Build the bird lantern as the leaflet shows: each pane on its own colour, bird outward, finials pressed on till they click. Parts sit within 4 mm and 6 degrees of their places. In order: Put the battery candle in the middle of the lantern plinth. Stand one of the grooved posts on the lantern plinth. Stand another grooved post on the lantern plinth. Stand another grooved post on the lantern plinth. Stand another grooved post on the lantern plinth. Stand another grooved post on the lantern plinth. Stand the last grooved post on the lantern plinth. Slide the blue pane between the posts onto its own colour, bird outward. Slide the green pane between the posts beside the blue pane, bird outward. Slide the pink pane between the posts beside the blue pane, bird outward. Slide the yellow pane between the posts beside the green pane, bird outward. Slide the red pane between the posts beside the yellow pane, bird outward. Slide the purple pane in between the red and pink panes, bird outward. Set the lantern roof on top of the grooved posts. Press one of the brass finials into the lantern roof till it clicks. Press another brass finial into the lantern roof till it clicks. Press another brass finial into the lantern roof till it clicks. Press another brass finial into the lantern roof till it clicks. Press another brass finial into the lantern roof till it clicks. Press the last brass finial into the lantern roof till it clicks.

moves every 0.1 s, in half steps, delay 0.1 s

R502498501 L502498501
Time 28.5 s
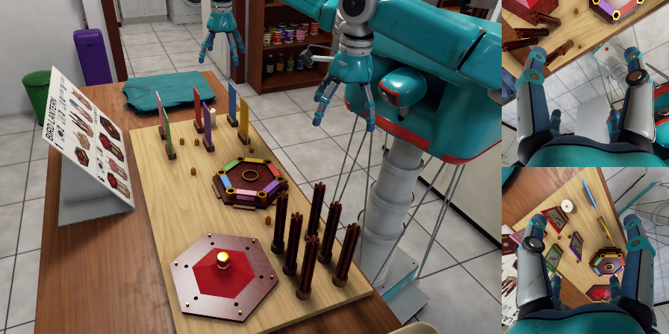C537 R481600518501600501558500418126t500427623i572500623m500572623r428500623e517558579 L548589414500600500442500581126t500573623i573500623m500427623r427500623e603552370

B500500495
B500500483
B500500466
R502496507 L503496505 B500499452
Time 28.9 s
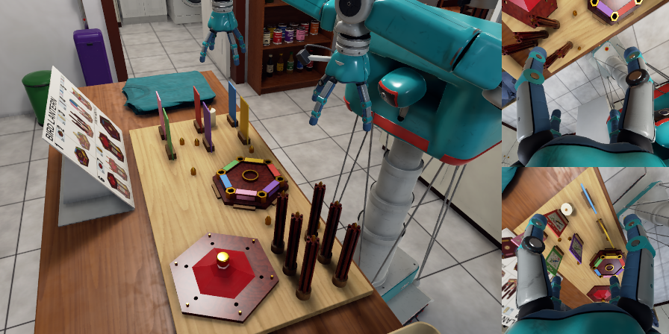C537 R483600524501600501554500416126t500427623i572500623m500572623r428500623e522558584 L545589417500600500446500584126t500573623i573500623m500427623r427500623e598552371

L501496504 B500497442
R500498502 L498498501 B500495436
B500494432
B501492437
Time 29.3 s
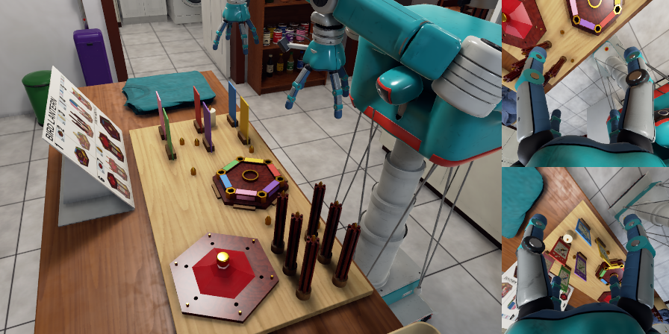C537 R494600550501600500537500407126t500427623i572500623m500572623r428500623e544558600 L535589432500600500463500593126t500573623i573500623m500427623r427500623e578552377

B500489446
B500487458
B500486470
B500484487
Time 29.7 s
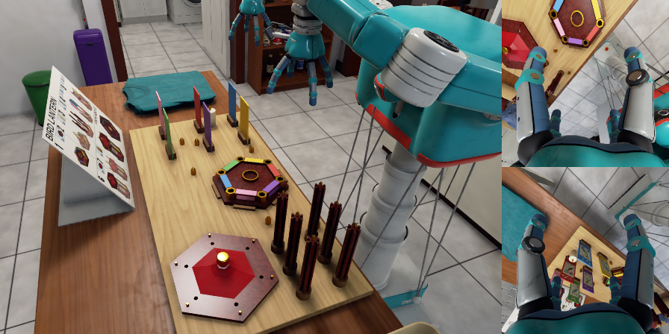C537 R504600565501600500524500403126t500427623i572500623m500572623r428500623e561558609 L529589444500600500475500597126t500573623i573500623m500427623r427500623e564552383

R500498496 L502496496 B506483499
L506496498 B519483509
B535484533
R488502495 B547485549
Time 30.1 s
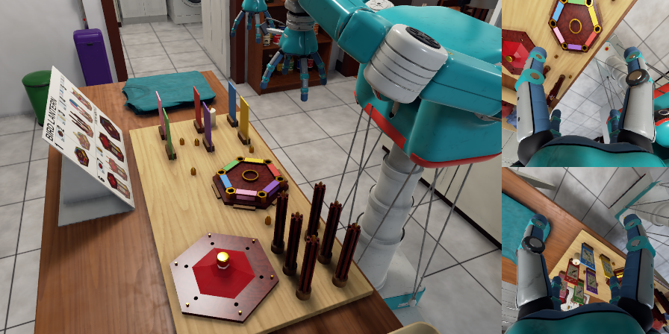C537 R500600567500600500522500402126t500427623i572500623m500572623r428500623e556558608 L522589444500600500478500597126t500573623i573500623m500427623r427500623e554552382

B552487556
R500498498 B552488559
L508494504 B547490554
B537492547
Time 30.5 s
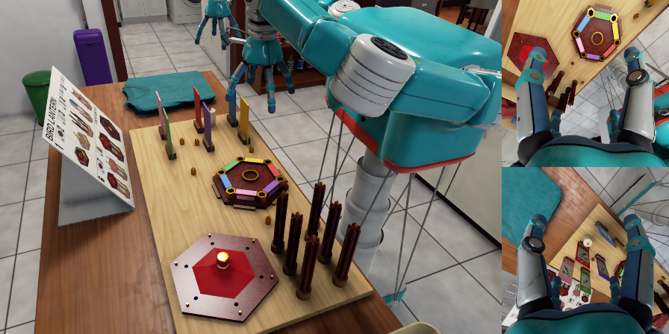C537 R470601550501600500530500405126t500427623i572500623m500572623r428500623e524558598 L503589431500600500469500595126t500573623i573500623m500427623r427500623e542552372

B523493539
hold
R512492505
R508494507 L506494504
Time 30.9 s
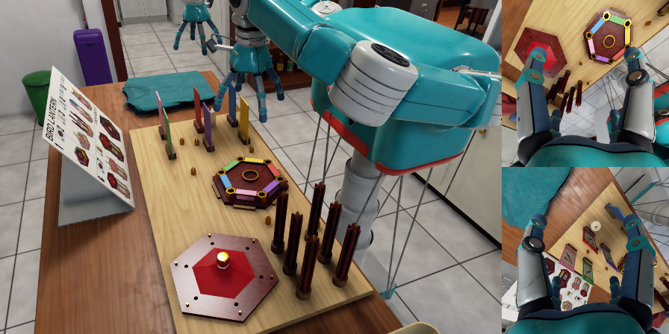C537 R461600541501600501536500407126t500427623i572500623m500572623r428500623e511558592 L501589423500600500463500593126t500573623i573500623m500427623r427500623e543552368

hold
hold
R502498498
hold
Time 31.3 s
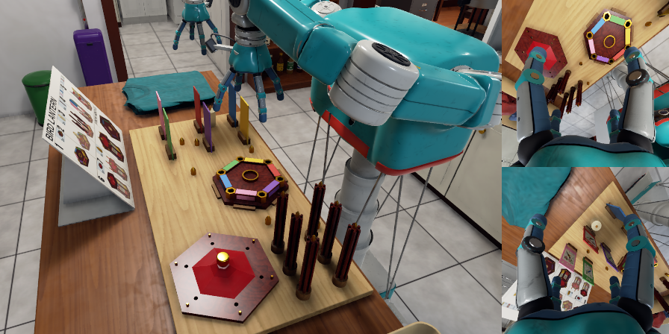C537 R460600541501600501536500407126t500427623i572500623m500572623r428500623e510558592 L500589423500600500463500593126t500573623i573500623m500427623r427500623e543552368

hold
hold
hold
B500500500 E507506
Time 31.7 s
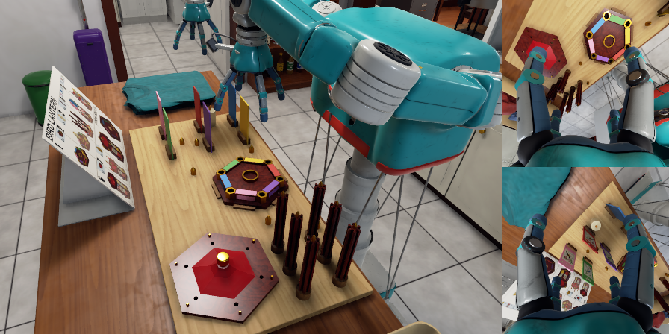C537 R460600541501600501536500407126t500427623i572500623m500572623r428500623e510558592 L500589423500600500463500593126t500573623i573500623m500427623r427500623e543552368

E525520
E542534
E546537
E532526
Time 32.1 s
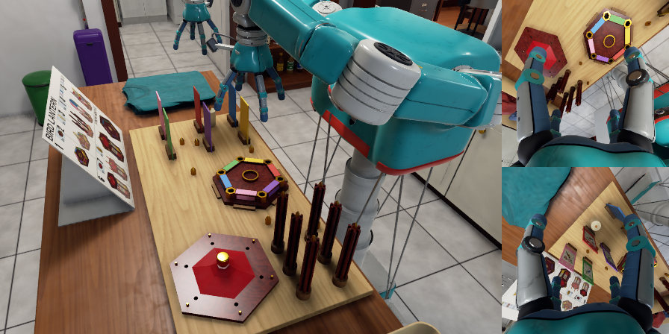C537 R460600541501600500536500407126t500427623i572500623m500572623r428500623e510558592 L501589423500600500463500593126t500573623i573500623m500427623r427500623e543552368

hold
hold
hold
hold
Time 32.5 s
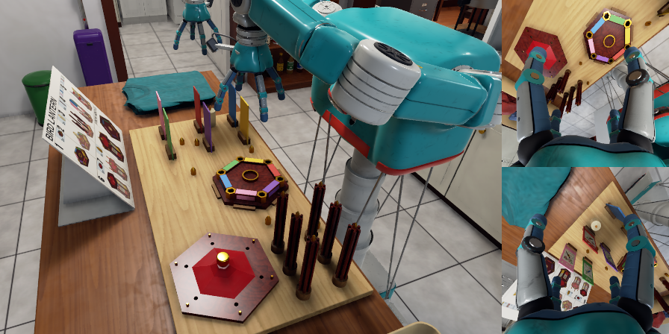C537 R460600541501600500536500407126t500427623i572500623m500572623r428500623e510558592 L501589423500600500463500593126t500573623i573500623m500427623r427500623e543552368

hold
hold
R504498499500498500500t500506500i494500500m500494500r506500500 L506498491500504500500t500494500i494500500m500506500r506500500
R507498496t500512500i488500500m500488500r512500500 L512498480500510500500t500488500i488500500m500512500r512500500e515488481
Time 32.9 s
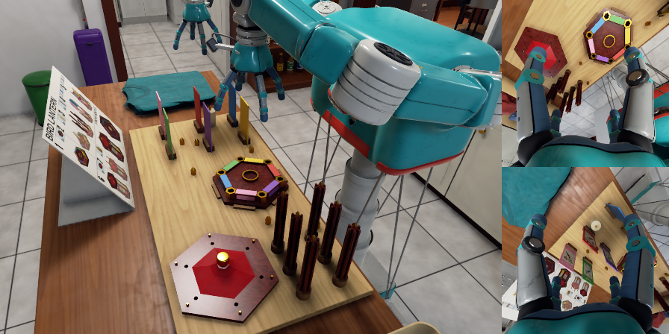C537 R460600541501600500537500407126t500429623i571500623m500571623r429500623e510558592 L501589423500600500464500593126t500572623i572500623m500428623r428500623e544552367

R508496494499496502500 L520500464500520500500t500488500i488500500m500512500r512500500e528484466
R508496494499496502500t500509499i490500499m500490499r510500499 L529504448500528500500t500490500i489500500m500511500r511500500
R508498494499496502500t500506500i489500500m500490500r511500500 L534522435500536500500t500494500i489500500m500511500r511500500
R508498492499494502500t500506500i489500500m500489500r511500500 L536538429500542500500t500495500i489500500m500511500r511500500
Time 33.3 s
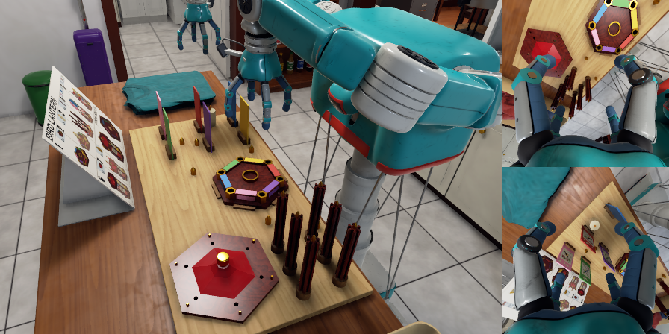C537 R462600539500600500539500408102t500442623i557500623m500557623r443500623e510558592 L506592412500600500484500599101t500558624i557500624m500443624r443500624e551552357

R511502491499492502500t500506500i488500500m500488500r512500500 L538550430500544500500t500495500i489500500m500511500r511500500
R513504489499490502500t500506500i489500500m500489500r511500500 L537554431500544500500t500494500i489500500m500511500r511500500
R513504489499490502500t500507500i489500500m500489500r511500500 L535558433500542500500t500493500i489500500m500511500r511500500
R513504489499490502500t500508500i488500500m500488500r512500500 L532558436500542500500t500492500i488500500m500512500r512500500
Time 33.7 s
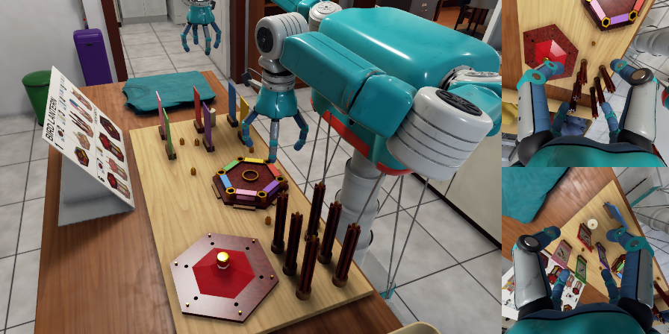C537 R464601537499600500546500411082t500449623i544500623m500544623r456500623e511558592 L514604396500600500517500599082t500551624i544500624m500456624r456500624e562561343

R511508491499488504500t500509500i489500500m500488500r511500500 L530552444500538500500t500491500i488500500m500512500r512500500
R510514492499486504500t500509500i495500500m500495500r505500500 L525544453500532500500t500491500i495500500m500505500r505500500
R510522494499486504500t500511500i495500500m500495500r505500500 L516532471500520500500t500490500i494500500m500506500r506500500
R507528496499486504500t500503500 L507522489500508500500t500491500i498500500m500502500r502500500
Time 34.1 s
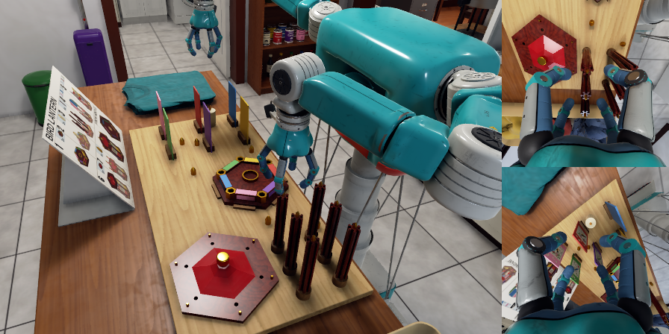C537 R466605535496600499554501416062t500460623i535500623m500535623r465500623e512559593 L520615386500600501539499592062t500540624i535500624m500465624r465500624e571568336

R505528495499484504500t500506499i487500497m500486497r513500497 L503512497t500494499i487500497m500513497r513500497
R505528495499484504500t500503500i499500500m500499500r501500500 Li498500500m500502500r502500500
R505530497499484504500t500507499i493500498m500493498r507500498 Lt500494499i493500498m500507498r507500498
R504532499498484506500t500503500i505500501m500505501r495500501 Lt500497500i504500501m500496501r496500501
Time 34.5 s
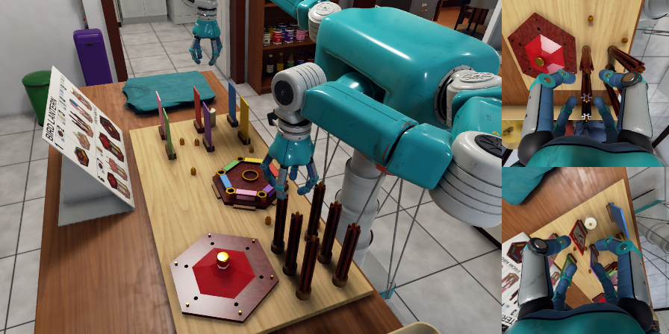C537 R467612534493600497564502423050t500465623i529500623m500529623r471500623e513560594 L520617386500600500540500592048t500534623i528500623m500472623r472500623e571568336

R504532499500484506500 L499496502
R502532499501484504500
R502532499499484504500
R502534499501484504500i501500500r499500500
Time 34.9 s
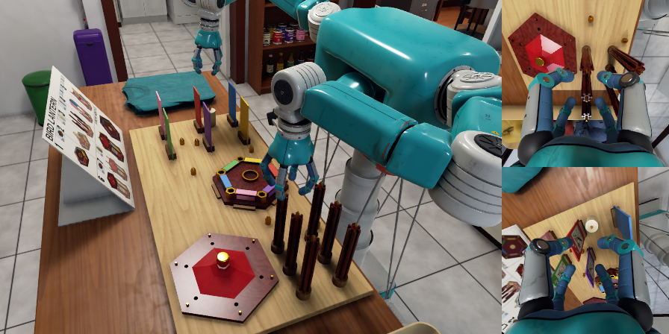C537 R467620533490599496573504432052t500467623i532500623m500532623r468500623e514561595 L520617386500600500540500592049t500532623i531500623m500469623r469500623e571568336

R504532501501484504500
R504534499501484504500
R502534501500484506500
R502532501500484506500
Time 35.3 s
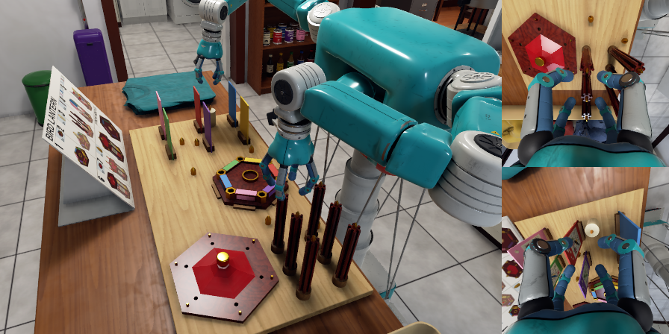C537 R467628533487599495581508441052t500467623i533500623m500532623r467500623e514563596 L520617386500600500540500592049t500532623i531500623m500469623r469500623e571568336

R502530501501484504500
R502528499501486504500
R502526499499488504500
R502524499499488504500
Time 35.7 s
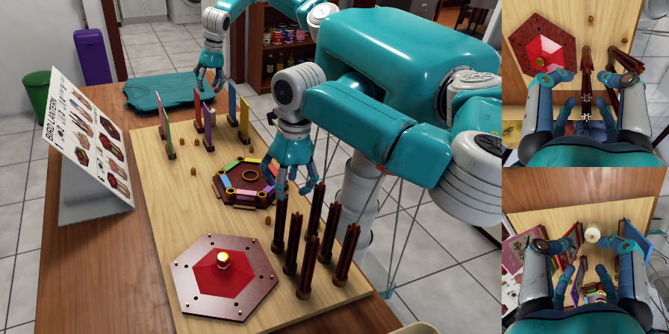C537 R468635533485599494586510450052t500467623i533500623m500532623r467500623e513565596 L520617386500600500540500592049t500532623i531500623m500469623r469500623e571568336

R502522501501488504500
R502522501501490504500
R502518501501492502500
R502514501
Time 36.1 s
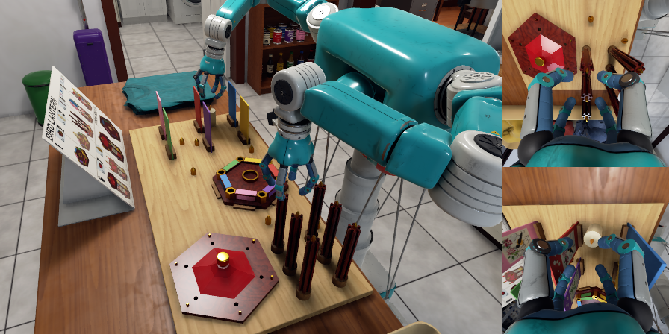C537 R468640533483598493590513458052t500467623i533500623m500532623r467500623e513567596 L520617386500600500540500592049t500532623i531500623m500469623r469500623e571568336

R500510500499498502500
R500508500499498502500
R502506501
R502506501
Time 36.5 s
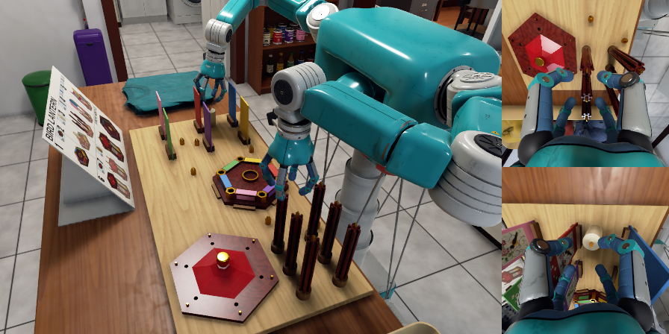C537 R468643533482598493590514459052t500467623i533500623m500532623r467500623e513568596 L520616386500600500540500592049t500532623i531500623m500469623r469500623e571568336

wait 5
R502496501 L502496501
hold
R502496501
R501496502 L502496501
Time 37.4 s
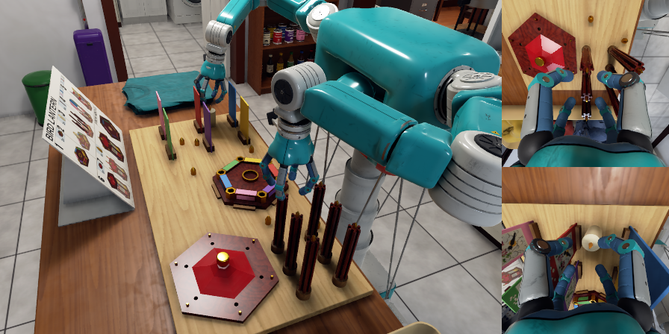C537 R468643533482598493590514459052t500467623i533500623m500532623r467500623e513568596 L520616386500600500540500592049t500532623i531500623m500469623r469500623e571568336

hold
R502500501
R502512501
R502528501
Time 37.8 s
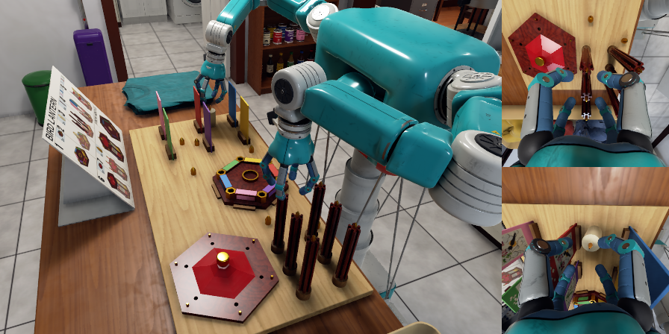C537 R468644533482598493590514459052t500467623i533500623m500532623r467500623e513568596 L520616386500600500540500592049t500532623i531500623m500469623r469500623e571568336

R504550501e489520495
R504566501e482526489
R502556501500498500500
R502538501
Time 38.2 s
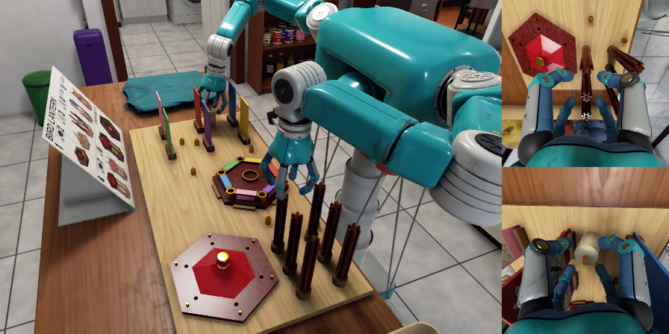C537 R468656533482598493590513459052t500467623i533500623m500532623r467500623e510573595 L520616386500600500540500592049t500532623i531500623m500469623r469500623e571568336

R502518501
hold
hold
Rt500503500i496500500m500496500r504500500
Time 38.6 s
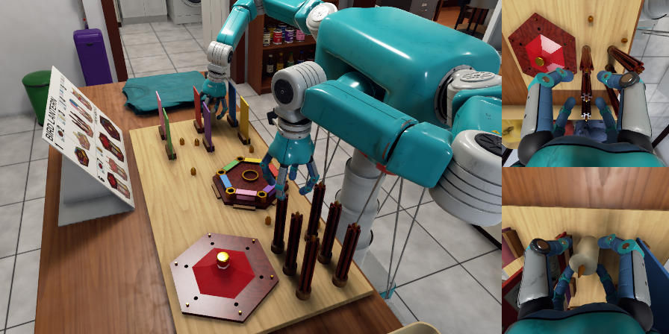C537 R468659533482598493590513459052t500467623i533500623m500532623r467500623e509575594 L520616386500600500540500592049t500532623i531500623m500469623r469500623e571568336

Rt500511500i488500500m500488500r512500500
R502498501t500511500m500488500
Rt500511500i488500500m500488500r512500500
Rt500500499i498500499m500497499r502500499
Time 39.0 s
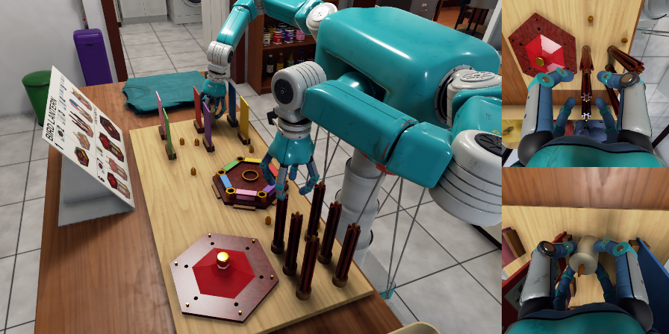C537 R469659533482598493590513460035t500476623i524500624m500524624r475500624e509575594 L520616386500600500540500592049t500532623i531500623m500469623r469500623e571568336

Rt500504497i492500496m500490495r510500495
Rt500510495i484500492m500483491r517500491
Rt500513494i482500491m500481490r519500490
Rt500512495r518500492
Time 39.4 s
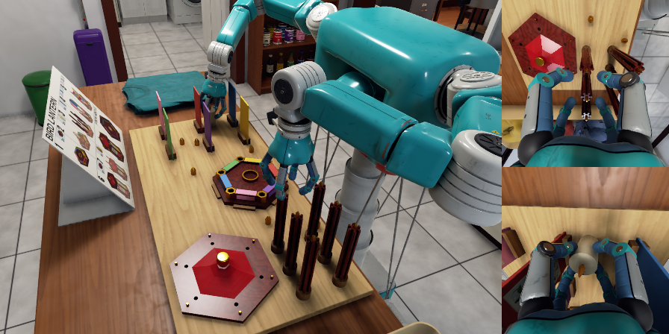C537 R469659533482598493590513460033t500476622i523500623m500523623r477500622e509575594 L520616386500600500540500592049t500532623i531500623m500469623r469500623e571568336

hold
hold
L502498501
hold
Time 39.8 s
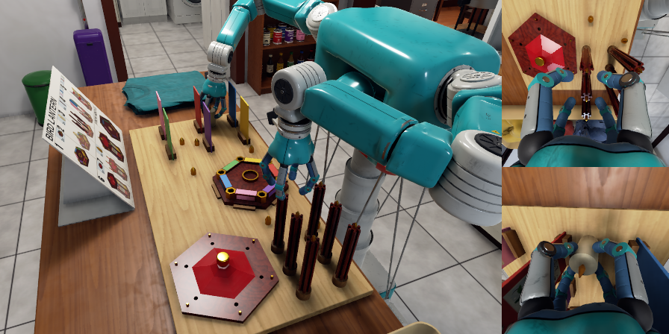C537 R469659533482598493590513460033t500477622i523500622m500523622r477500622e509575594 L520616386500600500540500592049t500532623i531500623m500469623r469500623e571568336

hold
R502480501
R502460501
R502434499
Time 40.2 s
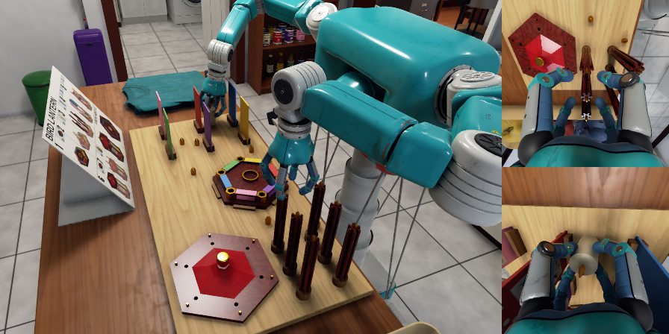C537 R469655533482598493590513460033t500477622i523500622m500523622r477500622e510573595 L520616386500600500540500592049t500532623i531500623m500469623r469500623e571568336

R505410495
R512400478
R520410456
R530440429
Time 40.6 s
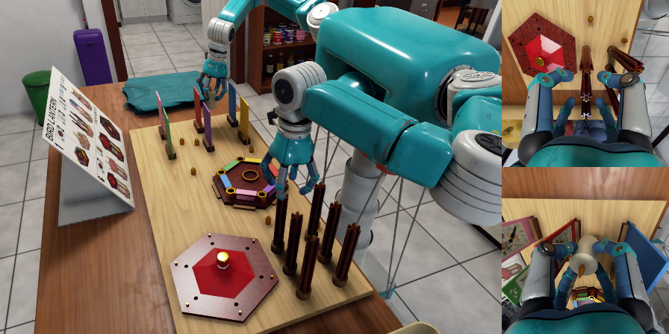C537 R471636528482598493590514459033t500477622i523500622m500523622r477500622e512566595 L520616386500600500540500592049t500532623i531500623m500469623r469500623e571568336

R539472409
R542492400e430532439
R542504400e427530424
R544512400 Le499494502
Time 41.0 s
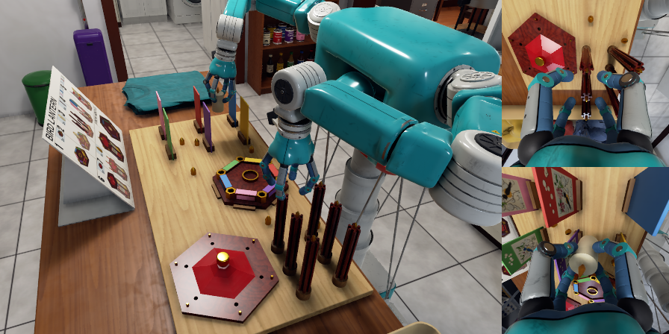C537 R479633507482598493590514460033t500477622i523500622m500523622r477500622e497572582 L520616386500600500540500592049t500532623i531500623m500469623r469500623e571568336

R546514399
R543516402
R544520400
R544520400
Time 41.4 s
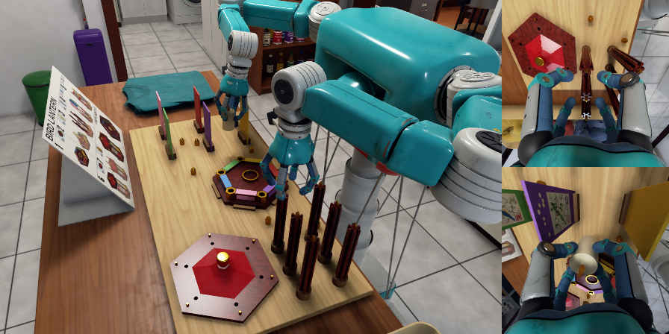C537 R489638485482598493590514460033t500477622i523500622m500523622r477500622e484580559 L520616386500600500540500592049t500532623i531500623m500469623r468500623e571567336

R546518401
R543518402
R543518402
R541516410498500499500
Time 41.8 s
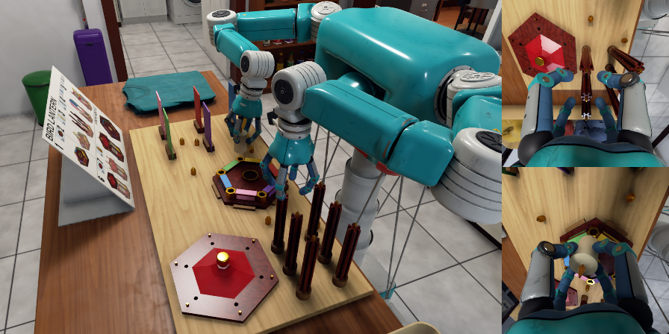C537 R498642463482598493590514460033t500477622i523500622m500523622r477500622e480588533 L520616386500600500540500592049t500532623i531500623m500469623r468500623e571567336

R536516421e507512413
R524518449e507508444
R513520477e507516473
R504512495e504512493
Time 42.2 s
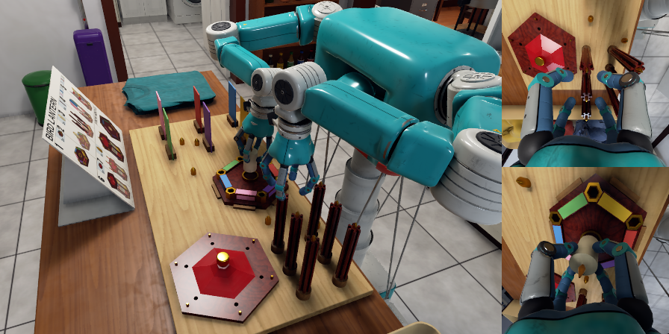C537 R504647451482598493590514460033t500477622i523500622m500523622r477500622e482591520 L520616386500600500540500592049t500532623i531500623m500469623r468500623e571567336

Ri483499492m500483492r517499493
hold
hold
R502500501i483499492r517499492
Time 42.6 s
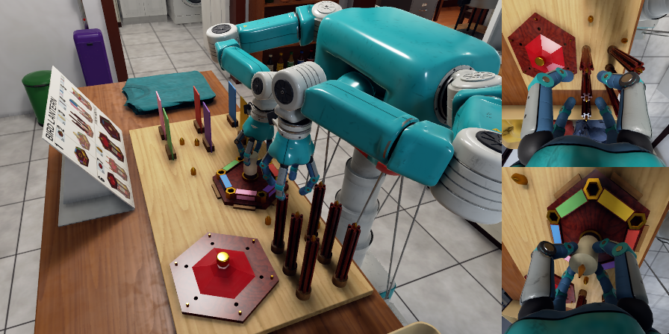C537 R503647451482598493590514460033t500477622i523500622m500523622r477500622e482591520 L520616386500600500540500592049t500532623i531500623m500469623r468500623e571567336

R502504501502500499500i483499492r517499492
R502508501505500497500i483499492r517499492
R500508500503500497500i483499492r517499492
R500508500i483499492r517499493
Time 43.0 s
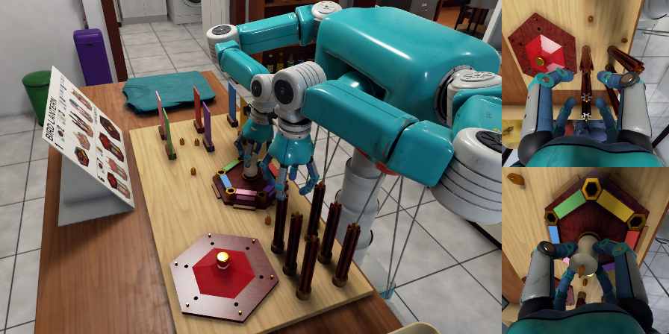C537 R503649451484599495591513460033t500477622i523500622m500523622r477500622e482592519 L520616386500600500540500592049t500532623i531500623m500469623r468500623e571567336

R502508501501500498500i483499492r517499493
R502508501i483499492r517499493
R502508501i483499492r517499492
R502508501i483499492r517499492
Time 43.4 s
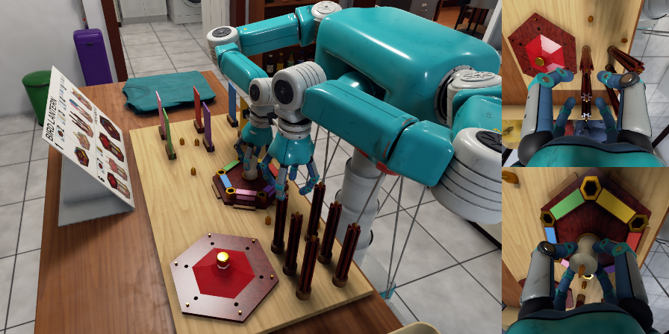C537 R503652451485599495591512460033t500477622i523500622m500523622r477500622e483594519 L520616386500600500540500592049t500532623i531500623m500469623r468500623e571567336

R502508501i483498492r517498492
R500506500i483498492r517498493
Ri483498492r517498493
R502498501i483498492r517498493
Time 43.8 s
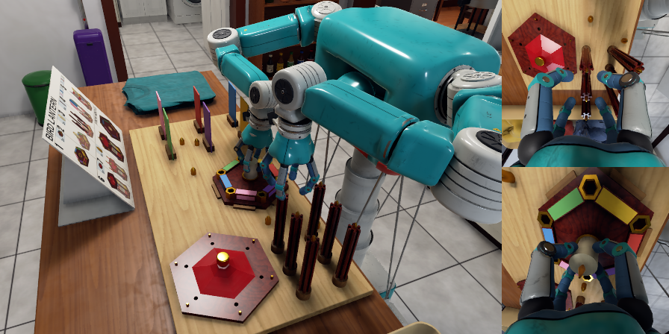C537 R504653451485599495591512460033t500477622i523500622m500523622r477500622e483594519 L520616386500600500540500592049t500532623i531500623m500469623r468500623e571567336

Ri483498492r517498493
R500498500i483498492r517498492
Ri483498492r517498492
Ri483498492r517498492
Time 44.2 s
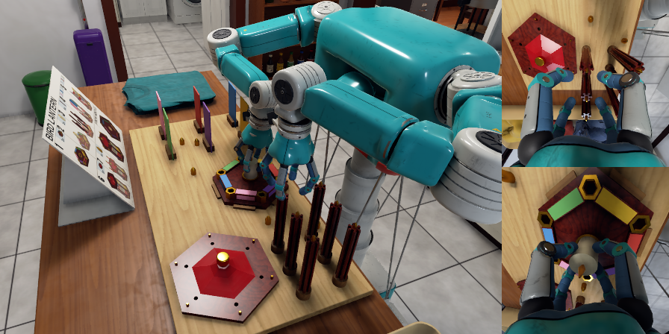C537 R504653451485599495591512460033t500477622i523500622m500523622r477500622e483594519 L520616386500600500540500592049t500532623i531500623m500469623r468500623e571567336

Ri483498492r517498493
Ri484498493r516498494
Rt500505498i492499497m500492497r508499497 L500496506
R501496502t500499500i500500501m500500501r501500500 L496496515
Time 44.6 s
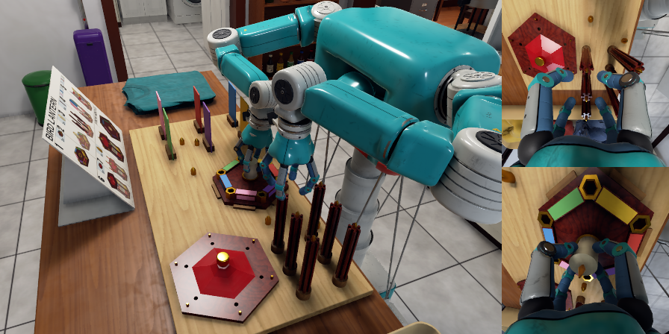C537 R503653450485599495591512460033t500477622i523500622m500523622r477500622e483594519 L520616386500600500540500592049t500532623i531500623m500469623r468500623e571567336

Rt500498500i502500500m500501500r499500500 L495500519
R500496500t500497500i503500500m500503500r497500500 L496508515
R502486501t500497500i503500499m500503499r496500500 L499510510
R502472501t500495500i506500500m500506500r494500500
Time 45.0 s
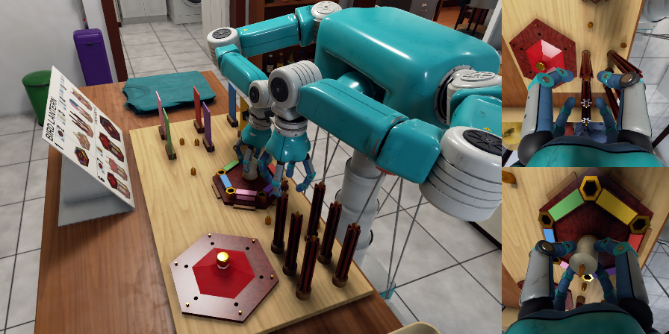C537 R503652451485599495591512460039t500473622i526500623m500526623r474500623e483594520 L518618390500600500540500592049t500532623i531500623m500469623r468500623e568568337

R502448501
R503420503502498501500
R499406518502490501500t500498500m500503500
R495408542504478499500t500499501
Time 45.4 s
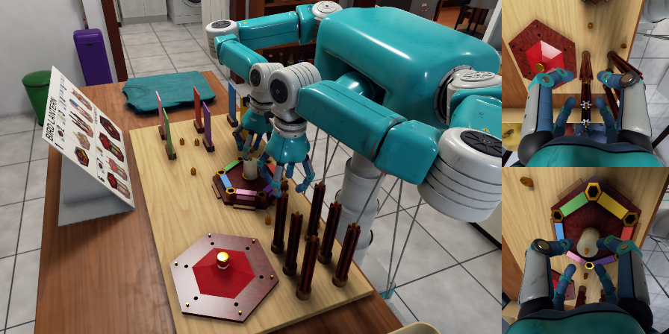C537 R503637452485599495592513463048t500469622i531500623m500531623r469500623e481585521 L519618389500600500540500592049t500532623i531500623m500469623r468500623e568568337

R489428570507466498500
R486456589509454498500i501500500
R482478603509448496500
R481490607509446496500
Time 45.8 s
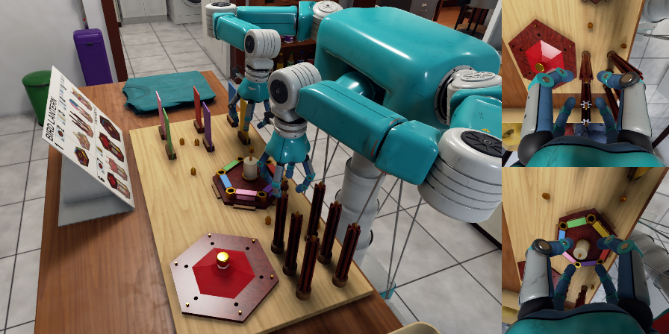C537 R500626471488599496599512495050t500468623i531500623m500532623r469500623e480578540 L518618390500600500540500592049t500532623i531500623m500469623r468500623e568568337

R483496607509446496500
R483498607509444496500
R481498607507444496500
R481498609507444496500
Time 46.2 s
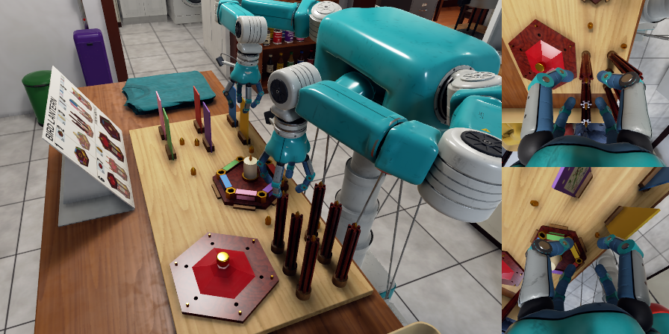C537 R495626494492600498593508536050t500468623i532500623m500532623r469500623e487575567 L518618390500600500540500592049t500532623i531500623m500469623r468500623e568568337

R481498607505444495500
R481498607505444495500e582458603
R481496607505442497500e589454591
R482496605505444497500e591458577
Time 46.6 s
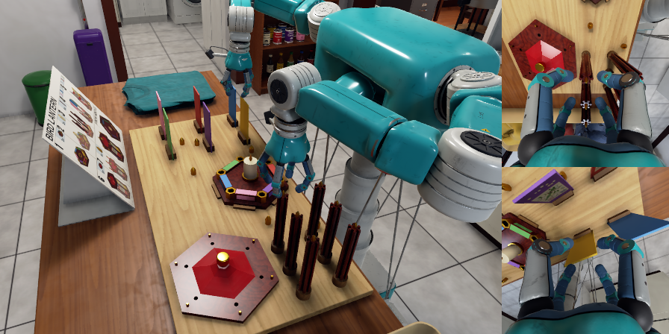C537 R491626517496600499570503571050t500468623i532500623m500532623r469500623e505567590 L519618390500600500540500592049t500532623i531500623m500469623r468500623e568568337

R483498599505448495500e586456559
R486498583503454497500
R491500556501468498500
R495508532502484499500
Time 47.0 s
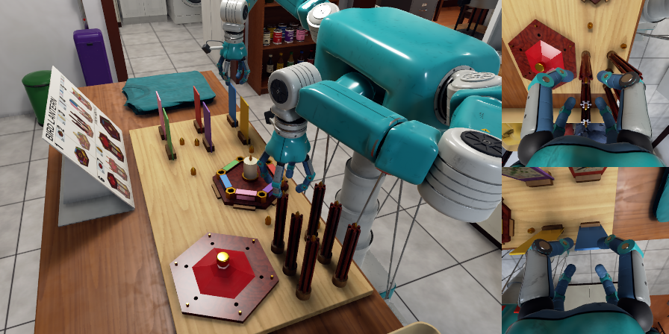C537 R488626535499600500544501590050t500468623i532500623m500532623r469500623e521559599 L519618390500600500540500592049t500532623i531500623m500469623r468500623e568568337

R498510514502492499500
R499506504
hold
hold
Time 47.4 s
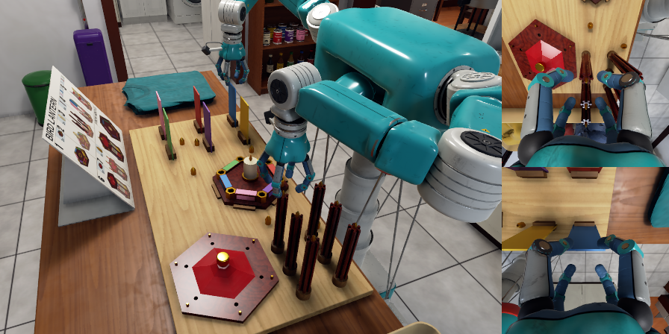C537 R488628537500600501540499592050t500468623i532500623m500532623r469500623e521559600 L518618390500600500540500592049t500532623i531500623m500469623r468500623e568568337

L502500501i499500500m500501500r501500500
L502510501t500491500i491500500m500510500r510500500
L502522501t500489500i488500500m500512500r512500500
L501540502t500488500i488500500m500512500r512500500
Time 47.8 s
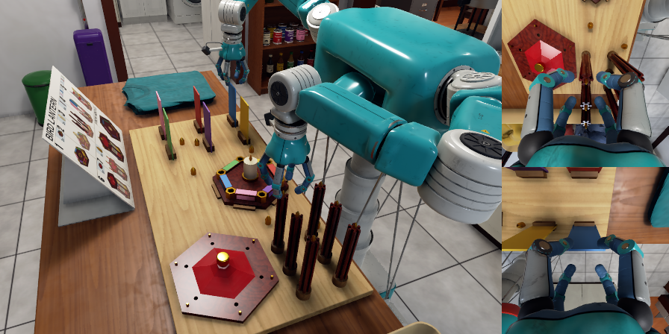C537 R488628537500600501540499592050t500468623i532500623m500532623r469500623e521559600 L519621390500600500540500592037t500525623i526500624m500475624r475500624e568570337

L501552502t500488500i487500500m500513500r513500500
L501546502t500491500
L502530501t500494497i489500495m500511495r511500495
L502516501t500486491i478500486m500523486r522500486
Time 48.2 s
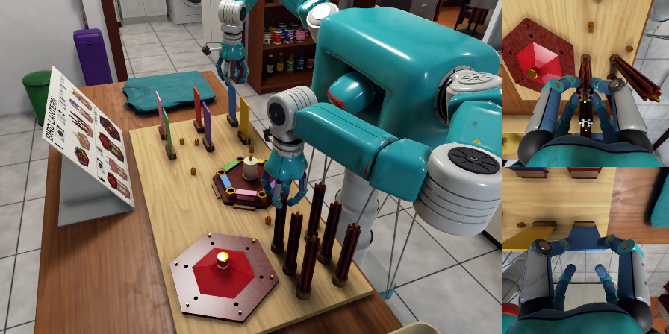C537 R488628537500600501540499592050t500468623i532500623m500532623r469500623e521559599 L519630390500600500540500592020t500516624i517500624m500483625r483500624e568575337

Lt500479485i469500476m500532475r531500476
Lm500531477r531500477
Li470500478
Lt500479487
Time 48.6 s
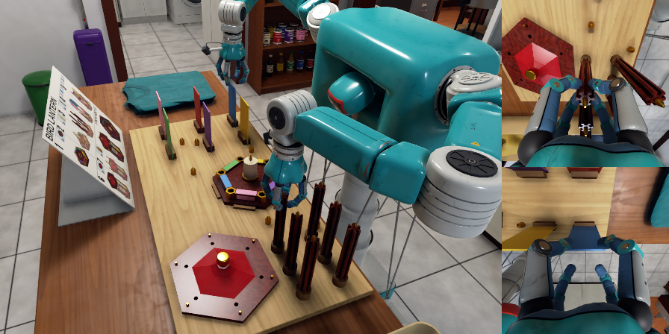C537 R488628537500600501540499592050t500468623i532500623m500532623r469500623e521559599 L519631390500600500540500592017t500515622i515500622m500485622r485500622e568575337

hold
hold
Rt500505500i492500500m500492500r508500500 L502486501
Ri490500500m500490500r510500500 L502468501
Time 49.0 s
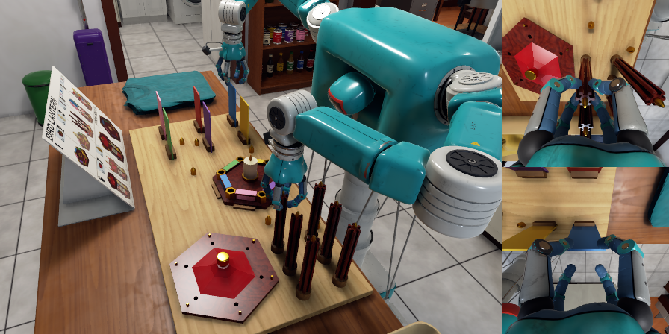C537 R488628537500600501540499592048t500469623i531500623m500531623r470500623e521559599 L519630390500600500540500592017t500515622i515500622m500484622r485500622e568575337

Rt500505500i496500500m500493500r504500500 L499442502
Rt500505500i495500500m500495500r505500500 L495426509
Rt500505500m500497500 L481438532
Rt500504498i494500498m500495498r506500498 L463462558
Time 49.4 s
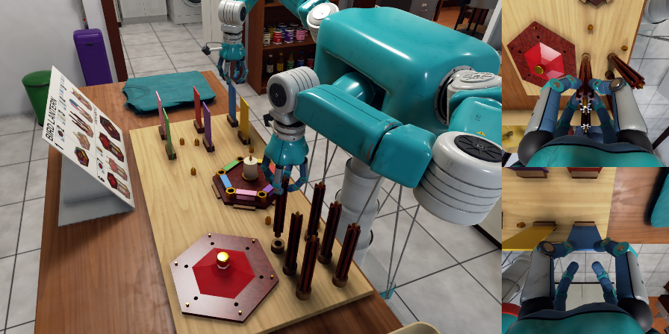C537 R488628537500600501540499592034t500476623i524500623m500523623r477500623e521559599 L517618393500600500540500592017t500515622i515500622m500485622r485500622e565569340

Rt500502500i498500500m500499500r502500500 L450482576
Rt500504499i494500498m500494498r506500498 L446492583e425494569
Rt500500501i501500501m500501501r499500501 L445496587e430492574
Rt500502499i496500499m500496499r504500499 L445496587
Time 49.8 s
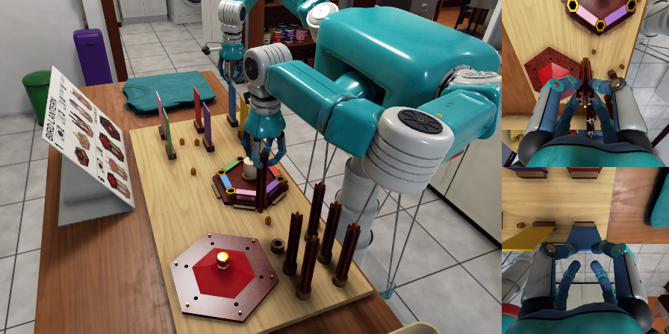C537 R488628537500600501540499591026t500480622i519500622m500519622r481500622e521559599 L505615411500600500540500592017t500515622i515500622m500485622r485500622e549567354

Rt500499500i503500501m500503501r497500501 L445498587
Rt500499501i502500501 L445498587
R502496501 L447496587
L453496589
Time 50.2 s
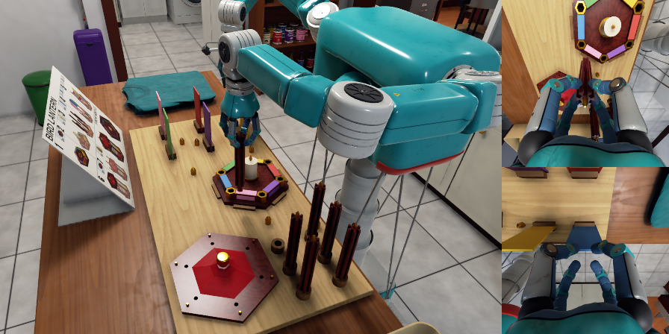C537 R488628537500600501540499591029t500478623i521500623m500521623r479500623e521559599 L492615429500600500540500592017t500515622i515500622m500485622r485500622e537567373

L470498595
L490498599
L510496598
L527498599
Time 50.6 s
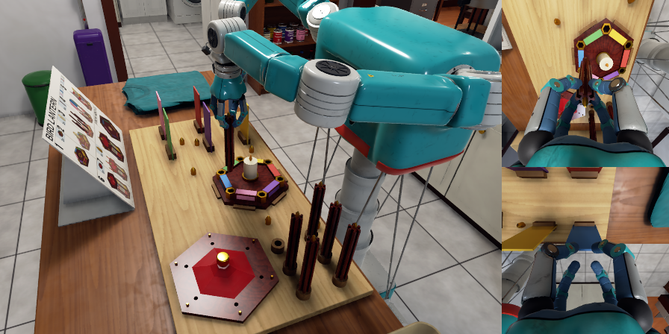C537 R488628537500600501540499591030t500478624i521500623m500522623r479500623e521559599 L489615451500600500540500592017t500515622i515500622m500485622r485500622e531566393

L533502592
L532508581
L521516553
L510520524
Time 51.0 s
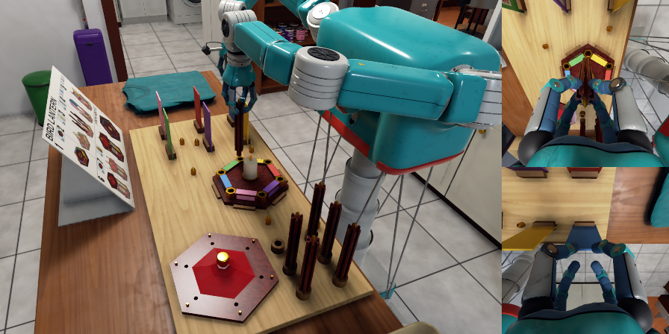C537 R488628537500600501540499591030t500478624i521500623m500522623r479500623e521559599 L494618468500600500540500592017t500515622i515500622m500485622r485500622e531567406

L504514507
hold
hold
hold
hold
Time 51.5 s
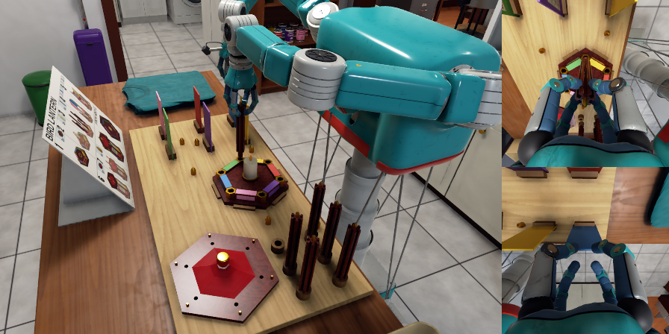C537 R488628537500600501540499592030t500478624i521500623m500522623r479500623e521559599 L495620469500600500540500592017t500515622i515500622m500485622r485500622e530568406

L502502501
L504506501499498502500
L506508502
L504508501499498502500
L502508501
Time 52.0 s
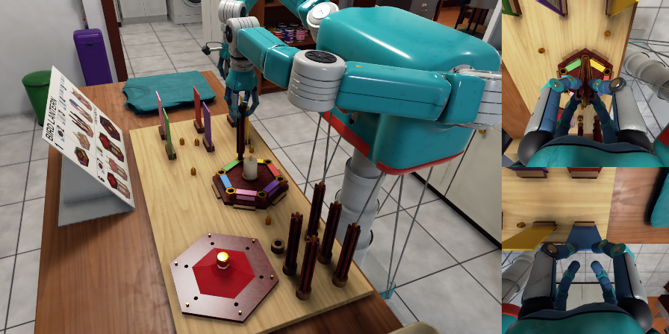C537 R488628537500600501540499591030t500478624i521500623m500522623r479500623e521559599 L495622469499600500539500592017t500515622i515500622m500485622r485500622e530569406

L502508501
L502510501
L502510501
L502508501
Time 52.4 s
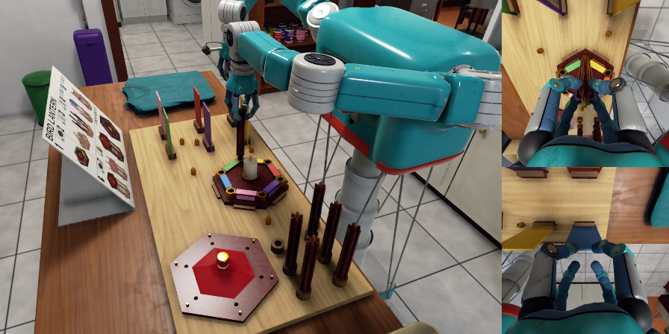C537 R488628537500600501540499591030t500478624i521500623m500522623r479500623e521559599 L495624469498600500539501592017t500515622i515500622m500485622r485500622e530570406

L502508501
L500508500
L500508500
L502508501
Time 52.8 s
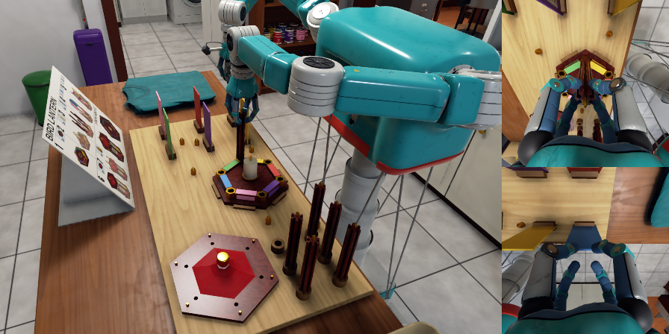C537 R488628537500600501540499591030t500478624i521500623m500522623r479500623e521559599 L495627469498600500539501592017t500515622i515500622m500485622r485500622e530572406

L502508501
hold
Li470501479m500531477r531501478
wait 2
L502500501t500486492i479501488m500522487r522501487
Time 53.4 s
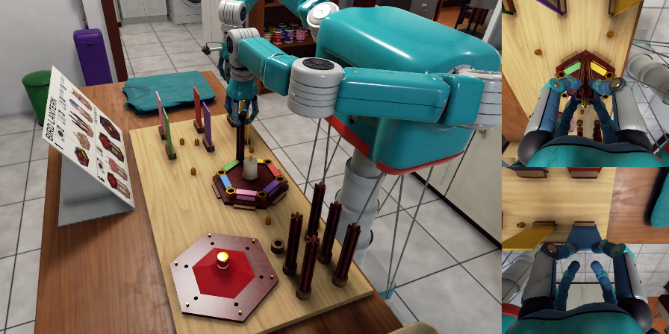C537 R488628537500600501540499591030t500478624i521500623m500522623r479500623e521559599 L495627469498600500539501592017t500515622i515500622m500485622r485500622e530572406

L502496501t500497499i495500498m500506498r506500498
L502494501t500501500i501500500m500499500r499500500
L502492501t500502500i502500500m500498500r498500500
L502480501t500503499i503500499m500497499r497500499
L502464499t500505500i505500500m500494500r494500500
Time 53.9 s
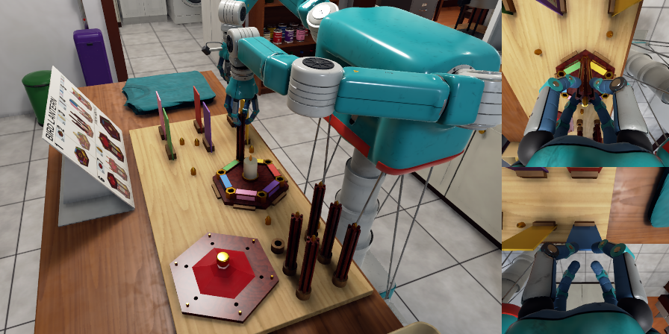C537 R488628537500600501540499592030t500478624i521500623m500522623r479500623e521559599 L495626469498600500539501592022t500518622i518500623m500482623r482500623e530571406

L506438491t500514501i514500500m500486500r486500500
L514416481t500512501i512500501
L529426456m500491500r491500500
L544448431
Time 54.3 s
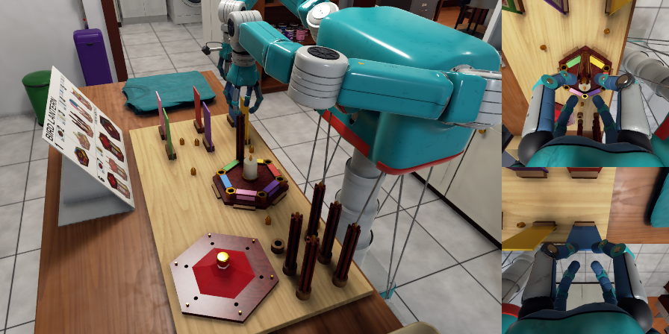C537 R488628537500600501540499592030t500478624i521500623m500522623r479500623e521559599 L497612466498600500539501592046t500530623i529500623m500471623r471500623e531563400

L552474415
L556494408
L559506406499502498500
L558508408
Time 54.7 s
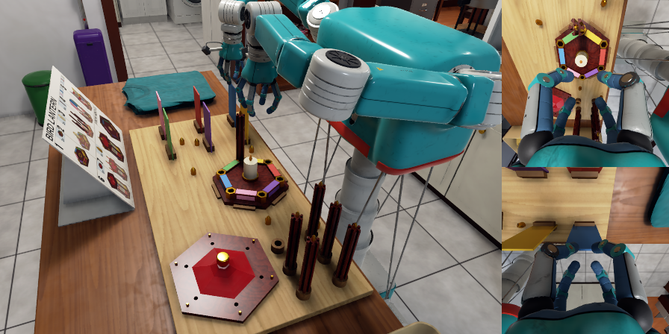C537 R488628537500600501540499592030t500478624i521500623m500522623r479500623e521559600 L509608447498600500539501592050t500532623i531500623m500468623r468500623e536562377

L558510408
L558512410
L558512408501500498500
L558512410
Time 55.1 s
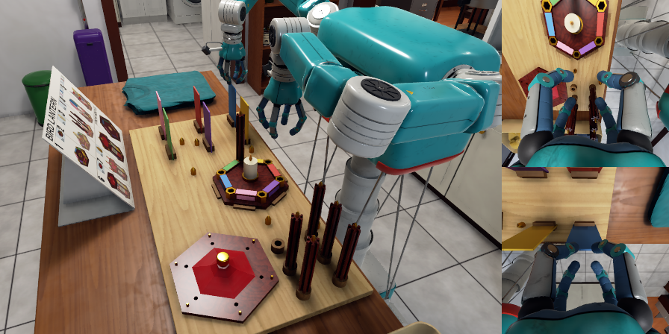C537 R488628537500600501540499591030t500478624i521500623m500522623r479500623e521559600 L522611427499600500540501592050t500532623i531500623m500468623r468500623e547565356

L558514408
L556512410
L552510415499502498500
L547512426
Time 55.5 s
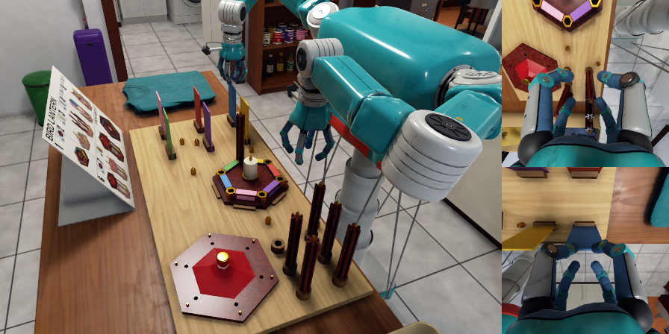C537 R488628537500600501540499591030t500478624i521500623m500522623r479500623e521559600 L534615407499600500540500592050t500532623i531500623m500468623r468500623e566567339

L532514453
L517514478
L506508493
hold
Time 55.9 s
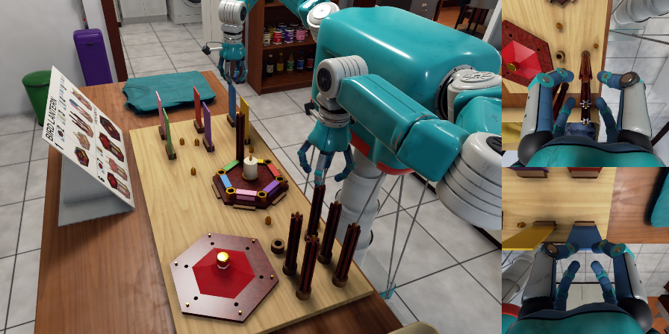C537 R488628537500600501540499591030t500478624i521500623m500522623r479500623e521559600 L540618398500600500541500591050t500532623i531500623m500468623r468500623e574569334

hold
hold
L499510502t500492500i492500500m500508500r508500500
L499524502t500489500i488500500m500512500r511500500
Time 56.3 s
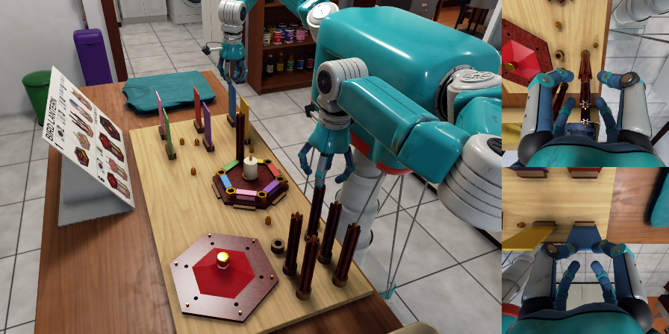C537 R488628537500600501540499591030t500478624i521500623m500522623r479500623e521559600 L540619398500600500541500591048t500530623i530500623m500469623r469500623e574569334

L501540502t500489500i488500500m500512500r511500500
L501550504t500488500i487500500m500512500r512500500
L501544504t500489500i488500500m500512500r512500500
L501530502t500495500i494500500m500505500r510500500
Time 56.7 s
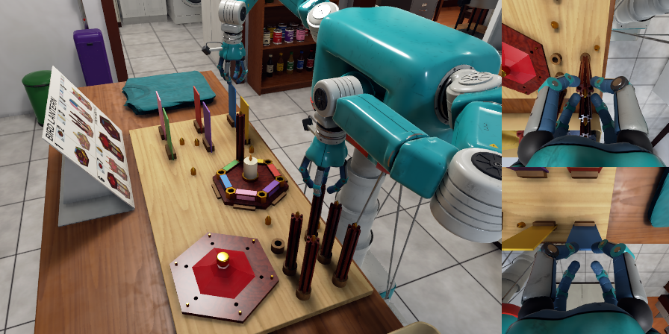C537 R488628537500600501540499592030t500478624i521500623m500522623r479500623e521559600 L540629398500600500541500591021t500516623i517500624m500482624r482500624e572576334

L502514501t500496498i493500497m500507497r506500497
Lt500488493i480500488m500520488r518500489
Lt500480487i470500478m500530479r527500480
Lt500479486i468500477m500531478r530500479
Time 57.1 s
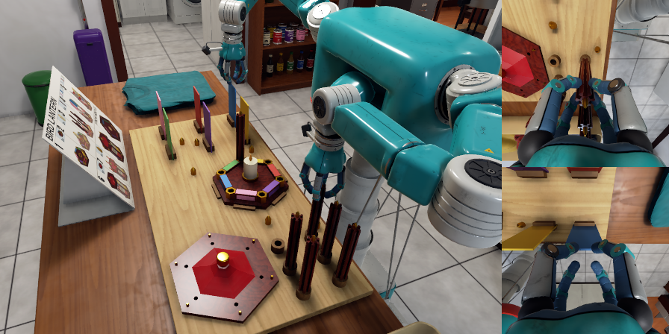C537 R488628537500600501540499591030t500478624i521500623m500522623r479500623e521559599 L540631398500600500541500591018t500515623i515500623m500484623r484500623e572577334

Lt500478486i468500476m500532477r531500478
Li468500475m500532476r531500477
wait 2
L500482500
L500464500
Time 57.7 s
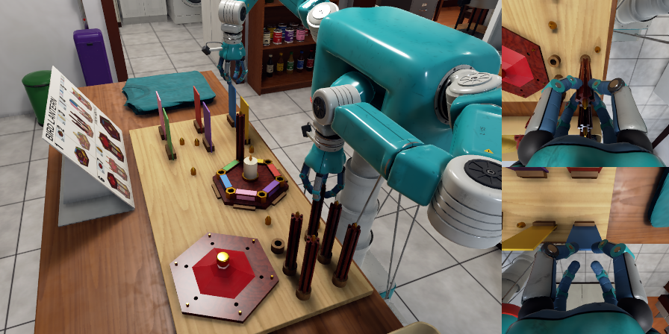C537 R488628537500600501540499591030t500478624i521500623m500522623r479500623e521559599 L540631398500600500541500591017t500515622i515500623m500484623r484500623e572576334

L499440504
L496424514e489450509
L486438544
L476464574
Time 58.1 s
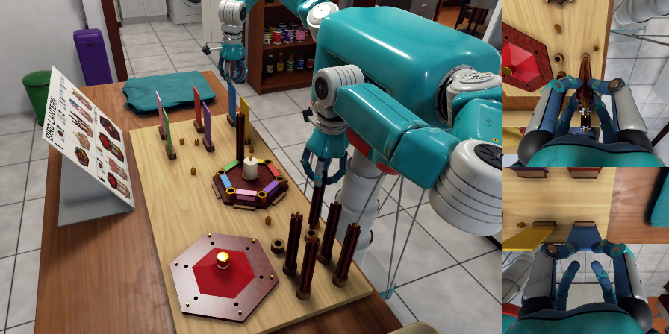C537 R488628537500600501540499591030t500478624i521500623m500522623r479500623e521559600 L539618401500600500540500592017t500515622i515500623m500484623r484500623e568568337

L468484593
L467494599
L467498605
L467498605
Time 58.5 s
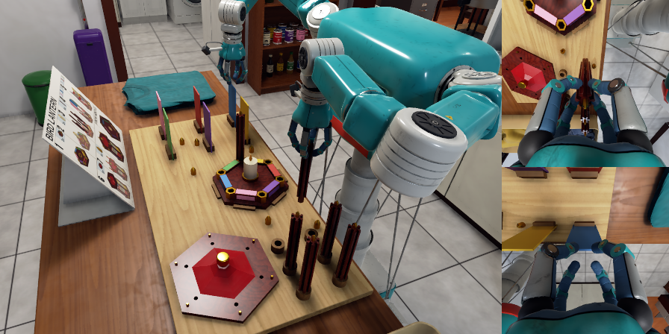C537 R488628537500600501540499591030t500478624i521500623m500522623r479500623e521559600 L531615421500600500541500591017t500515622i515500623m500484623r484500623e548567355

L466498603
L466498601
L466496603
L466498603
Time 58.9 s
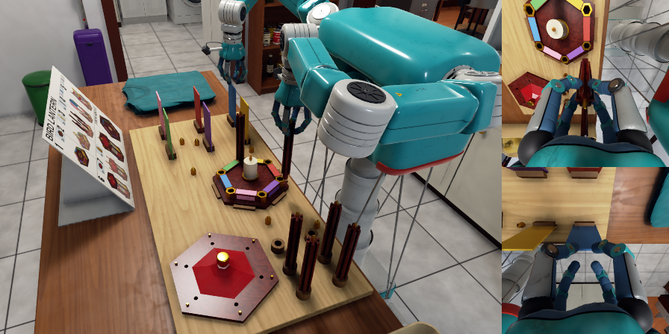C537 R488628537500600501540499591030t500478624i521500623m500522623r479500623e521559600 L523615444500600499541500591017t500515622i515500623m500484623r484500623e536566377

L469504597
L472510586
L482516557
L493520527
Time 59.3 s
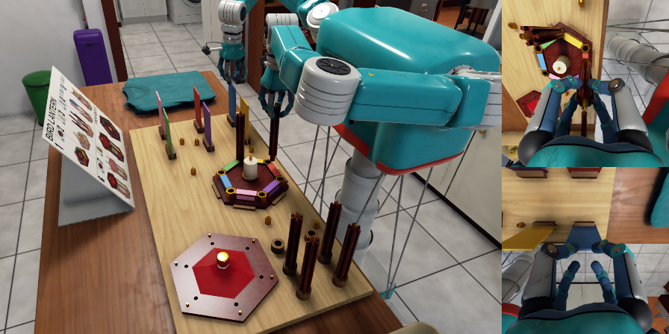C537 R488628537500600501540499591030t500478624i521500623m500522623r479500623e521559599 L516617464500600499540500591017t500515622i515500623m500484623r484500623e531567395

L498514508
L499504502
hold
hold
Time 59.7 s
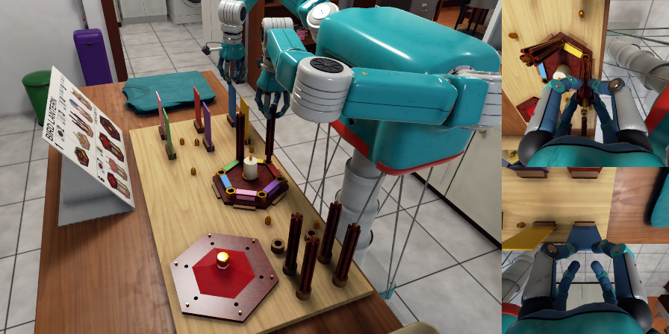C537 R488628537500600501540499592030t500478624i521500623m500522623r479500623e521559599 L516620466500600500540500591017t500515622i515500623m500484623r484500623e531568396

hold
L502502501500498500500
L501506502500496500500
L499508504500496500500
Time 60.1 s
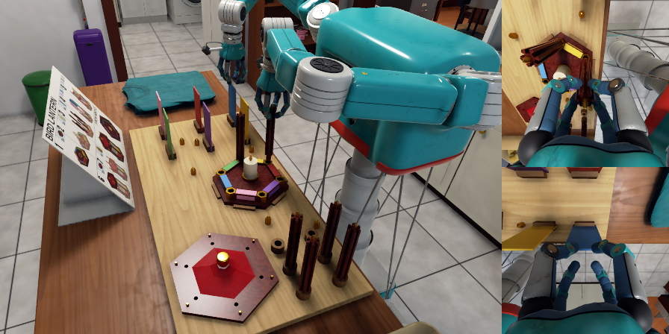C537 R488628537500600501540499591030t500478624i521500623m500522623r479500623e521559600 L516621466500600500540500592017t500515622i515500623m500484623r484500623e531568396

L499508502
L502508501
L502508501
L502508501
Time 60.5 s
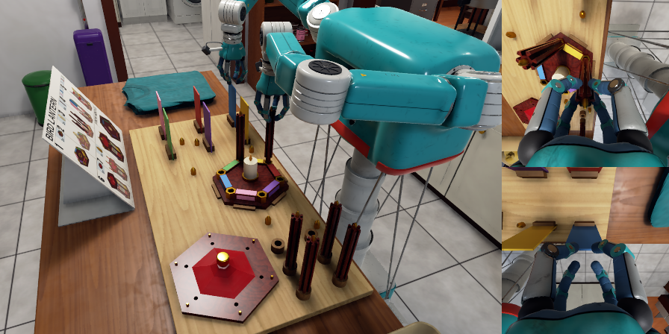C537 R488628537500600501540499591030t500478624i521500623m500522623r479500623e521559600 L515623466500600500538500592017t500515622i515500623m500484623r484500623e531570396

L502508501
L502510501
L502510501
L502508501
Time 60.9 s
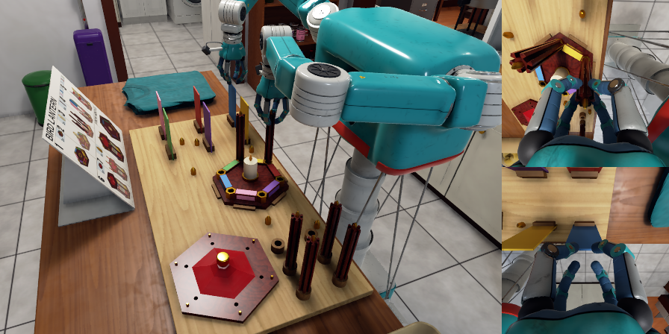C537 R488628537500600501540499591030t500478624i521500623m500522623r479500623e521559600 L515626466500600500538500592017t500515622i515500623m500484623r484500623e531571396

L502508501
L502508501
L500508500
L500506500
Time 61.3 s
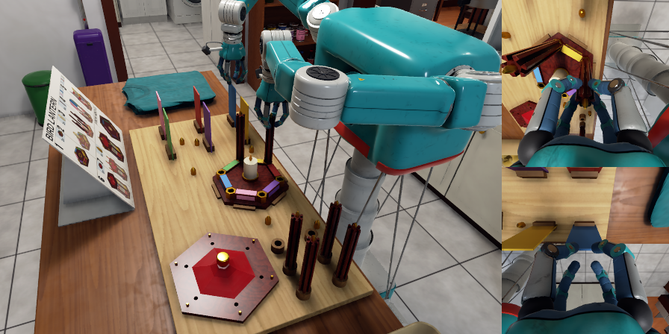C537 R488628537500600501540499591030t500478624i521500623m500522623r479500623e521559600 L515628466500600500538500592017t500515622i515500623m500484623r484500623e531572396

L502504501
hold
hold
L500500500t500483490i474500484m501525484r524500485
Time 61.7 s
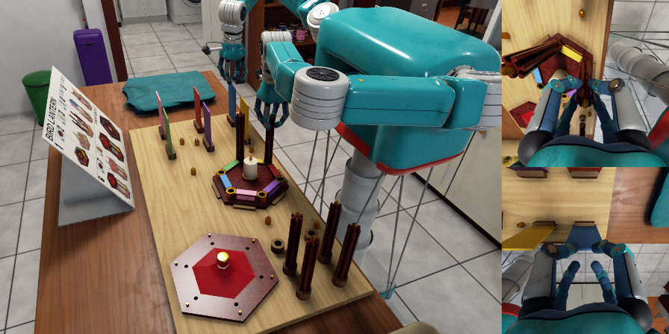C537 R488628537500600501540499591030t500478624i521500623m500522623r479500623e521559600 L515628466500600500538500592017t500515622i515500623m500484623r484500622e531572396

L500496500t500494497i490500496m500510496r509500496
L500494500t500501500i501500500m500499500r499500500
L502492501t500502500i502500500m500498500r498500500
L502482501t500503500i503500500m500497500r497500500
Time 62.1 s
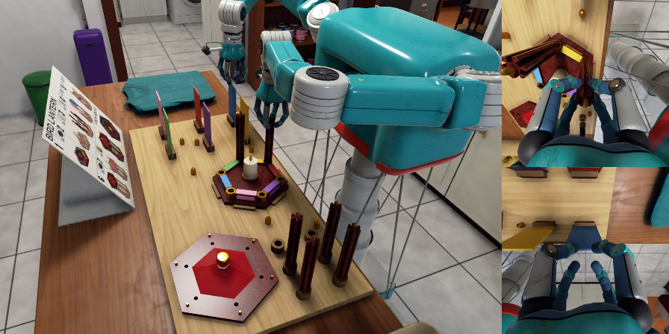C537 R488628537500600501540499592030t500478624i521500623m500522623r479500623e521559599 L515628466500600500538500592021t500516623i517500624m500482623r482500623e531572396

L502466499t500504499i503500499m500497499r497500499
L503442490t500513500i513500499m500488500r488500500
L502426476t500513500i513500499m500488500r488500500
L506436448i511500500
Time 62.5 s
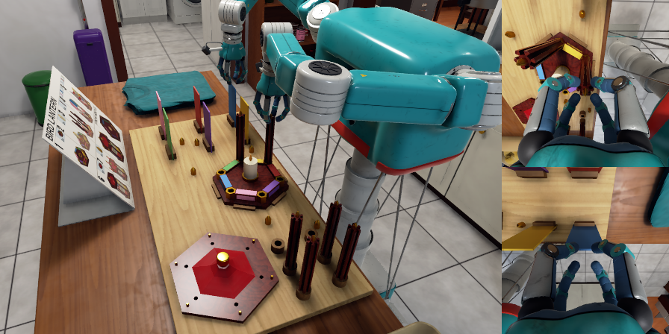C537 R488628537500600501540499592030t500478624i521500623m500522623r479500623e521559599 L516618465500600500538500592035t500525623i523500623m500476623r476500623e531566394

L510456420
L510480403
L512494397
L512502397
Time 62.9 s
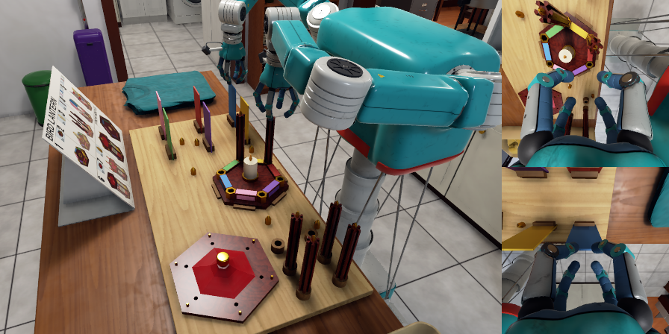C537 R488628537500600501540499592030t500478624i521500623m500522623r479500623e521559600 L517611446500600500538500592049t500531623i531500623m500469623r469500623e537564375

L511502399500502500500
L512504397
L512506397
L512506395
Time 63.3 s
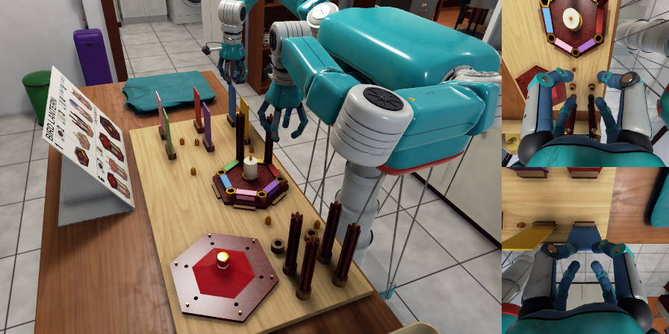C537 R488628537500600501540499591030t500478624i521500623m500522623r479500623e521559600 L520612424500600501539500592049t500532623i531500623m500468623r469500623e548567355

L512506397
L512506397
L511506399
L511506399500502500500
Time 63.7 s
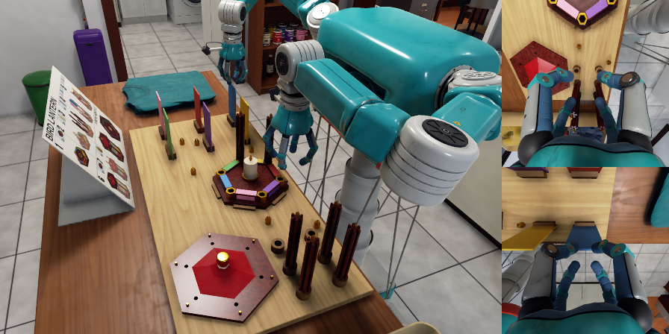C537 R488628537500600501540499591030t500478624i521500623m500522623r479500623e521559600 L522614401500600500539500592049t500532623i531500623m500468623r469500623e564569340

L511506399e576496457
L511506408
L510506420498500499500
L506510448
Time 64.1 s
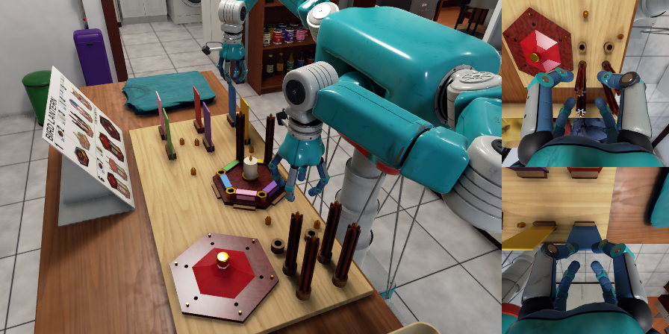C537 R488628537500600501540499591030t500478624i521500623m500522623r479500623e521559600 L525616380500600501540499592049t500532623i531500623m500468623r469500623e580569331

L502512476
L502508492
hold
hold
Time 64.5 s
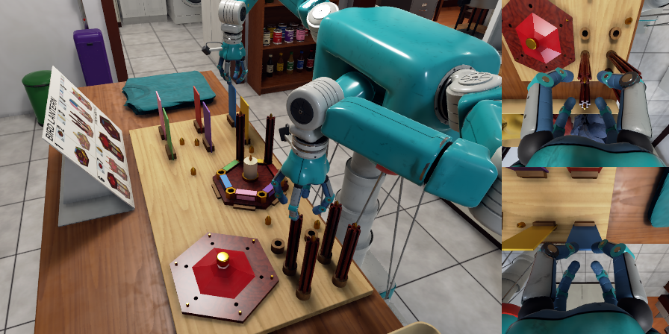C537 R488628537500600501540499591030t500478624i521500623m500522623r479500623e521559600 L525618374500600500540500592049t500532623i531500623m500468623r469500623e582570330

hold
L499508502t500493500i492500500m500508500r508500500
L499524502t500489500i489500500m500512500r511500500
L499542502t500489500i488500500m500512500r511500500
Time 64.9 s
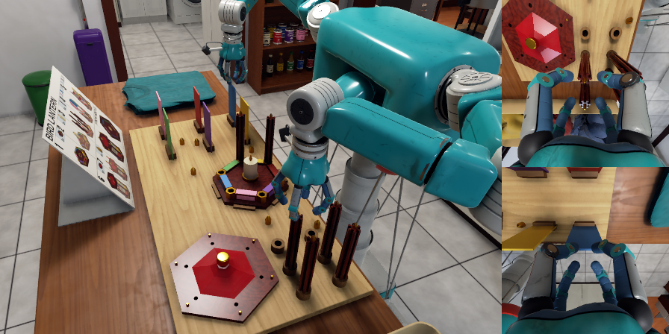C537 R488628537500600501540499591030t500478624i521500623m500522623r479500623e521559600 L525620374500600500540500592044t500528623i529500623m500471623r471500623e582571330

L499550502t500489500i488500500m500512500r512500500
L499544502t500489500i488500500m500512500r512500500
L499530502t500498499i495500498m500506498r505500498
L502514501t500490494i483500490m500518490r516500491
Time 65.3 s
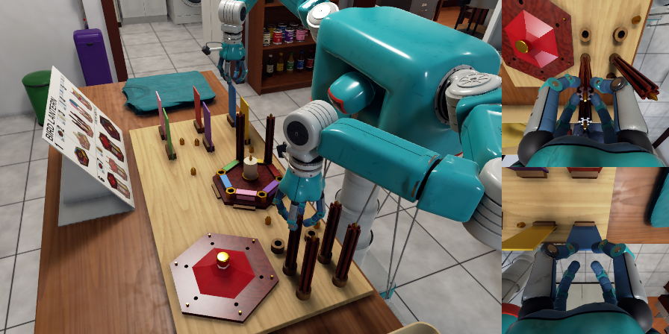C537 R488628537500600501540499592030t500478624i521500623m500522623r479500623e521559600 L525630375500600500540500592020t500517624i517500624m500483624r483500624e581576330

Lt500482487i472500480m500529479r527500480
Lt500478486i469500478m500531477r531500478
Li470500479
hold
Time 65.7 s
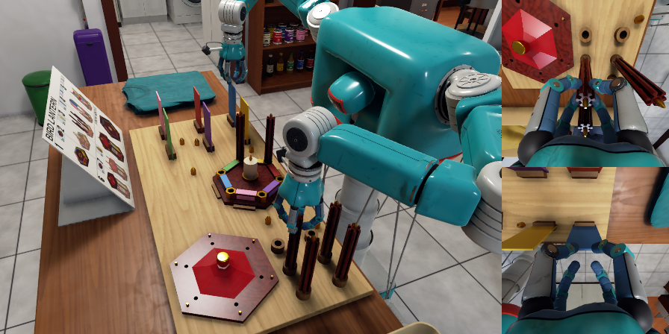C537 R488628537500600501540499591030t500478624i521500623m500522623r479500623e521559600 L525631375500600500540500592017t500516622i515500622m500485622r484500622e581576330

hold
L500484500
L499468502
L499444504
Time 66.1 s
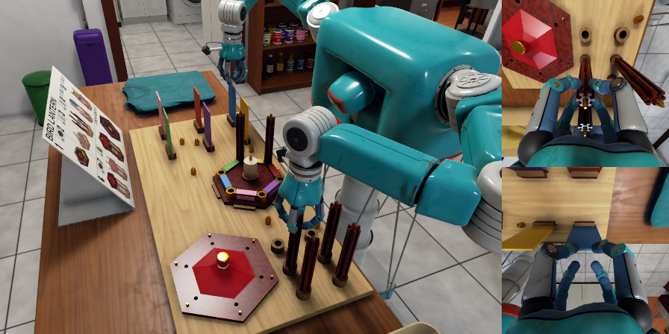C537 R488628537500600501540499591030t500478624i521500623m500522623r479500623e521559600 L525629375500600500540500592017t500516622i515500622m500485622r484500622e581575330

L497428510
L485436533
L469460560
L458482578
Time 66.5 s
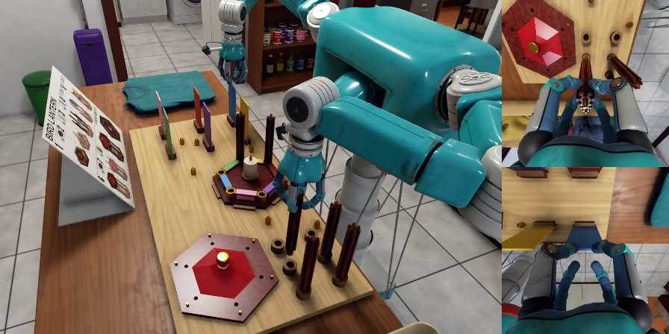C537 R488628537500600501540499591030t500478624i521500623m500522623r479500623e521559600 L522617380500600500540500592017t500516622i515500622m500485622r484500622e574570334

L451492586e415494551
L452496593e418496556
L452496593
L452496591
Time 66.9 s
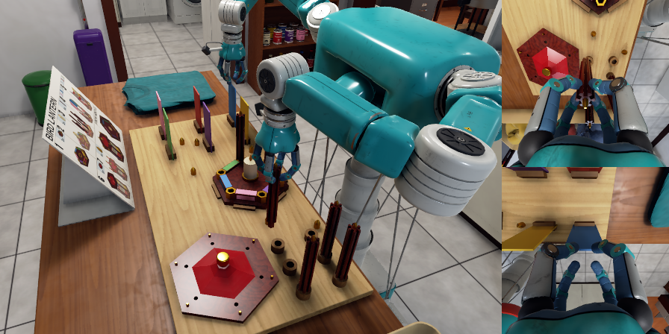C537 R488628537500600501540499591030t500478624i521500623m500522623r479500623e521559600 L511616399500600500540500592017t500516622i515500622m500485622r484500622e555570347

L452496591
L452496593
L452496593
L452496591
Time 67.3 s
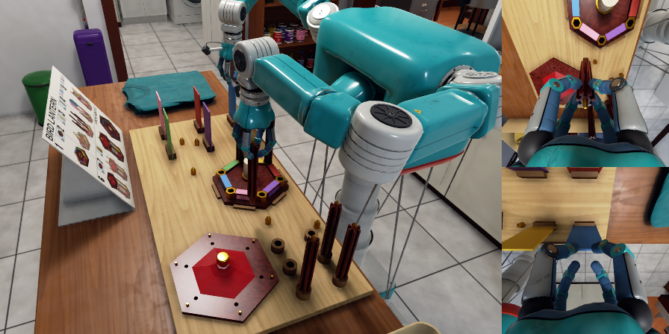C537 R488628537500600501540499591030t500478624i521500623m500522623r479500623e521559600 L500615419500600500540500592017t500516622i515500622m500485622r484500622e541570364

L452498591
L452498591
L453498589
L456502583
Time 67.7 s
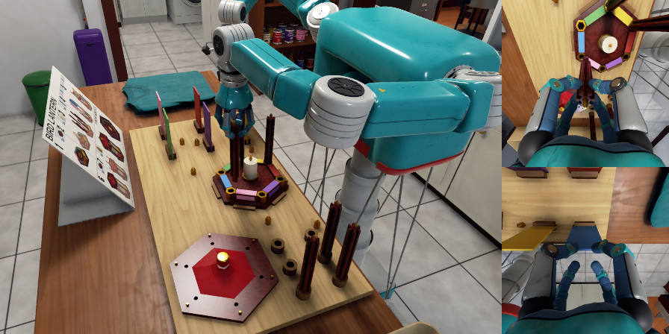C537 R488628537500600501540499591030t500478624i521500623m500522623r479500623e521559600 L489615439500600500540500592017t500516622i515500622m500485622r484500622e533569386

L463510575i471501479r529501480
L476516549
L490518522
L496512505
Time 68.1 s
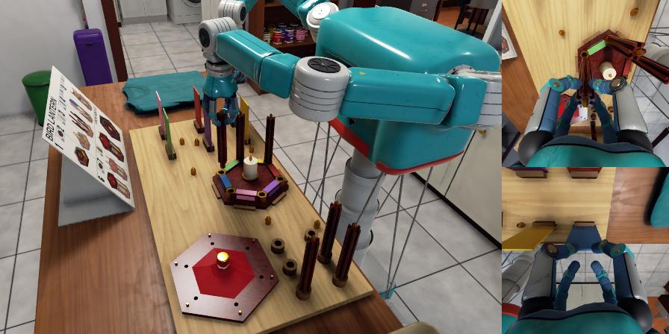C537 R488628537500600501540499592030t500478624i521500623m500522623r479500623e521559600 L482618452500600500540500592017t500516622i515500622m500485622r484500622e530570400

L500504500
hold
hold
hold
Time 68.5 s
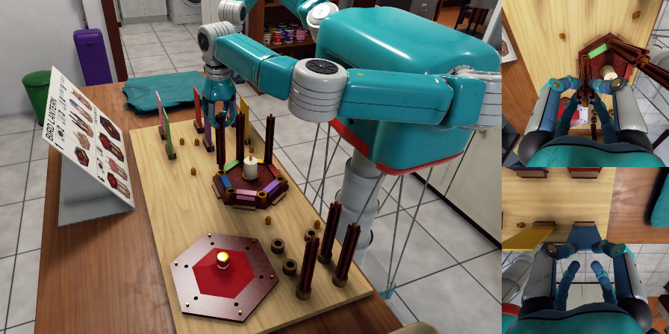C537 R488628537500600501540499592030t500478624i521500623m500522623r479500623e521559600 L481620453500600500540500592017t500516622i515500622m500485622r484500622e530570400

L502502501
L502506501i471501480r529501480
L504508501499500502500i471501480r529501480
L504508501i471501480r529501480
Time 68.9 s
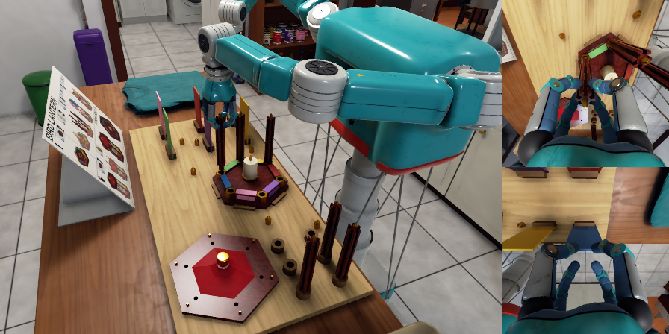C537 R488628537500600501540499591030t500478624i521500623m500522623r479500623e521559600 L481621452500600500540500592017t500516622i515500622m500485622r484500622e530571399

L502508501i471501480r529501480
L502508501i471501480r529501480
L502508501i471501480r529501480
L502508501i471501480r529501480
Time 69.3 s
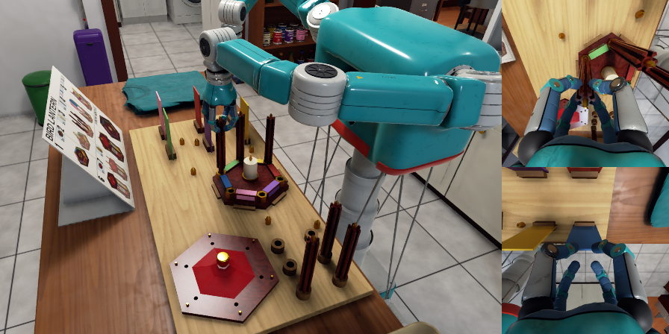C537 R488628537500600501540499591030t500478624i521500623m500522623r479500623e521559600 L482624452499600500540501592017t500516622i515500622m500485622r484500622e530573399

L502508501i471501480r529502480
L502508501i471502480r529502480
L502508501i471502480r529502480
L501508502i471502480r529502480
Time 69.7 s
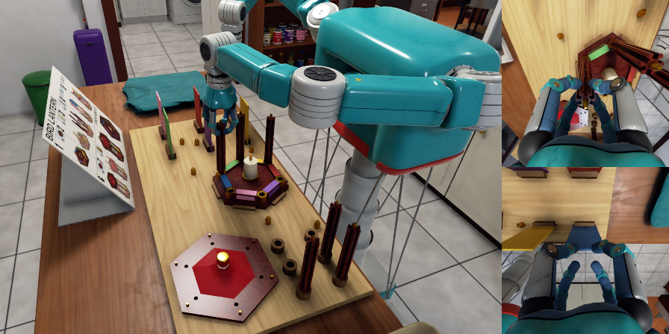C537 R488628537500600501540499591030t500478624i521500623m500522623r479500623e521559600 L482626452499600500540501592017t500516622i515500622m500485622r484500622e530574399

L499508502i471502480r529502480
L500508500i471502480r529502480
L502508499i471502480r529502480
L502508499i471502480r529502480
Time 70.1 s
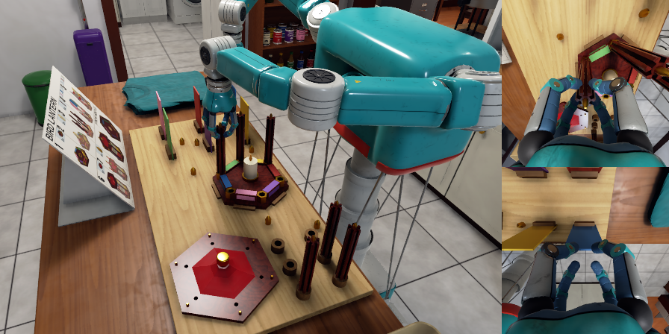C537 R488628537500600501540499591030t500478624i521500623m500522623r479500623e521559600 L481628453499600500540501592017t500516621i515500622m500485622r484500622e530575399

L502508501i471502480r529502480
L502498501i471502480r529502480
Li471502480r529502480
Li471502480r529502480
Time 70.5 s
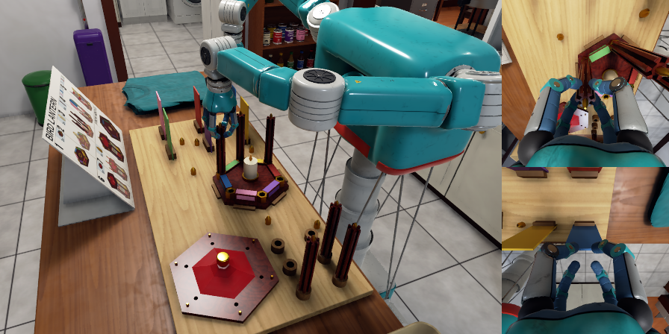C537 R488628537500600501540499591030t500478624i521500623m500522623r479500623e521559600 L481628453499600500540501592017t500516621i515500622m500485622r484500622e530575399

Li471502480r529502480
Li471502480r529502480
Li471502480r529502480
Lt500487493i481501489m500520488r519501489
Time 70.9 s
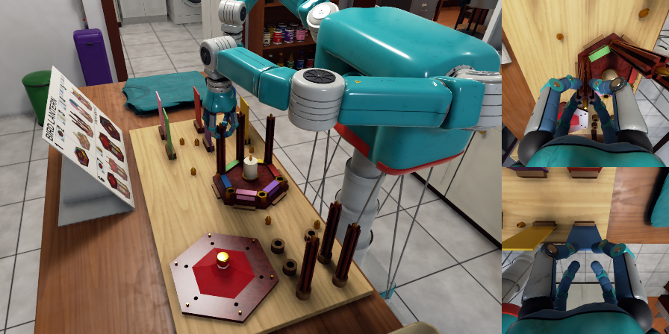C537 R488628537500600501540499592030t500478624i521500623m500522623r479500623e521559600 L481628453499600500540501592017t500516621i515500622m500485622r484500622e530575399

L502498501t500498499i496500499m500504499r504500499
L502496501t500501500i501500500m500499500r499500500
Lt500502500i502500500m500498500r498500500
L502490501t500503500i503500500m500497500r497500500
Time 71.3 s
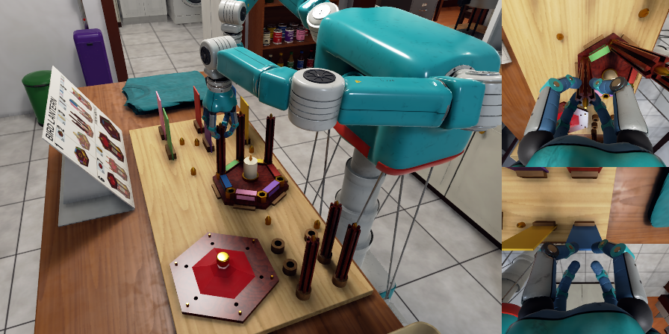C537 R488628537500600501540499592030t500478624i521500623m500522623r479500623e521559600 L482628453499600500540501592021t500518622i517500623m500483623r482500622e530575399

L502476501t500506500i507500500m500492500r494500500
L502454499t500514501i513500500m500486500r487500500
L506428493t500511501m500488500
L520414481r491500501
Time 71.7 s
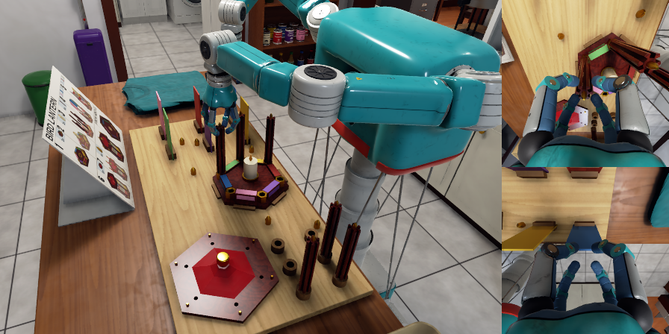C537 R488628537500600501540499592030t500478624i521500623m500522623r479500623e521559599 L482621452499600500540501592039t500527623i525500622m500474623r475500622e531569398

L538422459
L556442439t500501500
L568470425
L572492420i501500501
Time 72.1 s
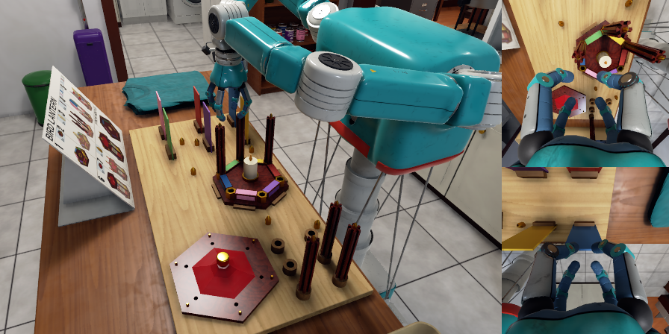C537 R488628537500600501540499592030t500478624i521500623m500522623r479500623e521559600 L491606442498600500540501592049t500531623i531500622m500469623r469500623e535563382

L574504419
L576508421
L576510421
L576512421
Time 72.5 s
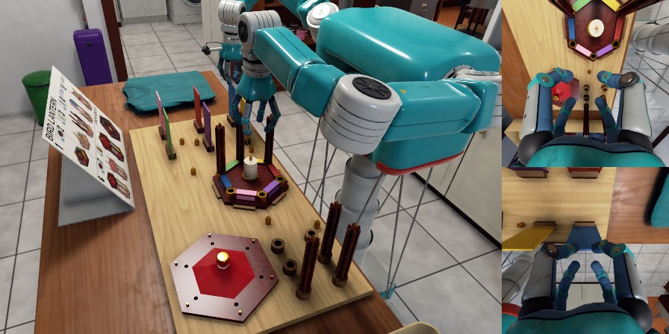C537 R488628537500600501540499592030t500478624i521500623m500522623r479500623e521559600 L507608424498600500540501592049t500532623i532500623m500469623r468500623e545565360

L573514423
L574516421
L576516421
L576514421501500498500
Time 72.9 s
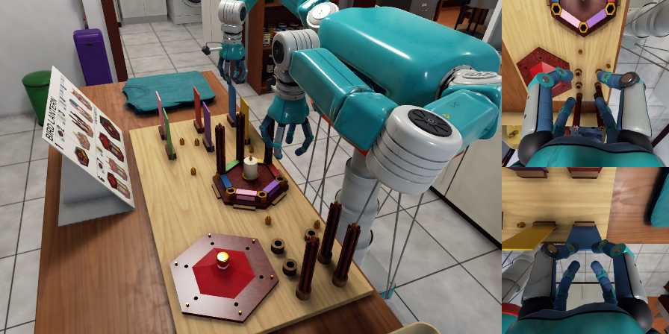C537 R488628537500600501540499591030t500478624i521500623m500522623r479500623e521559600 L524611407499600500540501592049t500532623i532500623m500468623r468500623e561568342

L574514421
L571514424
L567512429
L555512443
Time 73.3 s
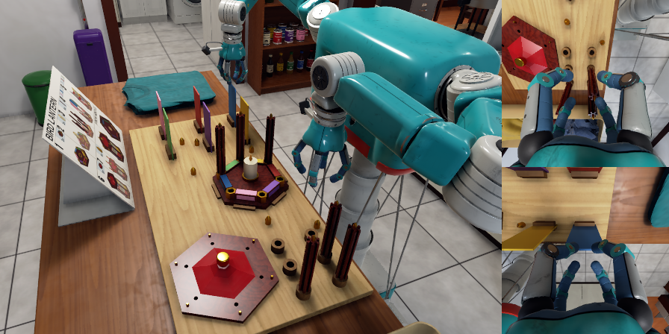C537 R488628537500600501540499592030t500478624i521500623m500522623r479500623e521559600 L540615390499600500540500592049t500532623i532500623m500468623r468500623e584569330

L534514466
L516514486
L505508495
hold
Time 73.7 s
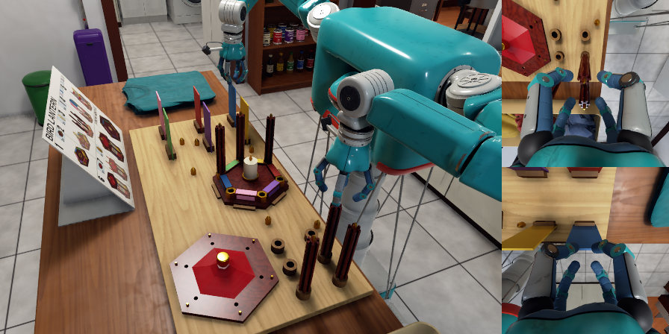C537 R488628537500600501540499591030t500478624i521500623m500522623r479500623e521559600 L546618383500600500540500592049t500532623i532500623m500468623r468500623e593569328

hold
L500508500t500498500i497500500m500502500r503500500
L498522499t500490500i488500500m500510500r511500500
L498540501t500489500i487500500m500511500r512500500
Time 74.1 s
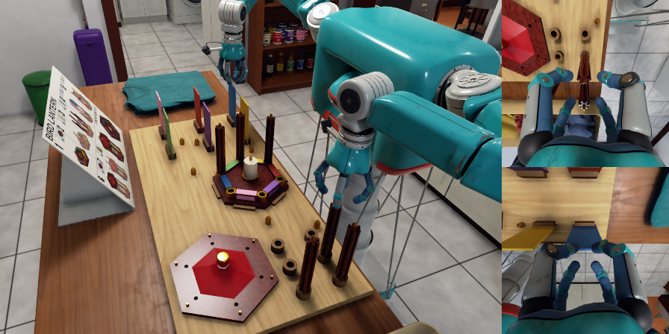C537 R488628537500600501540499591030t500478624i521500623m500522623r479500623e521559600 L546620383500600500540500592048t500531623i531500623m500469623r469500623e593570328

L498552501t500488500i487500500m500511500r513500500
L499544502t500488500i486500499m500512500r513500499
L502528501t500490500i494500499m500512500r506500499e498512501
L502514501t500495500i498500499m500505500e500504500
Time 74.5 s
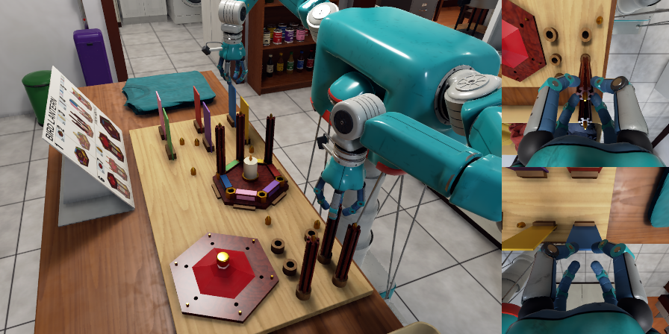C537 R488628537500600501540499592030t500478624i521500623m500522623r479500623e521559600 L546630383500600500540500592022t500517624i517500624m500481624r483500624e592575327

Lt500492495i486500492m500512493r514500493
Lt500484489i474500484m500524484r525500485
Lt500479486i468500479m500530478r531500479
Lt500479485i468500477m500531477r532500477
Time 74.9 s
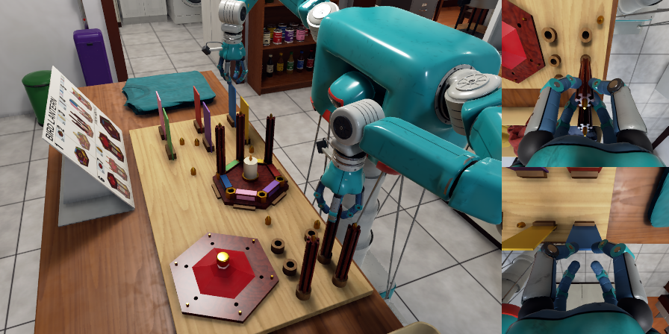C537 R488628537500600501540499591030t500478624i521500623m500522623r479500623e521559599 L546631383500600500540500592018t500515623i515500623m500483623r484500623e592575327

Lt500479486i468500477m500531477
Lr532500477
hold
L500494500
L500484500
L500468500
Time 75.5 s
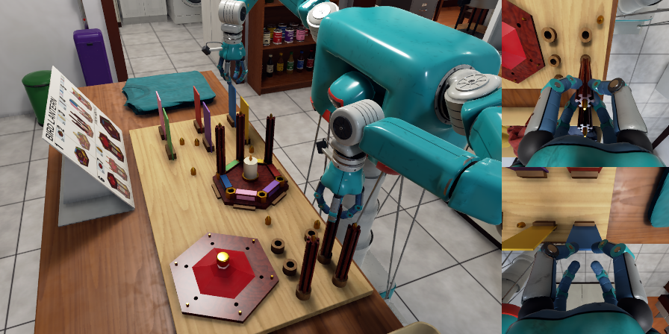C537 R488628537500600501540499592030t500478624i521500623m500522623r479500623e521559599 L546631383500600500540500592017t500514622i515500622m500483623r485500622e592575327

L501444504
L498426514
L488438538
L478462565
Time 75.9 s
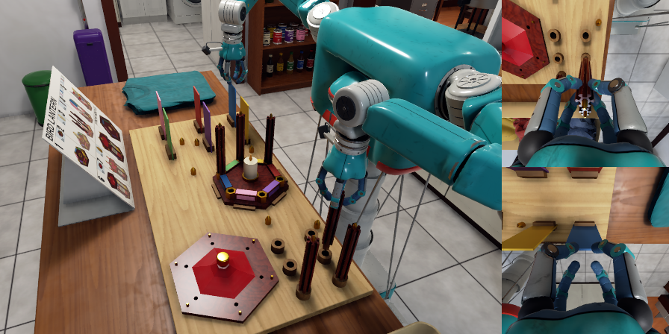C537 R488628537500600501540499591030t500478624i521500623m500522623r479500623e521559599 L545618385499600500540500592017t500514622i515500622m500483623r485500622e587569329

L470482585e398496538
L468494595
L466496601499500502500
L468496601
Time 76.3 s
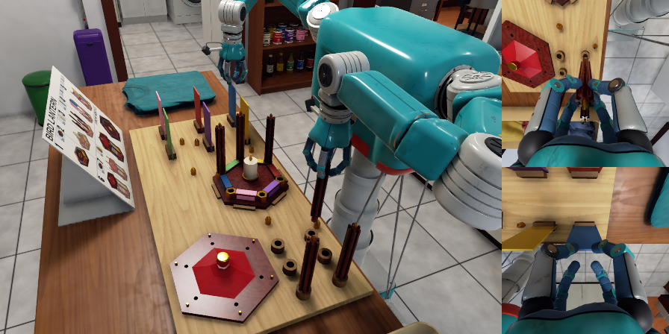C537 R488628537500600501540499591030t500478624i521500623m500522623r479500623e521559600 L538615404500600500540500592017t500514622i515500622m500483623r485500622e563569340

L469498599
L467498599
L467496599
L469498597
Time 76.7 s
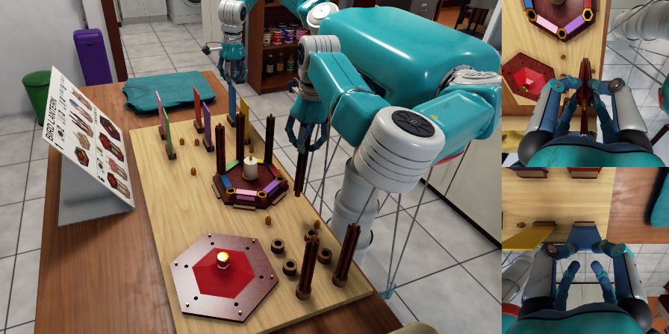C537 R488628537500600501540499591030t500478624i521500623m500522623r479500623e521559600 L530615426499600499540501592017t500514622i515500622m500483623r485500622e545569359

L470504593499502502500
L473510582
L483516553
L494520523m500532476
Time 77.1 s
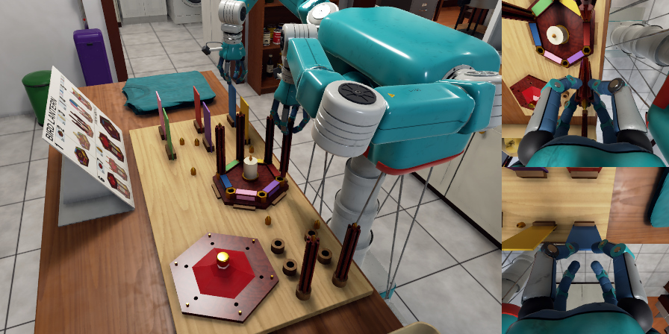C537 R488628537500600501540499591030t500478624i521500623m500522623r479500623e521559600 L524617445499600499541502591017t500514622i515500622m500483623r485500622e536569376

L500514506
hold
hold
hold
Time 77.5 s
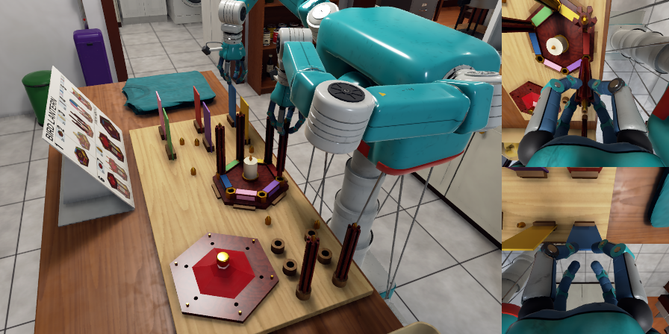C537 R488628537500600501540499592030t500478624i521500623m500522623r479500623e521559600 L523620447498600499541502591017t500514622i515500622m500483623r485500622e535571376

hold
L500502500500498500500
L502506501500496500500
L504508501
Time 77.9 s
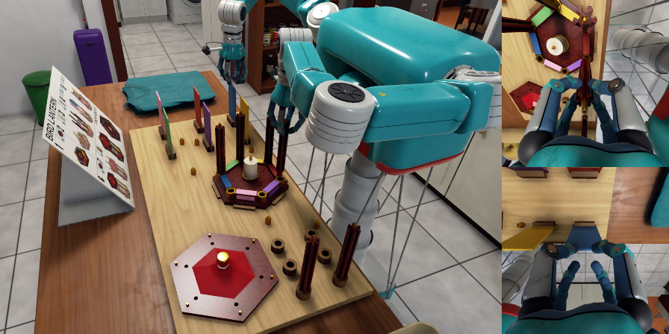C537 R488628537500600501540499591030t500478624i521500623m500522623r479500623e521559600 L523621446498600499540501592017t500514622i515500622m500483623r485500622e535571376

L504508501501498498500
L502508501
L500510500
L502510501
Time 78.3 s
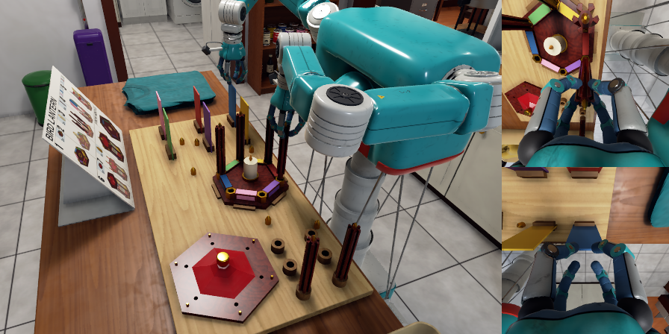C537 R488628537500600501540499591030t500478624i521500623m500522623r479500623e521559600 L523623446499600499538501592017t500514622i515500622m500483623r485500622e535573376

L502508501
L502508501
L502508501
L502508501
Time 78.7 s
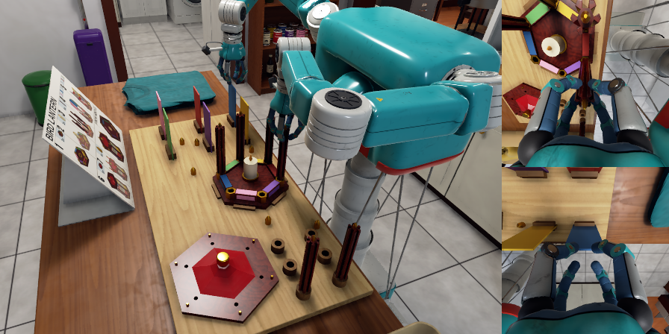C537 R488628537500600501540499591030t500478624i521500623m500522623r479500623e521559600 L524626446499600499538501592017t500514622i515500622m500483623r485500622e535574376

L500508500
L500508500
L502508501
L502510501
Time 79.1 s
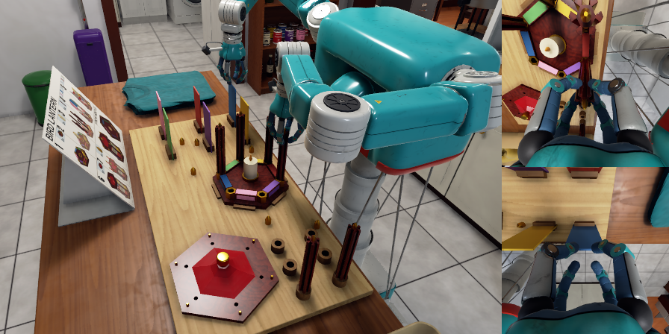C537 R488628537500600501540499591030t500478624i521500623m500522623r479500623e521559600 L523628446499600499538501592017t500514622i515500622m500483623r485500622e535575376

L502508501
L502498501
Li469500478m500532476
L500498500
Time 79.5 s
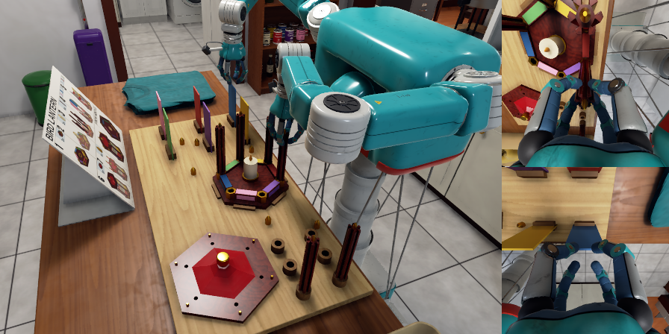C537 R488628537500600501540499591030t500478624i521500623m500522623r479500623e521559600 L523628447499600499538501592017t500514622i515500622m500484622r485500622e535575376

hold
hold
hold
Lt500483489i474500484m500527482r526500483
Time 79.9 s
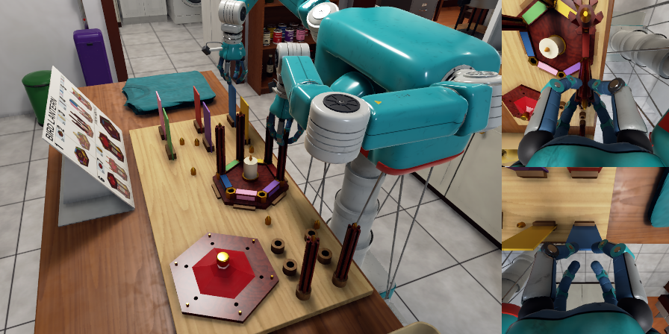C537 R488628537500600501540499592030t500478624i521500623m500522623r479500623e521559600 L523628446499600499538501592017t500514622i515500622m500484622r485500622e535575376

L502496501t500493496i489500495m500512494r511500495
Lt500501500i501500500m500499500r499500500
L502494501t500502500i502500500m500498500r498500500
L502482501t500503500i503500500m500497500r497500500
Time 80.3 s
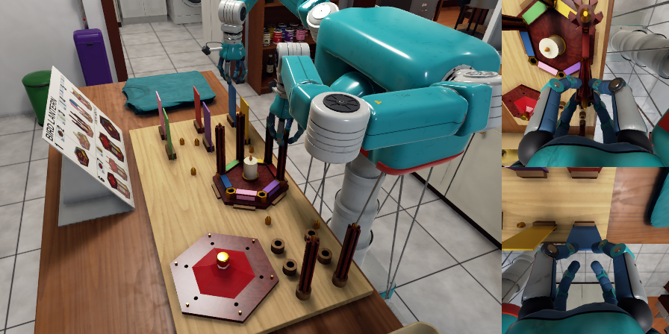C537 R488628537500600501540499592030t500478624i521500623m500522623r479500623e521559600 L523628446499600499538501592021t500516623i517500623m500482623r483500623e535575376

L501468498t500503500i503500500m500497500r497500500
L503444490t500512500i512500500m500489500r488500500
L504426478t500513500i513500500m500488500r487500500
L506426456
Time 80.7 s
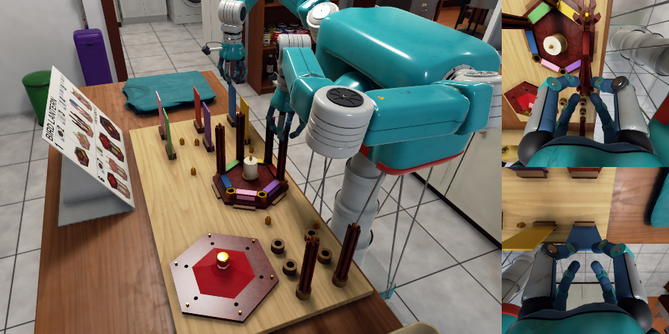C537 R488628537500600501540499592030t500478624i521500623m500522623r479500623e521559600 L524619445499600499538501592034t500524623i523500623m500476623r477500623e537569374

L506436431t500505500m500495500
L507452413
L509472405
L510492403498502499500
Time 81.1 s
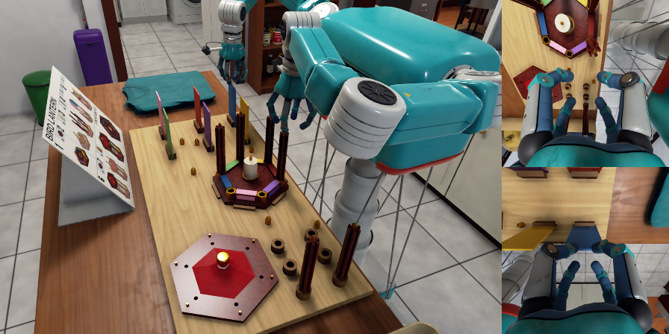C537 R488628537500600501540499592030t500478624i521500623m500522623r479500623e521559600 L525607429499600500538501592049t500531623i532500623m500469623r468500623e546565359

L509504401
L509510399
L509512399
L510512401
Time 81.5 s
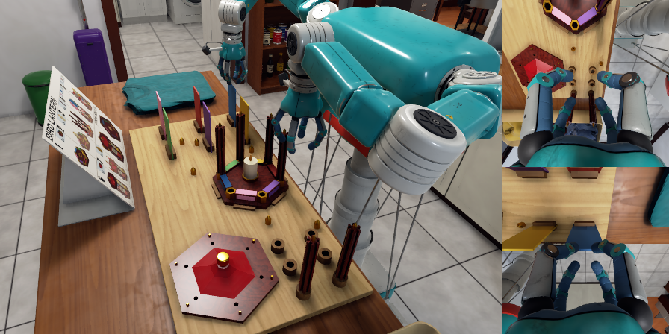C537 R488628537500600501540499592030t500478624i521500623m500522623r479500623e521559600 L527608407499600499539501592049t500531623i532500623m500469623r468500623e561568342

L510514401
L509514401
L508514403
L508514403500502500500
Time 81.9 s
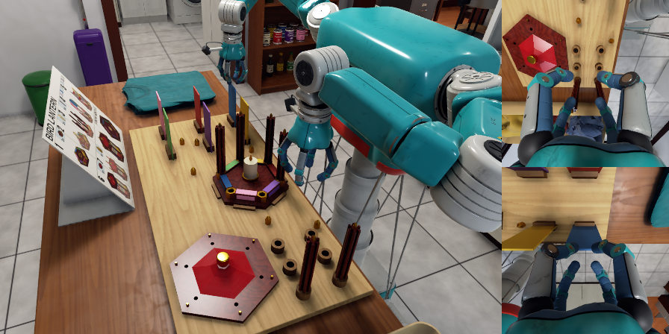C537 R488628537500600501540499591030t500478624i521500623m500522623r479500623e521559600 L529612385499600499539501592049t500531623i532500623m500469623r468500623e579570332

L508514403e575496475
L508512409
L509512424
L505514452
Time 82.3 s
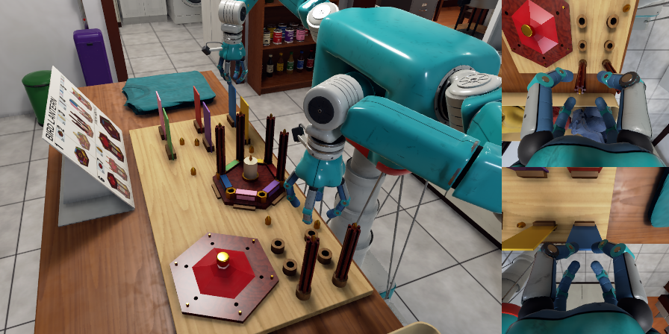C537 R488628537500600501540499592030t500478624i521500623m500522623r479500623e521559599 L531615364499600500540501592049t500531623i532500623m500469623r468500623e593570327

L502514478
L502508492
hold
hold
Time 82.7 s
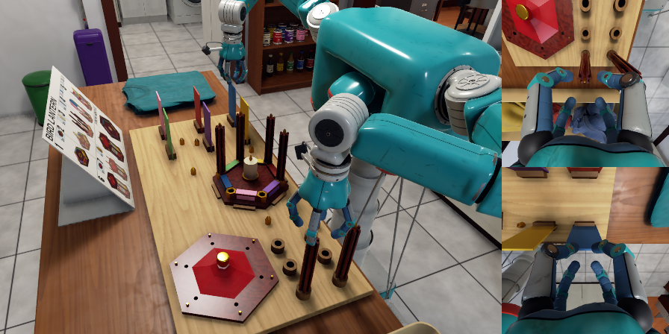C537 R488628537500600501540499591030t500478624i521500623m500522623r479500623e521559600 L531618359499600499540501592049t500531623i532500623m500469623r468500623e595571327

hold
L499510502t500497500i496500500m500504500r504500500
L498524501t500489500i488500500m500512500r511500500
L499542502r511500500
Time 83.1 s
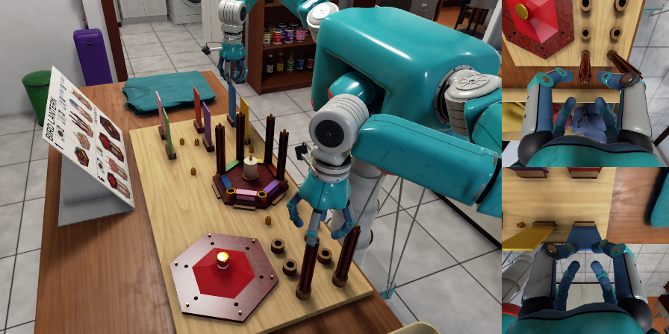C537 R488628537500600501540499591030t500478624i521500623m500522623r479500623e521559600 L531620359499600499540501592046t500530623i530500623m500470623r470500623e595572327

L499552502t500489500i488500500m500512500r512500500
L499546502t500489500i487500500m500512500r512500500
L499530502t500493501i493500500m500506500r508500500
L502514501t500494497i489500495m500511495r511500495
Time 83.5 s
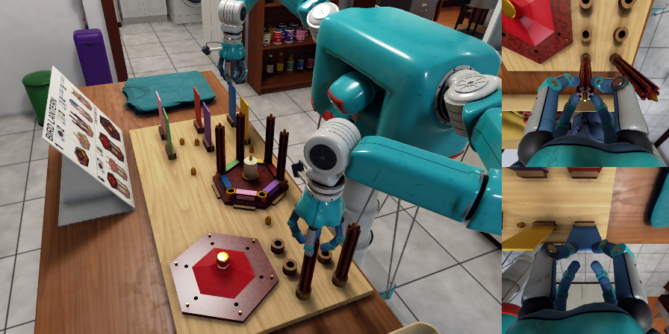C537 R488628537500600501540499591030t500478624i521500623m500522623r479500623e521559600 L531630360500600499540501592021t500517623i517500624m500483624r482500624e595576327

L502504501t500486491i478500485m500524485r522500486
Lt500479484i469500476m500532475r530500477
Lt500479486i470500478m500531477
hold
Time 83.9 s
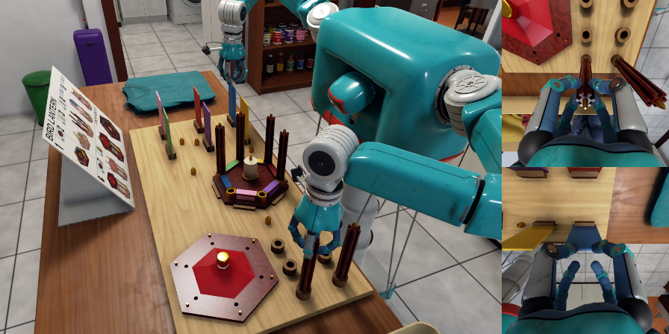C537 R488628537500600501540499591030t500478624i521500623m500522623r479500623e521559600 L531631360500600499540501592017t500515622i515500622m500485622r484500622e595577327

Lr529500479
hold
hold
L502482501
L500464500
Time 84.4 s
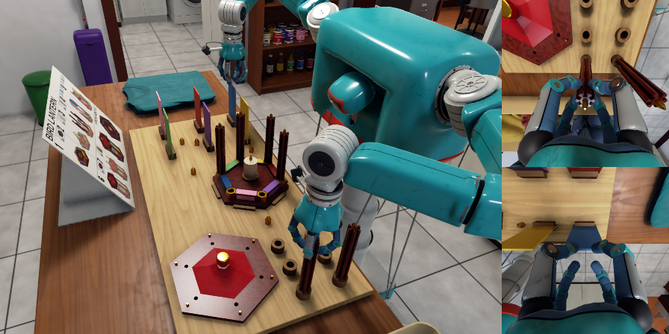C537 R488628537500600501540499592030t500478624i521500623m500522623r479500623e521559599 L531630360500600499540501592017t500515622i515500622m500485622r484500622e595576327

L498440506
L494422515
L479438540501500498500
L463464569
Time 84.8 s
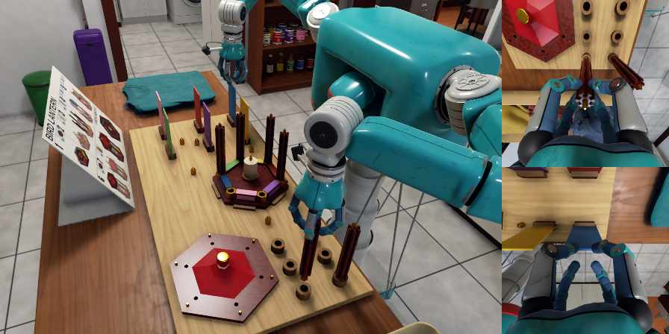C537 R488628537500600501540499591030t500478624i521500623m500522623r479500623e521559599 L528617364500600500540501592017t500515622i515500622m500485622r484500622e590572328

L451484586e409500531
L447494593
L449496596
L449496596
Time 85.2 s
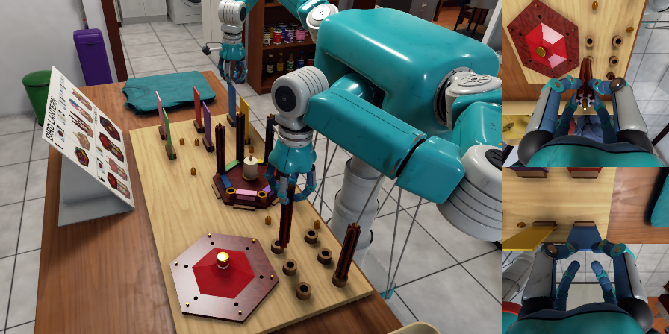C537 R488628537500600501540499592030t500478624i521500623m500522623r479500623e521559600 L517615384500600499540500592017t500515622i515500622m500485622r484500622e569573336

L449498596
L449498596
L449496596
L449498594
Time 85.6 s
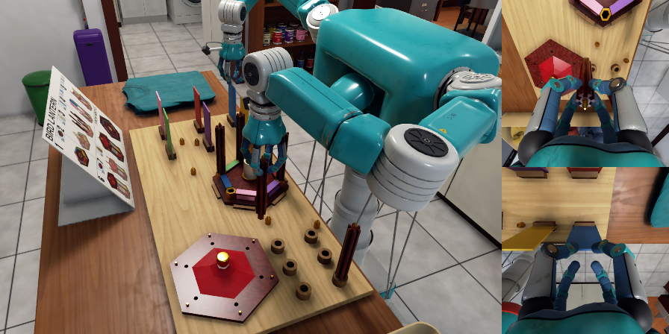C537 R488628537500600501540499591030t500478624i521500623m500522623r479500623e521559600 L505615405501600499540500592017t500515622i515500622m500485622r484500622e551573351

L449498596
L449498596
L450502592
L457510582
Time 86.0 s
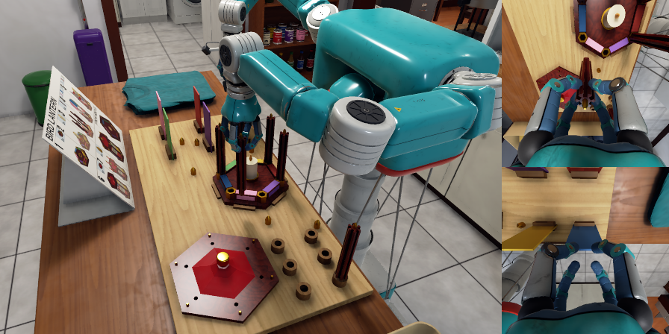C537 R488628537500600501540499591030t500478624i521500623m500522623r479500623e521559600 L493616425501600499540500592017t500515622i515500622m500485622r484500622e538573371

L473518553
L487522525
L496514507
hold
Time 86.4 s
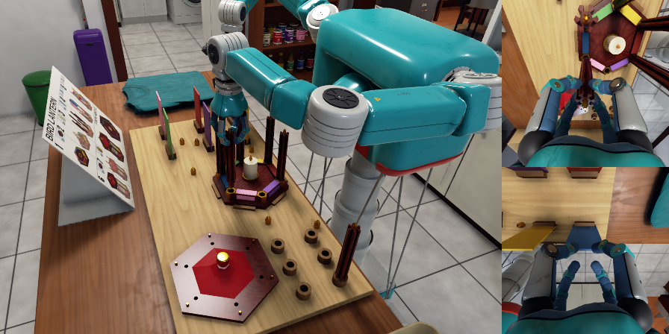C537 R488628537500600501540499592030t500478624i521500623m500522623r479500623e521559600 L489620433500600499540500592017t500515622i515500622m500485622r484500622e534574378

hold
hold
L502498499
L504502499499502502500
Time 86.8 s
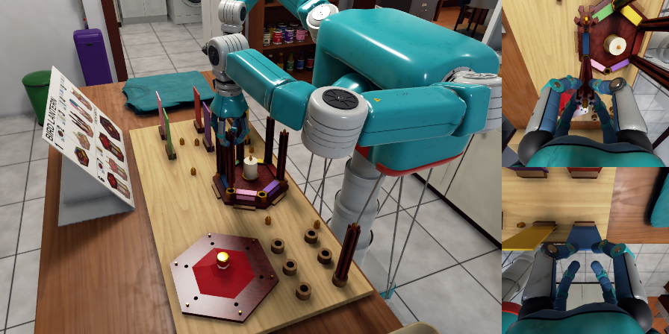C537 R488628537500600501540499592030t500478624i521500623m500522623r479500623e521559600 L489620433500600499540500592017t500515622i515500622m500485622r484500622e534574378

L506506500
L506506502499502504500
L502508501
L502508501
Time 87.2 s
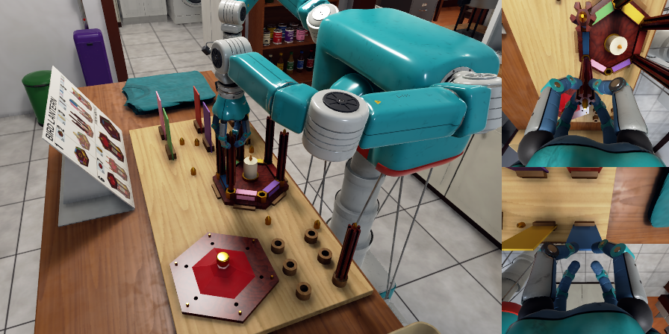C537 R488628537500600501540499591030t500478624i521500623m500522623r479500623e521559600 L489623433498600499541502591017t500515622i515500622m500485622r484500622e535575377

L502508501
L502508501
L502508501
L502508501
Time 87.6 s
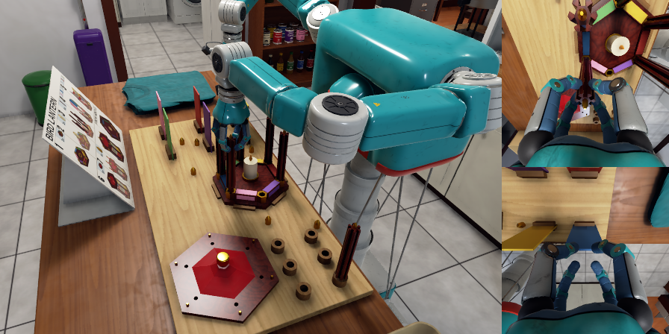C537 R488628537500600501540499591030t500478624i521500623m500522623r479500623e521559600 L489625433498600499541502591017t500515622i515500622m500485622r484500622e535577377

L502508501m500531477
L502508501
L502508501
L502508501
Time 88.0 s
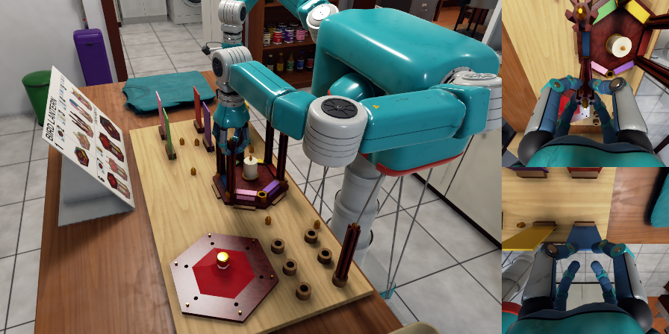C537 R488628537500600501540499591030t500478624i521500623m500522623r479500623e521559600 L489627433498600499541502591017t500515622i515500622m500485622r484500622e535578377

L500508500
L500506500
hold
hold
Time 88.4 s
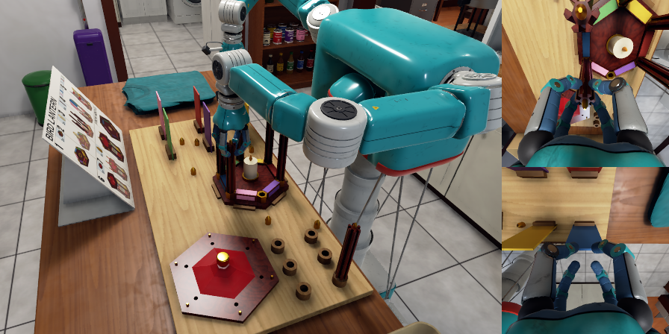C537 R488628537500600501540499591030t500478624i521500623m500522623r479500623e521559600 L489628433498600499541502591017t500515622i515500622m500485622r484500622e535579377

L502500501t500488493i482500490m500519489r517500490
L502496501t500499499i498500499m500502499r502500499
L502494501t500501500i501500500m500499500r499500500
L502492501t500502500i502500500m500498500r498500500
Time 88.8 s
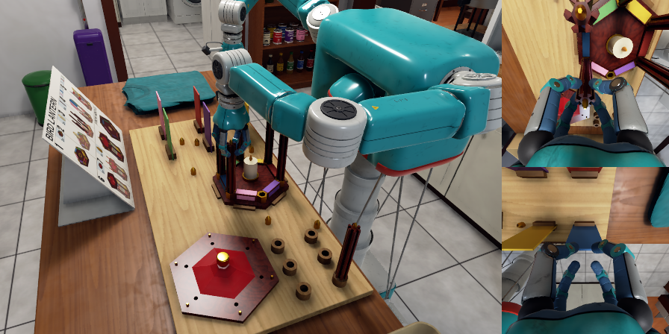C537 R488628537500600501540499591030t500478624i521500623m500522623r479500623e521559600 L489628433498600499541502591021t500517622i517500623m500483623r482500622e535578377

L502482501t500503500i503500500m500497500r497500500
L502466499t500507500i508500500m500492500r493500500
L506440493t500514501i514500500m500486500r487500500
L514422487t500511501i512500500m500488500
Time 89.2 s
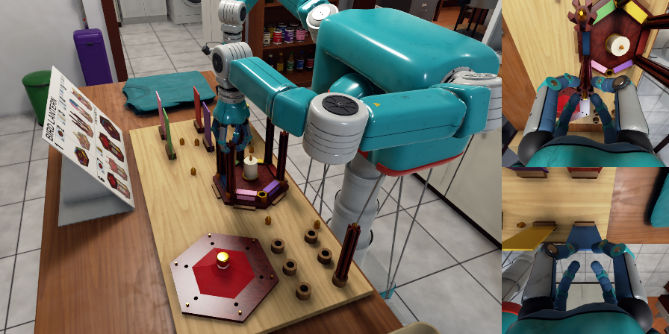C537 R488628537500600501540499592030t500478624i521500623m500522623r479500623e521559600 L490621432498600499541502591034t500524622i523500623m500476623r476500622e535574376

L532424467
L552442448e531462440
L564466433t500501500e547466420
L572490426501500498500e554482415
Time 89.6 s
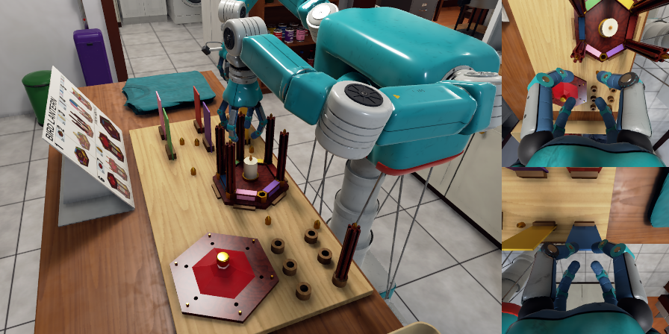C537 R488628537500600501540499591030t500478624i521500623m500522623r479500623e521559600 L500608422497600499541502591049t500531623i531500623m500468623r468500623e542566364

L573504424e558506418
L571504424e562508424
L573506424
L574508427501498498500
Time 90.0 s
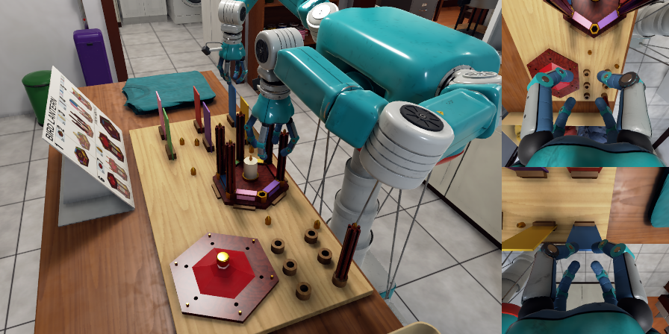C537 R488628537500600501540499592030t500478624i521500623m500522623r479500623e521559600 L515610405498600499541501591050t500532623i532500623m500468623r468500623e556567346

L574510425
L570510426
L570510426
L572510426501500498500
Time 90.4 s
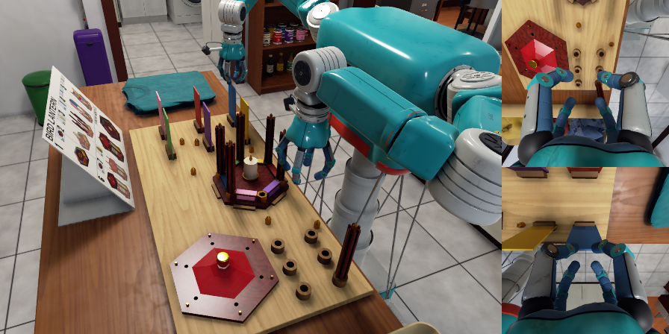C537 R488628537500600501540499591030t500478624i521500623m500522623r479500623e521559600 L531613389499600500541501591050t500532623i532500623m500468623r468500623e577568333

L574510425
L571510428
L566508433
L558508441501500498500
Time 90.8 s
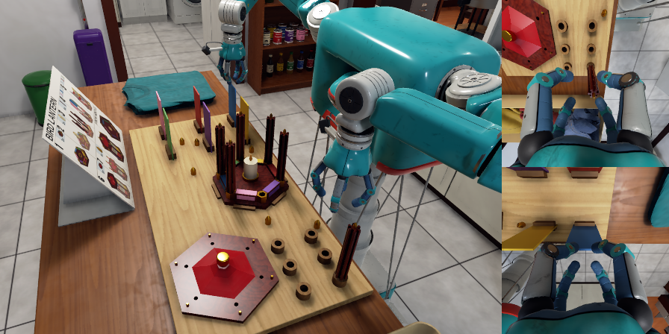C537 R488628537500600501540499592030t500478624i521500623m500522623r479500623e521559599 L547615373499600500541500591050t500532623i532500623m500468623r468500623e603565327

L537512463
L517514484
L504510493
hold
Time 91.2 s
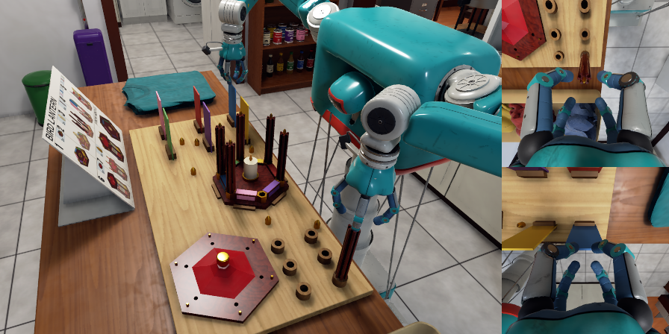C537 R488628537500600501540499591030t500478624i521500623m500522623r479500623e521559600 L552618368500600500541500591050t500532623i532500623m500468623r468500623e612563327

hold
hold
L499508502t500496500i497500500m500504500r503500500
L499524502t500488500i489500500m500512500r511500500
L499542502
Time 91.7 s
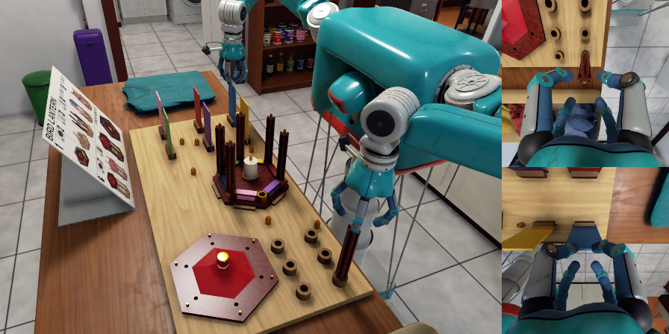C537 R488628537500600501540499591030t500478624i521500623m500522623r479500623e521559600 L552620368500600500541500591047t500530623i530500623m500470623r469500623e611565327

L499552502t500488500i489500500m500512500r511500500
L499544502t500488500i488500500m500512500r511500500
L502530501t500495500i489500500m500511500r511500500
L502514501t500500499i495500500m500501500r505500500
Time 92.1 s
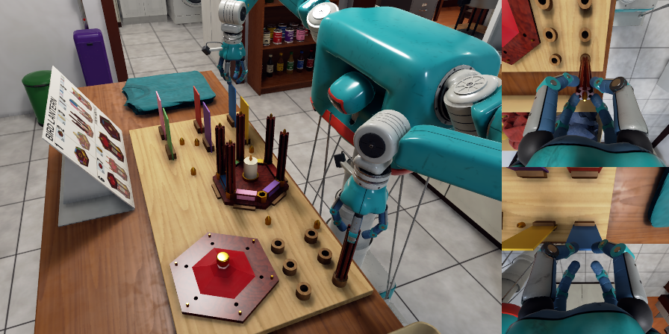C537 R488628537500600501540499591030t500478624i521500623m500522623r479500623e521559600 L552630368500600500541500591020t500516624i518500624m500482624r482500623e610569326

Lt500494497i493500496m500509495r506500497
Lt500484491i481500488m500521487r518500489
Lt500477487i471500480m500531479r528500481
Lt500475484i468500476m500534475r531500477
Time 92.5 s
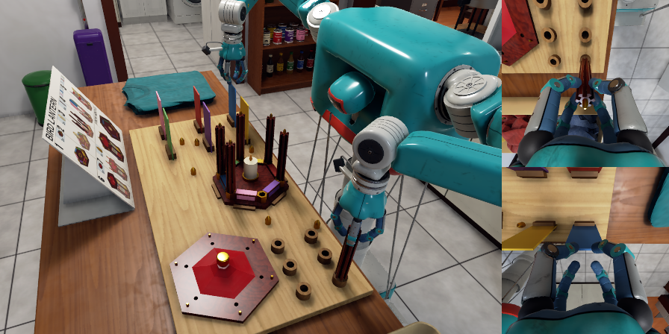C537 R488628537500600501540499591030t500478624i521500623m500522623r479500623e521559600 L552631368500600500541500591018t500515623i516500623m500483623r484500623e610569326

Li469500477
hold
hold
L502484501
L500468500
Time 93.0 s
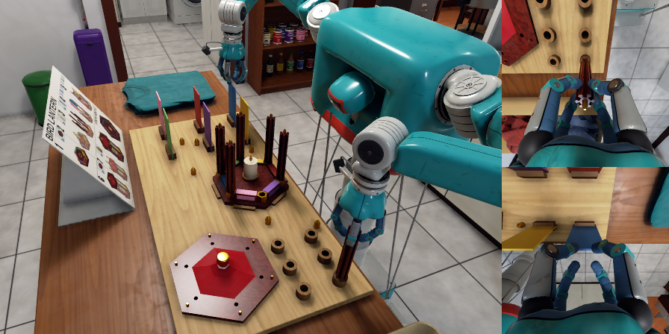C537 R488628537500600501540499591030t500478624i521500623m500522623r479500623e521559600 L552631368500600500541500591017t500514623i516500622m500484623r484500622e610569326

L499444502
L495428509
L481438530
L467458551
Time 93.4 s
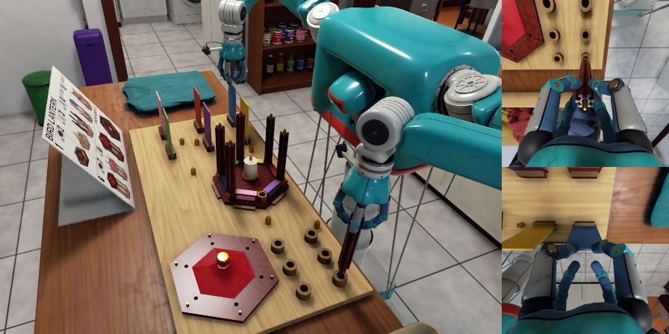C537 R488628537500600501540499591030t500478624i521500623m500522623r479500623e521559600 L551619369500600500541500591017t500514623i516500622m500484623r484500622e607566326

L454478568e398512509
L447492581
L446496585
L446496585
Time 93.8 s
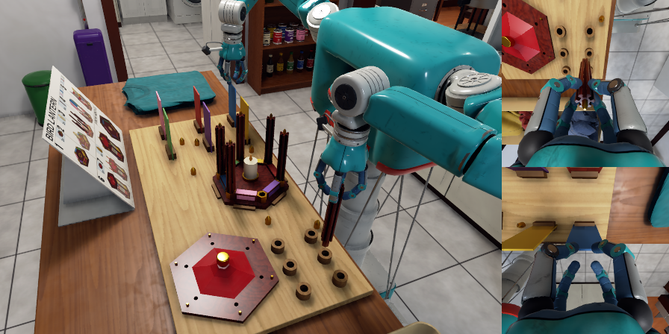C537 R488628537500600501540499591030t500478624i521500623m500522623r479500623e521559600 L540615385500600500541500591017t500514623i516500622m500484623r484500622e582569330

L446498585
L446498585
L446498583
L446496585
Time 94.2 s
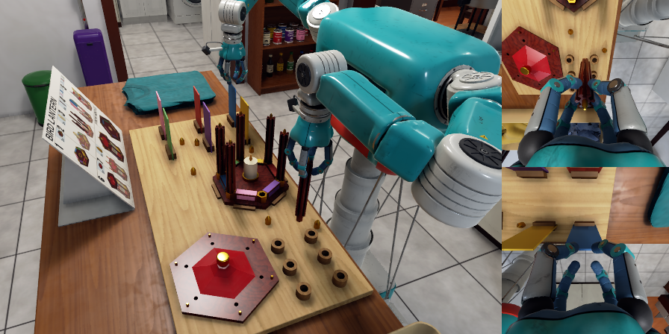C537 R488628537500600501540499591030t500478624i521500623m500522623r479500623e521559600 L528615403500600500541500591017t500514623i516500622m500484623r484500622e560571343

L446496585
L446498583
L452504578
L459512567
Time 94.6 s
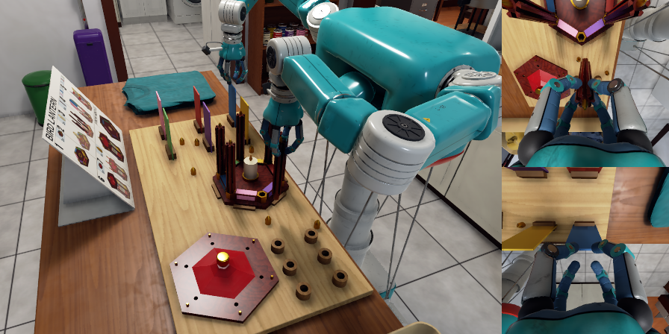C537 R488628537500600501540499591030t500478624i521500623m500522623r479500623e521559600 L515616422500600500541500591017t500514623i516500622m500484623r484500622e544572359

L473518545
L488520520
L496512505
hold
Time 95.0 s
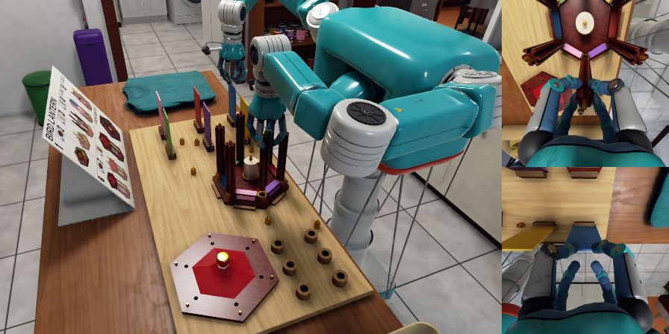C537 R488628537500600501540499592030t500478624i521500623m500522623r479500623e521559600 L510620430500600500541500591017t500514623i516500622m500484623r484500622e541574365

hold
L502498501
L504502501
L504506501500502500500
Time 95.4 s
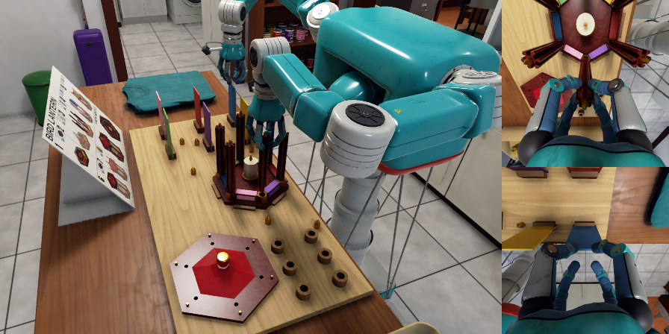C537 R488628537500600501540499592030t500478624i521500623m500522623r479500623e521559600 L510620430500600500541500591017t500514623i516500622m500484623r484500622e541574365

L504508501500504500500
L504508501
L502508501500502500500
L502508501
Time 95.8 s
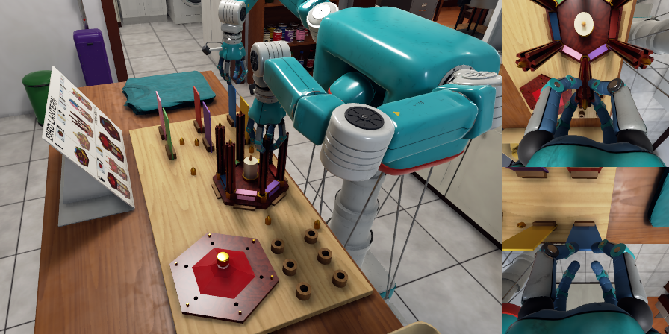C537 R488628537500600501540499591030t500478624i521500623m500522623r479500623e521559600 L510623430500600500542500591017t500514623i516500622m500484623r484500622e541576365

L502508501
L501508502
L501508502
L502508501
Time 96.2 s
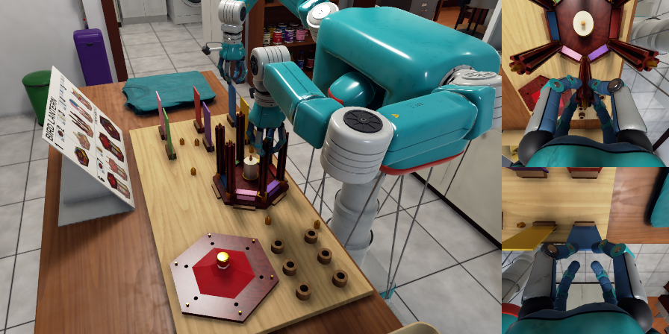C537 R488628537500600501540499591030t500478624i521500623m500522623r479500623e521559600 L510625430500600500543500590017t500514623i516500622m500484623r484500622e541577365

L502510501
L500510500
L502508501
L502508501
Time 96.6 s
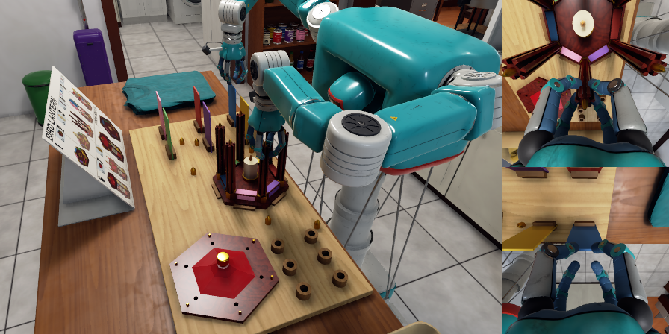C537 R488628537500600501540499591030t500478624i521500623m500522623r479500623e521559600 L510628430500600500543500590017t500514623i516500622m500484623r484500622e541578365

L502508501
L502506501
L502506501
Li469501478r530501479
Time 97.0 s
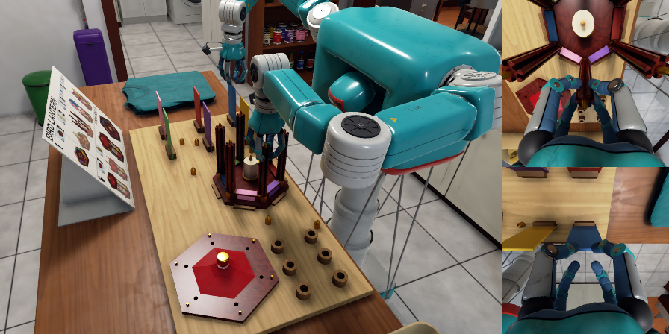C537 R488628537500600501540499591030t500478624i521500623m500522623r479500623e521559600 L510629430500600500543500590017t500514623i516500622m500484623r484500622e541579365

L500498500
hold
hold
hold
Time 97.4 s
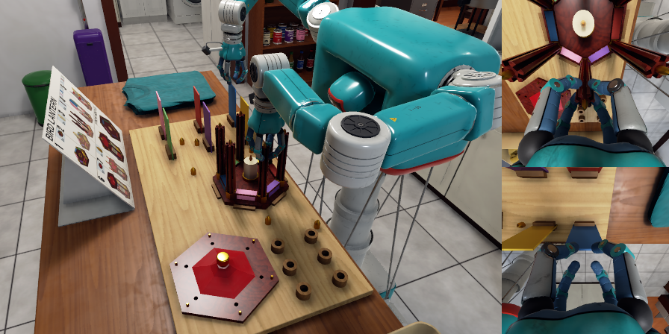C537 R488628537500600501540499591030t500478624i521500623m500522623r479500623e521559600 L510628430500600500543500590017t500514623i516500622m500484623r484500622e541579365

hold
hold
R500506500t500506499i495500500m500496500r504500500 L502498501t500487493i483501491m500519490r517501491
R501516498 L502496499t500501500i499500500m500501500r501500500
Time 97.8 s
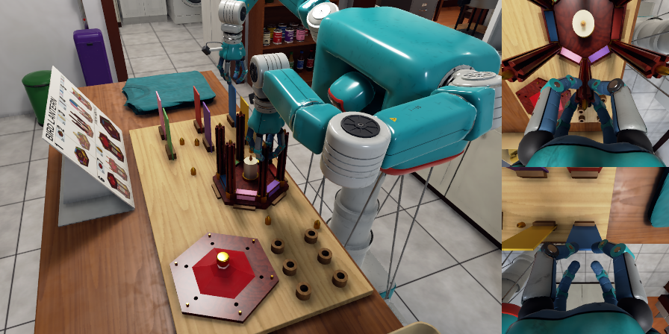C537 R488628537500600501540499592030t500478624i521500623m500522623r479500623e521559599 L510628430500600500543500590017t500514623i516500622m500484623r484500622e541579365

R501528498t500506500i495500500m500496500r504500500 Lt500502500i501500500m500499500r499500500
R500536500t500504500i495500500m500496500r504500500 L502494501t500502500i502500500m500498500r498500500
R502532501t500504500i495500500m500496500r504500500 L502484501t500503499i503500499m500497499r497500499
R502520501t500505500i495500500m500496500r504500500 L502470501t500508500i508500500m500492500r492500500
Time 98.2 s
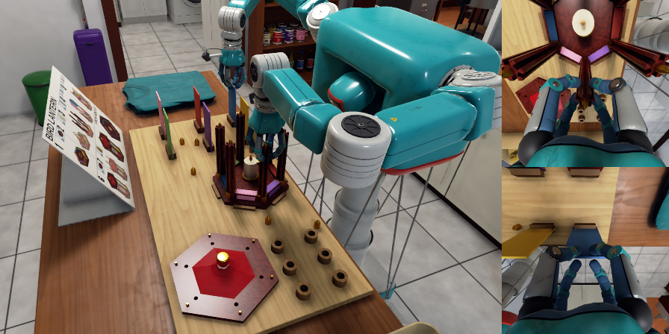C537 R488635537500600501540499592018t500485623i516500623m500517623r483500623e519562599 L510628430500600500543500590022t500517623i518500623m500481624r482500623e541578365

R502508501t500505500i494500500m500495500r505500500 L502450501t500516500i515500500m500485499r484500500
Rt500505500i494500500m500495500r505500500 L502438501t500513501i513500501m500487500r487500501
R502498501t500505500i494500500m500495500r505500500 L502446501t500508500m500492500
Rt500501500i494500500m500495500r505500500 L500464500r497500500
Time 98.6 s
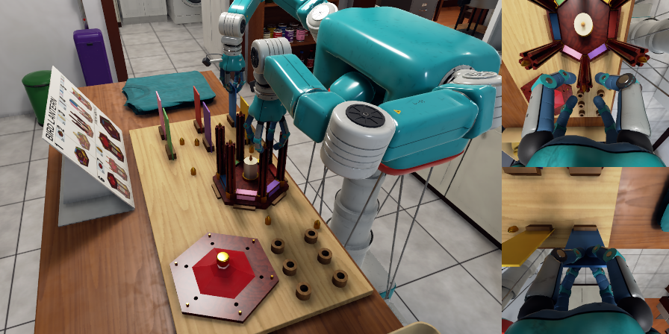C537 R488637537500600501540499591009t500491623i510500624m500513623r487500623e518563599 L511617430500600500543500590049t500531623i531500623m500469623r469500623e541572365

Rt500504498i494500497m500494497r506500497 L500482500i501500500
Rt500511493i483500489m500484490r516500490
Rt500518488i474500480m500475482r525500482
Rt500519486i472500477m500474480r526500480
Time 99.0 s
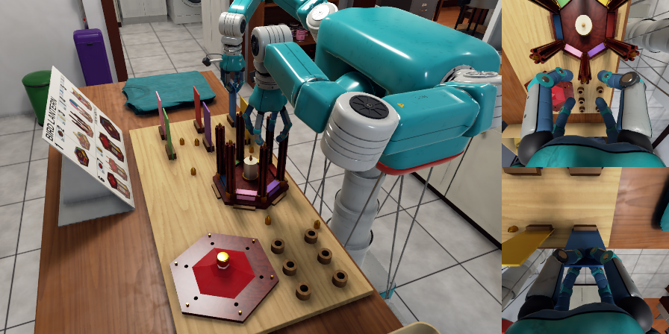C537 R488637537500600501540499592005t500492623i508500623m500510623r490500623e518563599 L510614430500600500543500590051t500532623i532500623m500468623r467500623e541571365

R502494501t500518487i473500478m500475481r525500481 L501496498
R502482501i474500479m500475482r525500482 L497494489500496500500
R500468500t500517488 L490494475500490500500
R500448500 L481492449500482500500
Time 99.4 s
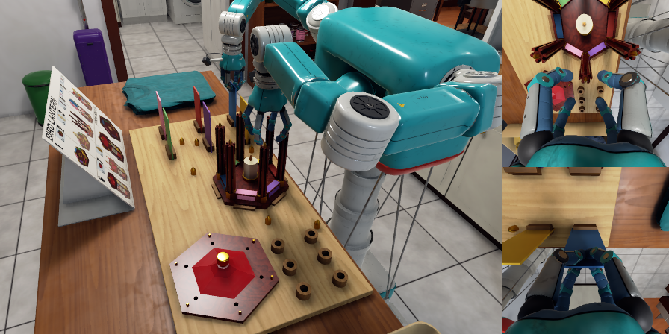C537 R488635537500600501540499592003t500493622i507500623m500510622r491500622e519561599 L510614428500600500541500591051t500532623i532500623m500468623r467500623e542570364

R502434501498498499500 L473494426500474500500
R502436499498486499500 L468508412500468500500
R502440501500472500500 L465524409499466502500
R499426502502456501500 L464542411500464500500
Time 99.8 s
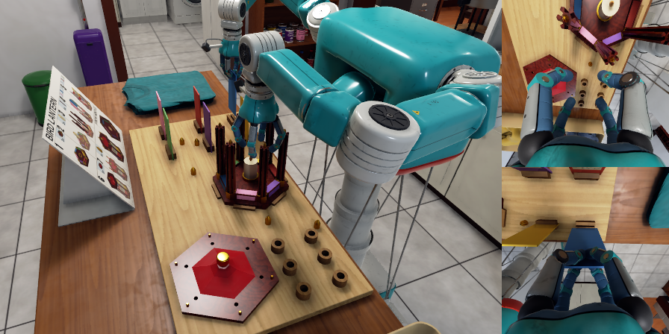C537 R488622537500600500533500594003t500493622i507500623m500510622r491500622e523557600 L503615411500600500521500598051t500532623i532500623m500468623r467500623e548572354

R499410502502444501500 L467552414500464500500
R502404501500440500500 L470558419500466500500
R502402501500440500500 L470560421498468501500
R502408494500438500500 L470560421498466501500
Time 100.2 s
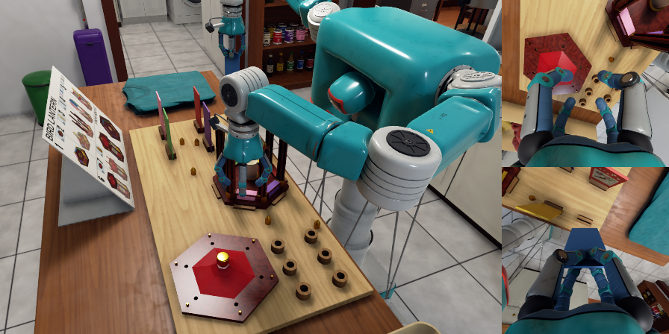C537 R487603537500600500492500600003t500493622i507500623m500509622r491500622e524554599 L496627393500600500494500600051t500532623i532500623m500468623r467500623e553578348

R500416485500436500500 L470560421500466500500
R500428471502436499500 L473558426500468500500
R501442459502438499500e440504463 L474552435499472502500
R501458444500438500500 L484540458499482502500
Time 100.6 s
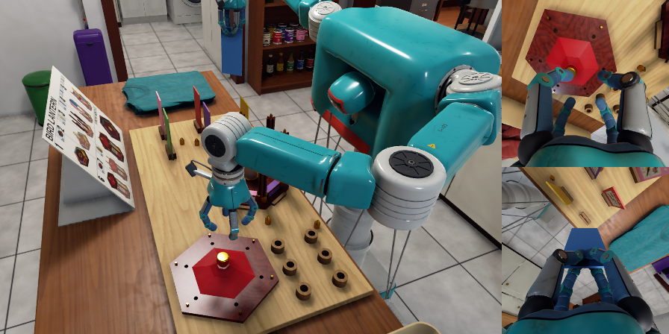C537 R487586532500600500447500585003t500493622i507500623m500509622r491500622e514555594 L489641376500600500470500595051t500532623i532500623m500468623r467500623e555585347

R501470430500438500500e432500444 L493526481500492500500
R502484418500440500500e437490435 L497512495
R500492409500440500500e442482426
R502496403500438500500e447478421
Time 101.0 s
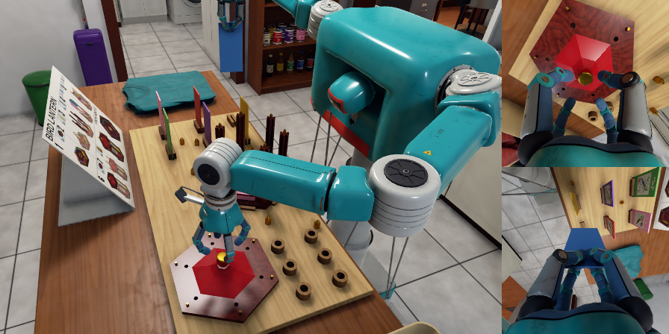C537 R487581516500600500414500551003t500493622i507500623m500510622r491500622e500553579 L487646371500600500464500593051t500532623i532500623m500468623r467500623e555587347

R502496401499436502500e456472419
R502496401499438502500e459478414
R500498401500438500500e466478412
R500498402500438500500e470486411 L502498501
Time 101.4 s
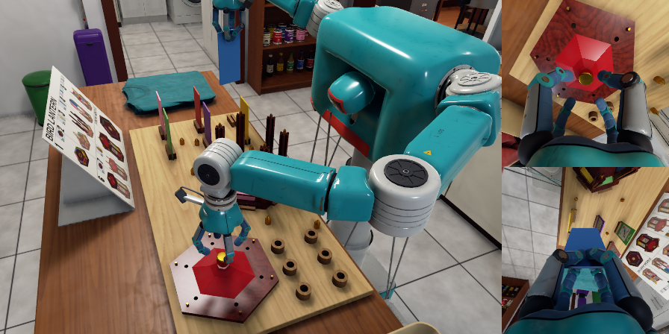C537 R487581494500600501400500505003t500493622i507500623m500509622r491500622e491547560 L487646371500600500464500593051t500532623i532500623m500468623r467500623e555587347

R502496401498438499500e477486409
R502496403498438499500e486484409
R502496403499438502500e488492408
R502498403499438502500e492500402
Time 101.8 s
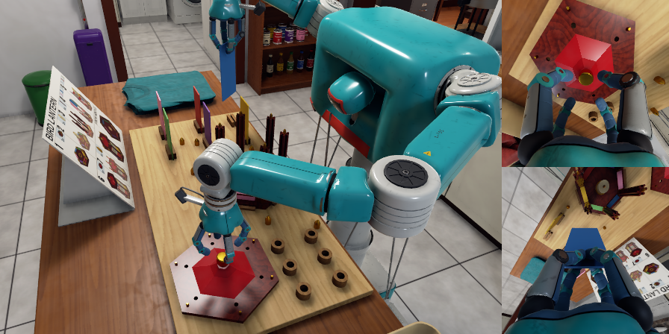C537 R486581472501600500409501459003t500493622i507500623m500510622r491500622e487545539 L487646371500600500464500593051t500532623i532500623m500468623r467500623e555587347

R502498403500438500500e504490410
R501498407500438500500e510492411
R503500414498440501500i473499478r524499482e509504415
R504514441498450501500e503516443
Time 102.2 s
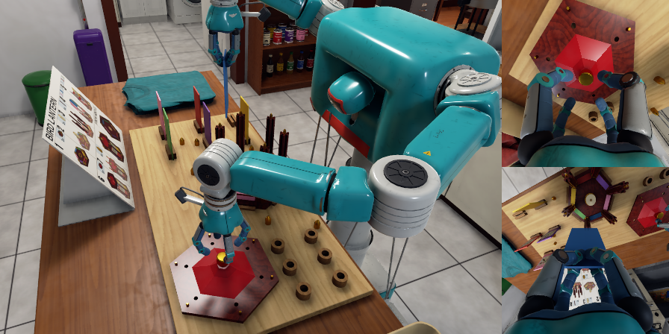C537 R486581451501600501438501422003t500493622i507500623m500510622r491500622e488544519 L487646371500600500464500593051t500532623i532500623m500468623r467500623e555587347

R501526467499462502500e498520468
R501528488499476502500e495518488
R503524497500488500500e494516498
Re497508503
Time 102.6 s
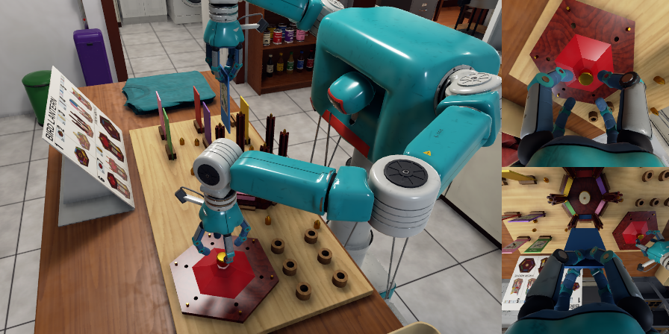C537 R486587444500600500459500409003t500493622i507500623m500510622r491500622e487548515 L487646371500600500464500593051t500532623i532500623m500468623r467500623e555587347

R501502502
hold
hold
Ri473499478r524499482
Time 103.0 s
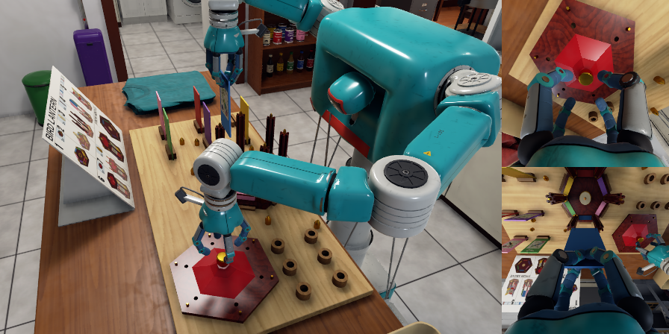C537 R486588444500600501460501408003t500493622i507500623m500510622r491500622e487548515 L487646371500600500464500593051t500532623i532500623m500468623r467500623e555587347

R502500501498500501500i473499478r524499482
R502506501i473499478r524499482
R501508502498500501500i473499478r524499482
R501508502498500501500i473499478r524499482
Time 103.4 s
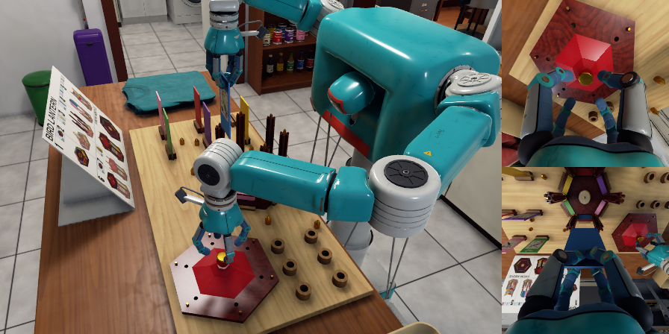C537 R486590444499600499460499408003t500493622i507500623m500510622r491500622e487549516 L487646371500600500464500593051t500532623i532500623m500468623r467500623e555587347

R502508501i473499478r524499483
R502508501i473499478r524499483
R502508501i473499478r524499483
R502508501i473499478r524499483
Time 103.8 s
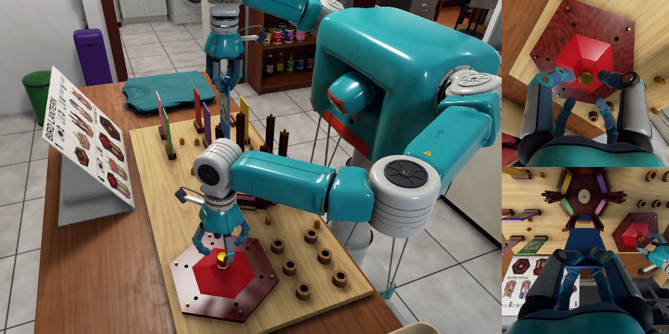C537 R486592444499600498460498408003t500493622i507500623m500510622r491500622e486550516 L487646371500600500464500593051t500532623i532500623m500468623r467500623e555587347

R502506501t500517489i473499478r524499483
Ri473499478r524499483
Ri473499478r524499483
Ri473499478r524498483
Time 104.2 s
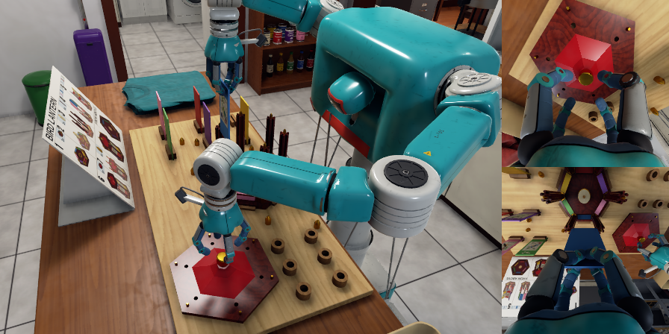C537 R486593444499600498460498408003t500493622i507500623m500509622r491500622e486551517 L487646371500600500464500593051t500532623i532500623m500468623r467500623e555587347

Ri473499478r524498483
R502504501i473499478r524498483
R502516501i473498478r524498483
R502534501i473498478r524498483
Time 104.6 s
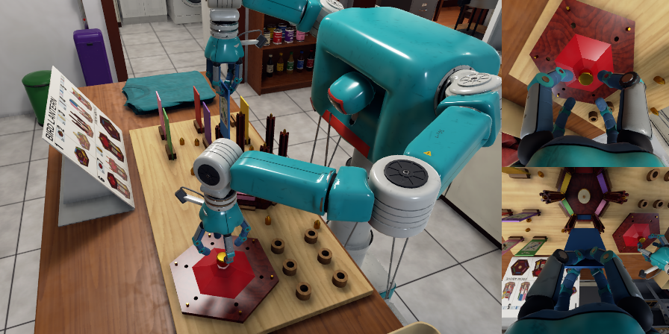C537 R486595444499600498460498408003t500493622i507500623m500509622r491500622e486552517 L487646371500600500464500593051t500532623i532500623m500468623r467500623e555587347

R502558501i473498478r524498483
R502576501i473498478r524498483
R502586501i473498478r524498483
R502584501i473498478r524498483
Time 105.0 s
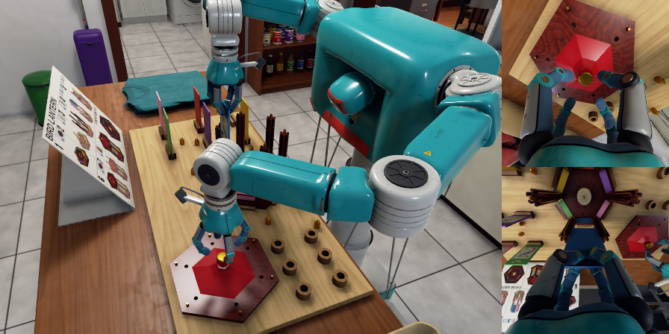C537 R486611444499600499460498408003t500493622i507500623m500509622r491500622e483560517 L487646371500600500464500593051t500532623i532500623m500468623r467500623e555587347

R502580501i473498478r524498483
R502568501i473498478r524498483
R502548501i473498478r524498483
R502528501t500517488i473498478r524498483
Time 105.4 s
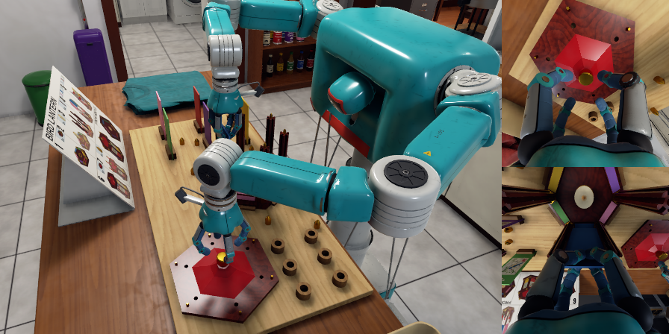C537 R486627444499600499460498408003t500493622i507500623m500509622r491500622e482569517 L487646371500600500464500593051t500532623i532500623m500468623r467500623e555587347

R502518501i473498478r524498483
R501510502i473498478r524498483
Ri473498477r524498483
R501502502i473498477r524498483
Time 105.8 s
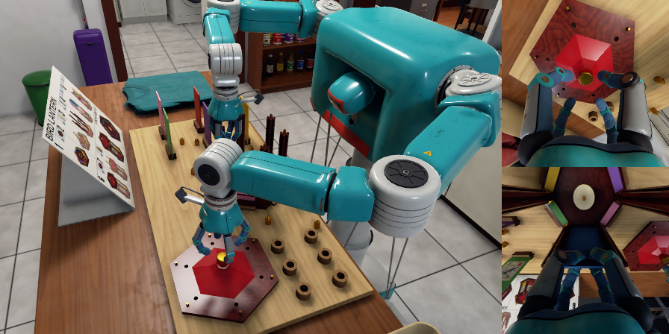C537 R486629444499600498460498408003t500493622i507500623m500510622r491500622e482570517 L488646371500600500464500593051t500532623i532500623m500468623r467500623e555587347

Ri473498477r524498483
R501502502500500500500i473498478r524498483
R501500502t500510494i483499489m500485491r514499491
R501498502t500501499i498500499m500498499r502500499
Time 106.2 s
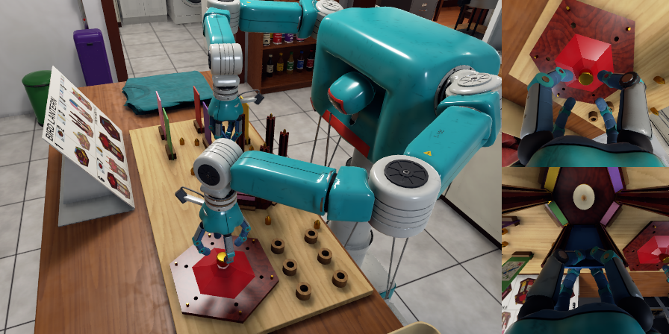C537 R486629444499600498460498408003t500493622i507500623m500510622r491500622e482570517 L487646371500600500464500593051t500532623i532500623m500468623r467500623e555587347

R501494502t500499500i501500500m500501500r499500500
Rt500498500i502500500m500503500r498500500
R502488501t500497500i503500500m500503500r497500500
R502474501t500492500i509500500m500507500r493500500
R499452502500504500500t500487500i514500499m500512500r488500500
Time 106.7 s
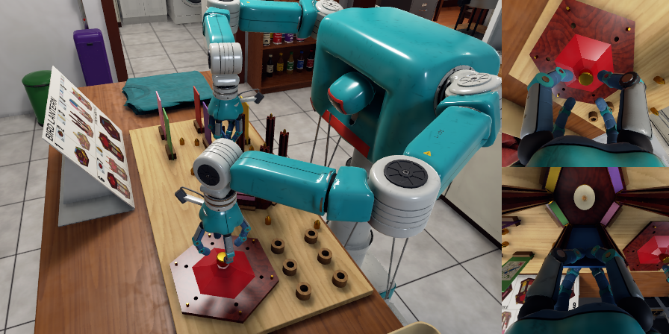C537 R486628444499600498460498408010t500489623i510500623m500513623r487500623e482569517 L487646371500600500464500593051t500532623i532500623m500468623r467500623e555587347

R494430509500516500500t500489500i511500499m500510500r490500500
R485428517500532500500t500494500i507500500m500505500r495500500e504456516
R475448524500550500500m500501501r499500501e502464521
R469470531499562498500
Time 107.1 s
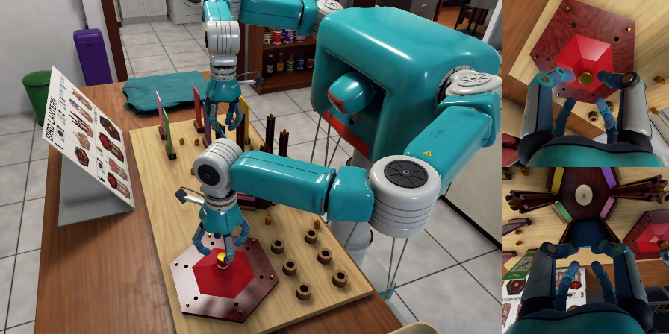C537 R484614446499600498445498417031t500478623i521500622m500522623r478500623e482561521 L487646371500600500464500593051t500532623i532500623m500468623r467500623e555587347

R466486532499566498500
R468496533501566498500
R468502533501566498500
R468504533498566499500
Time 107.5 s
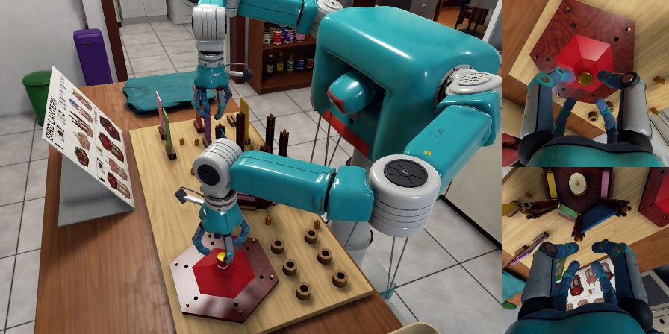C537 R476612453499600499411499454031t500478623i522500623m500522623r478500623e482560527 L487646371500600500464500593051t500532623i532500623m500468623r467500623e555587347

R468504533498564499500
R469506531501564498500
R469508531501566498500
R469508531500566500500
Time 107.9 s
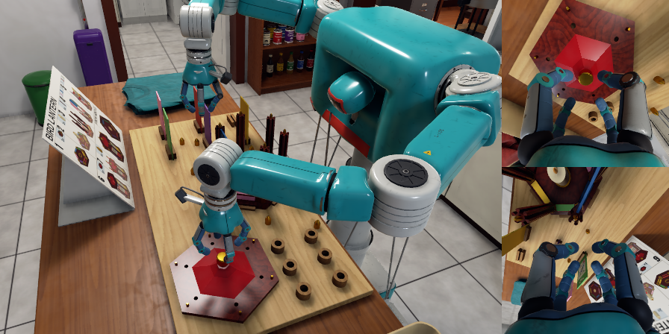C537 R469614460500600499400500502031t500478623i522500623m500522623r478500623e482560533 L487646371500600500464500593051t500532623i532500623m500468623r467500623e555587347

R468508533500566500500e502496523
R469510531500566500500
R469510529500566500500
R469510531498564499500 L502496501
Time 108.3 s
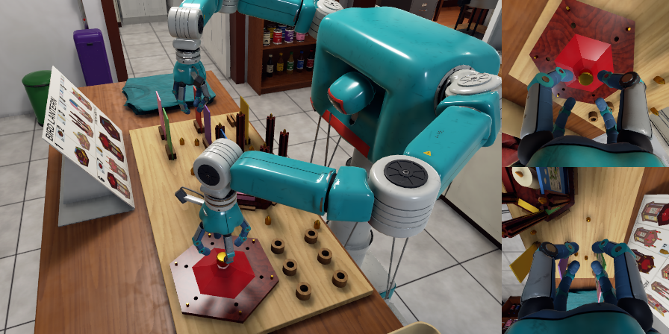C537 R461617467499600499414500550031t500478623i522500623m500522623r478500623e482560537 L487646371500600500464500593051t500532623i532500623m500468623r467500623e555587347

R468512533498566499500
R469512531501566498500
R469510531501566498500
R469510531500566500500
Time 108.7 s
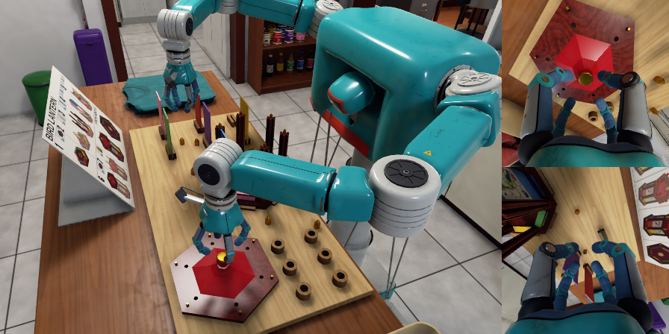C537 R454620474500600500449500586031t500478623i522500623m500522623r478500623e482561541 L488646371500600500464500593051t500532623i532500623m500468623r467500623e555587347

R469510531500564500500
R469510531500564500500
R469510531500566500500e501502511
R471510529500564500500e502498509
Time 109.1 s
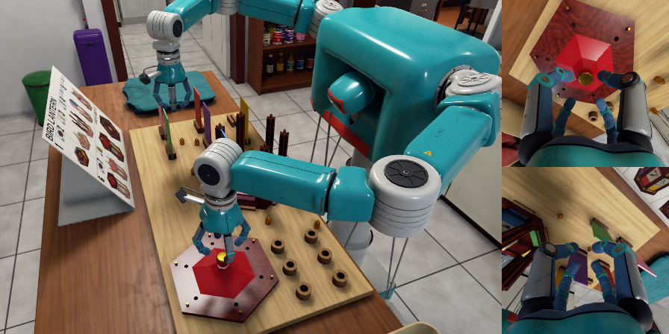C537 R446623480500600500496500600031t500478623i522500623m500522623r478500623e482562544 L488646371500600500464500593051t500532623i532500623m500468623r467500623e555587347

R472510528500560500500
R477512523500550500500
R488516515500530500500
R496512507500514500500
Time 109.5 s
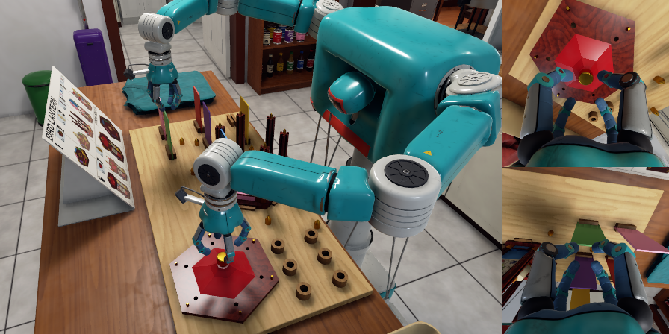C537 R441626486500600500537500593031t500478623i522500623m500522623r478500623e482564545 L487646371500600500464500593051t500532623i532500623m500468623r467500623e555587347

R499504504
hold
hold
R502506501t500502501i498500501m500496500r504500500
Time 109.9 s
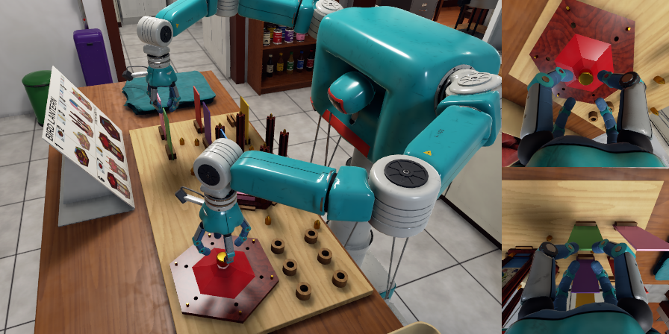C537 R440628486500600500540500591031t500478623i522500623m500522623r478500623e482564545 L488646371500600500464500593051t500532623i532500623m500468623r467500623e555587347

R500516500t500504501i496500501m500494500r506500500
R500528500t500504500
R500536500t500506500i494500500m500494500r506500500
R500532500t500506500i494500500m500494500r506500500
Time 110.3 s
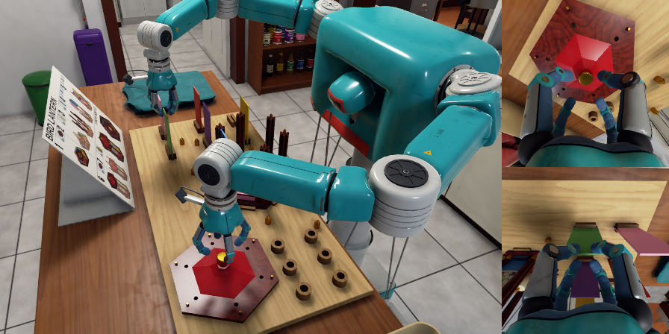C537 R440633486500600500540500592022t500482623i519500624m500517624r483500624e481567544 L487646371500600500464500593051t500532623i532500623m500468623r467500623e555587347

R501520502t500505500i494500500m500494500r506500500
R501508502t500505499i493500499m500494499r506500499
Rt500505499i493500499m500494499r506500499
Rt500505500i494500499m500494499r506500499
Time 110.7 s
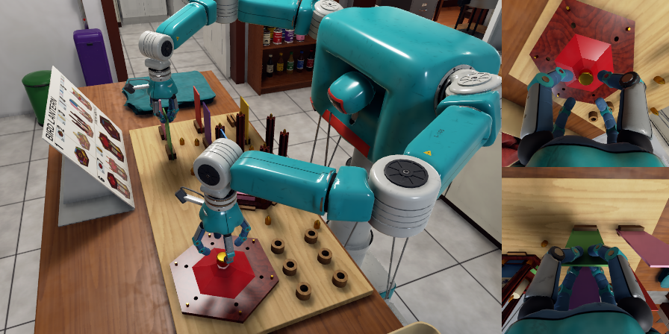C537 R440637487500600500540500592010t500488623i512500624m500511623r489500624e481569544 L488646371500600500464500593051t500532623i532500623m500468623r467500623e555587347

Rt500502498i495500497m500495497r505500497
Rt500509494i484500490m500484490r516500490
Rt500516489i475500482m500475482r525500482
Rt500518488i474500480m500474480r526500480
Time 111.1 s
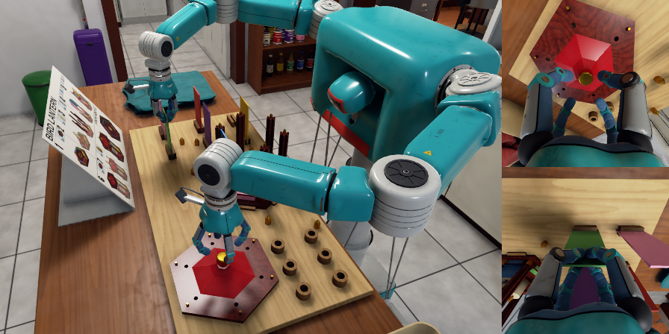C537 R440637487500600500540500592004t500491622i509500622m500508622r492500622e481569544 L487646371500600500464500593051t500532623i532500623m500468623r467500623e555587347

Ri475500481m500475481
R502494501
R502482501
R502466501t500516490
R502448501
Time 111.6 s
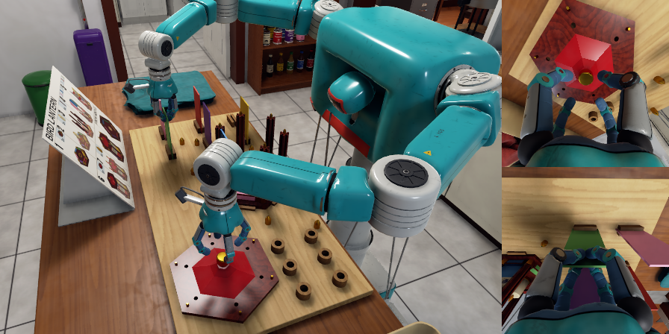C537 R440635487500600500540500592003t500491621i509500622m500508622r492500622e481567545 L487646371500600500464500593051t500532623i532500623m500468623r467500623e555587347

R502434501499498502500
R502434499499488502500
R504436499500474500500
R502424501500460500500
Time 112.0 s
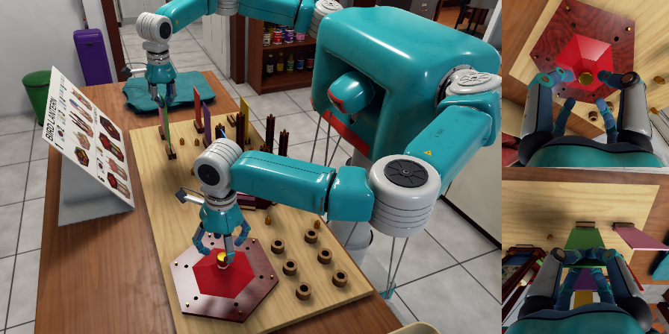C537 R440623486500600500534500594003t500491622i509500622m500508622r493500622e482561545 L488646371500600500464500593051t500532623i532500623m500468623r467500623e555587347

R502406501500448500500
R504396501502442501500
R506396500502440501500
R511402497500440500500
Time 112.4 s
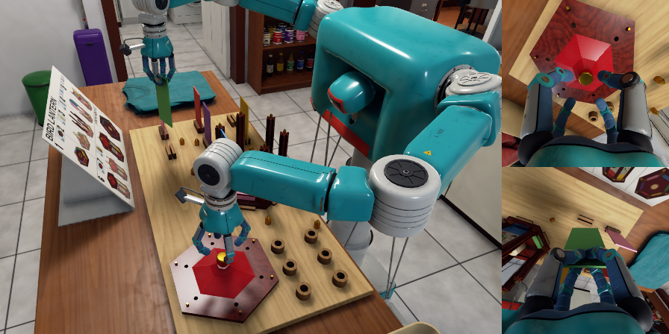C537 R440602486500600500495500600003t500491622i509500622m500508622r493500622e484553544 L488646371500600500464500593051t500532623i532500623m500468623r467500623e555587347

R521410491500438500500
R535426485500438500500
R549442478502438501500e512470495
R566460470502438501500
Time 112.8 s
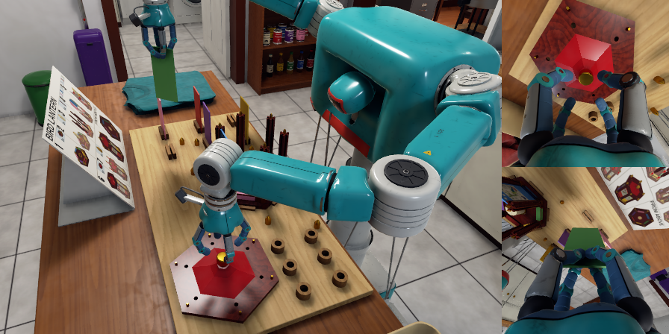C537 R445585484500600500450500587003t500491622i509500622m500508622r493500622e486546542 L487646371500600500464500593051t500532623i532500623m500468623r467500623e555587347

R580476464500438500500
R588488458500440500500
R593494455500440500500
R596498454500440500500
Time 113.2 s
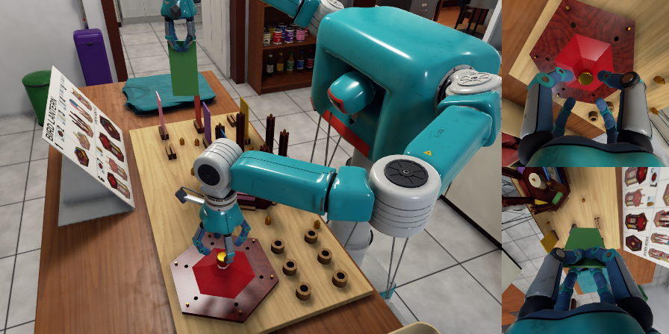C537 R463581475499600500416499555003t500491622i509500622m500508622r493500622e487544541 L487646371500600500464500593051t500532623i532500623m500468623r467500623e555587347

R595498456500442500500
R593498457500444500500
R584502459500446500500e502494469
R560514471501454498500
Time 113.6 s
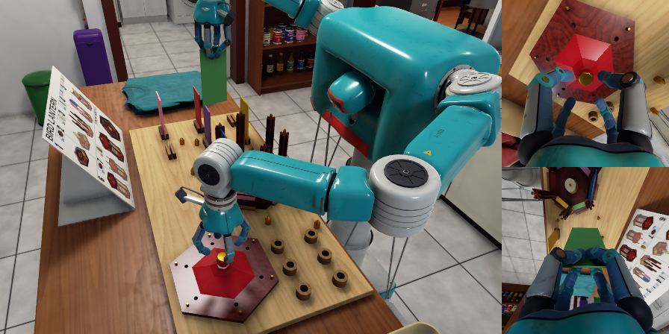C537 R483581465499600500401499513003t500491622i509500622m500508622r493500622e487543535 L487646371500600500464500593051t500532623i532500623m500468623r467500623e555587347

R533526486501464498500
R514530495500478500500
R504526499500490500500
R502512501
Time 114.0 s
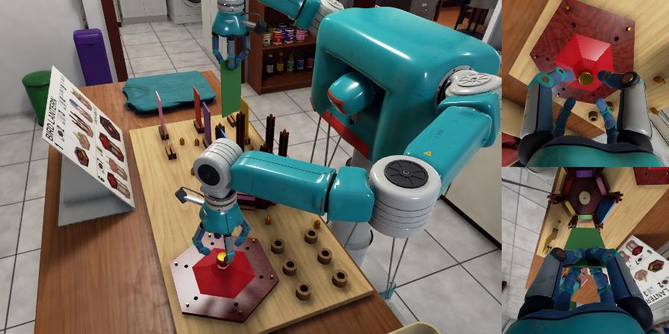C537 R489587462500600500401500490003t500491622i509500622m500508622r493500622e486546533 L487646371500600500464500593051t500532623i532500623m500468623r467500623e555587347

hold
hold
R502498501
R500502500
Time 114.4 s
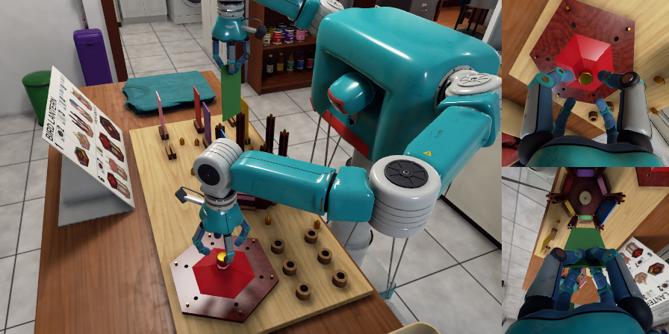C537 R489588462500600500401500489003t500491622i509500622m500508622r493500622e486547533 L487646371500600500464500593051t500532623i532500623m500468623r467500623e555587347

R500506500501498502500
R500508500
R502508501
R502508501500498500500
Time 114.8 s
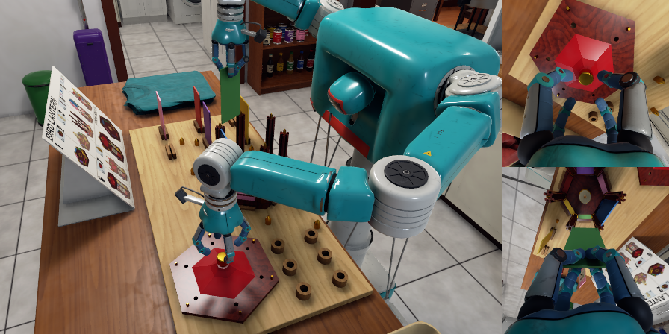C537 R489590462499600501401499488003t500491622i509500622m500508622r493500622e485548533 L488646371500600500464500593051t500532623i532500623m500468623r467500623e555587347

R502508501
R502508501
R502508501
R502506501
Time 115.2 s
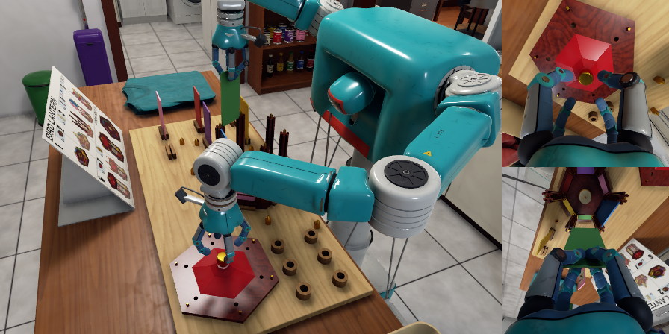C537 R489593462499600501401499488003t500491622i509500622m500508622r493500622e485549533 L487646371500600500464500593051t500532623i532500623m500468623r467500623e555587347

hold
hold
R502508501
R502526501
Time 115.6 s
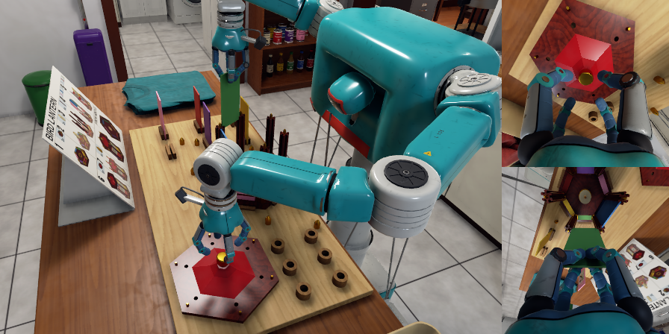C537 R489594462499600501401499488003t500491622i509500622m500508622r493500622e485550533 L488646371500600500464500593051t500532623i532500623m500468623r467500623e555587347

R502550501
R501570502
R502582501e489536501
R502586501
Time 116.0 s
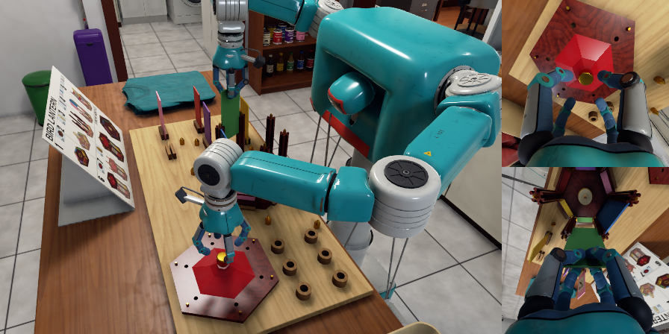C537 R489609462499600501401499488003t500491622i509500622m500508622r493500622e483556534 L487646371500600500464500593051t500532623i532500623m500468623r467500623e555587347

R502582501
R500574500
R502556501
R502534501
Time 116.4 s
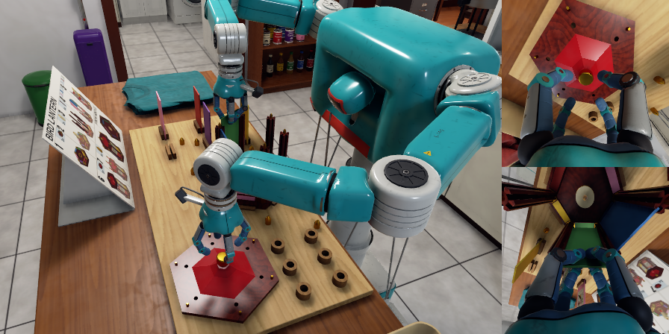C537 R489626462499600501401499488003t500491622i509500622m500508622r493500622e481565533 L487646371500600500464500593051t500532623i532500623m500468623r467500623e555587347

R502520501i476501482m499474480
R502514501
R502506501
hold
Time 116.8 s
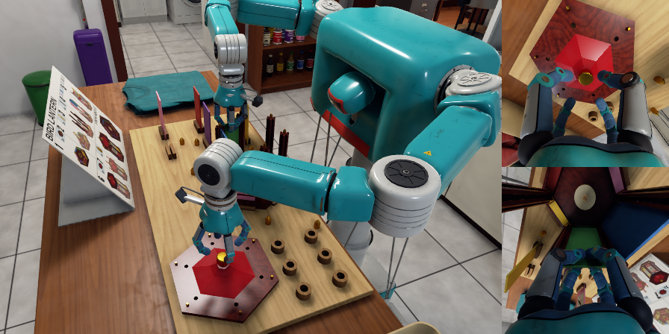C537 R489629462499600501401499488003t500491622i509500622m500508622r493500622e480567533 L488646371500600500464500593051t500532623i532500623m500468623r467500623e555587347

hold
R501498502t500508495i487500492m500486491r514500491
R501496502t500501500i499500500m500499500r501500500
R502494501t500498500i501500500m500501500r499500500
R502492501t500497500i503500500m500503500r497500500
R502482501t500497499i503500499m500503499r497500499
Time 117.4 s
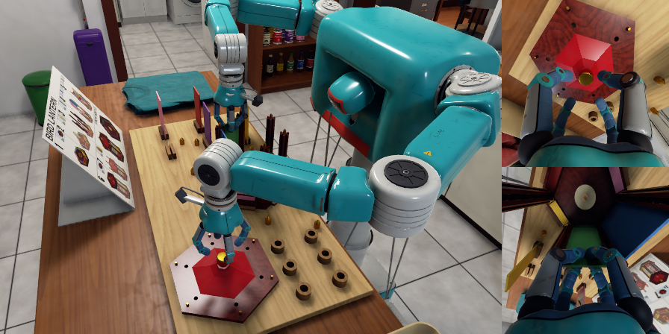C537 R489629462499600501401499488008t500489622i511500623m500510623r490500623e480567533 L487646371500600500464500593051t500532623i532500623m500468623r467500623e555587347

R500466500500502500500t500492500i509500500m500510500r490500500
R494446507500508500500t500489501i511500500m500513500r487500500
R486434515500516500500t500492501i509500501m500510501r490500501
R469440529499534502500i505500501m500505501
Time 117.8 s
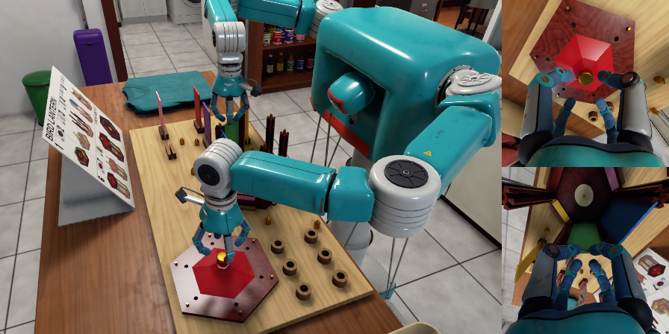C537 R487619463499600501400499494028t500479623i520500622m500520623r480500622e481562535 L488646371500600500464500593051t500532623i532500623m500468623r467500623e555587347

R455456544500552500500
R446472552500558500500
R442486553498560499500e510488548
R442498554498560499500
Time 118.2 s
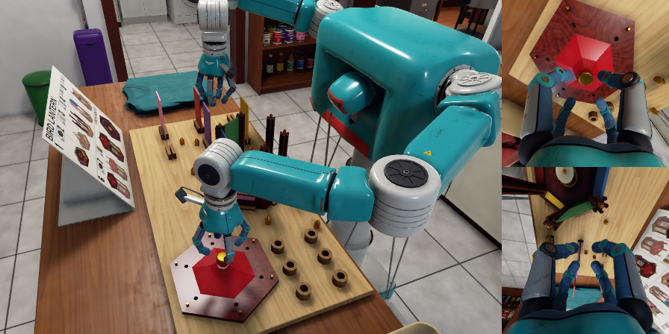C537 R475612473500600501406499535030t500478623i522500623m500522623r478500623e483558545 L487646371500600500464500593051t500532623i532500623m500468623r467500623e555587347

R442506554499560502500
R442512554500560500500
R442514554500560500500
R443516555500560500500
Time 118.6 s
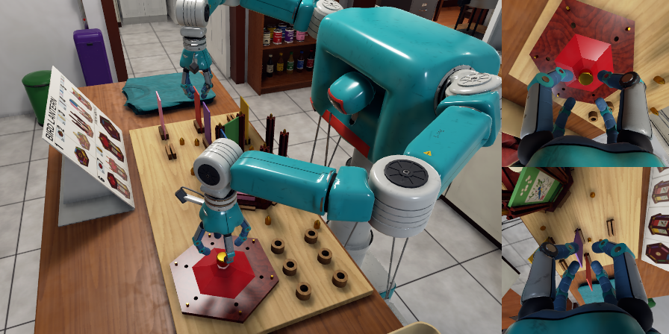C537 R462615485500600501432499574030t500478623i522500623m500522623r478500623e485559554 L487646371500600500464500593051t500532623i532500623m500468623r467500623e555587347

R444516553498560501500
R442516553498562501500
R442516553500560500500
R442516553500560500500
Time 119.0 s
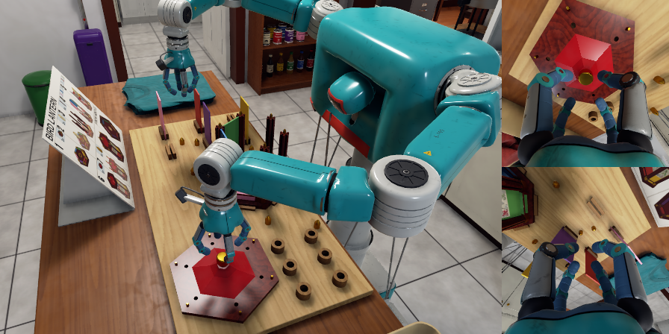C537 R449619497500600500473500596030t500478623i522500623m500522623r478500623e486562559 L488646371500600500464500593051t500532623i532500623m500468623r467500623e555587347

R442516553500560500500
R442516554500560500500
R444518553499558502500e499504502
R450516546499552502500
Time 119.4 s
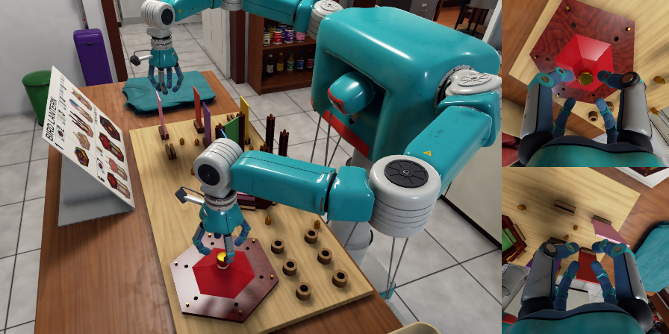C537 R436624509500600500518500598030t500478623i522500623m500522623r478500623e486564561 L487646371500600500464500593051t500532623i532500623m500468623r467500623e555587347

R460510539499542502500
R475514524500528500500
R489514511500514500500
R497508503
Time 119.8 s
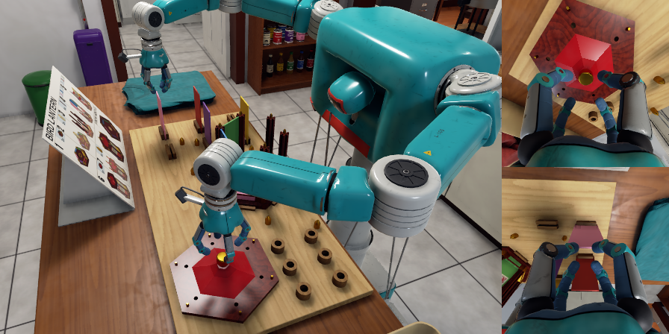C537 R429627514500600500540500592030t500478623i522500623m500522623r478500623e485566560 L487646371500600500464500593051t500532623i532500623m500468623r467500623e555587347

hold
R502498501
hold
Rt500503500i496500500m500495500r504500500
R502504501t500504500i495500500r505500500
R502514501i495500500m500494500
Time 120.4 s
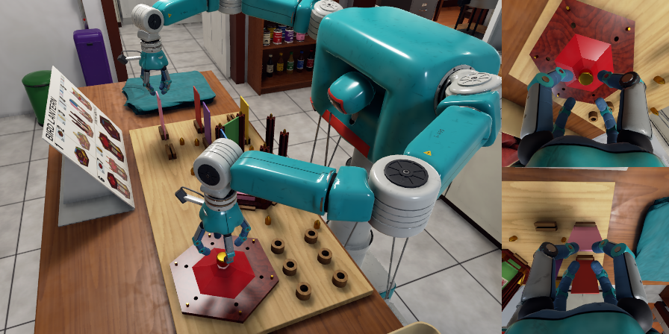C537 R429628514500600500540500592027t500479623i521500623m500520623r479500623e485566560 L487646371500600500464500593051t500532623i532500623m500468623r467500623e555587347

R502528501t500504501i494500500m500494500r505500500
R502536501t500504501i494500500m500494500r505500500
R502532501t500504500i494500500m500494500r505500500
R502520501t500506500i494500500m500494500r505500500
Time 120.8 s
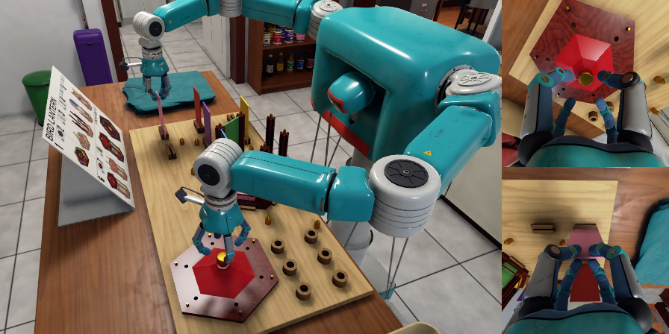C537 R429635514500600500540500592016t500484624i514500624m500514624r485500623e485570560 L487646371500600500464500593051t500532623i532500623m500468623r467500623e555587347

R502508501t500506500i494500500m500494500r505500500
Rt500505500i494500500m500494500r505500500
Rt500504500i499500499m500499499r506500500
Rt500502499i496500498m500495498r503500499
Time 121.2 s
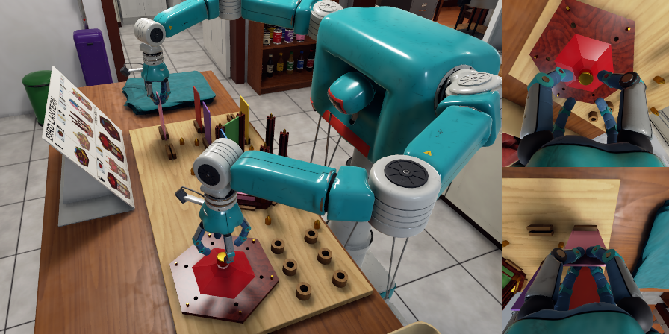C537 R429637514500600500540500592007t500489624i511500624m500510625r490500624e485570559 L488646371500600500464500593051t500532623i532500623m500468623r467500623e555587347

Rt500510494i485500491m500484490r513500492
Rt500517489i475500483m500474483r522500484
Rt500521486i470500478m500470477r527500479
Rt500519487
R502494501
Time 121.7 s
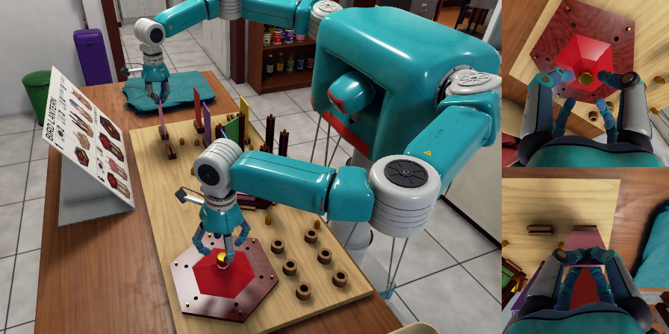C537 R429637514500600500540500592003t500492623i508500623m500508623r492500623e485570559 L487646371500600500464500593051t500532623i532500623m500468623r467500623e555587347

R502482501i472500479
R502464501
R502444501500502500500
R502428501500504500500
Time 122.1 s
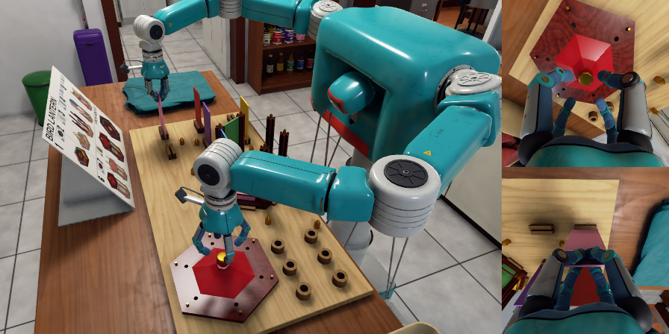C537 R429633514500600500540500592003t500492623i508500623m500508623r492500622e485567560 L487646371500600500464500593051t500532623i532500623m500468623r467500623e555587347

R502420501500514500500
R502416501498526499500
R501404502498536499500
R503394503500540500500
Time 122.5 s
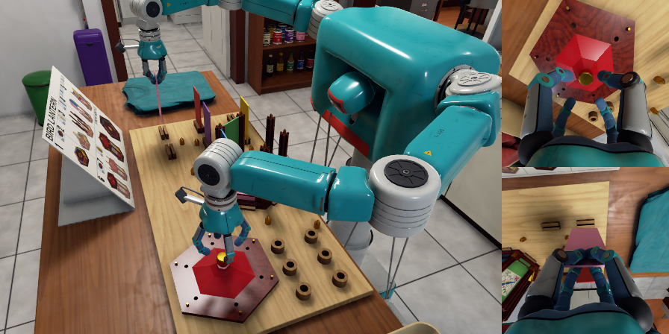C537 R429615514500600499553500585002t500492622i508500623m500508623r492500622e486560559 L487646371500600500464500593051t500532623i532500623m500468623r467500623e555587347

R506388500500542500500
R510388492500544500500
R523398475500550500500
R541414457500554500500
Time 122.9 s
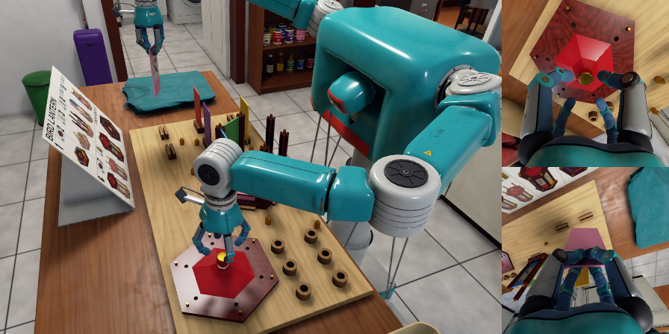C537 R430592513500600500578501563002t500492622i508500623m500508623r492500622e488550556 L487646371500600500464500593051t500532623i532500623m500468623r467500623e555587347

R557440437500552500500e510460480
R568468425501548498500
R572486418501546498500
R573494416498544499500
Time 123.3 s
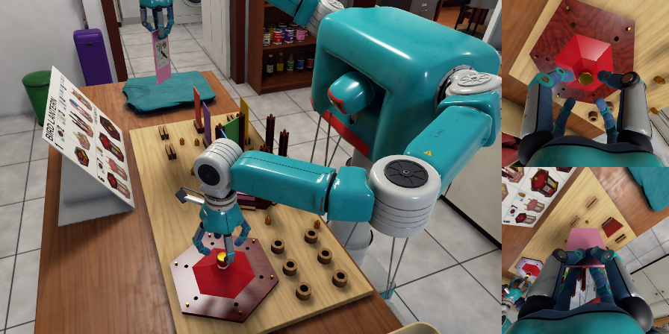C537 R443581499500600500596500529002t500492622i508500623m500508623r492500622e490543551 L488646371500600500464500593051t500532623i532500623m500468623r467500623e555587347

R575496417498542499500
R576496419500542500500
R575498417500544500500
R572498418498544499500
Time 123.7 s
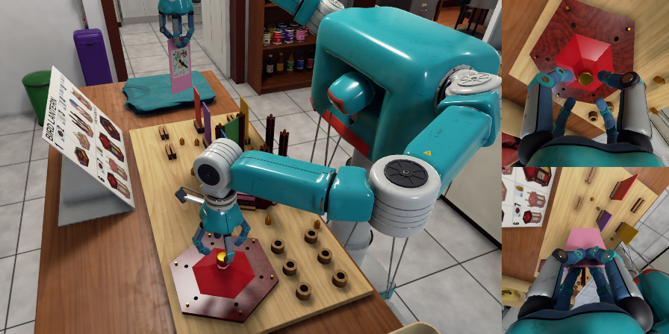C537 R459581480499600500600501497002t500492622i508500623m500508623r492500622e490540544 L488646371500600500464500593051t500532623i532500623m500468623r467500623e555587347

R574498419499542498500e507476446
R574496419499540498500
R575496417498542499500
R572498418500542500500
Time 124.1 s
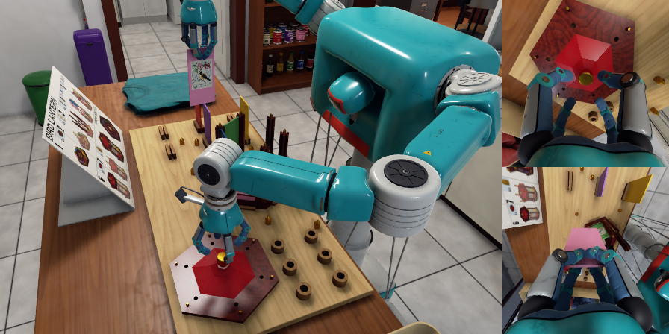C537 R475581462500600500594500466002t500492622i508500623m500508623r492500622e492535531 L488646371500600500464500593051t500532623i532500623m500468623r467500623e555587347

R574498419500542500500
R575496417498542499500
R574496419498542499500
R568500425498540499500
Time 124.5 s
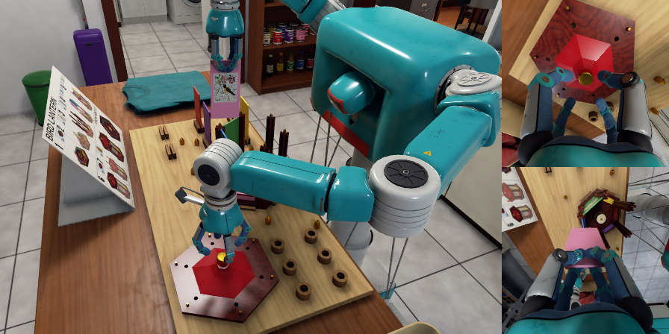C537 R490581444500600500579500438002t500492622i508500623m500508623r492500622e497531514 L488646371500600500464500593051t500532623i532500623m500468623r467500623e555587347

R553512442500536500500
R533522463500528500500
R517528484498518499500i473501480m501471478r526501480
R505528495498510499500
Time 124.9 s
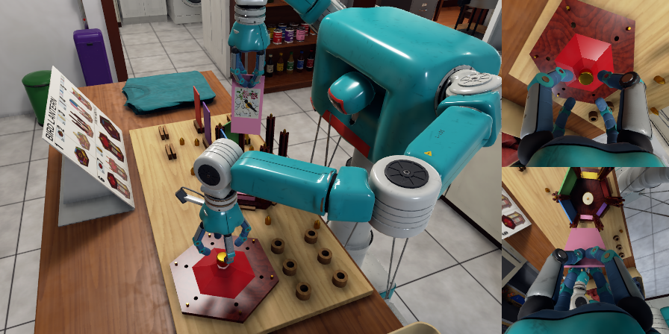C537 R500585432499600500561501421002t500492622i508500623m500508623r492500622e500530505 L488646371500600500464500593051t500532623i532500623m500468623r467500623e555587347

R501516502
hold
hold
R502498501
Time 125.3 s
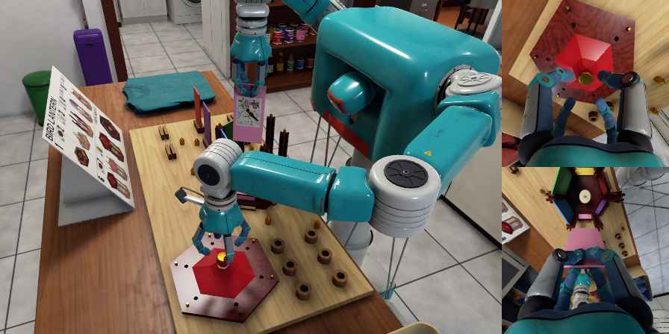C537 R500588432500600500559500419002t500492622i508500623m500508623r492500622e500531505 L488646371500600500464500593051t500532623i532500623m500468623r467500623e555587347

Ri473501480m501471478r526501480
R500502500501500498500i473501480m501471478r526501480
R498506501499502496500i473501480m501471478r526501480
R498508501i473501480m501471478r526501480
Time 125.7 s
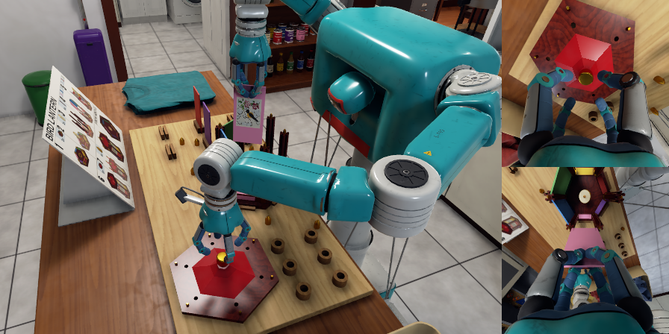C537 R500589432501600500559499419002t500492622i508500623m500508623r492500622e499532505 L488646371500600500464500593051t500532623i532500623m500468623r467500623e555587347

R500508500i473501480m501471478r526501480
R502508501i473501480m501471478r526501480
R502508501i473501480m501471478r526501480
R502508501i473501480m501471478r526501480
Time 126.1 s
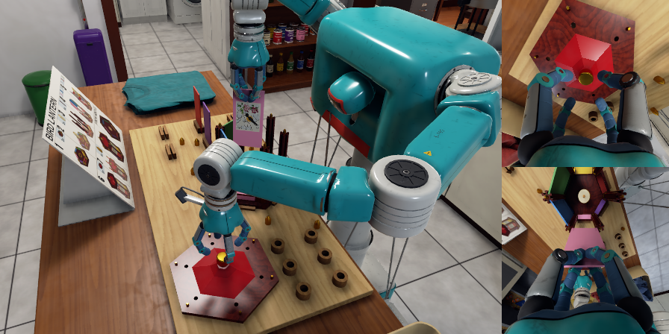C537 R500592432502600499558499419002t500492622i508500623m500508623r492500622e498533505 L488646371500600500464500593051t500532623i532500623m500468623r467500623e555587347

R502508501i473501480m501471478r526501480
Ri473501480m502471478r526501480
Ri473501480m502471478r526501480
Rt501518488i473502480m502471478r526501480
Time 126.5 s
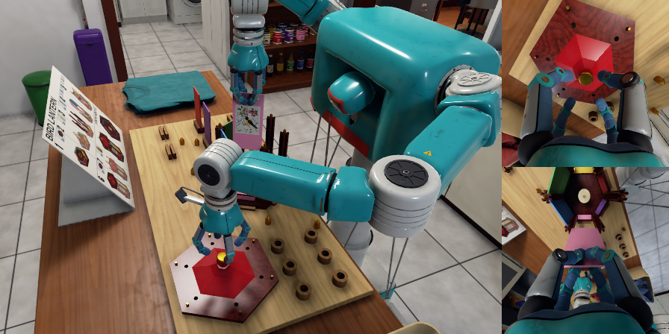C537 R500593432502600499558499419002t500492622i508500623m500508623r492500622e498534505 L488646371500600500464500593051t500532623i532500623m500468623r467500623e555587347

Ri473502480m502471478r526502480
R502498501i473502480m502471477r526502480
R502508501i473502480m502471477r526502480
R504524501i473502480m502471478r526502480
R502548501i473502480m502471478r526502480
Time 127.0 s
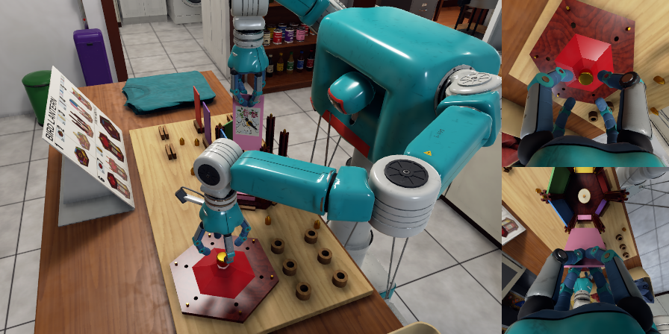C537 R500596432502600499558499419002t500492622i508500623m500508623r492500622e497535505 L488646371500600500464500593051t500532623i532500623m500468623r467500623e555587347

R502570501i473502480m502471477r526502480
R502582501t501518488i473502480m502471477r526502480
R502584501t501518488i473502480m502471477r526502480
R502582501t501518488i473502480m502471477r526502480
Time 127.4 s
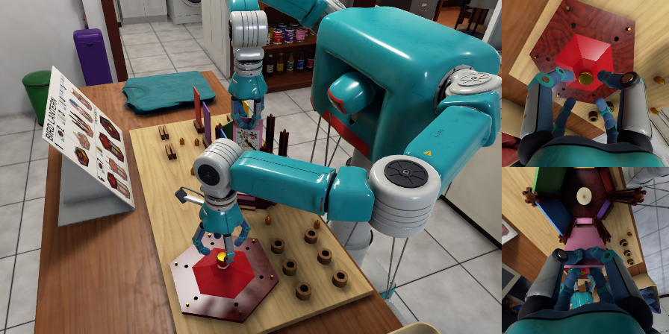C537 R500613432502600499558499419002t500492622i508500623m500508623r492500622e494542503 L487646371500600500464500593051t500532623i532500623m500468623r467500623e555587347

R502576501t501518488i473502480m502471477r526502480
R500556500500500500500t501518488i473502480m502471477r526502480
R501536502t501517488i473502480m502471477r526502480
R502520501t501518488i473502480m502471477r526502480
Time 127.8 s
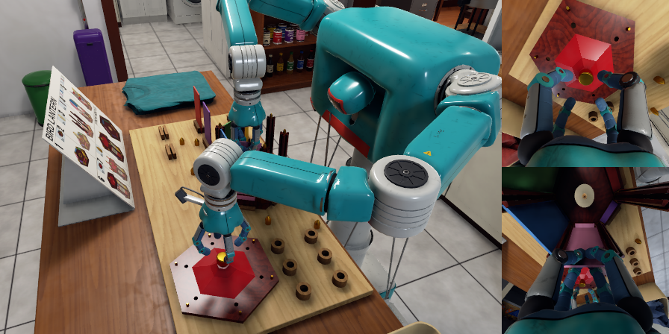C537 R500627432502600500558499419002t500492622i508500623m500508623r492500622e492549501 L487646371500600500464500593051t500532623i532500623m500468623r467500623e555587347

R502516501t501518488i473502480m502471477r526502480
Rt501517488i473502480m502471477r526502480
Rt501517488i473502480m502471477r526502480
Rt501517488i473502480m502471477r526502480
Rt501517489i473502480m502471478r526502480
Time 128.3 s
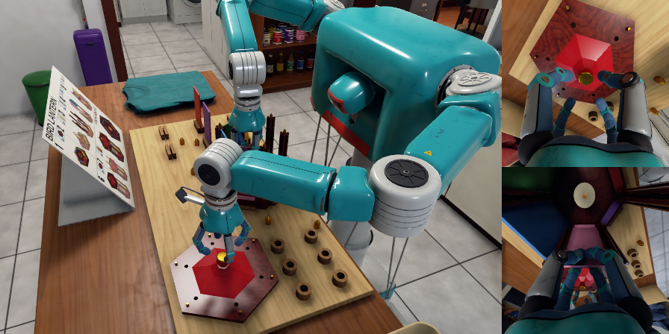C537 R500629432502600500558499419002t500492622i508500623m500508623r492500622e492550500 L488646371500600500464500593051t500532623i532500623m500468623r467500623e555587347

Rt501514491i477502485m502476483r522502485
R501498502t500506497i491501495m501490495r509501495
R501496502t500499500i501500500m500501500r499500500
R502494501t500498500i502500500m500502500r498500500
R502492501t500497500i503500500m500503500r497500500
R502484501t500497499i503500499m500503499r496500499
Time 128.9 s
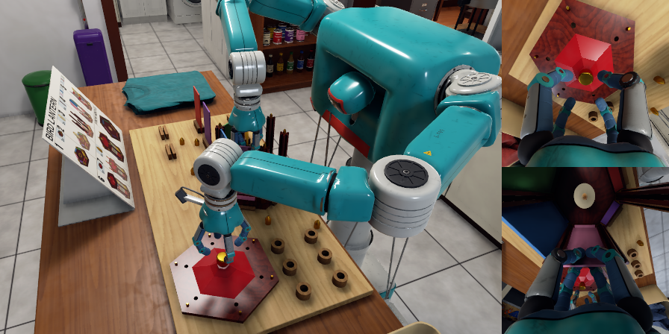C537 R500629432502600500558499419007t500489623i511500624m500510624r490500623e492549500 L487646371500600500464500593051t500532623i532500623m500468623r467500623e555587347

R501470502t500488500i512500499m500513499r488500500
R500446508500492500500t500488500i513500499m500513499r488500500
R502426517500484500500t500492501i509500500m500509500r492500501
R501424535500466500500t500498500
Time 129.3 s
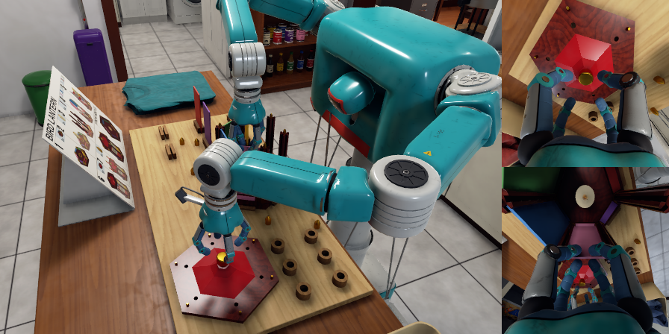C537 R499620433502600500562498421028t500478623i520500622m500520623r480500623e493544504 L487646371500600500464500593051t500532623i532500623m500468623r467500623e555587347

R501436556499450502500i500500501
R500452568499442502500
R500468575500440500500
R502490577500440500500
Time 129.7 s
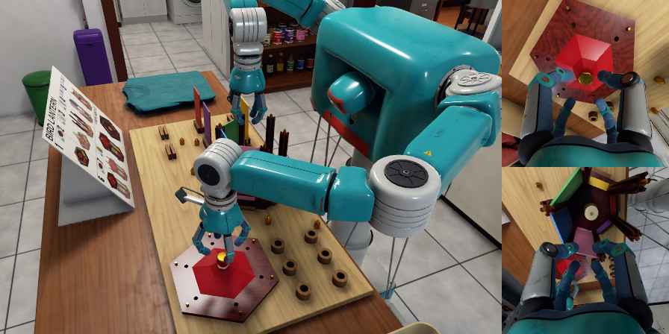C537 R499608446501600499586499450031t500478623i522500623m500522623r478500623e490540519 L488646371500600500464500593051t500532623i532500623m500468623r467500623e555587347

R501506579499440502500
R501514581499440502500
R499520581501440502500e494512573
R499524579502440501500
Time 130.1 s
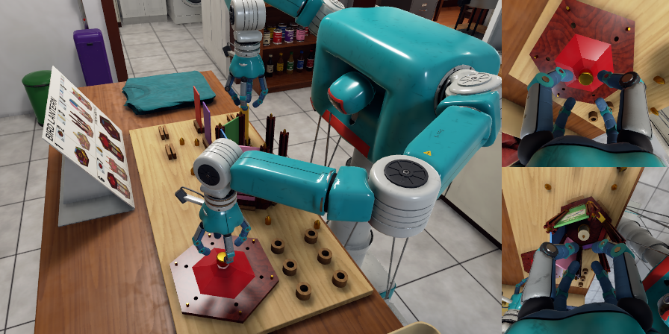C537 R499610463501600499600499493031t500478623i522500623m500522623r478500623e488542536 L487646371500600500464500593051t500532623i532500623m500468623r467500623e555587347

R501524579500440500500
R501526579499440502500
R501526579501440502500
R502526577502440501500
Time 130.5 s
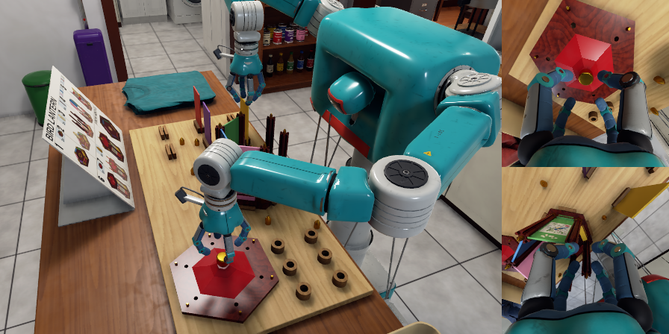C537 R499616481500600499592500538031t500478623i522500623m500522623r478500623e488547553 L487646371500600500464500593051t500532623i532500623m500468623r467500623e555587347

R500524577502440501500
R499524579499440502500
R502524577499440502500e534514574
R502522569502446501500
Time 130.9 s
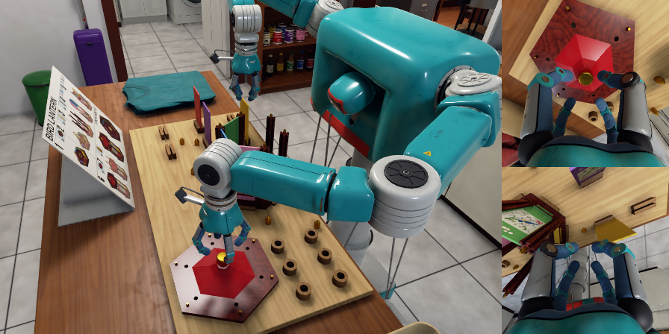C537 R499622498500600499566501575031t500478623i522500623m500522623r478500623e494552571 L487646371500600500464500593051t500532623i532500623m500468623r467500623e555587347

R501520558502456501500
R500520539502470501500
R501518519500484500500
R502510507
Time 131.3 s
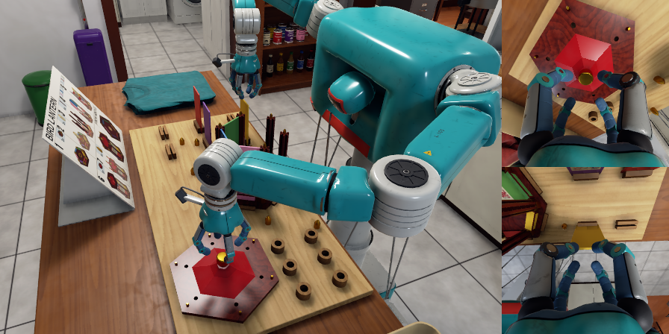C537 R498627509500600500542500591031t500478623i522500623m500522623r478500623e499554579 L488646371500600500464500593051t500532623i532500623m500468623r467500623e555587347

hold
hold
R500504500t500503500i496500500m500497500r504500500
R498514499t500504500i494500500m500495500r505500500
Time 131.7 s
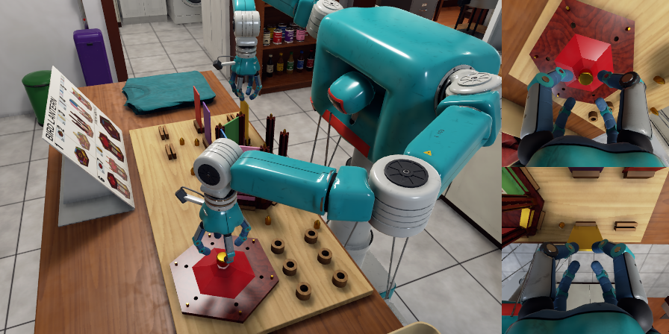C537 R498629509500600500541500591030t500479623i521500623m500522623r479500623e499555579 L488646371500600500464500593051t500532623i532500623m500468623r467500623e555587347

R498528499t500504500r505500500
R500536500t500504500i494500500m500495500r506500500
R502530501t500504501i494500500m500495500r506500500
R502518501t500504501i494500500m500495500r506500500
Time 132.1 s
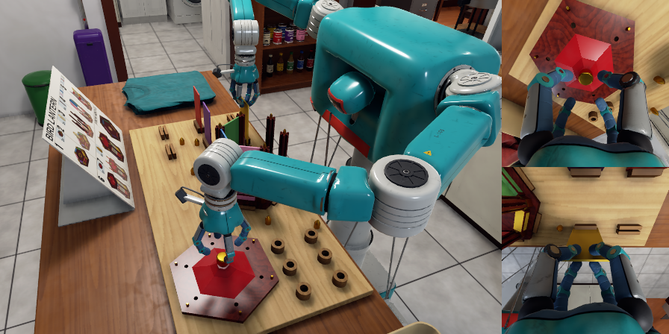C537 R498636509500600500541500591019t500484623i515500624m500516623r485500624e497559578 L487646371500600500464500593051t500532623i532500623m500468623r467500623e555587347

R502508501t500505500i494500500m500495500r506500500
Rt500506500i494500500m500495500r506500500
Rt500506499i493500499m500494499r506500499
Rt500506500i499500499m500494500r501500499
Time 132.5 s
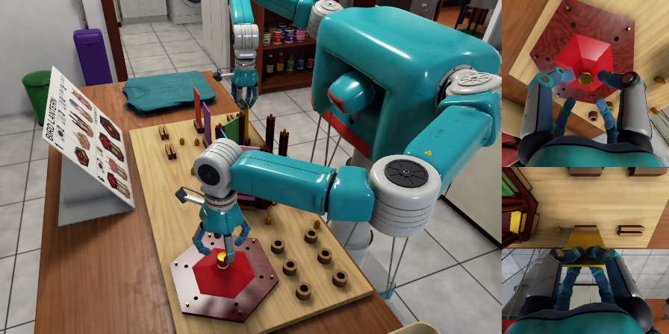C537 R498637509500600500541500591009t500489624i510500625m500511624r490500624e496559578 L488646371500600500464500593051t500532623i532500623m500468623r467500623e555587347

Rt500502499i495500498m500498499r504500498
Rt500509494i485500491m500487492r515500491
Rt500515489i475500483m500477484r526500483
Rt500520486i470500477m500472479r530500477
R502494501t500518487m500474480r529500478
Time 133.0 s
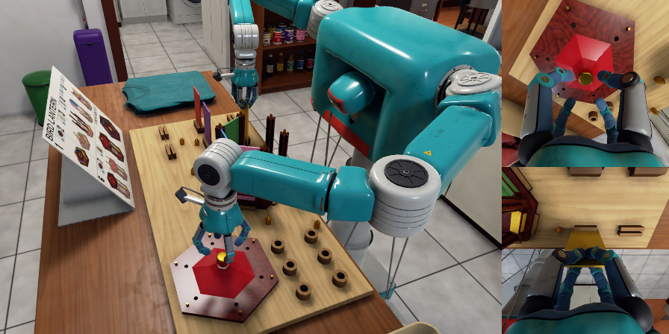C537 R498637509500600500541500591004t500492622i508500623m500509622r492500623e496559578 L488646371500600500464500593051t500532623i532500623m500468623r467500623e555587347

R502484501t500518488r528500479
R500468500i472500479
R502448501
R502432501499498502500e519464505
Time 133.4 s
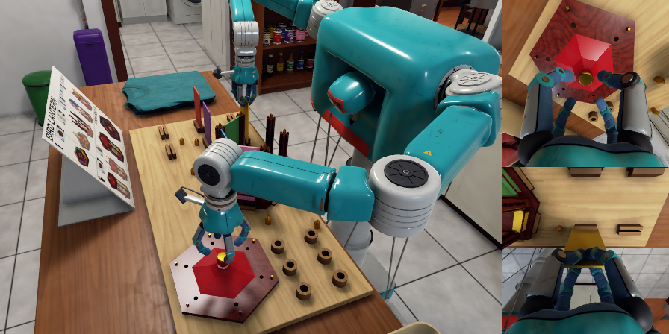C537 R498632509500600500541500591003t500492622i508500623m500509622r492500623e498556579 L487646371500600500464500593051t500532623i532500623m500468623r467500623e555587347

R502426501499488502500
R502422501502480501500
R501414502502474499500
R501400502500468500500
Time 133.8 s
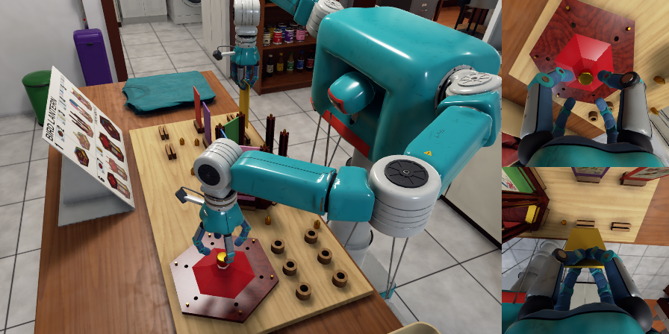C537 R498616509500600500531500595003t500492622i508500623m500509622r492500623e502549580 L488646371500600500464500593051t500532623i532500623m500468623r467500623e555587347

R504394501500464500500
R503396497500464500500
R505402481500462500500e500468477
R509408461502458501500e487462457
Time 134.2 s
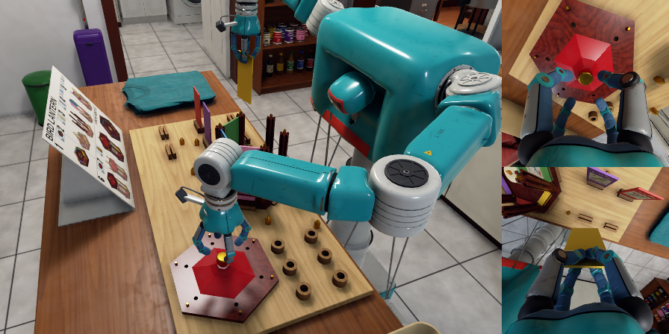C537 R498594508500600500504501600003t500492622i508500623m500509622r492500623e505543579 L488646371500600500464500593051t500532623i532500623m500468623r467500623e555587347

R516430436502456501500e471464432
R519454416500458500500e461470415
R520476404500462500500e460476404
R523492403500464500500e465482399
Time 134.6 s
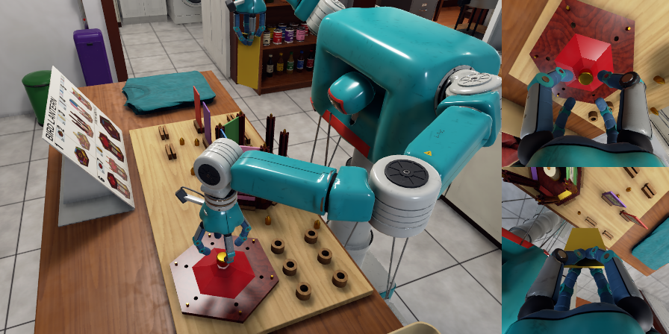C537 R501581493500600500472500596003t500492622i508500623m500509622r492500623e498536562 L487646371500600500464500593051t500532623i532500623m500468623r467500623e555587347

R523498402500466500500
R521500408500468500500
R516512434498472499500
R511526461498478499500
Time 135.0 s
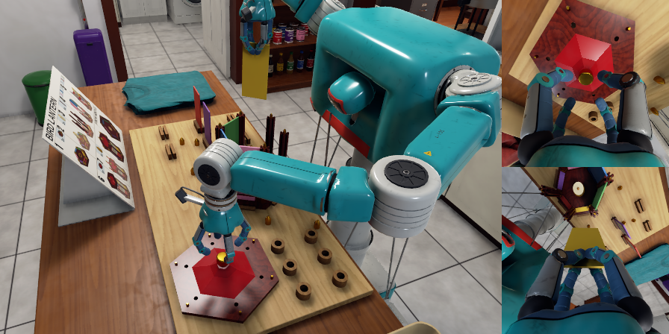C537 R505581472500600501448499586003t500492622i508500623m500509622r492500623e492535542 L488646371500600500464500593051t500532623i532500623m500468623r467500623e555587347

R504530485498488499500
R503526497499494502500
R502514501
hold
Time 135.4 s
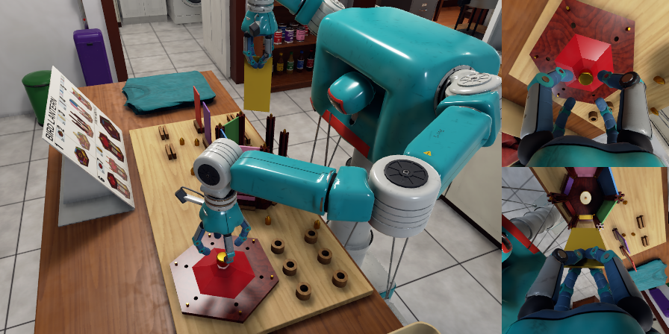C537 R506588469499600500441500581003t500492622i508500623m500509622r492500623e491537539 L487646371500600500464500593051t500532623i532500623m500468623r467500623e555587347

hold
hold
R502498501
R502502501502498499500
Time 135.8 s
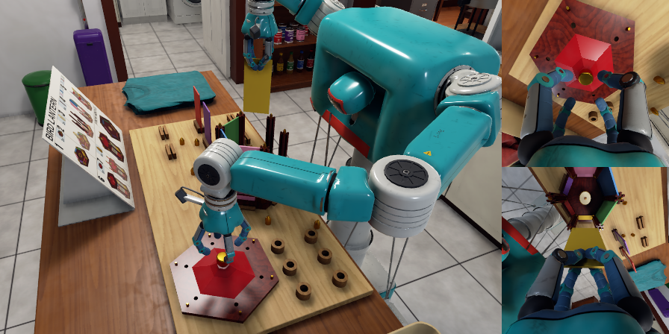C537 R506588469499600500441500581003t500492622i508500623m500509622r492500623e491537539 L487646371500600500464500593051t500532623i532500623m500468623r467500623e555587347

R500506500
R501508498502498501500
R502510499
R502508501502500501500
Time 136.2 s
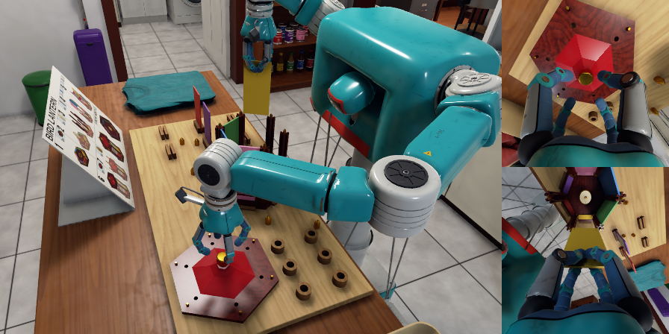C537 R506590468500600502440499580003t500492622i508500623m500509622r492500623e490538538 L487646371500600500464500593051t500532623i532500623m500468623r467500623e555587347

R501508502
R502508501
R502508501
R502504501
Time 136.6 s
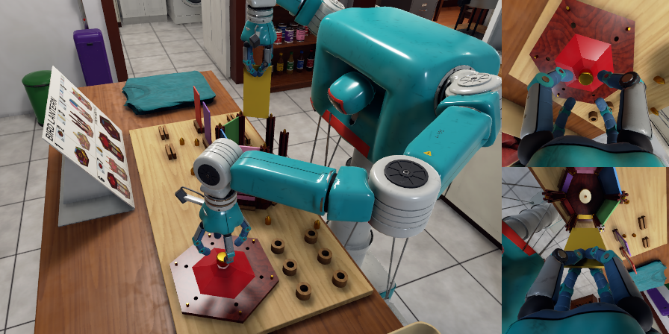C537 R506592468500600502440498580003t500492622i508500623m500509622r492500623e489539538 L487646371500600500464500593051t500532623i532500623m500468623r467500623e555587347

hold
R502498501
hold
hold
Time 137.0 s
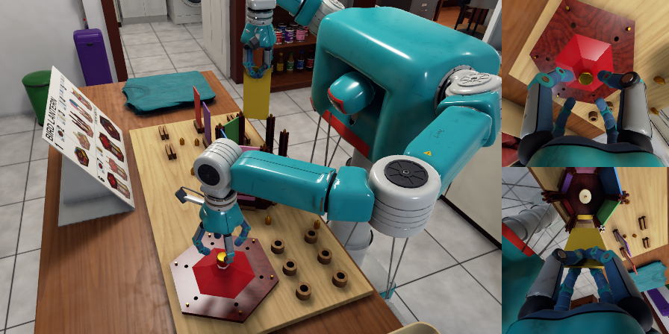C537 R506593468500600502440498580003t500492622i508500623m500509622r492500623e489540538 L488646371500600500464500593051t500532623i532500623m500468623r467500623e555587347

R502506501
R502518501e498504499
R502540501e494512498
R502562501e486526496
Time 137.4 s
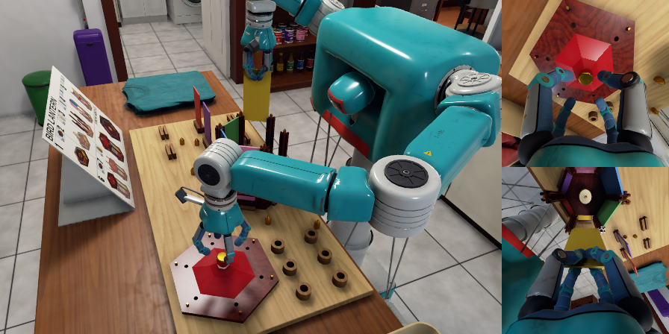C537 R506597468500600502440498580003t500492622i508500623m500509622r492500623e488541537 L488646371500600500464500593051t500532623i532500623m500468623r467500623e555587347

R500578500e481538493
R500586500e482540491
R502584501
R502578501
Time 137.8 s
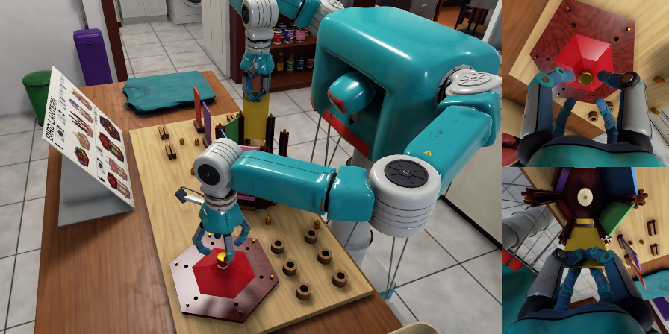C537 R505615468500600503440498580003t500492622i508500623m500509622r492500623e485550535 L487646371500600500464500593051t500532623i532500623m500468623r467500623e555587347

R501564502
R501542502
R502526501
R502516501
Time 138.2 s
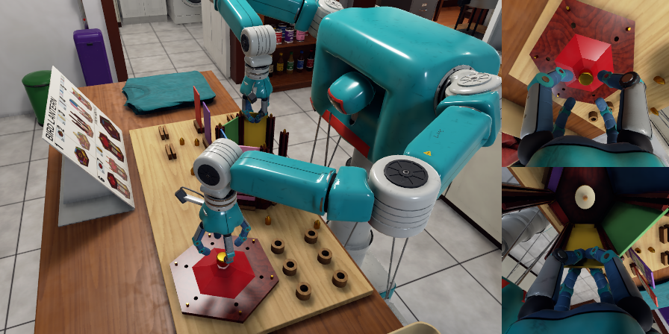C537 R506627469500600502440498580003t500492622i508500623m500509622r492500623e483556534 L487646371500600500464500593051t500532623i532500623m500468623r467500623e555587347

R502510501t500517489m500474480
hold
hold
R501498502t500512493i479500487m500480487r520500487
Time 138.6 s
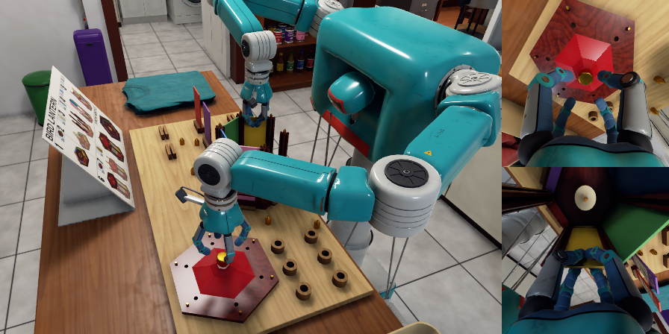C537 R506629468500600502440498580003t500492622i508500623m500509622r492500623e482557533 L488646371500600500464500593051t500532623i532500623m500468623r467500623e555587347

R501496502t500504498i493500497m500494497r506500497
Rt500499500i501500500m500501500r499500500
R502492501t500498500i502500500m500502500r498500500
R500482500t500497499i503500499m500503499r497500499
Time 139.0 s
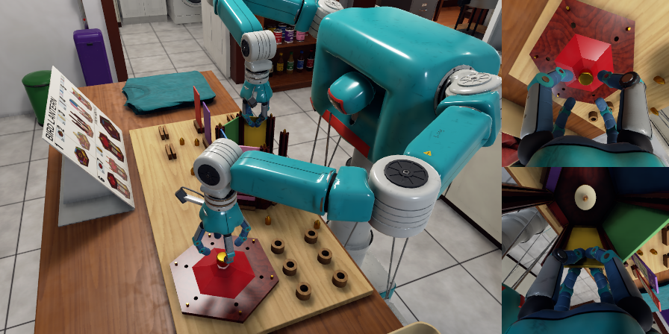C537 R506629469500600502440498580007t500490623i509500624m500510623r490500624e483556534 L488646371500600500464500593051t500532623i532500623m500468623r467500623e555587347

R500468500t500496499i505500499m500504499r495500499
R496444505500502500500t500488500i513500499m500512500r488500499
R490428514500508500500t500488501i513500500m500512501r488500500
R472436536500518500500t500493501i509500501m500508501r492500501
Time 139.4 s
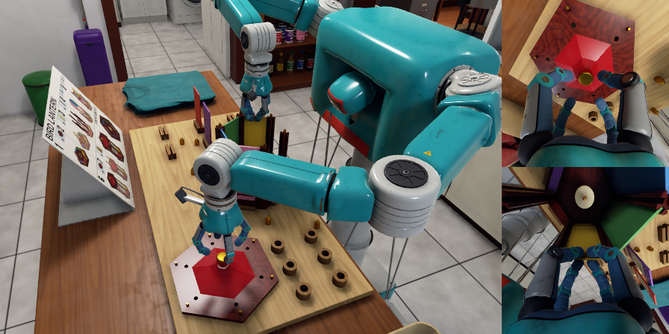C537 R505620469500600502441498581021t500483622i516500623m500517622r483500622e484551537 L487646371500600500464500593051t500532623i532500623m500468623r467500623e555587347

R456454556500528500500i503500501m500503501r497500501e517476573
R445478572500536500500
R442498577499540502500i499500500
R439510579499540502500
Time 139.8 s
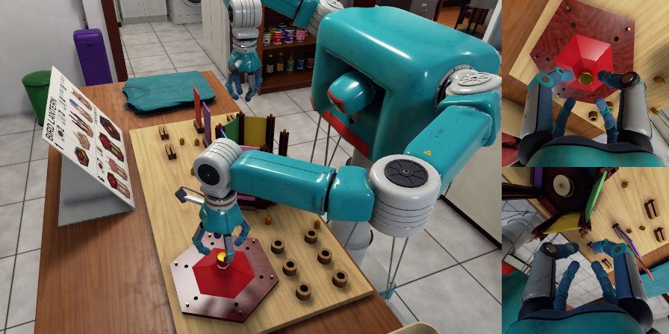C537 R494613482500600502461498592031t500478623i522500624m500522623r478500623e488549555 L488646371500600500464500593051t500532623i532500623m500468623r467500623e555587347

R440516577498540499500
R438520576500540500500
R440522575499540502500
R440522575499540502500e529508554
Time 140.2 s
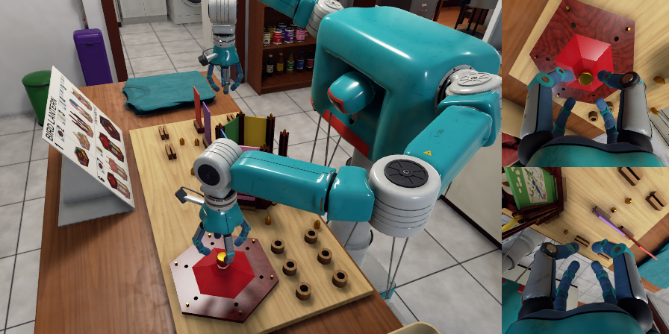C537 R480617499501600501491499600031t500478623i522500624m500522624r478500623e494553571 L487646371500600500464500593051t500532623i532500623m500468623r467500623e555587347

R440524577499540502500
R440522577499540502500
R442522575500540500500
R449520565500536500500
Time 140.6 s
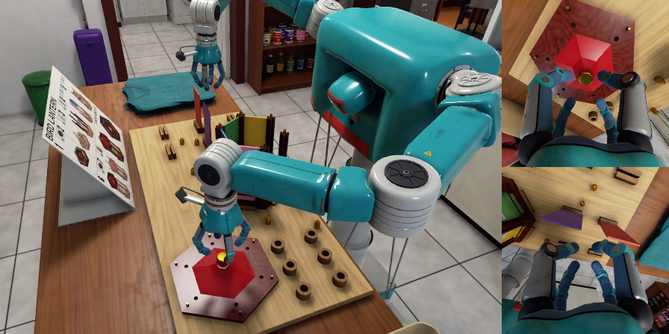C537 R467622515500600500522500598031t500478623i522500624m500522624r478500623e499555580 L488646371500600500464500593051t500532623i532500623m500468623r467500623e555587347

R456518554500530500500
R474516534499518502500
R489516516499508502500
R498508506
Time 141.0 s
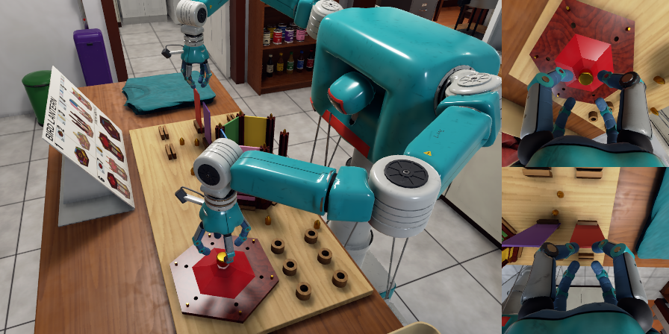C537 R459627525500600500540500592031t500478623i522500624m500522624r478500623e501558583 L487646371500600500464500593051t500532623i532500623m500468623r467500623e555587347

hold
hold
hold
R500504500t500505500i494500500m500494500r505500500
R500514500
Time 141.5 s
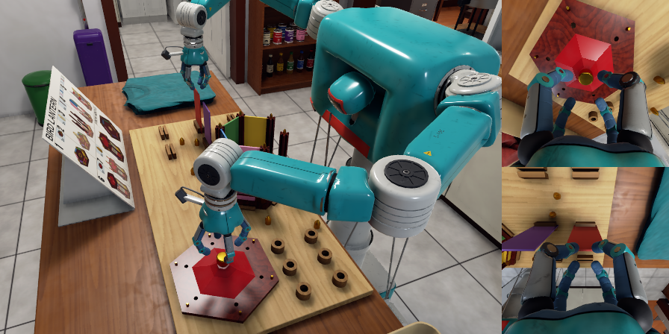C537 R458628526500600500540500592030t500478623i522500624m500522624r478500623e501558582 L488646371500600500464500593051t500532623i532500623m500468623r467500623e555587347

R502526501t500505500i494500500m500494500r506500500
R502534501t500505500i494500500m500494500r506500500
R502530501t500505500i494500500m500494500r506500500
R502518501t500505500i494500500m500494500r506500500
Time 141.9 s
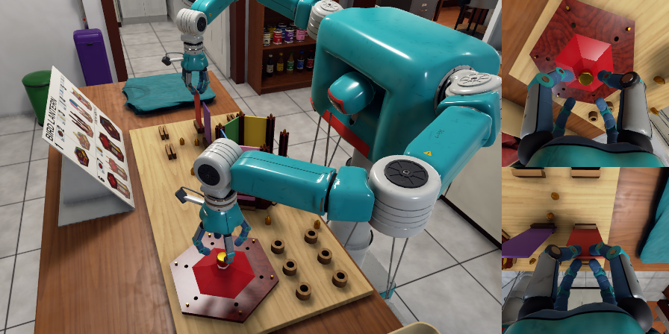C537 R458635526500600500540500592017t500485623i515500624m500515624r484500624e499560582 L488646371500600500464500593051t500532623i532500623m500468623r467500623e555587347

Rt500505500i493500499m500493499r506500499
Rt500505500i493500499m500493499r506500499
Rt500505500i498500499m500498499r506500499
Rt500507496i488500493m500488493r511500494
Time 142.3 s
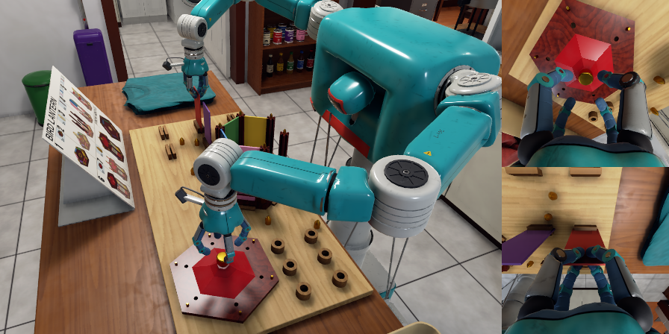C537 R458636526500600500540500592007t500490624i510500624m500510624r489500624e499561582 L488646371500600500464500593051t500532623i532500623m500468623r467500623e555587347

R500498500t500513491i478500485m500478485r521500486
Rt500519486i471500478m500471478r528500478
R502494501t500518487i473500479m500473480r526500480
R502482501t500517488
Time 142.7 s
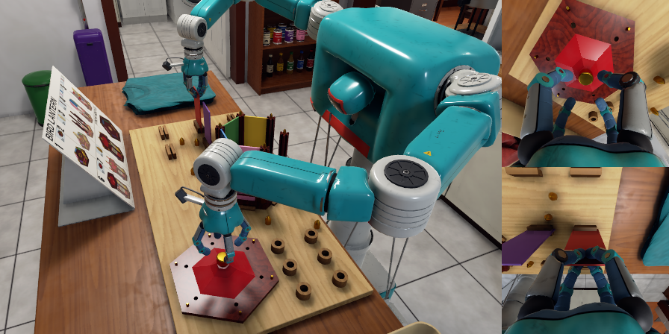C537 R458637526500600500540500592003t500492622i508500623m500508623r492500623e499561582 L487646371500600500464500593051t500532623i532500623m500468623r467500623e555587347

R502462501i474500480e506484502
R502434501e512472503
R502408501
R502394501
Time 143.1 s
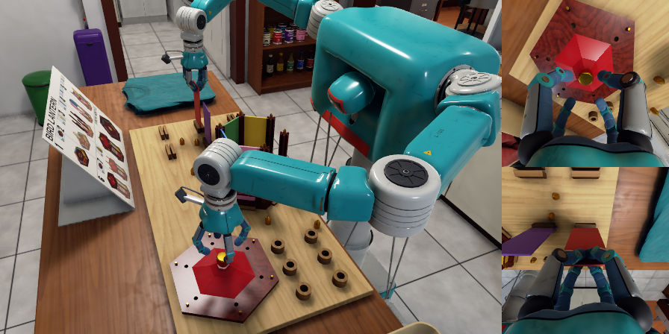C537 R458626526500600500540500592003t500492622i508500623m500508623r492500622e501556583 L487646371500600500464500593051t500532623i532500623m500468623r467500623e555587347

R503390503
R503386503
R504388499
R511392489
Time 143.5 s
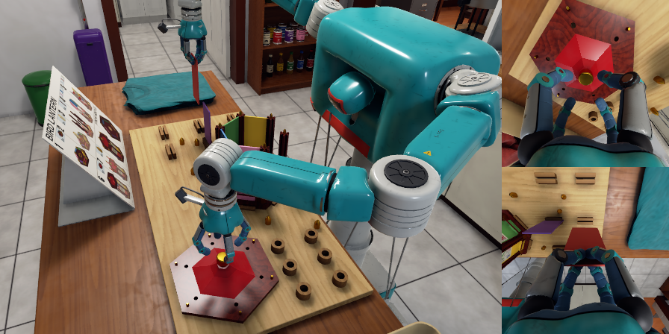C537 R458602526500600500540500592003t500492622i508500623m500508623r492500622e504550582 L488646371500600500464500593051t500532623i532500623m500468623r467500623e555587347

R525398476e501464480
R544420454
R561444436
R570472426
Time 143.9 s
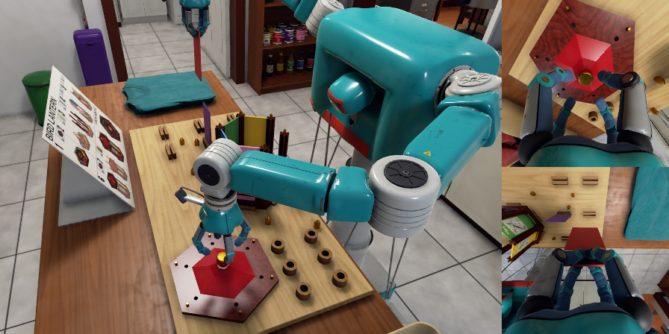C537 R465583518499600500540500592003t500492622i508500623m500508623r492500622e503543577 L488646371500600500464500593051t500532623i532500623m500468623r467500623e555587347

R574490421
R574496419
R577496417e483474450
R576496419e484470444
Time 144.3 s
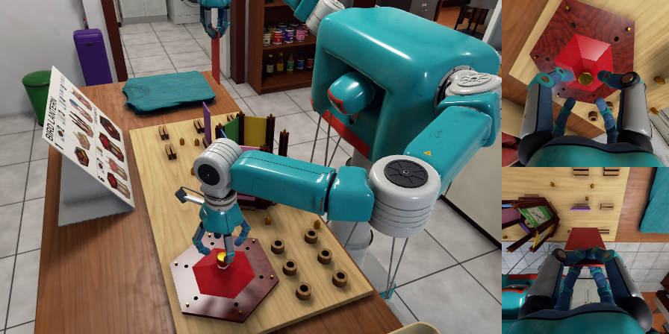C537 R481581500499600501540500592003t500492622i508500623m500508623r492500622e499538568 L487646371500600500464500593051t500532623i532500623m500468623r467500623e555587347

R576498421499500498500e486472438
R576498419
R574496419
R575496417
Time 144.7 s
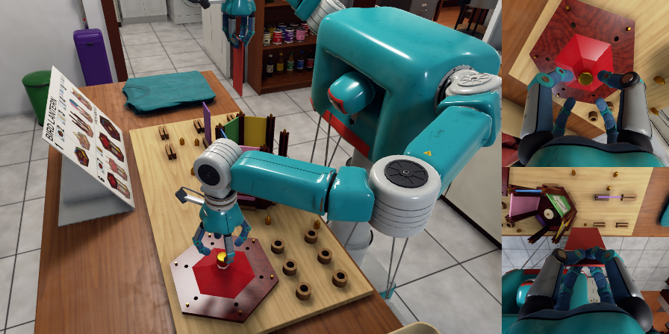C537 R497581482500600500540500592003t500492622i508500623m500508623r492500622e496532552 L487646371500600500464500593051t500532623i532500623m500468623r467500623e555587347

R576498419
R576498421
R571498424e513474414
R556508441
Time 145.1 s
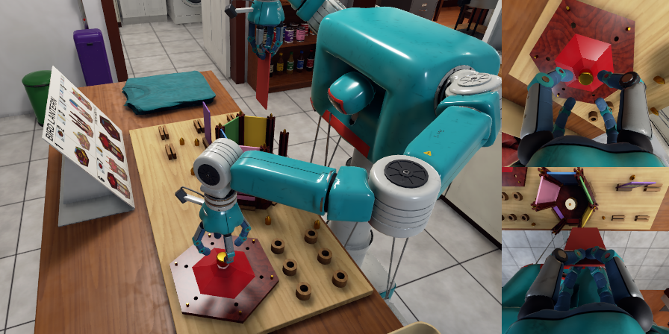C537 R513581465500600500540500591003t500492622i508500623m500508623r492500622e497526533 L487646371500600500464500593051t500532623i532500623m500468623r467500623e555587347

R540522459
R520530481
R505530495
R501516502
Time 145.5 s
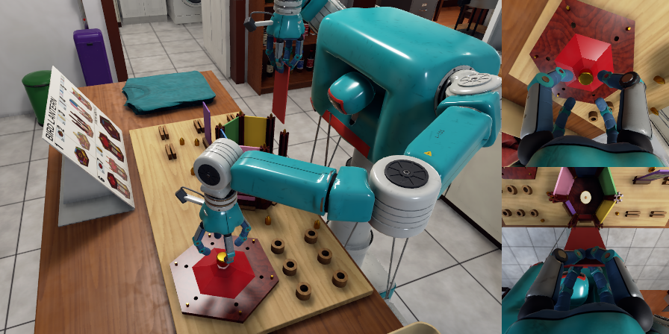C537 R520586457500600500540500591003t500492622i508500623m500508623r492500622e497527525 L487646371500600500464500593051t500532623i532500623m500468623r467500623e555587347

R501504502
hold
hold
hold
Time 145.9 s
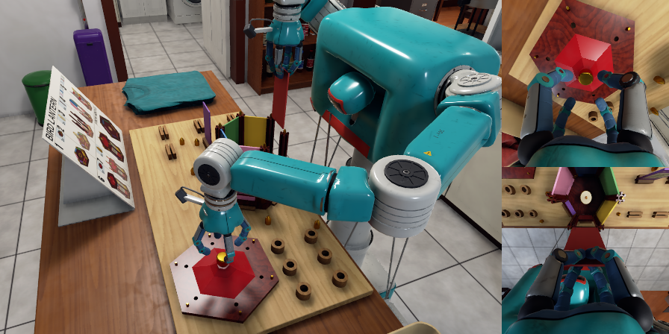C537 R520588457500600500540500591003t500492622i508500623m500508623r492500622e497527525 L488646371500600500464500593051t500532623i532500623m500468623r467500623e555587347

R502502501
R502506501502498499500
R500508500
R500508500502500499500
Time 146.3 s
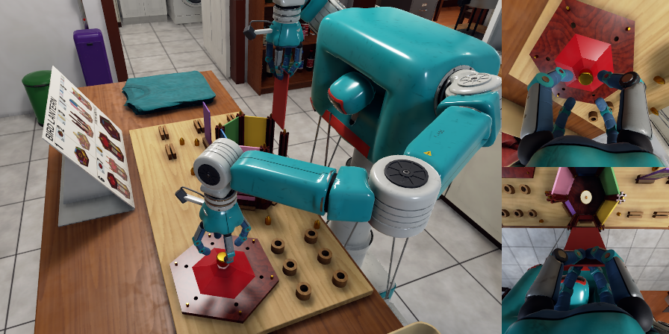C537 R520589457501600501540499592003t500492622i508500623m500508623r492500622e496528525 L488646371500600500464500593051t500532623i532500623m500468623r467500623e555587347

R501508502
R501508502
R502510501
R502508501
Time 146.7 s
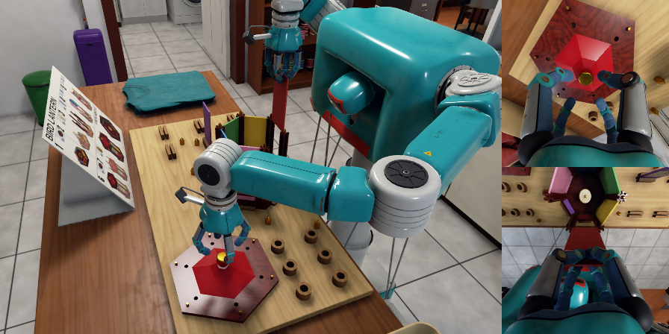C537 R520592457501600502540498592003t500492622i508500623m500508623r492500622e496529524 L488646371500600500464500593051t500532623i532500623m500468623r467500623e555587347

hold
Ri474501481r526501480
hold
hold
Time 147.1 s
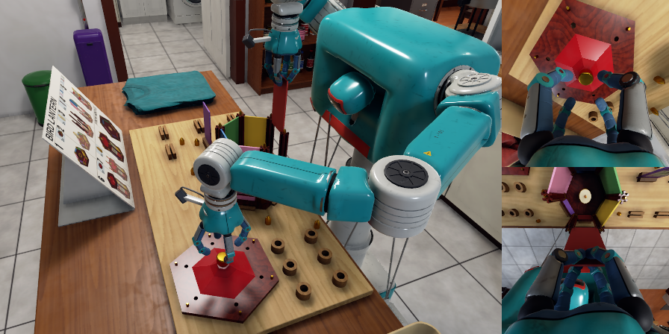C537 R520593457501600502540498592003t500492622i508500623m500508623r492500622e496530524 L488646371500600500464500593051t500532623i532500623m500468623r467500623e555587347

R502510501
R502526501
R502550501
R502570501
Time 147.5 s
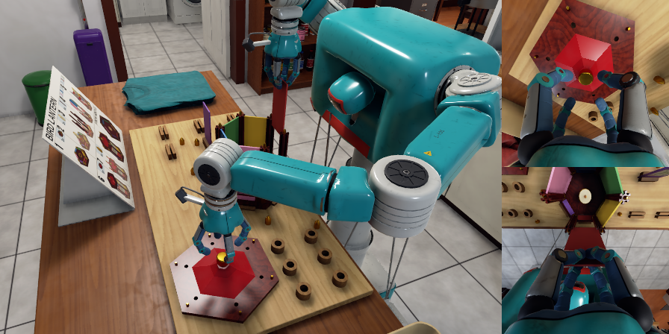C537 R520597457501600502540498592003t500492622i508500623m500508623r492500622e494532523 L488646371500600500464500593051t500532623i532500623m500468623r467500623e555587347

R500584500e483532479
R500586500i474501481m501474481r526501480e484534477
R502582501i474501481m501474481r526501480e485534477
R502574501i474501481m501474481r526501480
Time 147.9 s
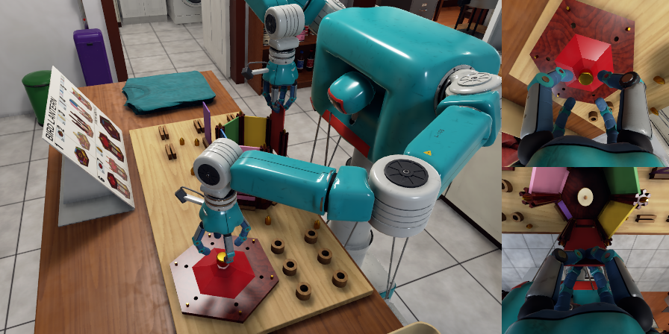C537 R520616457502600502540497592003t500492622i508500623m500508623r492500622e490540518 L487646371500600500464500593051t500532623i532500623m500468623r467500623e555587347

R502554501i474501481m501474481r526501480
R502534501i474501481m501474481r526501480
R502522501i474501481m501474481r526501480
R502514501i474501481m501474481r526501480
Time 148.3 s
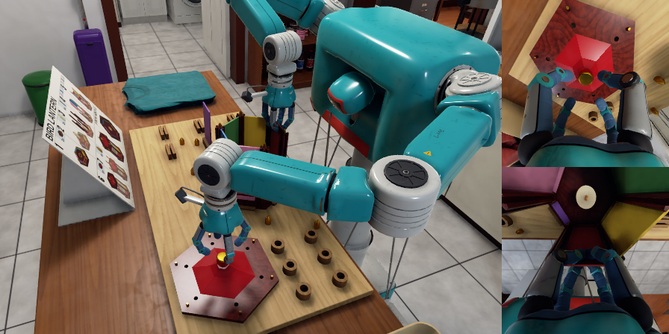C537 R520627457501600502540498592003t500492622i508500623m500508623r492500622e489545515 L488646371500600500464500593051t500532623i532500623m500468623r467500623e555587347

R502506501i474501481m501474481r526501480
Ri474501481m501474481r526501480
Ri474501481m501474481r526501480
Ri474502481m501474481r526501480
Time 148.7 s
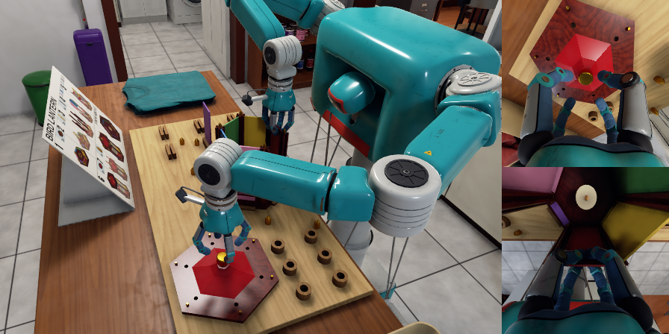C537 R520628457501600502540498592003t500492622i508500623m500508623r492500622e489545515 L488646371500600500464500593051t500532623i532500623m500468623r467500623e555587347

Rt500513492i480501487m501480487r520501486
R501500502t500504497i493500496m500493496r508500496
R501496502t500499500i501500500m500501500r499500500
R500494500t500498500i502500500m500502500r498500500
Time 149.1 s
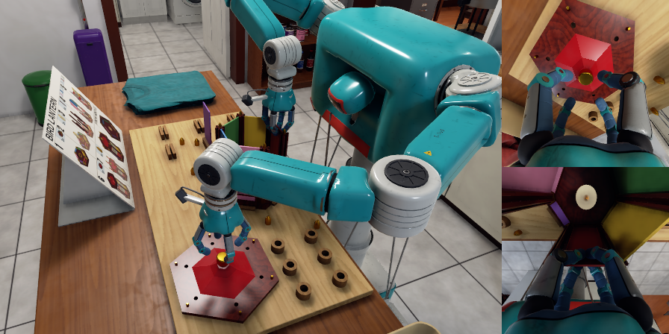C537 R520628457501600502540498592004t500491622i509500623m500509623r491500623e489545515 L488646371500600500464500593051t500532623i532500623m500468623r467500623e555587347

R500492500t500497500i503500500m500503500r497500500
R502482501t500496500i504500500m500504500r496500500
R502466501t500488500i512500500m500512500r488500500
R496440505
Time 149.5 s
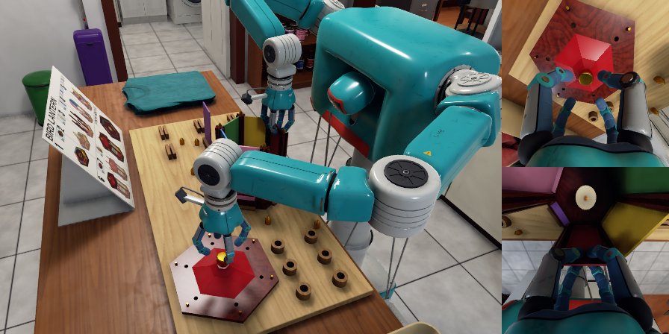C537 R520626457501600502540498592012t500487622i512500623m500513623r487500623e489543516 L487646371500600500464500593051t500532623i532500623m500468623r467500623e555587347

R487420511t500493500i508500500m500508500r492500500
R468426526m500503500
R449444542
R435476557
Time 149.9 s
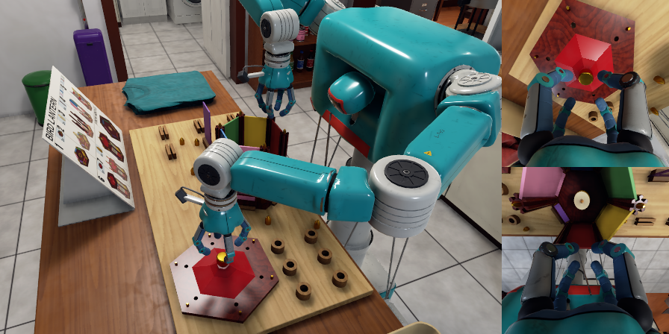C537 R514611461501600502540498592030t500478623i521500623m500522623r478500623e490538528 L488646371500600500464500593051t500532623i532500623m500468623r467500623e555587347

R424502564
R422518566499500502500e497518580
R422526564
R425530562499500502500
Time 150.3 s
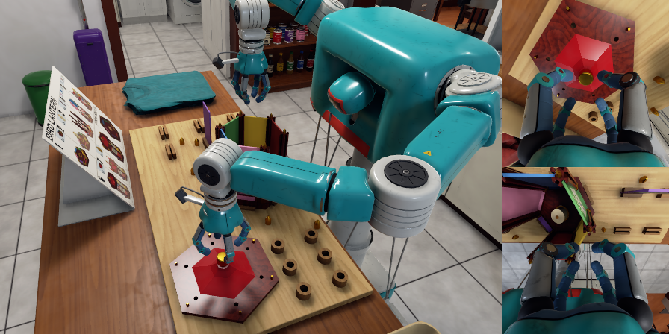C537 R498612474501600501540499592030t500478623i522500623m500522623r478500623e489542546 L487646371500600500464500593051t500532623i532500623m500468623r467500623e555587347

R425532562
R427532563
R427534561499500502500
R431532556
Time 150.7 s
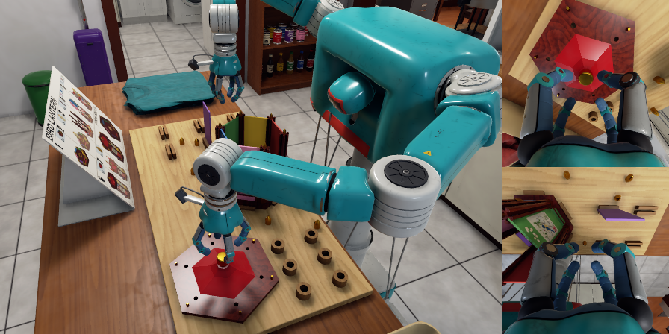C537 R481620488501600501540499592030t500478623i522500623m500522623r478500623e490549559 L487646371500600500464500593051t500532623i532500623m500468623r467500623e555587347

R438528552499502502500
R461524535
R483520516
R496510505
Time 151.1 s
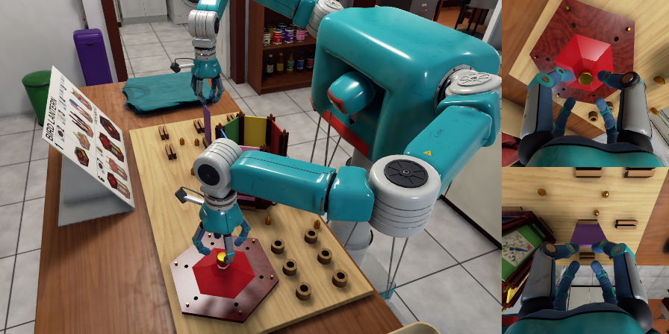C537 R470627497500600500540500591030t500478623i522500623m500522623r478500623e490553564 L487646371500600500464500593051t500532623i532500623m500468623r467500623e555587347

hold
hold
hold
R500504500t500504500i495500500m500495500r504500500
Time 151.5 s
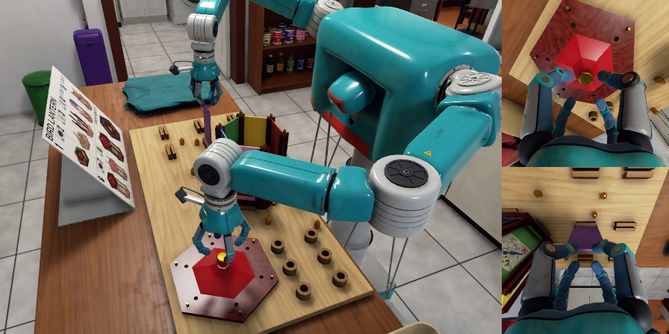C537 R469628498500600500540500591030t500478623i522500623m500522623r478500623e490554564 L488646371500600500464500593051t500532623i532500623m500468623r467500623e555587347

R500514500
R499528502r504500500e495506495
R499536502t500504501i495500500m500495500r505500500
R500530500i495500500m500495500r505500500
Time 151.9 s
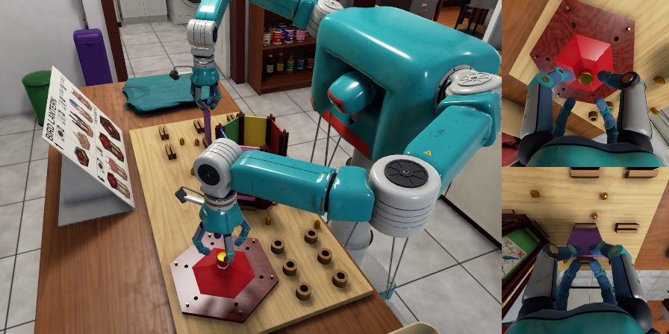C537 R469634498500600500540500591021t500482623i517500623m500517623r482500623e489555563 L487646371500600500464500593051t500532623i532500623m500468623r467500623e555587347

R502520501t500504500i495500500m500495500r505500500
R502508501t500505500i495500500m500495500r505500500
Rt500505500i495500500m500495500r505500500
Rt500505500i495500500m500495500r505500500
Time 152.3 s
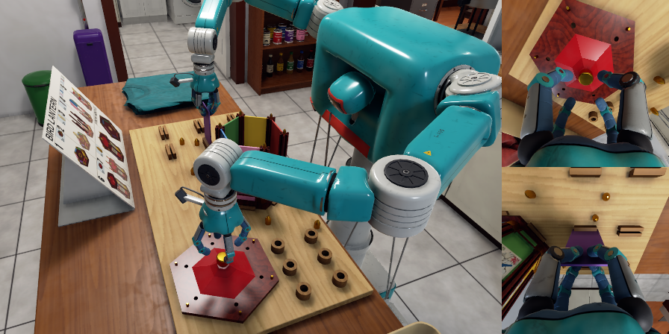C537 R469637498500600500540500591010t500488623i512500623m500512623r488500623e488557562 L488646371500600500464500593051t500532623i532500623m500468623r467500623e555587347

Rt500505500i494500500m500494500r505500500
Rt500501499i498500499m500498499r502500499
Rt500508495i487500492m500487492r512500493
Rt500515490i477500484m500477484r522500485
Rt500520487i472500478m500472478r527500479
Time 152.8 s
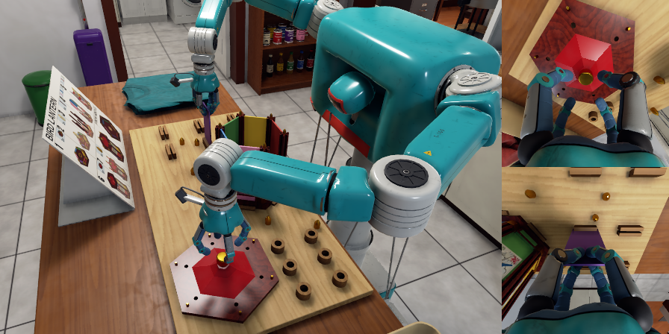C537 R469637498500600500540500591005t500491623i509500623m500509623r491500623e488557562 L487646371500600500464500593051t500532623i532500623m500468623r467500623e555587347

R502494501t500518488r526500481
R502482501i474500480m500474480r525500481
R502464501
R502442501
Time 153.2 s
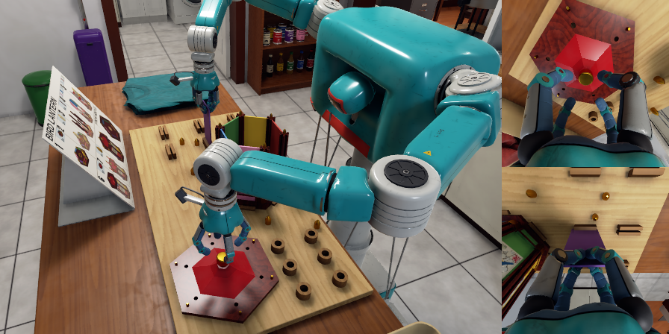C537 R469633498500600500541500591003t500492622i508500623m500508623r492500622e489555563 L487646371500600500464500593051t500532623i532500623m500468623r467500623e555587347

R502424501498504499500
R502410501498512499500
R501404502500520500500
R502394501500524500500e520456501
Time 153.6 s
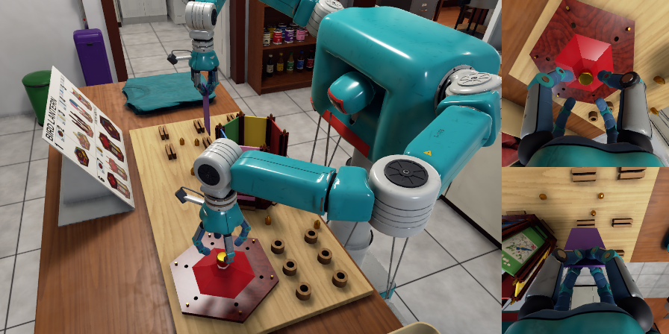C537 R469615498500600500548500588003t500492622i508500623m500508623r492500622e493549565 L487646371500600500464500593051t500532623i532500623m500468623r467500623e555587347

R504388499500526500500e521454498
R508388494500528500500e519458493
R514392487500530500500e514458485
R530406467500532500500
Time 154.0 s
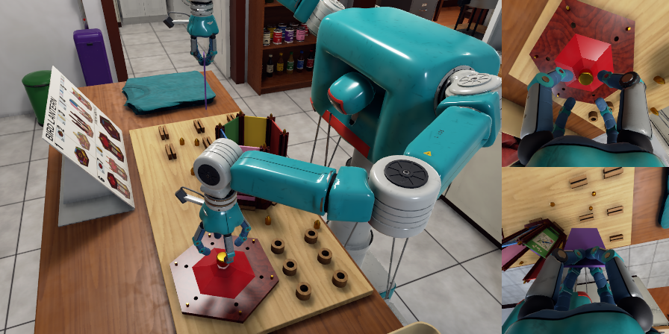C537 R470592496500600499566500575003t500492622i508500623m500508623r492500622e497539564 L487646371500600500464500593051t500532623i532500623m500468623r467500623e555587347

R548424445500534500500
R561454430501532498500
R567476421501528498500
R573490416500528500500e503466430
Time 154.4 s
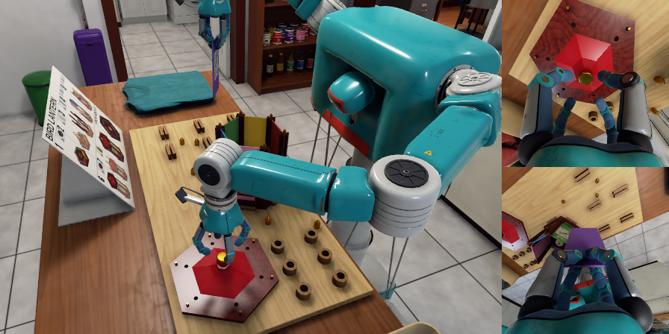C537 R482581482500600500582500558003t500492622i508500623m500508623r492500622e497531553 L487646371500600500464500593051t500532623i532500623m500468623r467500623e555587347

R573496416500526500500e506468427
R573498414500526500500e509472424
R573498416498526499500e511474420
R573496416498526499500
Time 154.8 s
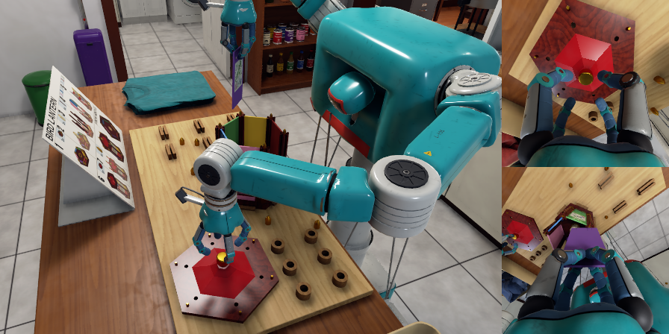C537 R497581463500600500592500540003t500492622i508500623m500508623r492500622e499524535 L488646371500600500464500593051t500532623i532500623m500468623r467500623e555587347

R573496416498526499500
R573498416500526500500
R567500423500526500500
R554510440498524499500
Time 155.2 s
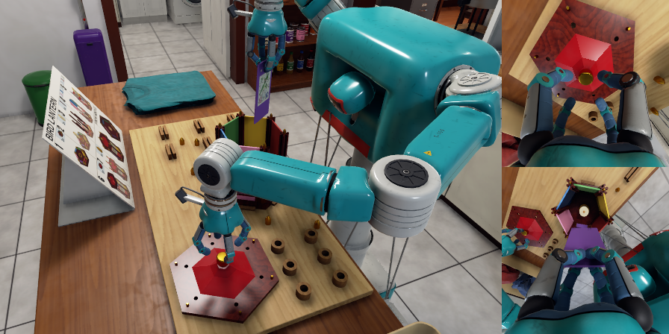C537 R513581444500600500598500521003t500492622i508500623m500508623r492500622e505520516 L488646371500600500464500593051t500532623i532500623m500468623r467500623e555587347

R535522462498518499500
R517528482498512499500
R505528495500506500500
R502518501
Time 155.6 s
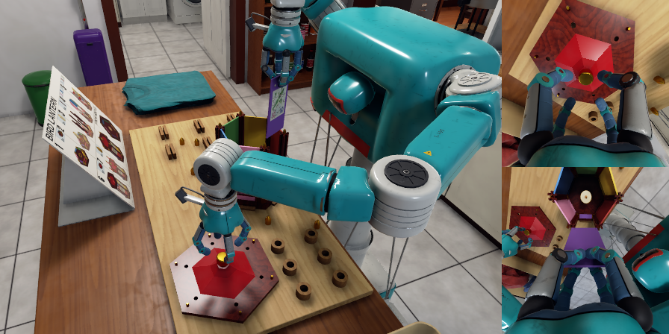C537 R517587439500600500599500511003t500492622i508500623m500508623r492500622e506521510 L488646371500600500464500593051t500532623i532500623m500468623r467500623e555587347

hold
hold
hold
R500498500
R500504500501500498500
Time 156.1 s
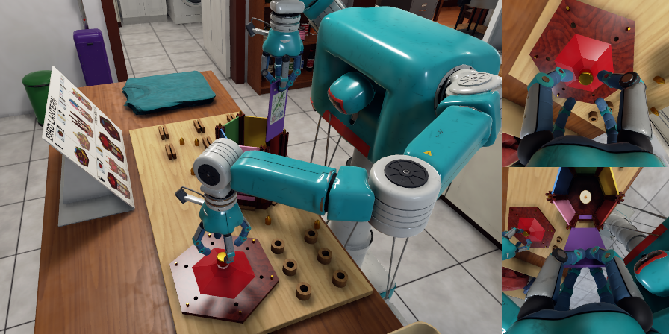C537 R517588439500600500599500511003t500492622i508500623m500508623r492500622e506521510 L488646371500600500464500593051t500532623i532500623m500468623r467500623e555587347

R500508500501500496500
R500508500501500496500
R502508501
R502508501t500516489i474501480m501473479r525501482
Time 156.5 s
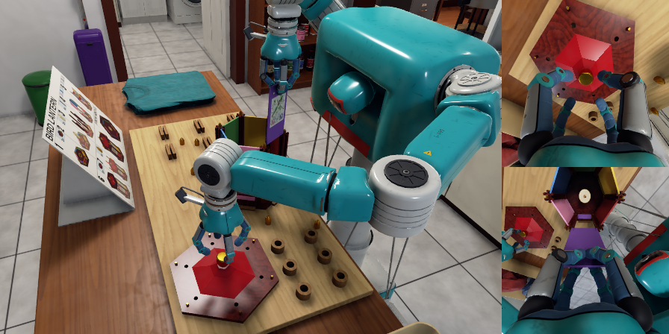C537 R517590439502600501599498511003t500492622i508500623m500508623r492500622e505523509 L487646371500600500464500593051t500532623i532500623m500468623r467500623e555587347

R501508502
R501508502
R502508501
hold
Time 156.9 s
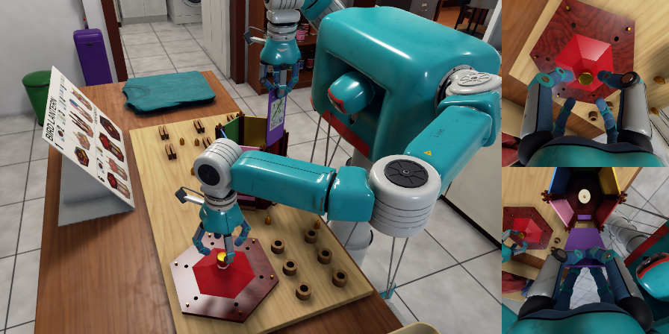C537 R517593439502600501599498511003t500492622i508500623m500508623r492500622e504524509 L487646371500600500464500593051t500532623i532500623m500468623r467500623e555587347

R502500501
hold
hold
R502510501i473501479m501473479r524501482
R502526501
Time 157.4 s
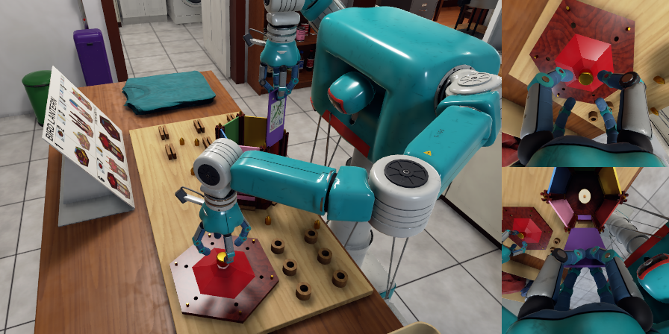C537 R517593439502600501599498511003t500492622i508500623m500508623r492500622e504524509 L488646371500600500464500593051t500532623i532500623m500468623r467500623e555587347

R502550501e495514486
R502572501
R502582501500502500500
R502586501
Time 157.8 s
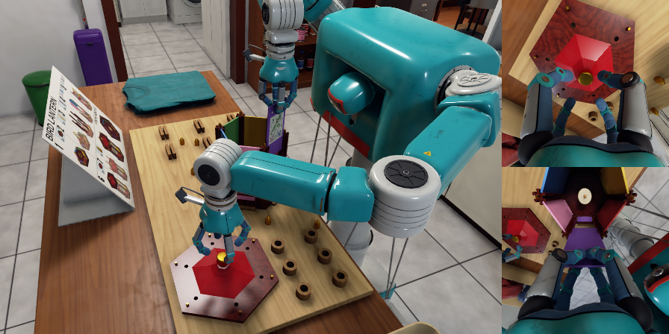C537 R517607439502600501599498511003t500492622i508500622m500508623r492500622e502529505 L488646371500600500464500593051t500532623i532500623m500468623r467500623e555587347

R500584500
R502574501500500500500i473501479m501473479r524501482
R502554501i474501479m501473479r524501482
R502534501i473501479m501473479r524501482
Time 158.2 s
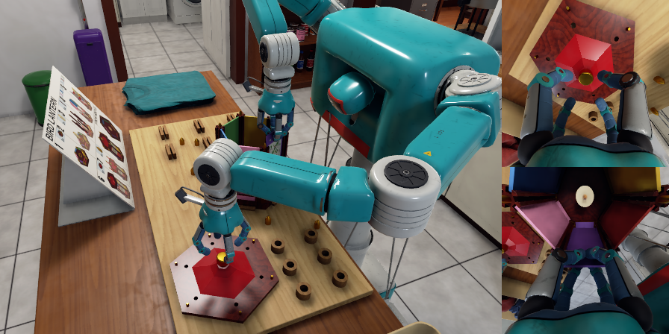C537 R517624439503600501599497510003t500492622i508500622m500508623r492500622e499536500 L487646371500600500464500593051t500532623i532500623m500468623r467500623e555587347

R502520501i474501479m501473479r524501482
R502514501i474501480m501473479r524501482
R502506501i474501480m501473479r524501482
Rt500516490i474501480m501473479r524501482
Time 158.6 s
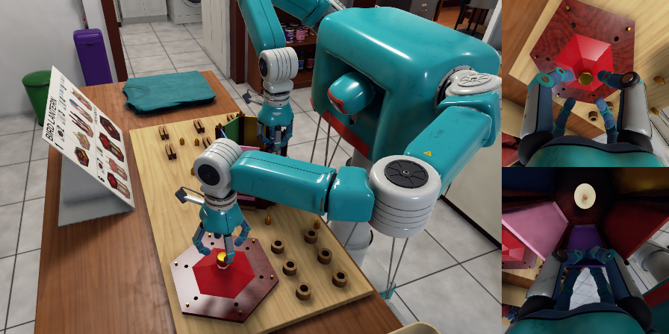C537 R517629439502600501599497510003t500492622i508500622m500508623r492500622e499538498 L488646371500600500464500593051t500532623i532500623m500468623r467500623e555587347

Ri474501480m501473479r524501482
Ri474501480m501473479r524501482
Rt500512492i479501485m501479485r519501487 L502500501t500496500i495500500m500504500r504500500
R502498501t500504498i492500496m500492496r507500497 L502508501t500488500i487500500m500512500r511500500
R502496501t500499500i501500500m500501500r499500500 L501518502m500512500r511500500
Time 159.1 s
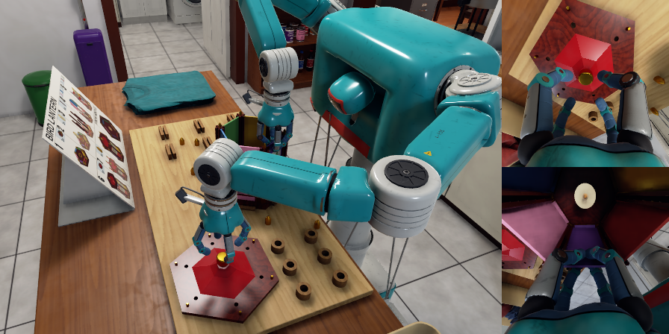C537 R517629439502600501599498510003t500492622i508500622m500508623r492500622e499538498 L488646371500600500464500593048t500531623i531500623m500469623r469500623e555587347

R502494501t500498500i502500500m500502500r498500500 L499534502t500488500i487500500m500512500r512500500
R501492502t500497500i503500500m500503500r497500500 L500546500t500488500i487500499m500513500r512500500
R502482501t500496499i504500499m500504499r496500499 L502540501t500492500i494500500m500511500r512500500
R502470501t500487500i514500500m500514500r487500500 L504524501t500500499i499500500m500501500r503500500
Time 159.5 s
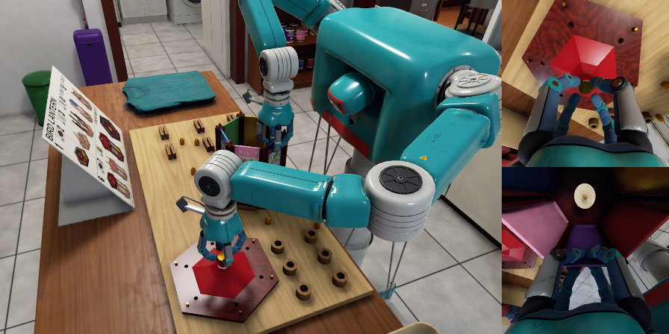C537 R517628439502600501599497510009t500489623i511500623m500511623r489500623e499537499 L487655372500600500464500593023t500518624i517500624m500481624r480500624e555591348

R502450501t500481500i520500500m500520500r481500500 L504516499t500491494i486500492m500516491r514500492
R502438501t500485501i516500501m500516501r484500501 Lt500482489i473500483m500528481r525500483
R500446500 Lt500476485i465500475m500535474r532500477
R502464501m500503500 Lt500476485i466500475r532500477
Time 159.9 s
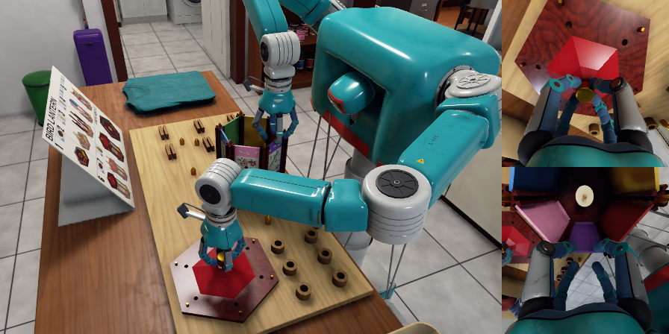C537 R517617439502600501599498510043t500471623i528500623m500528623r473500623e501532503 L487657372500600500464500593021t500517623i517500623m500482624r482500623e555592349

R502480501i501500500
Lm500535475
Lr532500477
hold
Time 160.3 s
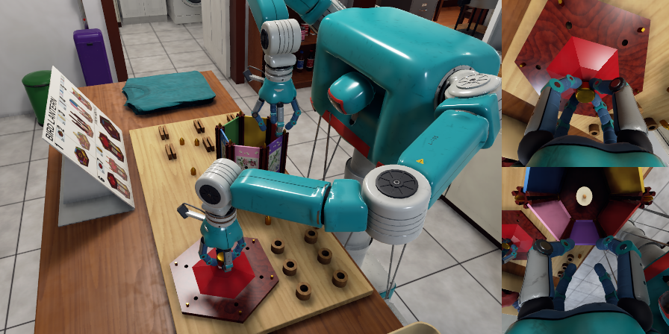C537 R517614439502600501599497510046t500470623i529500623m500529623r470500623e501531503 L487657372500600500464500593021t500516622i516500623m500482624r482500623e555592349

R499498502 L504498499
R492496508 L504484499
R480494519500504500500 L502466499
R461492537500508500500 L499436502499500502500
R442490553499512502500 L501414502
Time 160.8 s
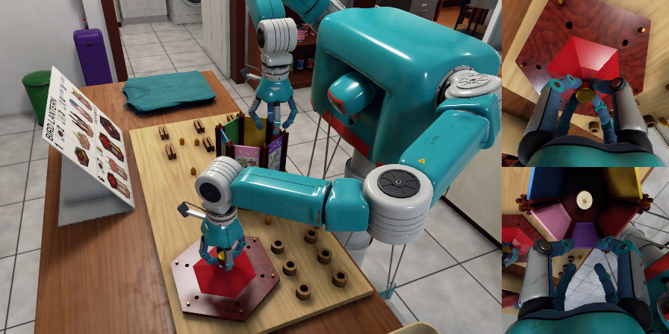C537 R513614442503600501600497508046t500470623i529500623m500529623r470500623e499531509 L488653371500600500464500593021t500516622i516500623m500482624r482500623e555589348

R429490561499514502500 L501400502
R424490566500514500500 L502396501
R423492568502514501500e485500569 L502398501
R423494568501514502500 L502398501
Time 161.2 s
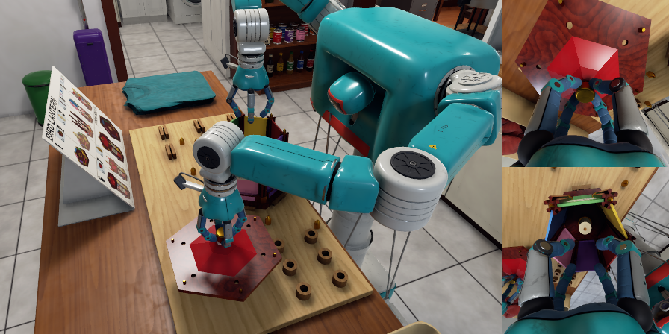C537 R497612455502600501600498498046t500470623i529500623m500529623r470500623e495531524 L487632371500600500464500593021t500516622i516500623m500482624r482500623e555578346

R426508565499514502500 L503398503
R429528563500516500500 L504400507
R430544558499516502500 L506406522
R438556553499516502500 L511416542
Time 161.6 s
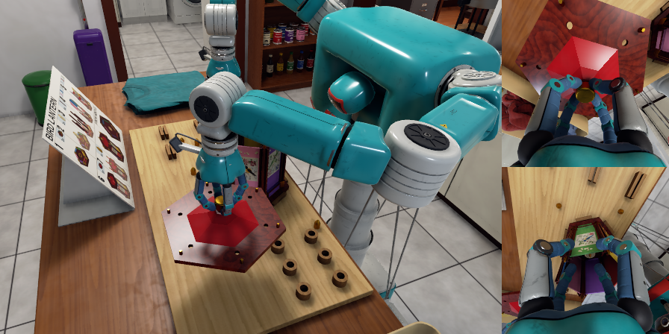C537 R481616469502600501599498486046t500470623i529500623m500529623r470500623e491536536 L488611373500600500464500593021t500516622i516500623m500482624r482500623e554568348

R442562553499516502500 L515436566
R443566551499514502500 L518460584e485462525
R443568549499514502500 L520480593e482468528
R446566547499514502500 L520490593
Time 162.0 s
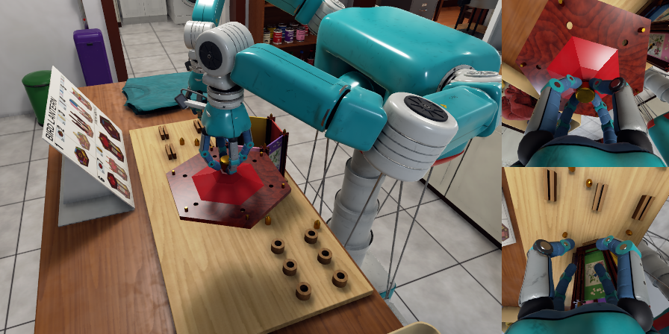C537 R467631481501600500597499475046t500470623i529500623m500529623r470500623e487545542 L491600388499600500464500593021t500516622i516500623m500482624r482500623e551560353

R446566547499514502500 L522496595
R443568549499514502500 L521496597
R447564548500514500500e487540503 L521496597
R453558541500514500500e489538501 L522496595
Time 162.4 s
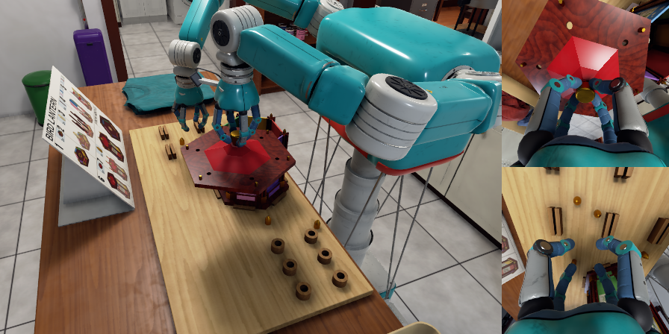C537 R455647491501600500594499465046t500470623i529500623m500529623r470500623e484554545 L495600409500600500464500593021t500516622i516500623m500482624r482500623e545559361

R470542525 L522496593t500478486i467499476m500535473r532499477
R486528513501504502500 L522496595
R496512505 L521496597
L520496593
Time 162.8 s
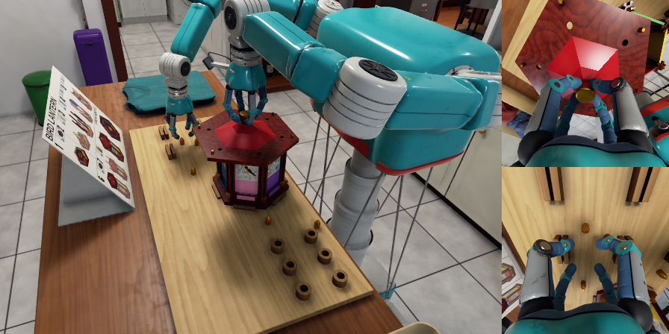C537 R449656496500600500592500460046t500470623i530500623m500529623r470500623e483559544 L499600430500600500464500593021t500516622i516500623m500482623r482500623e539558374

L519502588i467499476r532499477
L518512578t500478487i467499476r532499477
L513520549i467499476r532499477
L507522521i467499476r532499477
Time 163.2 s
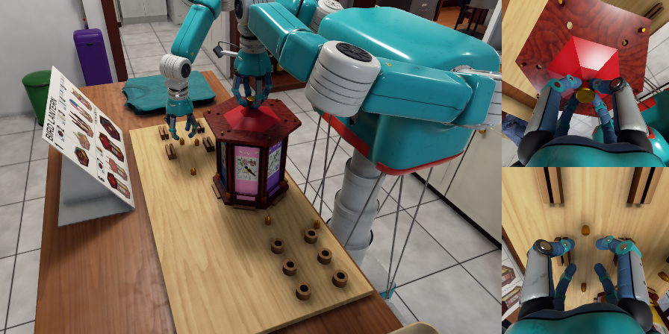C537 R449656496500600500592500460046t500470623i529500623m500529623r470500623e483559544 L502602448500600500464500593021t500516622i516500623m500482623r482500623e535558385

L503514505500502500500i467499476r532499477
Li467499476r532499477
Li467499476r532499477
Li467499476r532499477
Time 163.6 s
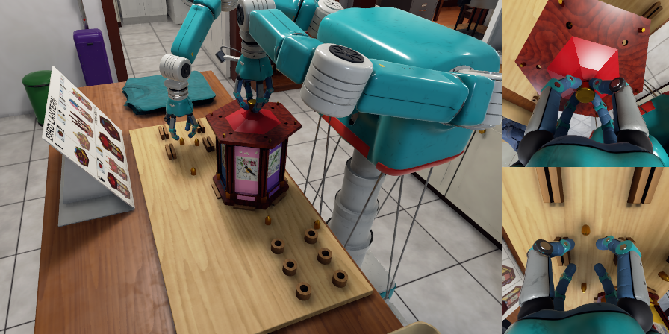C537 R449656496500600500592500460046t500470623i529500623m500529623r470500623e483559544 L502605449500600500465500594021t500516622i516500623m500482623r482500623e534559386

L502496501i467498476r532498477
L502500501i467498476r532498477
L499504502500498500500i467498476r532498477
L499508502i467498476r532498477
L502508501i467498476r532498477
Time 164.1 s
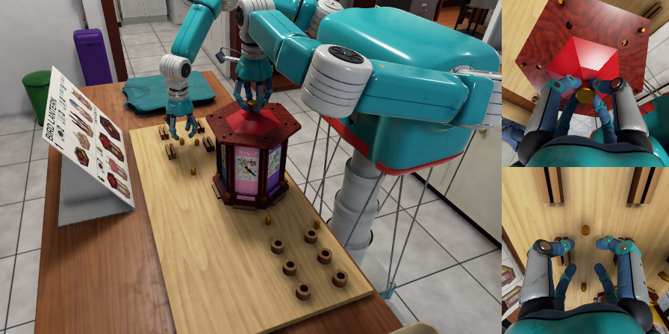C537 R449656496500600500592500460046t500470623i529500623m500529623r470500623e483559544 L502606450500600500464500593021t500516622i516500623m500482623r482500623e534560386

L502506501499500502500i467498476r532498477
L502506501i467498476r532498477
L502506501i467498476r533498477
L502506501i467498476r533498477
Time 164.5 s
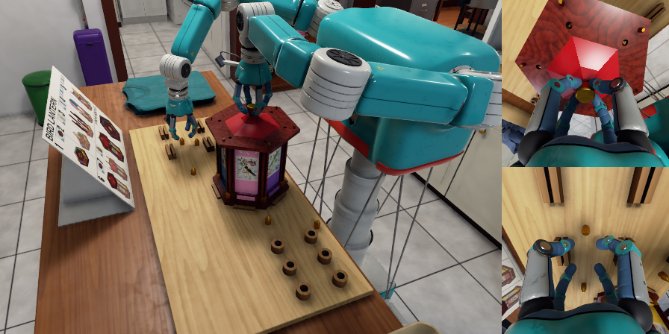C537 R449656496500600500592500460046t500470623i529500623m500529623r470500623e483559544 L502609450499600499464500593021t500516622i516500623m500482623r482500623e534561385

L502506501i467498476r533498477
L502508501i467498476r532498477
Li467498476r532498477
Li467498476r532498477
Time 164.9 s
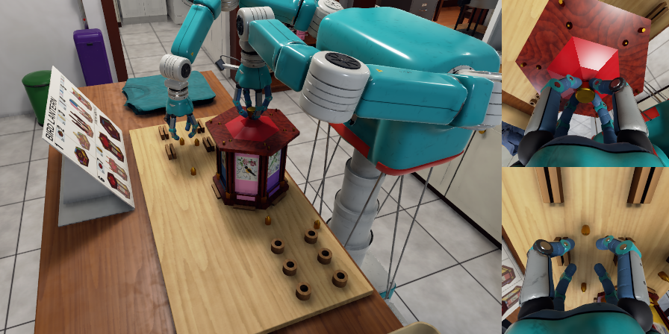C537 R449656496500600500592500460046t500470623i529500623m500529623r470500623e483559544 L502611449499600500464500593021t500516622i516500623m500482623r482500623e534562385

L502496501i467498476r532498477
Li467498476r532498477
Li467498476r532498477
Li467498476r532498477
Li467498477r532498477
Li467498477r532498477
R501500504t500505500i495500500m500495500r504500500 Lt500487494i480499489m500522487r520499489
R499508512 Lt500499499i498500499m500502499r502500499
R494520521t500505500i495500500m500495500r505500500 Lt500501500i501500500m500499500r499500500
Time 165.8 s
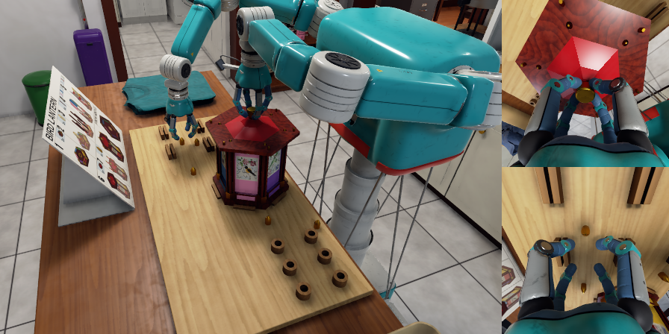C537 R449657497500600500592500460040t500474623i527500623m500527623r472500623e483560545 L502610449499600500464500593022t500517623i517500623m500481624r481500623e534562385

R490534528t500505500i495500500m500495500r505500500 L502496501t500503500i502500500m500498500r498500500
R492540529t500505500i495500500m500495500r505500500 L502492501t500503500i503500500m500497500r497500500
R498534516t500505500i495500500m500495500r505500500 L502484501t500507499i508500499m500493499r494500499
R501520504t500505500i495500500m500495500r505500500 L502474501t500513500i515500499m500487499r486500500
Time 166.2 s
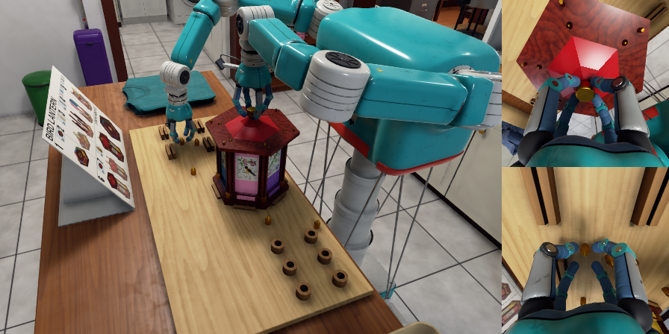C537 R447665502500600500592500460029t500479623i522500623m500521623r478500623e482565546 L502609450499600499464500593030t500521623i521500623m500478624r478500623e534561385

R500508500t500505500i495500500m500495500r505500500 L502462501i513500499r489500500
R502500501t500505500i495500500m500495500r505500500 L504460501i509500500m500492500
Rt500505500i494500500m500495500r505500500 L504470501t500503500m500497500
Rt500505500i494500500m500495500r505500500 L502480501
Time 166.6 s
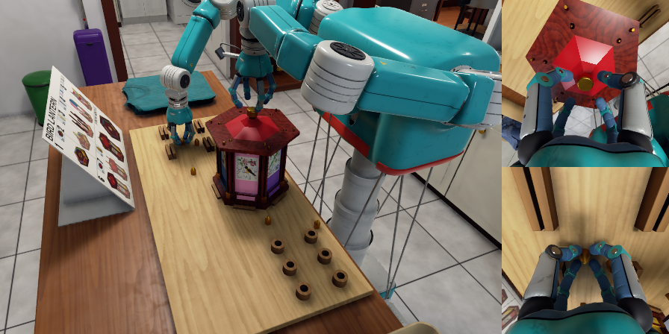C537 R447666502500600500592500460018t500485623i516500623m500516623r483500623e482566546 L502602450499600499464500593052t500532623i533500623m500467623r467500623e535557386

Rt500505500i494500500m500495500r505500500
Rt500505500i494500500m500494500r505500500
Rt500500499i494500500m500499500r501500500
Rt500508495i488500493m500487493r512500493
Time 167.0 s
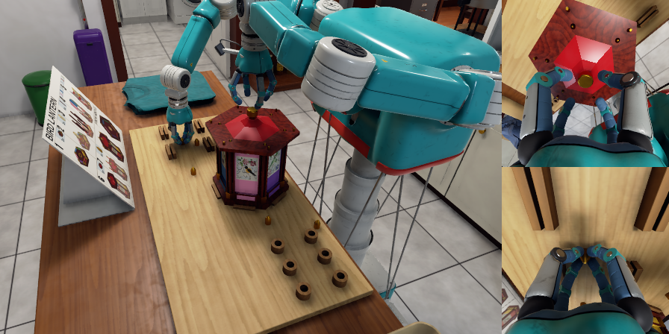C537 R447666502500600500592500460013t500488624i512500625m500514625r485500624e482566546 L502601449499600499464500593052t500533623i533500623m500467623r467500623e535557386

Rt500517489i476500483m500475483r525500484
Rt500520487i474500479m500472480r528500480
Rt500517490i477500483m500475483r525500484 L502496501
Ri478500485
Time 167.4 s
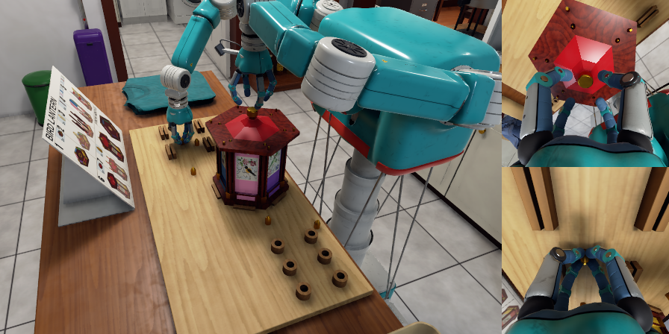C537 R447666502500600500592500460009t500490622i509500623m500512623r486500623e482566546 L502601449499600499464500593052t500533623i533500623m500467623r467500623e535557386

Rr525500484
R500496500i478500485
R502484501 L505498489
R504468499 L511498476
R518446488 L520496451
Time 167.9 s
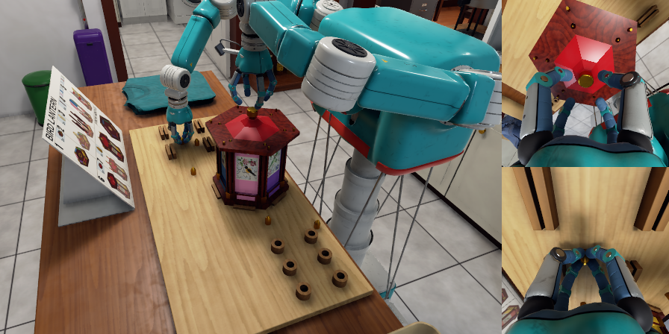C537 R447664502500600500592500460009t500490622i510500623m500512623r486500623e482564547 L503601448499600499464500593052t500533623i533500623m500467623r467500623e535557383

R535430477 L526496428
R548420468 L530500413
R556420463 L534506408
R560418463 L534516408
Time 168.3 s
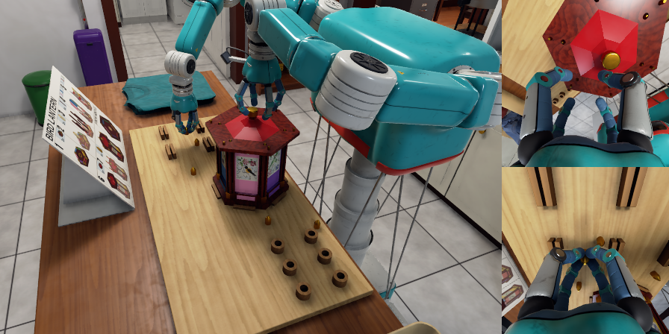C537 R455649496500600500592500460009t500490622i510500623m500512623r486500623e485552548 L508602432499600500464500593052t500533623i533500623m500467623r467500623e542558366

R560418463e521442493 L530528413501500498500
R559420460 L528544421
R559420460t500515491m499475483r525500483 L526556426
R558418462m499475483 L525566430
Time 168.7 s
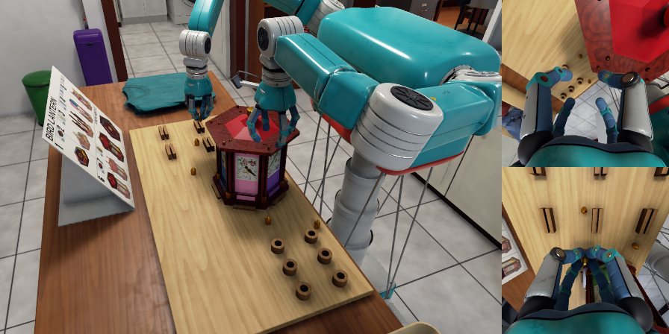C537 R467632488500600500591501460009t500490622i510500623m500512623r486500623e490540546 L515610413500600500464500593052t500533623i533500623m500467623r467500623e553565350

R560418463m499475483 L524570436
R561420461m498475483 L523574438
R563424459m498475483 L521574437
R568432454m498475483 L520568441
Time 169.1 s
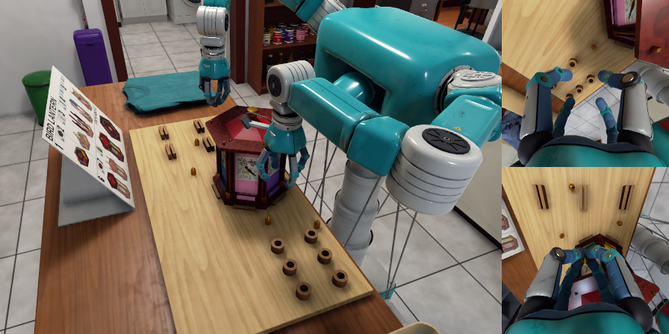C537 R480615479500600501591501459009t500490622i510500623m500512623r486500623e495531543 L520626398500600500464500593052t500533623i533500623m500467623r467500623e564574340

R576444450m498475483e525460461 L519562447
R583458448m498475483e525462453 L514548464
R586472445m498475483e523468446 L507532483
R586486443m498475483 L504514495
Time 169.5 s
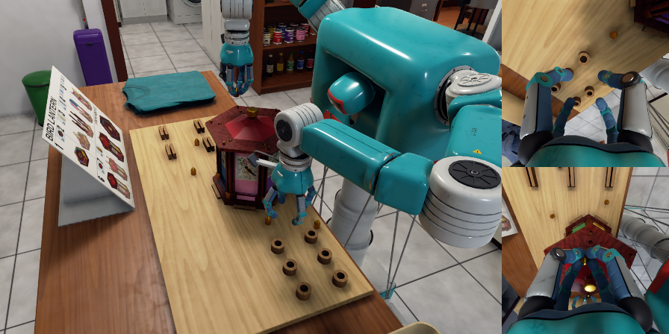C537 R497604468499600501591501460009t500490622i510500623m500512623r486500623e501522533 L523639389500600500464500593052t500533623i533500623m500467623r467500623e571580335

R588498443t499515491m498475483
R588508443t499515491m498475483 L502498501
R586514445t499515491m498475482
R581522447t499515491m498475482
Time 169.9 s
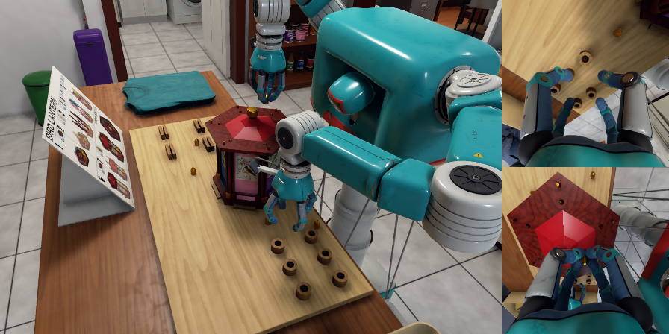C537 R516605455499600501591501460009t500490622i510500623m500512623r486500623e506519517 L523640388500600500464500593052t500533623i533500623m500467623r467500623e571580335

R570530455t499515491m498475483
R550530470t499515491m497475483
R527522485t499515491m497475483
R512512495t499515491m497475483
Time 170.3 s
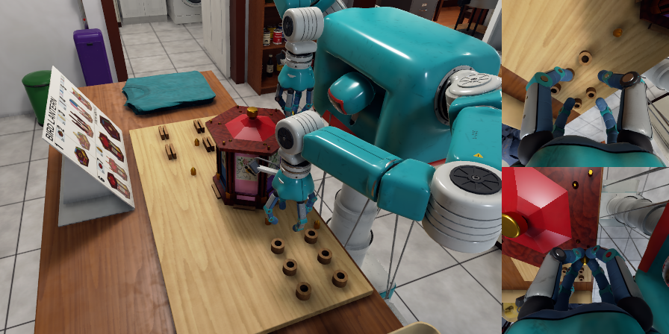C537 R529611447499600501591501459009t500490622i510500623m500512623r486500623e510520505 L523640388500600500464500593052t500533623i533500623m500467623r467500623e571580335

Rt499515491m497475483
Rt499515491m497475483
Rt499515491m497475483
Rt499515491m497475483
R501504502t499515491m497475483
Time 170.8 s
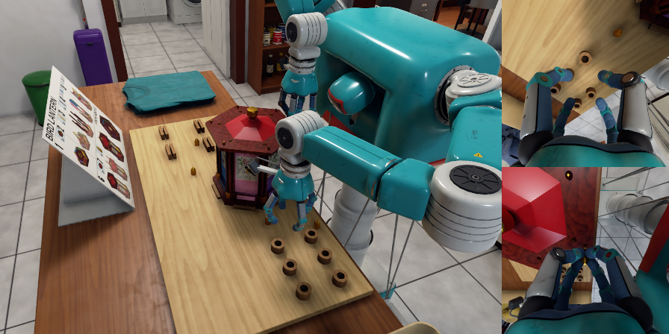C537 R529612446500600501591501459009t500490622i510500623m500512623r486500623e510520504 L523640388500600500464500593052t500533623i533500623m500467623r467500623e571580335

R501510504t499515491m497475483r526501483
R499512504t499515491m497475483r526501483
R499510502t499515491m497475483r526501483
R502510501t499515491m497475483r526501483
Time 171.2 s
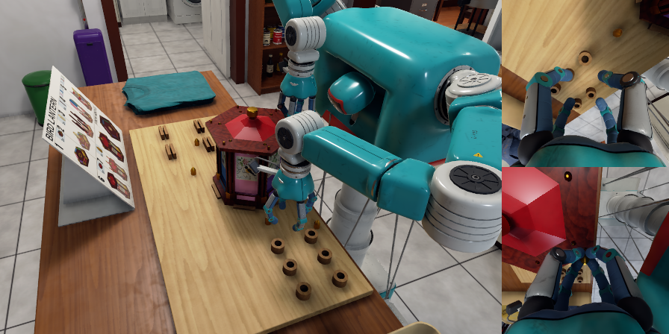C537 R529615447500600501591501459009t500490622i510500623m500512623r486500623e510521504 L523640388500600500464500593052t500533623i533500623m500467623r467500623e571580335

R502512501t499515492m497475483r526501483
R502512501t499515492m497475483r526501483
R502510501t499515492i479501486m496475483r526501483
R502512501t499516490i477501484m497473481r527501481
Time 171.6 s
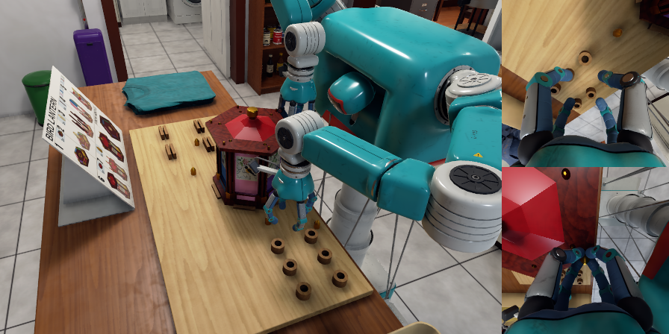C537 R529618447500600500591500460009t500490623i510500623m500512623r487500623e510522502 L523640388500600500464500593052t500533623i533500623m500467623r467500623e571580335

Rt499518488i474501481m497471478r530501478
R499512502t499520486i472501478m497468475r532501475
Rt499521486i471501477m497467474r533501474
Rt499521486i471501477m497467474
Rt499521486i471501477m497467474
Rt499521486i471501477m497467474
Rt499521486m497467474r533501475
Rt499517489i476501483m498472480r528501481 L499498502
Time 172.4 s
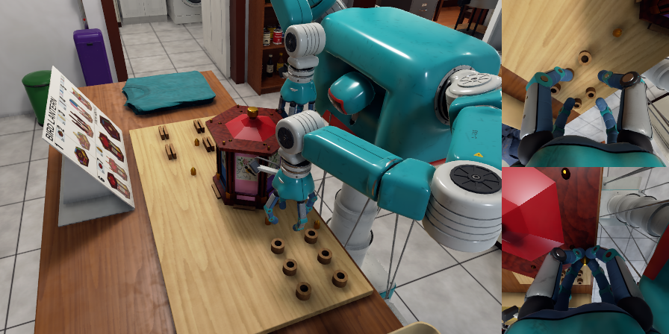C537 R529618447499600500591500460009t500490622i509500622m500512623r487500622e510522502 L523640388500600500464500593052t500533623i533500623m500467623r467500623e571580335

R499504502t500507496i490500494m499488494r512500494 L495494511502500501500
R499498502t500499500i501500500m500501500r499500500 L489490524506500502500
R502498501t500498500i502500500m500502500r498500500 L479484546510500503500
R502496501t500497500i503500500m500503500r497500500 L473482561514500504500
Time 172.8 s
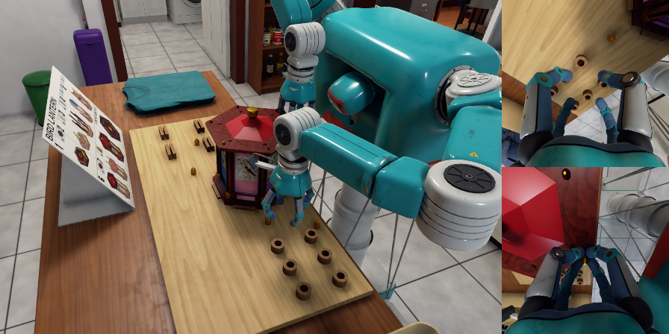C537 R529618447500600500591500459013t500488623i512500623m500514623r485500623e510522502 L520639394499600504464496593052t500533623i533500623m500467623r467500623e567581337

R499484502t500496500i503500500m500503500r497500500 L479496552512500503500
R498468501t500488500i513500500m500511500r489500500 L487516534508500502500
R480454511t500481500i520500500m500518500r482500500 L492540531
R456446523m500516500r485500500 L490558535
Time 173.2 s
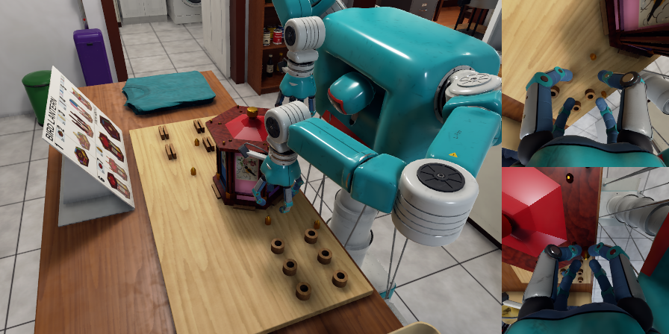C537 R527612448500600501591501459032t500477623i521500623m500523623r476500623e509520507 L517642403497599510464490593052t500533623i533500623m500467623r467500623e562585341

R432446535t500490500 L490550537
R418452542 L492528529
R413458547 L498512516
R411464546
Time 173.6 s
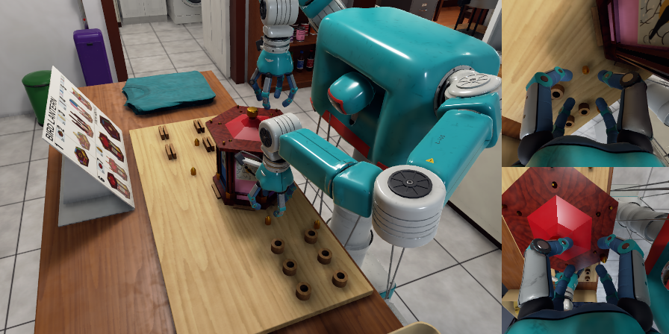C537 R510602456500600500591500460052t500467623i532500623m500533623r467500623e504520523 L515650409498599510464490593052t500533623i533500623m500467623r467500623e557590346

R408480547
R408500547
R411524546
R416544543
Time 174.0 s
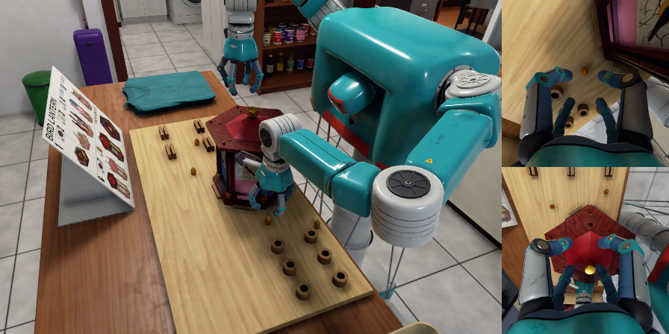C537 R490602467500600501591500460053t500467623i533500623m500533623r467500623e498526535 L515650409497599510464490593052t500533623i533500623m500467623r467500623e557590346

R425558540
R427566538
R430568537
R430570537
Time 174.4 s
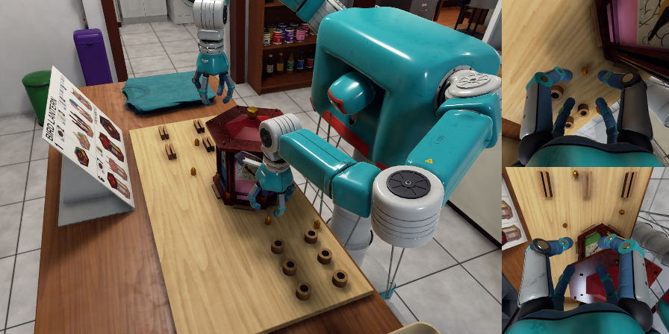C537 R473617475500600501592500460053t500467623i533500623m500533623r467500623e492535540 L515650409497599510464490593052t500533623i533500623m500467623r467500623e557590346

R432570537
R432570537e478544504
R432568535
R440560531
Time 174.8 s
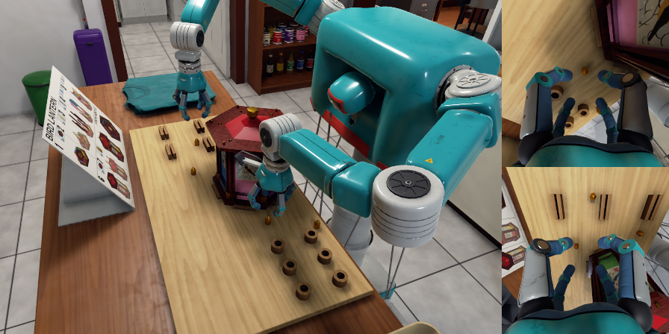C537 R458632483500600501591500460053t500467623i533500623m500533623r467500623e487546541 L515650409497599510464490593052t500533623i533500623m500467623r467500623e558590346

R458550524
R480534513
R495514503
hold
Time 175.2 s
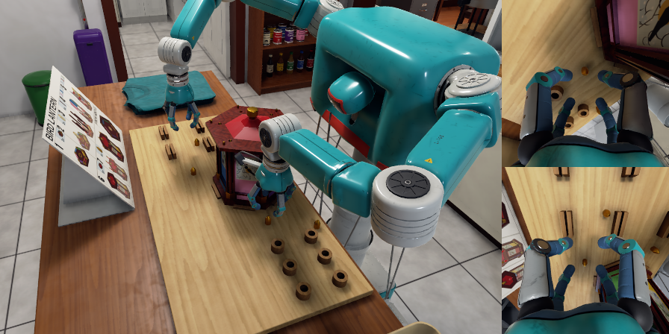C537 R451641486500600500592500460053t500467623i533500623m500533623r467500623e484552541 L515650409497599510464490593052t500533623i533500623m500467623r467500623e558590346

R502498501
hold
L501498502t500497500i497500500m500503500r503500500
L499510504t500496500i495500500m500505500r505500500
L499524504t500496500
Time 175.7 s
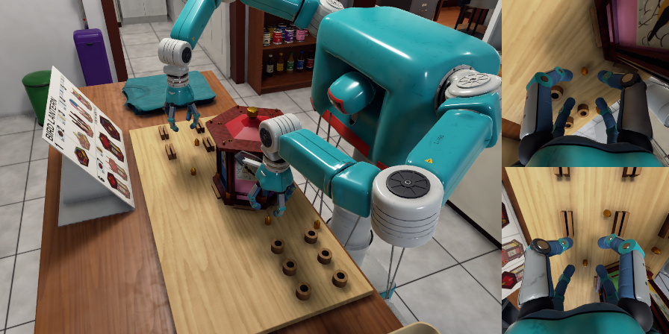C537 R452641486500600501592500460053t500467623i533500623m500533623r467500623e484552541 L514651410497599510464490593048t500531623i532500623m500469623r469500623e557591346

L498544506t500496500i495500500m500505500r505500500
L498560508t500496500i495500500m500505500r505500500
L500554506t500496500i495500500m500505500r505500500
L501536502t500496500i495500500m500505500r505500500
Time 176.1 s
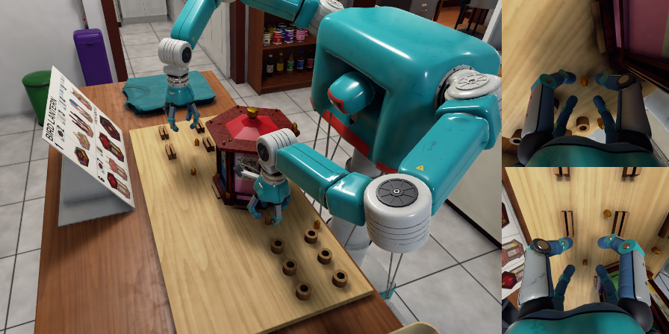C537 R451641486500600501592500460053t500467623i533500623m500533623r467500623e484552541 L514663411498599510464490593038t500526623i526500623m500474623r474500623e557598348

L502518501t500496500i495500500m500505500r505500500
Lt500496500i495500500m500505500r505500500e498496499
Lt500496500i495500500m500505500r505500500
Lt500496500i495500500m500505500r505500500
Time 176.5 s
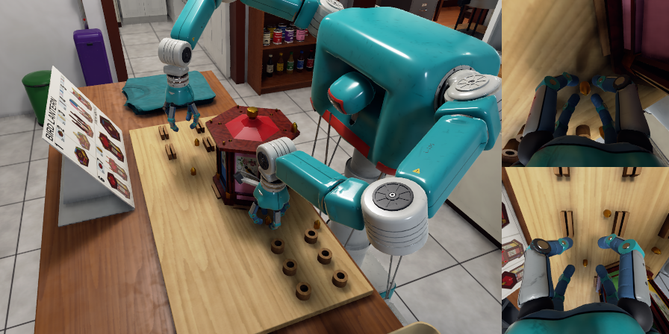C537 R451641486500600501592500460053t500467623i533500623m500533623r467500623e484552541 L514666411497599510464490593028t500521623i521500623m500480623r480500623e557598348

Lt500496500i495500500m500505500r505500500
Lt500496500i495500500m500505500r505500500
Lt500496500i495500500m500505500r505500500
Lt500496500i495500500m500505500r505500500
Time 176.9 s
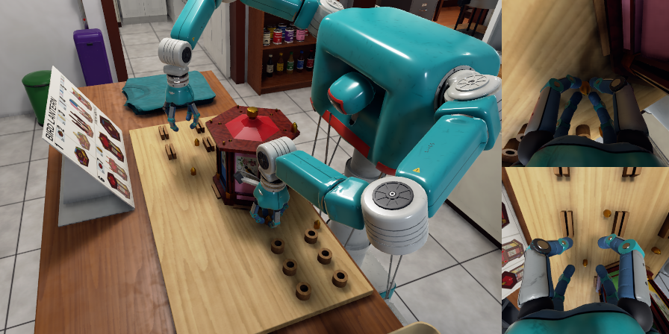C537 R451641486500600500592500460053t500467623i533500623m500533623r467500623e484552541 L514666411497599510464490593018t500516623i515500623m500485623r485500623e557598348

Lt500496501i495500500m500506500r505500500
Lt500496501i495500500m500506500
Lt500495500i500500499m500501499r501500499
Lt500492495i487500492m500513492r514500492
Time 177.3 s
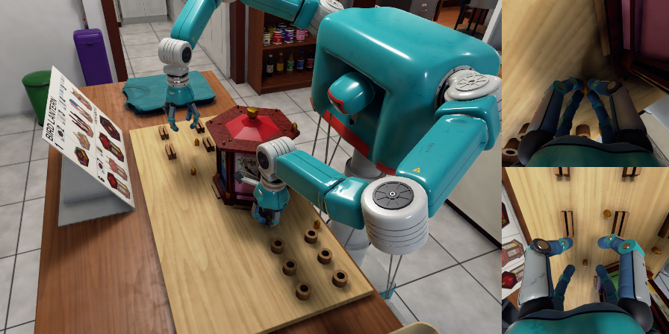C537 R451641486500600500592500460053t500467623i533500623m500533623r467500623e484552541 L514665411497599510464490593012t500513624i513500624m500487625r487500624e557598348

Lt500484489i475500483m500526482r526500483
Lt500478483i466500474m500535472r534500473
Li468500475m500533473
Lr532500474
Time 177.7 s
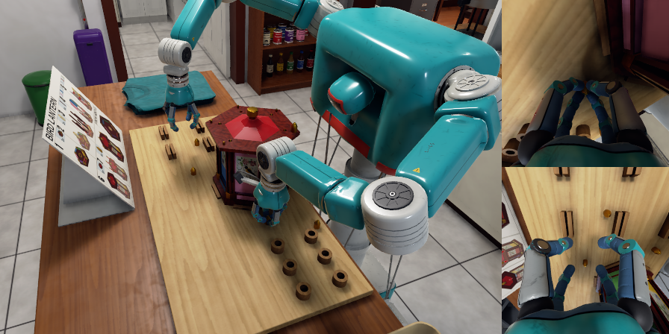C537 R451641486500600501592500460053t500467623i533500623m500533623r467500623e484552541 L514666411497599510464490593008t500511622i511500622m500489623r489500623e557598348

L499496502t500480486r532500475
L500484500
L503468497
L508450477
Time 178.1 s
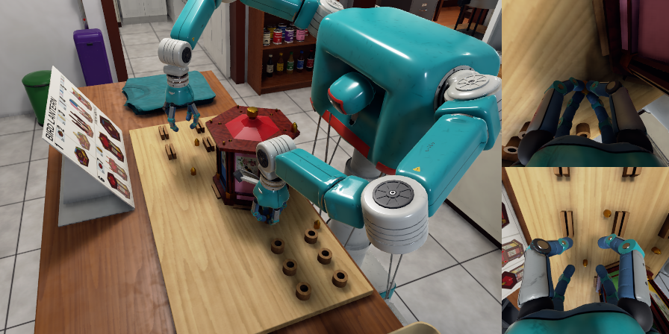C537 R451641486500600501592500460053t500467623i533500623m500533623r467500623e484552541 L514662411497599510464490593008t500511622i511500622m500489623r489500623e557596348

L514436456
R502496501 L510422465500504500500
L499410489500512500500
L487402509498522499500
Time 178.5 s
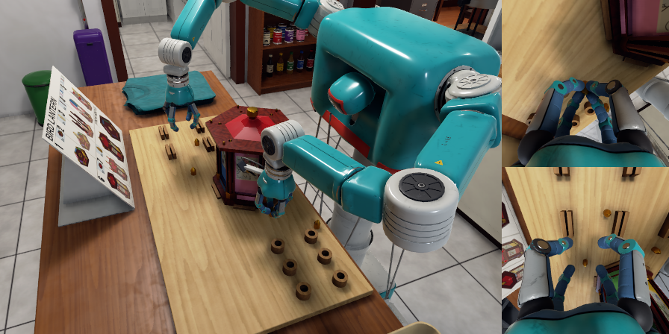C537 R452641486500600501592500460053t500467623i533500623m500533623r467500623e484552541 L515646404497599510468489594008t500511622i511500622m500489623r489500623e560586343

L481396518498532499500
L478392519498536499500
L478392521498536499500
L467398530498538499500
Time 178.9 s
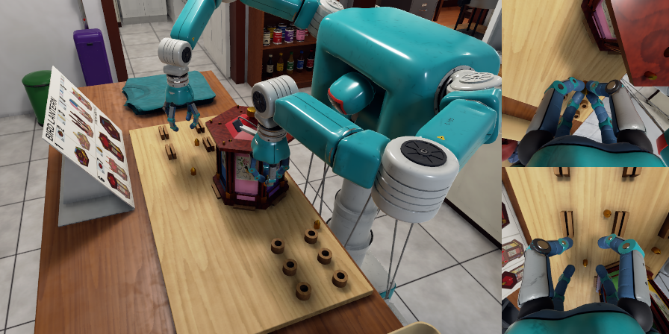C537 R451641486500600501592500460053t500467623i533500623m500533623r467500623e484552541 L510623408500600509493491599008t500511622i511500622m500489623r489500623e555574347

L454412539500542500500
L438438552500542500500
L427466563500540500500
L426488565500536500500i469499476m500533473r532499475
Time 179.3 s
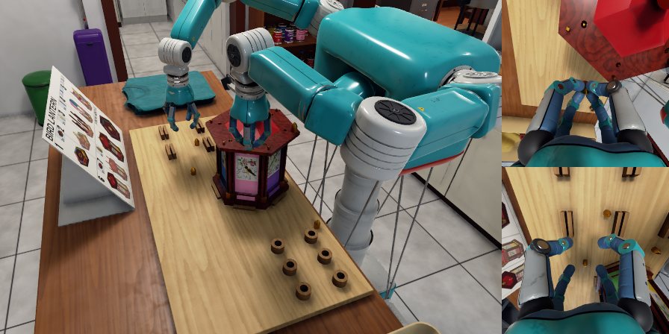C537 R451641486500600501592500460053t500467623i533500623m500533623r467500623e484552541 L497610419504600509524490597008t500511622i511500622m500489623r489500623e543568362

L432500558499532502500
L454508539499520502500
L476512520499510502500
L492506508i469499476r532499475
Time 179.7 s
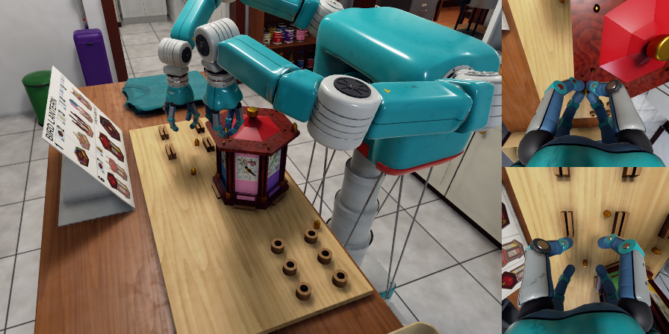C537 R451641486500600501592500460053t500467623i533500623m500533623r467500623e484552541 L486611428505600508540491591008t500511622i511500622m500489623r489500623e536568376

Li469499477r532499475
L502498501i469499477r532499475
Li469499477r532499475
Li469499477r532499475
L500502500i469498476r532498475
L500506500i469498476r532498475
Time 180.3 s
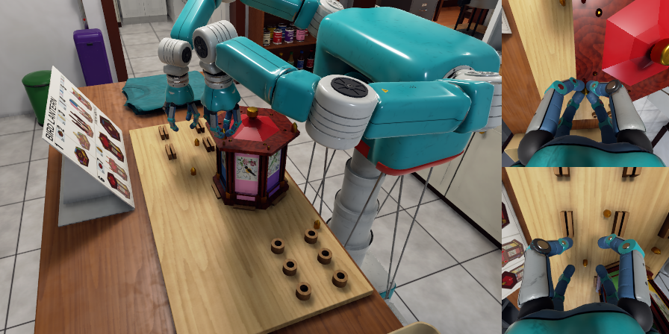C537 R451641486500600501592500460053t500467623i533500623m500533623r467500623e484552541 L485612428504600508540491591008t500511622i511500622m500489623r489500623e536568376

L500510500i469498476r532498475
L502510501i469498476r532498475
L501510502i469498476r532498475
L501512502i469498476r532498475
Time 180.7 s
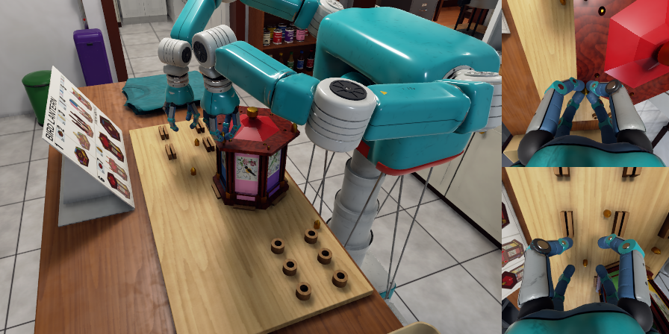C537 R451641486500600501592500460053t500467623i533500623m500533623r467500623e484552541 L485614428504600508540491591008t500511622i511500622m500489623r489500623e536570376

L502514501i469498477r531498476
L502516501i469498477r532498476
Li469498477r532498476
Li469498477r532498476
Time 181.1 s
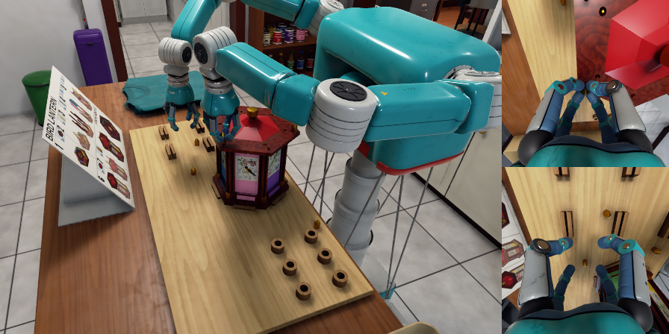C537 R452641486500600500592500460053t500467623i533500623m500533623r467500623e484552541 L485615428504600508540491591008t500511622i511500622m500489623r489500623e536570376

Li469498477r532498476
Li469498477r532498476
Li469498477r532498476
Li469498477r532498476
Li469498477r532498476
Li469498477r532498476
Li469498477r532498476
Li469498477r532498476
L504512501i469497477r532498476
L504510499i469497477r531497476
L502508499i469497477r531497476
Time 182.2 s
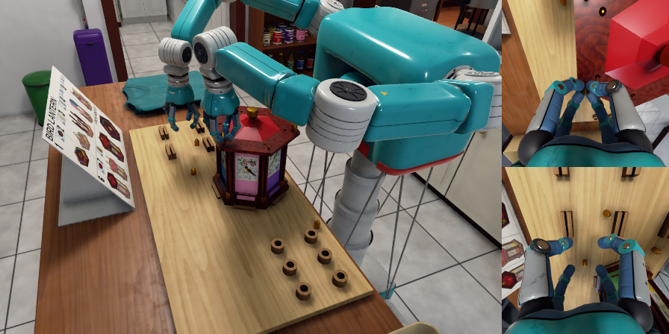C537 R452641486500600500592500460053t500467623i533500623m500533623r467500623e484552541 L485615428504600508540491591008t500511622i511500622m500489623r489500623e536570376

L502506501i469497477r531497476
L502504501i469497477r532497476
L501504498i469497477r532497476
L500502500i469497477r531497476
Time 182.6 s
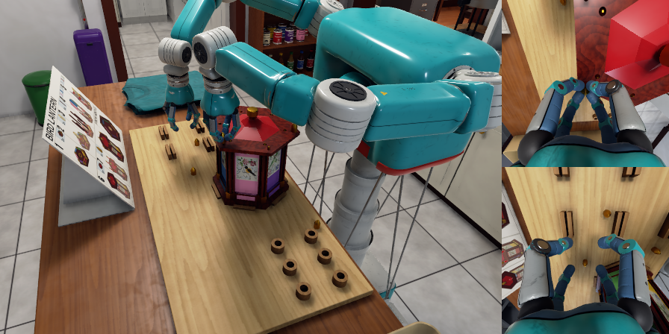C537 R452641486500600500592500460053t500467623i533500623m500533623r467500623e484552541 L485615428504600508540491591008t500511622i511500622m500489623r489500623e536570376

L501500504i469497477r531497476
Li469497476m500533472r532497475
L503498503i469497476r532497475
Li469497476r532497475
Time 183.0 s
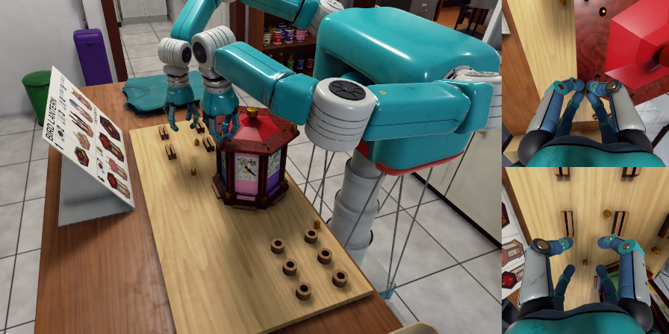C537 R451641486500600501592500460053t500467623i533500623m500533623r467500623e484552541 L485614428504600508540491591008t500511622i511500622m500489623r489500623e535570376

L505500504i469497477r532497475
L506498502i469497477r531497475
L504498499i469497476r532497475
L502500499i469497476r531497475
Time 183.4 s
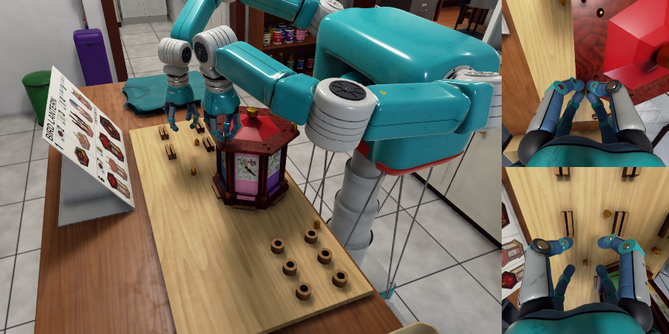C537 R451641486500600500592500460053t500467623i533500623m500533623r467500623e484552541 L485614429504600508540491591008t500511622i511500622m500489623r489500622e536570376

L502502499i469497476r531497476
L502504499i469497476r531497476
L501504498i469497476m500534472r531497476
Li469497476r531497476
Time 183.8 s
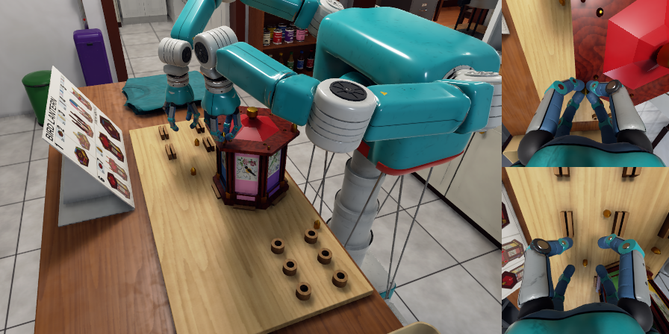C537 R452641486500600500592500460053t500467623i533500623m500533623r467500623e484552541 L485614428504600508540491591008t500511622i511500622m500489623r489500622e536570376

L501502498i469497476r531497476
L502500494i469497476r531497476
Li469497476r531497476
L499500498i469497476r531497476
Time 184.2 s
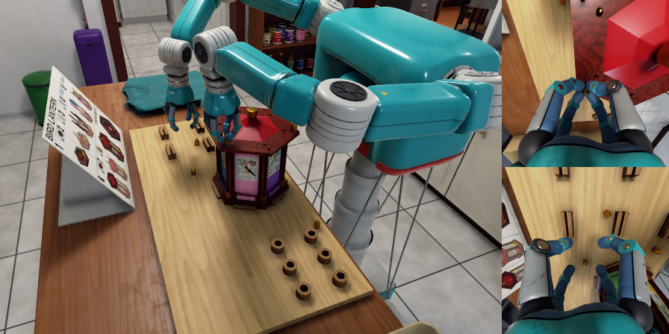C537 R451641486500600500592500460053t500467623i533500623m500533623r467500623e484552541 L485615428504600508540491591008t500511622i511500622m500489623r489500622e536570375

Li469497476m500534471r531497476
L502498501i469497476r531497476
L504502499i469497476r531497476
L502504499i469497476r531497476
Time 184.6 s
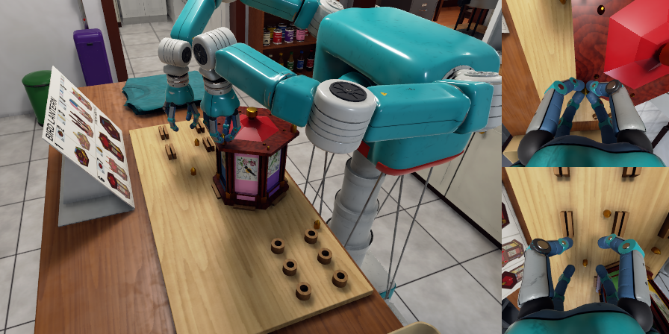C537 R451641486500600500592500460053t500467623i533500623m500533623r467500623e484552541 L485615428504600508540491591008t500511622i511500622m500489623r489500622e536570375

L502504501i469497476r531497476
L502506501i469497476r531497476
L502508501i469497476r531497476
L502512501i469497476r531497476
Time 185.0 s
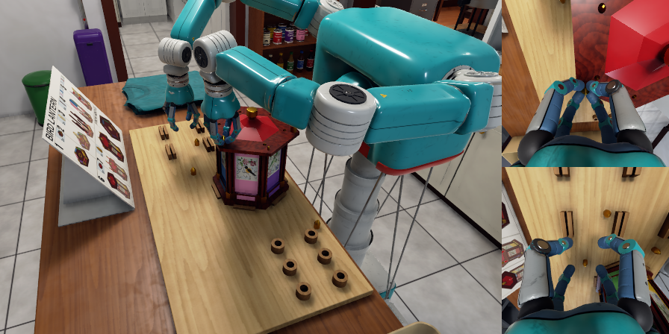C537 R452641486500600500592500460053t500467623i533500623m500533623r467500623e484552541 L485616428504600508540491591008t500511622i511500622m500489623r489500622e536571375

L500512500499500502500i469496476r531496476
L501514498i469496476r531496476
L502514499500500500500i469496476r531496476
Li469496476r531496476
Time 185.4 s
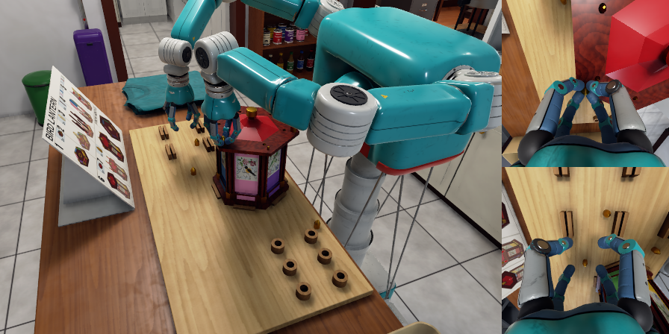C537 R452641486500600500592500460053t500467623i533500623m500533623r467500623e484552541 L485617428503600509540491591008t500511622i511500622m500489623r489500622e536571375

L502514499500500500500i469496476m500533472r531496476
L501516498i469496476r531496476
L501516498500500500500i469496476r531496476
L500498500500500500500i469496476r531496476
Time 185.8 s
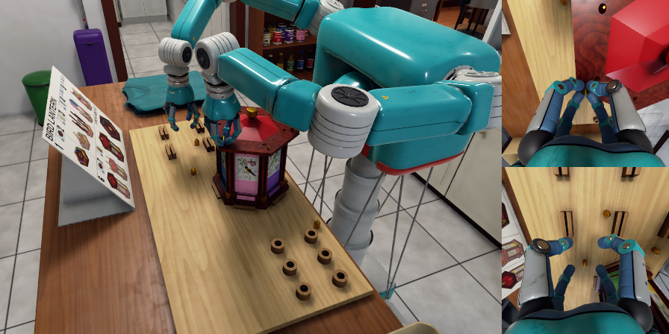C537 R452641486500600500592500460053t500467623i533500623m500533623r467500623e484552541 L485617428502600509540491591008t500511622i511500622m500489623r489500622e536571374

Li468500475m500532474r532500475
hold
hold
hold
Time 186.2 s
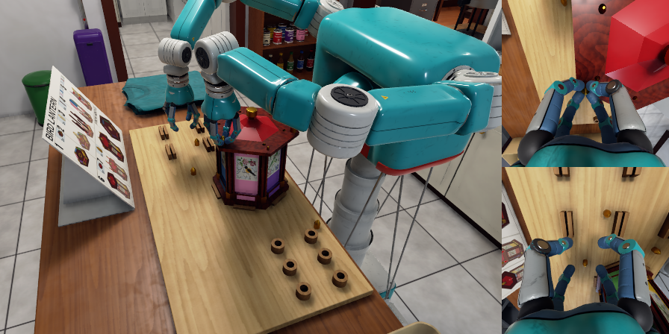C537 R452641486500600500592500460053t500467623i533500623m500533623r467500623e484552541 L485617428502600509540490591008t500511622i511500622m500489623r489500622e536571374

hold
R501498498 Li470500477m500531476r530500477
R503496488 Lt500490495i484500491m500517491r516500491
R505492472 L502498501t500501500i499500500m500501500r501500500
R507486446 Lt500502500i501500500m500499500r499500500
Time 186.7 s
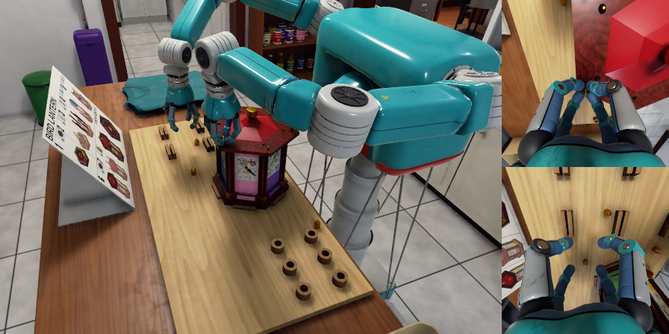C537 R452641485500600500591500460053t500467623i533500623m500533623r467500623e484552539 L485617428502600509540490591009t500511622i511500623m500488623r489500623e536571374

R508484425 L500496500t500503500i503500500m500498500r498500500
R510484418 L502484501t500503499i503500499m500497499r497500499
R510490426 L507468498500502500500t500509500i510500500m500490499r490500500
R507510452 L525460490499508502500t500515501i516500500m500484500r484500500
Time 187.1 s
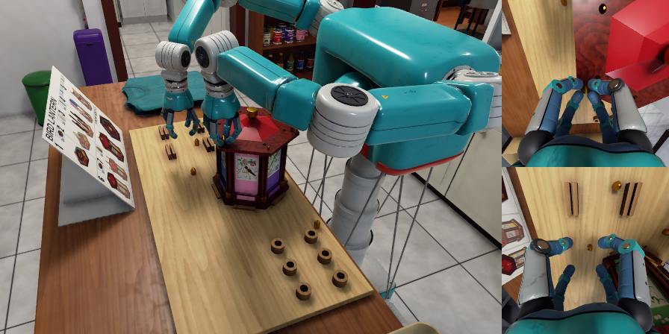C537 R453638469500600501592500460053t500467623i533500623m500533623r467500623e484554525 L485615428502600509540491591016t500515622i514500623m500486623r486500623e536569374

R507528475 L547460480498514501500m500486500
R520546487 L572470466497522503500
R536554491 L588484458497528503500
R538542492 L598500454498532501500
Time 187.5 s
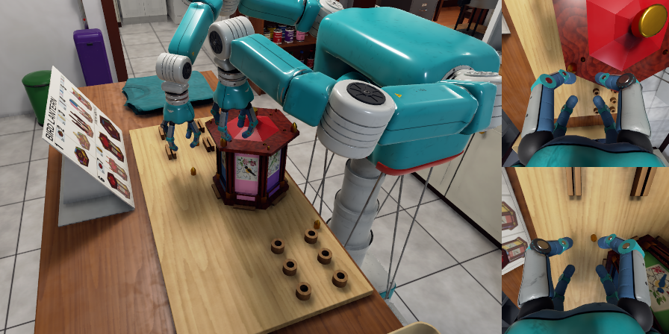C537 R456646463500600501592500460053t500467623i533500623m500533623r467500623e483558521 L497608422501600507552493585044t500529623i529500623m500472623r471500623e543567362

R526522495 L595510456498532501500
R515508498 L590528458496532501500
L585544461496532501500
R502498501 L580556464498532501500
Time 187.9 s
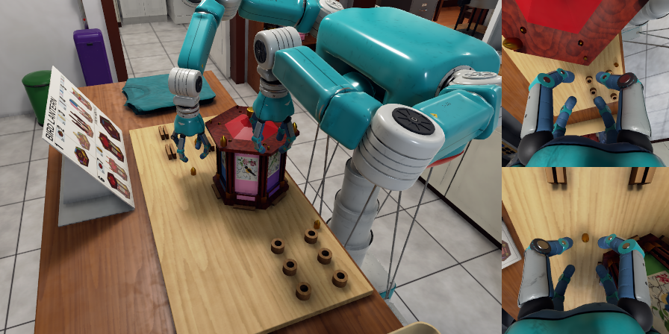C537 R461651462500600501592500460053t500467623i533500623m500533623r467500623e483559520 L517613412501600504571496570045t500529623i530500623m500471623r470500623e554571348

L576564465498532501500
L572568466496530501500
L571568468496530501500
L568566471496530501500
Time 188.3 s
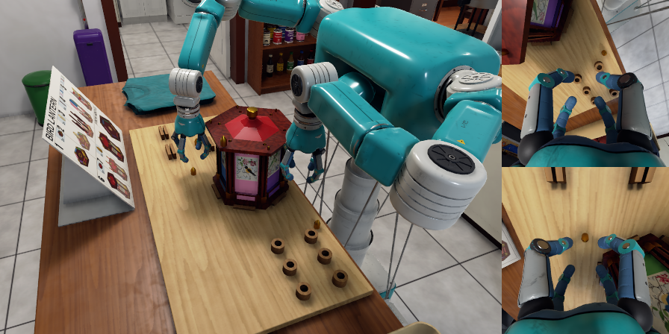C537 R461651462500600501592500460053t500467623i533500623m500533623r467500623e483559520 L534627404500600502586499551045t500529623i530500623m500471623r470500623e566579338

L559558475498526501500
L540544484498516499500
L519530491498508499500
L507514498
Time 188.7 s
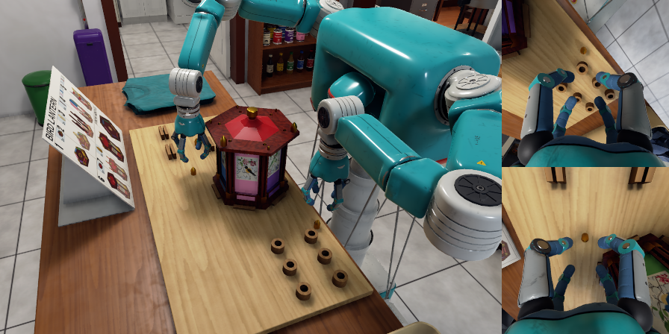C537 R461651462500600501592500460053t500467623i533500623m500533623r467500623e483559520 L544639400500600500593500537045t500529623i530500623m500471623r470500623e573584334

hold
L502498501
hold
R502500501t500504500i497500500m500496500r504500500
R500510500i496500500m500495500r505500500
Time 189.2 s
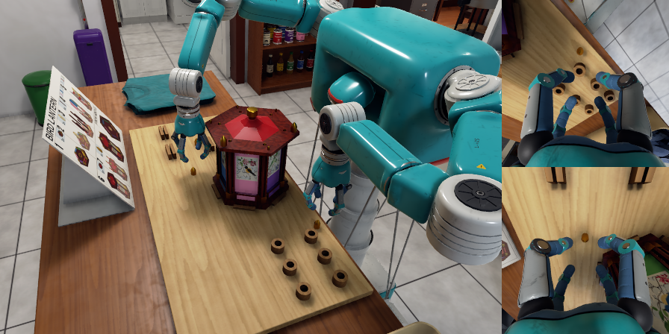C537 R461651462500600500592500460053t500467623i533500623m500533623r467500623e483559520 L545641399500600500593500536045t500529623i530500623m500471623r470500623e574585334

R499526502t500504500m500495500
R499546504t500504500i496500500m500495500r505500500
R499560504t500504500i496500500m500495500r505500500
R501552502t500504500i496500500m500495500r505500500
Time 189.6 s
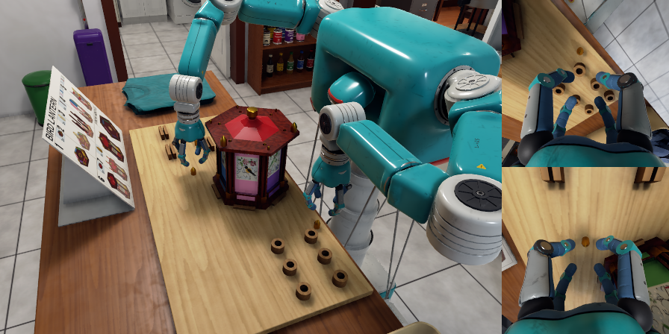C537 R461659462500600501592500460042t500473623i528500623m500528623r472500623e482566518 L545640399500600500593500536045t500529623i530500623m500471623r470500623e574585334

R502534501t500504500i496500500m500495500r505500500
R502516499t500504500i496500500m500495500r505500500
Rt500504500i496500500m500495500r505500500
Rt500504500i496500500m500495500r505500500
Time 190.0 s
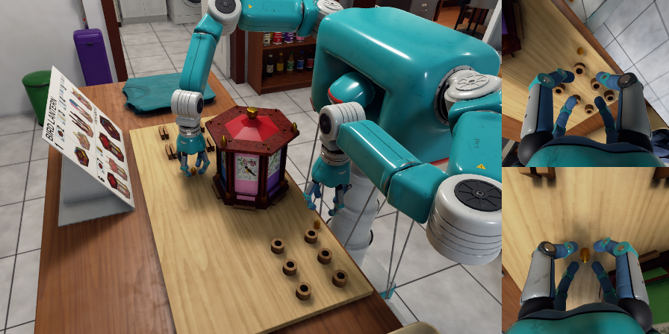C537 R461666462500600501592500460032t500477623i524500623m500522623r478500623e482569517 L545640399500600500593500536045t500529623i530500623m500471623r470500623e574585334

Rt500504500i496500500m500495500r505500500
Rt500504500i496500500m500495500r505500500
Rt500504500i496500500m500495500r505500500
Rt500504500i496500500m500495500r505500500
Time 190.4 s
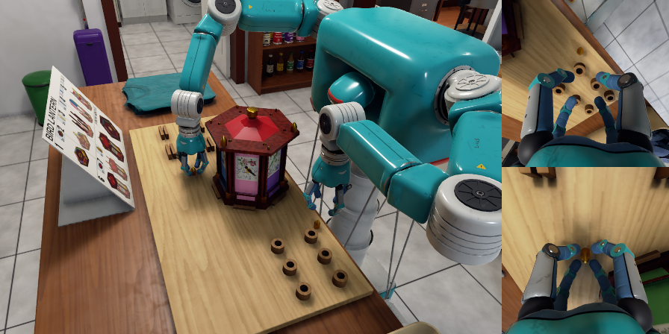C537 R461666462500600500592500460021t500482623i520500623m500517623r483500623e482569517 L545640399500600500593500536045t500529623i530500623m500471623r470500623e574585334

Rt500504500i496500500m500495500r505500500
Rt500504500i496500500m500494500r505500500
Rt500504500i496500500m500494499r506500499
Rt500499500i495500500m500499499r501500499
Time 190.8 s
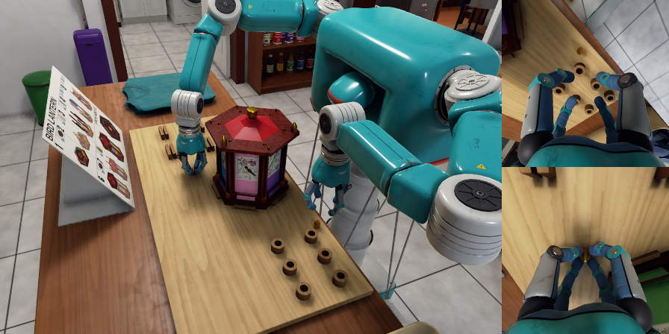C537 R461666462500600500592500460013t500486623i515500623m500513624r487500624e482569517 L545640399500600500593500536045t500529623i530500623m500471623r470500623e574585334

Rt500499500i495500500r500500499
Rt500505497i495500497m500492496r508500496
Rt500514493i483500490m500479489r521500489
Rt500519489i477500483m500472482r527500482
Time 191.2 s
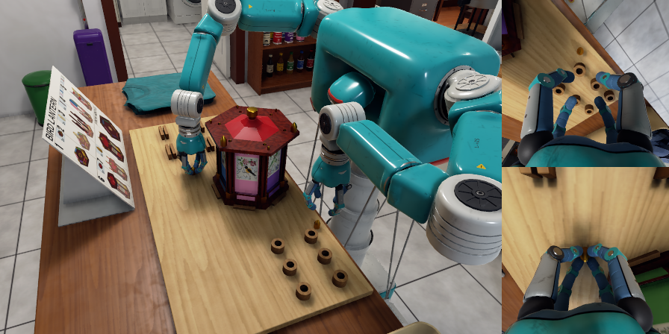C537 R461666462500600501592500460011t500487623i513500623m500511623r488500623e482569517 L545640399500600500593500536045t500529623i530500623m500471623r470500623e574585334

Ri477500485m500474483r526500483
R501496502t500517490
R501484502i479500487
R502466501
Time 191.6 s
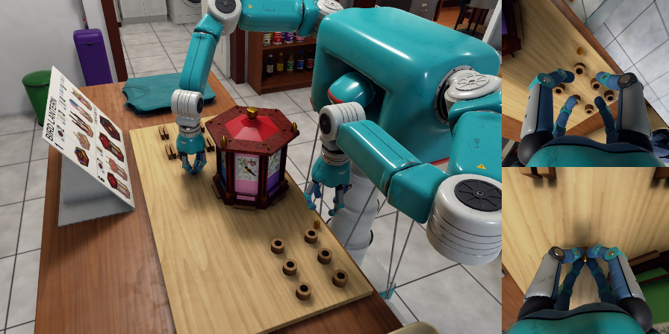C537 R461665462500600501592500460009t500488622i511500622m500510623r490500623e482568517 L544641399500600500593500536045t500529623i530500623m500471623r470500623e574585334

R502436499
R502412499
R502398501
R502392501e514436518
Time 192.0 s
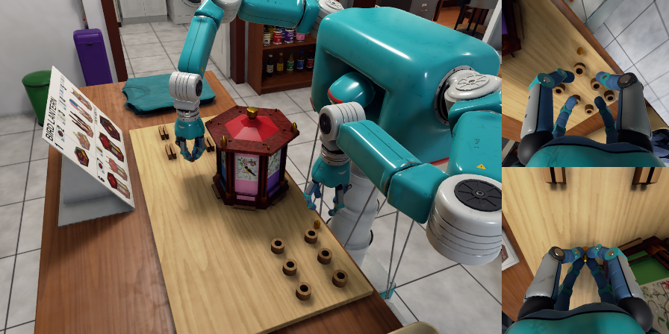C537 R460648462500600500591501460009t500488622i512500622m500510623r490500623e483558521 L545640399500600500593500536045t500529623i530500623m500471623r470500623e574585334

R502390501e518436519
R504390501e518442517
R514394502
R528398504
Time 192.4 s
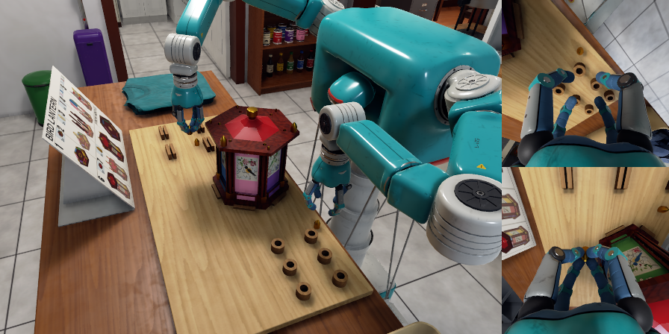C537 R461625462500600500592500460009t500488622i512500622m500510623r490500623e487544525 L544641399500600500593500536045t500529623i530500623m500471623r470500623e574585334

R554416508i480500487m501474482
R579440513
R595464516
R603484516t500517489i478500486m501473480r526500481
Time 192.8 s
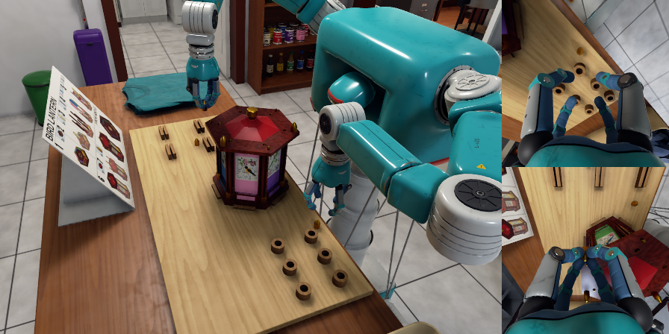C537 R477611465499600500591501460009t500488622i512500622m500510623r490500623e493533531 L545640399500600500593500536045t500529623i530500623m500471623r470500623e574585334

R605496516t500519487i476500483m501470477r529500478
R607498517t500521486i473500481m501468474r531500475e526464509
R607498519t500519488i476500484m501470478r529500479
R607498517t500518489i478500485m501472479r527500480
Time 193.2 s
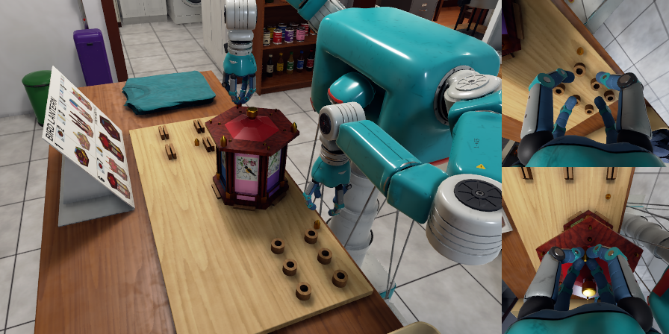C537 R500611468499600500591501460008t500489622i511500622m500510623r490500623e498525534 L545641399500600500593500536045t500529623i530500623m500471623r470500623e574585334

R600498515t500517490i479500487m501473481r526500482
R588500514t500516491i481500488m501474482r524500483
R559504510m501474482
R531506507t500516490m501474482
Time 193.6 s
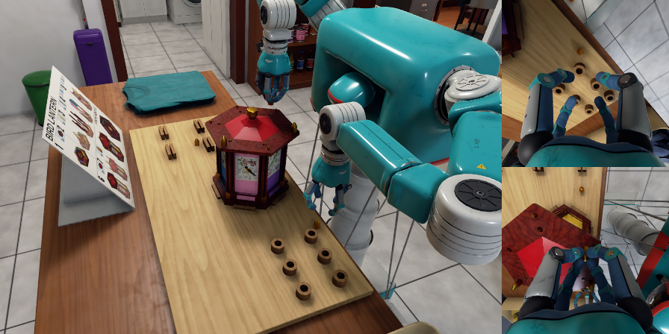C537 R518611471499600501591501459008t500488623i511500622m500510623r490500623e503520531 L545640399500600500593500536045t500529623i530500623m500471623r470500623e574585334

R512504503m501474482
Rm501474482
Rm501474481
Rm501474481
R502500501m502474481
R500504500i481500489m502474482
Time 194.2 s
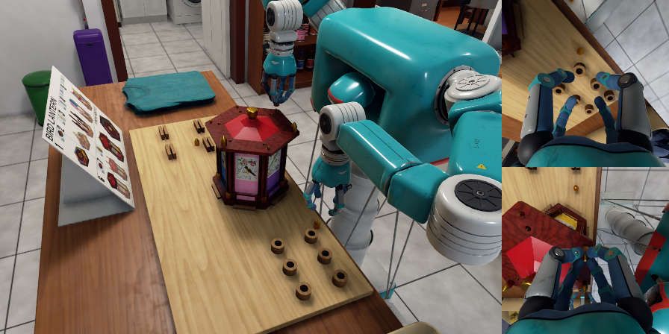C537 R520612472500600501591500459008t500488623i511500622m500510623r490500623e503520531 L545640399500600500593500536045t500529623i530500623m500471623r470500623e574585334

R500508500m502474481
R502510501m502474481
R502512501m502474481
R502512501m502474481
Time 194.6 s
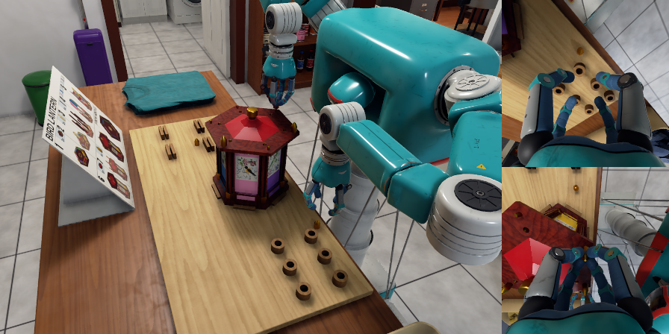C537 R520614472500600501591500459008t500488623i512500622m500510623r490500623e502521529 L545640399500600500593500536045t500529623i530500623m500471623r470500623e574585334

R502512501t501518489i479500487m502472479r526500481
R500512500t501520487i476500484m502470476r529500478
Rt501518488i478500486m502472478r527500480
R501502502t501517489i480500487m502473479r526500481
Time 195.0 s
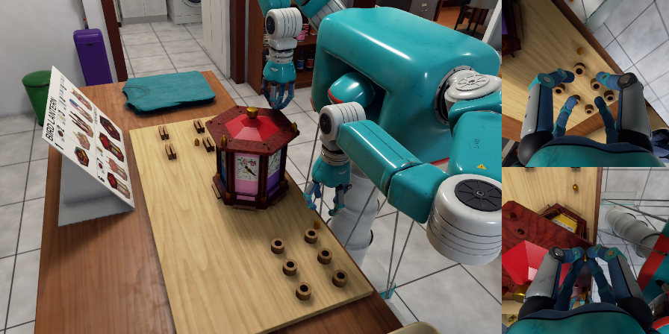C537 R520617471500600501591500460008t500488622i512500622m500510623r490500623e502522528 L544641399500600500593500536045t500529623i530500623m500471623r470500623e574585334

R501506502t501520487i477500484m502470476r528500478
R502508501t501517490i480500488m502473480r526500482
Rt501520487i477500485m502470476r529500478
R501508502t501522485i474500482m502468473r531500475
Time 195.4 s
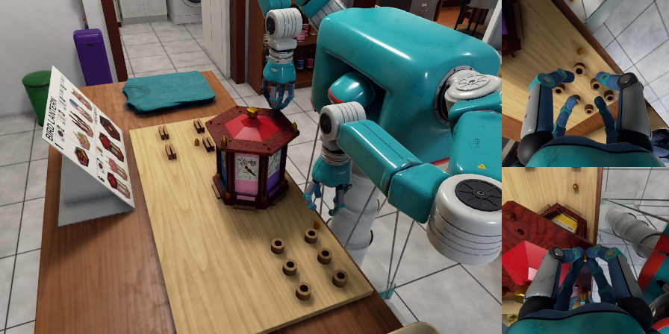C537 R520617471500600500591501459008t500488622i511500622m500510623r490500623e502522528 L545640399500600500593500536045t500529623i530500623m500471623r470500623e574585334

Rt501523484i473500480m502467471r532500473
Rt501523484i473500481m502467471
Rt501522484m502467471
Rt501517489i479500487m502473481r526500482 L499500502
R499500502t500506497i492500496m501490495r510500495 L498508506
R499496502t500499500i501500500m500501500r499500500 L497520512
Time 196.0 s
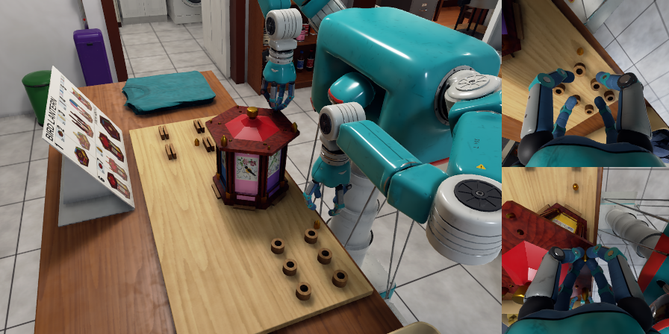C537 R520617471500600500591500459008t500488622i512500622m500510623r490500623e502522528 L544641400500600500593500536045t500529623i530500623m500471623r470500623e573586334

R502496501t500498500i502500500m500502500r498500500 L494542515
R502494501t500497500i503500500m500503500r497500500 L494562515
R502482501t500496499i504500499m500503499r497500499 L497556512
R497468503t500488500i512500500m500514499r486500499 L498536506
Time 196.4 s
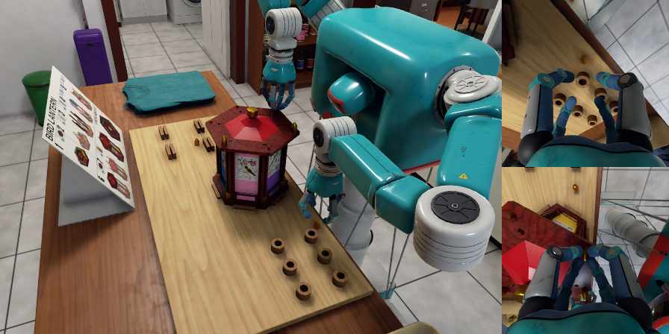C537 R520615471500600501591500460015t500485622i515500622m500513623r487500623e502521529 L543653403501600500593500536045t500529623i530500623m500471623r470500623e571594337

R478460513500502500500t500486501i514500501m500516500r484500500 L501516502
R452460522500506500500
R426472534500508500500i508500501
R410486542500510500500m500504500
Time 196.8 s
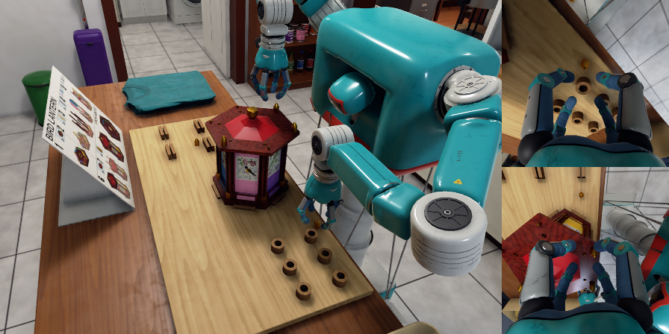C537 R510608476500600500590500456043t500471623i527500623m500528623r472500623e502522540 L543655403500600499593500536045t500529623i530500623m500471623r470500623e571596337

R405498543500510500500
R405510543500510500500
R410526542499510502500
R412542540499510502500
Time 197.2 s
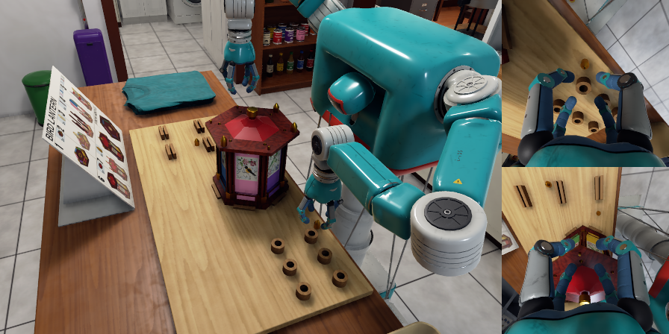C537 R489611485500600500586500449045t500471623i529500623m500530623r471500623e498529552 L543655403500600499593500536045t500529623i530500623m500471623r470500623e571596337

R420556536500510500500e480534511
R426564534500510500500
R429568532499510502500
R429568532499512502500
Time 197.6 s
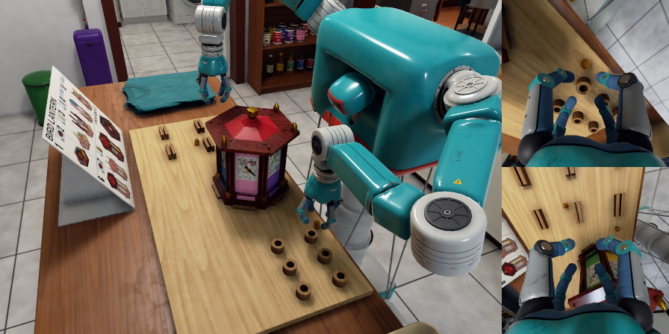C537 R472625493501600500582499443046t500471623i529500623m500530623r471500623e493538554 L543655403500600499593500536045t500529623i530500623m500471623r470500623e571596337

R433566531501510502500
R441560525499508502500
R462546519500506500500
R483530510
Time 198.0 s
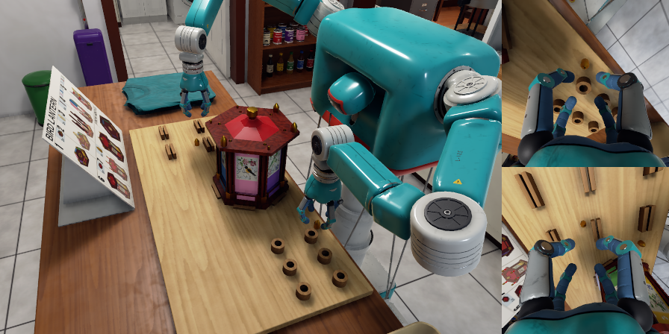C537 R459639499501600500578500438046t500471623i529500623m500530623r471500623e489547553 L543655403500600499593500536045t500529623i530500623m500471623r470500623e571596337

R495514503
L502498501
hold
hold
L504506509502500501500t500495500i496500500m500505500r505500500
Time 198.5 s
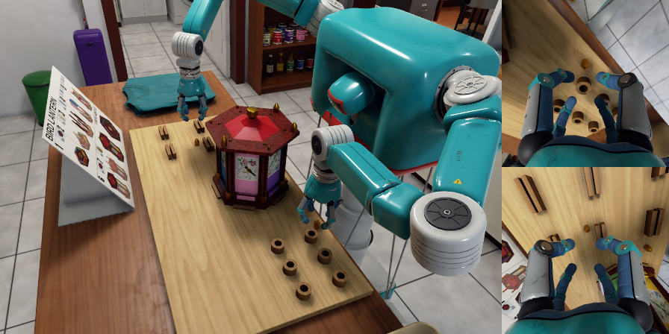C537 R458641499500600500578500438046t500471623i529500623m500530623r471500623e488548553 L543655403500600499593500536045t500529623i530500623m500471623r470500623e571596337

L508516517
L512528524t500495500i496500500m500505500
L512538526t500495500i496500500m500505500r505500500
L507536519t500495500i496500500m500505500r505500500
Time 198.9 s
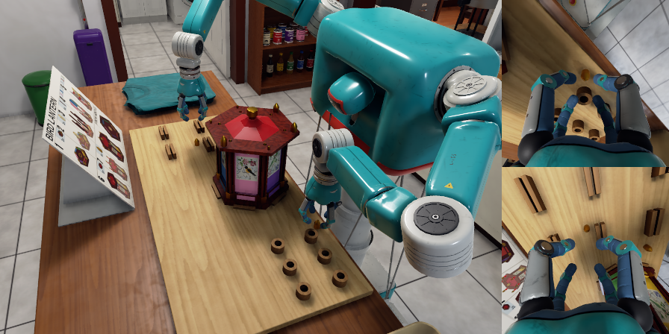C537 R458641499500600500578500438046t500471623i529500623m500530623r471500623e488548553 L545662408500600500593500536034t500524623i526500623m500476623r475500623e569602340

L504526507t500495500i496500500m500505500r505500500
L504512501t500495500i496500500m500505500r505500500
L502502501t500495500i496500500m500505500r505500500
Lt500495500i495500500m500505500r505500500
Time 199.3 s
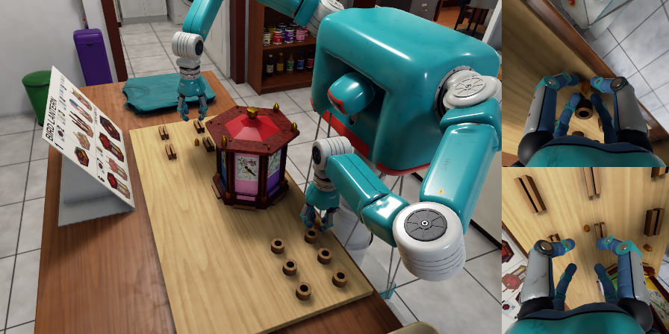C537 R458641499500600500578500438046t500471623i529500623m500530623r471500623e488548553 L545666408500600500593500536022t500517623i521500623m500481623r481500623e569604341

Lt500495500i495500500m500505500r505500500
Lt500495500i495500500m500505500r505500500
Lt500495500i495500500m500506500r505500500
Li495500500m500506500r505500500
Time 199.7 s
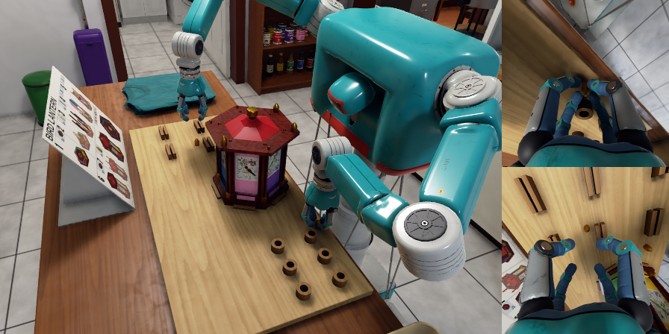C537 R458641499500600500578500438046t500471623i529500623m500530623r471500623e488548553 L545666408500600500593500536013t500512624i516500623m500486624r485500624e569604341

Lt500500499i495500500m500501499r501500499
Li495500500r500500499
Lt500500499i495500500
Lt500494498i494500497m500510496r509500497
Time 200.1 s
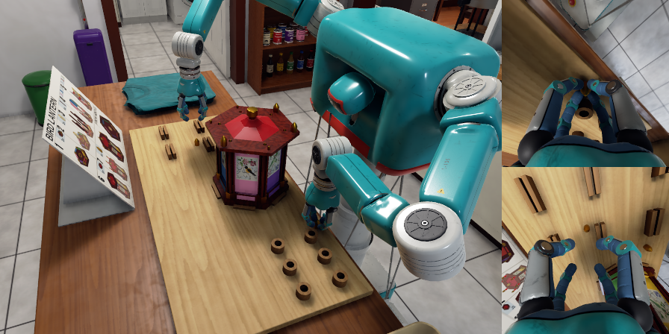C537 R458641499500600500578500438046t500471623i529500623m500530623r471500623e488548553 L545666408500600500593500536014t500513623i512500624m500486624r485500624e569604341

Lt500485492i483500488m500522488r522500488
L502496501t500481489i477500483m500527483r528500483
L500484500r526500483
L498466501500498500500i479500486e490476497
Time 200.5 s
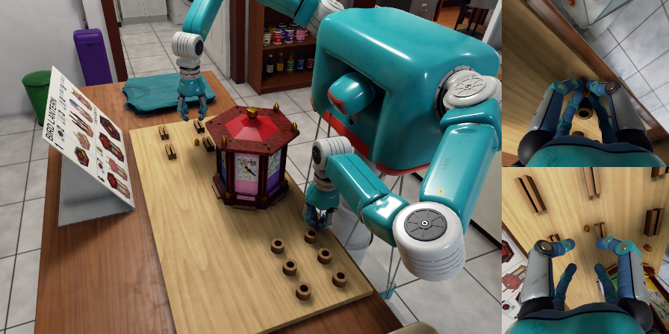C537 R458641499500600500578500438046t500471623i529500623m500530623r471500623e488548553 L545665408500600500593500536009t500511623i510500622m500488623r487500623e569604341

L488442507500488500500t500483490
L476422512500478500500
L466410518500472500500
L461406520500466500500
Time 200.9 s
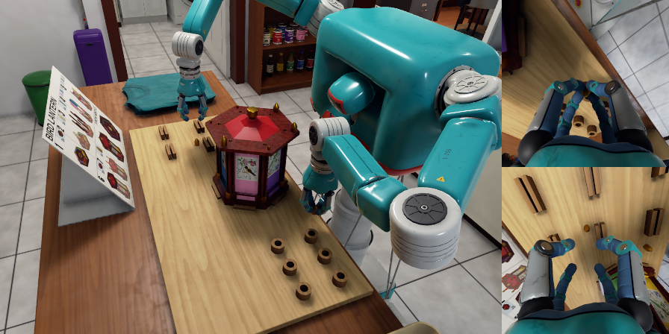C537 R458641499500600500578500438046t500471623i529500623m500530623r471500623e488548553 L540649411500600500587500549009t500511623i510500622m500488623r487500623e563595342

L459406522500464500500
L457404521500464500500
L457404521500464500500
L457404521500464500500
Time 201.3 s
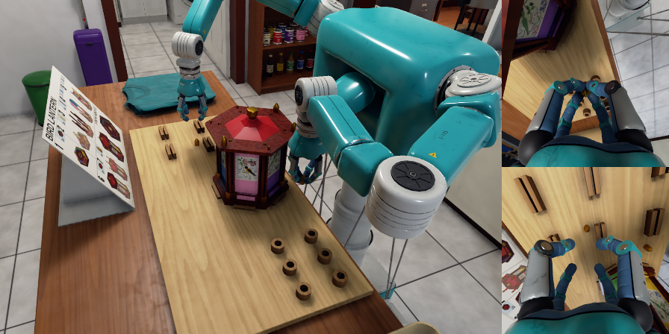C537 R458641499500600500578500438046t500471623i529500623m500530623r471500623e488548553 L530628415500600500570500571009t500511623i510500622m500488623r487500623e554583348

L452410524500464500500e465438536
Re500500500 L447418527500464500500m499525484r526500483e469422537
L445444528500468500500m499525484e473440538
L446470531500472500500m499525484e472468540
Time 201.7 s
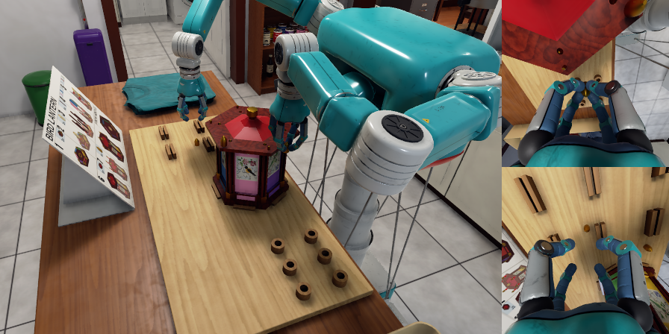C537 R458641499500600500578500438046t500471623i529500623m500530623r471500623e488548553 L518612421500600500549500587009t500511623i510500622m500488623r487500623e547569356

L461494522500482500500m498525484r526500482
L478506513500490500500m498525484
R502496501 L493504504m498525484
L500500500499500502500m498525484
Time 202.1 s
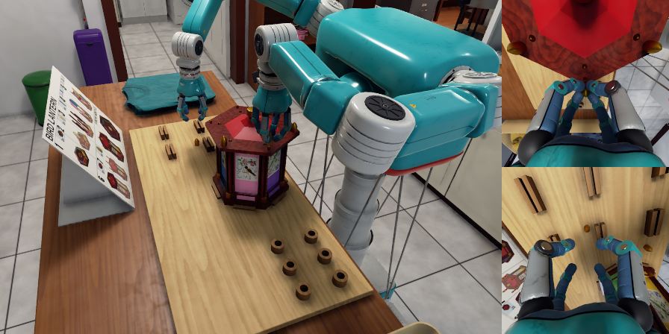C537 R458641499500600500578500438046t500471623i529500623m500530623r471500623e488548553 L512612424501600500540500592009t500511623i510500622m500488623r487500623e544568360

Lm498525484
Lm498525484
L502498501m498525484
L499502502m498525484
L499508502m498525484
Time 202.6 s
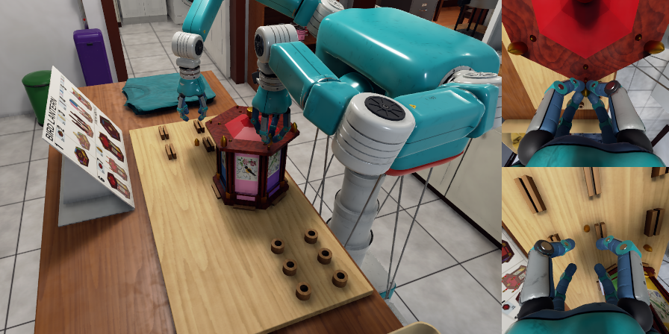C537 R458641499500600500578500438046t500471623i529500623m500530623r471500623e488548553 L512613424500600500540500591009t500511623i510500622m500488623r487500623e544569360

L499512502m498525484
L502512501m498525484
L504510501m498525484
L502510501m497525484
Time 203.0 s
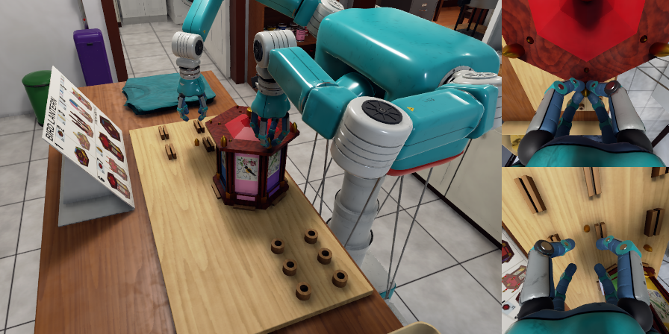C537 R458641499500600500578500438046t500471623i529500623m500530623r471500623e488548553 L512615424499600500540500591009t500511623i510500622m500488623r487500623e544570360

L502514501t499481487i476500483m498528481r529500479
L502514501t499479486i474500481m498531478r531500477
Lt499477484i471500478m498533475r533500474
L502514501t499478485m498533475
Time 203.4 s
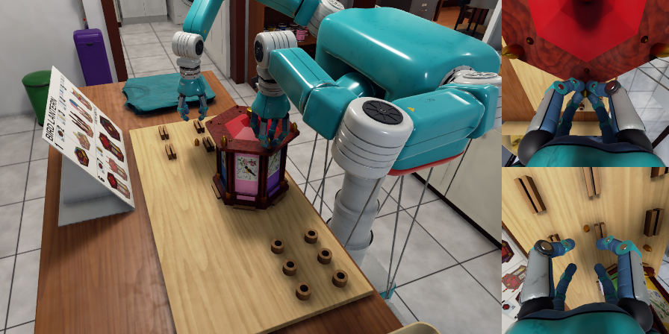C537 R459641499500600500578500438046t500471623i529500623m500530623r471500623e488548553 L512615424499600500540500591009t500510622i510500622m500488623r487500623e544570360

Lt499478485m498533475
Lt499478485m498533475
Lt500478484i471500476m500534474r533500475
hold
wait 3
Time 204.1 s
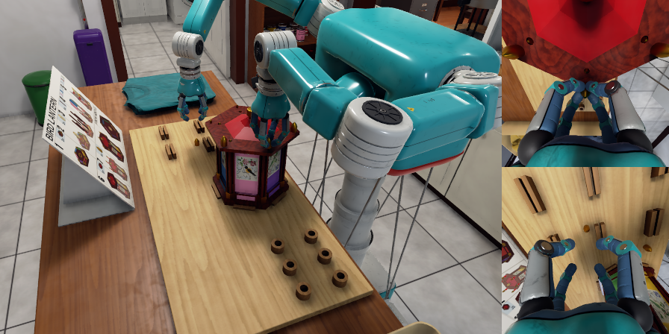C537 R459641499500600500578500438046t500471623i529500623m500530623r471500623e488548553 L512615424499600500540500591008t500510622i510500621m500488623r487500623e544570360

L502510501
L504508501
L502506501
L502502499
hold
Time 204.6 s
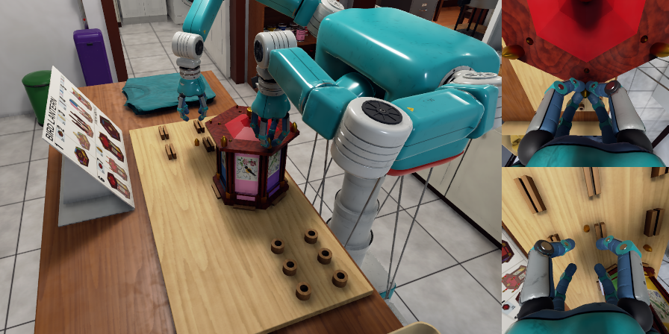C537 R458641499500600500578500438046t500471623i529500623m500530623r471500623e488548553 L512615424500600500541500591009t500510622i510500621m500488623r487500623e544570360

hold
L501500498
L500500500
L499500502
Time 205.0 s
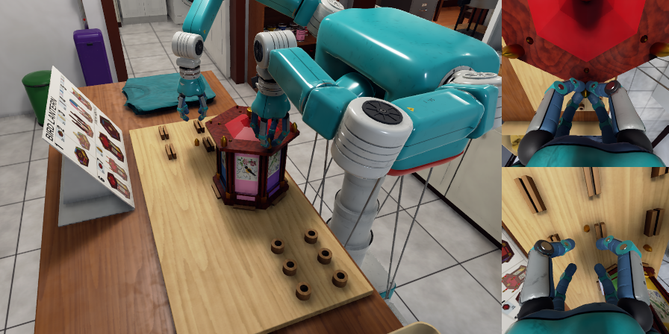C537 R458641499500600500578500438046t500471623i529500623m500530623r471500623e488548553 L512615424500600500541500591009t500510622i510500621m500488623r487500623e544570360

L499498502t500478485i472500478m500534473r533500474
L499500502
L499502502t500481487i474500481m500531477r531500477
Lt500483490i478500486m500527482r527500482
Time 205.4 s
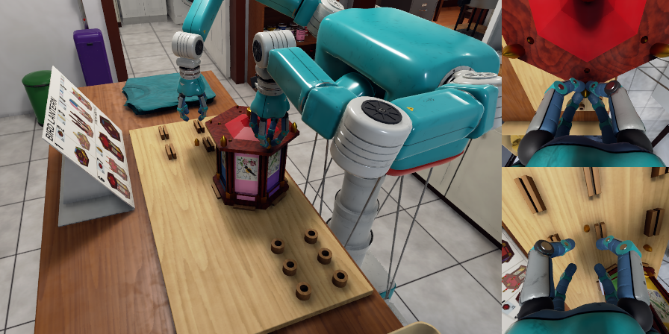C537 R458641499500600500578500438046t500471623i529500623m500530623r471500623e488548553 L511615424500600500541500591009t500510622i510500621m500488623r487500623e543570361

L501504502t500481488i475500483m500530479r530500479
Lt500479486i473500479m500533475r532500475
L502502501t500478484i471500477m500534473r534500473
L503500503
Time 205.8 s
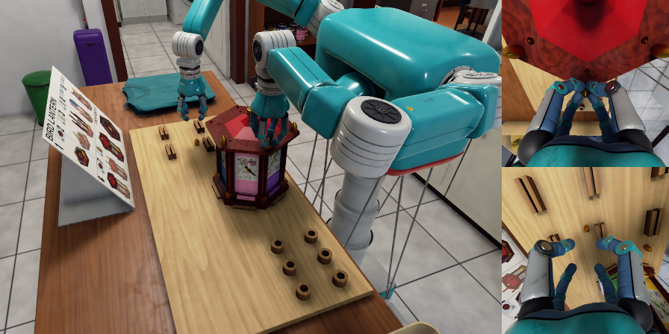C537 R458641499500600500578500438046t500471623i529500623m500530623r471500623e488548553 L511615425500600500540500591009t500510622i510500622m500488623r487500623e543570361

hold
L506498502t500478485
L506498502
L504498501
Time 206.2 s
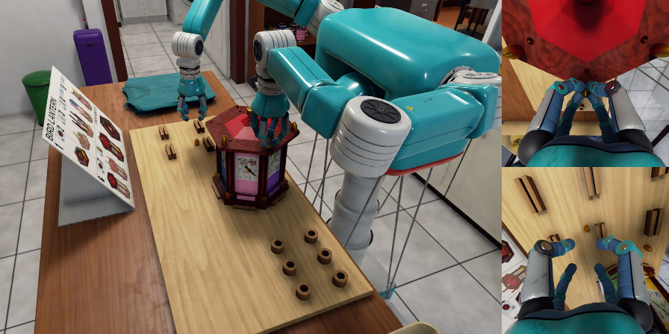C537 R458641499500600500578500438046t500471623i529500623m500530623r471500623e488548553 L512615425500600500540500591009t500510622i510500622m500488623r487500623e543570361

L504496499t500483490i478500485m499528482r527500482
L505496497t500484490i479500486m499526483r526500483
L502500499m499526483
L502504501t500484490m499526483
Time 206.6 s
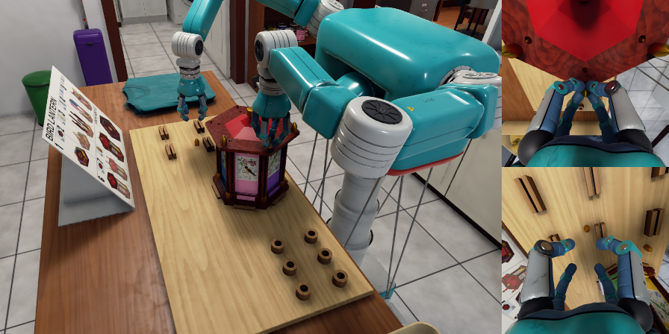C537 R458641499500600500578500438046t500471623i529500623m500530623r471500623e488548553 L512615424500600500540500591009t500510623i510500622m500488623r487500623e544570360

L502506501t500483489i478500485m499528481r528500481
L502506501t500484490i479500486m499526483r526500482
L502504501m499526483
L502504501501500502500m499526483
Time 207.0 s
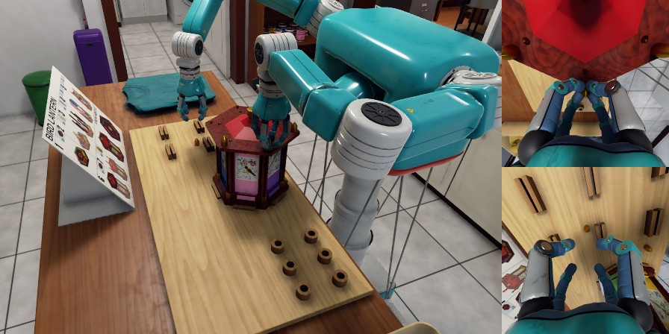C537 R458641499500600500578500438046t500471623i529500623m500530623r471500623e488548553 L512617424500600500540500591009t500510623i510500622m500488623r487500623e544571360

L502506501
L502508501501498502500t500483489i478500485m499527481r528500481
L502510501t500481487i475500482m499530478r530500478
L502510501t500479485i473500479m499533475r533500474
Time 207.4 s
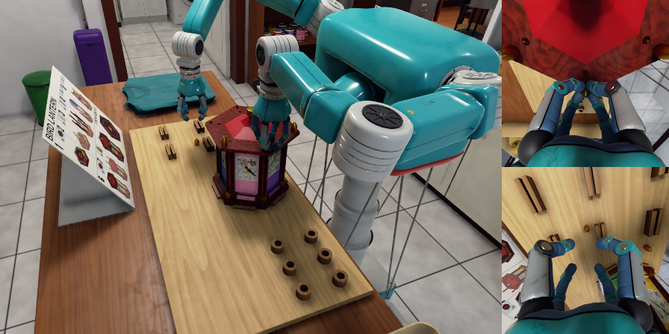C537 R459641499500600500578500438046t500471623i529500623m500530623r471500623e488548553 L512617425498600501540500592009t500510622i510500622m500488623r487500623e544571360

L502512501499500502500t500478485i471500478m499534474r534500473
Li472500478m499534474
L502512499m499534473
hold
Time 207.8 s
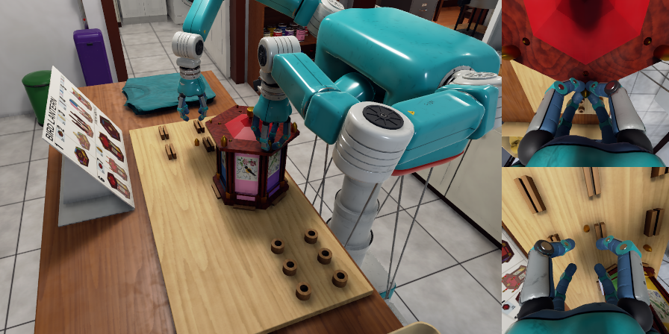C537 R459641499500600500578500438046t500471623i529500623m500530623r471500623e488548553 L512617425496600501540501592009t500510622i510500622m500488623r487500623e544572359

L502514501500500500500
L500498500
Lt500478485i471500477m500534474r533500475
hold
hold
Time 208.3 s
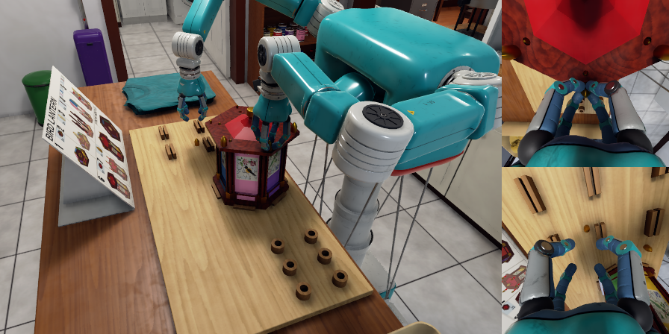C537 R458641499500600500578500438046t500471623i529500623m500530623r471500623e488548553 L512617425497600501540501592009t500510622i510500622m500488623r487500623e544571359

hold
R504508495 Lt500481487i474500481m500530479r529500479
R505522489 L502498501t500491495i488500493m500514493r514500493
R508546488 L502496501t500501500i501500500m500499500r500500501
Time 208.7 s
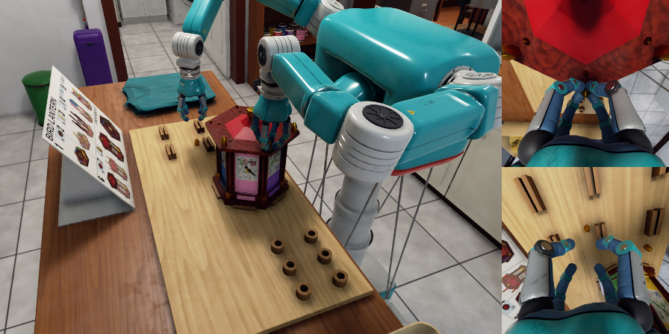C537 R459642498500600500578500438046t500471623i529500623m500530623r471500623e487549551 L512617425497600501540501592009t500510622i510500622m500488623r487500623e544571359

R508564488 L502494501t500502500i502500500m500498500r498500500
R505556491 L500484500t500503500i502500500m500497500r497500500
R504536495 L503472497t500503499i503500499m500497499r497500499
R502516499 L510458480t500510500i510500500m500490499r490500499
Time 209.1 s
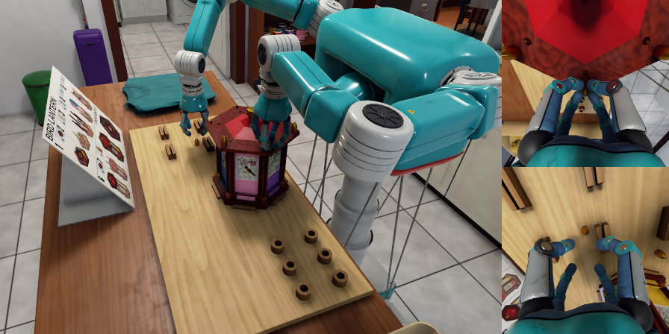C537 R460654496501600500578500438046t500471623i529500623m500530623r471500623e484556547 L512615424496600501540501592015t500513623i512500622m500485624r484500623e544570359

L519450462t500518501i519500501m500483500r483500500
R502498501 L527450441501500498500t500516501i518500501
L532454422499500498500t500511500
L533458416499500498500
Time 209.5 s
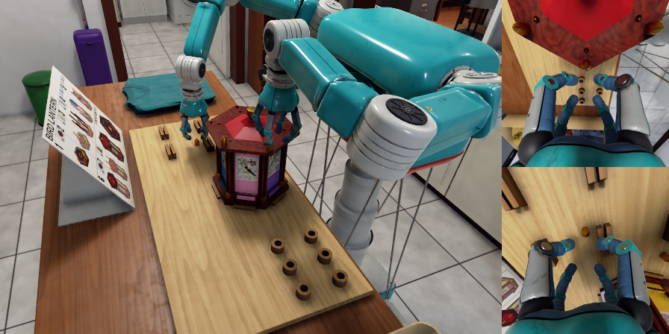C537 R460656496500600500578500438046t500471623i529500623m500530623r471500623e484556547 L516605414497600501540500592046t500530623i528500623m500471623r470500623e553565350

L535460416t500502500e571470445
R502496501 L536464414499500498500e581462447
L536470414e579476453
L532482422499500498500e569496461
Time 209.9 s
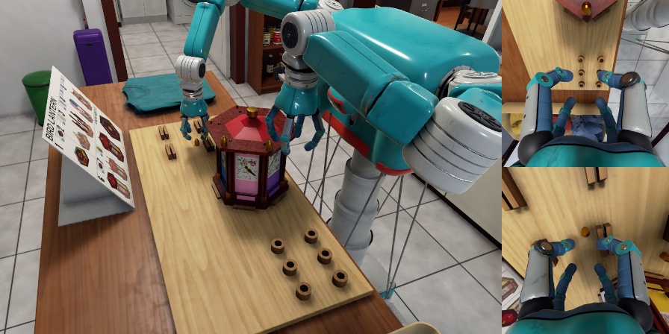C537 R460656496500600500578500438046t500471623i529500623m500530623r471500623e484556547 L524597395498600500540500592051t500533623i532500623m500468623r467500623e570559338

L527494433e558502470
L518504457
L509510482
L504508495
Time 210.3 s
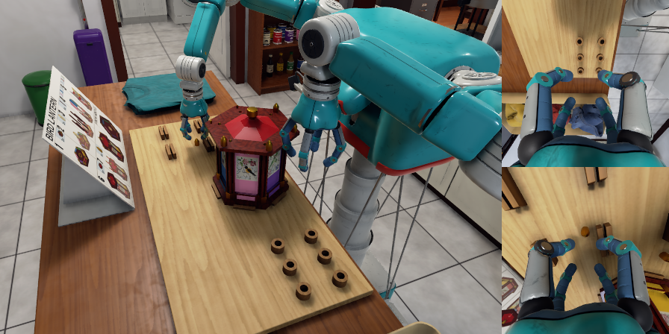C537 R460656496500600500578500438046t500471623i529500623m500530623r471500623e484556547 L529597383499600500540500592052t500533623i532500623m500468623r467500623e579560333

hold
hold
hold
R502506509t500506500i495500500m500496500r505500500
R500516516
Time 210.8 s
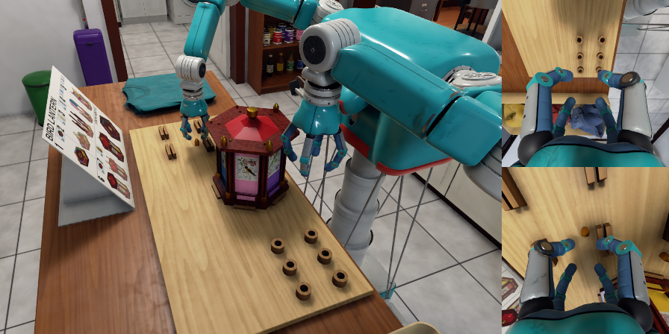C537 R460656496500600500578500438045t500471623i529500623m500530623r471500623e484556547 L529598382499600500540500592052t500533623i532500623m500468623r467500623e579560333

R499530527t500506500i495500500m500496500
R498538529t500506500i495500500m500496500r505500500
R499536518t500506500i495500500m500496500r505500500
R500526506t500506500i495500500m500496500r505500500
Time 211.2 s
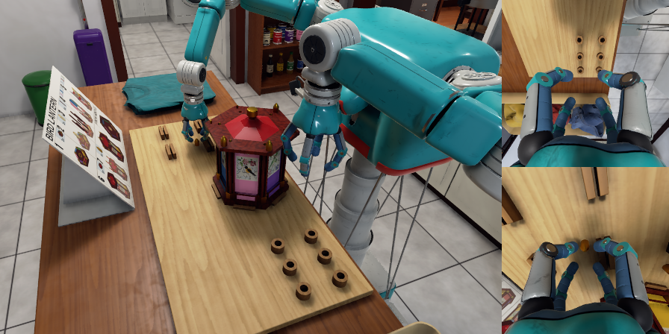C537 R459663501501600500578500438033t500479624i524500623m500525623r476500623e483561549 L529598383499600500540500592052t500533623i532500623m500468623r467500623e579560333

R502512501t500506500i495500500m500496500r505500500
R504504501t500506500i495500500m500496501r505500500
Rt500506500i495500500m500497501r505500500
Rt500506500i495500500m500497501r505500500
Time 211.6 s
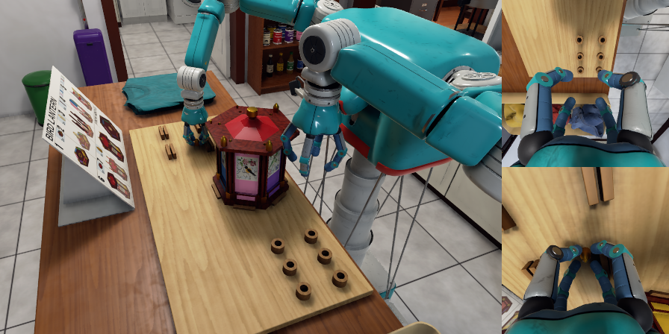C537 R459666501500600500578500438020t500486624i518500623m500519623r482500623e483562548 L529598382499600500540500592052t500533623i532500623m500468623r467500623e579560333

Rt500506500i495500500m500495500r505500500
Rt500506500i494500500m500495500r505500500
Rt500501499i494500500m500499500r505500500
Ri494500500
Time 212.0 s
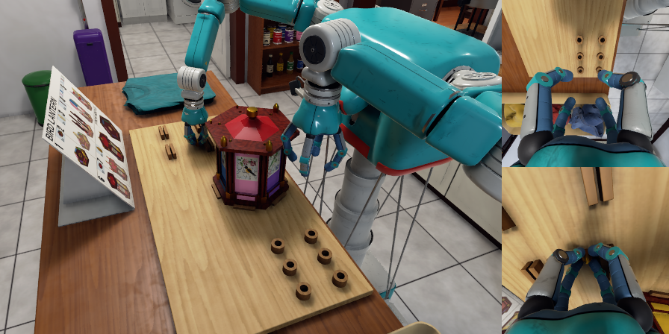C537 R459666501500600500578500438013t500491625i513500624m500517624r486500624e483562548 L529598382499600500540500592052t500533623i532500623m500468623r467500623e579560333

Rt500508496i493500496m500491496r507500496
Rt500517491i481500487m500478488r520500487
Rt500524484i470500476m500468478r530500477
Rt500525482i468500473m500465473r532500474
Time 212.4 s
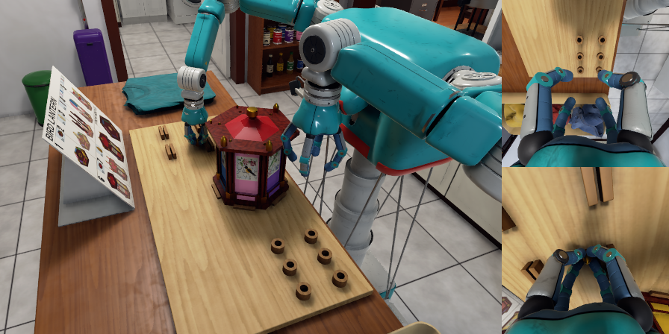C537 R459666501500600500578500438010t500493623i511500623m500516624r489500623e483562548 L529598382499600500540500592052t500533623i532500623m500468623r467500623e579560333

Rt500519488i475500483m500472482r525500483
Rt500506497i491500496m500489496r509500496
Rt500498500i501500500m500501500r499500500
Rt500497500i503500500m500502500r497500500
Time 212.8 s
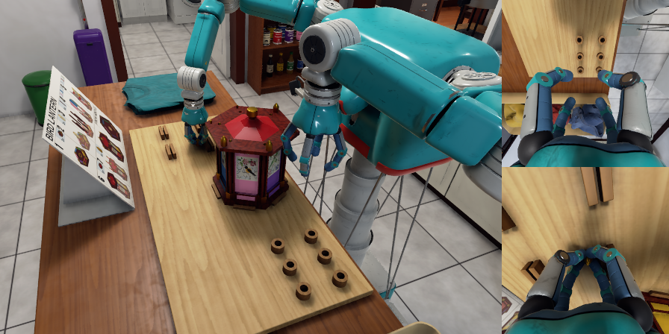C537 R459666501500600500578500438011t500493623i511500623m500517624r489500623e483562548 L529598382499600500540500592052t500533623i532500623m500468623r467500623e579560333

Rt500496500i503500500m500503500r496500500
Rt500496500i504500500m500505500r496500500
Rt500491500i506500500m500507500r493500500
Rt500493500i504500500m500508500r496500500
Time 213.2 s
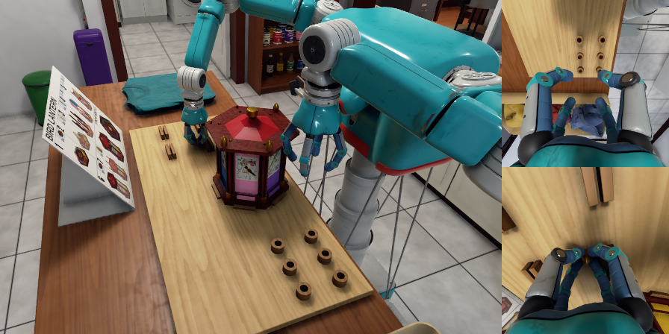C537 R459666501500600500578500438016t500488624i515500623m500517623r484500623e483562548 L529598382499600500540500592052t500533623i532500623m500468623r467500623e579560333

Rm500509500r499500500
Rt500499500m500509501
Rm500509502
R504502501m500509502
R504504501m500509503
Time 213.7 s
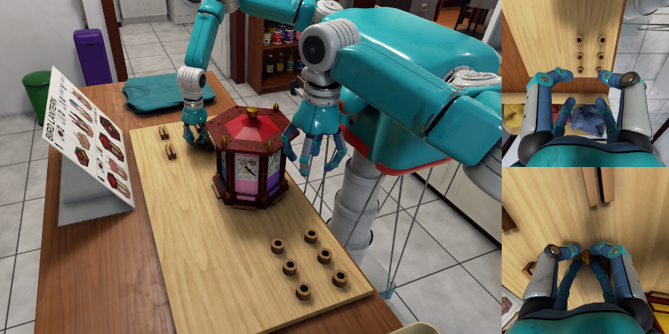C537 R459666501500600500578500438025t500482624i518500623m500521621r482500623e483562548 L529598382499600500540500592052t500533623i532500623m500468623r467500623e579560333

Rm500509503
Rm500509503
Rm500509503
Rm500509503
Rt500505500i496500500m500503502r504500500
Rt500506500i495500500m500498501r505500500
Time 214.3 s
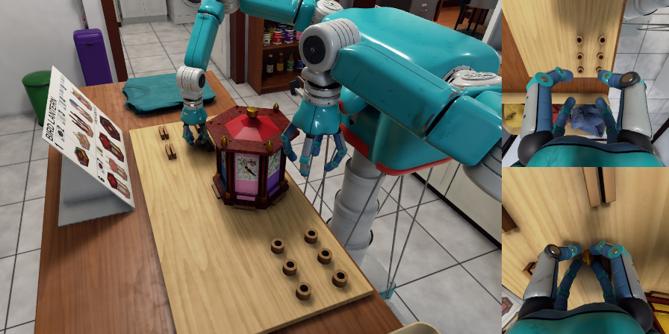C537 R459666501501600500578499437027t500482624i518500623m500522623r483500623e483562548 L529598382499600500540500592052t500533623i532500623m500468623r467500623e579560333

Rt500506500i495500500m500497501
R506504502t500506500i495500500m500496501r505500500
Rt500506500i495500500m500496500r505500500
Rt500506500i499500500m500495500r501500500
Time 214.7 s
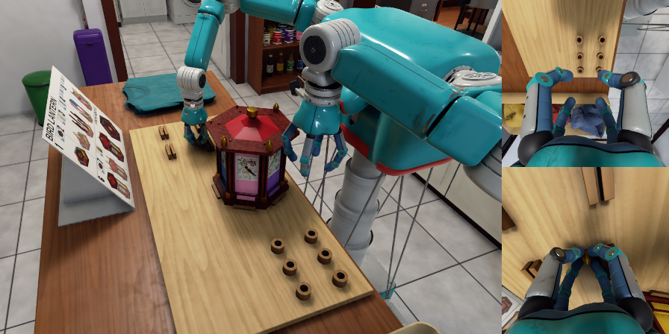C537 R459666501501600500578499437016t500490624i513500624m500519623r487500624e483562548 L529598382499600500540500592052t500533623i532500623m500468623r467500623e579560333

Rt500501499m500494499r500500499
Rt500509494i485500492m500487494r514500492
Rt500518487i473500482m500475484r526500482
Rt500525481i466500472m500468475r534500473
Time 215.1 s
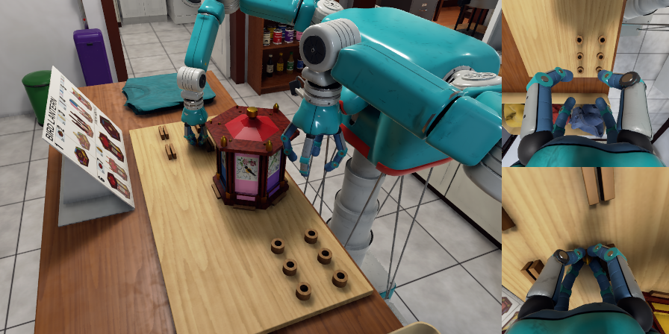C537 R459666501501600500578499437011t500492623i512500623m500516623r489500623e483562548 L529598382499600500540500592052t500533623i532500623m500468623r467500623e579560333

Rt500523483i467500474r532500475
Rt500522484m500468476
hold
Rr531500476
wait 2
R505488504
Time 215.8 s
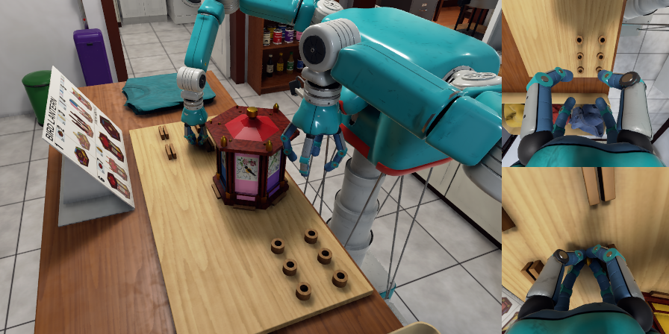C537 R459667501501600500578499437009t500494622i511500623m500516623r490500622e483562548 L529598382499600500540500592052t500533623i532500623m500468623r467500623e579560333

R506472500
R509446484499496502500t500519487i471500478m500470479r528500480
R513426468499494502500t500515491i476501484m500476485r522501486
R518418457500492500500m500475484e511452484
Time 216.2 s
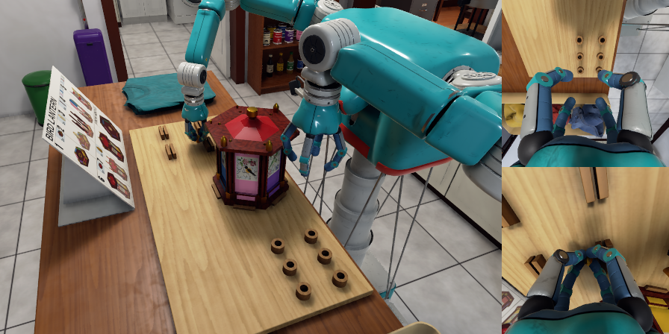C537 R460659499500600500579500439009t500493622i511500623m500516623r490500622e484556549 L529598383499600500540500592052t500533623i532500623m500468623r467500623e579560333

R520416450500490500500i476501484r523501485
R521414446500490500500t500515490i476501484r523501485
R521414446500490500500
R523414448500490500500
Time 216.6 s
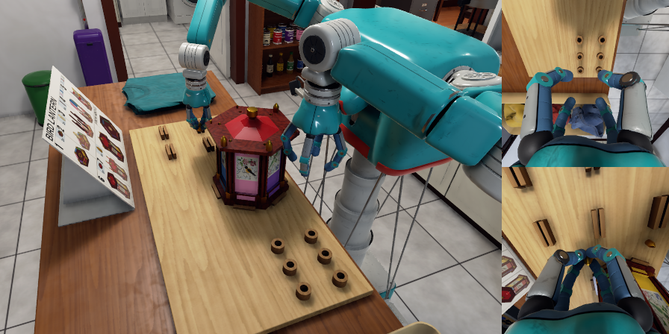C537 R464640488500600500583500445010t500493623i511500623m500516623r490500622e487546544 L529598382499600500540500592052t500533623i532500623m500468623r467500623e579560333

R523414448501490498500
R522414444501490498500
R522418442500490500500
R526426437500490500500
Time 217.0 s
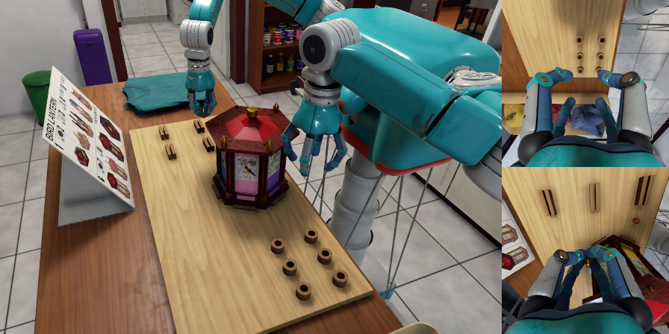C537 R469622475500600500587500451010t500493622i511500623m500516623r490500622e490539538 L529598383499600500540500592052t500533623i532500623m500468623r467500623e579560333

R529436431500488500500
R530460427500490500500
R528482429500492500500i476501484m500474483r523501485
R520500451i476501484r523501485e504500454
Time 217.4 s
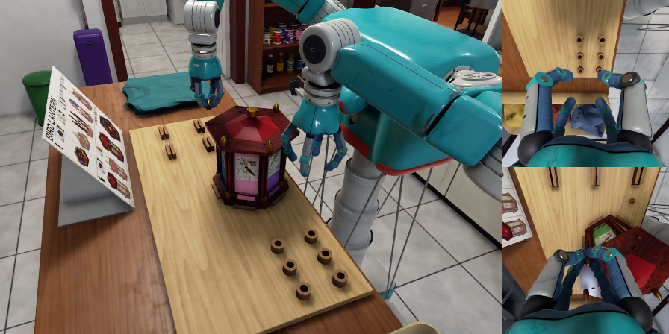C537 R475611460500600501591500458010t500493622i511500623m500516623r490500622e491536525 L529598382499600500540500592052t500533623i532500623m500468623r467500623e579560333

R511508476500498500500i476501484r523501485e502502476
Ri476501483r523502485e500502492
R502500499i476502484r523502485
Ri476502484r523502485
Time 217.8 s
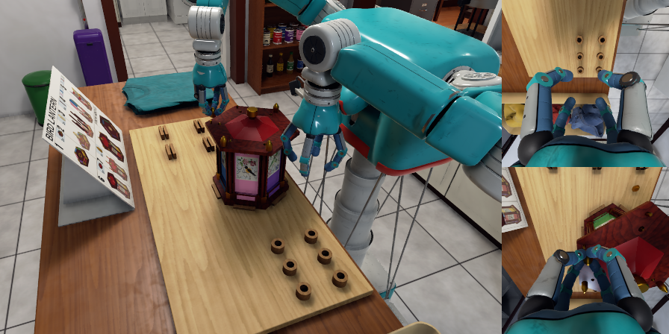C537 R476613455500600501591500460010t500493623i511500623m500516623r490500622e492536522 L529598383499600500540500592052t500533623i532500623m500468623r467500623e579560333

Ri476502484r523502485
Ri476502484r523502485
R497502503i476502484r523502485
R491508502t500515491i476502484r523502486
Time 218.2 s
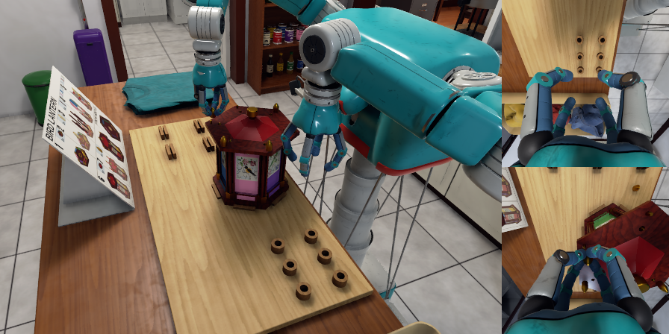C537 R476613455500600501591500460010t500493623i511500623m500516623r490500622e492537522 L529598382499600500540500592052t500533623i532500623m500468623r467500623e579560333

R493512502i476502484r523502486
R499512502i476502484r523502485
R502510501i476502484r523502485
R502510501i476502484r523502485
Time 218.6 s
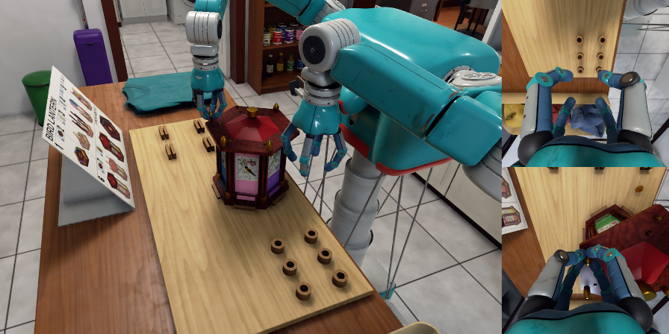C537 R475616455500600501591500460010t500493623i511500623m500516623r490500623e491538521 L529598382499600500540500592052t500533623i532500623m500468623r467500623e579560333

R502512501i476502484r523502485
R502512501i476502484r523502485
R502510501i476502484r523502485
R502514501t500517489i473502481m500471480r526502482
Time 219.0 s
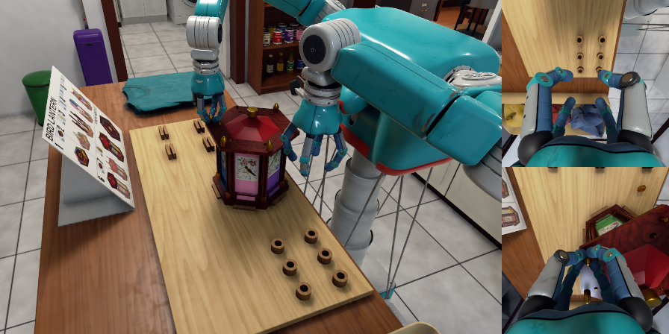C537 R475618455500600500591500460010t500493623i511500623m500516623r490500623e490539521 L529598383499600500540500592052t500533623i532500623m500468623r467500623e579560333

R501514502t500519487i471502478m500469477r528502479
R501514502t500521485i468502475m500467474r531502476
Ri468502474r530502476
Ri468502475m500467475r530502477
Ri468502475r530502477
Ri468502475r530502477
Ri468502475r530502477
Ri468502475r530502477
R500498500500500500500t500516490i475502483m500473483r524502484
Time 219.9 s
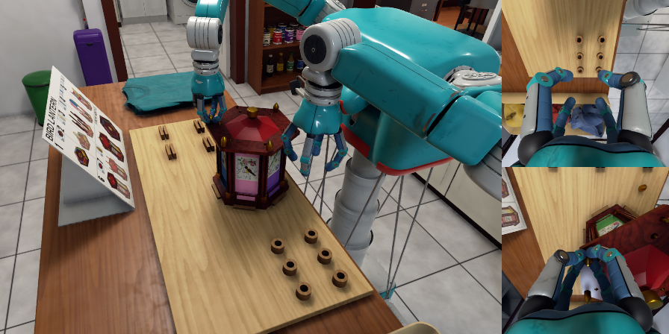C537 R475618455500600500591500459009t500494622i511500623m500516622r490500622e490539521 L529598383499600500540500592052t500533623i532500623m500468623r467500623e579560333

R502500501t500506497i490501496m500490496r509501496
R502502501t500499500i501500500m500501500r499500500
R503502503502500499500t500498500i502500500m500502500r498500500
R503500503t500497499i503500499m500503499r497500499
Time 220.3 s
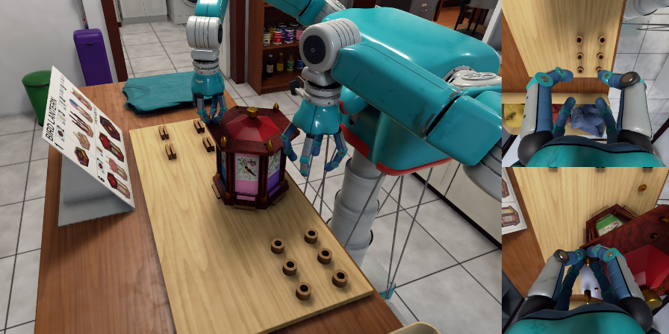C537 R475618455501600501591500459013t500492623i512500623m500518623r488500623e490539521 L529598383499600500540500592052t500533623i532500623m500468623r467500623e579560333

R502486501t500496499i504500499m500503499r497500499
R505470505t500484500i513500500m500513500r487500500
R516454523t500477501i519500501m500520501r479500501
R532446544m500516501r482500501
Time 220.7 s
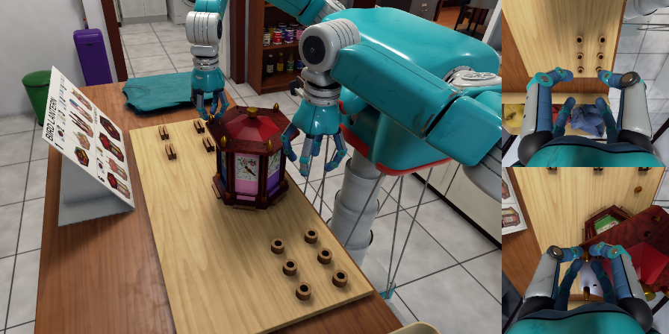C537 R476613457501600501591500459037t500478623i522500623m500528623r478500623e491536524 L529598382499600500540500592052t500533623i532500623m500468623r467500623e579560333

R544450566i511500500m500508500
R555462579m500499500
R559476587499498502500
R559494587
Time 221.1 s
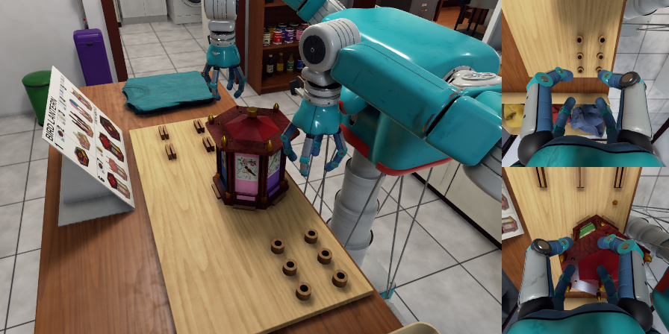C537 R487605473500600500592500460054t500467623i533500623m500535623r467500623e497529542 L529598382499600500540500592052t500533623i532500623m500468623r467500623e579560333

R554520581
R548546573
R541570561e500516537
R534584549e491522518
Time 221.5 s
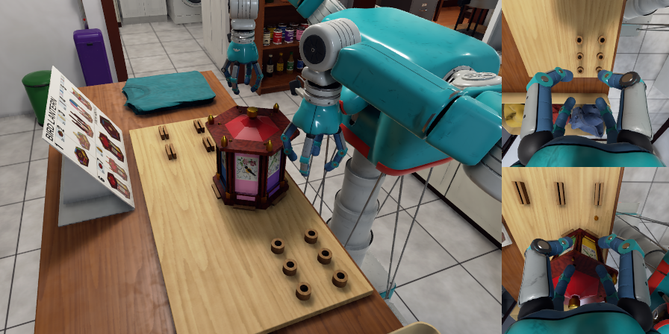C537 R498615489500600500592500460053t500467623i533500623m500533623r467500623e499530555 L529598383499600500540500592052t500533623i532500623m500468623r467500623e579560333

R530590541e482530505 L502498501
R527592538e475536499
R521588531e470542490
R517584521e467546478
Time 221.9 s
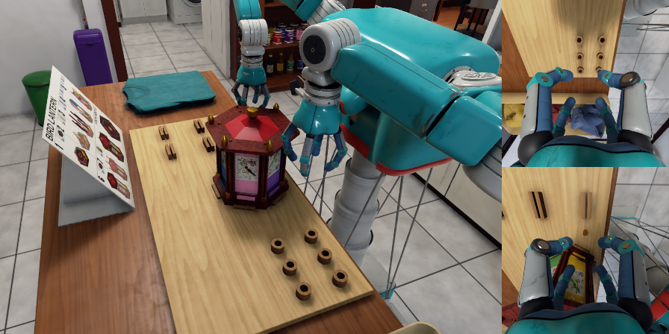C537 R504635498500600501592500460053t500467623i533500623m500533623r467500623e494538555 L529598383499600500540500592052t500533623i532500623m500468623r467500623e579560333

R509576496e464544457
R502568471e463544440
R499548466e474534445
R499526473e485520463
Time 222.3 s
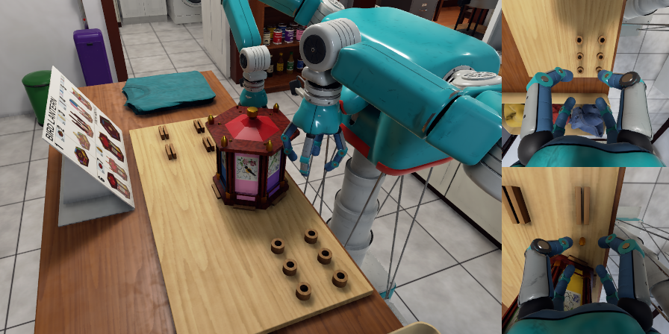C537 R505650494500600501592500460053t500467623i533500623m500533623r467500623e487547544 L529598382499600500540500592052t500533623i532500623m500468623r467500623e579560333

R502508486e493510481
Re497502495
hold
hold
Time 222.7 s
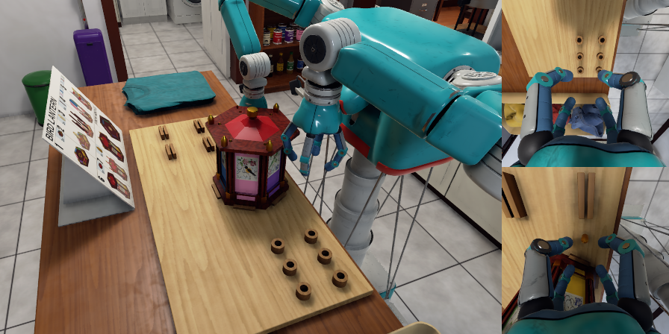C537 R505651492500600501592500460053t500467623i533500623m500533623r467500623e486548542 L529598383499600500540500592052t500533623i532500623m500468623r467500623e579560333

R500512500t500505500i496500500m500496500r504500500
R500528500i495500500m500495500r505500500
R500546500t500505500m500495500r505500500
R500558500t500505500i495500500m500495500r505500500e484548481
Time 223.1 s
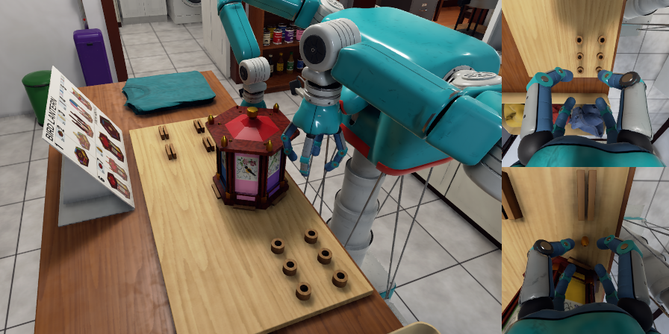C537 R504658492500600501592500460044t500472623i529500623m500529623r470500623e484553540 L529598383499600500540500592052t500533623i532500623m500468623r467500623e579560333

R502552501t500505500i495500500m500495500r505500500e486542484
R500534500t500505500i495500500m500495500r505500500e489540501
R500514500t500505500i495500500m500495500r505500500e494524507
Rt500505500i495500500m500495500r505500500e499510504
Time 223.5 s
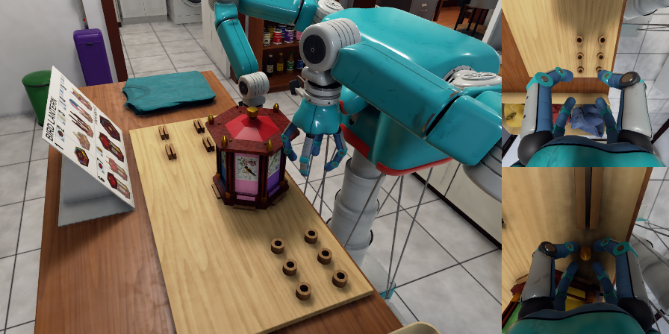C537 R504666492500600501592500460033t500477623i524500623m500524623r476500623e482562538 L529598383499600500540500592052t500533623i532500623m500468623r467500623e579560333

Rt500505500i495500500m500495500r505500500
Rt500505500i495500500m500495500r505500500
Rt500505500i495500500m500495500r505500500
Rt500505500i495500500m500495500r506500500
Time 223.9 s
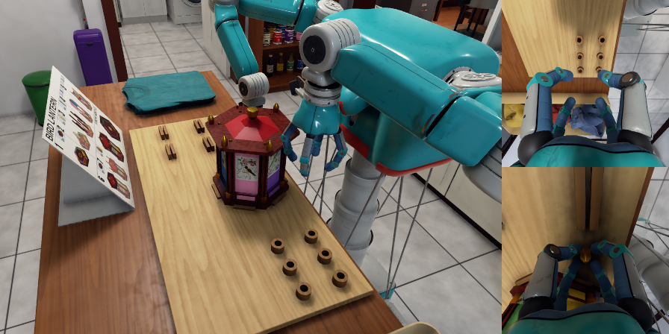C537 R504666492500600501592500460022t500483623i519500623m500519623r481500623e482562539 L529598383499600500540500592052t500533623i532500623m500468623r467500623e579560333

Rt500505500i495500500m500495500r506500500
Rt500505500i495500500m500495500r506500500
Rt500505500i495500500m500495500r506500500
Rt500501500i495500500m500499500r506500500
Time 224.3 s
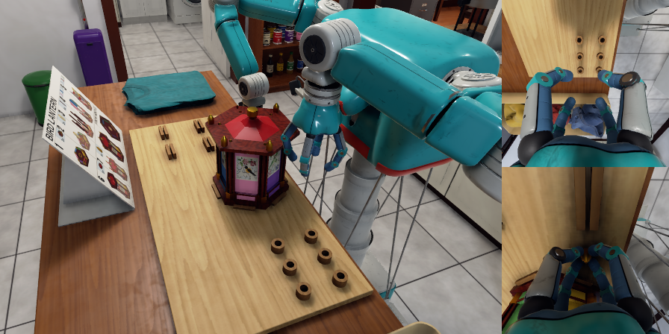C537 R504666492500600501592500460013t500488624i514500624m500515624r487500624e482562539 L529598383499600500540500592052t500533623i532500623m500468623r467500623e579560333

Rt500505497i494500497m500493496r507500496
Rt500514491i481500488m500480487r520500487
Rt500522485i471500478m500469478r530500477
Rt500524483i468500474m500467475r532500474
R502496501t500523484i469500475
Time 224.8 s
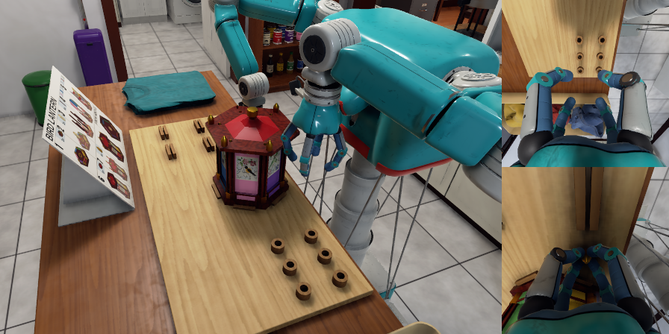C537 R504666492500600501592500460010t500490622i512500622m500513623r489500623e482562539 L529598383499600500540500592052t500533623i532500623m500468623r467500623e579560333

R502484501i469500476
R502466501
R502438501t500522485e512450516
R502412501e522430525
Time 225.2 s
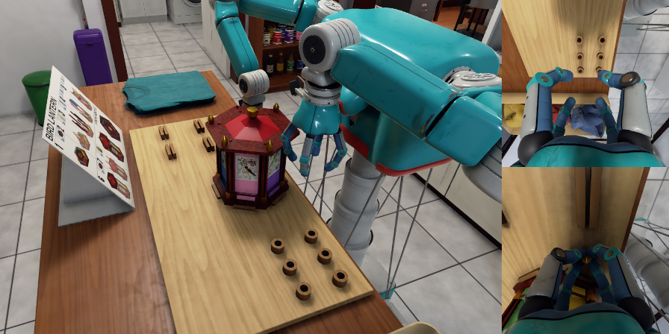C537 R505661492500600501592500460009t500491622i512500622m500513623r489500623e483556541 L529598383499600500540500592052t500533623i532500623m500468623r467500623e579560333

R502400501e530424533
R502394501e537426539
R502392501500500500500e540432542
R502392499e540442542
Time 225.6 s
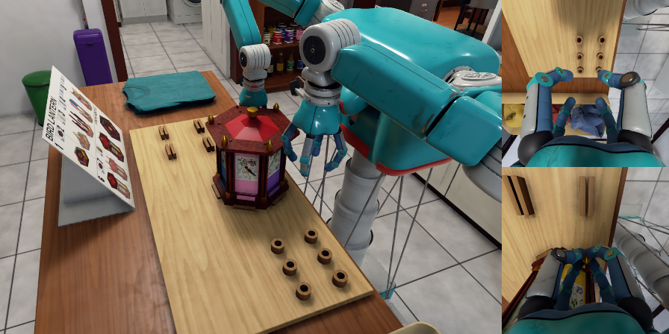C537 R504639492500600500592500460009t500491622i512500622m500513623r489500623e491540549 L529598383499600500540500592052t500533623i532500623m500468623r467500623e579560333

R499394496500494500500e537454537
R493398488500484500500e533462530
R484416475500464500500e519476507
R475438464500448500500
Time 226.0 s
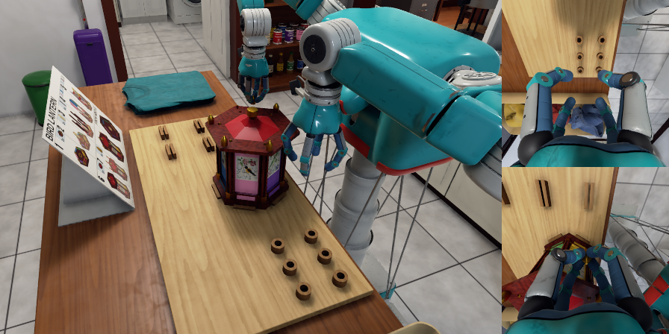C537 R503617490500600500595500469009t500491622i512500622m500513623r489500623e498531555 L529598383499600500540500592052t500533623i532500623m500468623r467500623e579560333

R470466459502440501500
R470486457502438501500
R474496460500442500500
R477500465500448500500
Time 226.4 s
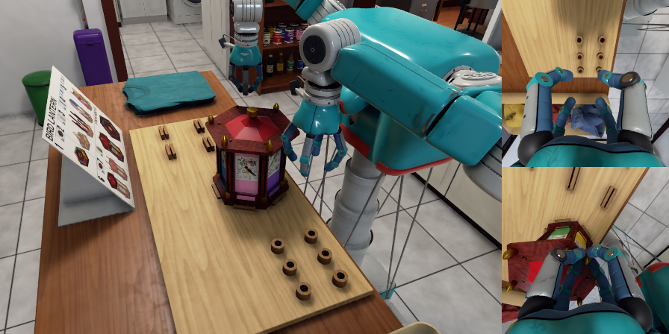C537 R497611480500600500599500513009t500491622i512500622m500513623r489500623e495533548 L529598383499600500540500592052t500533623i532500623m500468623r467500623e579560333

R484504477500464500500
R491506487499480502500
R497506495499492502500
hold
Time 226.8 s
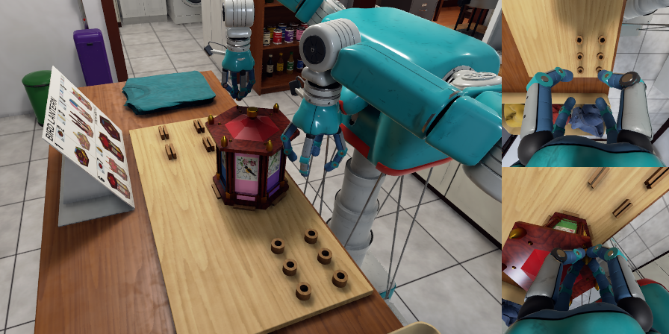C537 R493612476500600500593500536009t500491622i512500622m500513623r489500623e492536545 L529598383499600500540500592052t500533623i532500623m500468623r467500623e579560333

hold
hold
R502500501
R500506500
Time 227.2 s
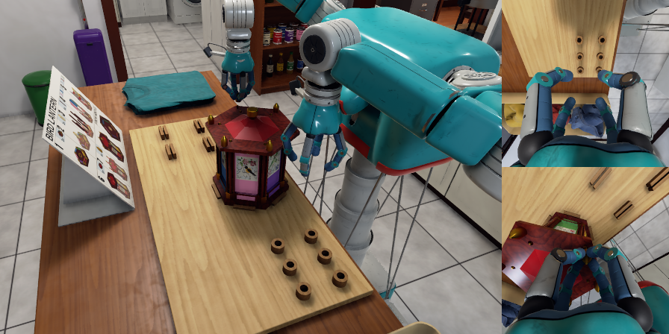C537 R493613476500600500593500536009t500491622i512500622m500513623r489500623e492536545 L529598383499600500540500592052t500533623i532500623m500468623r467500623e579560333

R498510499
R498512499t500521485i469501476m500467475r531501475
R502512501i469501476r531501475
R504510501i469501476r531501475
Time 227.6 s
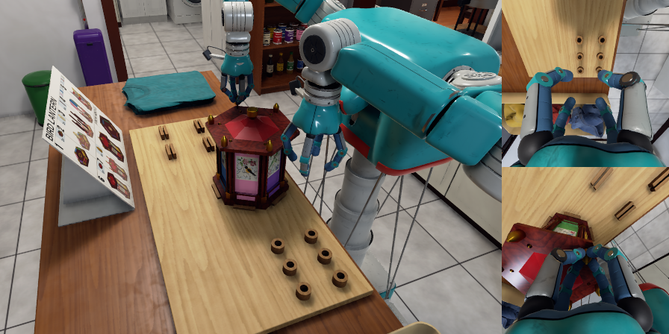C537 R493615476500600500593500536009t500491622i512500622m500513623r489500623e491537544 L529598383499600500540500592052t500533623i532500623m500468623r467500623e579560333

R502510501i469501476r531501475
R502512501i470501476r531501475
R502512501i470502476r531501475
R502512501i469502476r531502475
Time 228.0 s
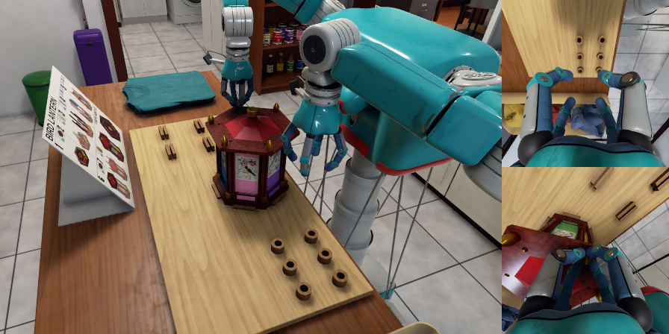C537 R493618475500600500593500536009t500491622i512500622m500513623r489500622e491538543 L529598383499600500540500592052t500533623i532500623m500468623r467500623e579560333

Ri470502476r531502475
R501512502i470502476r531502475
R501512502i470502476r531502475
Ri470502476r531502475
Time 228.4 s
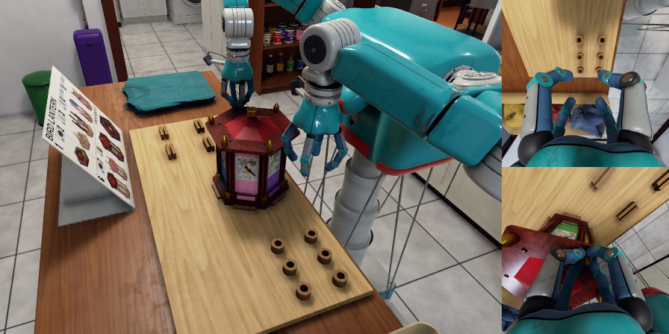C537 R493618475499600500593501536009t500491622i512500622m500513622r489500622e491538543 L529598383499600500540500592052t500533623i532500623m500468623r467500623e579560333

Ri470502476r531502475
Ri470502477r531502476
Ri470502477r531502476
Ri470502477r531502476
Ri470502476r531502475
R500498500500500500500t500511494i483501490m500482490r517501490
R501498502t500499500i499500500m500499500r501500500
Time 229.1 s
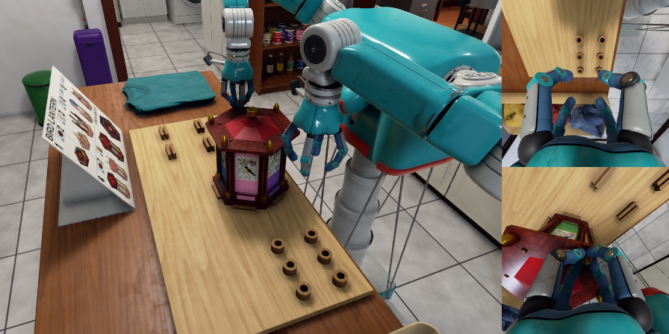C537 R493618475500600500593500536010t500490622i512500622m500513623r489500622e491538543 L529598383499600500540500592052t500533623i532500623m500468623r467500623e579560333

Rt500499500i501500500m500501500r499500500
Rt500498500i502500500m500502500r498500500
R501492502t500497499i503500499m500503499r497500499
R502480501t500491500i508500500m500508500r492500500
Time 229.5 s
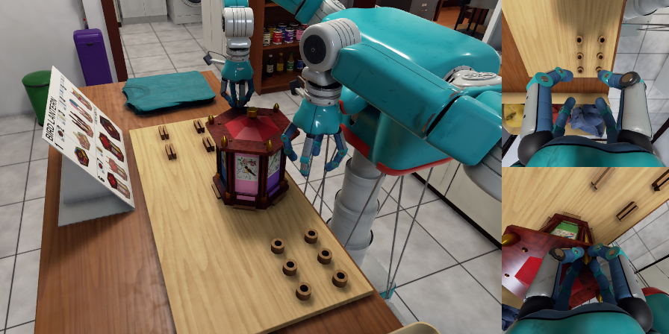C537 R493618476500600500593500536015t500487623i514500622m500516623r486500623e491538544 L529598383499600500540500592052t500533623i532500623m500468623r467500623e579560333

R499464510t500482500i517500500m500517500r481500499
R492452529t500477501i524500501m500523501r475500500
R484448552t500478500i521500500m500520500r478500500
R476452572t500486500i514500500m500513500
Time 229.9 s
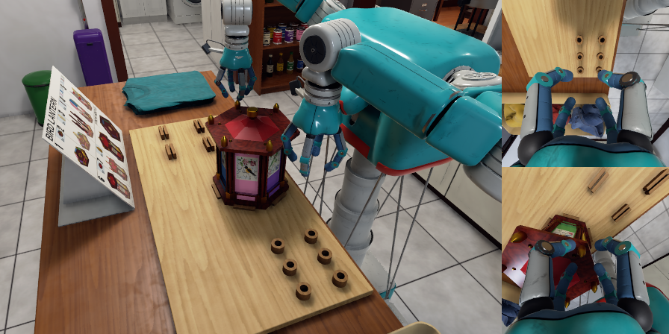C537 R491609481499600500593501536057t500465623i534500623m500535623r465500623e494536552 L529598382499600500540500592052t500533623i532500623m500468623r467500623e579560333

R471456583i507500500
R470456585
R470460587e540506575
R470466587
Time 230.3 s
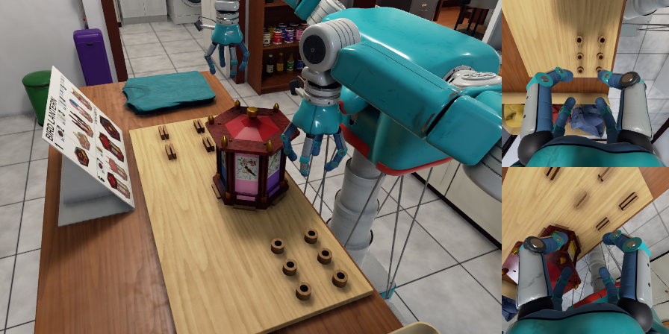C537 R484600500500600499593501536070t500458623i541500623m500541623r459500623e502537570 L529598383499600500540500592052t500533623i532500623m500468623r467500623e579560333

R471476583
R473488576
R478500556
R490508530
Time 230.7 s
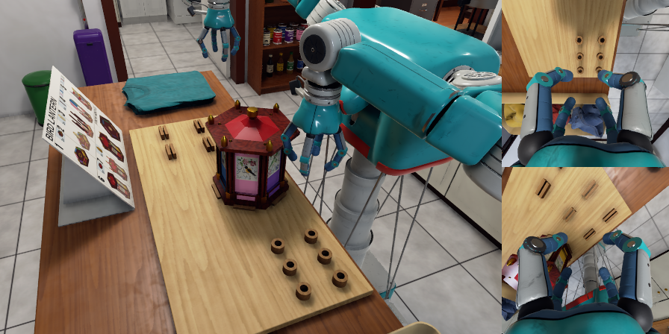C537 R478597516500600499593501536070t500458623i541500623m500541623r459500623e509541582 L529598383499600500540500592052t500533623i532500623m500468623r467500623e579560333

R497510512
hold
hold
hold
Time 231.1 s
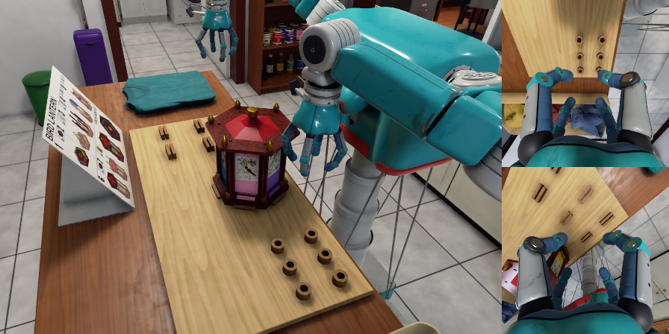C537 R477599517500600500593500536070t500458623i541500623m500541623r459500623e509542583 L529598383499600500540500592052t500533623i532500623m500468623r467500623e579560333

hold
hold
hold
hold
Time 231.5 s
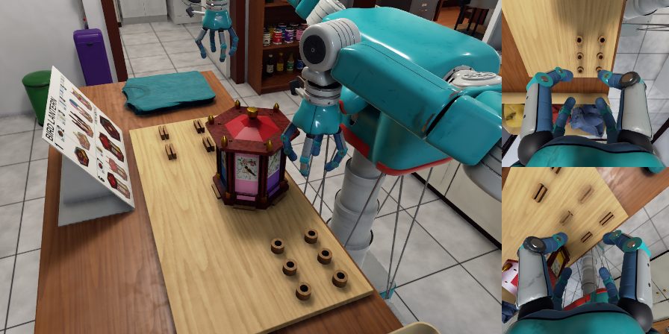C537 R477599517500600500593500536070t500458623i541500623m500541623r459500623e509542583 L529598383499600500540500592052t500533623i532500623m500468623r467500623e579560333

hold
hold
hold
hold
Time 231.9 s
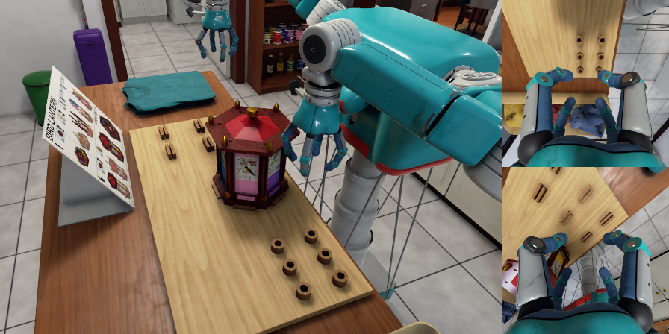C537 R477599517500600500593500536070t500458623i541500623m500541623r459500623e509542583 L529598383499600500540500592052t500533623i532500623m500468623r467500623e579560333

done
